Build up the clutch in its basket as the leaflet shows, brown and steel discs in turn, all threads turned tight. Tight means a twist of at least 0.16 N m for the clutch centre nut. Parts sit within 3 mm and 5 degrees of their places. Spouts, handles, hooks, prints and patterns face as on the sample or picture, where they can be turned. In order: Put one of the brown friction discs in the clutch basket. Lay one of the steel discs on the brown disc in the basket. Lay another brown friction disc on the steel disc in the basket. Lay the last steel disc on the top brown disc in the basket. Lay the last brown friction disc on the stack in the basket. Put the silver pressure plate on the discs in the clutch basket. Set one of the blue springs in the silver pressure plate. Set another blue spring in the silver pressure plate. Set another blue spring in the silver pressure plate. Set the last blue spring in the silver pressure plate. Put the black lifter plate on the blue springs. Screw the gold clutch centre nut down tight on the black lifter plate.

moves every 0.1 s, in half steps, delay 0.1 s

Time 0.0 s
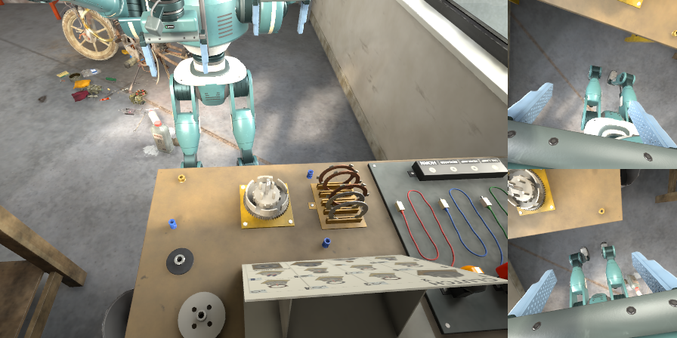C550 R460590401501600500401501487110e387547420 L520583440500600501401500487110e571527495

hold
R500506500 L500506500
R500520500e500518500 L500520500e500518500
R500534500e500536500 L500534500e500536500
R500540500e500544500 L500540500e499546502
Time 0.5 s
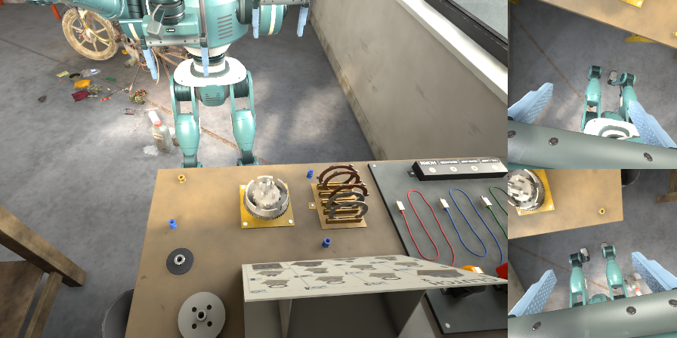C550 R460594401501600500401501487110e387551420 L520588440500600501401500487110e571531495

R500532500e500536500 L500532500e499538502
R500520500e500520500 L500520500e500522500
R500506500 L500506500
hold
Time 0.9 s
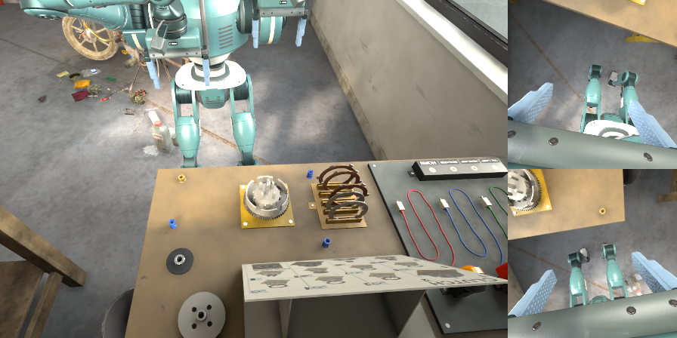C550 R460599401501600500401501487110e387556420 L520592440500600501401500487110e571536495

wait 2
B502501502
B509503509
B522508522
B535514536
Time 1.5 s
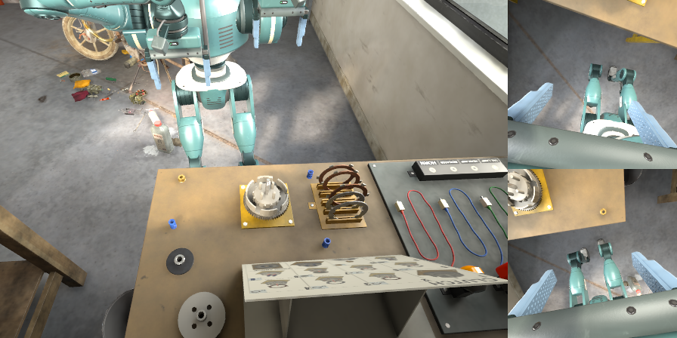C550 R462599400501600500401501486110e389556418 L521592440500600501401500486110e572536495

B546519547
B554522554
B557523557
B556523558
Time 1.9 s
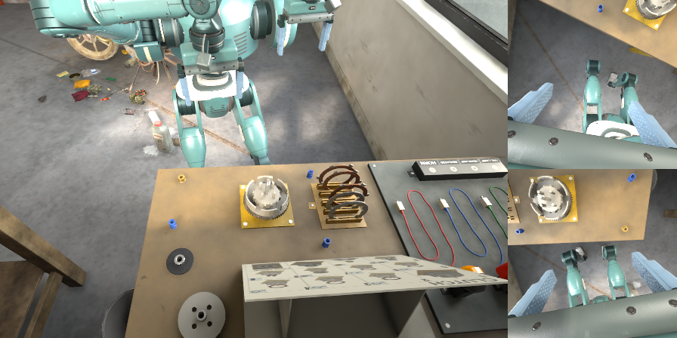C550 R485599384501600500404501474110e410556394 L539592431500600501404500474110e582536492

B550521552
B543517544
B532513533
B519507520
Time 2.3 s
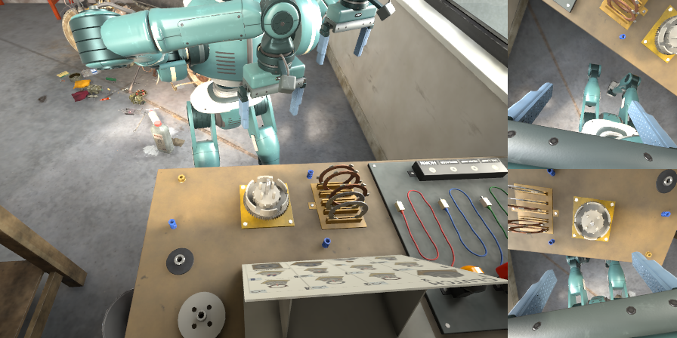C550 R516599369501600500409501459110e441556367 L562592424499600501409500459110e595536491

hold
hold
hold
hold
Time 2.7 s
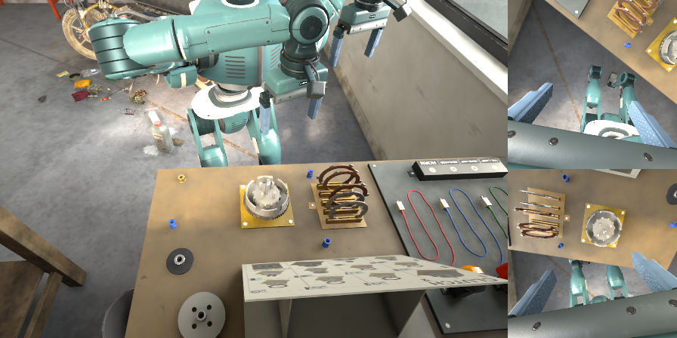C550 R523599367501600500410501456110e448556361 L567592423499600501410500456110e598536491

hold
hold
hold
E494501
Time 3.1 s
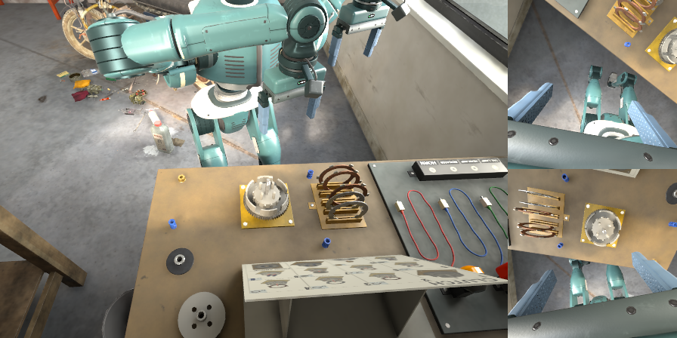C550 R523599367501600500410501456110e448556361 L567592423499600501410500456110e598536491

E473504
E443508
E416511
E408512
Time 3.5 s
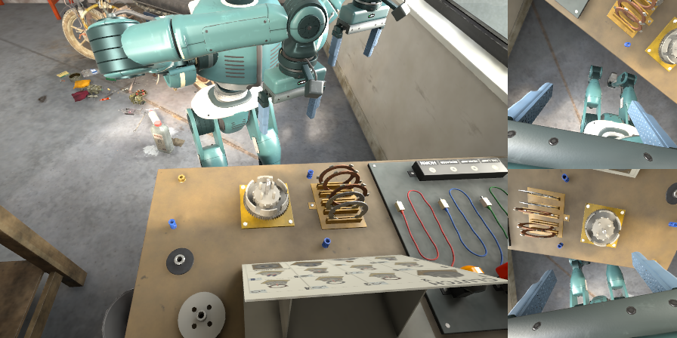C550 R523599367501600500410501456110e448556361 L567592423499600501410500456110e598536491

E423510
E452506
hold
hold
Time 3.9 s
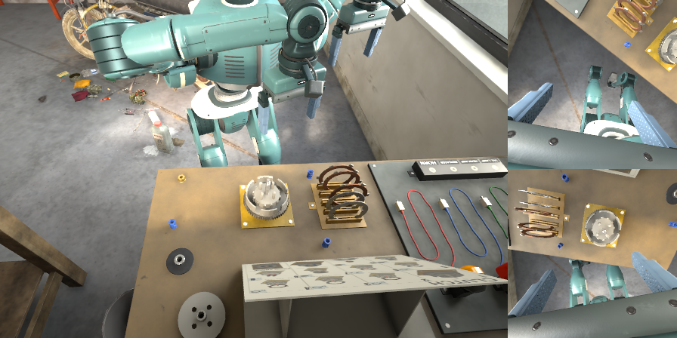C550 R523599367501600500410501456110e448556361 L567592423499600501410500456110e598536491

hold
hold
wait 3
L504498501498498500500
L510496500498494502500
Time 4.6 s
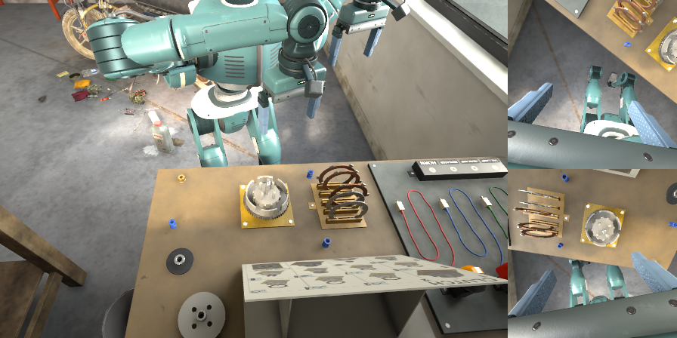C550 R523599367501600500410501456110e448556361 L567592423499600501410500456110e598536491

L520494500495488503500
L529492498491484504500e506512528
L539490500489478506500e507516536
L546490503486474507500e512524541
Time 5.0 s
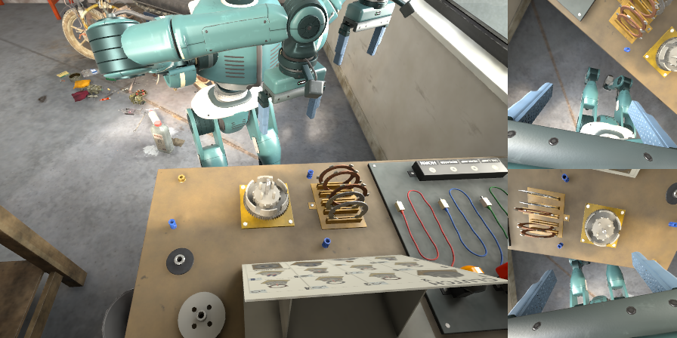C550 R523599367501600500410501456110e448556361 L571591423498600497414496449110e599538494

L552490505486470509500e515534546
L558492506485468511500e517540548
L564494507483466515500e518548551
L566500507482464519500e522556552
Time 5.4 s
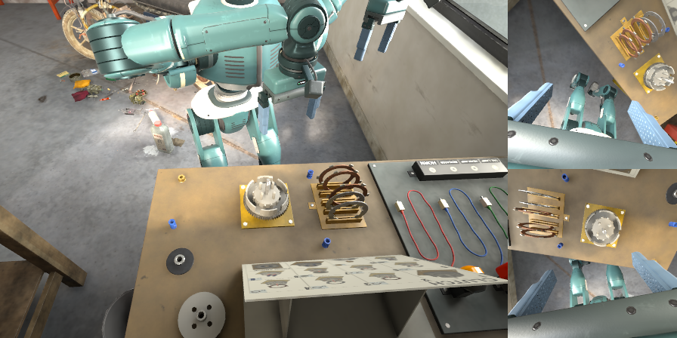C550 R523599367501600500410501456110e448556361 L581589423492599486427485433110e602545504

L566508507483462521500e523562546
L566516507485462523500e524570542
L562524505485464525500e526578534
L557532500486466528500e528586524
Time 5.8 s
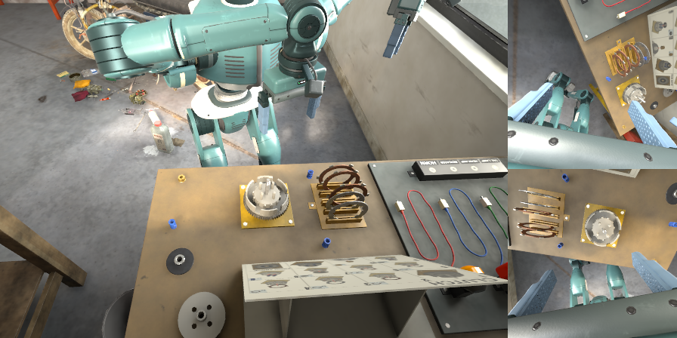C550 R523599367501600500410501456110e448556361 L595590425483594470451466420110e607558514

L547540489488470530500
L537548479492474531500e531592500
L525554468494480531500e530586486
L510558459498484530500e531582470
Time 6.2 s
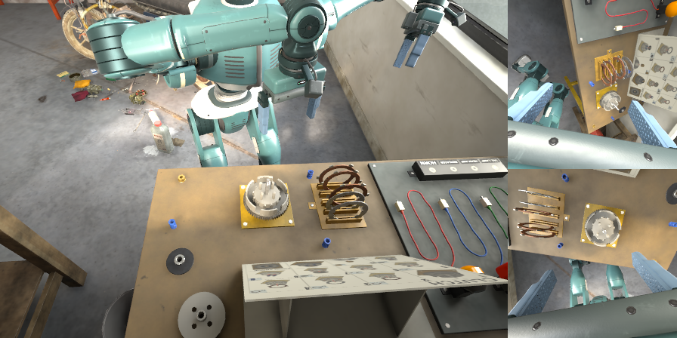C550 R523599367501600500410501456110e448556361 L605598423471585457480450416110e614577517

L496558448500488529500
Re498500500 L483556441505492526500e529574441
L472558437510496522500e527562430
L461552433515498515500e523550417
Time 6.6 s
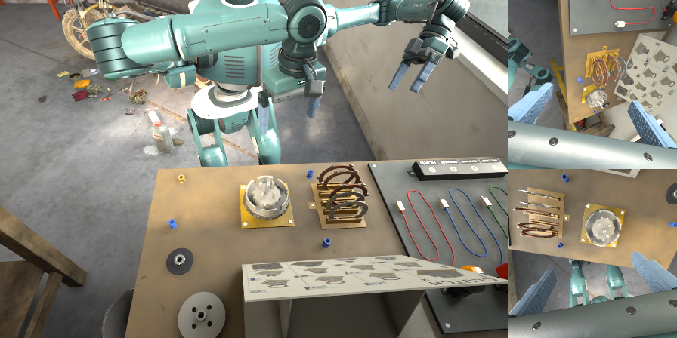C550 R523599367501600500410501456110e448556361 L605611413458578454499448414110e620595508

L454552437520500510500e519536410
L451548443524502503500e514520411
L451542449527500495500e509510406
L456536456531500488500e505498407
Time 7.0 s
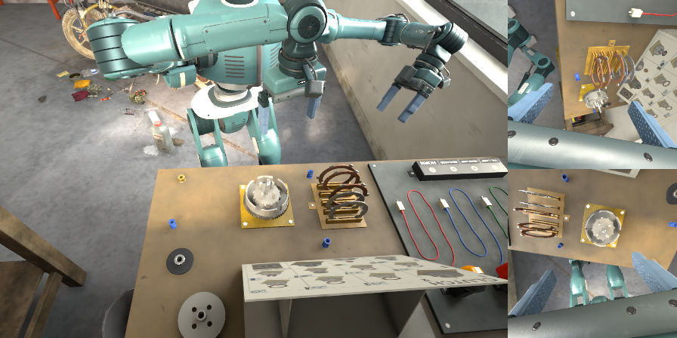C550 R523599367501600500410501456110e448556361 L596621399452580465502461408110e624603489

L461534461530498482500e501482408
L470526467527496477500e496478420
L477520473526496473500e492470421
L482514476523496470500e490464431
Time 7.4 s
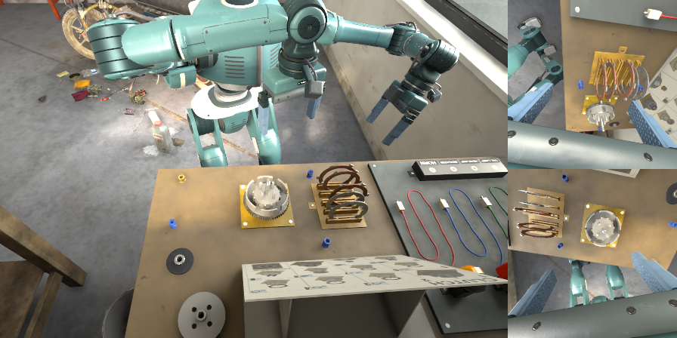C550 R523599367501600500410501456110e448556361 L587629390465592485500484401110e624599466

L490508480518494471500e488466440
Re498498500 L495502483514492472500e486468448
L499500485512492474500e488470461
L500498488509494477500e487474465
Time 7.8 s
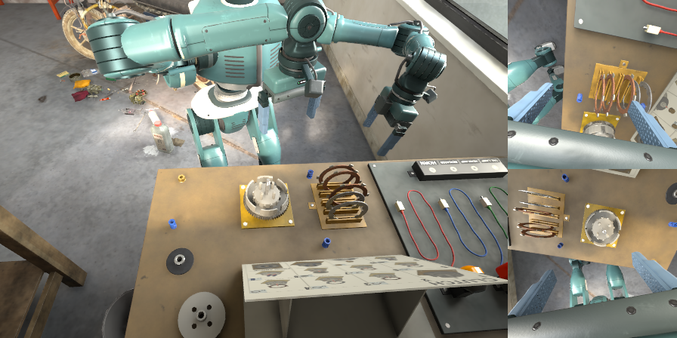C550 R523599367501600500410501456110e448556361 L585630386483598496502496400110e622593457

L502498492506496481500e488476471
L503498495503496484500e491480482
L503498496502498490500
hold
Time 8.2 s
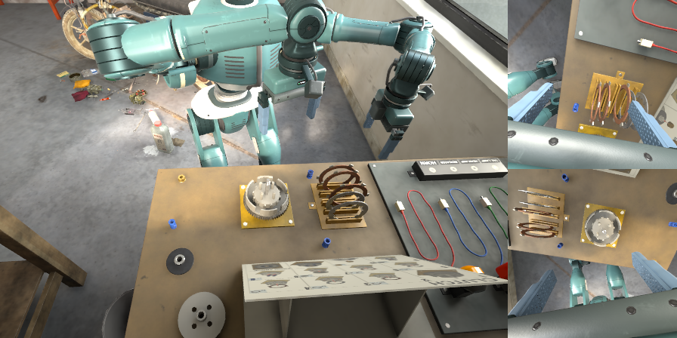C550 R523599367501600500410501456110e448556361 L586630384498600500506500400110e619588451

hold
R472522486506498493500 L464500486500500500460
R445544470510494484500 L428502475500500500460
R428556461512492480500 L415502468500500500460
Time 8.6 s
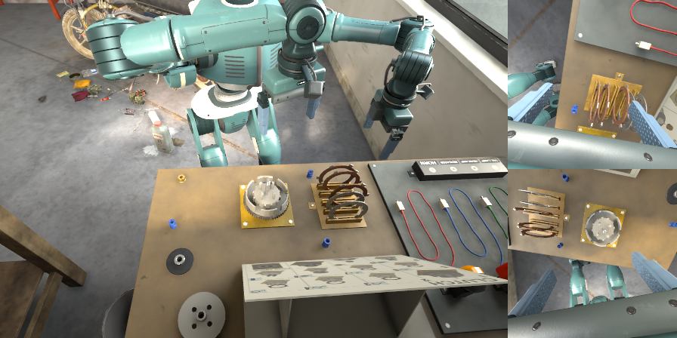C550 R522600366502600501411503455110e445558361 L584630383500600501506501400108e618587449

R432554463512492480500 L430504473500500500460
R437554469512492480500 L452514484500500502460
R435554466512492482500e406556511 L466526489500500502460
R432554463512494482500e414552519 L479540492500500500460
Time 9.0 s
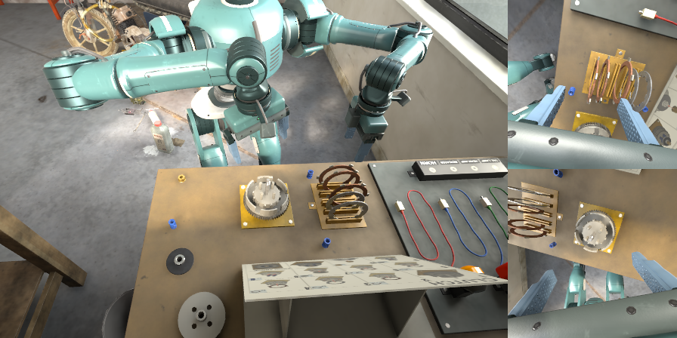C550 R507612358517598511415520451110e423571358 L569631378500600501506501400072e612587438

R437550467512494482500e421546525 L491548496498500500460
R461530482e454528517 L500534500500500500460
R487510493503498496500 L502514500
R500500500
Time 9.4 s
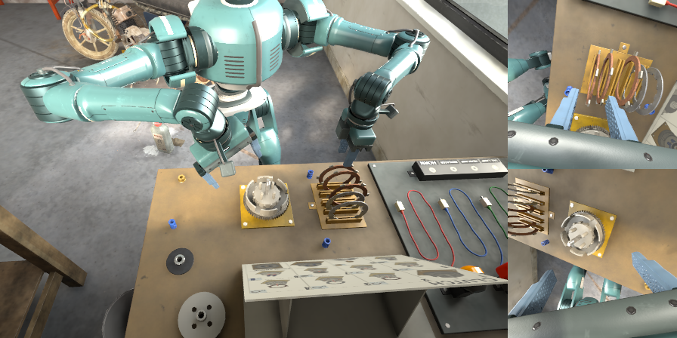C550 R495622351528594518420533450110e407581362 L566640377500600501506501400036e612591436

L500500500
hold
hold
hold
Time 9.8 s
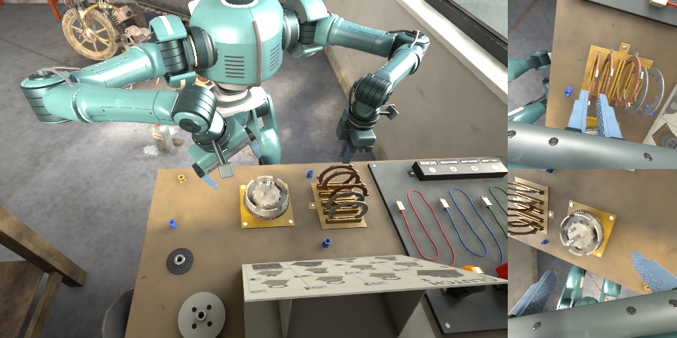C550 R495622351528594519420534450110e407581362 L566640377500600501506501400014e612591436

L500498502
hold
hold
hold
L500520498
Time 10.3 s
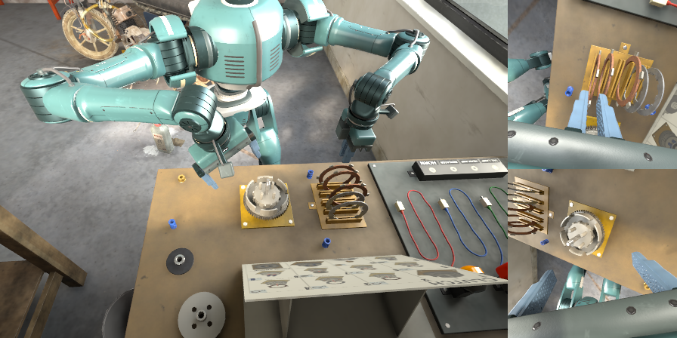C550 R495622351528594519420534450110e407581362 L566639377500600501506501400014e612591436

L498538498
L498546500
L498536500
L500522500
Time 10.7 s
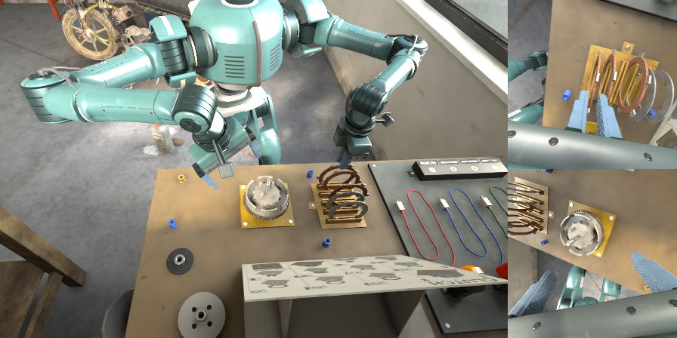C550 R495622351528594519420534450110e407581362 L566647377500600501506501400014e612594436

hold
hold
L500498500500500500486
hold
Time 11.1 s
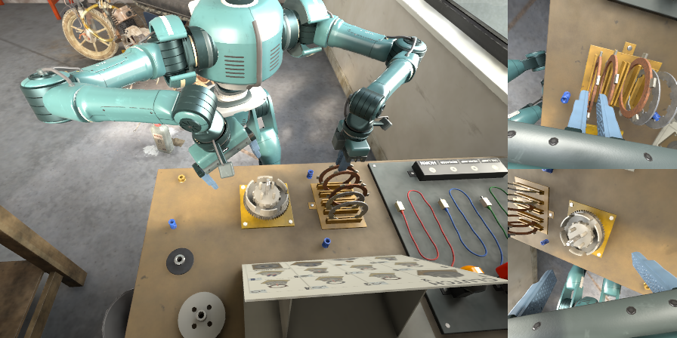C550 R495622351528594519420534450110e407581362 L566648377500600501506501400014e612595436

L500500500
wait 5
L500502500
hold
hold
L500476500
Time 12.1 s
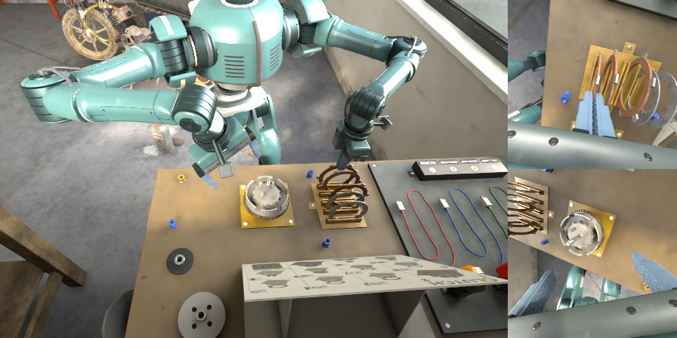C550 R495622351528594519420534450110e407581362 L566648377500600501506501400003e612595436

L496450501498502500500
L480434500496504501500
L461432500493506505500
L443428500489508506500
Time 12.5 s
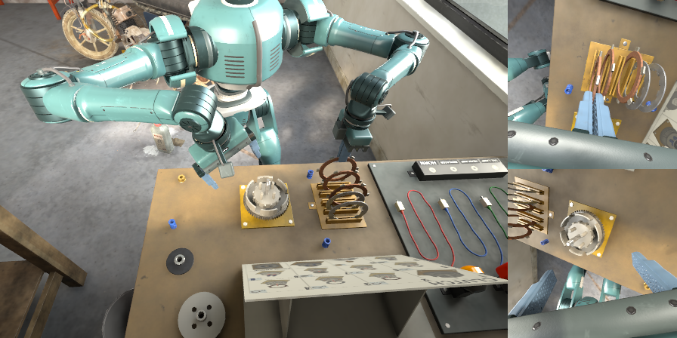C550 R495622351528594519420534450110e407581362 L563638377499600499504499400003e611592436

L431426500484510507500
L429430500480514510500e488466489
L435444499477518514500
L445464497474520515500
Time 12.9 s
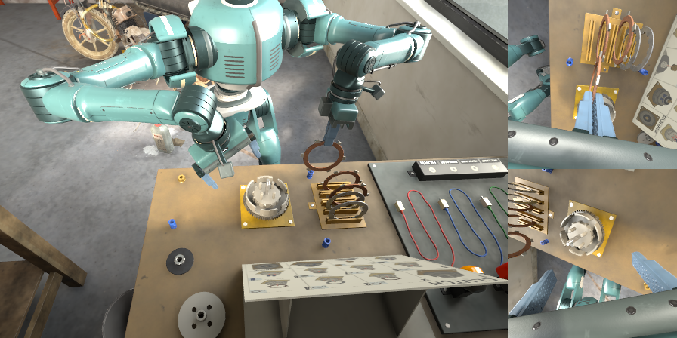C550 R495622351528594519420534450110e407581362 L549623377492599486496486401003e609585433

L458482495472520515500
L465492493470520514500
L469498494470520514500
L473504492472520515500
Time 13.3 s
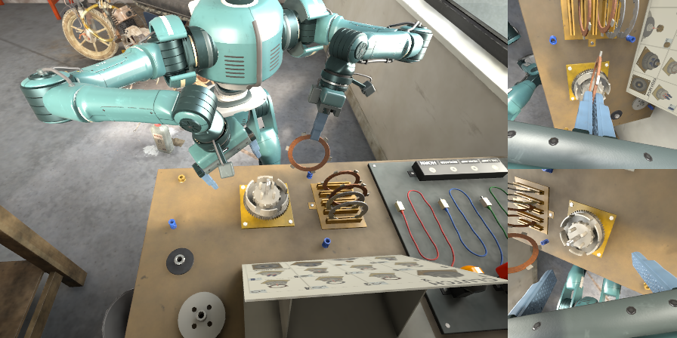C550 R495622351528594519420534450110e407581362 L540620376479593469484465408003e611586435

L475508491472522515500
L475508491472522515500
L475508491470520514500
L475508491470520514500
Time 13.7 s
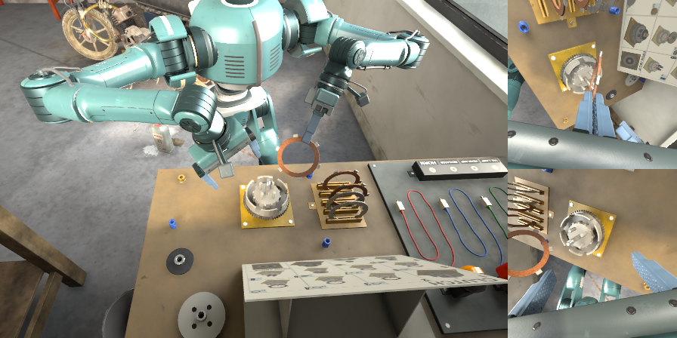C550 R495622351528594519420534450110e407581362 L535621374463582456475445420003e614594440

L475508491473520513500
L474510488473520513500
L474510488470520514500
L474512488470520514500
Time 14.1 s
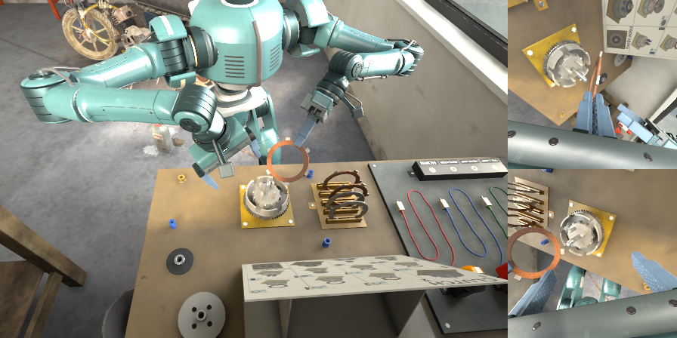C550 R495622351528594519420534450110e407581362 L529623372448567447471428437003e616602445

L476512487472520515500
L476516487472522515500
L476522487472522515500
L480534488472520515500
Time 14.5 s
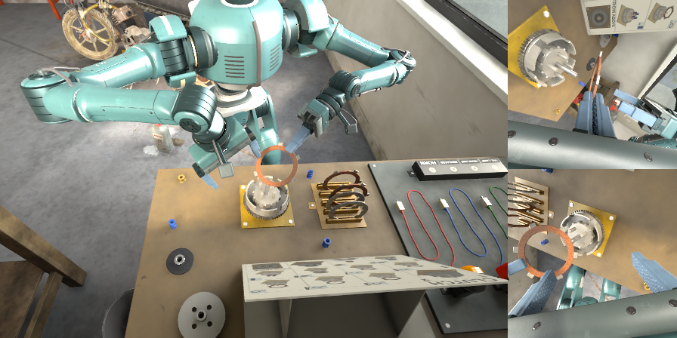C550 R495622351528594519420534450110e407581362 L524626370433549444472413459003e616611449

L486548489473520513500
L495568493473518513500
L503580496475516511500e477582534
L505562497482510507500e473576531
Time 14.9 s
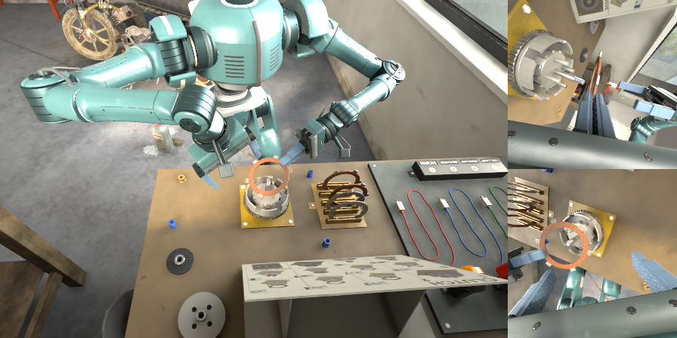C550 R495622351528594519420534450110e407581362 L521637368422530446477405479003e614622453

L502528500e485538515
L500504500
hold
hold
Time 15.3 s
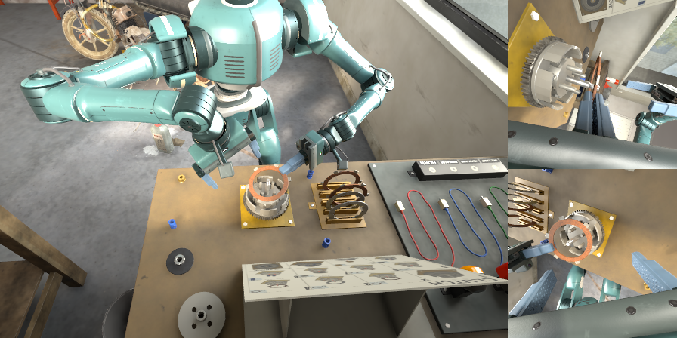C550 R495622351528594519420534450110e407581362 L522643367419526447479403486003e611632457

L498516502502502500500
L496540501
L498546502502502502500
L500536500
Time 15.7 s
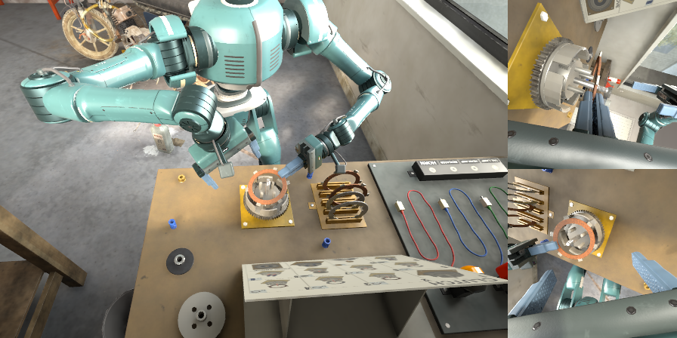C550 R495622351528594519420534450110e407581362 L521648367419526448479403485003e610634457

L500526500
L500526500500500498510
L500518502500500498507
L500508502
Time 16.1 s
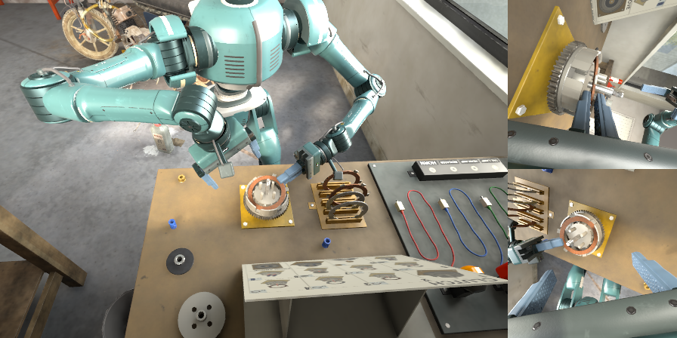C550 R495622351528594519420534450110e407581362 L521654367419526448479403485011e608638459

L511500508
L525496517
L529494518500500500500
hold
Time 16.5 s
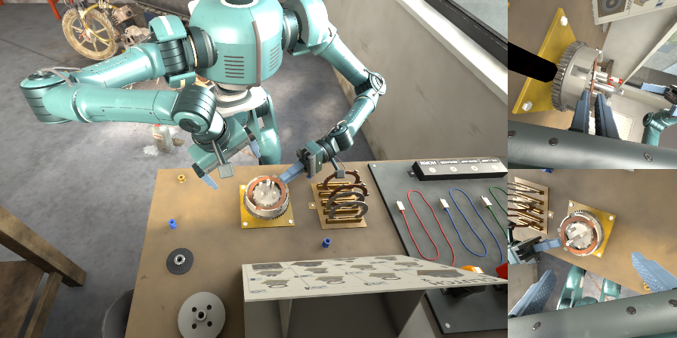C550 R494622351528594519420534450110e407581362 L524653369419526448479403485009e608638461

hold
hold
hold
L505462503511494496500
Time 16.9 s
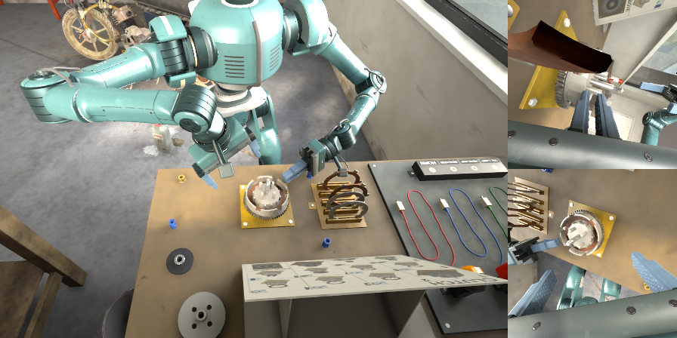C550 R495622351528594519420534450110e407581362 L525653370419526448479403485010e609638463

L511424508520486492500
L519414508527482487500
L524434503531480488503
L533452497533478488500
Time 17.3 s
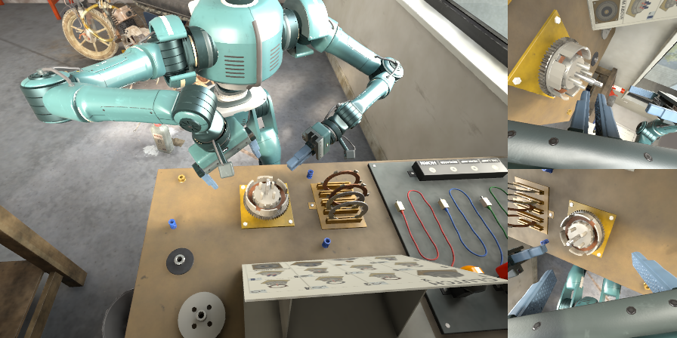C550 R495622351528594519420534450110e407581362 L528640371426539446474408469010e616624460

L540468492533478488500
L543480488533480488500
L544486485531480488500
L544492485531480488500
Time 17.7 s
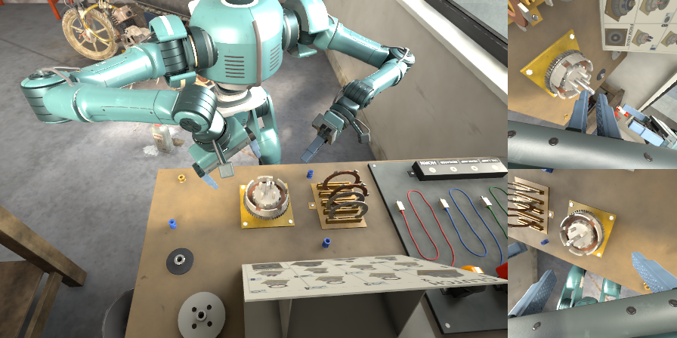C550 R495622351528594519420534450110e407581362 L537634370439559447473421444013e619612456

L544494485531480486500
L544494483531480486500
L544494483531478488500
L544494483531478488500e490460467
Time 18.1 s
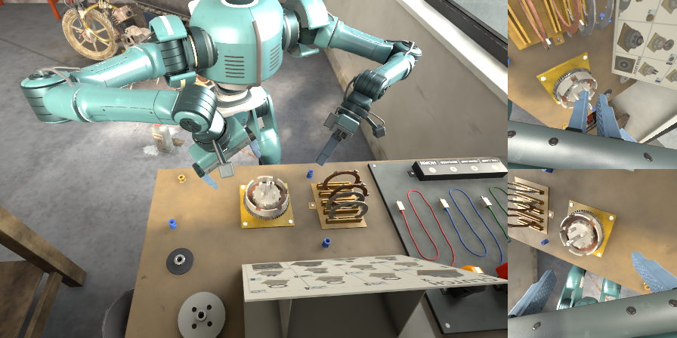C550 R495622351528594519420533450110e407581362 L546632366453575454476439424013e618605450

L545494481531480486500
L547494479531480486500
L547498479531480486500
L545498481531480486500
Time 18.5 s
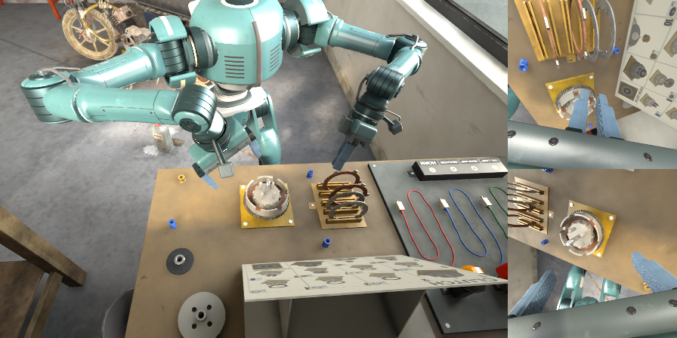C550 R495622351528594519420534450110e407581362 L556631362467589467484461410013e615597443

L545498479531480486500
L543502478531480488500
L539510479531480488500
L528530483529482488500
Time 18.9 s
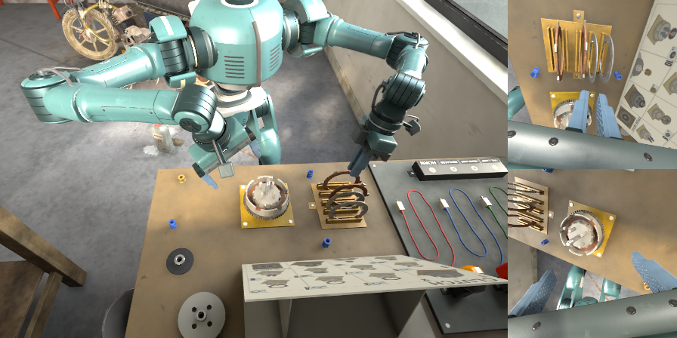C550 R495622351528594519420533450110e407581362 L565631357479597485495484401013e610592434

L515554487527482487500
L506550491518486490500
L501524496
hold
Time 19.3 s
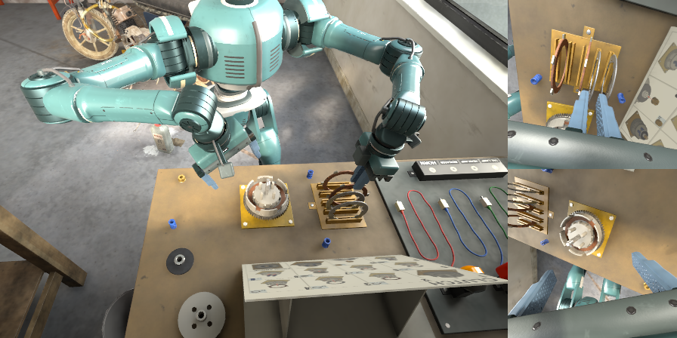C550 R495622351528594519420533450110e407581362 L568640355488599500506500400013e602592425

L500500500500500500500
hold
hold
L500520500
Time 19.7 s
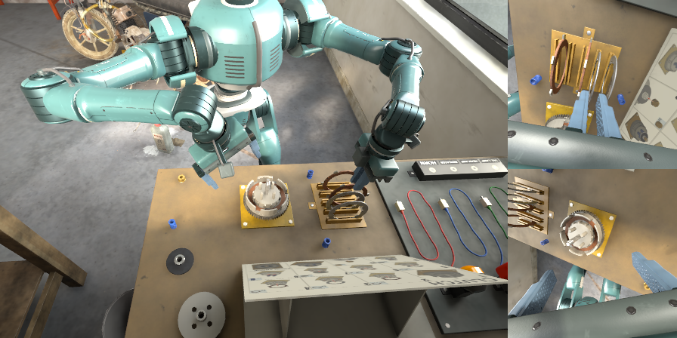C550 R495622351528594519420534450110e407581362 L568640355488599500506501400013e602592425

L500540498
L502546498
L500538498
L500522500
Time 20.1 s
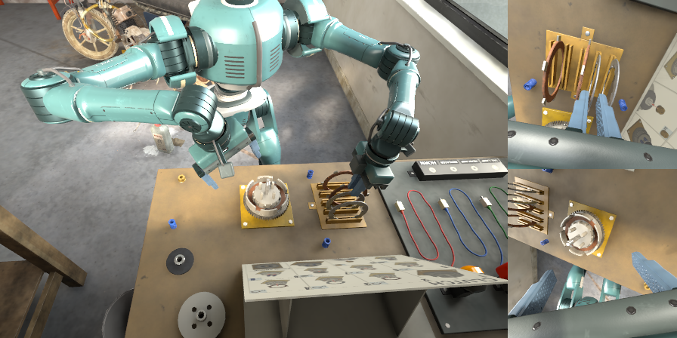C550 R495622351528594519420534450110e407581362 L569648354488599500506501400013e602596425

hold
hold
L500500500500500500487
hold
hold
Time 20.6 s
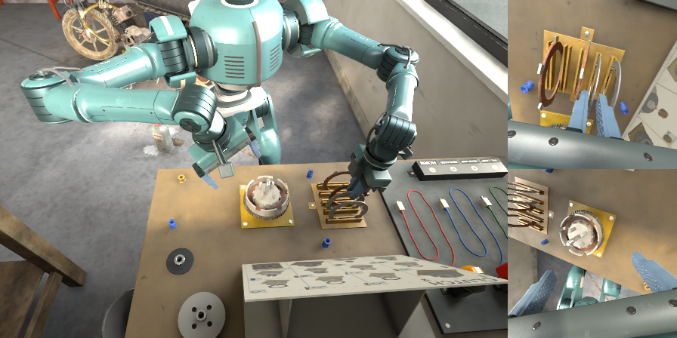C550 R495622351528594519420534450110e407581362 L568649354488599500506500400013e602596425

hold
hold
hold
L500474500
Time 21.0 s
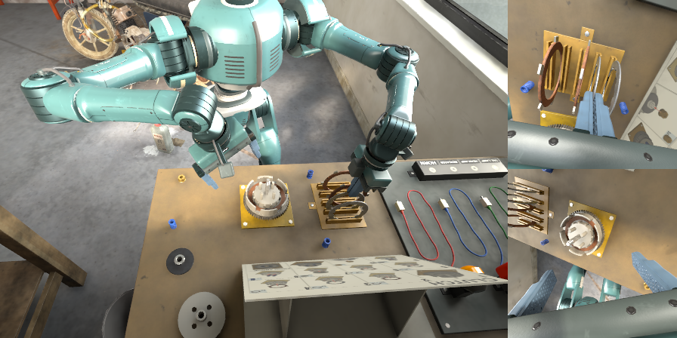C550 R495622351528594519420534450110e407581362 L569649354488599500506500400002e602596425

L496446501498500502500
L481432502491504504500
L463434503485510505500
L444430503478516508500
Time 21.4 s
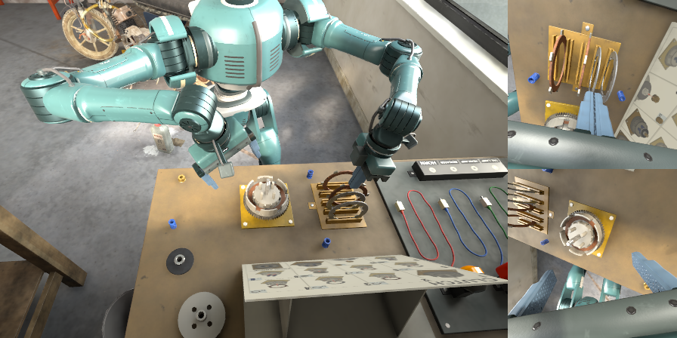C550 R495622351528594519420534450110e407581362 L566639355486599496504496400000e603593426

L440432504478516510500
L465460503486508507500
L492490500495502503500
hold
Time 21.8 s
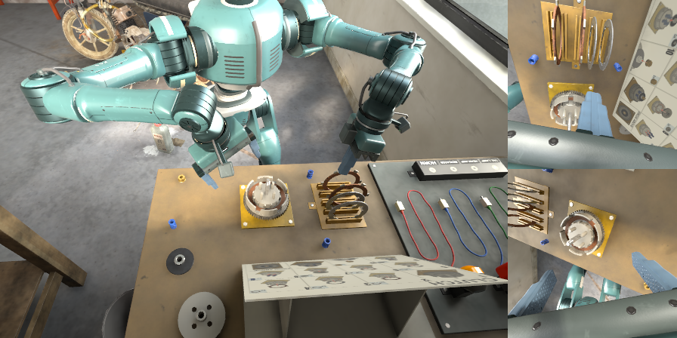C550 R495622351528594519420534450110e407581362 L557628355481597485496484401000e604589427

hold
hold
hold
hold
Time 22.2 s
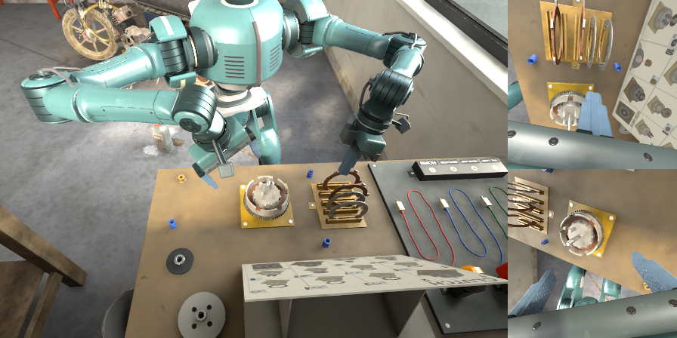C550 R495622351528594519420534450110e407581362 L557628355480597485496484401000e605589428

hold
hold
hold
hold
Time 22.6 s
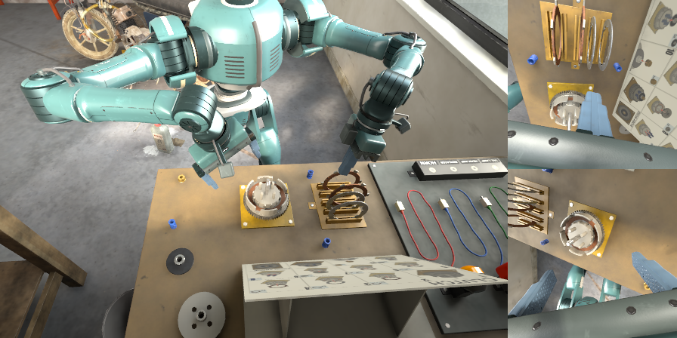C550 R495622351528594519420534450110e407581362 L557628355480597485496484401000e605589428

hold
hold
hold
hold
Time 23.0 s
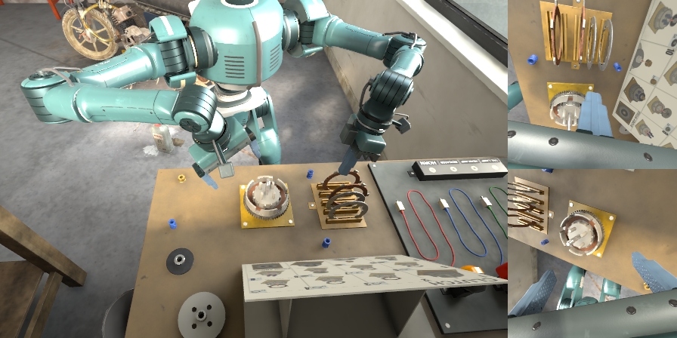C550 R495622351528594519420534450110e407581362 L557628355480597485496484401000e605589428

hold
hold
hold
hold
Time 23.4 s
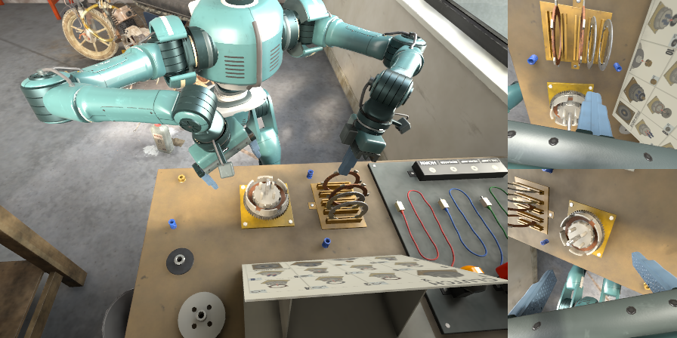C550 R495622351528594519420534450110e407581362 L557628355480597485496484401000e605589428

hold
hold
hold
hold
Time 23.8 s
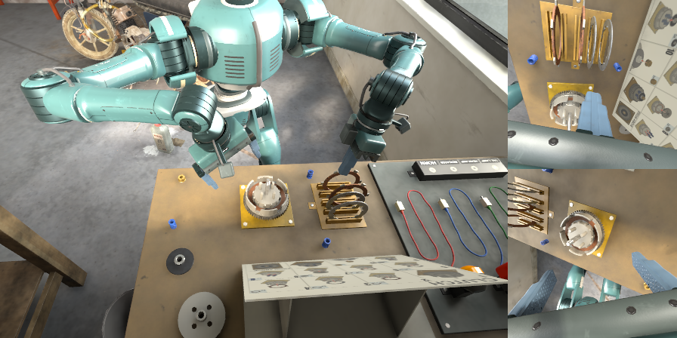C550 R495622351528594519420534450110e407581362 L557628355480597485496484401000e605589428

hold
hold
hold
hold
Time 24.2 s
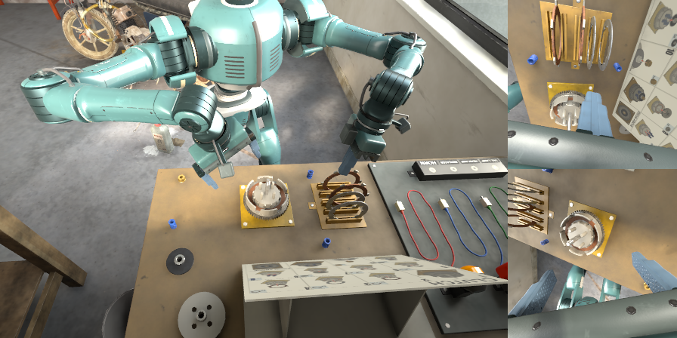C550 R495622351528594519420534450110e407581362 L557628355480597485496484401000e605589428

L531506500507496497513
L559514502511492494500
L561524500513490495500
L543532499515492495500
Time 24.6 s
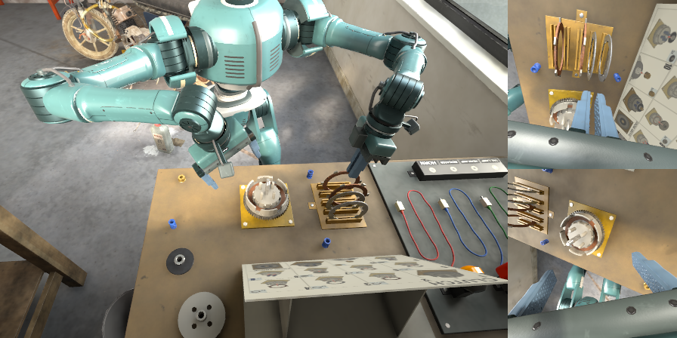C550 R495622351528594519420534450110e407581362 L565630355483598489499489401012e605589428

L521544496516492493500
L507552495516492493500
L502538498509494494500
L500514500
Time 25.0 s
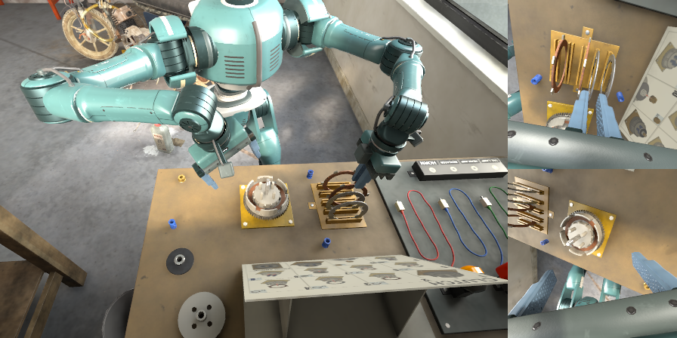C550 R495622351528594519420534450110e407581362 L569640355488599500505500400013e603592425

L500500500500498500500
hold
L498500500500500500500
L498504500
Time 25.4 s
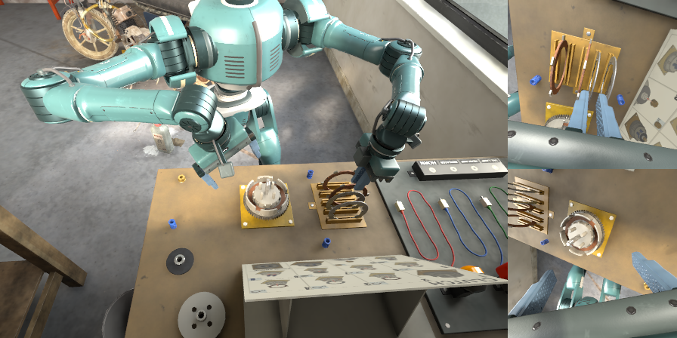C550 R495622351528594519420534450110e407581362 L569640355488599500506500400013e602592425

L500520500
L502538498
L502546498
L502538498
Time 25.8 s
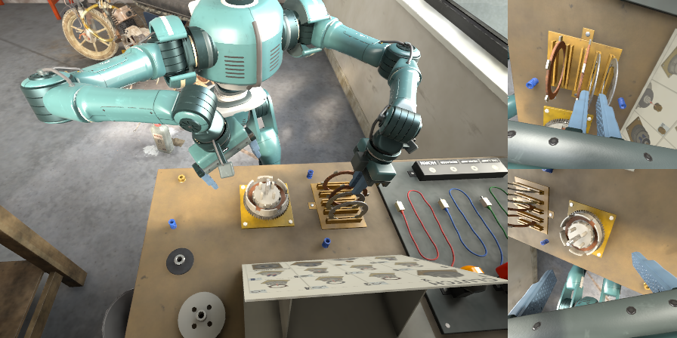C550 R495622351528594519420534450110e407581362 L569645354488599500506500400013e602594425

L500522500
hold
hold
L500500500500500500487
hold
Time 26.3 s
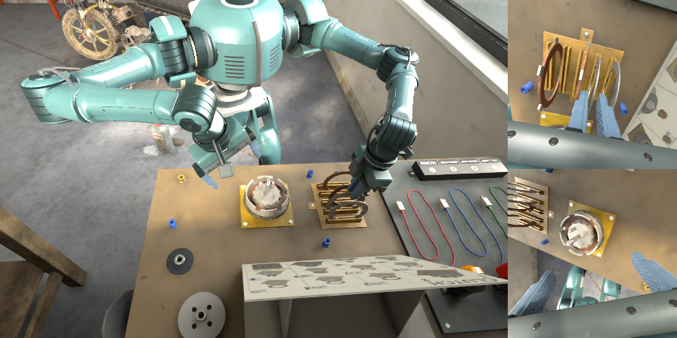C550 R495622351528594519420534450110e407581362 L569649354488599500506500400013e602597425

hold
hold
hold
hold
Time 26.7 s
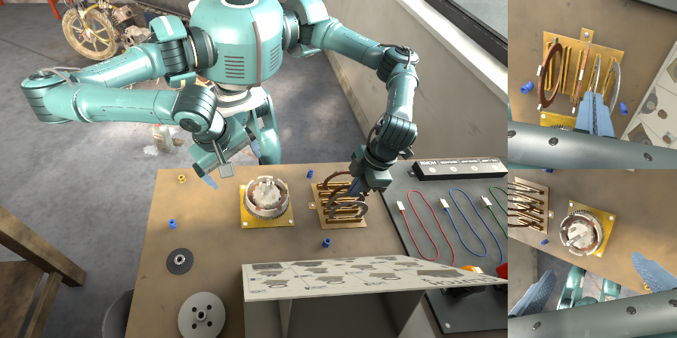C550 R495622351528594519420534450110e407581362 L569649354488599500506500400002e602597425

hold
hold
L500498500
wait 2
L500474498
L498448500500500502500
L487434501495504503500
L473436503489508504500
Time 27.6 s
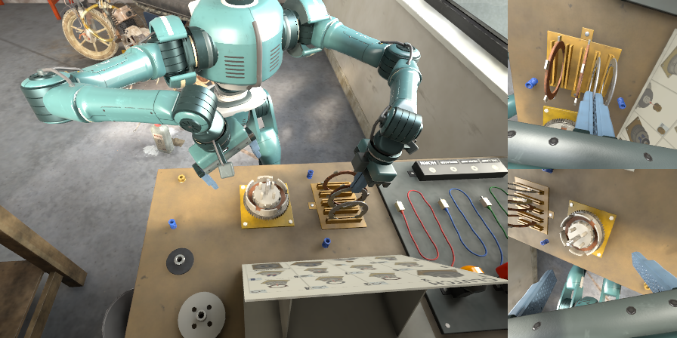C550 R495622351528594519420534450110e407581362 L569642354488599499505500400002e602594425

L453434502480512508500
L436430503473516511500
L431434506471520512500
L435444509471520512500
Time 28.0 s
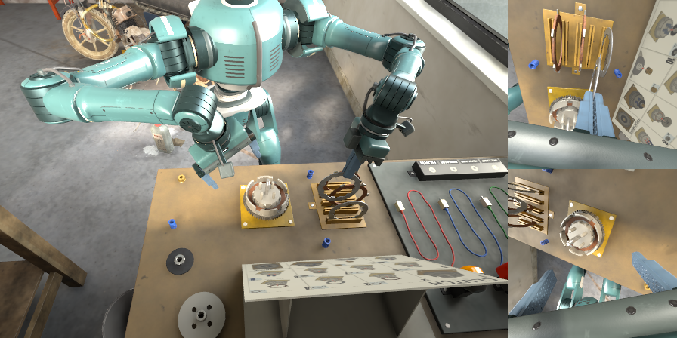C550 R495622351528594519420534450110e407581362 L558628355481597485496484401002e604590427

L443460511470520514500
L450476514470520514500
L458490516471518512500
L460498516471518512500
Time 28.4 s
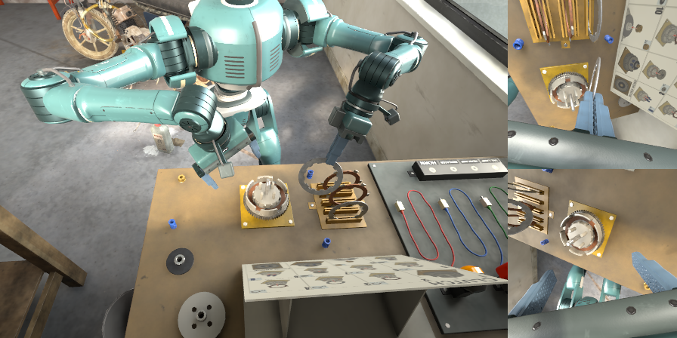C550 R495622351528594519420534450110e407581362 L546621358469590469485463409002e608591431

L460502516469520514500
L464506517469520514500
L464506515469520512500
L464506515471520512500
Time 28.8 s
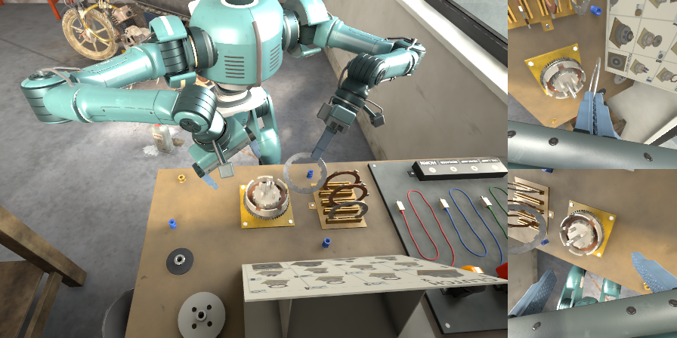C550 R495622351528594519420534450110e407581362 L538621361455577455477441422002e613598438

L464510515471520512500
L464510515471520512500
L465508513469520512500
L465508513469520512500
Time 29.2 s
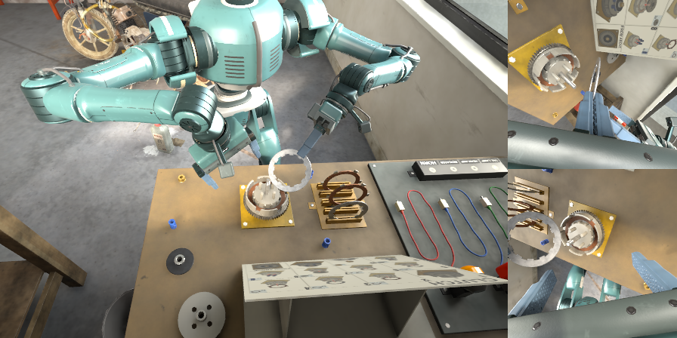C550 R495622351528594519420534450110e407581362 L530623364442562447473424441002e615606444

L465514511469520512500e503536523
L467518510471520512500
L472534508471518512500
L480550506471518512500
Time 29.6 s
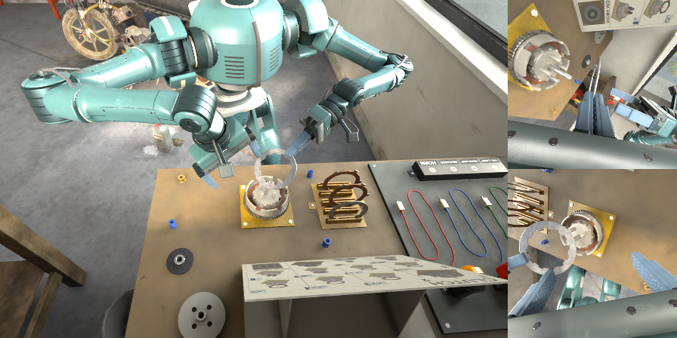C550 R495622351528594519420534450110e407581362 L523626367429544445474411463002e615614448

L491572502473518511500
L500584498476516509500e472590537
L502562498482510507500e471578531
L502526500
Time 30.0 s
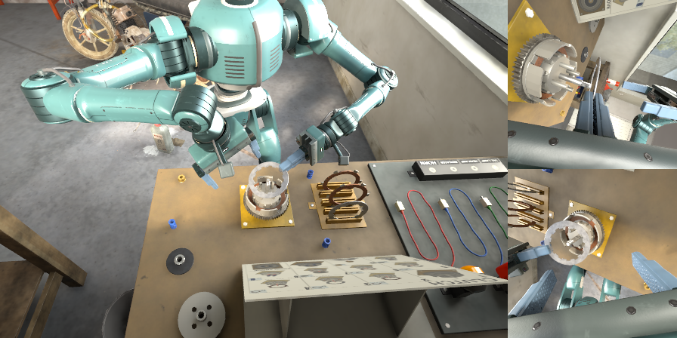C550 R495622351528594519420534450110e407581362 L521641367420527447479404483002e612629455

hold
hold
L498518500
L498536502
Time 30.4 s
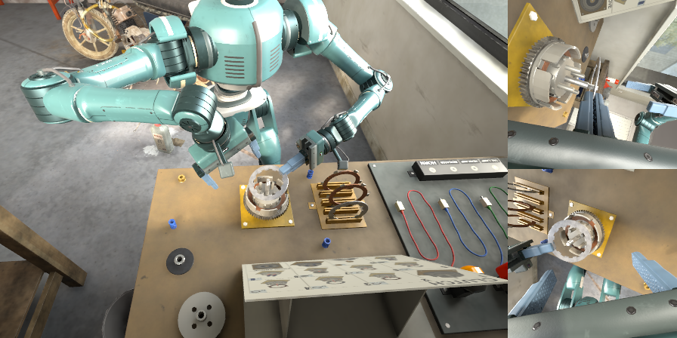C550 R495622351528594519420534450110e407581362 L522643367419526447479403485002e610633457

L498542502
L498534500498500500500
L498526500
L500520500
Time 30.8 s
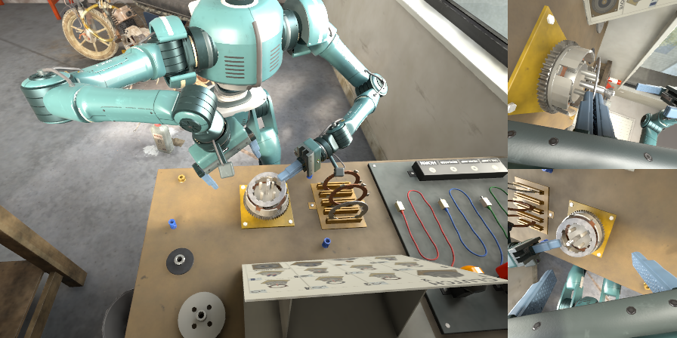C550 R495622351528594519420534450110e407581362 L521651367419526447479403486002e608638459

L500518500
L500518500500500500510
L500512500500500500508
hold
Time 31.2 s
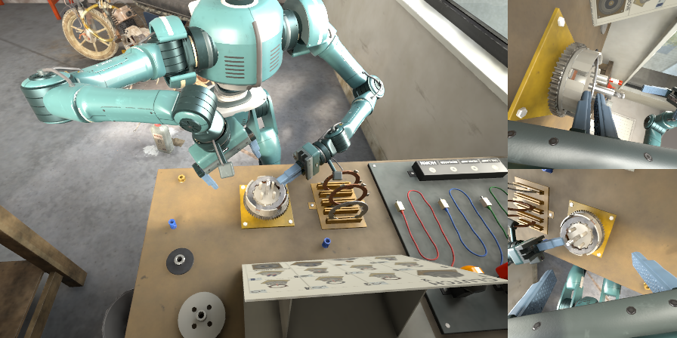C550 R495622351528594519420534450110e407581362 L521654367419525447479403486010e607640459

hold
L500504500
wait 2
L516500511
L529490520502498498500
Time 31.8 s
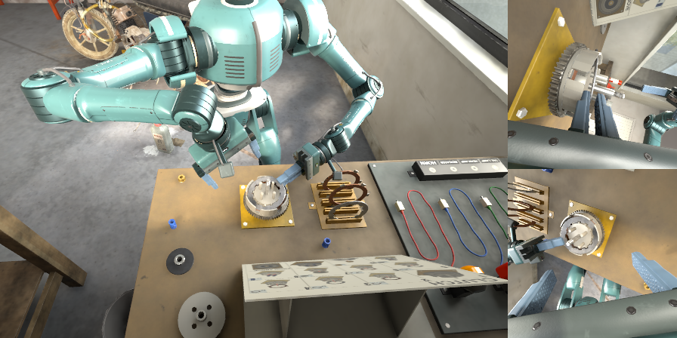C550 R495622351528594519420534450110e407581362 L521654367419525447479403486009e607640459

L530462521509492496500
L521432517518488491500
L514422511523484488500
L518432510527480487510
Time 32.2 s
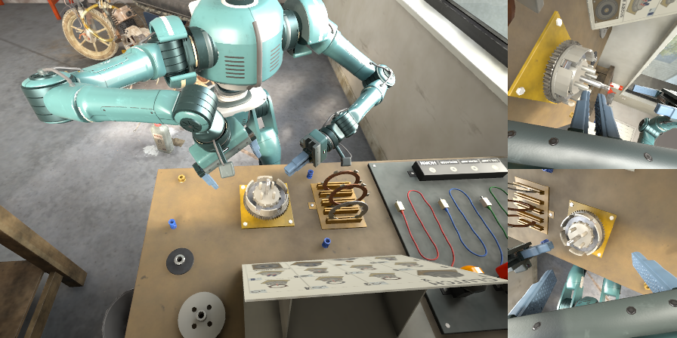C550 R495622351528594519420534450110e407581362 L527643371425536444475407474010e615627460

L527448510529478488500
L535462507529478488500
L538476506529478488500
L540484504528478485500
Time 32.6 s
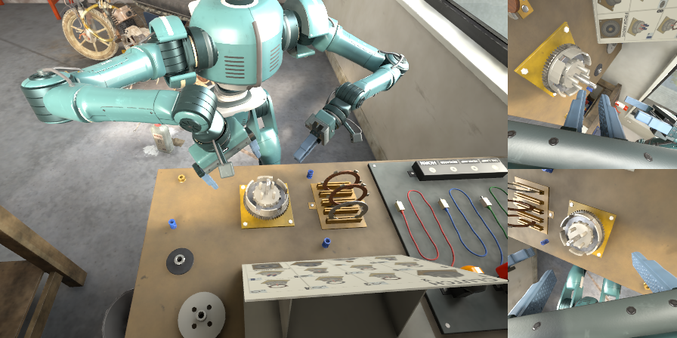C550 R495622351528594519420534450110e407581362 L533635373437552442472416454020e618619459

L542488505528478485500
L540492502529480488500
L540494502529480488500
L540492502528480485500
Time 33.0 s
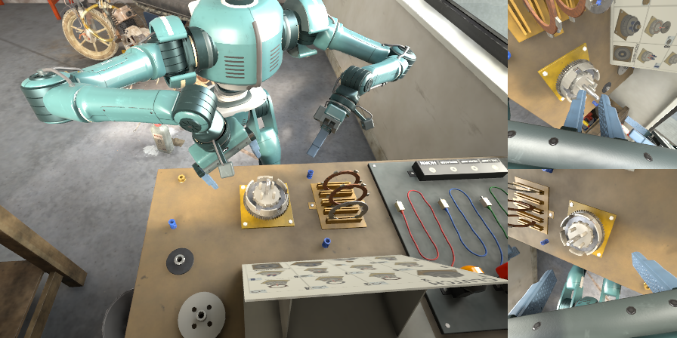C550 R495622351528594519420534450110e407581362 L541632373452570446473430434020e619611456

L541492500528480485500
L541494500529480488500
L541496500529478488500
L541494498528478485500
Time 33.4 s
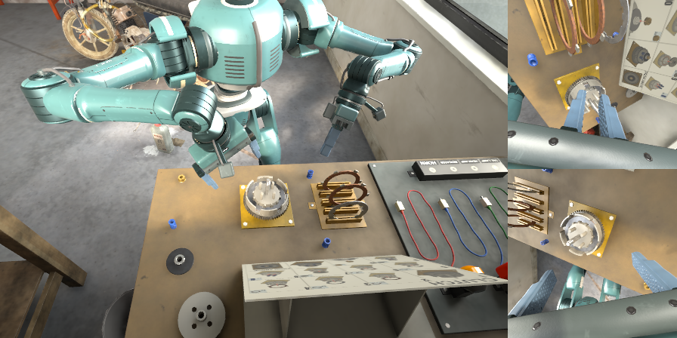C550 R495622351528594519420534450110e407581362 L550631374467584457478448417020e619604451

L541494498528480485500
L541496498528480485500
L543498499528480485500
L544498497528478485500
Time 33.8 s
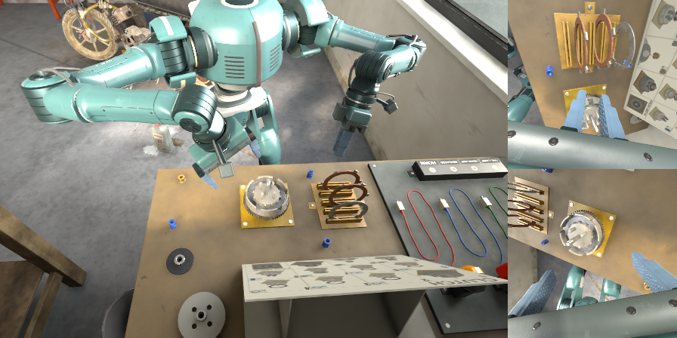C550 R495622351528594519420533450110e407581362 L559630373483594471487468406020e617599445

L540502496527480487500e486472470
L536508495527480487500
L524528495525480487500
L511552494525482487500
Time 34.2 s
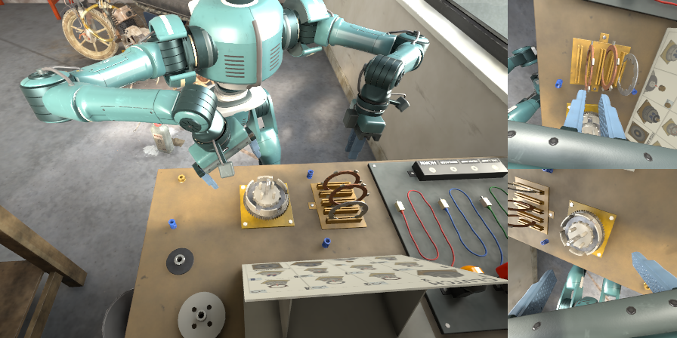C550 R495622351528594519420533450110e407581362 L567631372495599489500489401020e613593439

L505548495518486490500
L503524496
L500506500
hold
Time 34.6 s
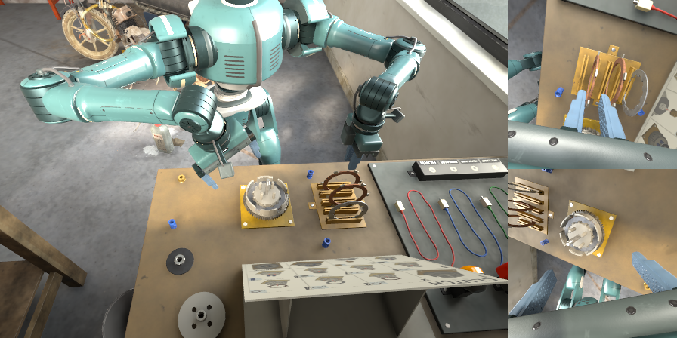C550 R495622351528594519420534450110e407581362 L568639371502600499507499400020e610595433

hold
L500508500502502500500
L500524500
L500532498502502498500
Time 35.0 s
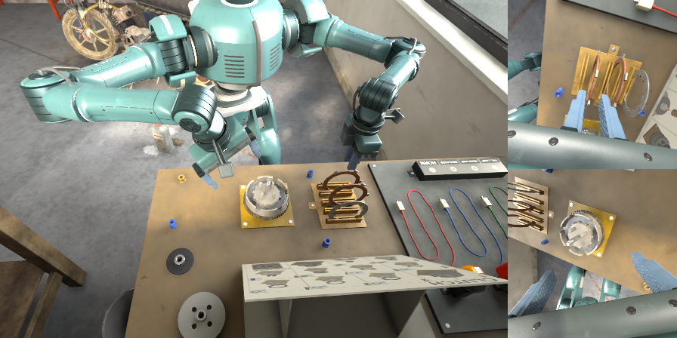C550 R495622351528594519420534450110e407581362 L568640372502600500506500400020e610595433

L500532498
L500530500500502500500
L500528502
L500520500
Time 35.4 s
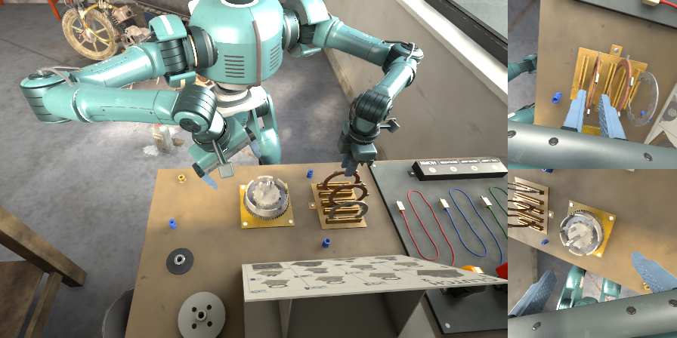C550 R495622351528594519420534450110e407581362 L568647372502600501505501400020e609598433

hold
L500502500
L500500500500500500480
hold
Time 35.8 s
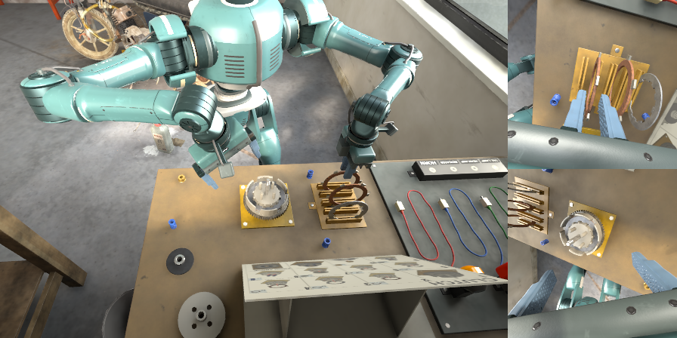C550 R495622351528594519420534450110e407581362 L568649371502600500505500400020e609599433

L500500500
hold
hold
hold
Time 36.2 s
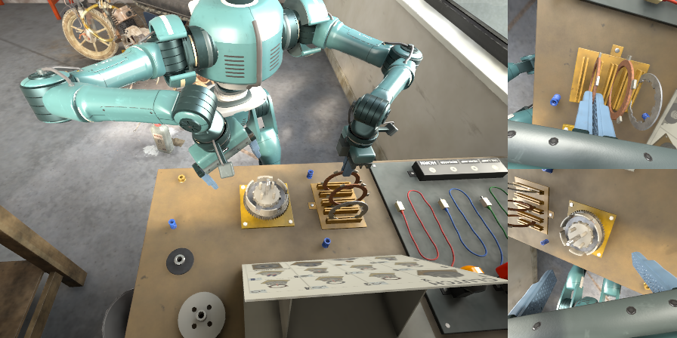C550 R495622351528594519420534450110e407581362 L568649371502600500505500400003e609599433

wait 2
L500472500
L498446500
L485434501493504503500
L469436504489508506500
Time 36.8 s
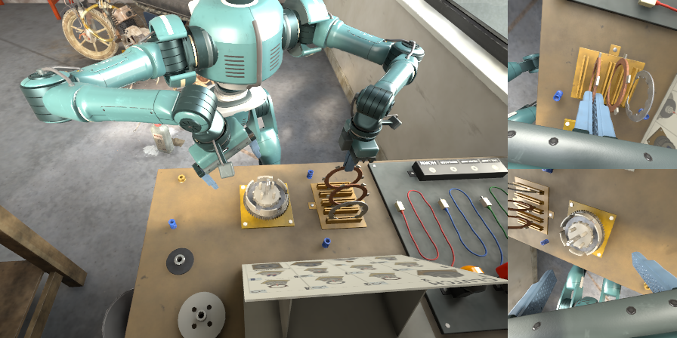C550 R495622351528594519420534450110e407581362 L568641371502600500505500400003e609597433

L452434504482514510500
L436428503475520513500
L434434505470522514500
L436444503470522516500
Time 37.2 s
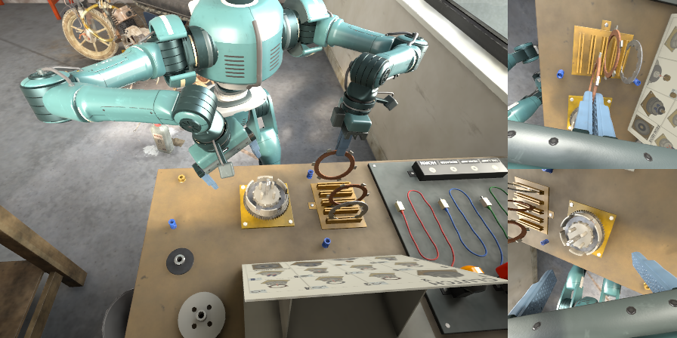C550 R495622351528594519420534450110e407581362 L557627372493599485494484401003e610592434

L445462501472520517500
L451478500472522517500
L458492497472522515500
L462498496470522514500
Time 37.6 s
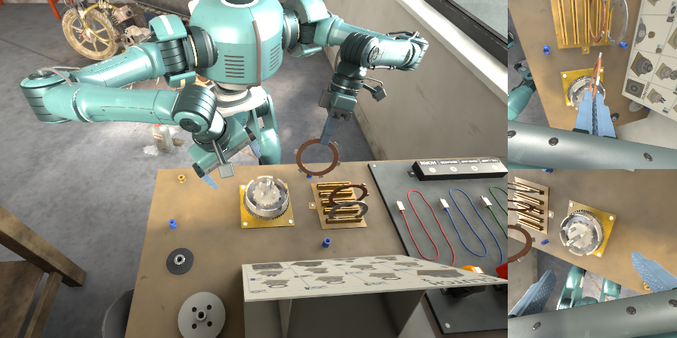C550 R495622351528594519420534450110e407581362 L545620373478592467482463409003e612593436

L464502497470522516500
L464506495470522516500
L467508493472520515500
L467510493472520515500
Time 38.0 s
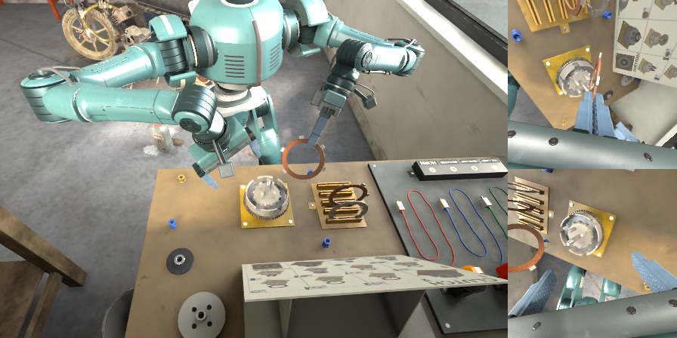C550 R495622351528594519420534450110e407581362 L538621372462580453474442423003e614600441

L467510493470522514500
L465510493470522514500
L465510491470522516500
L463510490472522517500
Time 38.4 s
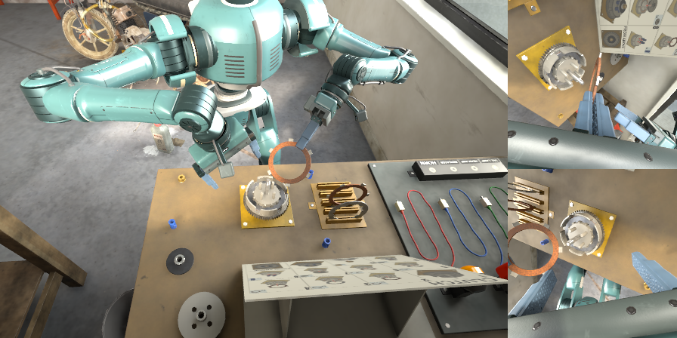C550 R495622351528594519420534450110e407581362 L529623370444561445471423444003e615611447

L465514491470522514500
L468518489470520514500
L473534490472522517500
L479550492472522515500
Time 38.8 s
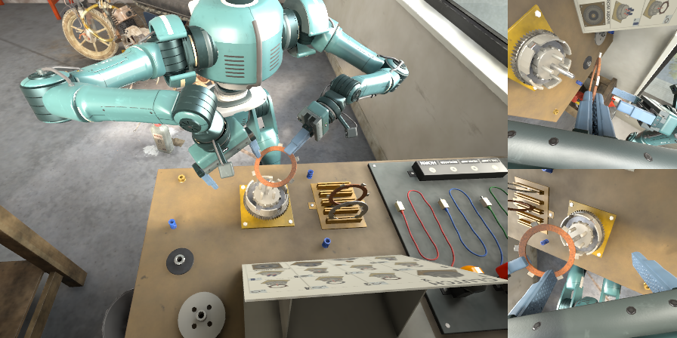C550 R495622351528594519420534450110e407581362 L523626368431545443473411463003e614619449

L491570494473520513500
L501582496475518511500
L507564497484510509500
L504530499491504504500
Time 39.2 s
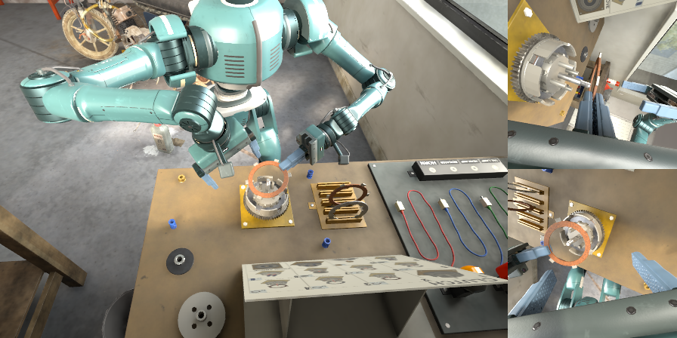C550 R495622351528594519420534450110e407581362 L522641367420527447479404483003e611631455

hold
hold
hold
hold
L498518502
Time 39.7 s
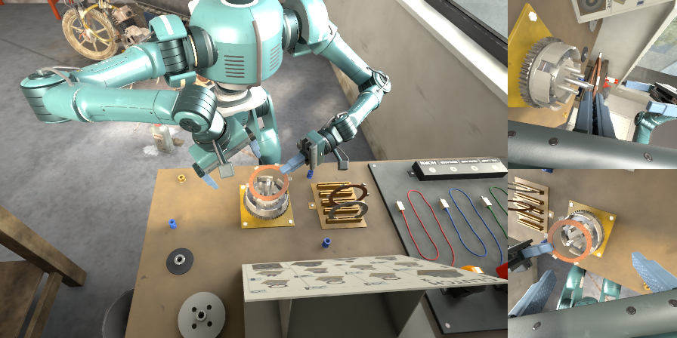C550 R495622351528594519420534450110e407581362 L522642367419525447479403486003e610634457

L496536501500498500500
L496540501
L498532502500498498500
L500528500
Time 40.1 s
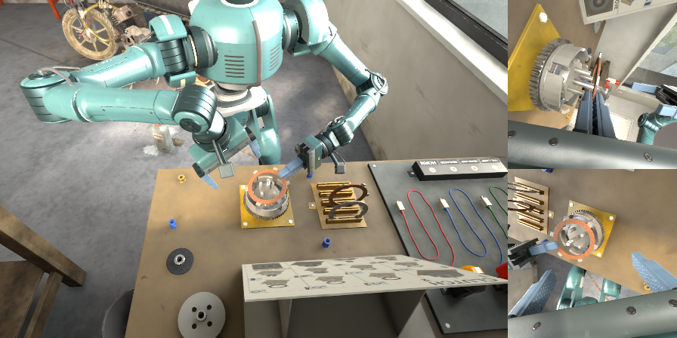C550 R495622351528594519420534450110e407581362 L521648367419525446480403486003e608637458

L500522500
L500520500
L500518502500500500510
L500512500500500500507
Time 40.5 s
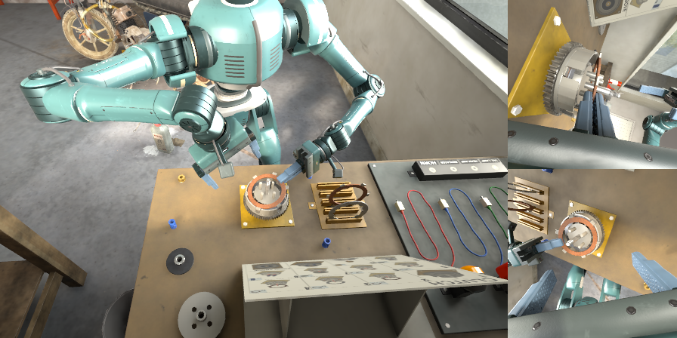C550 R495622351528594519420534450110e407581362 L521653367420526446479403485003e607639459

L500504500
hold
hold
hold
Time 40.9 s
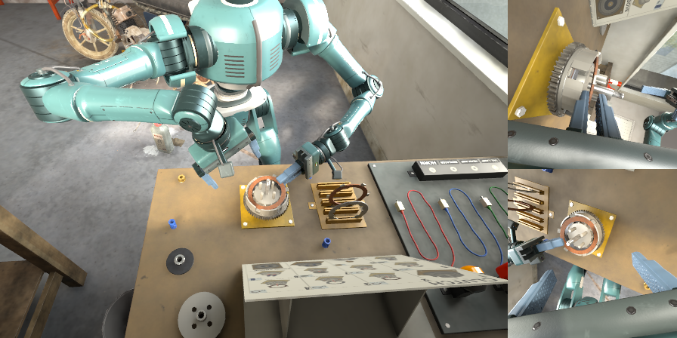C550 R495622351528594519420534450110e407581362 L521654367420525446479403486012e606640460

hold
hold
L516498510
L530486521502500498500
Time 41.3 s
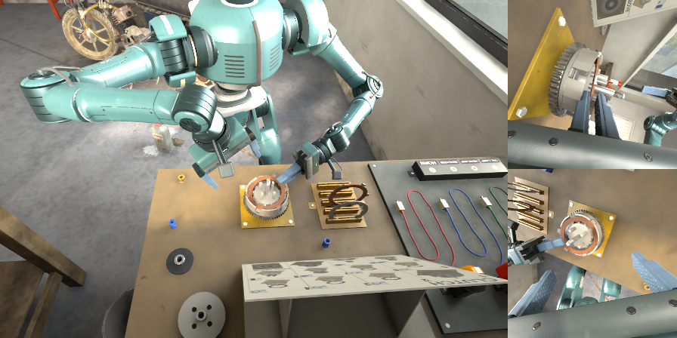C550 R495622351528594519420534450110e407581362 L522654368420525446479403485009e607640461

L530456521511494496500
L520424514520488492500
L517418506527484489500
L525430499531480488510
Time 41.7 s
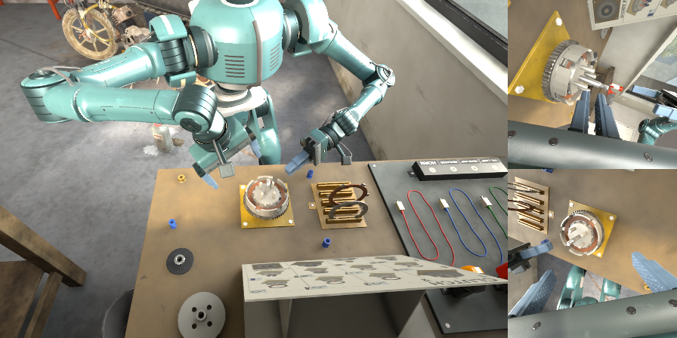C550 R495622351528594519420534450110e407581362 L527643371424534444476406475010e613631462

L534452493533478490500
L540468486533478490500
L543480480531480488500
L545488479531480488500
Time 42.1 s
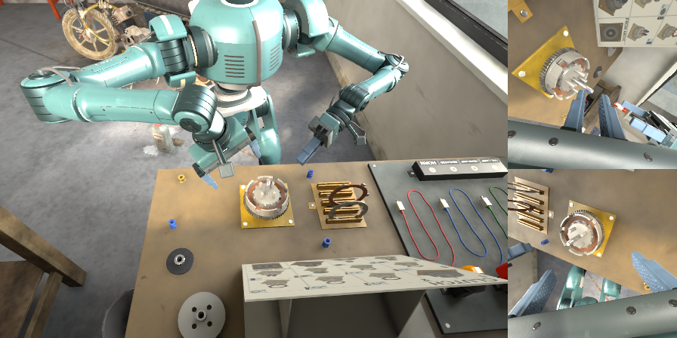C550 R495622351528594519420534450110e407581362 L534634369437554444474417450020e617619457

L546492477533480488500
L546492477533480488500
L546494475531480488500
L546494473531480486500
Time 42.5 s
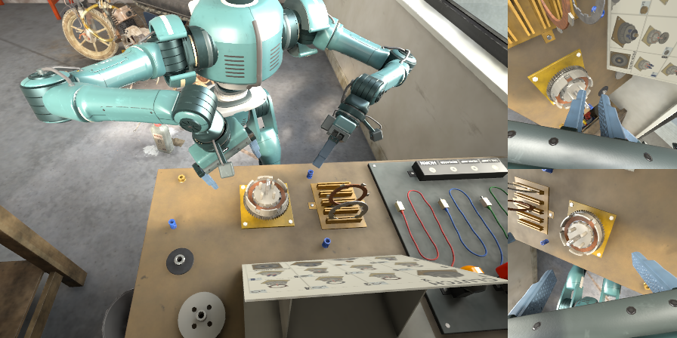C550 R495622351528594519420533450110e407581362 L544632364450571451476434429020e617611450

L546494473531480486500
L546494473531480488500
L546496473533480488500
L547498471533480486500
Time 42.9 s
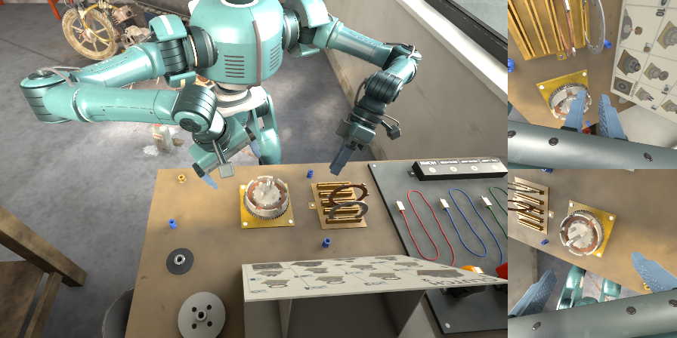C550 R495622351528594519420533450110e407581362 L554631358464586463482455413020e614603441

L545498470531480486500
L547498471531480488500
L545502470529480488500
L541510472529482488500
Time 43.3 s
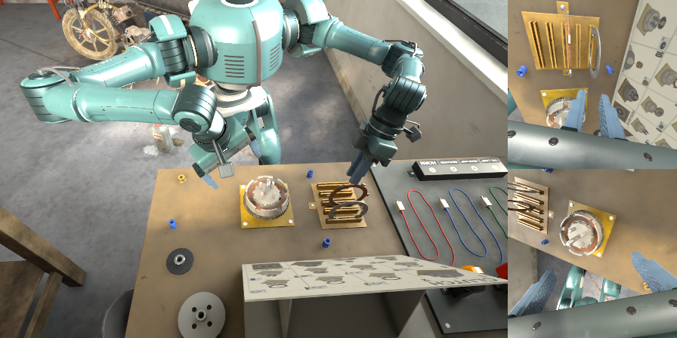C550 R495622351528594519420533450110e407581362 L564631352477595480493478403020e607596431

L527530479529482488500
L513554484527482487500
L506550489518488491500
hold
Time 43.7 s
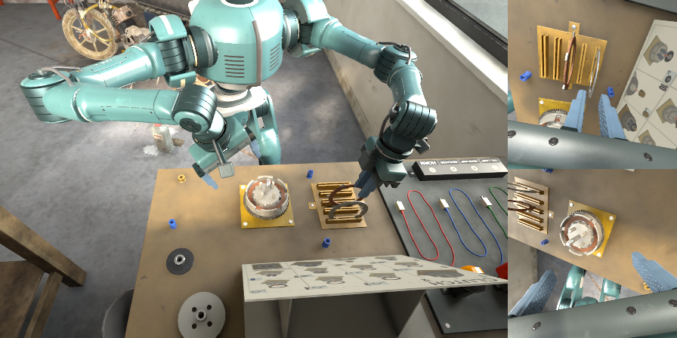C550 R495622351528594519420533450110e407581362 L569639347487599498504499400020e598594421

L502504500500498498500
hold
L498500500500500500500
hold
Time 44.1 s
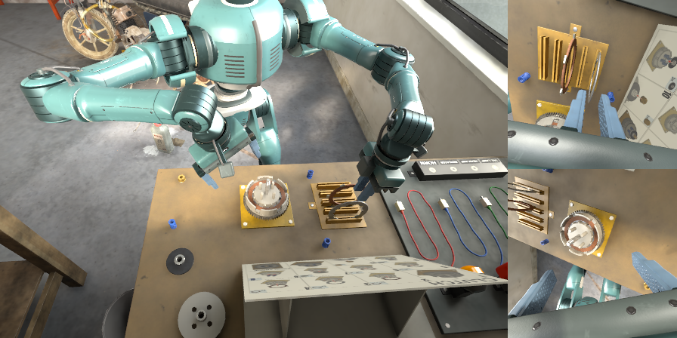C550 R495622351528594519420534450110e407581362 L569640347488599499506500400020e596595419

hold
L500514498
L501534496
L502546498
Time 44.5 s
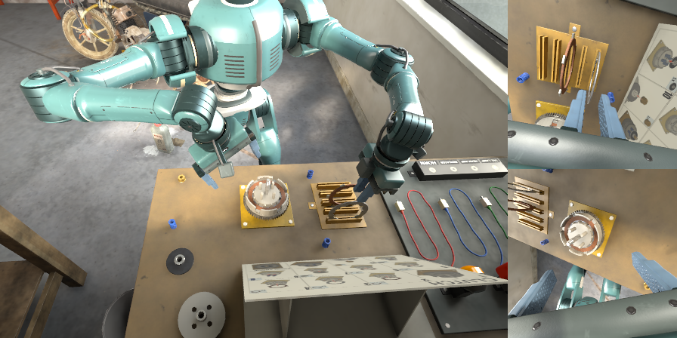C550 R495622351528594519420534450110e407581362 L569642347488599499505500400020e596595419

L502542498
L500526500
L500510500
L500502500
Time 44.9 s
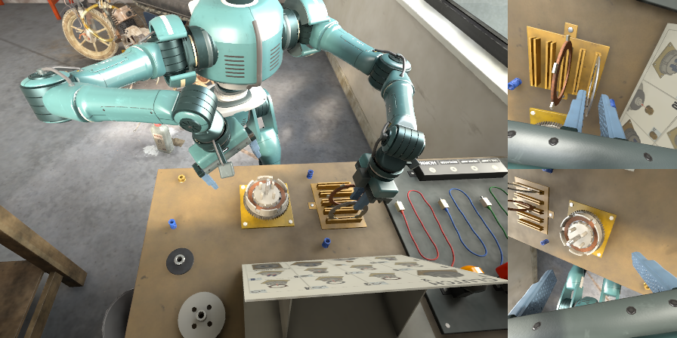C550 R495622351528594519420534450110e407581362 L569649347487599499505500400020e596599419

L500500500500500498480
hold
hold
hold
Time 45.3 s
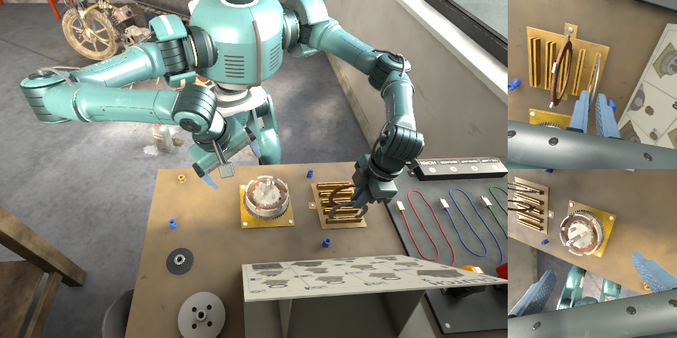C550 R495622351528594519420534450110e407581362 L569649347488599500505500400007e596599419

hold
hold
L500474500
L498448500500500502500
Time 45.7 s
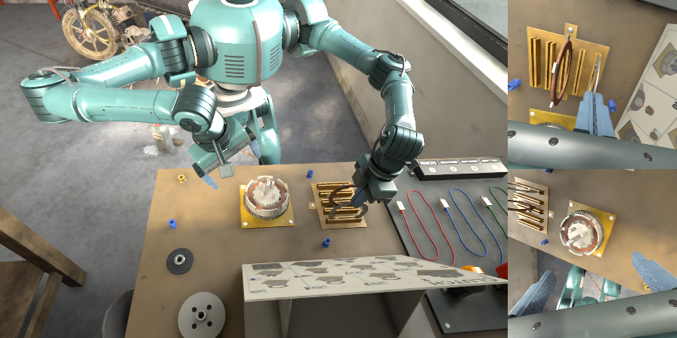C550 R495622351528594519420534450110e407581362 L569649347488599500505500400002e596599419

L487434501495504503500
L473438503489508504500
L453434502480512508500
L436430503473516511500
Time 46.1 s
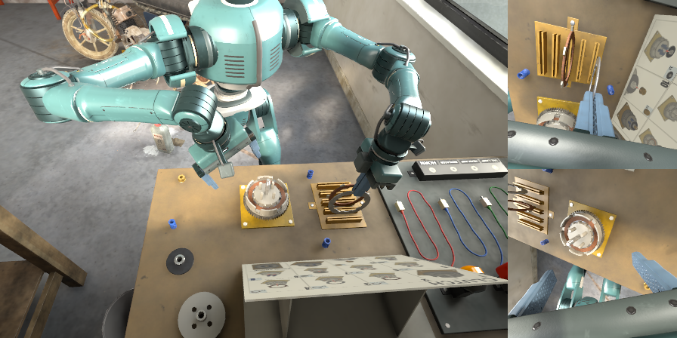C550 R495622351528594519420534450110e407581362 L565636347486599495502495400002e597594420

L431430508471520512500
L432442511470520514500
L444462515470520514500
L451478519471520512500
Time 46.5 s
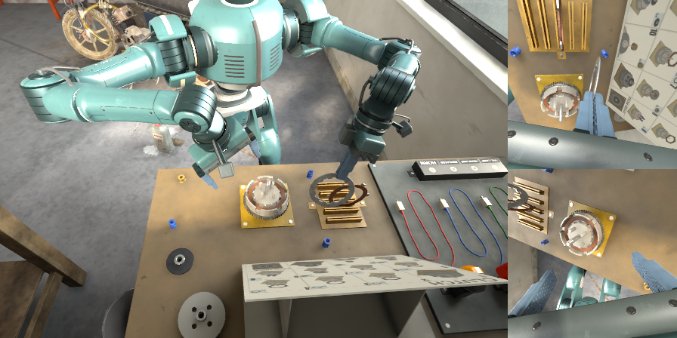C550 R495622351528594519420534450110e407581362 L550622349473593474488470405002e602592425

L456488524471520512500
L460496524470518514500
L464502525470518514500
L464506525469520512500
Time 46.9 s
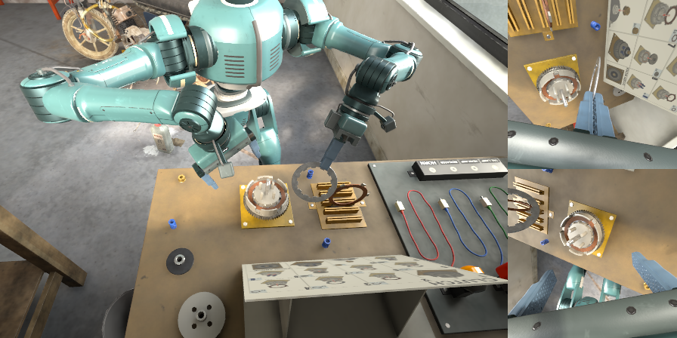C550 R495622351528594519420534450110e407581362 L542621354462584461481452415002e607597430

L462508527469520512500
L464510525471520512500
L465508523471520512500
L465508523469520512500
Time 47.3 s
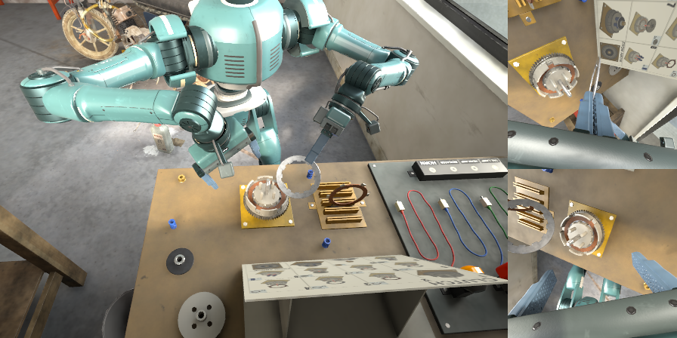C550 R495622351528594519420534450110e407581362 L534622359449570451474433431002e611605438

L462510525469520512500
L465510523471520512500
L465512521471520512500
L468518518471518512500
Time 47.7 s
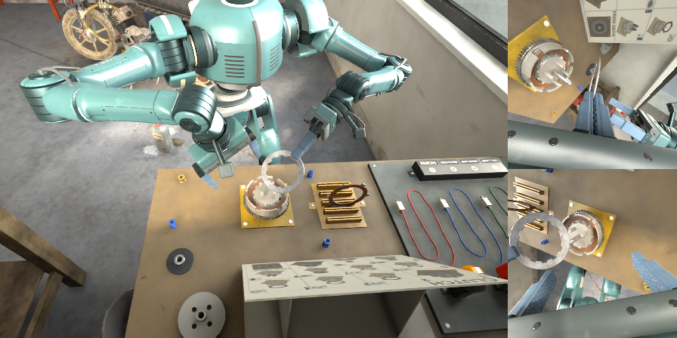C550 R495622351528594519420534450110e407581362 L527624364435553445473417452002e613614445

L472532515470518514500
L479550512471520512500
L491574506471520512500
L500586500473516511500
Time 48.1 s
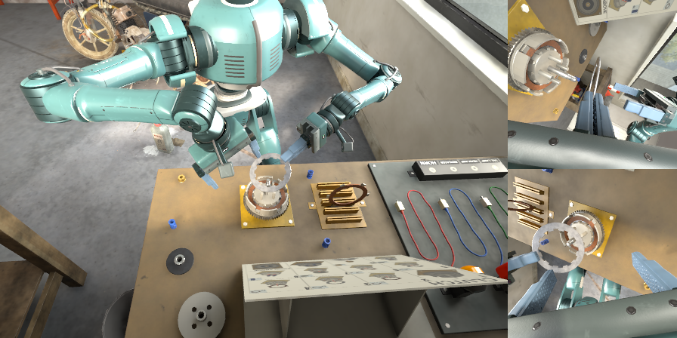C550 R495622351528594519420534450110e407581362 L521632367423534446476406475002e613625452

L504562499482510507500
L502524500
L500502500
hold
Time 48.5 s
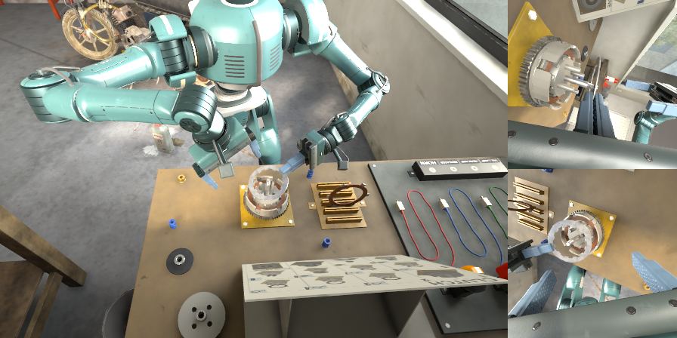C550 R495622351528594519420534450110e407581362 L522642367419525447479403486002e609635458

L500502500
L498522500500498498500
L496546501
L496548501500498500500
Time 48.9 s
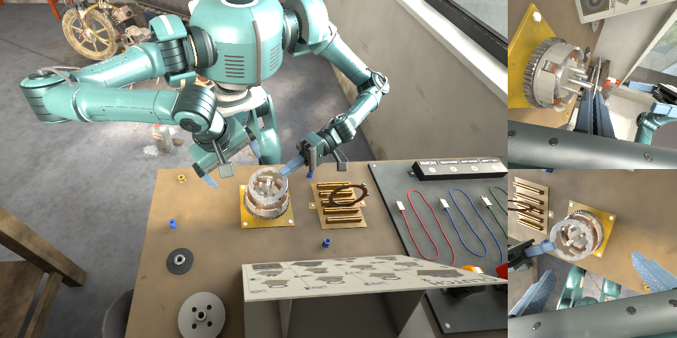C550 R495622351528594519420534450110e407581362 L521645367419526447478403485002e609635458

L500536500
L500526500
L500524500500500500510
L500516500500500500508
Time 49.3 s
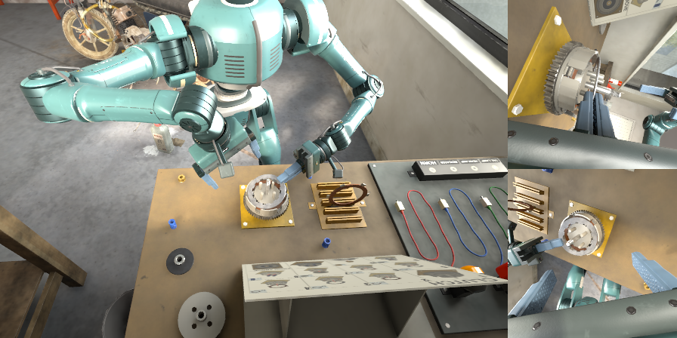C550 R495622351528594519420534450110e407581362 L521653367420526446479403485002e607640460

hold
hold
hold
hold
L516498511
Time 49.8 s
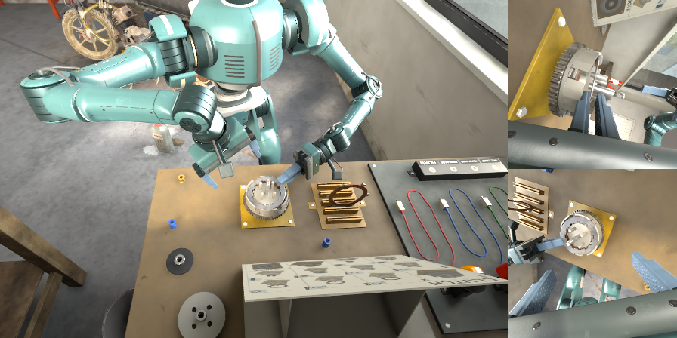C550 R495622351528594519420534450110e407581362 L521654367420526446479403485009e606641460

L529486520502498498500
L529458520509492494500
L520430514518486491500
L514422509525484489500e537432481
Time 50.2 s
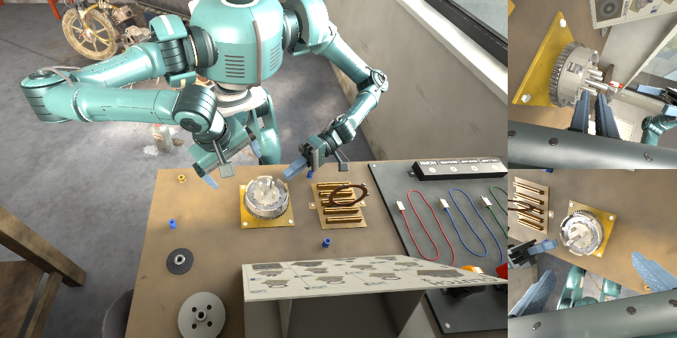C550 R495622351528594519420533450110e407581362 L526648370422530445477405480010e610636463

L521432506527482487510
L530448502530480486500
L537462499529478488500
L540478496529480488500
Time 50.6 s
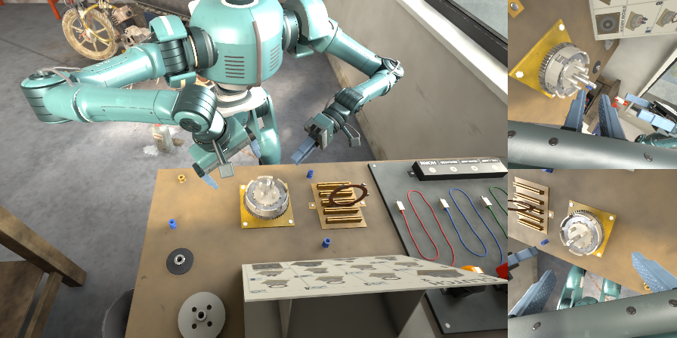C550 R495622351528594519420534450110e407581362 L531635372434549443472413459020e616623459

L542486492529480488500
L543490490528480485500
L543490490528480485500
L543492490529480488500
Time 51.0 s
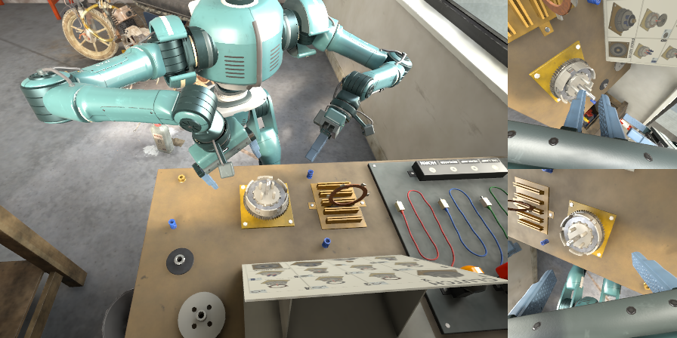C550 R495622351528594519420534450110e407581362 L540632370449566446471427438020e618615454

L543494490529480488500
L545494489528480485500
L544494487528480485500
L544494487528480485500
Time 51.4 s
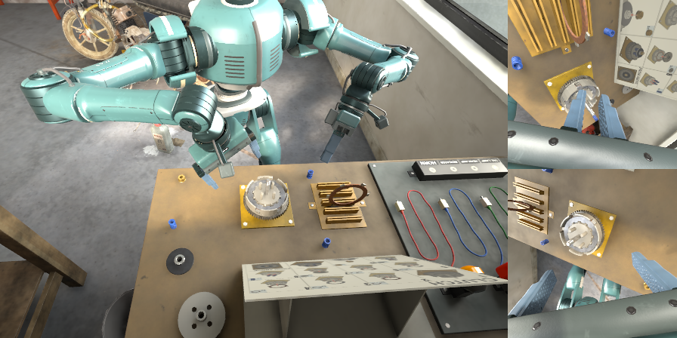C550 R495622351528594519420533450110e407581362 L550631368463581455475445421020e617608448

L543496488528480485500
L543496488530480486500
L544496487529480488500
L544498485528480485500
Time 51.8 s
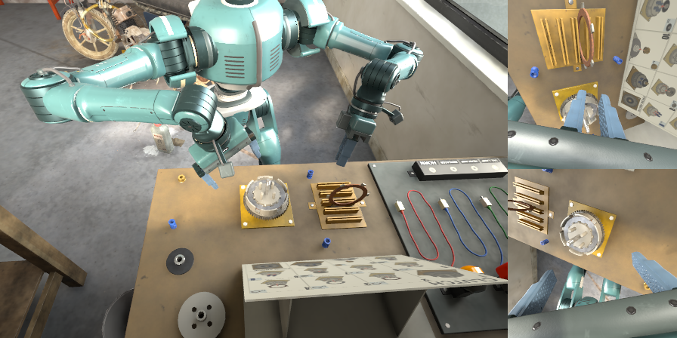C550 R495622351528594519420533450110e407581362 L560630364480594471484468407020e613600439

L544498485528480485500
L542502486528482485500
L535510487527482487500
L525532487525482487500
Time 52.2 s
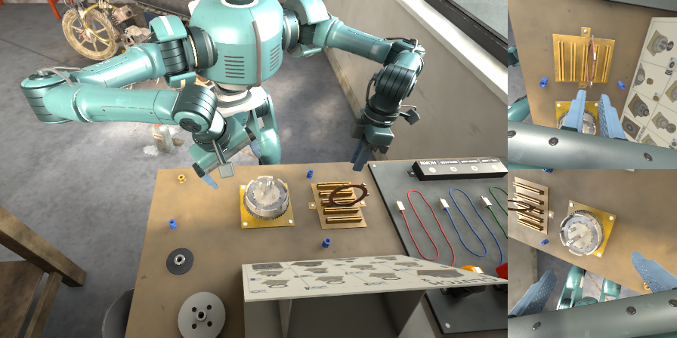C550 R495622351528594519420533450110e407581362 L568630362491599487494486401020e609596433

L513552488523482486500
L504548493517488489500
L501522496507494495500
hold
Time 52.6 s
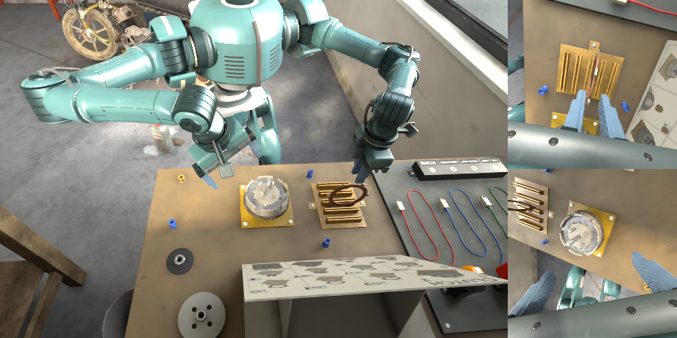C550 R495622351528594519420534450110e407581362 L570639360500600501504501400020e603596426

hold
L500514500500500502500
L500530500499500504500
L500536502
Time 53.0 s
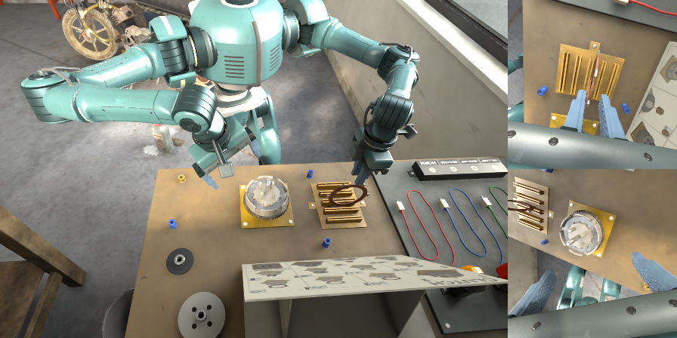C550 R495622351528594519420534450110e407581362 L570641360499600501505501400020e603597426

L500532502500500502500
L500528500500500502500
L500526500
hold
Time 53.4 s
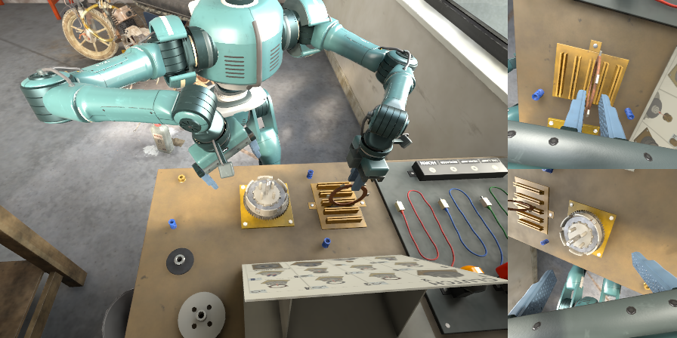C550 R495622351528594519420534450110e407581362 L570647360498600501505501400020e604600427

L500504500
hold
L500500500500500500480
hold
hold
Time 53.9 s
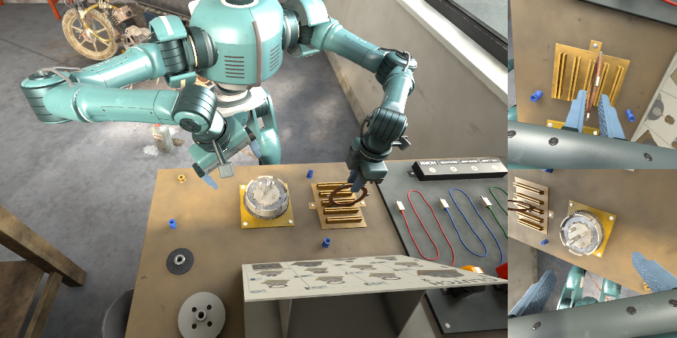C550 R495622351528594519420534450110e407581362 L570648360498600501505501400014e604601427

hold
hold
hold
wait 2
L500474500
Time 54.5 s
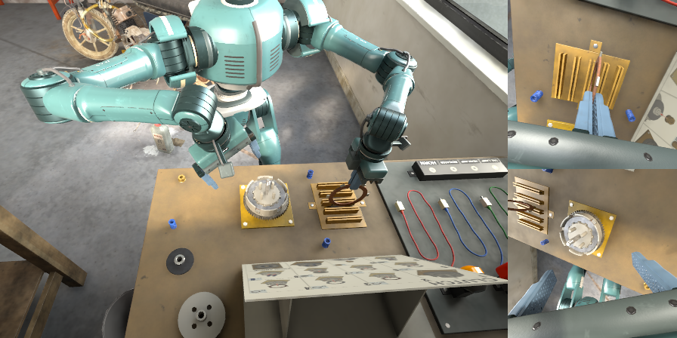C550 R495622351528594519420534450110e407581362 L570648360498600501505501400003e604601427

L498448500
L487438501495504503500
L473442503491508506500
L454440503482514509500
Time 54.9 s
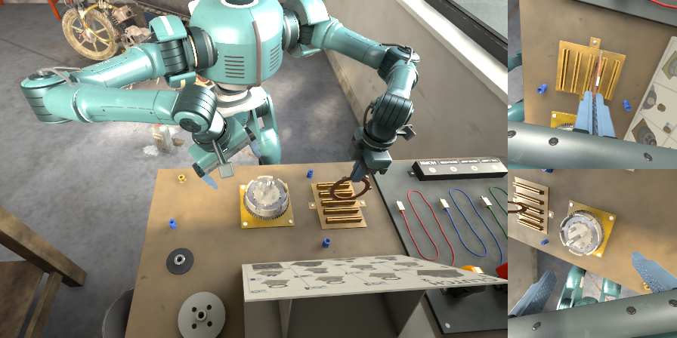C550 R495622351528594519420534450110e407581362 L569639360496600498503498400003e604598427

L438438504475518511500
L433440507470520514500
L435448507470520514500
L443464509472520515500
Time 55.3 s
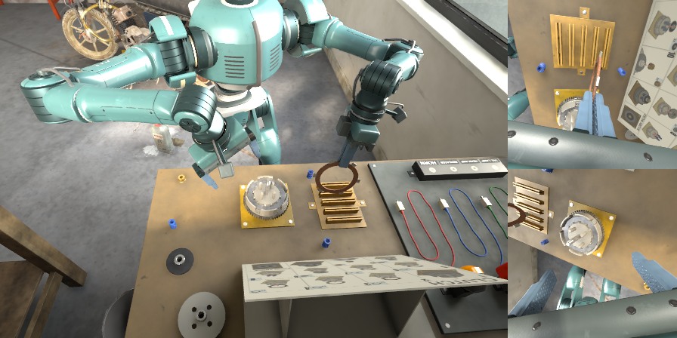C550 R495622351528594519420534450110e407581362 L556626361486597481491480403003e606595429

L449480508472520515500
L455492509472520517500
L457498510470522516500
L461502510470522514500
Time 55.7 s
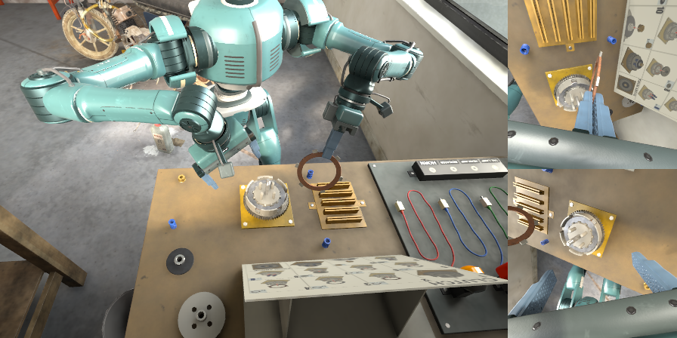C550 R495622351528594519420534450110e407581362 L545622363472589465480459411003e609598433

L462506508470520514500
L462508508470520514500
L463510509470520514500
L463510509470520514500
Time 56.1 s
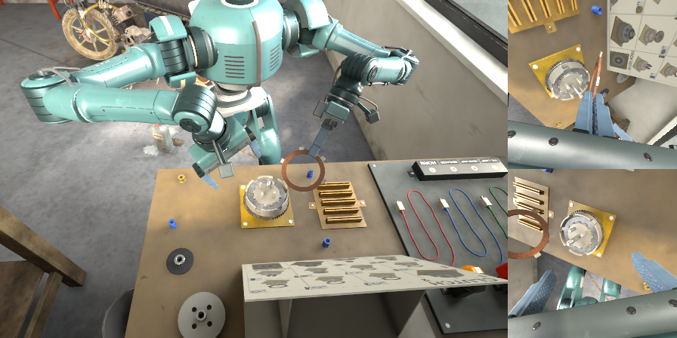C550 R495622351528594519420534450110e407581362 L537623365457576452473438426003e612606439

L464510507470520514500
L462510506470522514500
L462512504472522515500
L462512504472520515500
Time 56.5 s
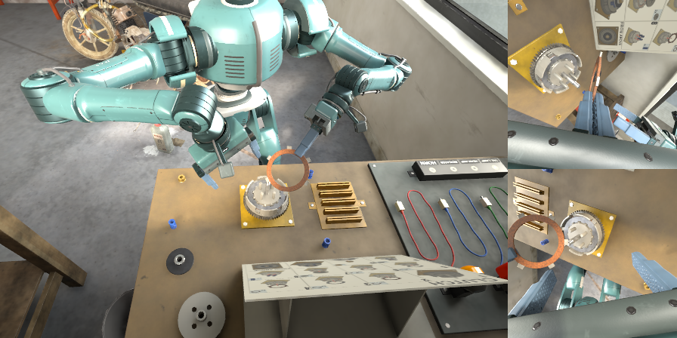C550 R495622351528594519420534450110e407581362 L529625367441559445471421446003e614615445

L465516503470520514500
L471528502470520514500
L477544501470522514500
L488564500473522513500
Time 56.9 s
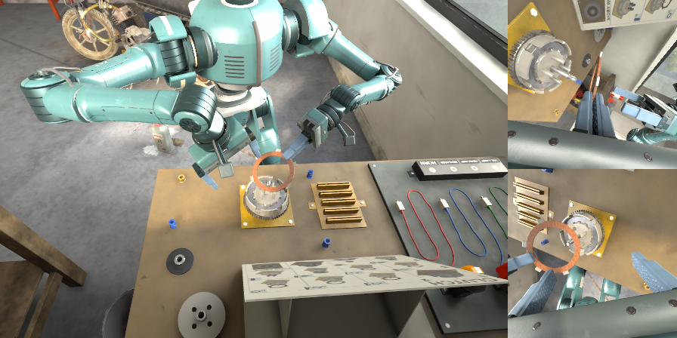C550 R495622351528594519420534450110e407581362 L522630367427540444474409468003e612625450

L498578498473518513500
L504560499482510509500
L502526498491504502500
hold
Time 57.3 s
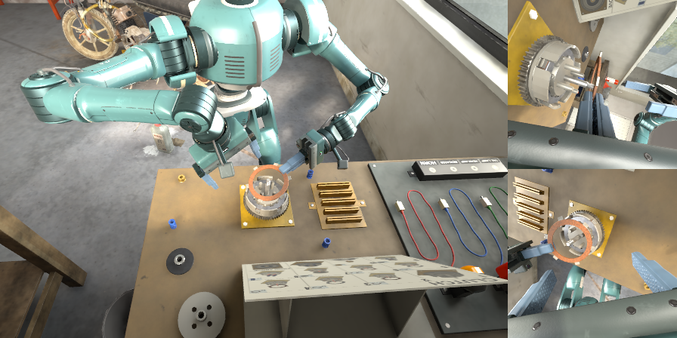C550 R495622351528594519420534450110e407581362 L522642367419526447480403485003e609636458

L500500500
L500500502
L500518502500502500500
L498540502502506500500
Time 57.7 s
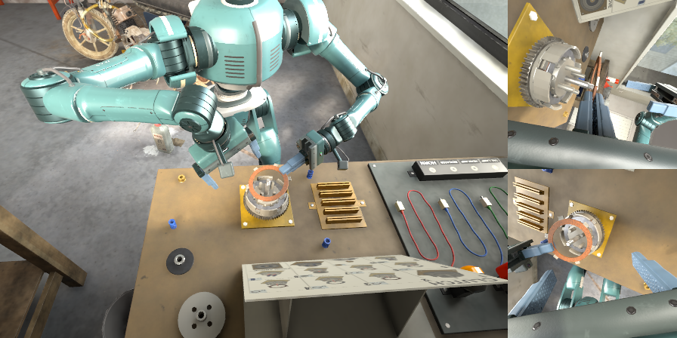C550 R495622351528594519420534450110e407581362 L522643367419526447479403485003e608636458

L498544502
L498534500
L500526500
L500524500500500500510
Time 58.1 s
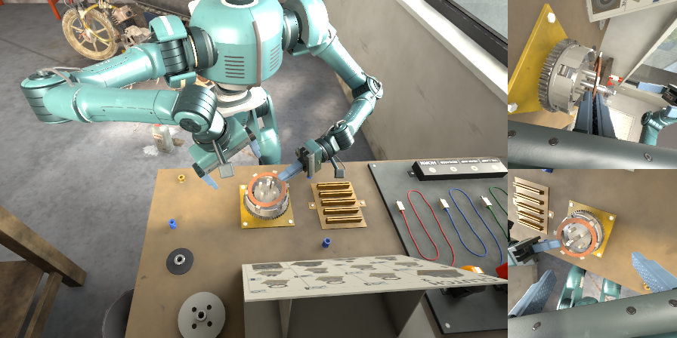C550 R495622351528594519420534450110e407581362 L521651367418526450479403485003e606640459

L500518500500500500507
L502508500
L513496507
L527490516
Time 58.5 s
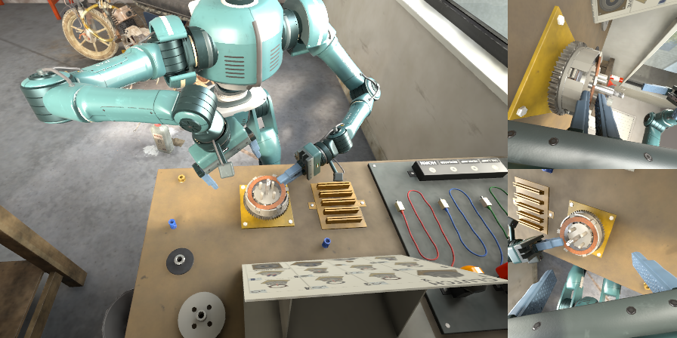C550 R495622351528594519420534450110e407581362 L522654367418526450479403485010e605642460

L525492515
L511496508
hold
hold
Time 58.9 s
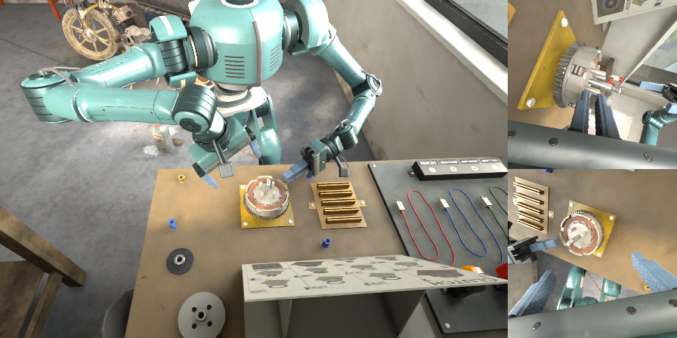C550 R495622351528594519420534450110e407581362 L525652370418526450479403485010e607641463

R490518461499506504460 L511462506500502498500
R477534422496510509460 L522426511504502493500
R471544402496514511460 L528424512506504483500
R473542403496514511500 L526444513510506473500
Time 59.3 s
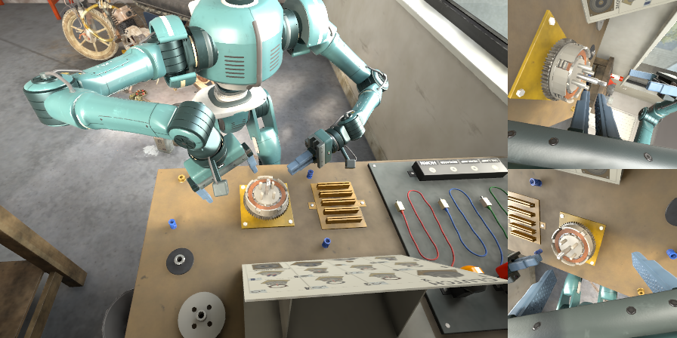C550 R492626341525596516417529453110e408582362 L528643371418530451475405484010e610636463

R473542405494514511500 L522460513512508470500
R473542403494514511460 L522466511513508468500
R471544402494514511460 L520472510513510468500
R473542403494514511460e540504484 L520474510511510468500
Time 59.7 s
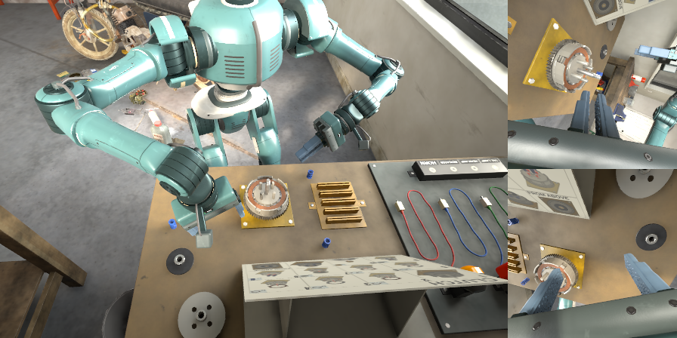C550 R486635320518598511410521461085e413585359 L534634374425552459453414478010e616623458

R473542403494514511463 L520476510510508469500
R473540403494514511500 L520474510512508470500
R474542407494512509500 L520474510513508468500
R475540411494512509500 L517478508510508469500
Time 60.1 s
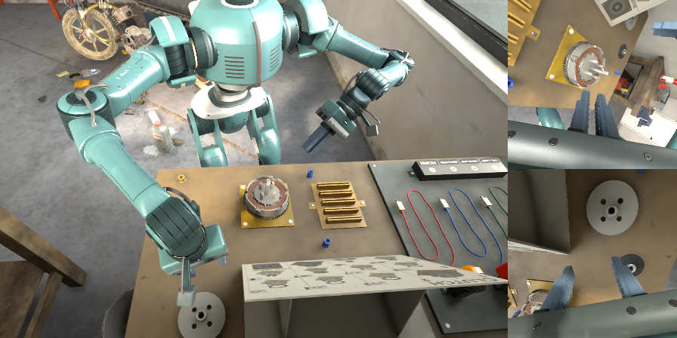C550 R479646298511599506405512471045e427588354 L538628376439573470431432475010e617610449

R479542424494512511500 L511486504506504481500
R486546440494514511500
R493558464494514511500 L502500502
R497566483494514511500
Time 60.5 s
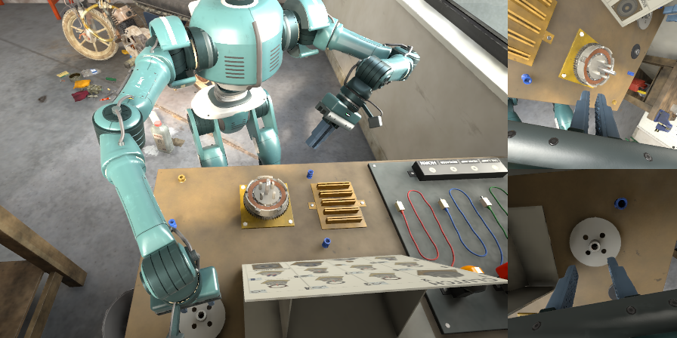C550 R476654286505600503402505478044e438592352 L540627377445579473425439475010e616607447

R499546496496510507500
R500516498497504504500
L500500500
hold
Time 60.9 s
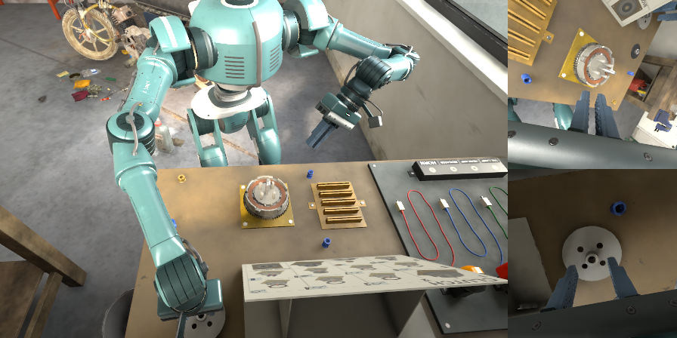C550 R476662285500600500401500484044e442596352 L540627377445579473425439475010e616607447

R500504500
R502524500500504500500
R502542502500506500488
R502548502
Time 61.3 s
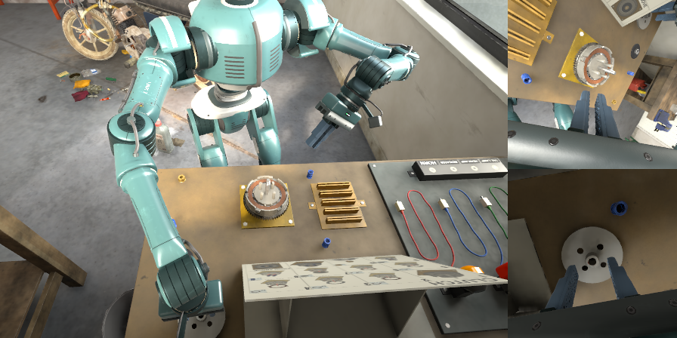C550 R476665285500600500401500485044e442597352 L540627377445579473425439475010e616607447

R500540500500502500500
R500522500
hold
R500500500
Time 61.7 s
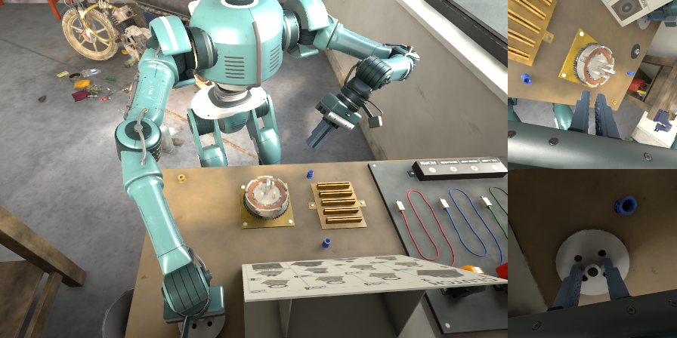C550 R476671285500600500401500487032e444601352 L540627377445579473425439475010e616607447

R500500500500500500468
hold
hold
hold
hold
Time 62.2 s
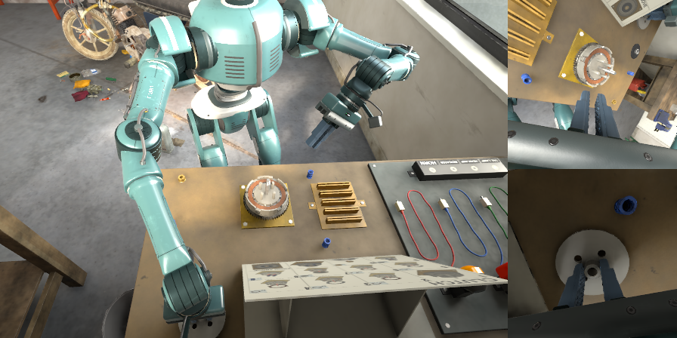C550 R476672285500600500401500487023e444601352 L540627377445579473425439475010e616607447

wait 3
R500470502
R501440506
R504432519500502500500
R506448538
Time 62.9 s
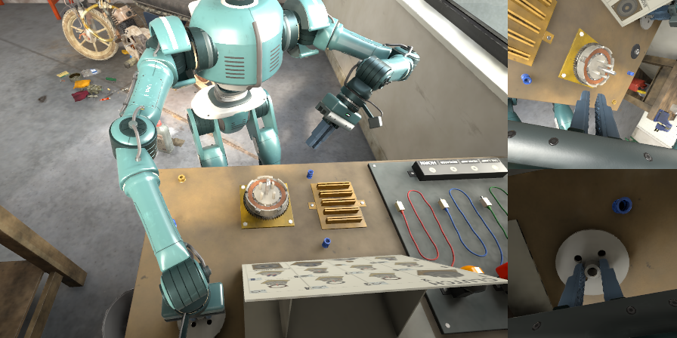C550 R476666286500600500401500487022e441598352 L540627377445579473425439475010e616607447

R506458560502502500500
R509458577502504500500e427460516
R512454590e433460517
R517454593502504498500e445464517
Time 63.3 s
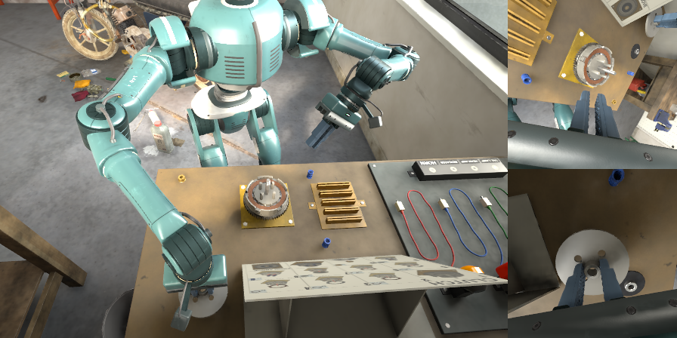C550 R478655297500600500401500489022e428590353 L540627377445579473425439475010e616607447

R528456592e462472515
R539458588e482478509
R550462586502502500500
R554466585500504498500
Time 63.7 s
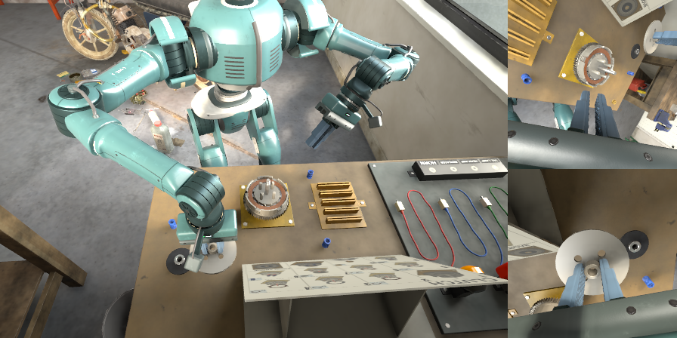C550 R483646316500600500400500491022e419584357 L540627377445579473425439475010e616607447

R558468584
R561466582500502500500
R559466580
R560466578
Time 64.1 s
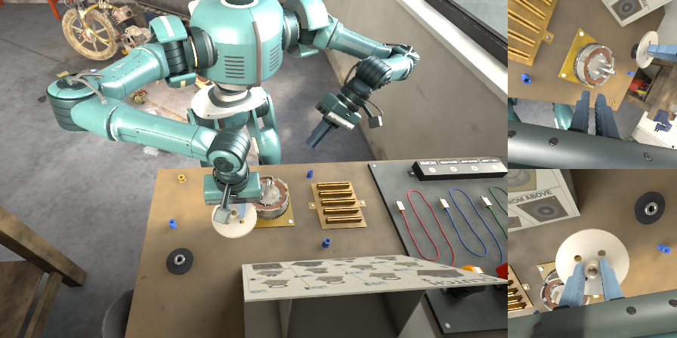C550 R495639334501600500400501493022e422580356 L540627377445579473425439475010e616607447

R561474580500500500500e548472496
R561486578
R553496568498502500500
R540506553
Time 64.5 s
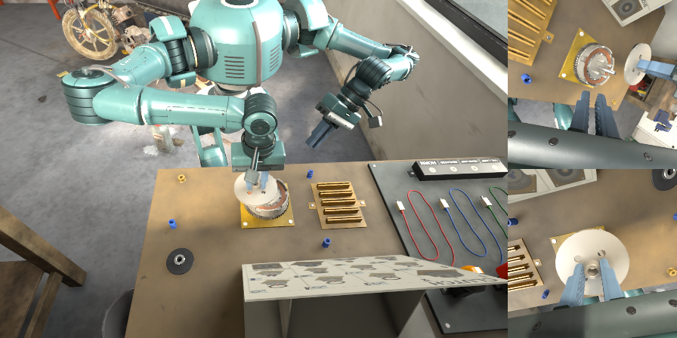C550 R508634351500600500400500493022e432575355 L540627377445579473425439475010e616607447

R525516536
R516522522
R508516510
R502506502500500498500
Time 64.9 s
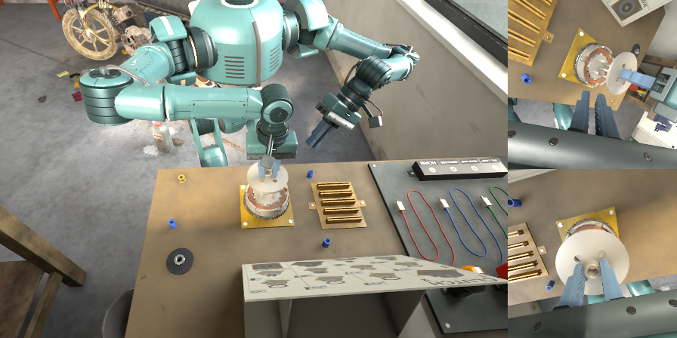C550 R515637360501600499400501494022e439575354 L540627377445579473425439475010e616607447

hold
hold
R502506502502500500500
R502516502504500503500
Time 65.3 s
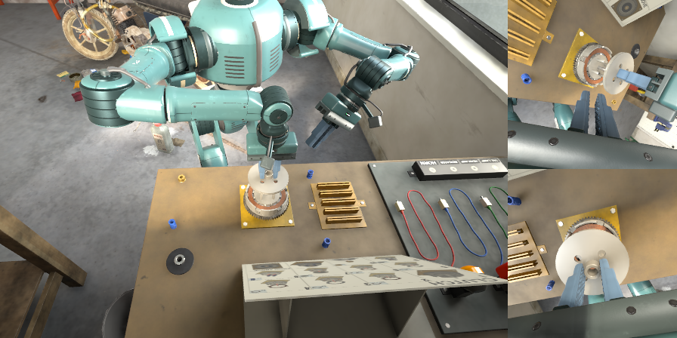C550 R515637360502600500400501494022e439576354 L540627377445579473425439475010e616607447

R500524502
R500528502
R500530502
R500530500
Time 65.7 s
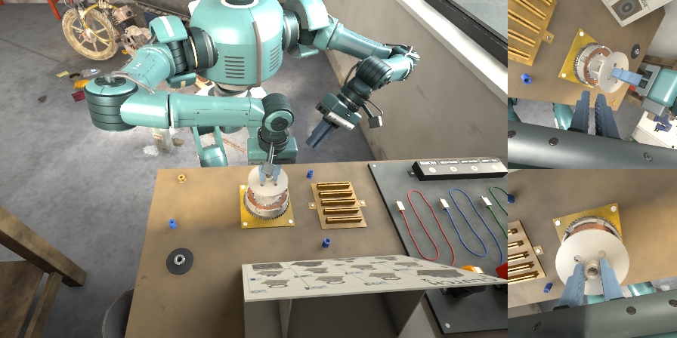C550 R515643360500600501400500494022e440579353 L540627377445579473425439475010e616607447

R500518500
hold
R500500500
hold
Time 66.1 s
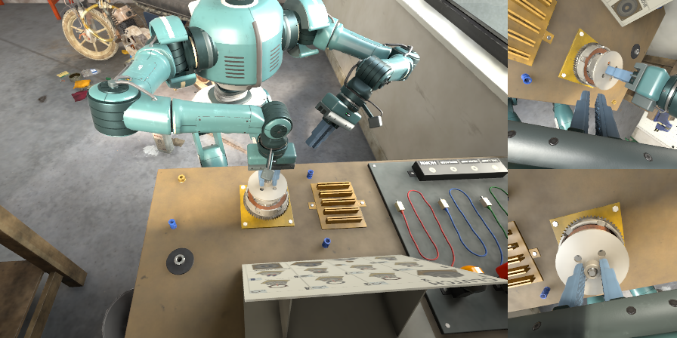C550 R515646360500600501400500494022e440580353 L540627377445579473425439475010e616607447

R500502500
R500512500
R500524500500498498500
R500530500e502508498
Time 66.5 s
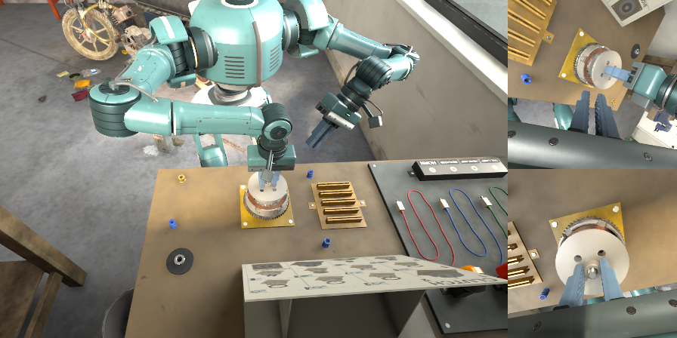C550 R515648360500600501400500494022e440580353 L540627377445579473425439475010e616607447

R500530500
R500530500
R500530500
R500518500
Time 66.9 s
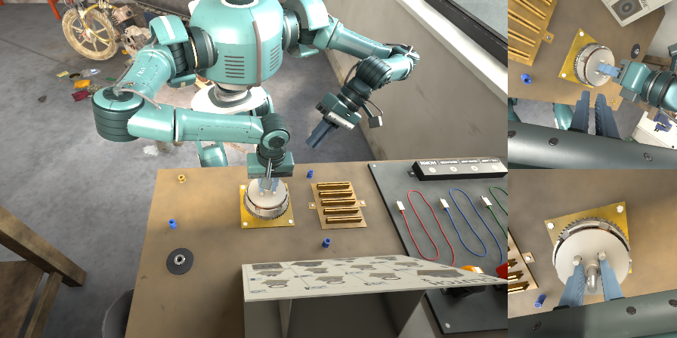C550 R515655360501600501400501493022e441583352 L540627377445579473425439475010e616607447

hold
hold
R500500500500500500510
hold
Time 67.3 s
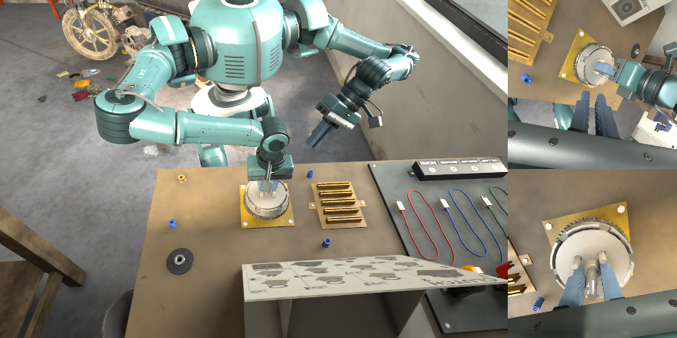C550 R515656360501600501400501493023e441584352 L540627377445579473425439475010e616607447

hold
hold
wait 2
R500458500
R500420500
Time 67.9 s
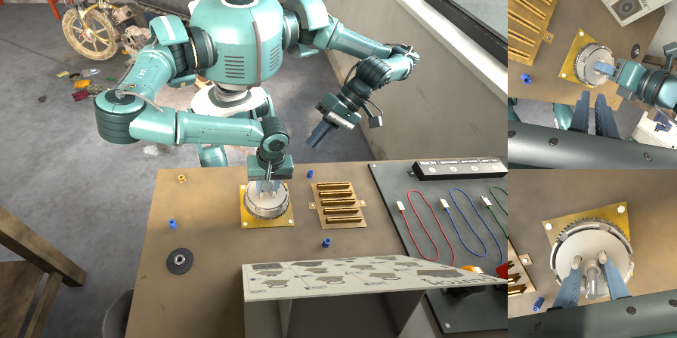C550 R515656360501600501400501493032e441584352 L540627377445579473425439475010e616607447

R498416500
R495442495500500500505
R488468477498500500500
R478486457496498499500
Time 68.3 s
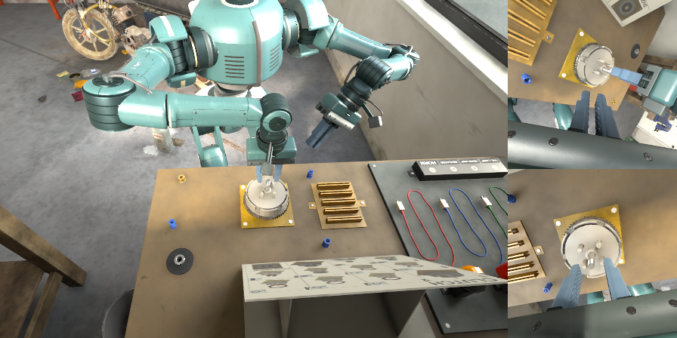C550 R514640360501600501400501493037e439578354 L540627377445579473425439475010e616607447

R465498432494498499500
R453508413492498500500e458504506
R447512401490498500500e456506507
R447512399490498498500e458508508
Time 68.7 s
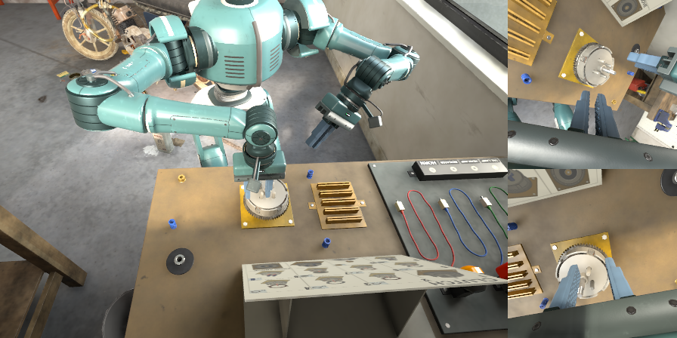C550 R506641344502600496400501491037e431578354 L540627377445579473425439475010e616607447

R447512401490496498500
R447512399488496500500
R447512399488498500500
R445512399490498500500
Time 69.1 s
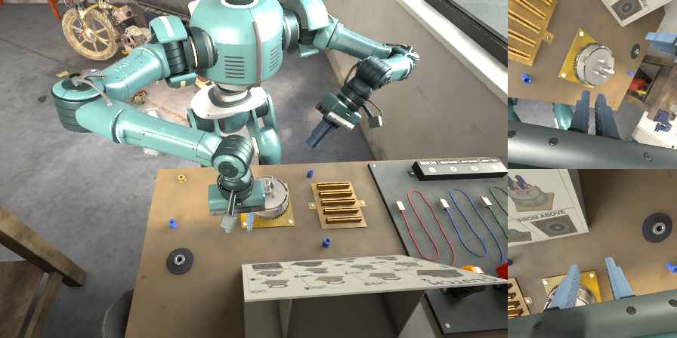C550 R494643320503599487401502489037e422581356 L540627377445579473425439475010e616607447

R445512399490498500500
R446510397488498500500
R447510399488498498500
R449510400488496498500
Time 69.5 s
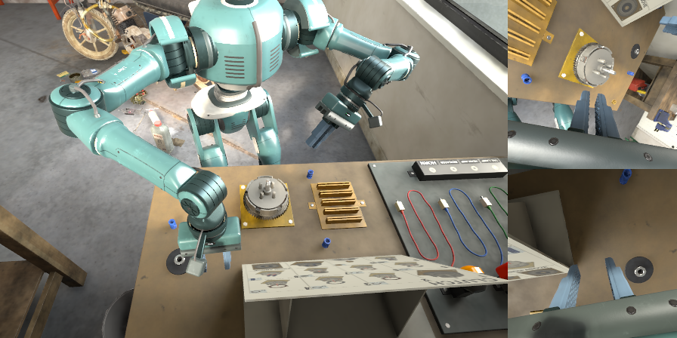C550 R483645301504598481401501488037e421584356 L540627377445579473425439475010e616607447

R447510399488496500500
R449510400490498500500
R454510407490498498500
R458510416488498498500
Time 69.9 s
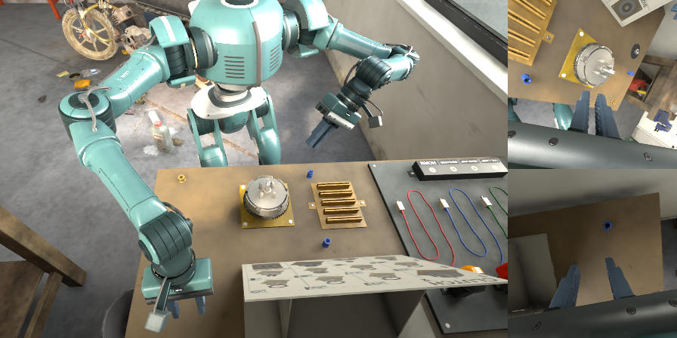C550 R472648280505597474401501485037e423588355 L540627377445579473425439475010e616607447

R467518434488498500500
R476528448488496500500
R490548469484496499500
R497558487482496498500
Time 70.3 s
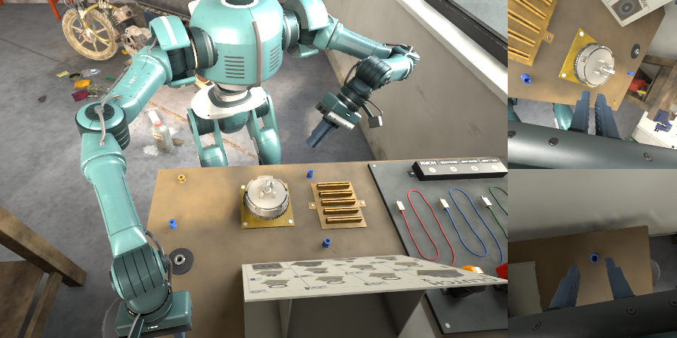C550 R465653267506594467401501483037e429592353 L540627377445579473425439475010e616607447

R500542498488498498500
hold
hold
hold
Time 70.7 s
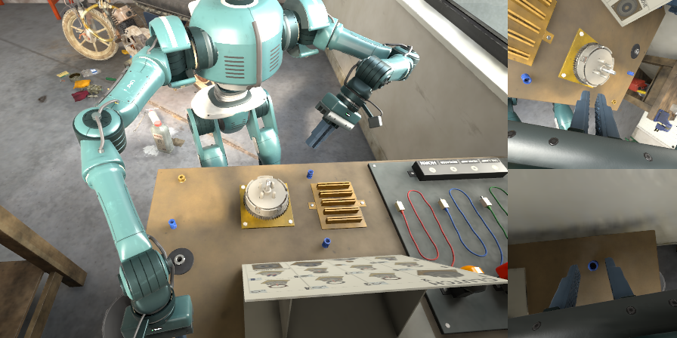C550 R465660266508591460402500482037e426596354 L540627377445579473425439475010e616607447

R502524500
R502548500500500500489e513516497
R504558501
R502546500
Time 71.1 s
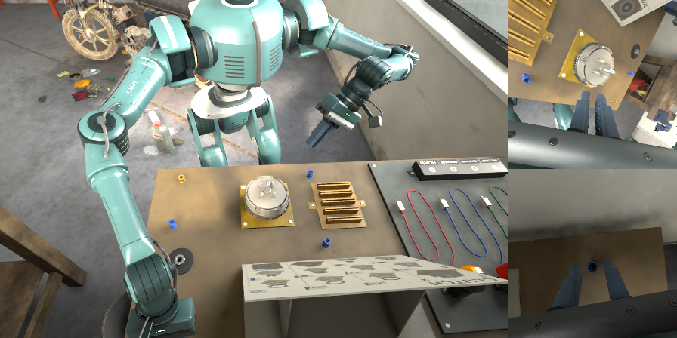C550 R465667266508591460402500482026e428599353 L540627377445579473425439475010e616607447

R500526502
R500508500
hold
R500500500500500500473
hold
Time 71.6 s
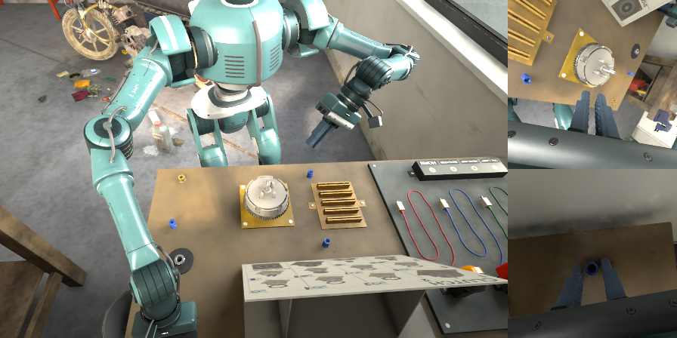C550 R465671266508591460402500482026e429601353 L540627377445579473425439475010e616607447

hold
hold
hold
hold
R502470502
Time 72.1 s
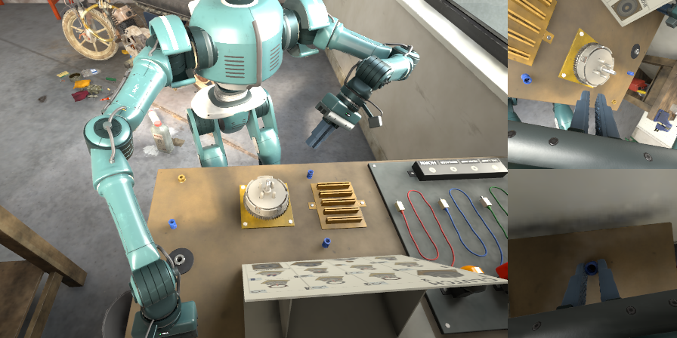C550 R465671266508591460402500482017e429601353 L540627377445579473425439475010e616607447

R503444507500498500500
R511440525500494500500
R519456547500492500500
R530466572500488500500
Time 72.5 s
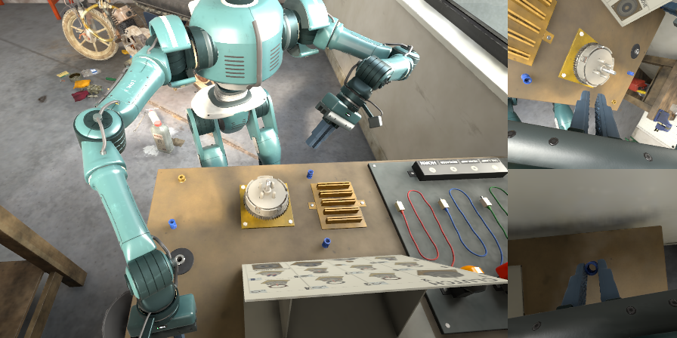C550 R467661270509591460402500479017e422594355 L540627377445579473425439475010e616607447

R539470588502484500500
R543470599502480500500
R544472601500480500500
R544472601500480498500
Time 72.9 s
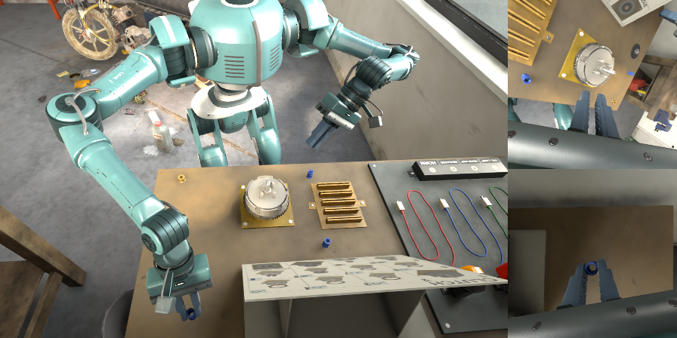C550 R474655285512591461405500469017e413590358 L540627377445579473425439475010e616607447

R545472599502480498500e474480515
R545472597502480500500
R547472600502480500500
R545470599500482500500
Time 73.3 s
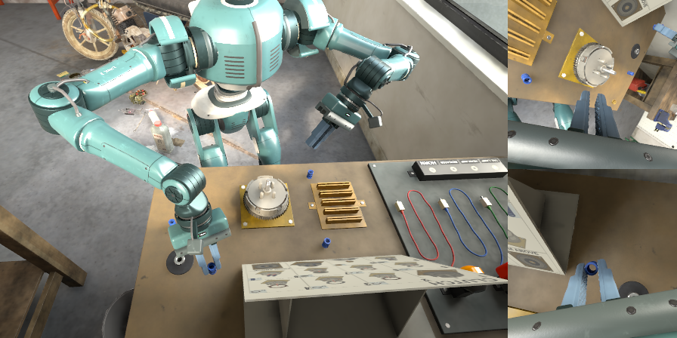C550 R483649306518591463410500456017e407586362 L540627377445579473425439475010e616607447

R545470599500482500500
R543470597500480500500
R545472599502480500500
R545472599502480500500e522478492
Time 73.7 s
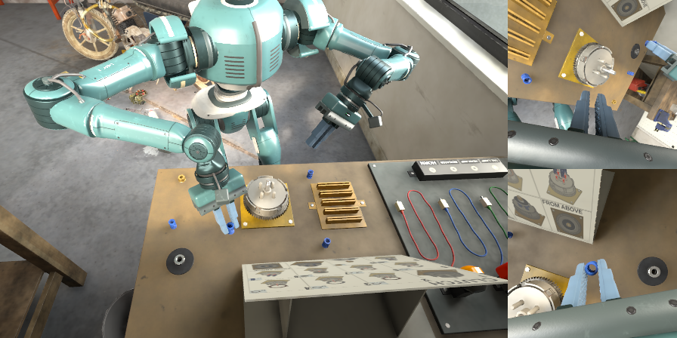C550 R493642327523591465417500444017e406584362 L540627377445579473425439475010e616607447

R545472599500480500500e524474491
R543474597500480500500e533476488
R542480594502482500500e540478486
R538488583502484500500
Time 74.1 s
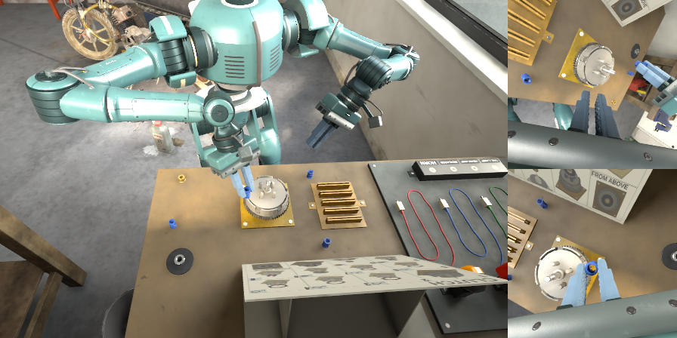C550 R502636348528591469426500433017e411579361 L540627377445579473425439475010e616607447

R531498568500486500500
R523510548500490498500
R514524530500494498500
R507546514
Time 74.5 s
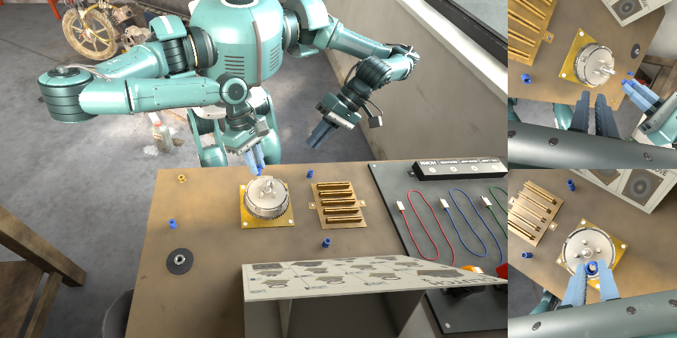C550 R509636363531591472433500426017e420577358 L540627377445579473425439475010e616607447

R501560504
R500544500
hold
hold
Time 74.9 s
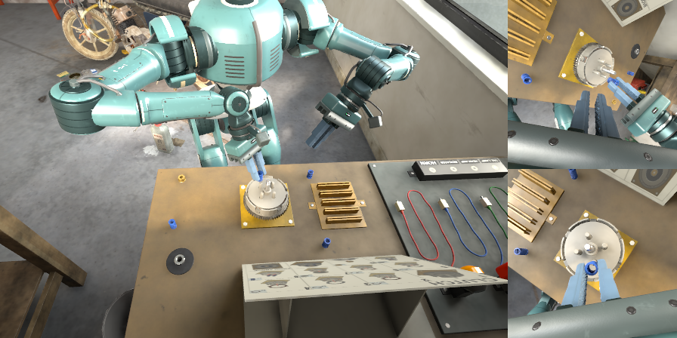C550 R510646365531591473434500425017e422582356 L540627377445579473425439475010e616607447

hold
hold
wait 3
R503504495
R506510491
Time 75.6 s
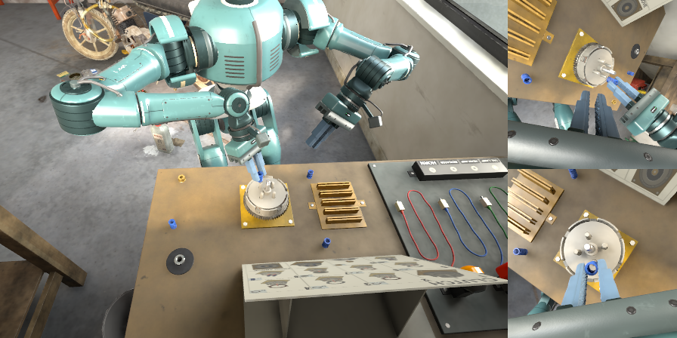C550 R510646365531591473434500425017e422582356 L540627377445579473425439475010e616607447

R503522495
R500530498
R500532500e507510497
R500530500
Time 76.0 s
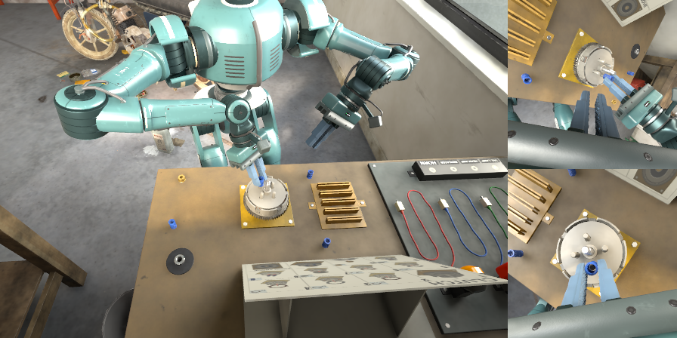C550 R510651364532591473434501425017e423584355 L540627377445579473425439475010e616607447

R500518500
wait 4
R500502500
hold
hold
R500502502500500500510
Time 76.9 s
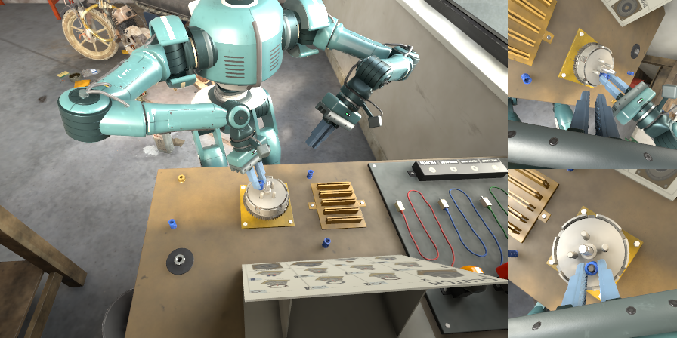C550 R511654364532591473434500425017e424585355 L540627377445579473425439475010e616607447

R500502502500500500508
hold
hold
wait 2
R500462498
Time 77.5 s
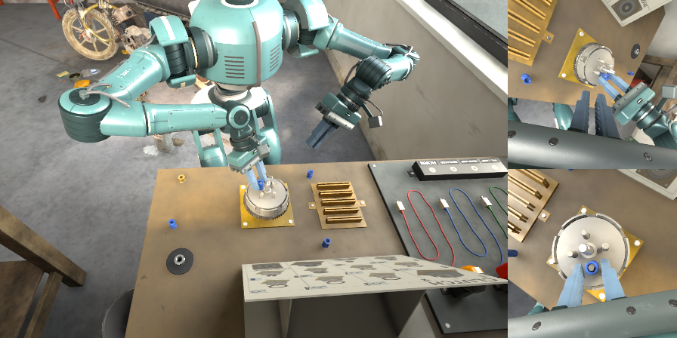C550 R510654364531591473434500425025e424586355 L540627377445579473425439475010e616607447

R500428498
R498426500
R492450498500500502513
R479472492504502503500
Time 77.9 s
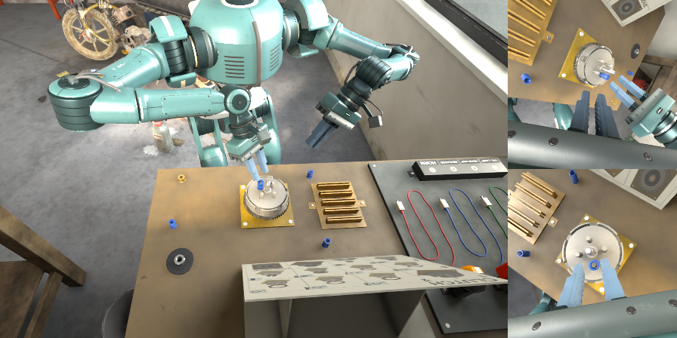C550 R510642364532591473434500425026e422580356 L540627377445579473425439475010e616607447

R462490486505504505500
R437504479509506508500
R418514473511508508500
R405518466512510509500e415522544
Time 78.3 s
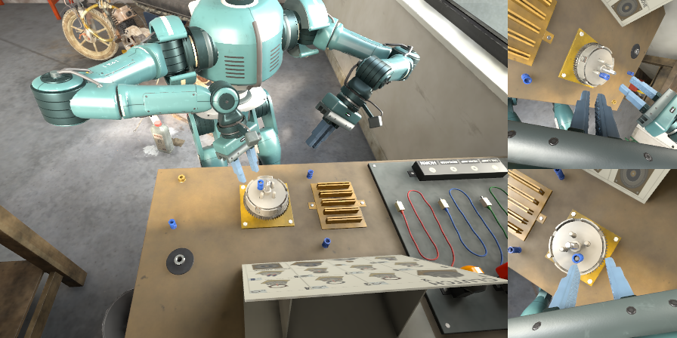C550 R500640360527593476432501427038e414580359 L540627377445579473425439475010e616607447

R401520465512512511500e417520548
R403518466512510511500e426524550
R401520465512510511500e432524553
R401520465512510511500
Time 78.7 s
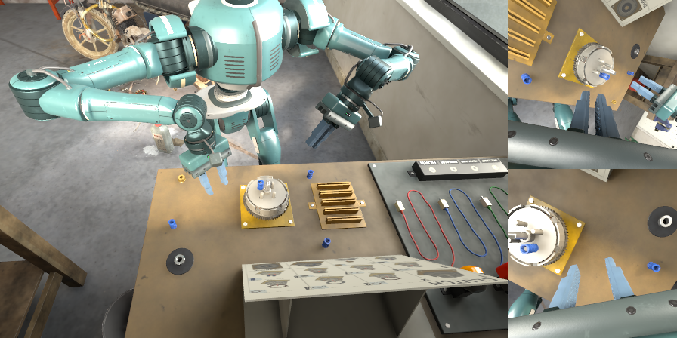C550 R479644353518597483426502433038e396585370 L540627377445579473425439475010e616607447

R403518466512510513500
R408520469512510513500
R418520471512510511500
R433524476510510510500
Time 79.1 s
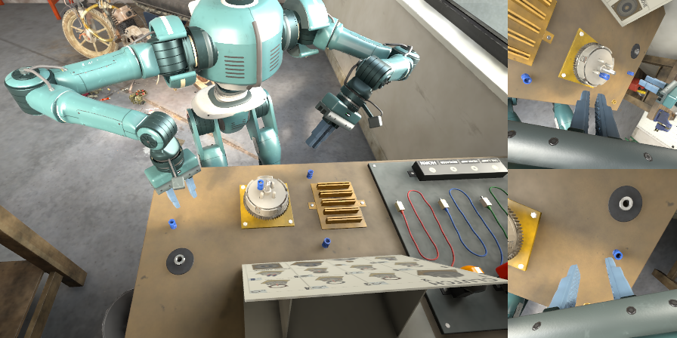C550 R459648346510599490421501438038e385590380 L540627377445579473425439475010e616607447

R450534484510508510500
R473550490510508510500
R489558496512510511500
R498538498
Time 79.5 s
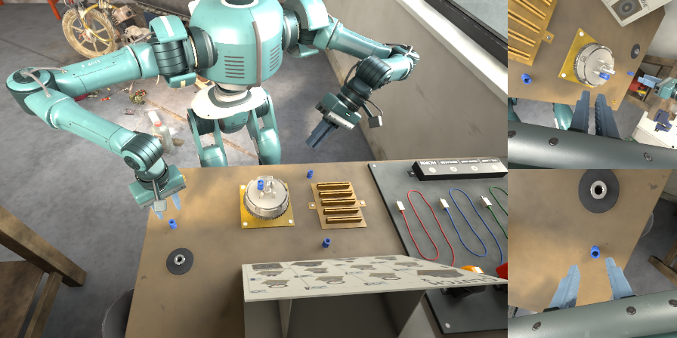C550 R450657343502600498417501444038e383592382 L540627377445579473425439475010e616607447

R500514500
hold
hold
R496522497
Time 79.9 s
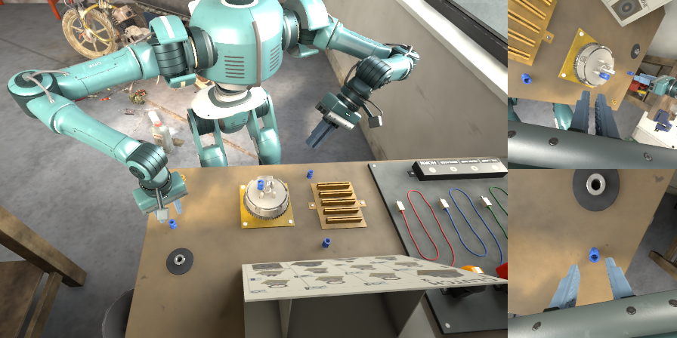C550 R450660343500600500416500445038e385592380 L540627377445579473425439475010e616607447

R495544495500500500488
R497552495
R500542498
R500524500
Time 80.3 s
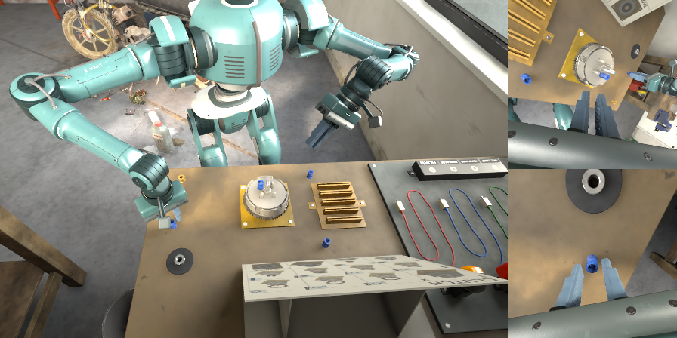C550 R449669342500600500416500445026e386593379 L540627377445579473425439475010e616607447

R500508500
hold
R500500500500500500474
hold
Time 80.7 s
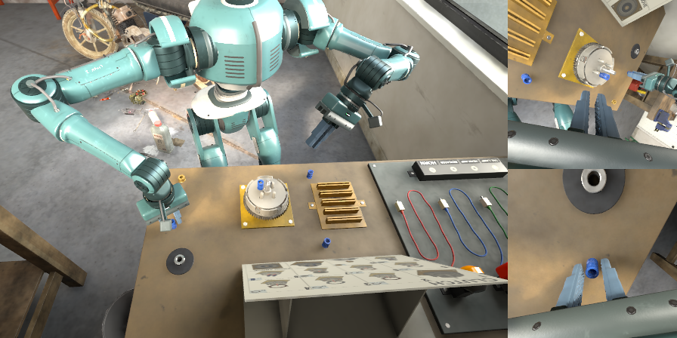C550 R449671342500600500416500445026e386594378 L540627377445579473425439475010e616607447

hold
hold
hold
hold
R502468500
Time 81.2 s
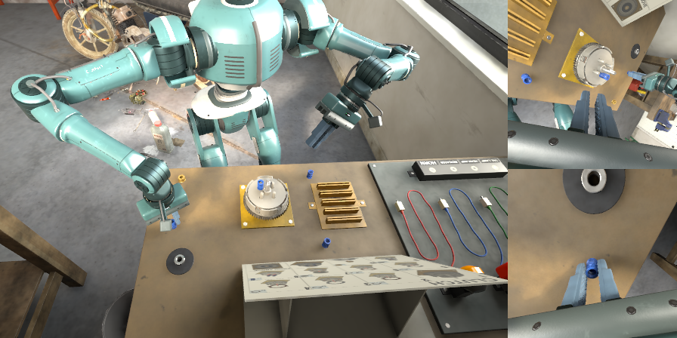C550 R449671342500600500416500445017e386594378 L540627377445579473425439475010e616607447

R510438502e497484505
R531432506500496500500e510480490
R553446511500494500500e526478473
R575454513500492500500e543476458
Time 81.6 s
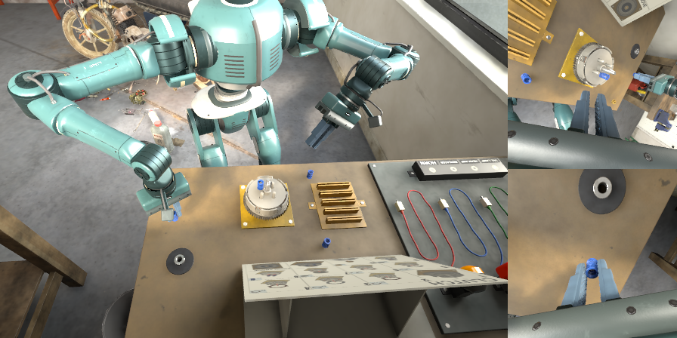C550 R453660343500600500417500444017e386591378 L540627377445579473425439475010e616607447

R592454517500490500500
R598456518500488500500
R598456518500490500500
R598456518500490500500
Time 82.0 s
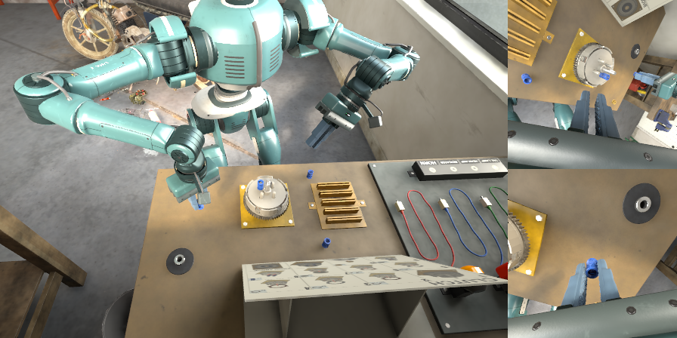C550 R473650346500600500422500438017e398586368 L540627377445579473425439475010e616607447

R601454517500490500500e590464457
R601454517500488500500e589462465
R599456516500488498500e594468472
R600462519500488498500e592472478
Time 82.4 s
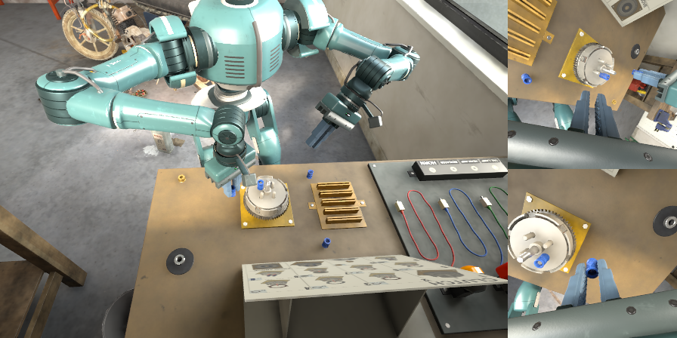C550 R494640351500600500427500432017e417578358 L540627377445579473425439475010e616607447

R600468519498490500500
R589480516498492500500
R573494513500492500500
R551508509500494498500
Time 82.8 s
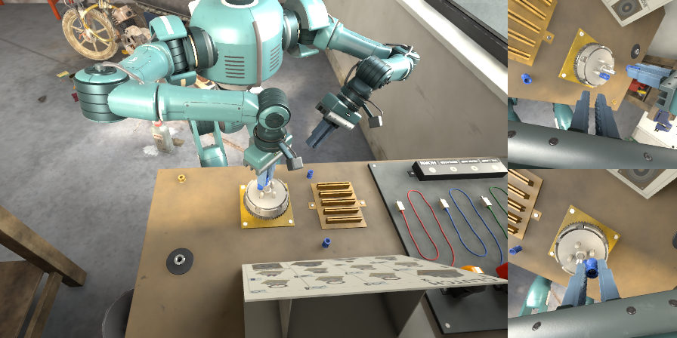C550 R514635355500600500432500427017e437574355 L540627377445579473425439475010e616607447

R534524505500496498500
R516546501
R504562501
R500546500
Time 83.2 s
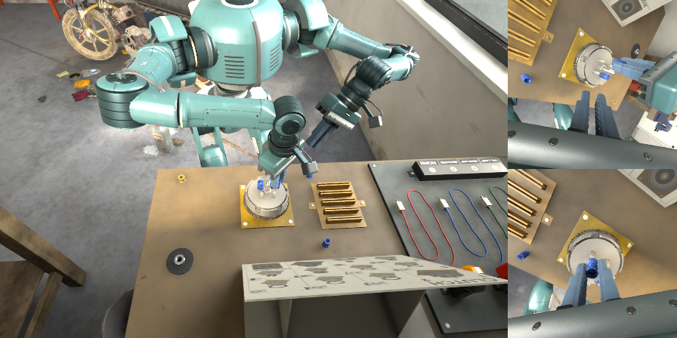C550 R520642356500600500434500425017e445576354 L540627377445579473425439475010e616607447

hold
hold
hold
R495502503498500500500
R493506507
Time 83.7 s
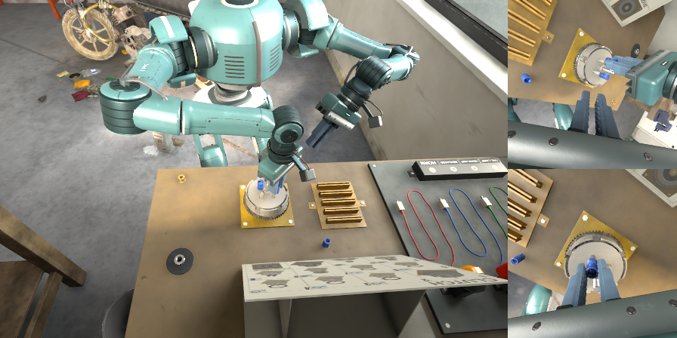C550 R520646356501600500434501425017e445579353 L540627377445579473425439475010e616607447

R495512505498500500500
R497518504498500500500
R498522502
R498524500e504506499
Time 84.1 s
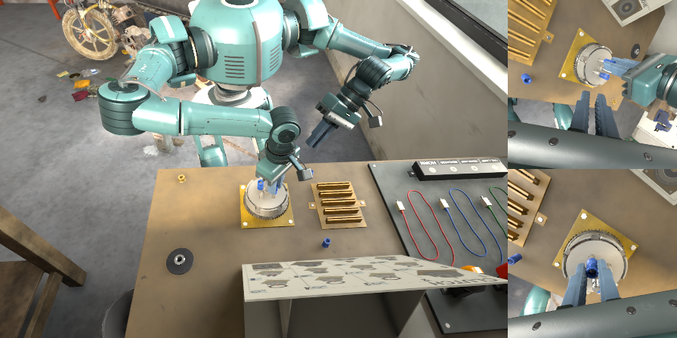C550 R519649357501600498434499425017e444580353 L540627377445579473425439475010e616607447

R500526500e502506498
R500526500e504508499
R500516500
hold
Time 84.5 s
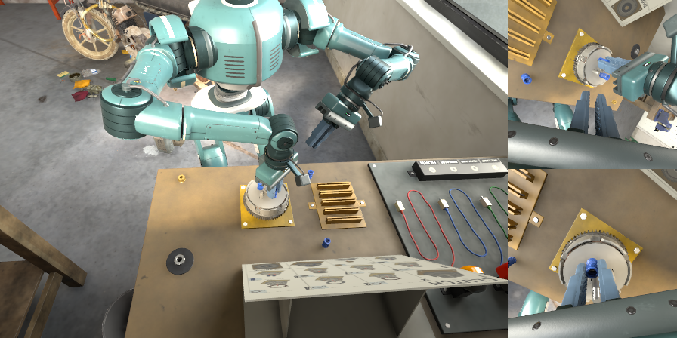C550 R519653357501600498434500425017e445581353 L540627377445579473425439475010e616607447

hold
hold
R500500500500500500510
R500500500500500500508
hold
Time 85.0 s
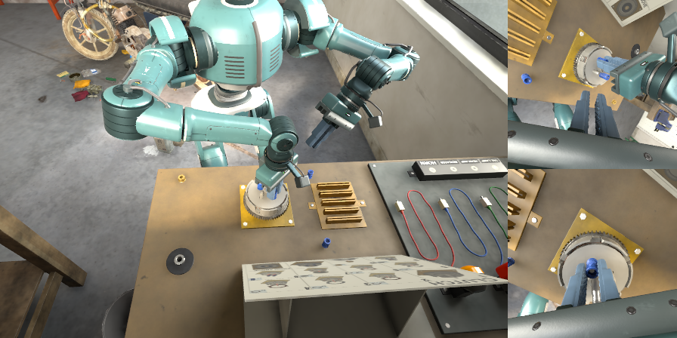C550 R519654357501600498434499425019e445582353 L540627377445579473425439475010e616607447

hold
hold
hold
R500464500
R500428500
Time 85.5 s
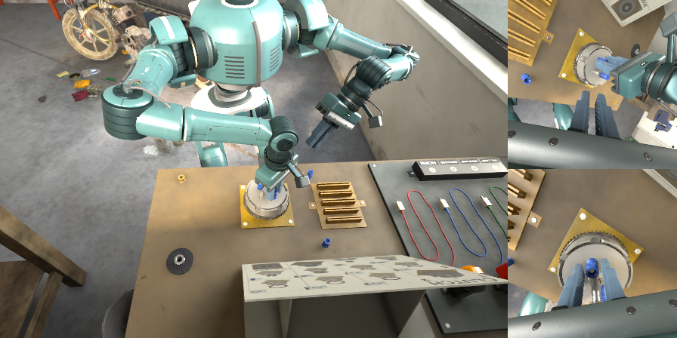C550 R519654357501600498434499425025e445582353 L540627377445579473425439475010e616607447

R498424500
R493444496 L501504494500502498528
R482462490502500498500 L510520459503506486500
R469474483505500495500 L518538424503510474500
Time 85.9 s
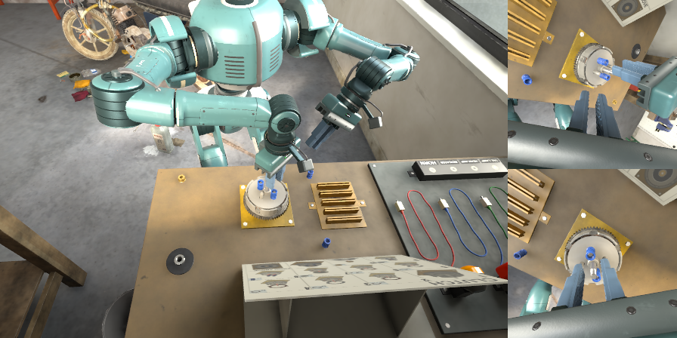C550 R518639356501600498434500425025e443576354 L540627376445580473424440476016e616607446

R449484471507500493500 L522546404505512468500
R434486464509498494500 L524548403503512466500
R423486460507498495500e421506514 L526546403503512466500
R417488458507498497500e418506520 L526548405503512466500
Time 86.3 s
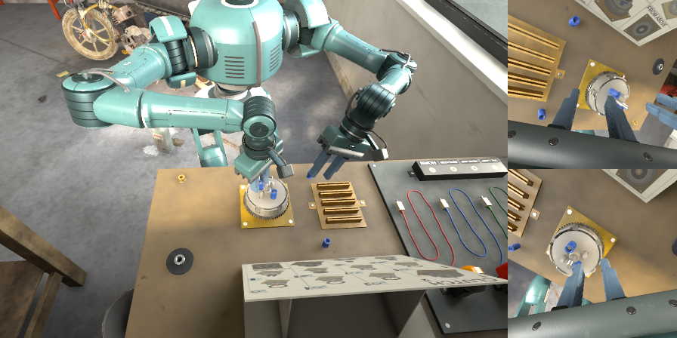C550 R507635350506600504435507425025e430577355 L545637356463591480411459481038e607604431

R417490456509496496500e422512523 L523546407503510466500
R417492456512492492500e428520524 L523546409501510465500
R418492454512488490500e434520525 L520548421501510467500
R423496456512486490500 L516550440502510472500
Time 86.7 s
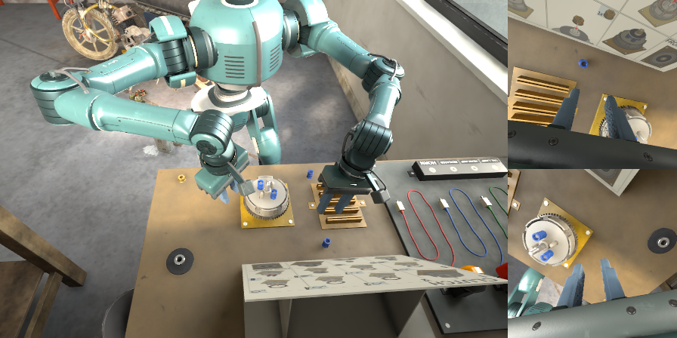C550 R489633340510599511438515423025e414579360 L550647337484598485402482489038e591600416

R453498472 L510562463501510476500
R484500490502496498500 L506568483501508478500
L503548495
hold
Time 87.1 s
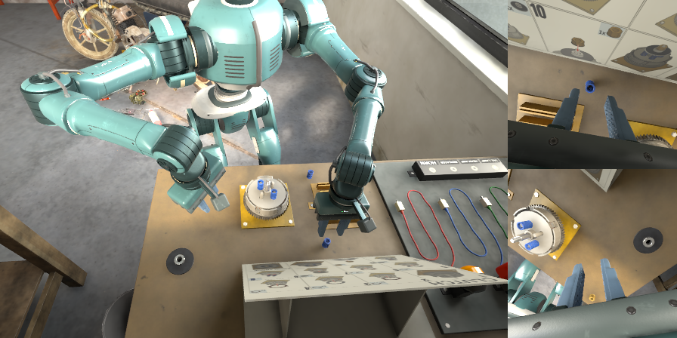C550 R480633335513598516443521420025e406582363 L552660330500599487400499495038e577602409

R500500500
L500500500500500498500
hold
hold
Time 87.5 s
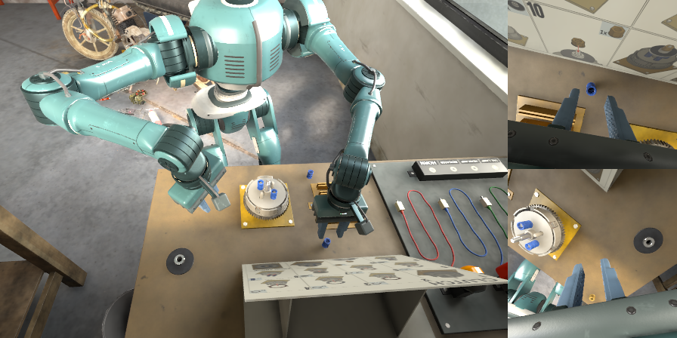C550 R480633335513598516443520420025e406582363 L552660330501599486400500495038e576603408

L502524500
L502548498500500500488
L502556498
L500542498
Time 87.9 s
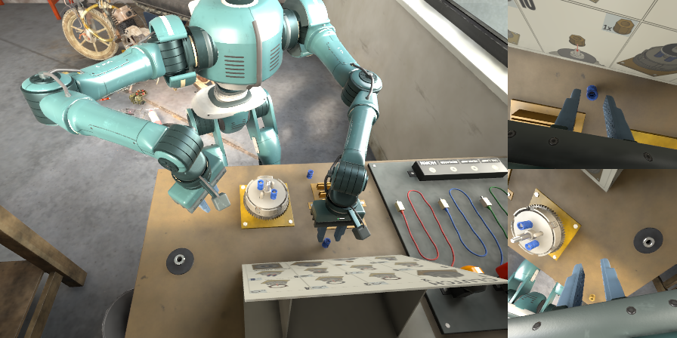C550 R480633335513598516443520420025e406582363 L552667330501599486400500495029e575605408

L500524500
hold
hold
L500500500500500500474
hold
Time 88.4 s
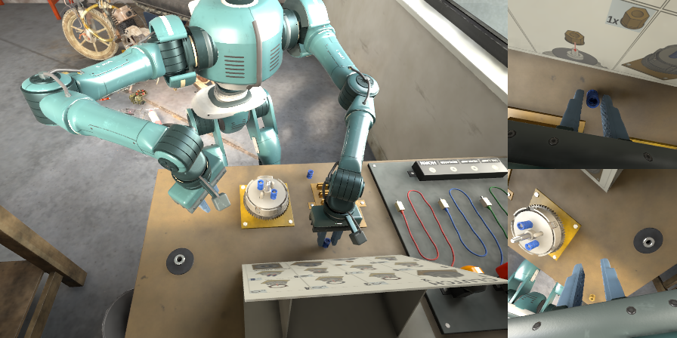C550 R480633335513598516443520420025e406582363 L552671330501599486400500495026e574608408

hold
hold
hold
hold
L498466502500502500500
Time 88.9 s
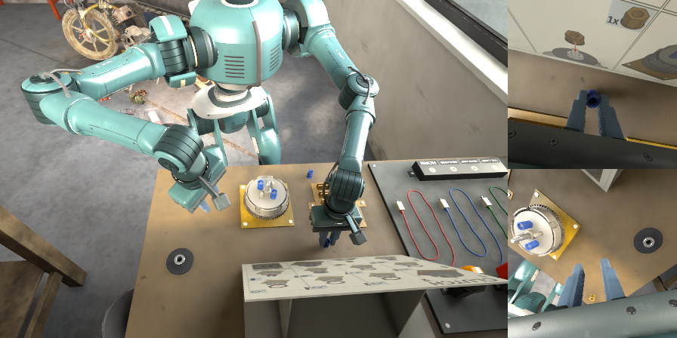C550 R480633335513598516443520420025e406582363 L552671330501599486400500495017e574608408

L493434507500504500500
L479424522500512500500
L466434538500522500500
L453440550500530502500
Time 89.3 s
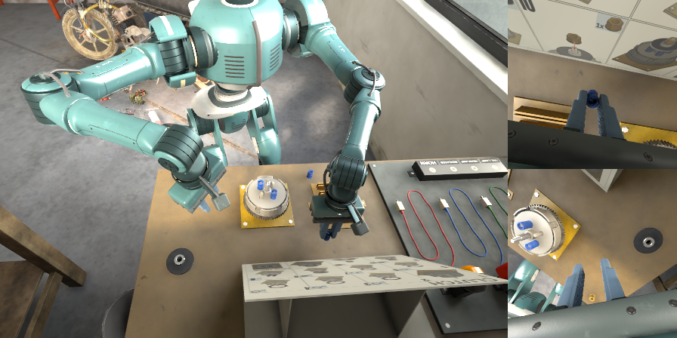C550 R480633335513598516443520420025e406582363 L550661332501599486400500499017e578603409

L446442556502536502500
L443442560502538500500
L441440559502538500500
L440442561502538500500
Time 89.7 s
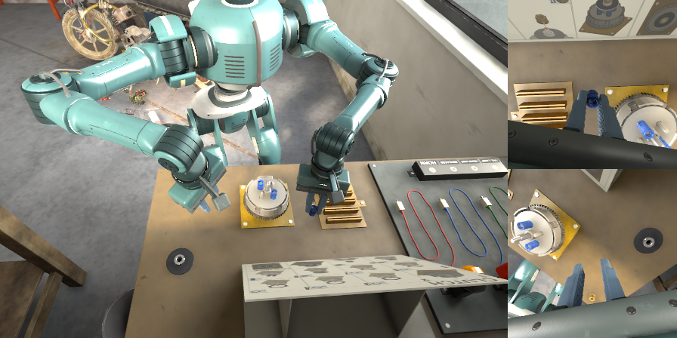C550 R480633335513598516443520420025e406582363 L539648343497599486403500523017e585597412

L440446561502538500500
L442458562500538500500
L443470558500536500500
L451484549502530500500
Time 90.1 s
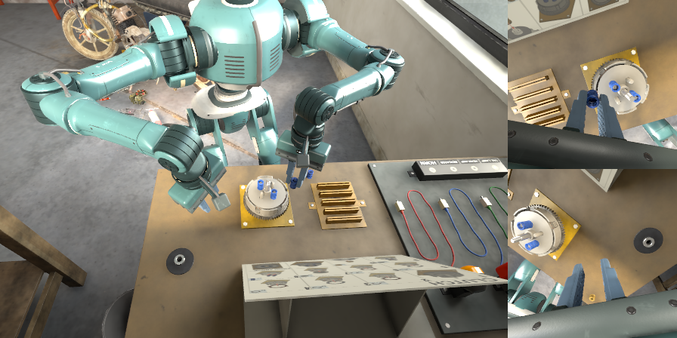C550 R480633335513598516443520420025e406582363 L527637356493599488413500549017e586592413

L459496541502526500500
L471512531502520500500
L479526520500512502500
L490548510500506502500
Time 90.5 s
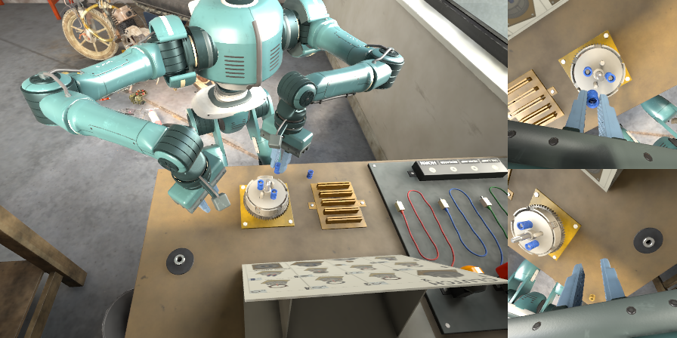C550 R480633335513598516443520420025e406582363 L519636365491599490424500565017e585592412

L497560504
L500544500
hold
hold
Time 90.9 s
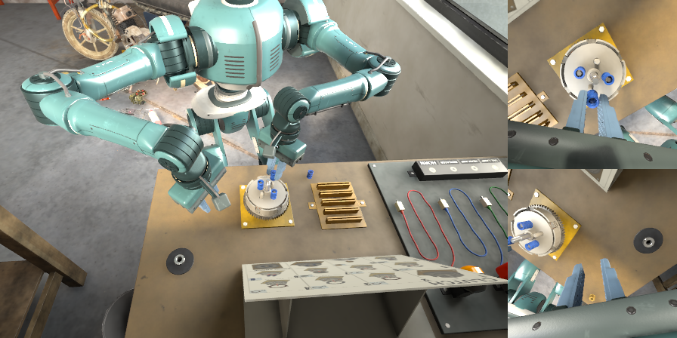C550 R480633335513598516443520420025e406582363 L517646367490599490426499567017e586598413

hold
L500506498498500498500
L499516494
L499524496498500500500
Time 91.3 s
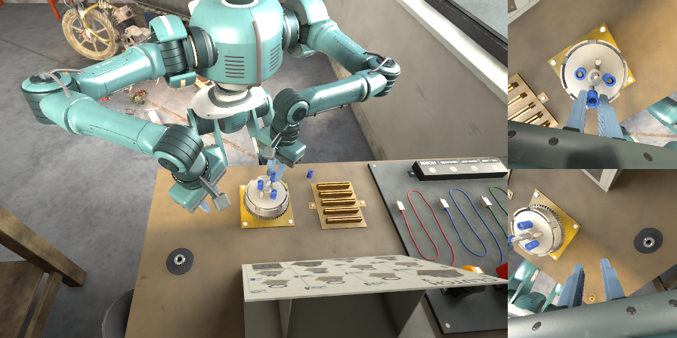C550 R480633335513598516443520420025e406582363 L517647366491599490426500567017e586598412

L500528498
L502530500
L500530500
L500520500
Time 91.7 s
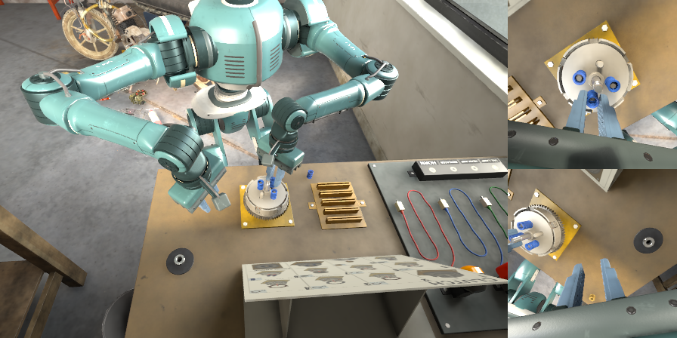C550 R480633335513598516443520420025e406582363 L517653366491599489426500567016e586600413

hold
hold
L500500500500500500510
L500500500500500500508
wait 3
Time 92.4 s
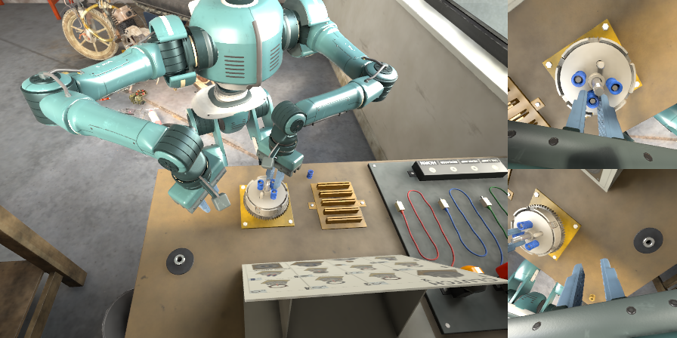C550 R480633335513598516443520420025e406582363 L517654366491599489426501567016e586602413

hold
hold
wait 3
L500464500
L500430500
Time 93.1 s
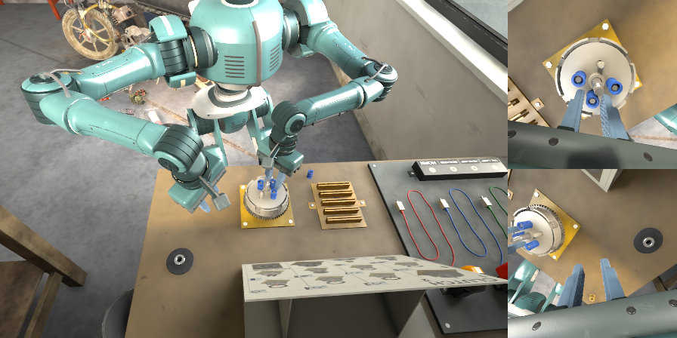C550 R480633335513598516443520420025e406582363 L517654366491599489426501567024e586602413

L502426500
L505446503500496498500
R500500500 L521466506502490498500
L538480512504484499500
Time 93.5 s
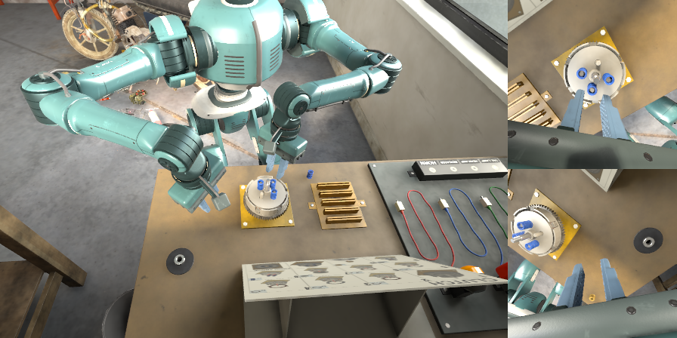C550 R480633335513598516443520420025e406582363 L518641366491599489425501566024e586595412

L561490519504478499500
L579494522504470499500
L585496526506466499500
L587496526509466498500
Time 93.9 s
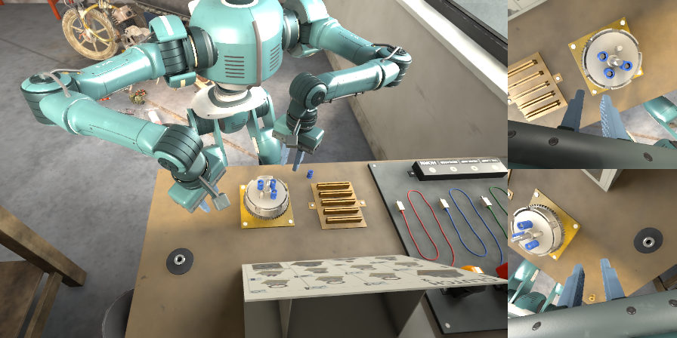C550 R480633335513598516443520420025e406582363 L530638370494599490416500553024e594593418

L588494526509466498500
L583494525507468497500
L552498517504480499500
L519500506
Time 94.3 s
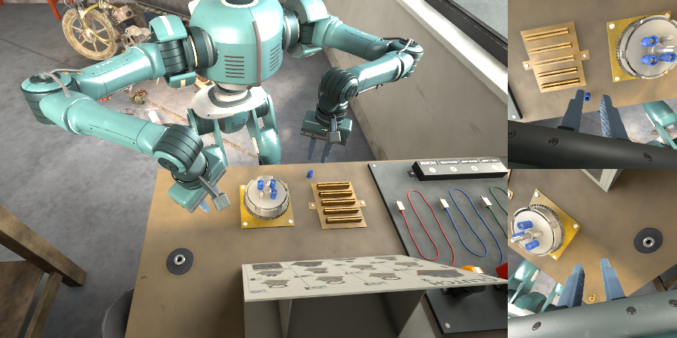C550 R480633335513598516443520420025e406582363 L548637375497600494405499531024e605593428

L502500500500498500500
hold
hold
B500500499
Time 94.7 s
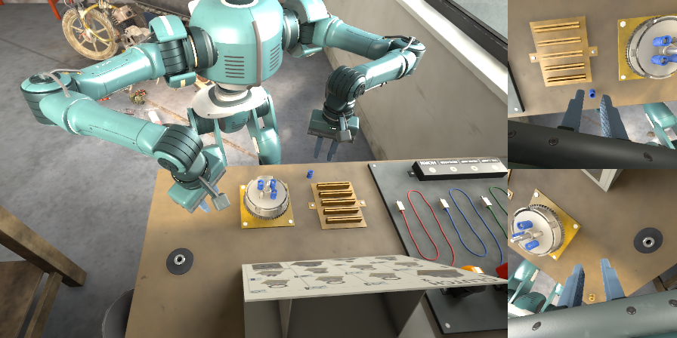C550 R480633335513598516443520420025e406582363 L550637376497600495404499527024e606593430

B496501489
B489502472
B481503455
B476504444
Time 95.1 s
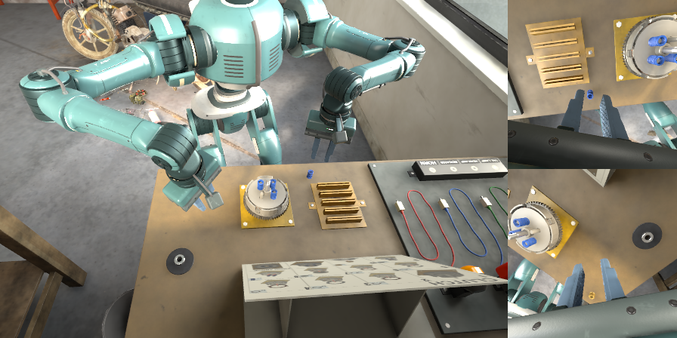C550 R476633337513598515441520422025e402582367 L547637375497600495405499531024e605593427

B475504441
B478504446
B484503460
B492502479
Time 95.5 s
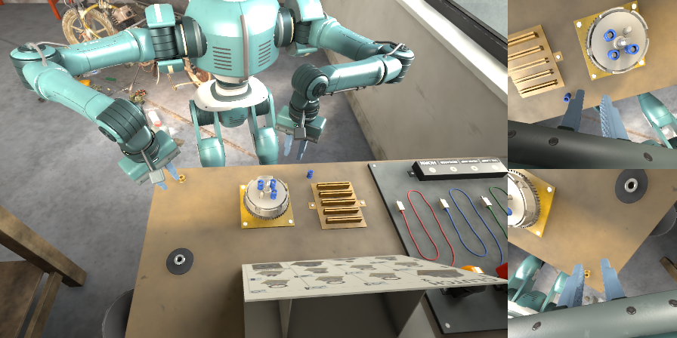C550 R452632352516598513429520433025e385582393 L528637378496600495411499546024e594593419

hold
hold
hold
hold
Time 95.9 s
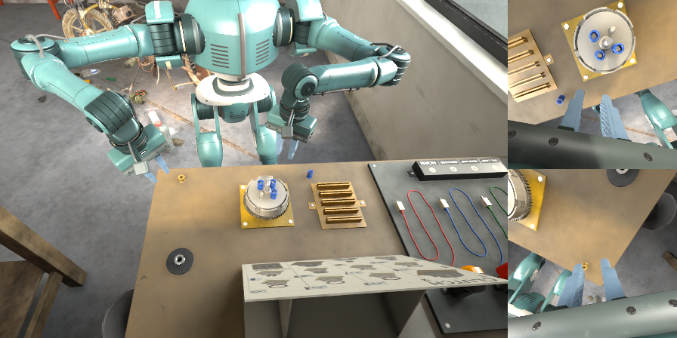C550 R448633355516598512426520436025e382582399 L525637378496600495413499549024e592593417

hold
hold
L526514511502486500513
L555528522502472498500
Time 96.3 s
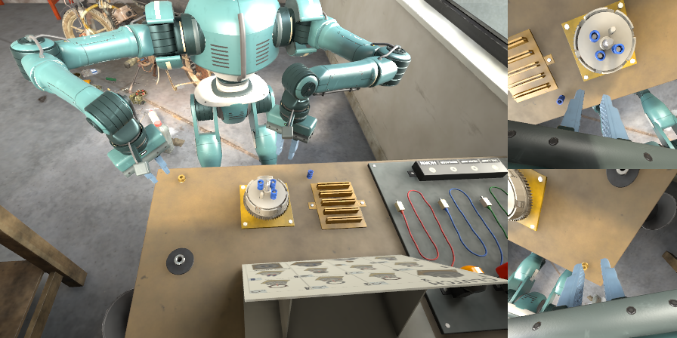C550 R448633355516598512426520435025e382582398 L525637378496600495413499548025e592593417

L569536530504466498500
L567534528504466500500
L563534526504466498500
L563536526504466498500
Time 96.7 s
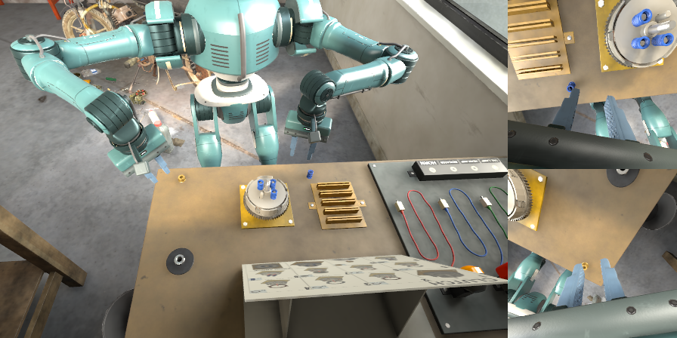C550 R448633355516598512426520435025e382582399 L539644384498600497403499526037e602596425

L555538524504468498500
L543544519502472498500
L526558511502474498500
L512564504502478500500
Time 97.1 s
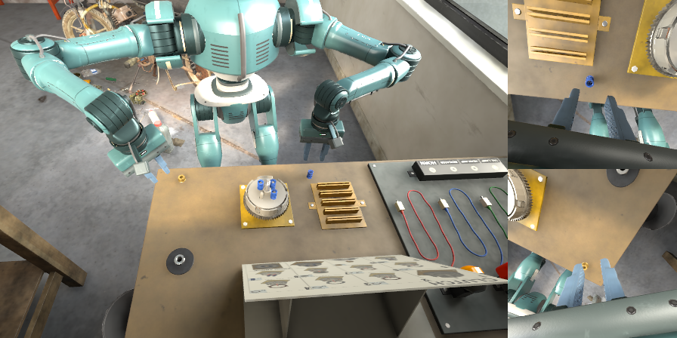C550 R448633355516598512426520436025e382582399 L549653388500600499400500503037e609600434

L504544502502486500500
L500516500
hold
hold
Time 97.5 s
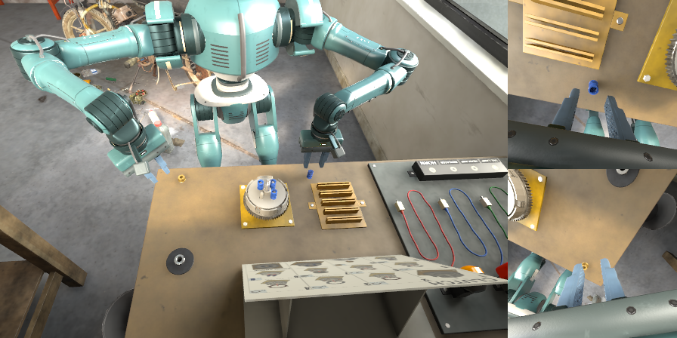C550 R447633355516598512426520436025e382582399 L550661389500600500400500495037e609604436

L498524500
L496546502500500500489
L498552502
L500542500
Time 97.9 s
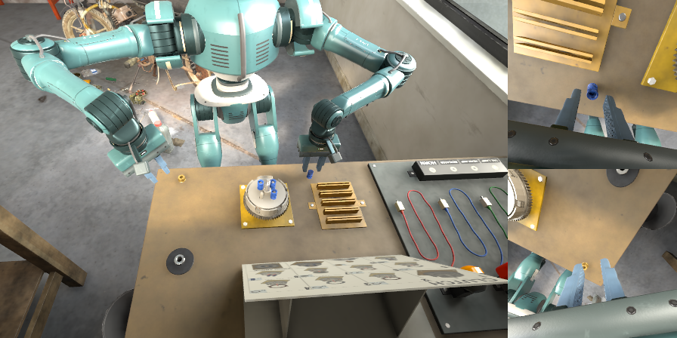C550 R448633355516598512426520436025e382582399 L550667389500600500400500495029e609606435

L500526500
hold
hold
L500500500500500500473
hold
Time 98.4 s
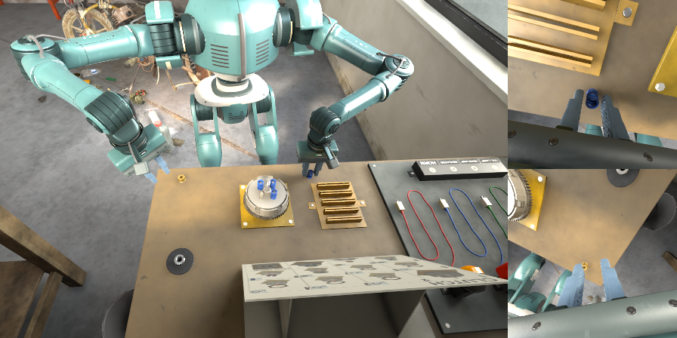C550 R448633355516598512426520435025e382582399 L550671389500600500400500495026e608608436

hold
hold
hold
hold
L498466498500502500500
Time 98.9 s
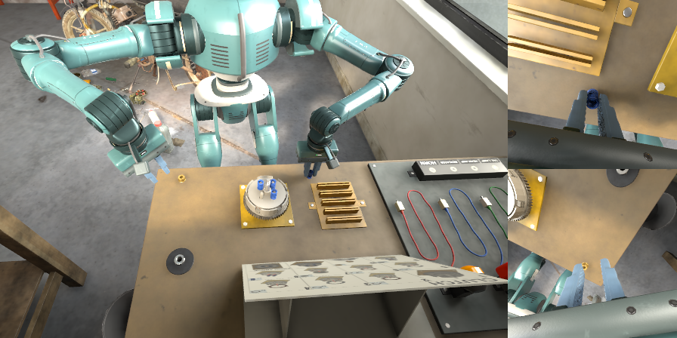C550 R448633355516598512426520435025e382582399 L550671389500600500400500495016e608608436

L492434494500506500500
L475426481500514500500
L459436469500522500500
L445440456500528500500e456468443
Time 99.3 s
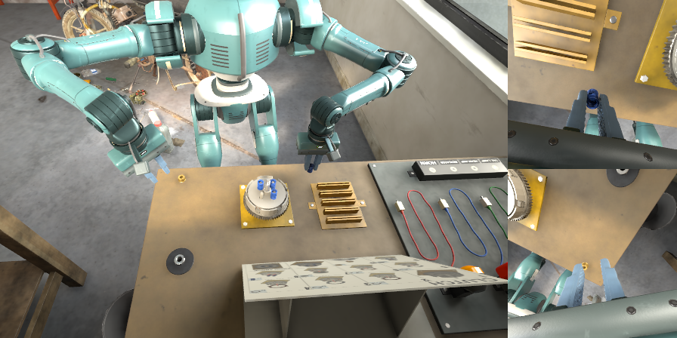C550 R448632355516598512426520435025e382582399 L547661387500600500400500500016e607604433

L434442450500534500500
L430440446500538498500
L428442446500538500500
L430442446500538500500
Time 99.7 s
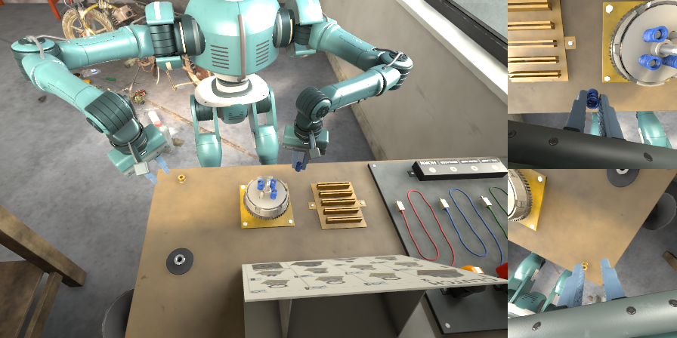C550 R448633355516598512426520436025e382582399 L535648377500600500403500523016e596598420

L432446448500536500500
L432456446500536500500
L434470448500536500500
L443486456498532500500
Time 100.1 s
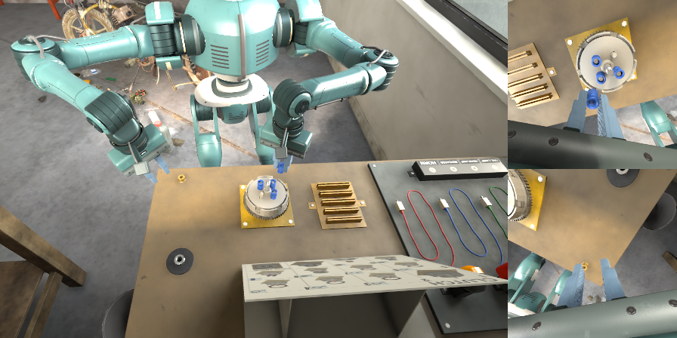C550 R447633355516598512426520435025e382582399 L518637364501600501414500552016e576591408

L453496463498526500500
L467512473500518500500
L479526481500512500500
L490548490
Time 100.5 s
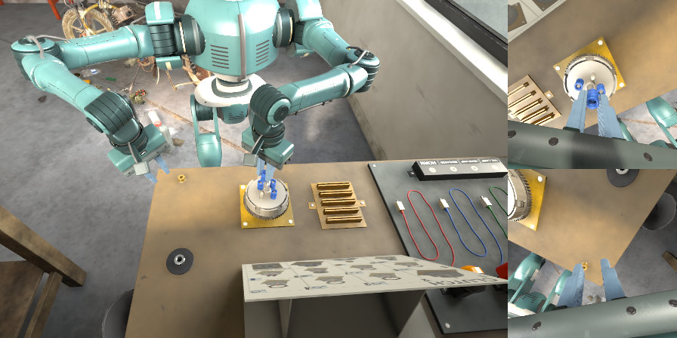C550 R447633355516598512426520435025e382582399 L510636358501600501424500565016e567590405

L498560498
L500544500
hold
L500500500
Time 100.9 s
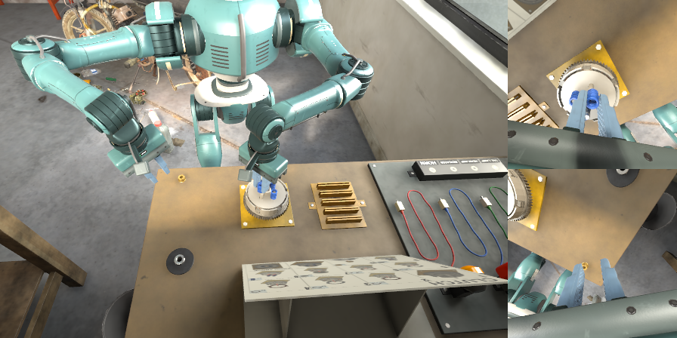C550 R448633355516598512426520435025e382582399 L508646357501600501426500567016e566595405

hold
L502500500
L504502502498500502500
L506506504496500504500
L506514502
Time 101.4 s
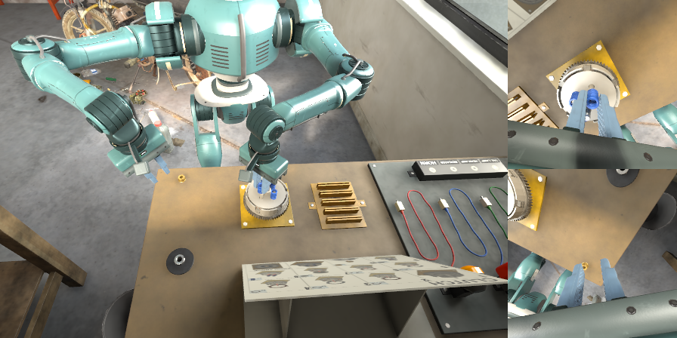C550 R447633355516598512426520436025e382582399 L509646357500600500425500567016e566595405

L504520500
L500526500
L500526500
L500526500
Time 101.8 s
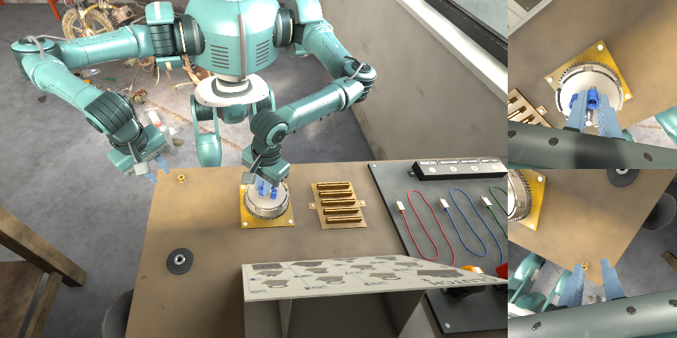C550 R447633355516598512426520436025e382582399 L510650357499600499425500567016e568598405

L500524500
L500516500
hold
hold
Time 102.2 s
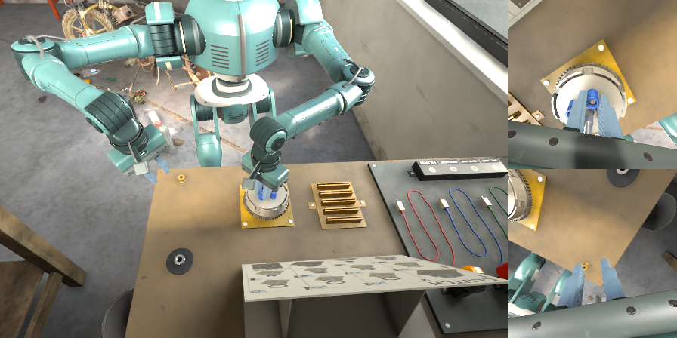C550 R448633355516598512426520436025e382582399 L510655357499600499425500567016e568600405

L500504500500500500510
L500504500500500500509
hold
hold
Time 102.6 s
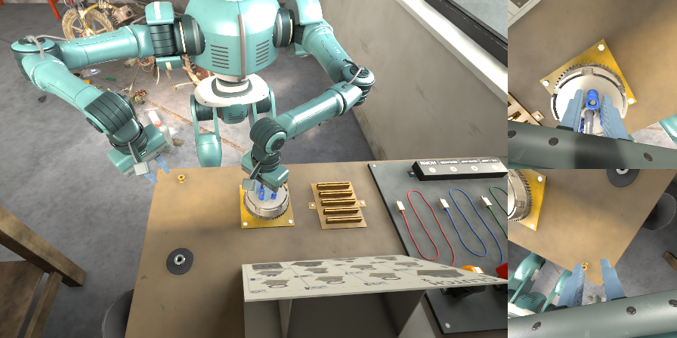C550 R448633355516598512426520436025e382583399 L510655357499600499425500567026e568600406

hold
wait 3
R509516470498514504521 L500460500
R516534437498528508500 L500422500
R522542423498532510500 L506418500498500500500
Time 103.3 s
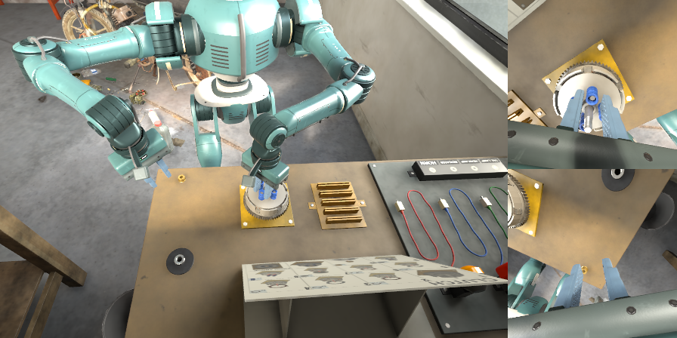C550 R449635351515598510422518440034e383583397 L509649357499600498425500567025e568599405

R522542423496532510500 L514442504498500502500
R522542423494534510500e559502460 L536460505496498504500
R522542421494534510500 L558470506492494506500
R522540421494534510500 L580472510488492508500
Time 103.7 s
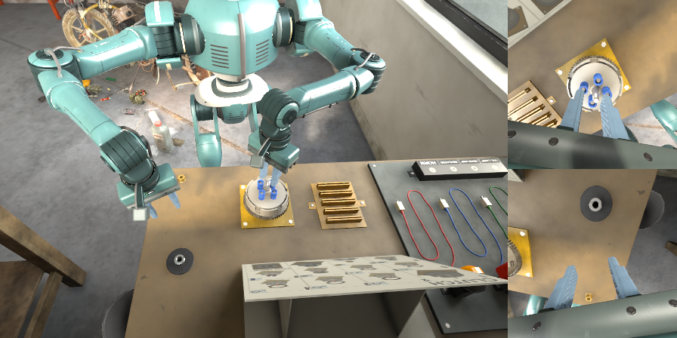C550 R453644334510599506409511461046e395584388 L515638358497600496425500566025e572592407

R520542427496534510500 L594472511486490508500
R516544437496530510500 L602468513484490510500
R513546452496526508500 L600470513484490510500
R509560470496524508500 L603470515486490510500
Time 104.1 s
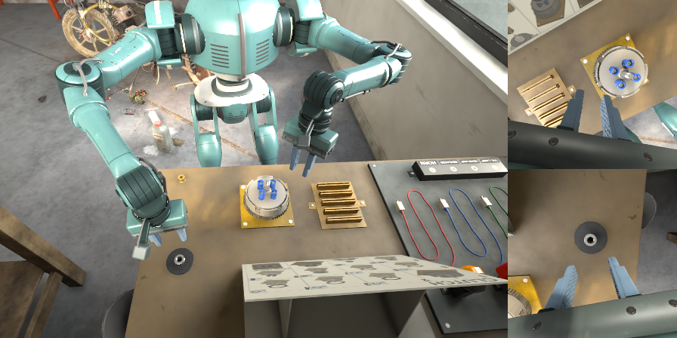C550 R457653321504600502402504482046e410587381 L534632360490598485420502560025e592591417

R504566484496522506500 L596472513486492508500
R500544494496514504500 L560482508
R500516498 L520494501498498502500
hold
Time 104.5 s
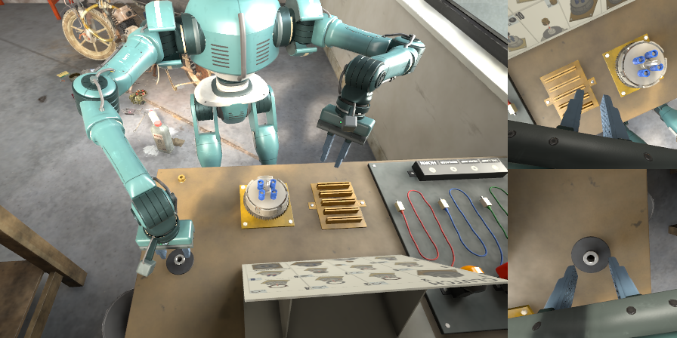C550 R458663318500600500400500495046e416593379 L550627362486596476417502556025e606592430

hold
R502520500
R502540500500500500489
R502548500
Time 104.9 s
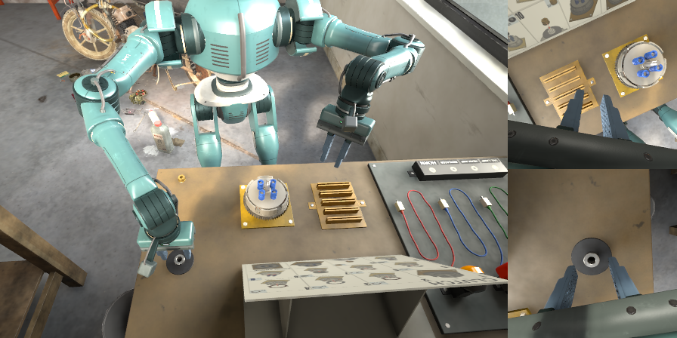C550 R458668318500600500400500495041e417595379 L550627362486596477417502556025e606592430

R500538500
R500520500
R500506500
hold
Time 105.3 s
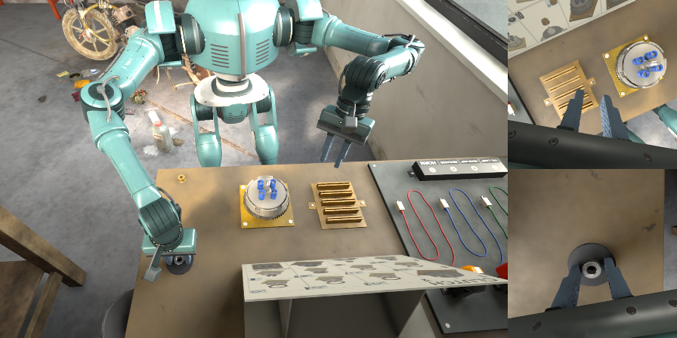C550 R458673318500600500400500495035e418598379 L550627362486596477417502556025e606592430

R500500500500500500465
R500500500
hold
hold
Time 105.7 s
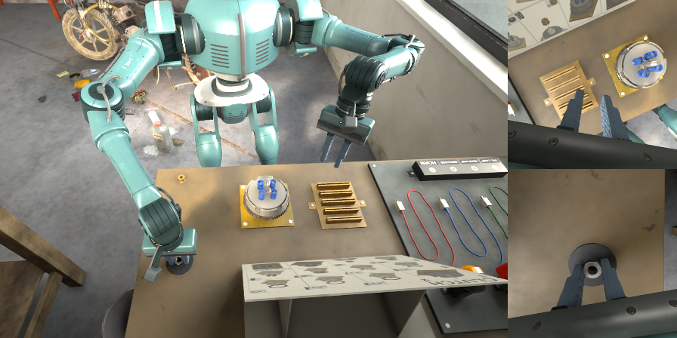C550 R458673318500600500400500495025e418598379 L550627362486596477417502556025e606592430

hold
hold
R502468502
R508436506500496500500
R527428519500490500500
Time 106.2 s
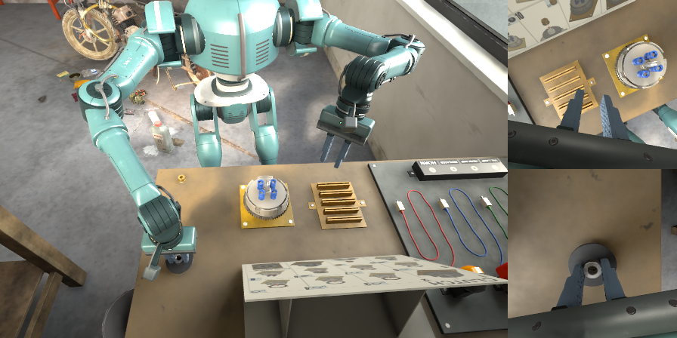C550 R459669318500600500400500495025e418597379 L550627362486596477417502556025e606592430

R545438535500482500500e496458502
R561446546500474500500e502460502
R574444554500470500500e512464500
R578446560502470500500e518468499
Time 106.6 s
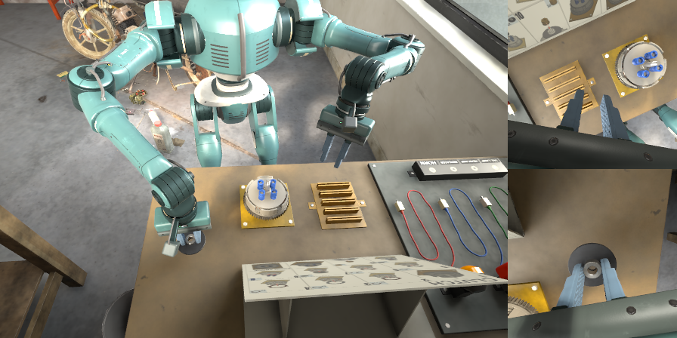C550 R469656325500600499402500480025e416588379 L550627362486596477417502556025e606592430

R580446560502468500500
R580448560500468500500
R580448560500468500500
R580448560500466500500
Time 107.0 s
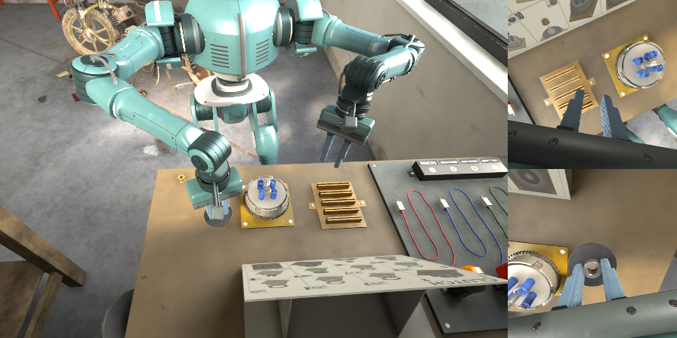C550 R486644338500600499409500458025e421582379 L550627362486596477417502556025e606592430

R582456561500466500500
R584468563500466498500
R584482561500466498500e558486500
R572492552500472500500e554490502
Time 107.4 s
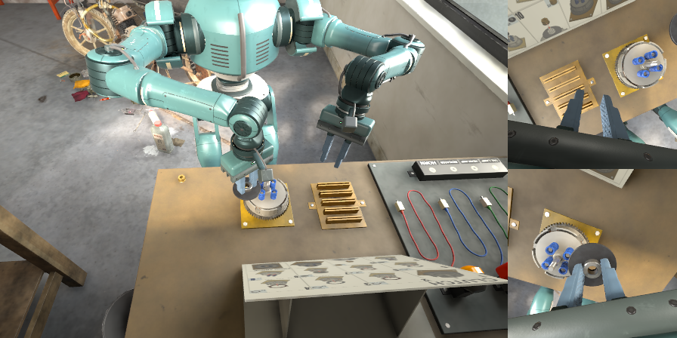C550 R503636351501600499423500437025e431577379 L550627362486596477417502556025e606592430

R555500540500478500500e544494503
R537510527500486500500
R522516515500492500500
R508514506502496500500
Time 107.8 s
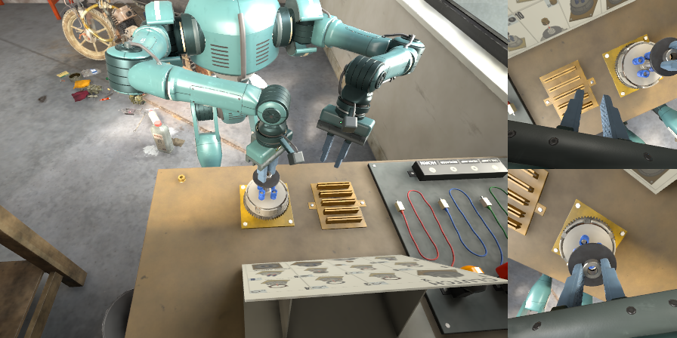C550 R514637359500600499433499426025e440576379 L550627362486596477417502556025e606592430

hold
hold
R500498500
hold
R502502504498500500500
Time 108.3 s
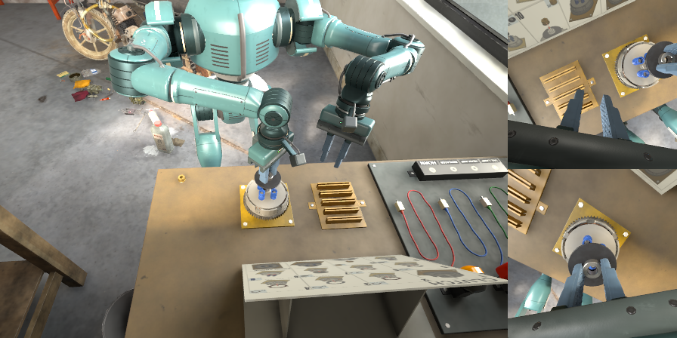C550 R515638360500600500433500425025e441577379 L550627362486596477417502556025e606592430

R504508508498500502500
R504516506498500502500
R502524502
R500528500
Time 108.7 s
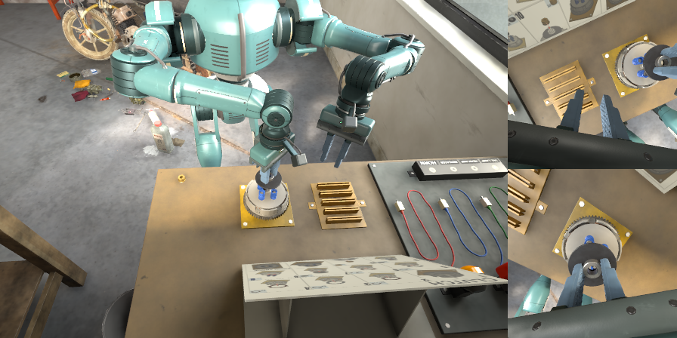C550 R515642361499600499433499425025e442578379 L550627362486596477417502556025e606592430

R500530500
R500528500
R500526500
R500516500
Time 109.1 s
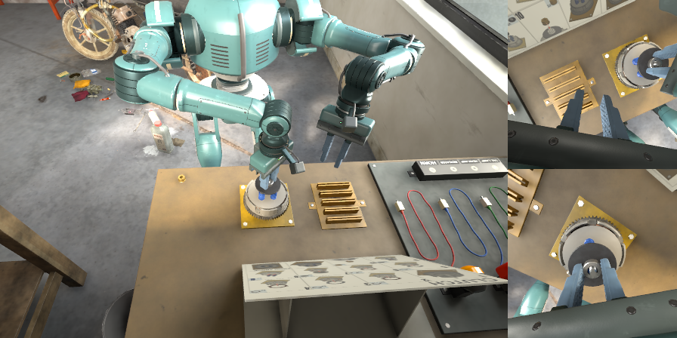C550 R515647361499600499433499425025e442581378 L550627362486596477417502556025e606592430

R500506500
hold
hold
R500500500500500500513
hold
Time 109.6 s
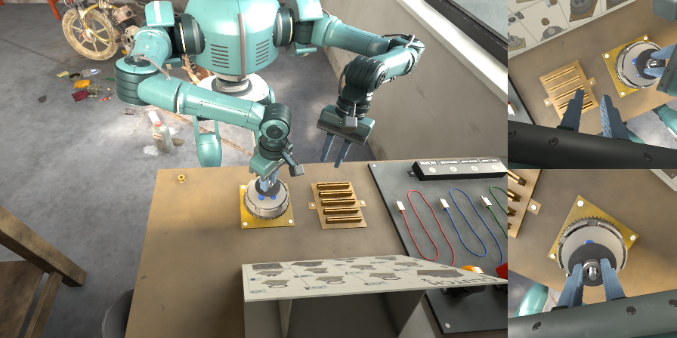C550 R515649361500600499433499425025e443582378 L550627362486596477417502556025e606592430

hold
hold
hold
hold
R500470500 L512514502492496506500
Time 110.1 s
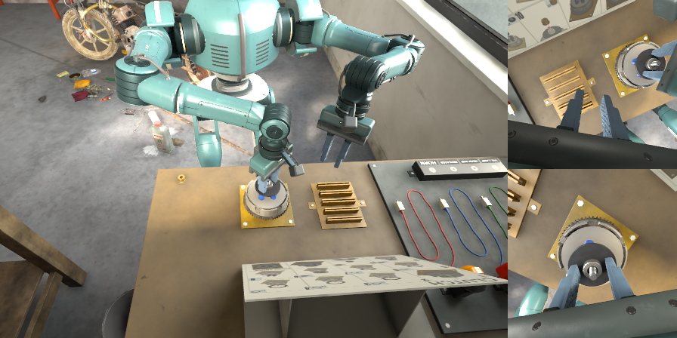C550 R515649361500600499433499425038e443582378 L550627362486596477417502556025e606592430

R498444502 L524530503484492514500
R490442508 L532538503483488519500
R477462517500500500503 L530534501485490518500
R457484523 L516520500490494510500
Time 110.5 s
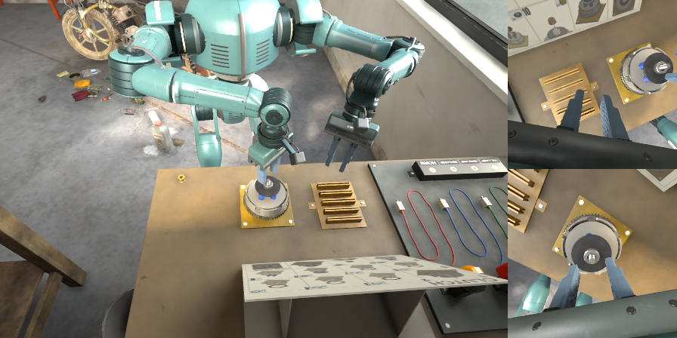C550 R514639362500600498434499425038e441578379 L555633362478592466414498551025e611596438

R439500530502502500500
R417510535
R403518533e404498511
R397524533502502500500e400502517
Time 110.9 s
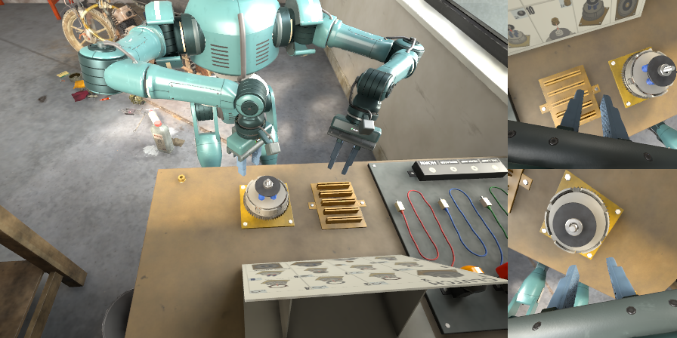C550 R500639368500600499433499426041e428576379 L556634362476590463413497549025e614599442

R399528533e403508523
R401530535
R401532537
R399528539502502502500 L500500500
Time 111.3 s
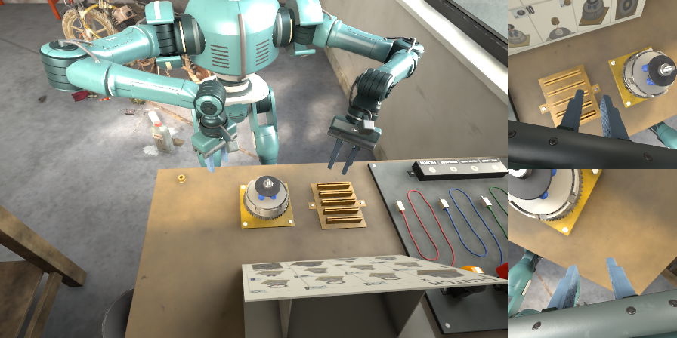C550 R478645375500600499432499426041e406577384 L556635362476590463413497549025e614599442

R401524539
R409526535500502500500
R421530532
R439532524502502500500
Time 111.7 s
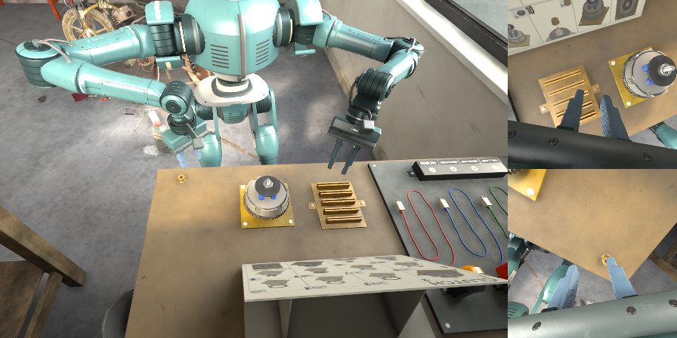C550 R458651382500600499431499427041e386582395 L556635362476590463413497549025e614599442

R456534515e467514531
R476552507502502500500
R490564502500504500500
R496546500
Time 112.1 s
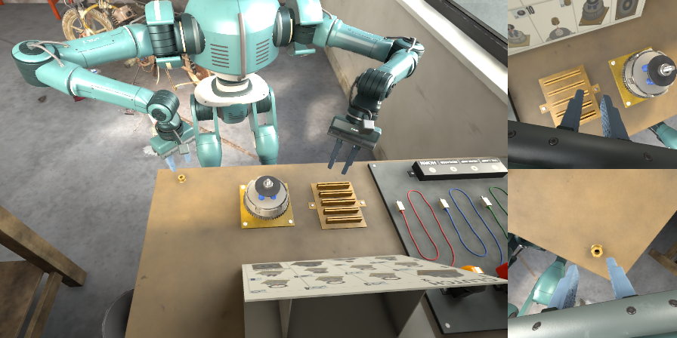C550 R450660385500600500430500428041e378587402 L556635362476590463413497549025e614599442

R500516500
hold
hold
hold
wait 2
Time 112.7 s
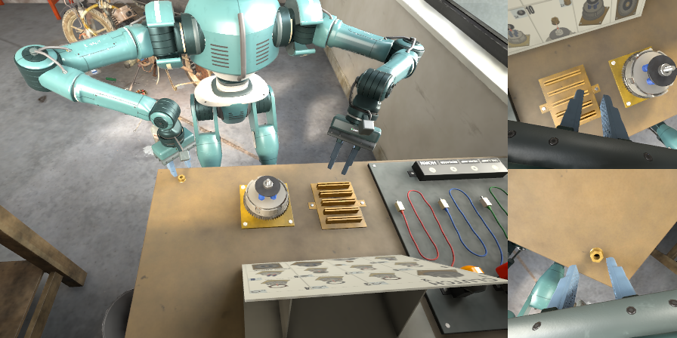C550 R450664385500600500429500429041e378589401 L556635362476590463413497549025e614599442

R502498498
hold
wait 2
R496514496500486500500
R494530490500472500500
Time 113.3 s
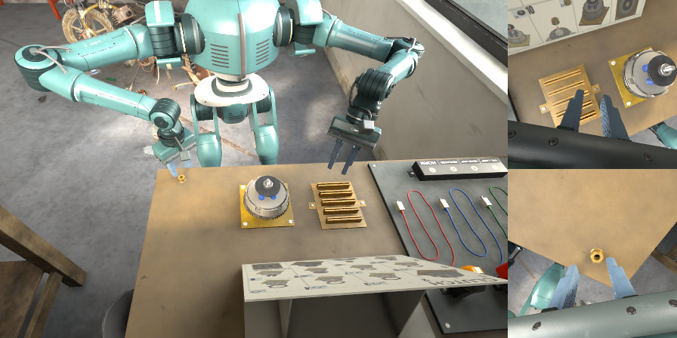C550 R450664385500600500429500429041e379589401 L556635362476590463413497549025e614599442

R494540490500474500500
R498538494500484500500
R500526498
R500510500500498500500
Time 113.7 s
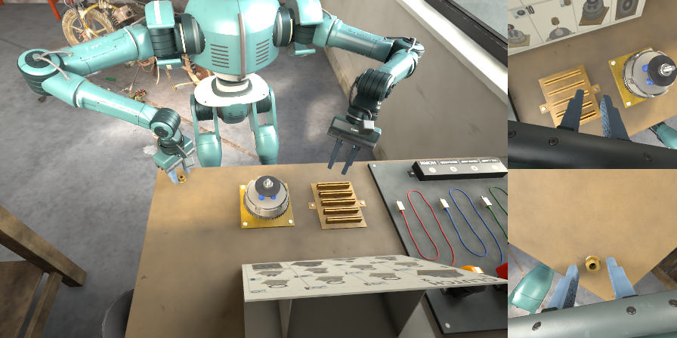C550 R449671383500600500442500419041e379592400 L556635362476590463413497549025e614599442

hold
R500500500500500500460
hold
hold
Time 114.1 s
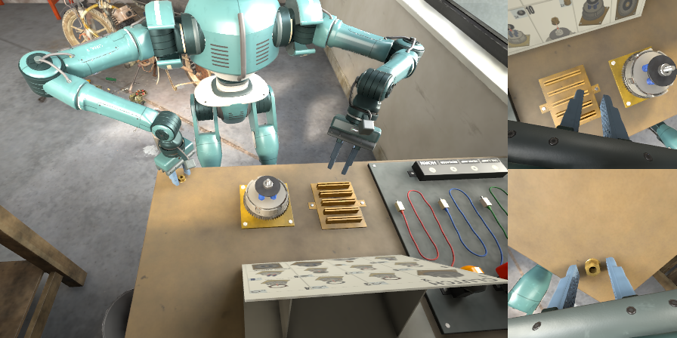C550 R449673383500600500443500418036e379592400 L556635362476590463413497549025e614599442

hold
hold
hold
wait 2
R504468500
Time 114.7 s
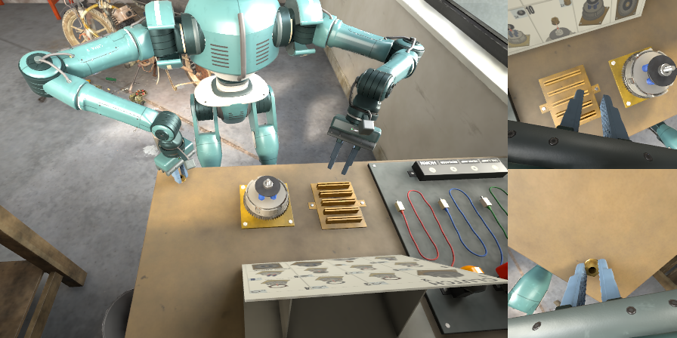C550 R449673383500600500443500418018e379592400 L556635362476590463413497549025e614599442

R510438496
R528430489500502500500e516466488
R549444482
R573452474500504502500
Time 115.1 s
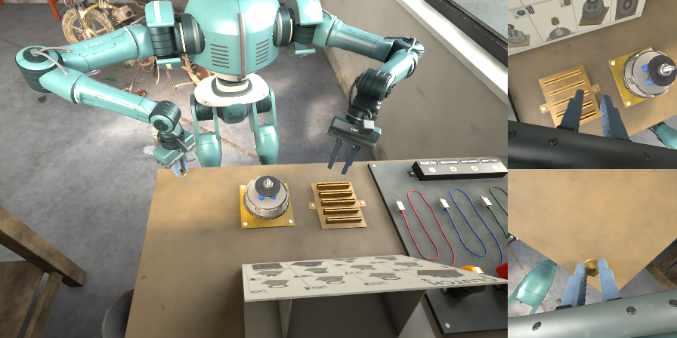C550 R452663382500600500442500418018e380588399 L556635362476590463413497549025e614599442

R587452467500504500500
R593452465500504500500
R595452465500506500500
R595454465e591472461
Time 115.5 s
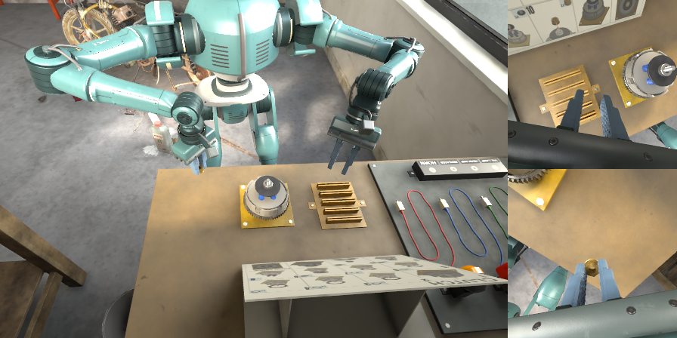C550 R469652376500600500440500420018e396582388 L556635362476590463413497549025e614599442

R597452465498504498500e591472469
R595452467498506498500e589474477
R595454467e593482481
R597462465500504500500e594484487
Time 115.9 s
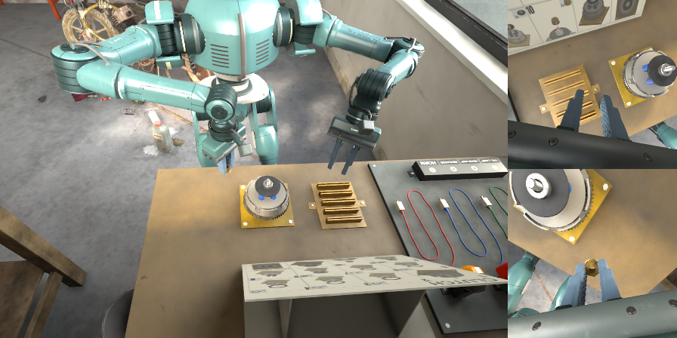C550 R489642369500600500437500422018e415577381 L556635362476590463413497549025e614599442

R595474465498506500500
R583484469
R563496476498502498500
R542510485500502498500
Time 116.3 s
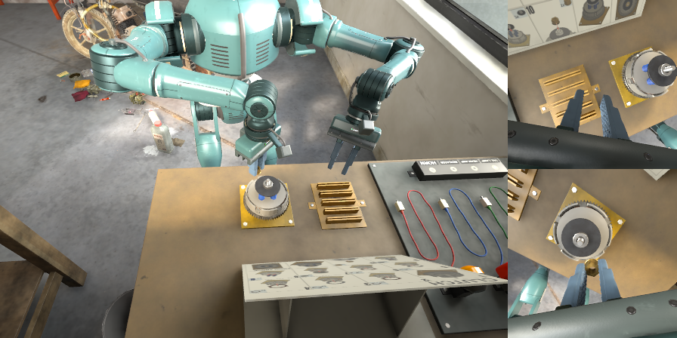C550 R509636363500600500434500425018e435575379 L556635362476590463413497549025e614599442

R524518491
R510514496
hold
hold
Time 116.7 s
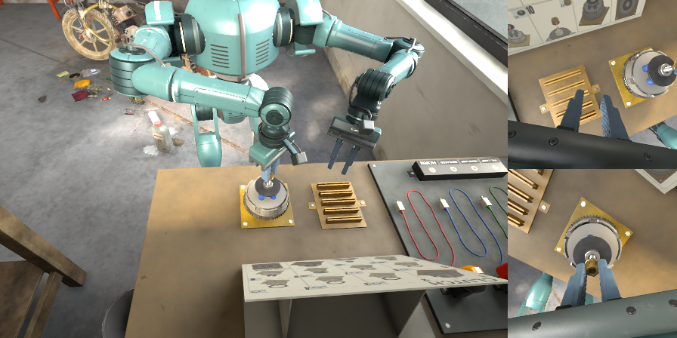C550 R515638361501600500434501425018e442577379 L556635362476590463413497549025e614599442

hold
R500500500
R500502500
R502506496502500502500
R504510494504500504500
R504516496
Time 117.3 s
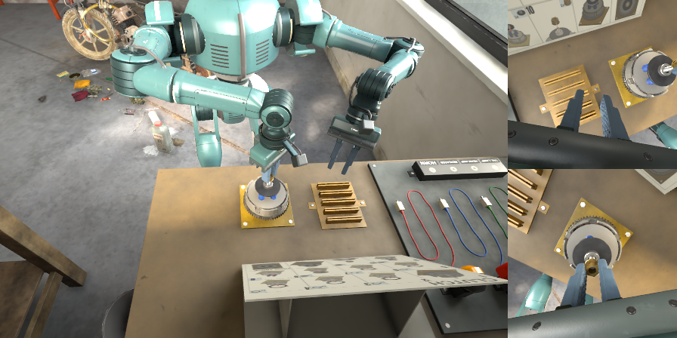C550 R516639360500600501434501425018e442577379 L556635362476590463413497549025e614599442

R500520498
R500514500
hold
hold
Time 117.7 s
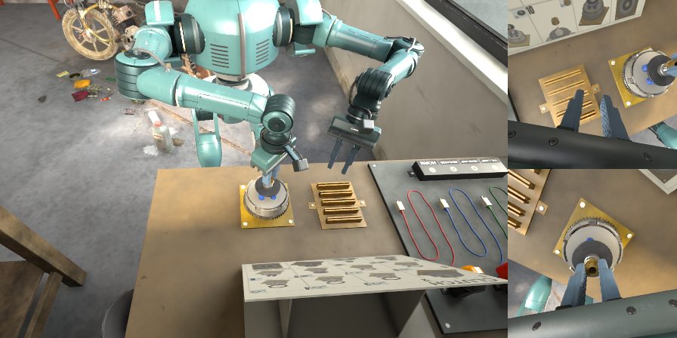C550 R516641360499600502434501425018e444579379 L556634363476590463413497549025e614599442

R496504502498500500500
R496500504
R496504504498500498500
R496508504
hold
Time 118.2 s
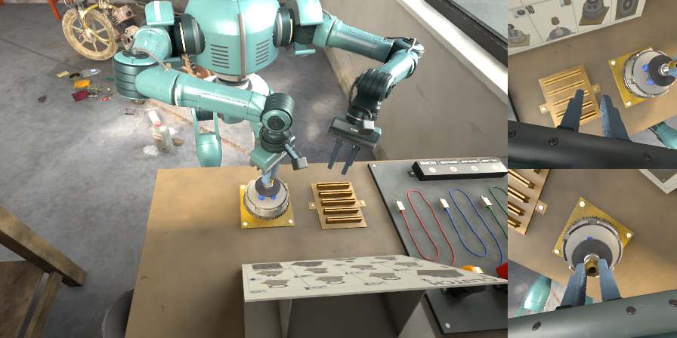C550 R516641360500600500434500425018e442578379 L556635362476590463413497549025e614599442

hold
hold
hold
R500502500
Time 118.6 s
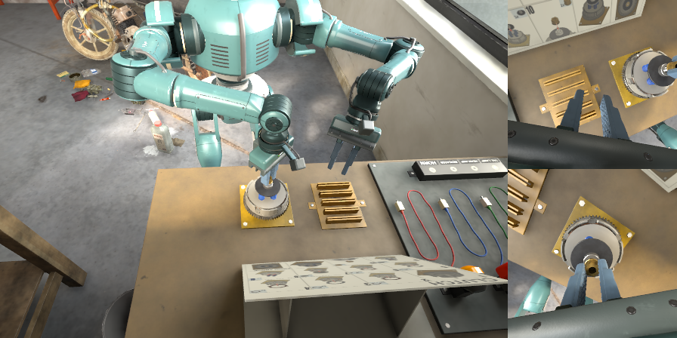C550 R515642361500600500434500425018e442579379 L556635362476590463413497549025e614599442

R500508500
R500510500
R500508500500508500500
R500506500500546500500
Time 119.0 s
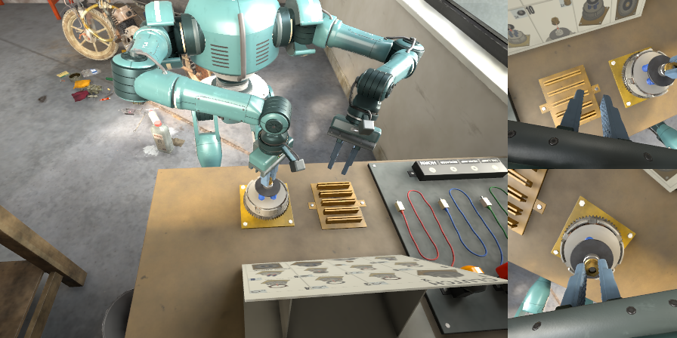C550 R515644361500600500433500425018e442580378 L556635362476590463413497549025e614599442

R500502498500586502500
R500502498500606502500e506484504
R500502498498610500500
R498502498498610500500
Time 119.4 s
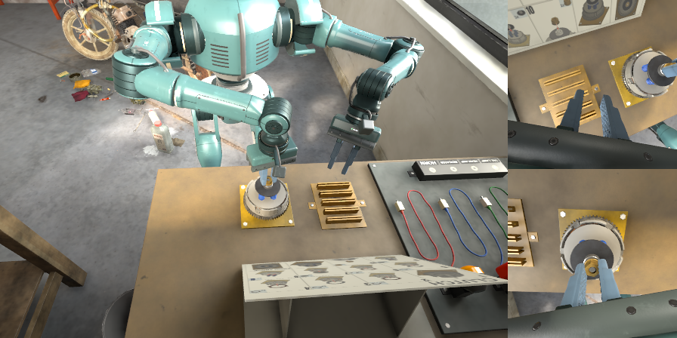C550 R515644361500600501401500487018e442577379 L556634362476590463413497549025e614599442

R498502498498612502500
R498502498498612502500
R498502500498612502500e504482506
R498502500498612502500
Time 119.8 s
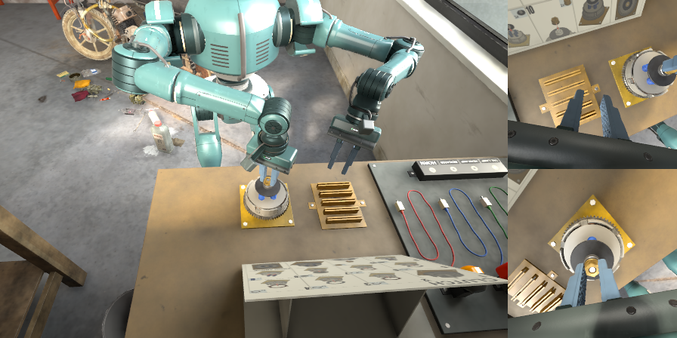C550 R515644361500600501416500554018e443576379 L556635363476590463413497549025e614599442

R498502500498612502500
R498502500498612502500
R498502500498610502500e508482506 L500500500
R498502500498610502500
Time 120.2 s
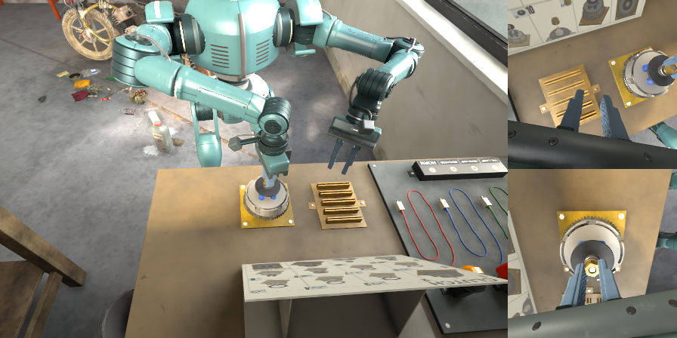C550 R515644361500600501482500598018e444572380 L556635362476590463413497549025e614599442

R498502500498612502500
R498502500500612502500e510476510
R498502500500610502500
R498502500498612502500
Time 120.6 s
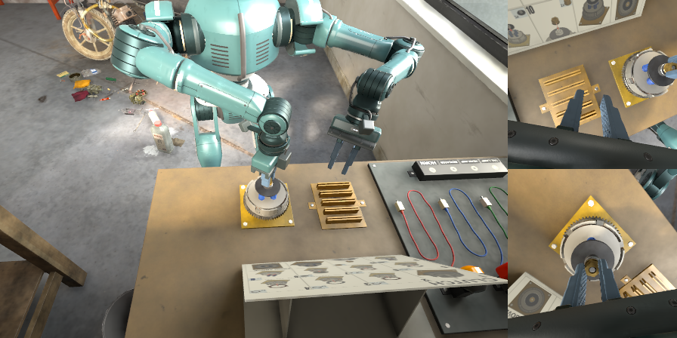C550 R515644361501600501558499581018e445568382 L556635362476590463413497549025e614599442

R498500500498612502500
R498500500498612502500
R498500500500610502500
R498500500500612504500
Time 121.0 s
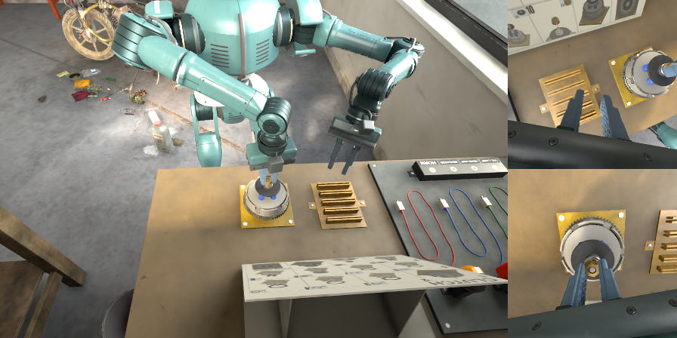C550 R515644361501600500599499514018e447564384 L556635362476590463413497549025e614599442

R498500500500612504500e523474517
R498500500498612504500e514484512
R498500500498612504500
R498500498500612502500e504498502
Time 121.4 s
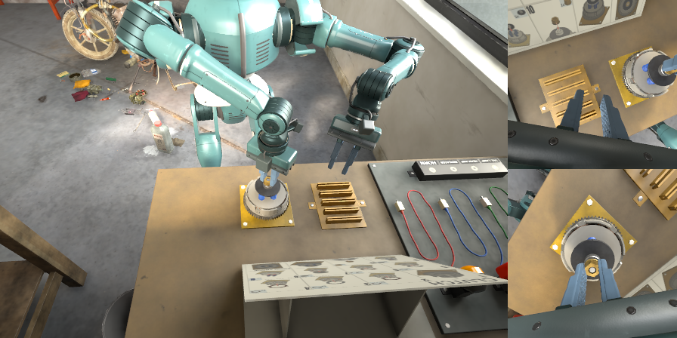C550 R515644361500600500579500438018e450560386 L556635362476590463413497549025e614599442

R498500498500604502510
R498500498500566502508e502498502
hold
hold
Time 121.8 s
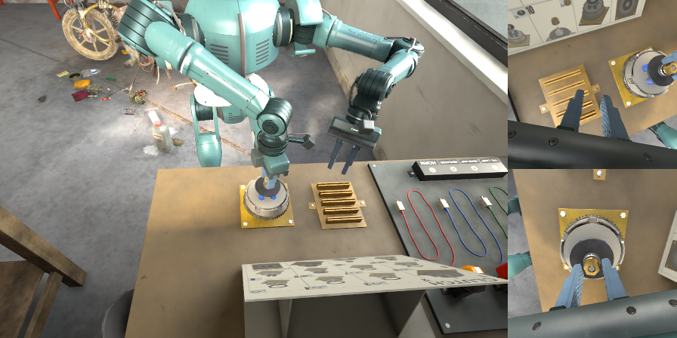C550 R515644360500600501530500405026e451559387 L556635362476590463413497549025e614599442

hold
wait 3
R500502502
hold
hold
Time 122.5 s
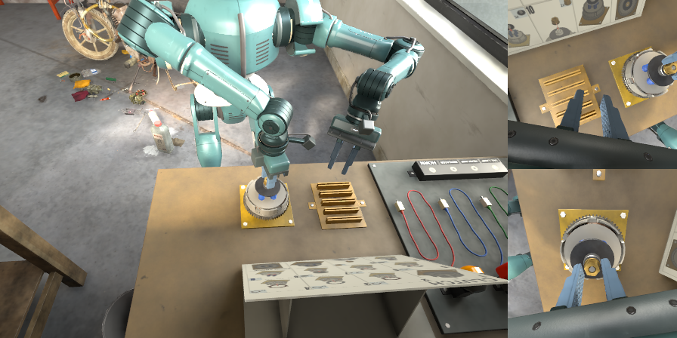C550 R515644361500600501530501405026e451559387 L556635362476590463413497549025e614599442

hold
R500500500500456500500
R500500502500410498500
R500500502502390498500
R500498500500390500500
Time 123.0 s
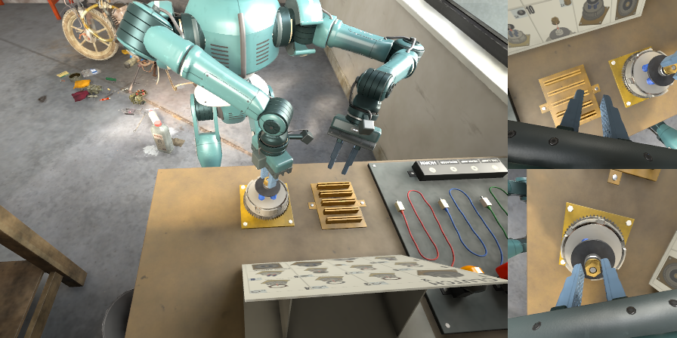C550 R515645361500600500558500419026e450561386 L556635362476590463413497549025e614599442

R500500498500392500500
R500500500502392500500
R500500500502388498500
R500500500500388498500
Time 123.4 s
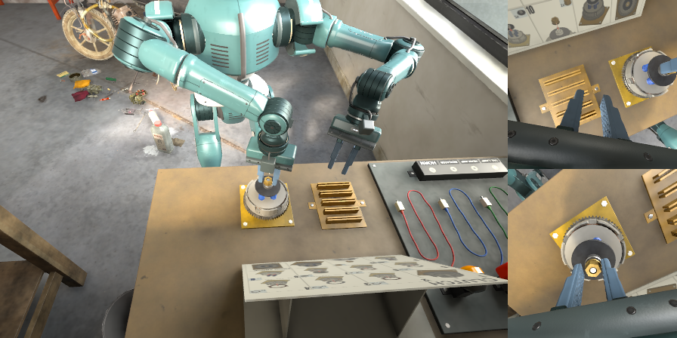C550 R515644361500600501599500485026e447566383 L556635362476590463413497549025e614599442

R500500500500388498500e492514494
R500500500500390500500
R500500498502390500500
R498502498502390500500
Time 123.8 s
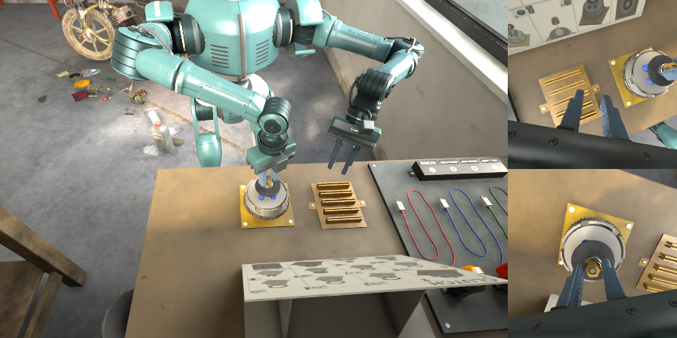C550 R515644361500600500573500569026e444571381 L556635362476590463413497549025e614599442

R500500500502390500500
R500500502500390500500
R502500500500390498500e496510496
R500500500502388498500
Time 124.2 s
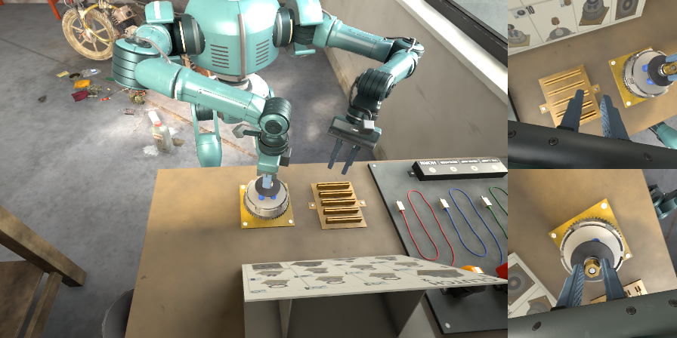C550 R515644361500600500512500599026e443574380 L556635362476590463413497549025e614599442

R500500498502388500500
R500500498502388500500
R500500500500390500500
R500500500500390498500
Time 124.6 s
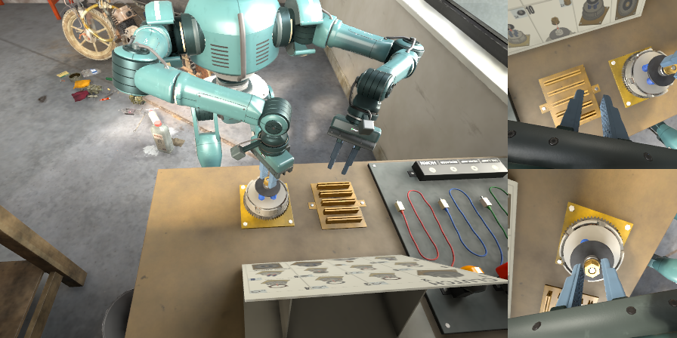C550 R515644361500600501436499577026e443577379 L556635362476590463413497549025e614599442

R502500502502390500500
R500502500502390500500e504508498
R502500500500390500500
R500500500500388500500
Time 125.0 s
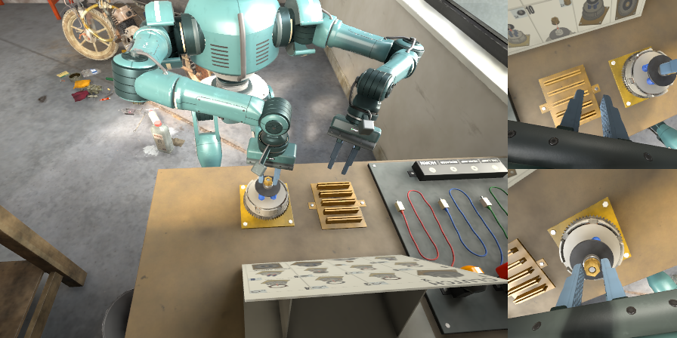C550 R515644361500600501400500508026e442580378 L556635362476590463413497549025e614599442

R500500502502390500500
R500500500502398500500
R500500500500432500500
R500500500
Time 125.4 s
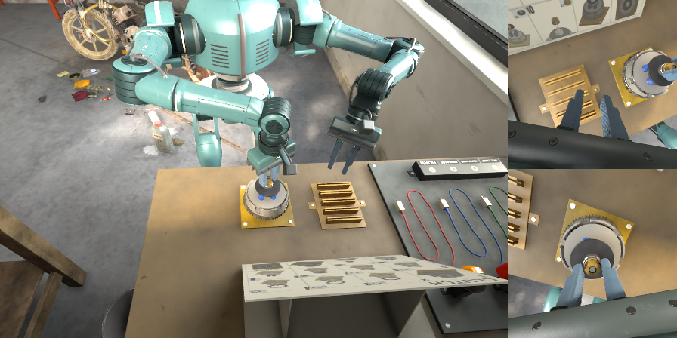C550 R515644361500600500429500430026e442582378 L556635362476590463413497549025e614599442

hold
R500500500500500500474
hold
hold
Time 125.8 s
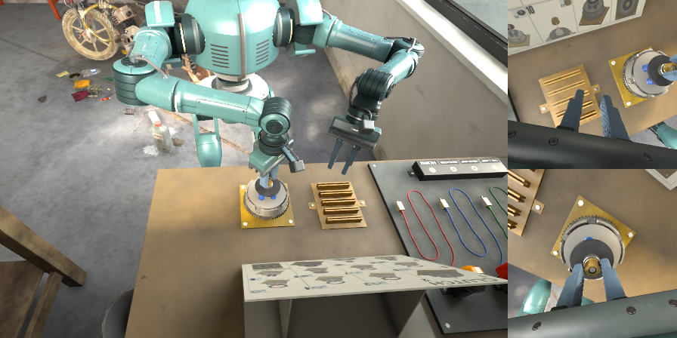C550 R515644361500600500433500426021e442582378 L556635362476590463413497549025e614599442

hold
hold
hold
R500500500500546500500
R500500500500590500500e502488502
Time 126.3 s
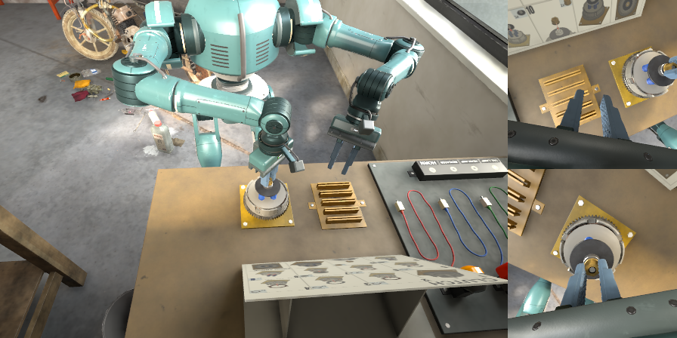C550 R515644361500600500433500426018e442582378 L556635362476590463413497549025e614599442

R500500500500608500500
R500500500498608500500
R500500500498610500500
R500500500498612500500
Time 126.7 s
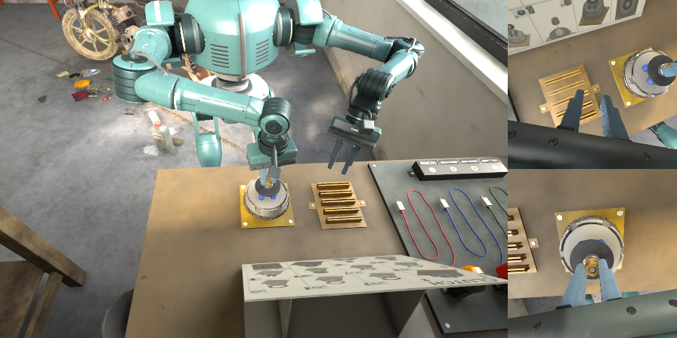C550 R515644361500600501401500488018e442580378 L556635362476590463413497549025e614599442

R500500500500610502500e504486504
R500500500500610502500
R498500500498610502500
R498500500498610502500
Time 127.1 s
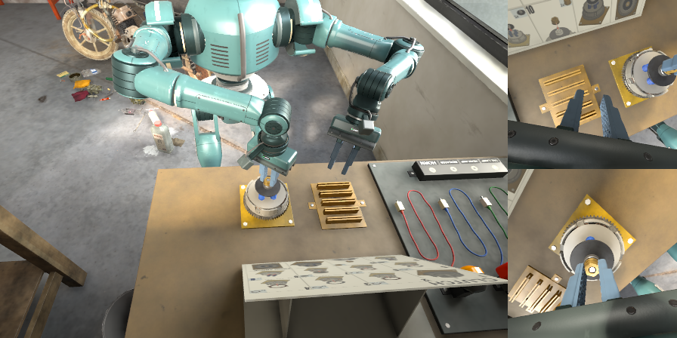C550 R515644361500600501423500563018e442578379 L556635362476590463413497549025e614599442

R498500500500612502500e506480506
R498500500500612502500
R498500500498610502500
R498500500498610502500
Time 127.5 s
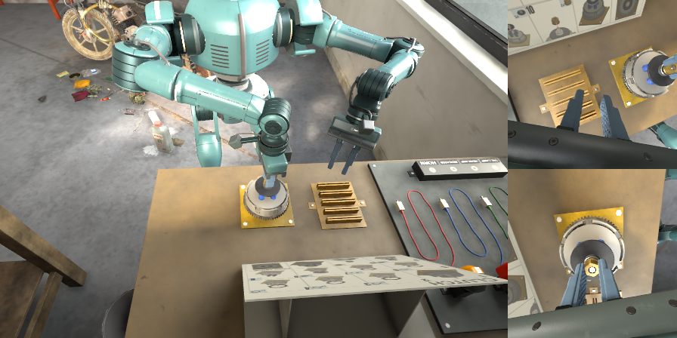C550 R515644361500600501492500600018e443574380 L556635362476590463413497549025e614599442

R498500500500612502500
R498500500500610502500
R498500500498610502500
R498500502498612502500e508474510
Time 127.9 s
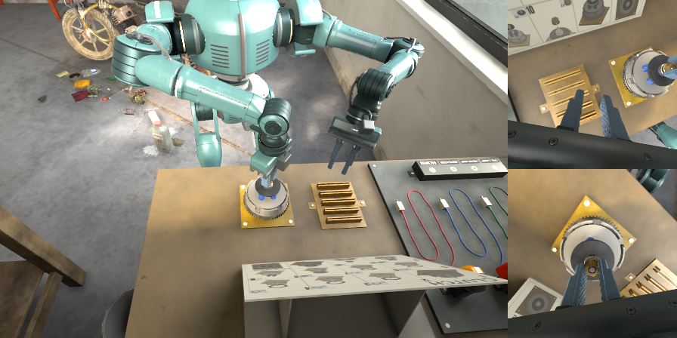C550 R515645361500600501566499575018e444571381 L556635362476590463413497549025e614599442

R498500502498612502500
R498500502500612502500
R498500502500610502500
R498500502500610502500
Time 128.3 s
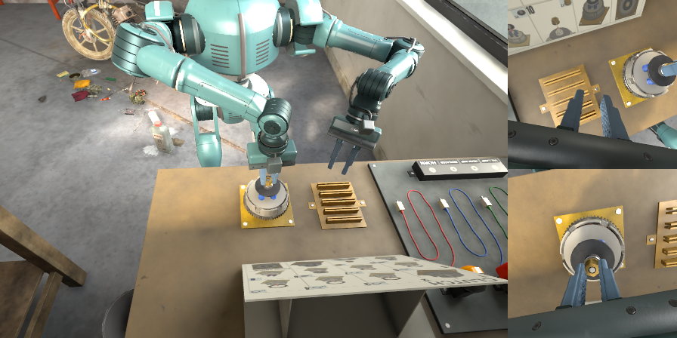C550 R515645361501600501600499504018e446567382 L556635362476590463413497549025e614599442

R498500502500610502500
R498500502500612502500
R498500500500610504500e520474515
R498500500500602504510
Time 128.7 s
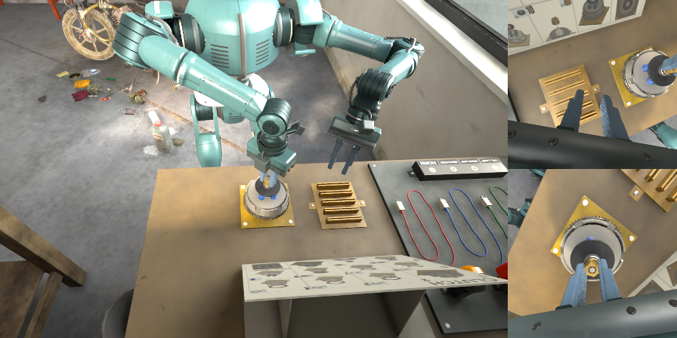C550 R515645361501600500572499431018e448563384 L556635362476590463413497549025e614599442

R498500500500566502508
hold
hold
hold
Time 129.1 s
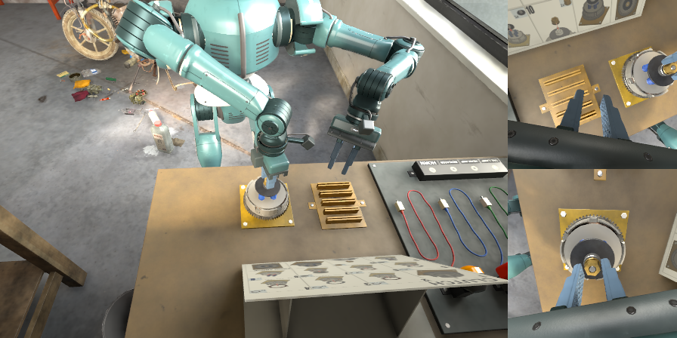C550 R515645361500600501531500405026e450560386 L556635362476590463413497549025e614599442

hold
R500500500500456500500
R500500500500410500500
R500500500500390500500
R500500502500388500500
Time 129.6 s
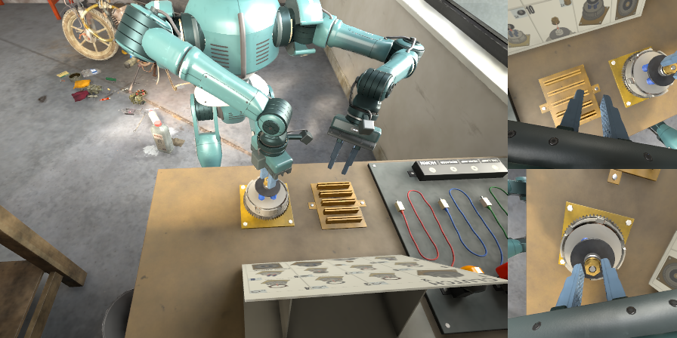C550 R515645361500600500559500419026e449561385 L556635362476590463413497549025e614599442

R500500500502390498500
R500502500502390500500
R500502500500390500500
R502500500500388498500
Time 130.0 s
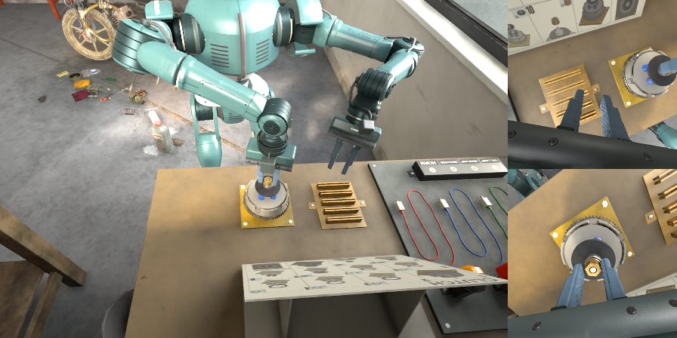C550 R515645361500600501599500486026e446567383 L556635362476590463413497549025e614599442

R500500500502388498500e494514494
R500500500502390500500
R500500500500390500500
R500500500500390500500
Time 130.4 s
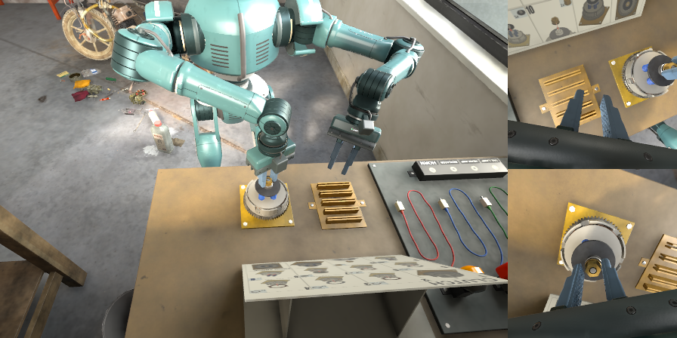C550 R515645361500600501578500562026e445570381 L556635362476590463413497549025e614599442

R500500500502388500500
R500500500502388500500
R502500500502390498500
R500500500502390498500
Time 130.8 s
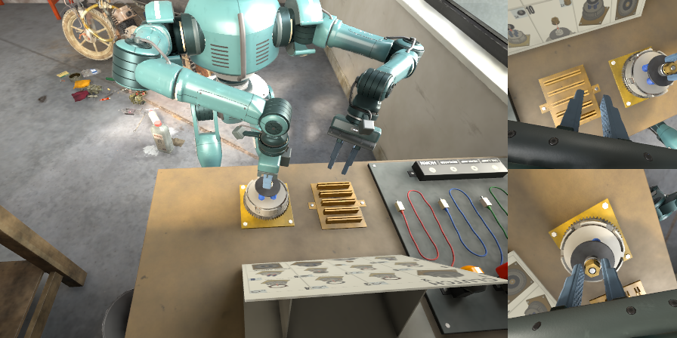C550 R515645361500600500509500600026e443574380 L556635362476590463413497549025e614599442

R500500500500390500500e498508498
R500500500500390500500
R500500500502388500500
R500500500502388500500
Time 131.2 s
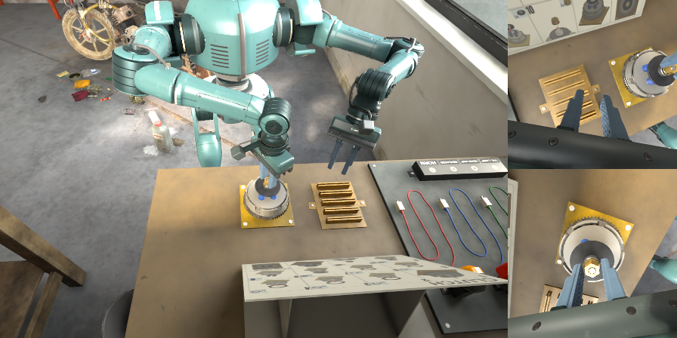C550 R515645361500600500435500576026e443577379 L556635362476590463413497549025e614599442

R500500500500388500500
R500500502502390500500
R500500500502390500500e500508498
R500502500502390500500
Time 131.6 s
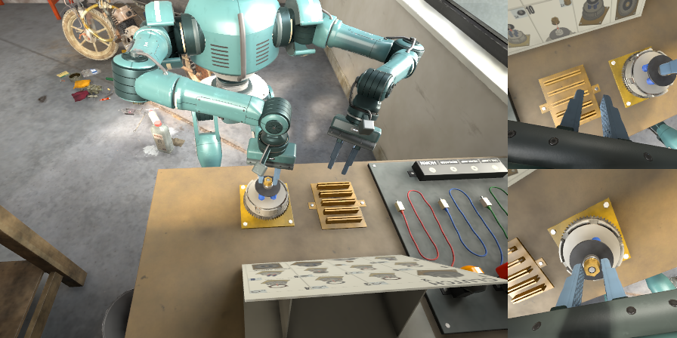C550 R515644361500600500400500505026e442580378 L556635362476590463413497549025e614599442

R502500500502388498500
R500500500502398498500
R500500498500434500500
R500500500
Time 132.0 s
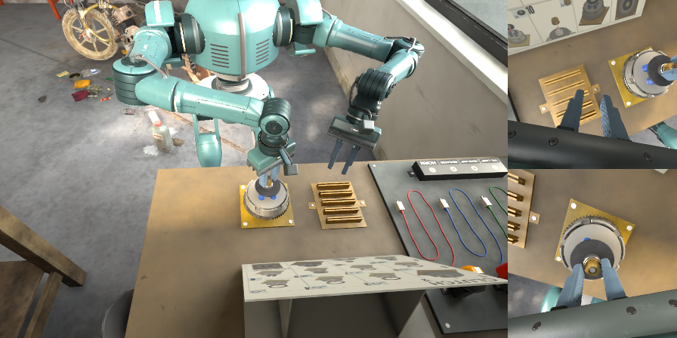C550 R515645361500600501426501433026e441582378 L556635362476590463413497549025e614599442

hold
R500500500500500500474
hold
hold
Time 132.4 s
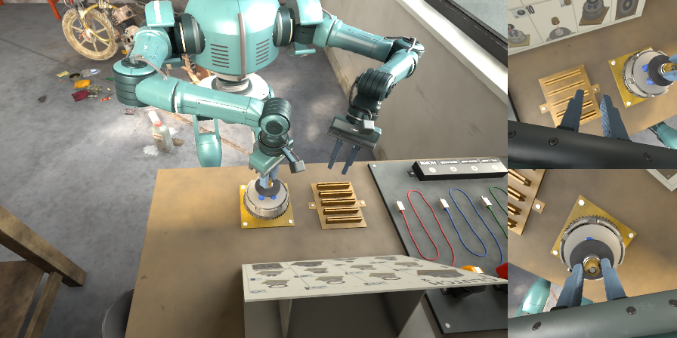C550 R515645361500600501434500425026e442583378 L556635362476590463413497549025e614599442

hold
hold
hold
R500500500500546500500
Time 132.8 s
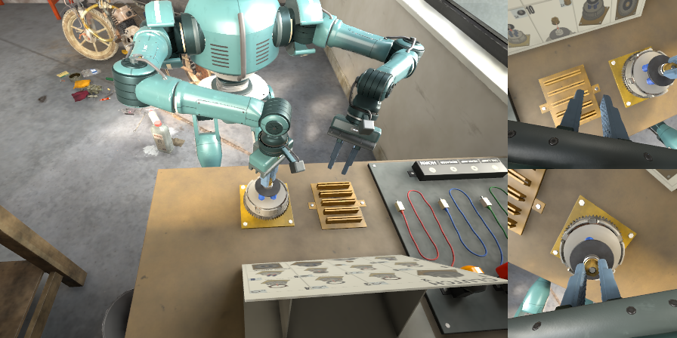C550 R515645361500600501434500425018e442583378 L556635362476590463413497549025e614599442

R500500500498590500500e502488502
R500500500498610500500
R500500500498610500500
R500500500498610500500
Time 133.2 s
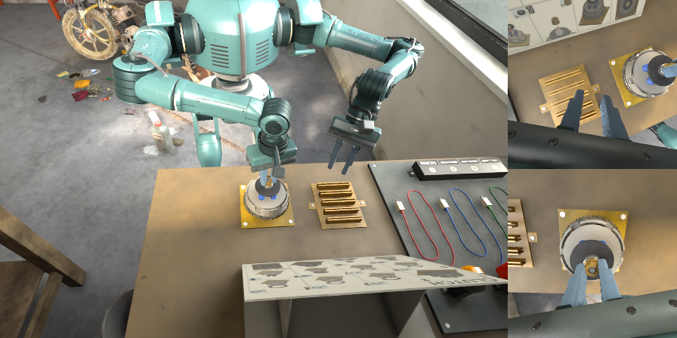C550 R515645361500600500401500487018e442581378 L556635362476590463413497549025e614599442

R500500500500610502500e504484504
R500500500500612502500
R500500500498612502500
R500500500498610502500
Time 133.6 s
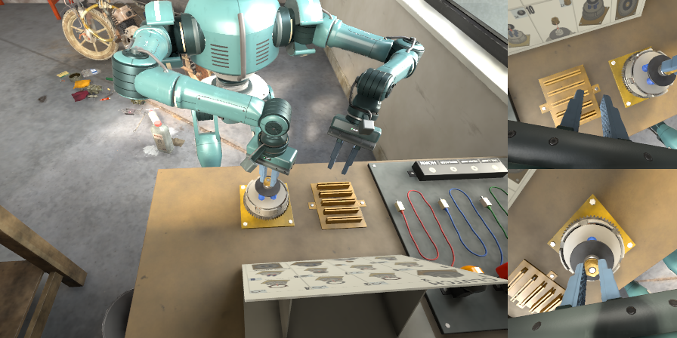C550 R515645361500600501416500554018e442578379 L556635362476590463413497549025e614599442

R500500500498610500500
R500500500498612500500e506484504
R500500500498612500500
R498500500498612502500
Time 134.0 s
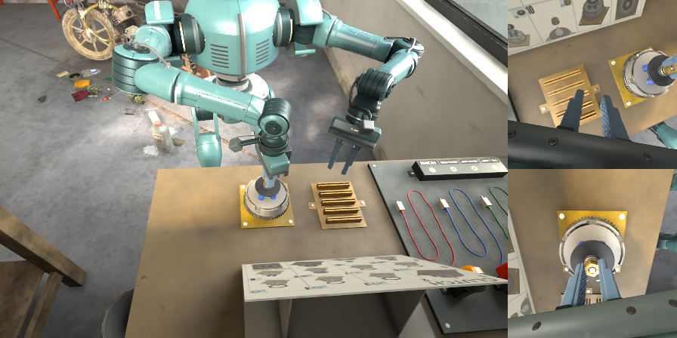C550 R515645361500600500491500600018e443575380 L556635362476590463413497549025e614599442

R498500500500610502500
R498500500498610500500e506480506
R498500500498612502500
R498500500500612502500
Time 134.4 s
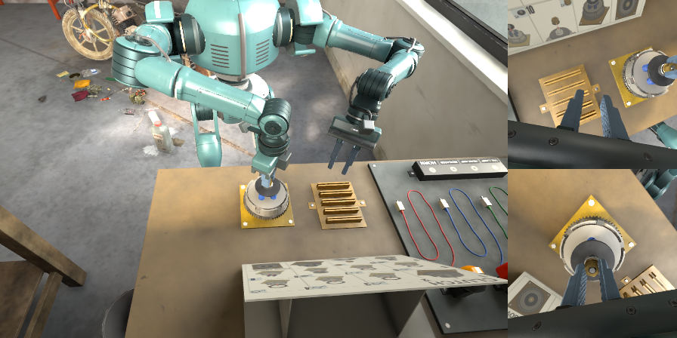C550 R515645361501600500558499582018e444573380 L556635362476590463413497549025e614599442

R498500500500612502500
R498500500498612502500
R498500500498612502500e510476510
R498500500498610502500
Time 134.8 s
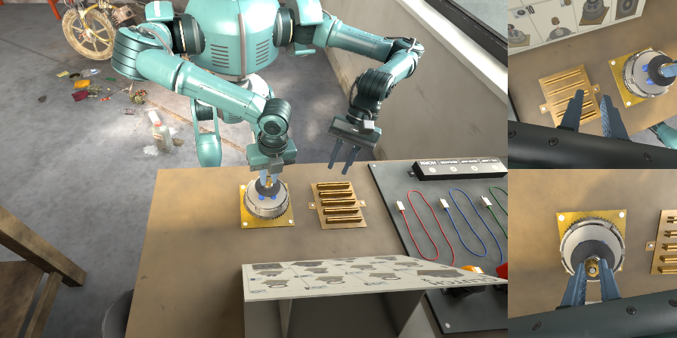C550 R515645361501600501599499514018e445569382 L556635362476590463413497549025e614599442

R498500500500610502500
R498500500500612502500
R498500500500610502500
R498500500500610502500
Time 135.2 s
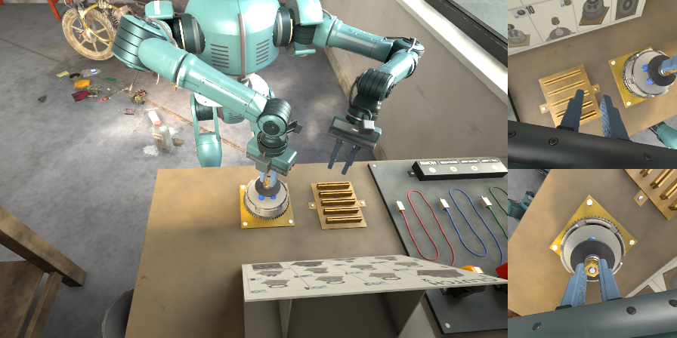C550 R515645361501600501579500439018e447565384 L556635362476590463413497549025e614599442

R498500500500604504510e520476515
R498500500500568504508
R498500500
hold
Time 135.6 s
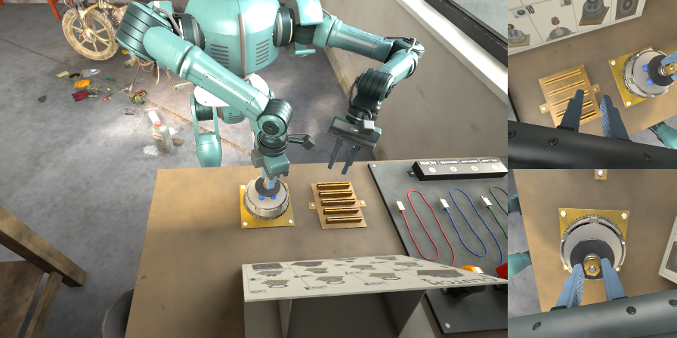C550 R515645361500600501531501405026e450560386 L556635362476590463413497549025e614599442

hold
hold
R500500500500456500500
R500500500500410498500
R500500500502390498500
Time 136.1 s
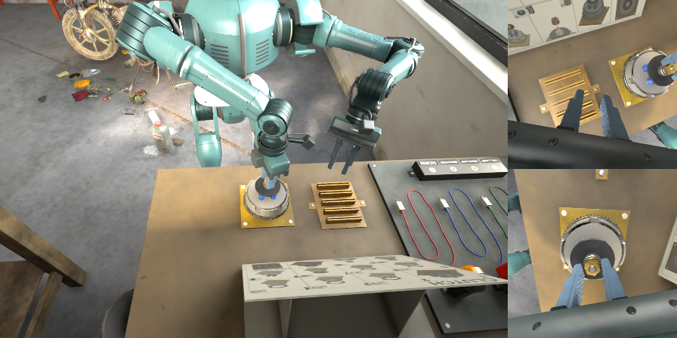C550 R515645361500600500541501409026e450561386 L556635362476590463413497549025e614599442

R500500500502390500500
R502500500500390500500
R502500500500390498500
R500502500502390498500
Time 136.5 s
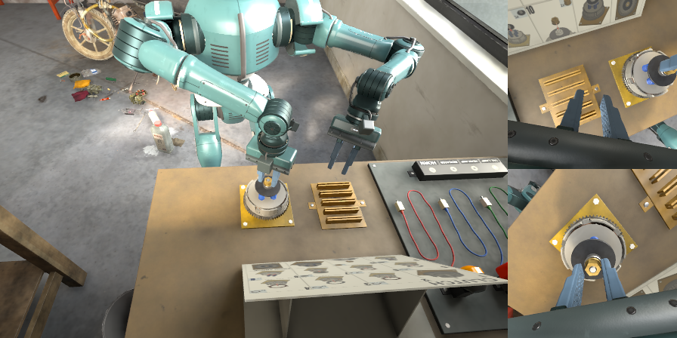C550 R515645361500600501594500467026e447566383 L556635362476590463413497549025e614599442

R500502500502390500500e494516494
R500500500500390500500
R500498502500390498500
R500500500502390498500
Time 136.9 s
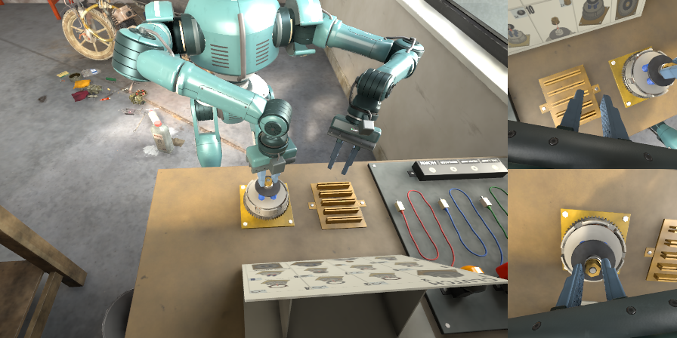C550 R515645361500600500590500545026e445570381 L556635362476590463413497549025e614599442

R500500500502388500500
R500502500500390500500
R500500500500388498500e496510496
R500500500502388500500
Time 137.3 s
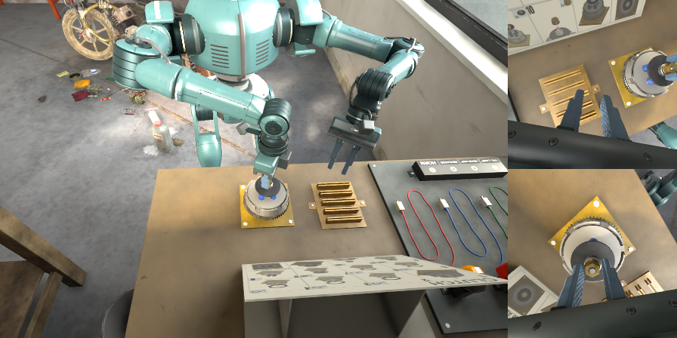C550 R515645361500600500530500595026e443574380 L556635362476590463413497549025e614599442

R500500500502388500500
R502500500502390498500
R500500500500390498500
R500500500500390500500
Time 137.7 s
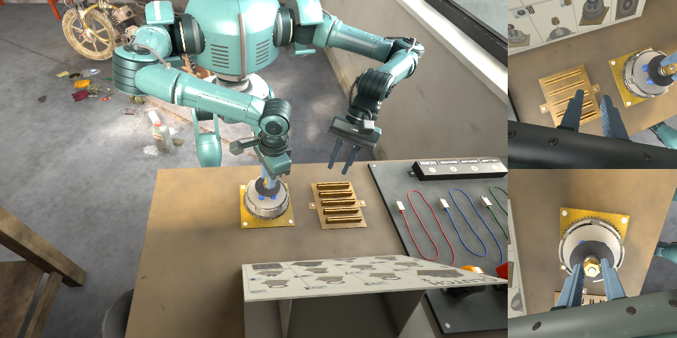C550 R515645361500600501452499587026e443577379 L556635362476590463413497549025e614599442

R500500500500388500500
R500500500502388500500e502508498
R500500500502390500500
R500500500502388500500
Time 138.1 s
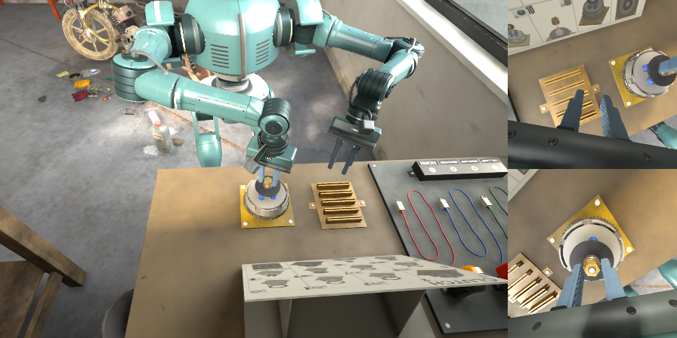C550 R515645361500600500403500526026e442580378 L556635362476590463413497549025e614599442

R500500500500388500500
R500500500500388500500
R500500500502398500500
R500500500502434500500
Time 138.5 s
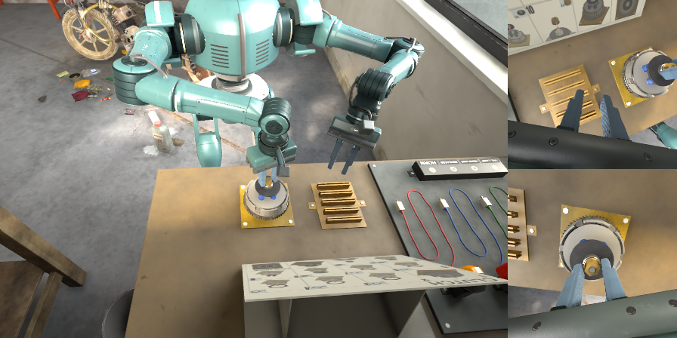C550 R515645361500600500415500448026e442582378 L556635362476590463413497549025e614599442

hold
hold
R500500500500500500474
hold
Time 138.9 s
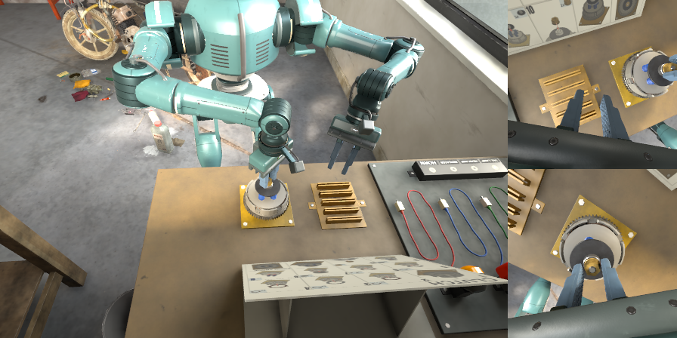C550 R515645361500600501433500426026e442583378 L556635362476590463413497549025e614599442

hold
hold
hold
hold
R500500500500546500500e502488502
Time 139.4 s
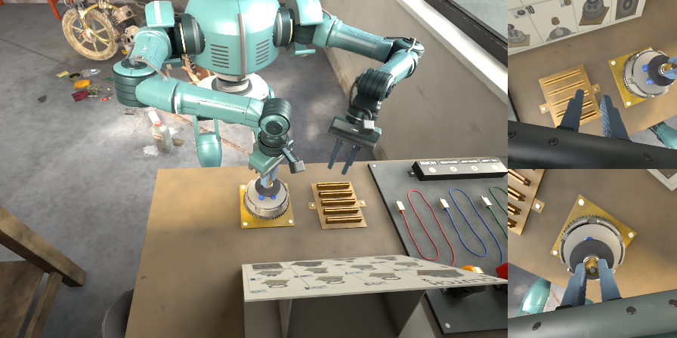C550 R515645361500600501433500425018e442583378 L556635362476590463413497549025e614599442

R500502500498590500500
R500502500498610500500
R500502500498610500500
R500502500498610500500
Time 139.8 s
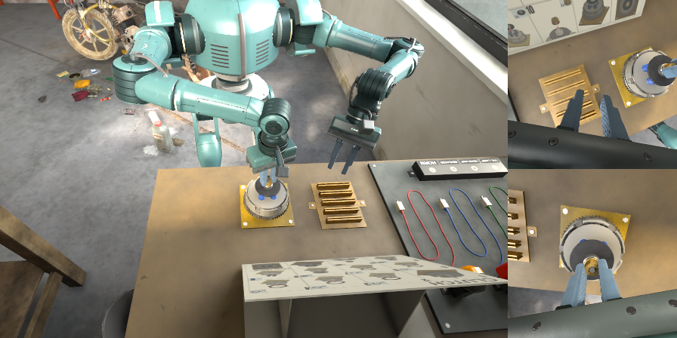C550 R515645361500600501405500468018e442581378 L556635363476590463413497549025e614599442

R500502500498612502500
R500502500500612502500
R500502500500612500500e504482504
R498502500498610500500
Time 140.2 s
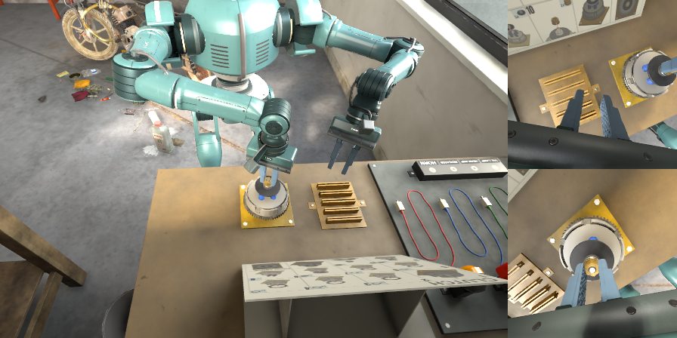C550 R515645361500600501411500546018e442579379 L556635362476590463413497549025e614599442

R498502500498610502500
R498502500500612502500
R498502500500612502500
R498502500500610502500
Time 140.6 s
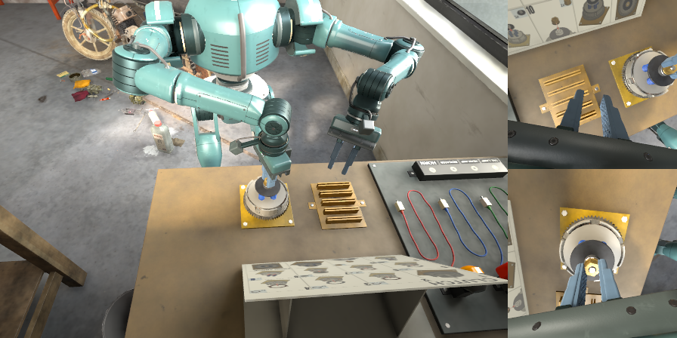C550 R515645361500600500472500596018e443576379 L556635362476590463413497549025e614599442

R498502500500612502500
R498502500498610502500e506480506
R498502500498610502500
R498502502498610502500
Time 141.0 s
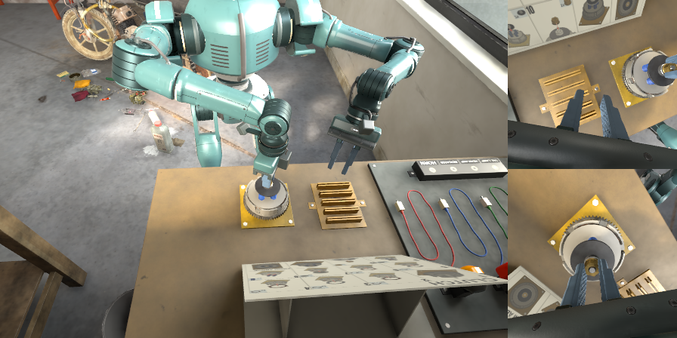C550 R515645361501600501550499587018e444573380 L556635362476590463413497549025e614599442

R498502502500610502500
R498502502500612502500
R498502502500612502500e512478510
R498502502500610502500
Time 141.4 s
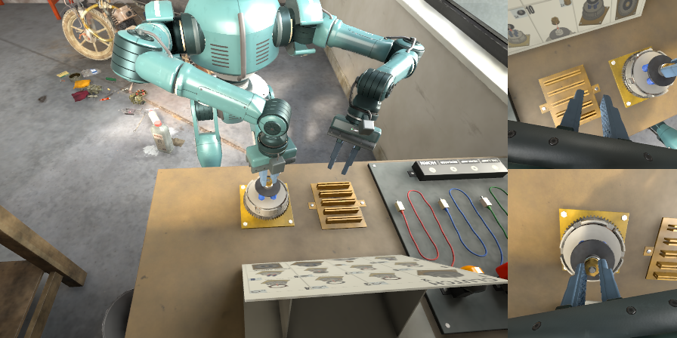C550 R515645361501600500597499524018e445570381 L556635362476590463413497549025e614599442

R498502502500610502500
R498502502500612502500
R498502502500610504500
R498500502500610504500
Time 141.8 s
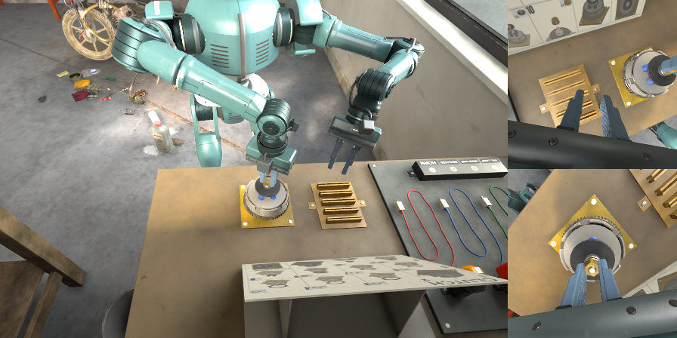C550 R515645361501600500585499447018e447565383 L556635362476590463413497549025e614599442

R498500502500604502510
R498500500500566502508
R498500500500524502500
hold
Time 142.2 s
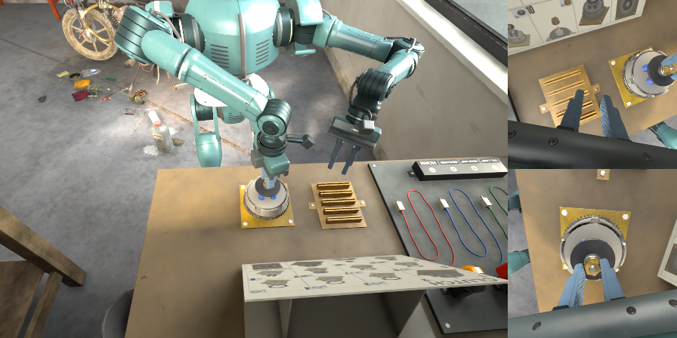C550 R515645361500600500533500405026e449561385 L556635362476590463413497549025e614599442

hold
hold
R502500500500454500500
R502500500502410500500
R500500500502390498500e488518490
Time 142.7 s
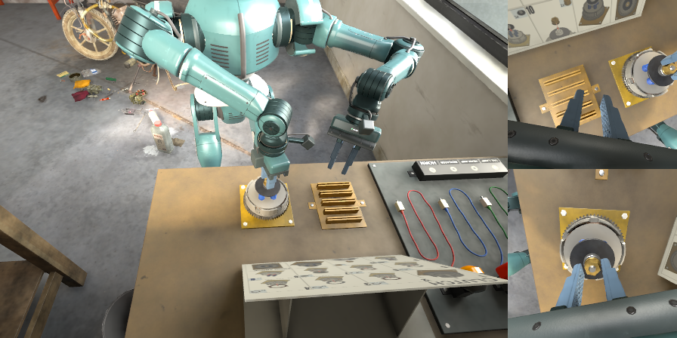C550 R515645361500600500542500409026e449562385 L556635362476590463413497549025e614599442

R500500500502392498500
R500500502500390500500
R500500500500388500500
R500502500500390498500
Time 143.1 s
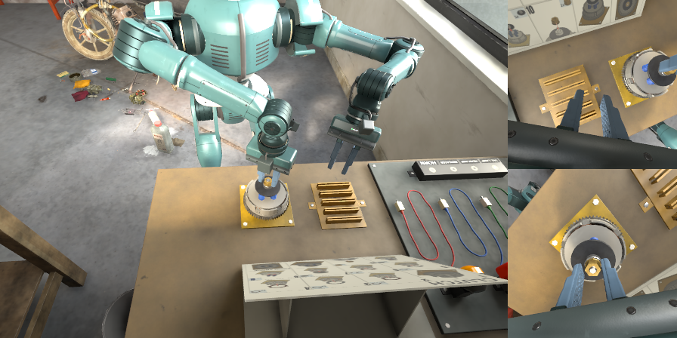C550 R515645361500600501594500467026e447566383 L556635362476590463413497549025e614599442

R500500498502390498500
R500500500502390500500
R500500500500390500500
R500500500500390498500e496512494
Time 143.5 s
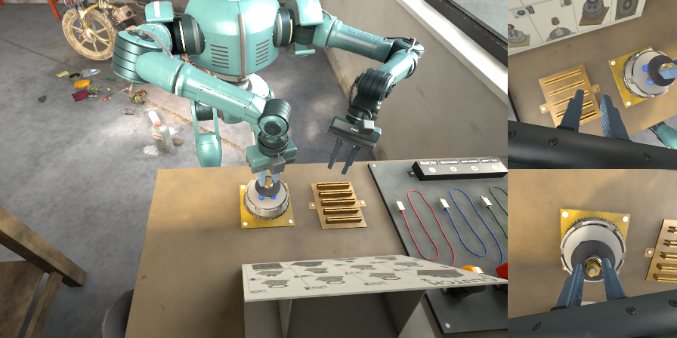C550 R515645361500600501589500545026e445571381 L556635362476590463413497549025e614599442

R500500500502390500500
R500500500502390500500
R500502500500388498500
R500502500500388498500
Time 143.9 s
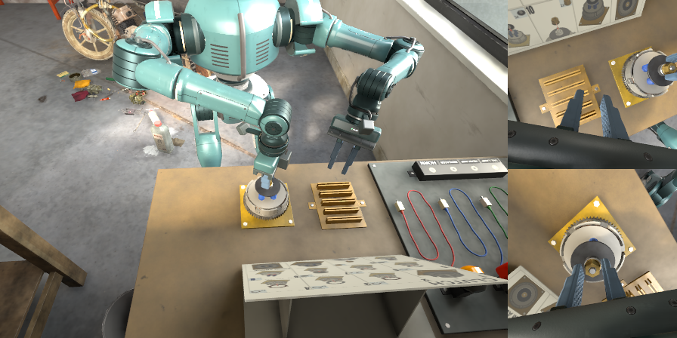C550 R515645361500600501530500595026e444574380 L556635362476590463413497549025e614599442

R500500500502390500500
R500500500502390500500e500508498
R500500500502390500500
R500500500500388500500
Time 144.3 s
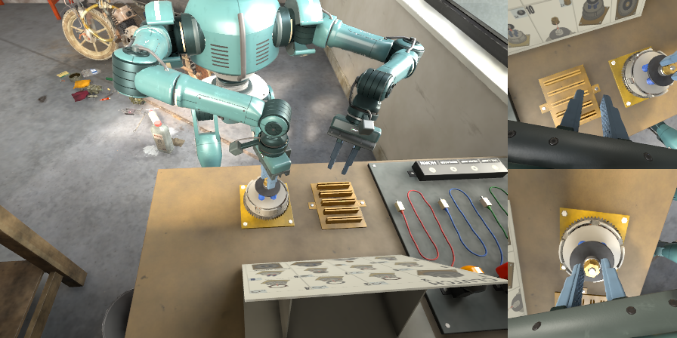C550 R515645361500600501452499588026e443577379 L556635362476590463413497549025e614599442

R500500500500388500500
R500500500502388500500
R500500500502390500500
R502500500502390498500
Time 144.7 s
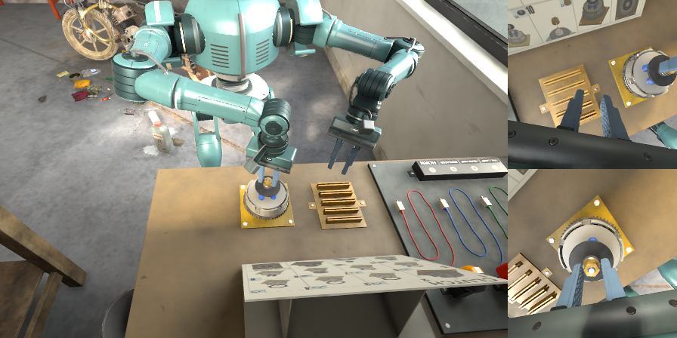C550 R515645361500600500401500516026e442581378 L556635362476590463413497549025e614599442

R500500500502390500500e496504500
R500500500500390500500
R502500500500396500500
R500500500500432500500
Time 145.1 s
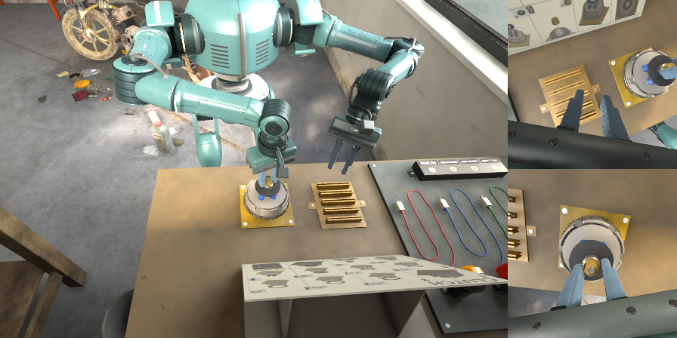C550 R515645361500600500414500449026e442582378 L556635362476590463413497549025e614599442

R500500500
hold
R500500500500500500474
R500500500
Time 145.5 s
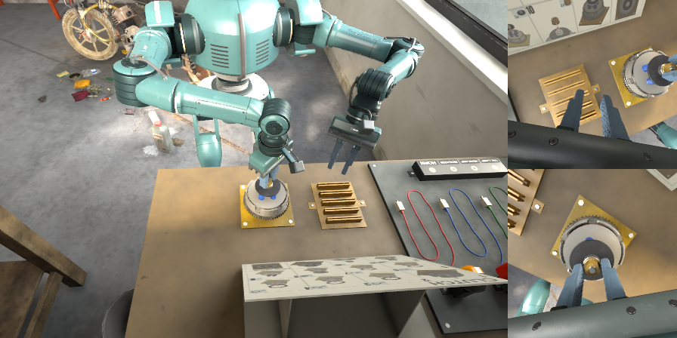C550 R515645361500600500433500426026e442583378 L556635362476590463413497549025e614599442

hold
hold
hold
hold
R500500500500544500500
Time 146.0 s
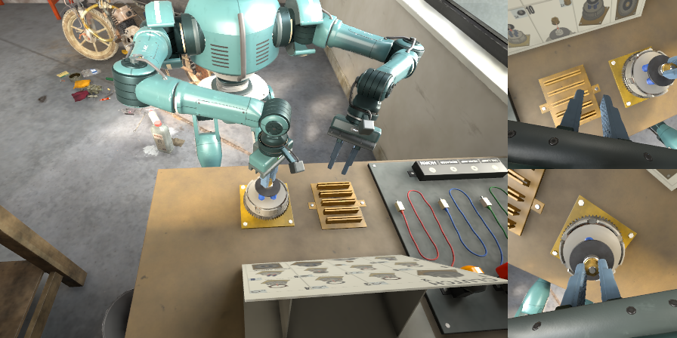C550 R515645361500600500433500426018e442583378 L556635362476590463413497549025e614599442

R500500500500590500500
R500500500500608500500
R500500500500610500500e502488502
R500500500498608500500
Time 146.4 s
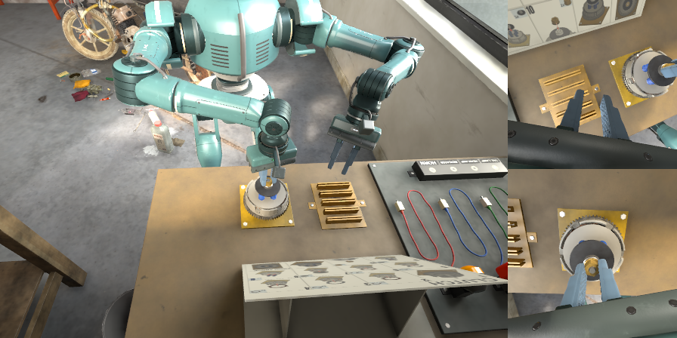C550 R515645361500600501403500477018e442582378 L556635362476590463413497549025e614599442

R500500500498610502500
R500500500498610502500
R500500500498610502500
R498500500498610500500e504480504
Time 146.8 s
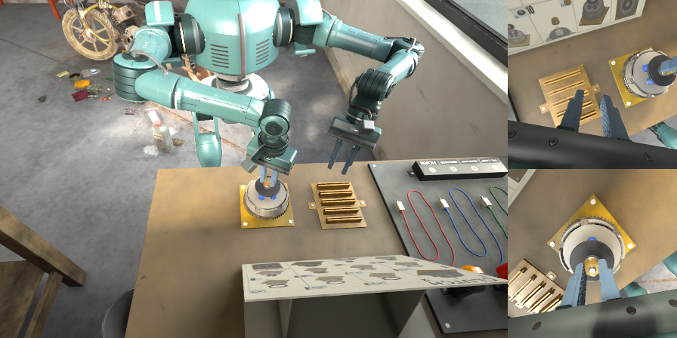C550 R515645361500600500416500554018e442580378 L556635362476590463413497549025e614599442

R498500500500608500500
R498500500500608502500
R498500500500610502500
R498500500498610502500
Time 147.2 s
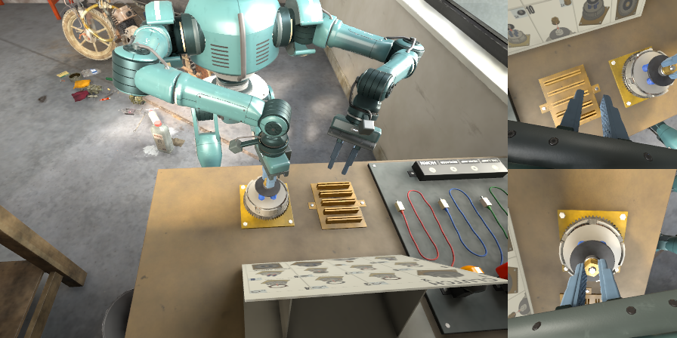C550 R515645361500600501479500598018e443576379 L556635362476590463413497549025e614599442

R498500500498608502500
R498500500500608502500
R498500500500610502500e508482506
R498500500498610502500
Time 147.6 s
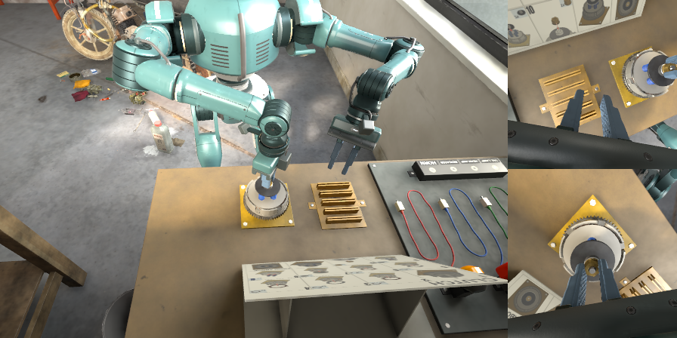C550 R515645361500600501555499584018e443574380 L556635362476590463413497549025e614599442

R498500502498610502500
R498500502498610502500
R498500502500608502500
R498500502500608502500
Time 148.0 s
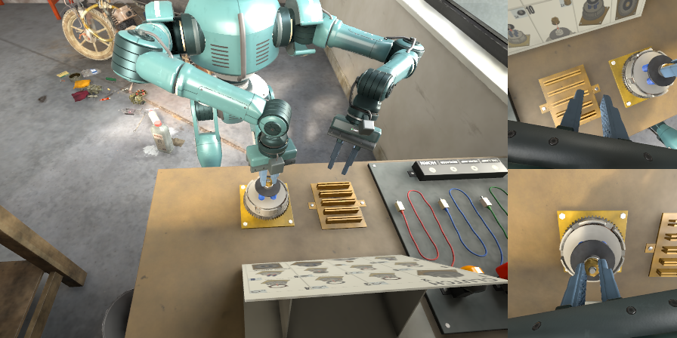C550 R515645361501600500598499519018e445570381 L556635362476590463413497549025e614599442

R498500500500610502500e512474512
R498500500500610502500
R498500500498606502500
R498500500498568502500
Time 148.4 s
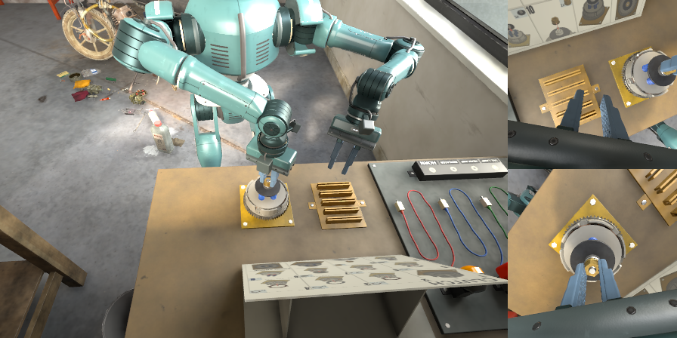C550 R515645361501600501583500445019e447566383 L556635362476590463413497549025e614599442

R498500502500528502500
hold
hold
R498500500500506500500
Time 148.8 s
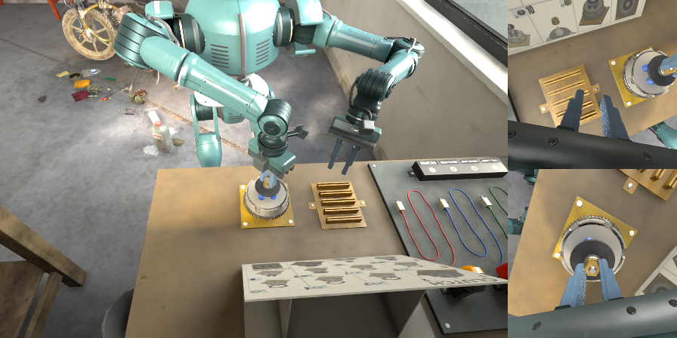C550 R515645361500600500570500429020e448564384 L556635362476590463413497549025e614599442

R498500500500512500500
R498500500500516500500
R498500502502516502500
R500500502502514502500
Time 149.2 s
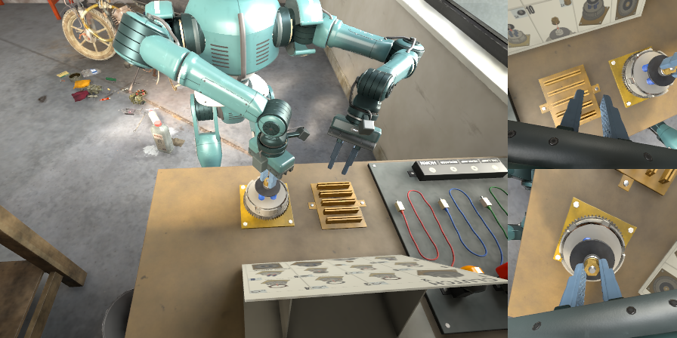C550 R515645361501600500564500423021e448563384 L556635362476590463413497549025e614599442

R500500502500514500500
hold
hold
R498500500
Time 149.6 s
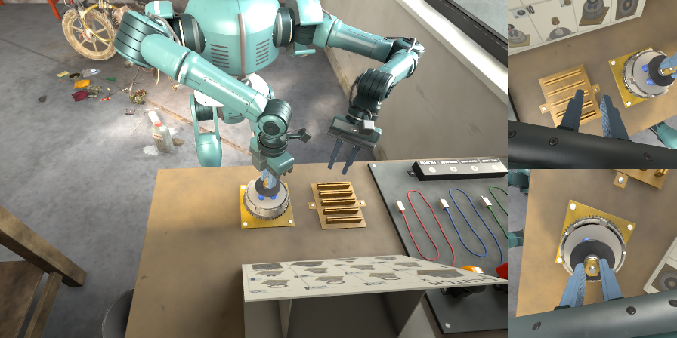C550 R515645361501600500558500419021e448563384 L556635362476590463413497549025e614599442

hold
R498500500500500502510
R498500500500500502509
hold
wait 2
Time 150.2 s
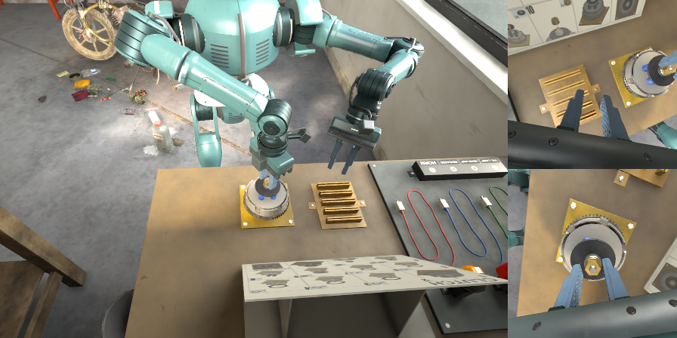C550 R515645361500600500558500419030e448563385 L556635362476590463413497549025e614599442

hold
R502500502502460498500
R502500504502424498470
R500500502500440500500
hold
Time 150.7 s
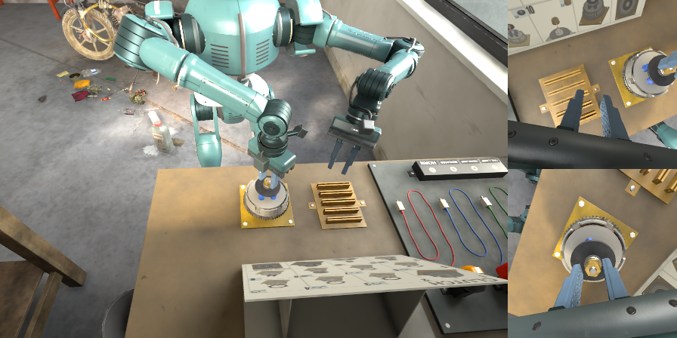C550 R515645361500600501578500437028e447565384 L556635362476590463413497549025e614599442

hold
hold
R500500502500512500500
R500500502500522500500
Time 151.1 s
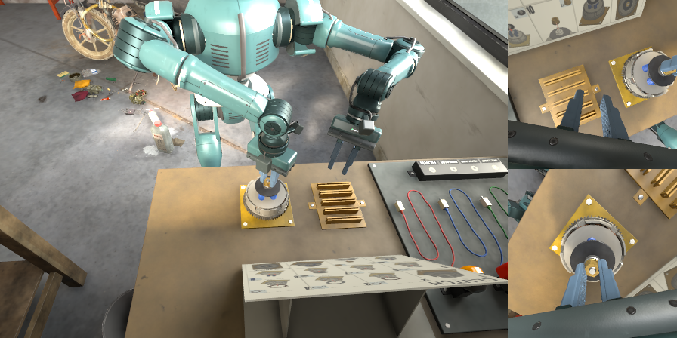C550 R515645361500600500584500445018e447565383 L556635362476590463413497549025e614599442

R500500502500518500500
hold
hold
R498500500502504500515
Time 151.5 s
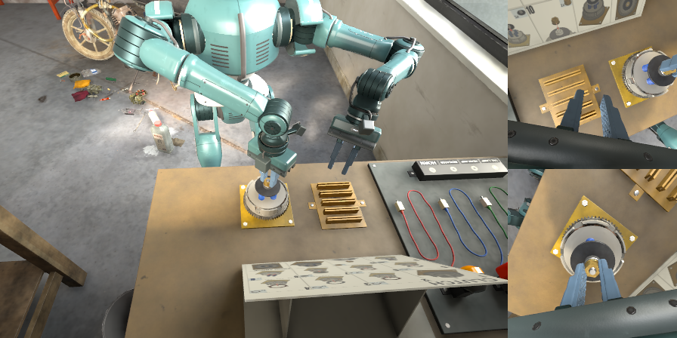C550 R516645361500600500578500438019e447565384 L556635362476590463413497549025e614599442

hold
R500500500500502500500
R500500500
R500494500500500500526
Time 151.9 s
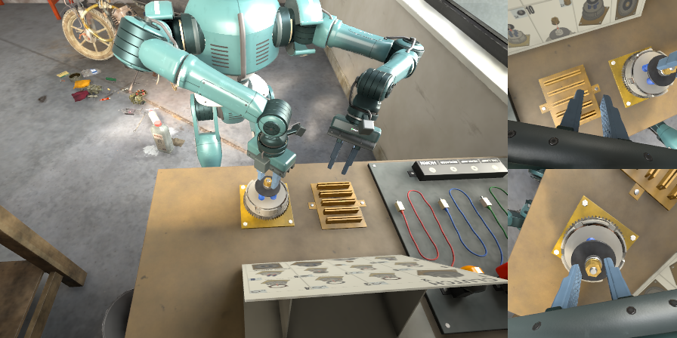C550 R515645361500600501577500437034e447565384 L556635362476590463413497549025e614599442

R500468500
R498442504
R488436514
R477446527
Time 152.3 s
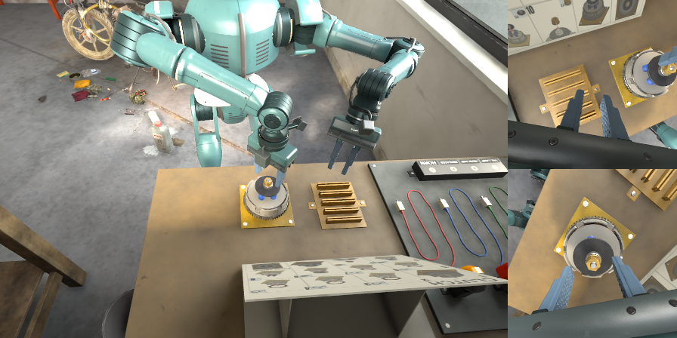C550 R515639361500600500577500437060e446562385 L556635362476590463413497549025e614599442

R463456543
R452462556
R446464564
R446464564
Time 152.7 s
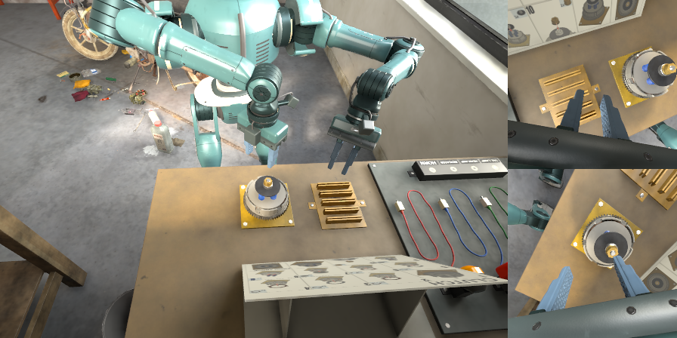C550 R508629370501600500577500437060e437554388 L556635362476590463413497549025e614599442

R465476541
hold
hold
hold
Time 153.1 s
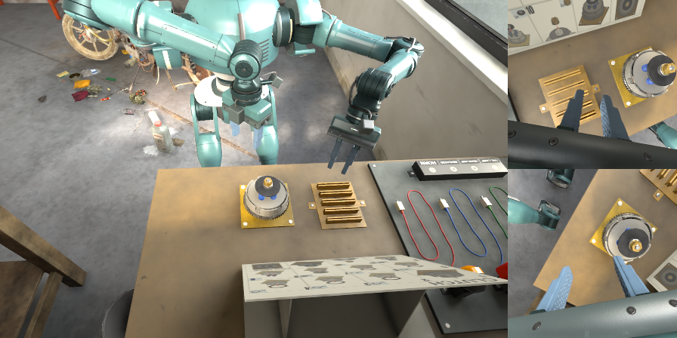C550 R500624378501600500577500437060e428549392 L556635363476590463413497549025e614599442

hold
hold
hold
hold
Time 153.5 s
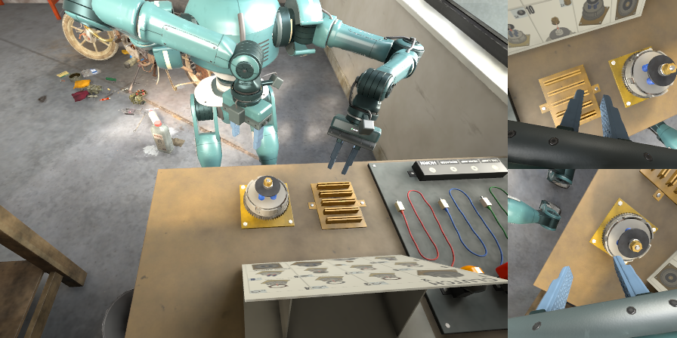C550 R501624378500600500577500437060e428549391 L556635362476590463413497549025e614599442

hold
hold
hold
hold
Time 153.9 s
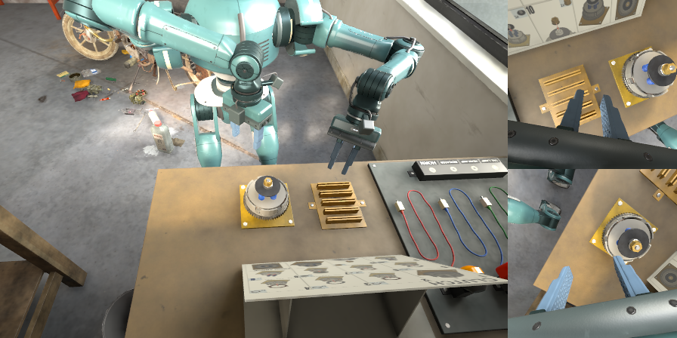C550 R501624378500600500577500437060e428549391 L556635362476590463413497549025e614599442

done
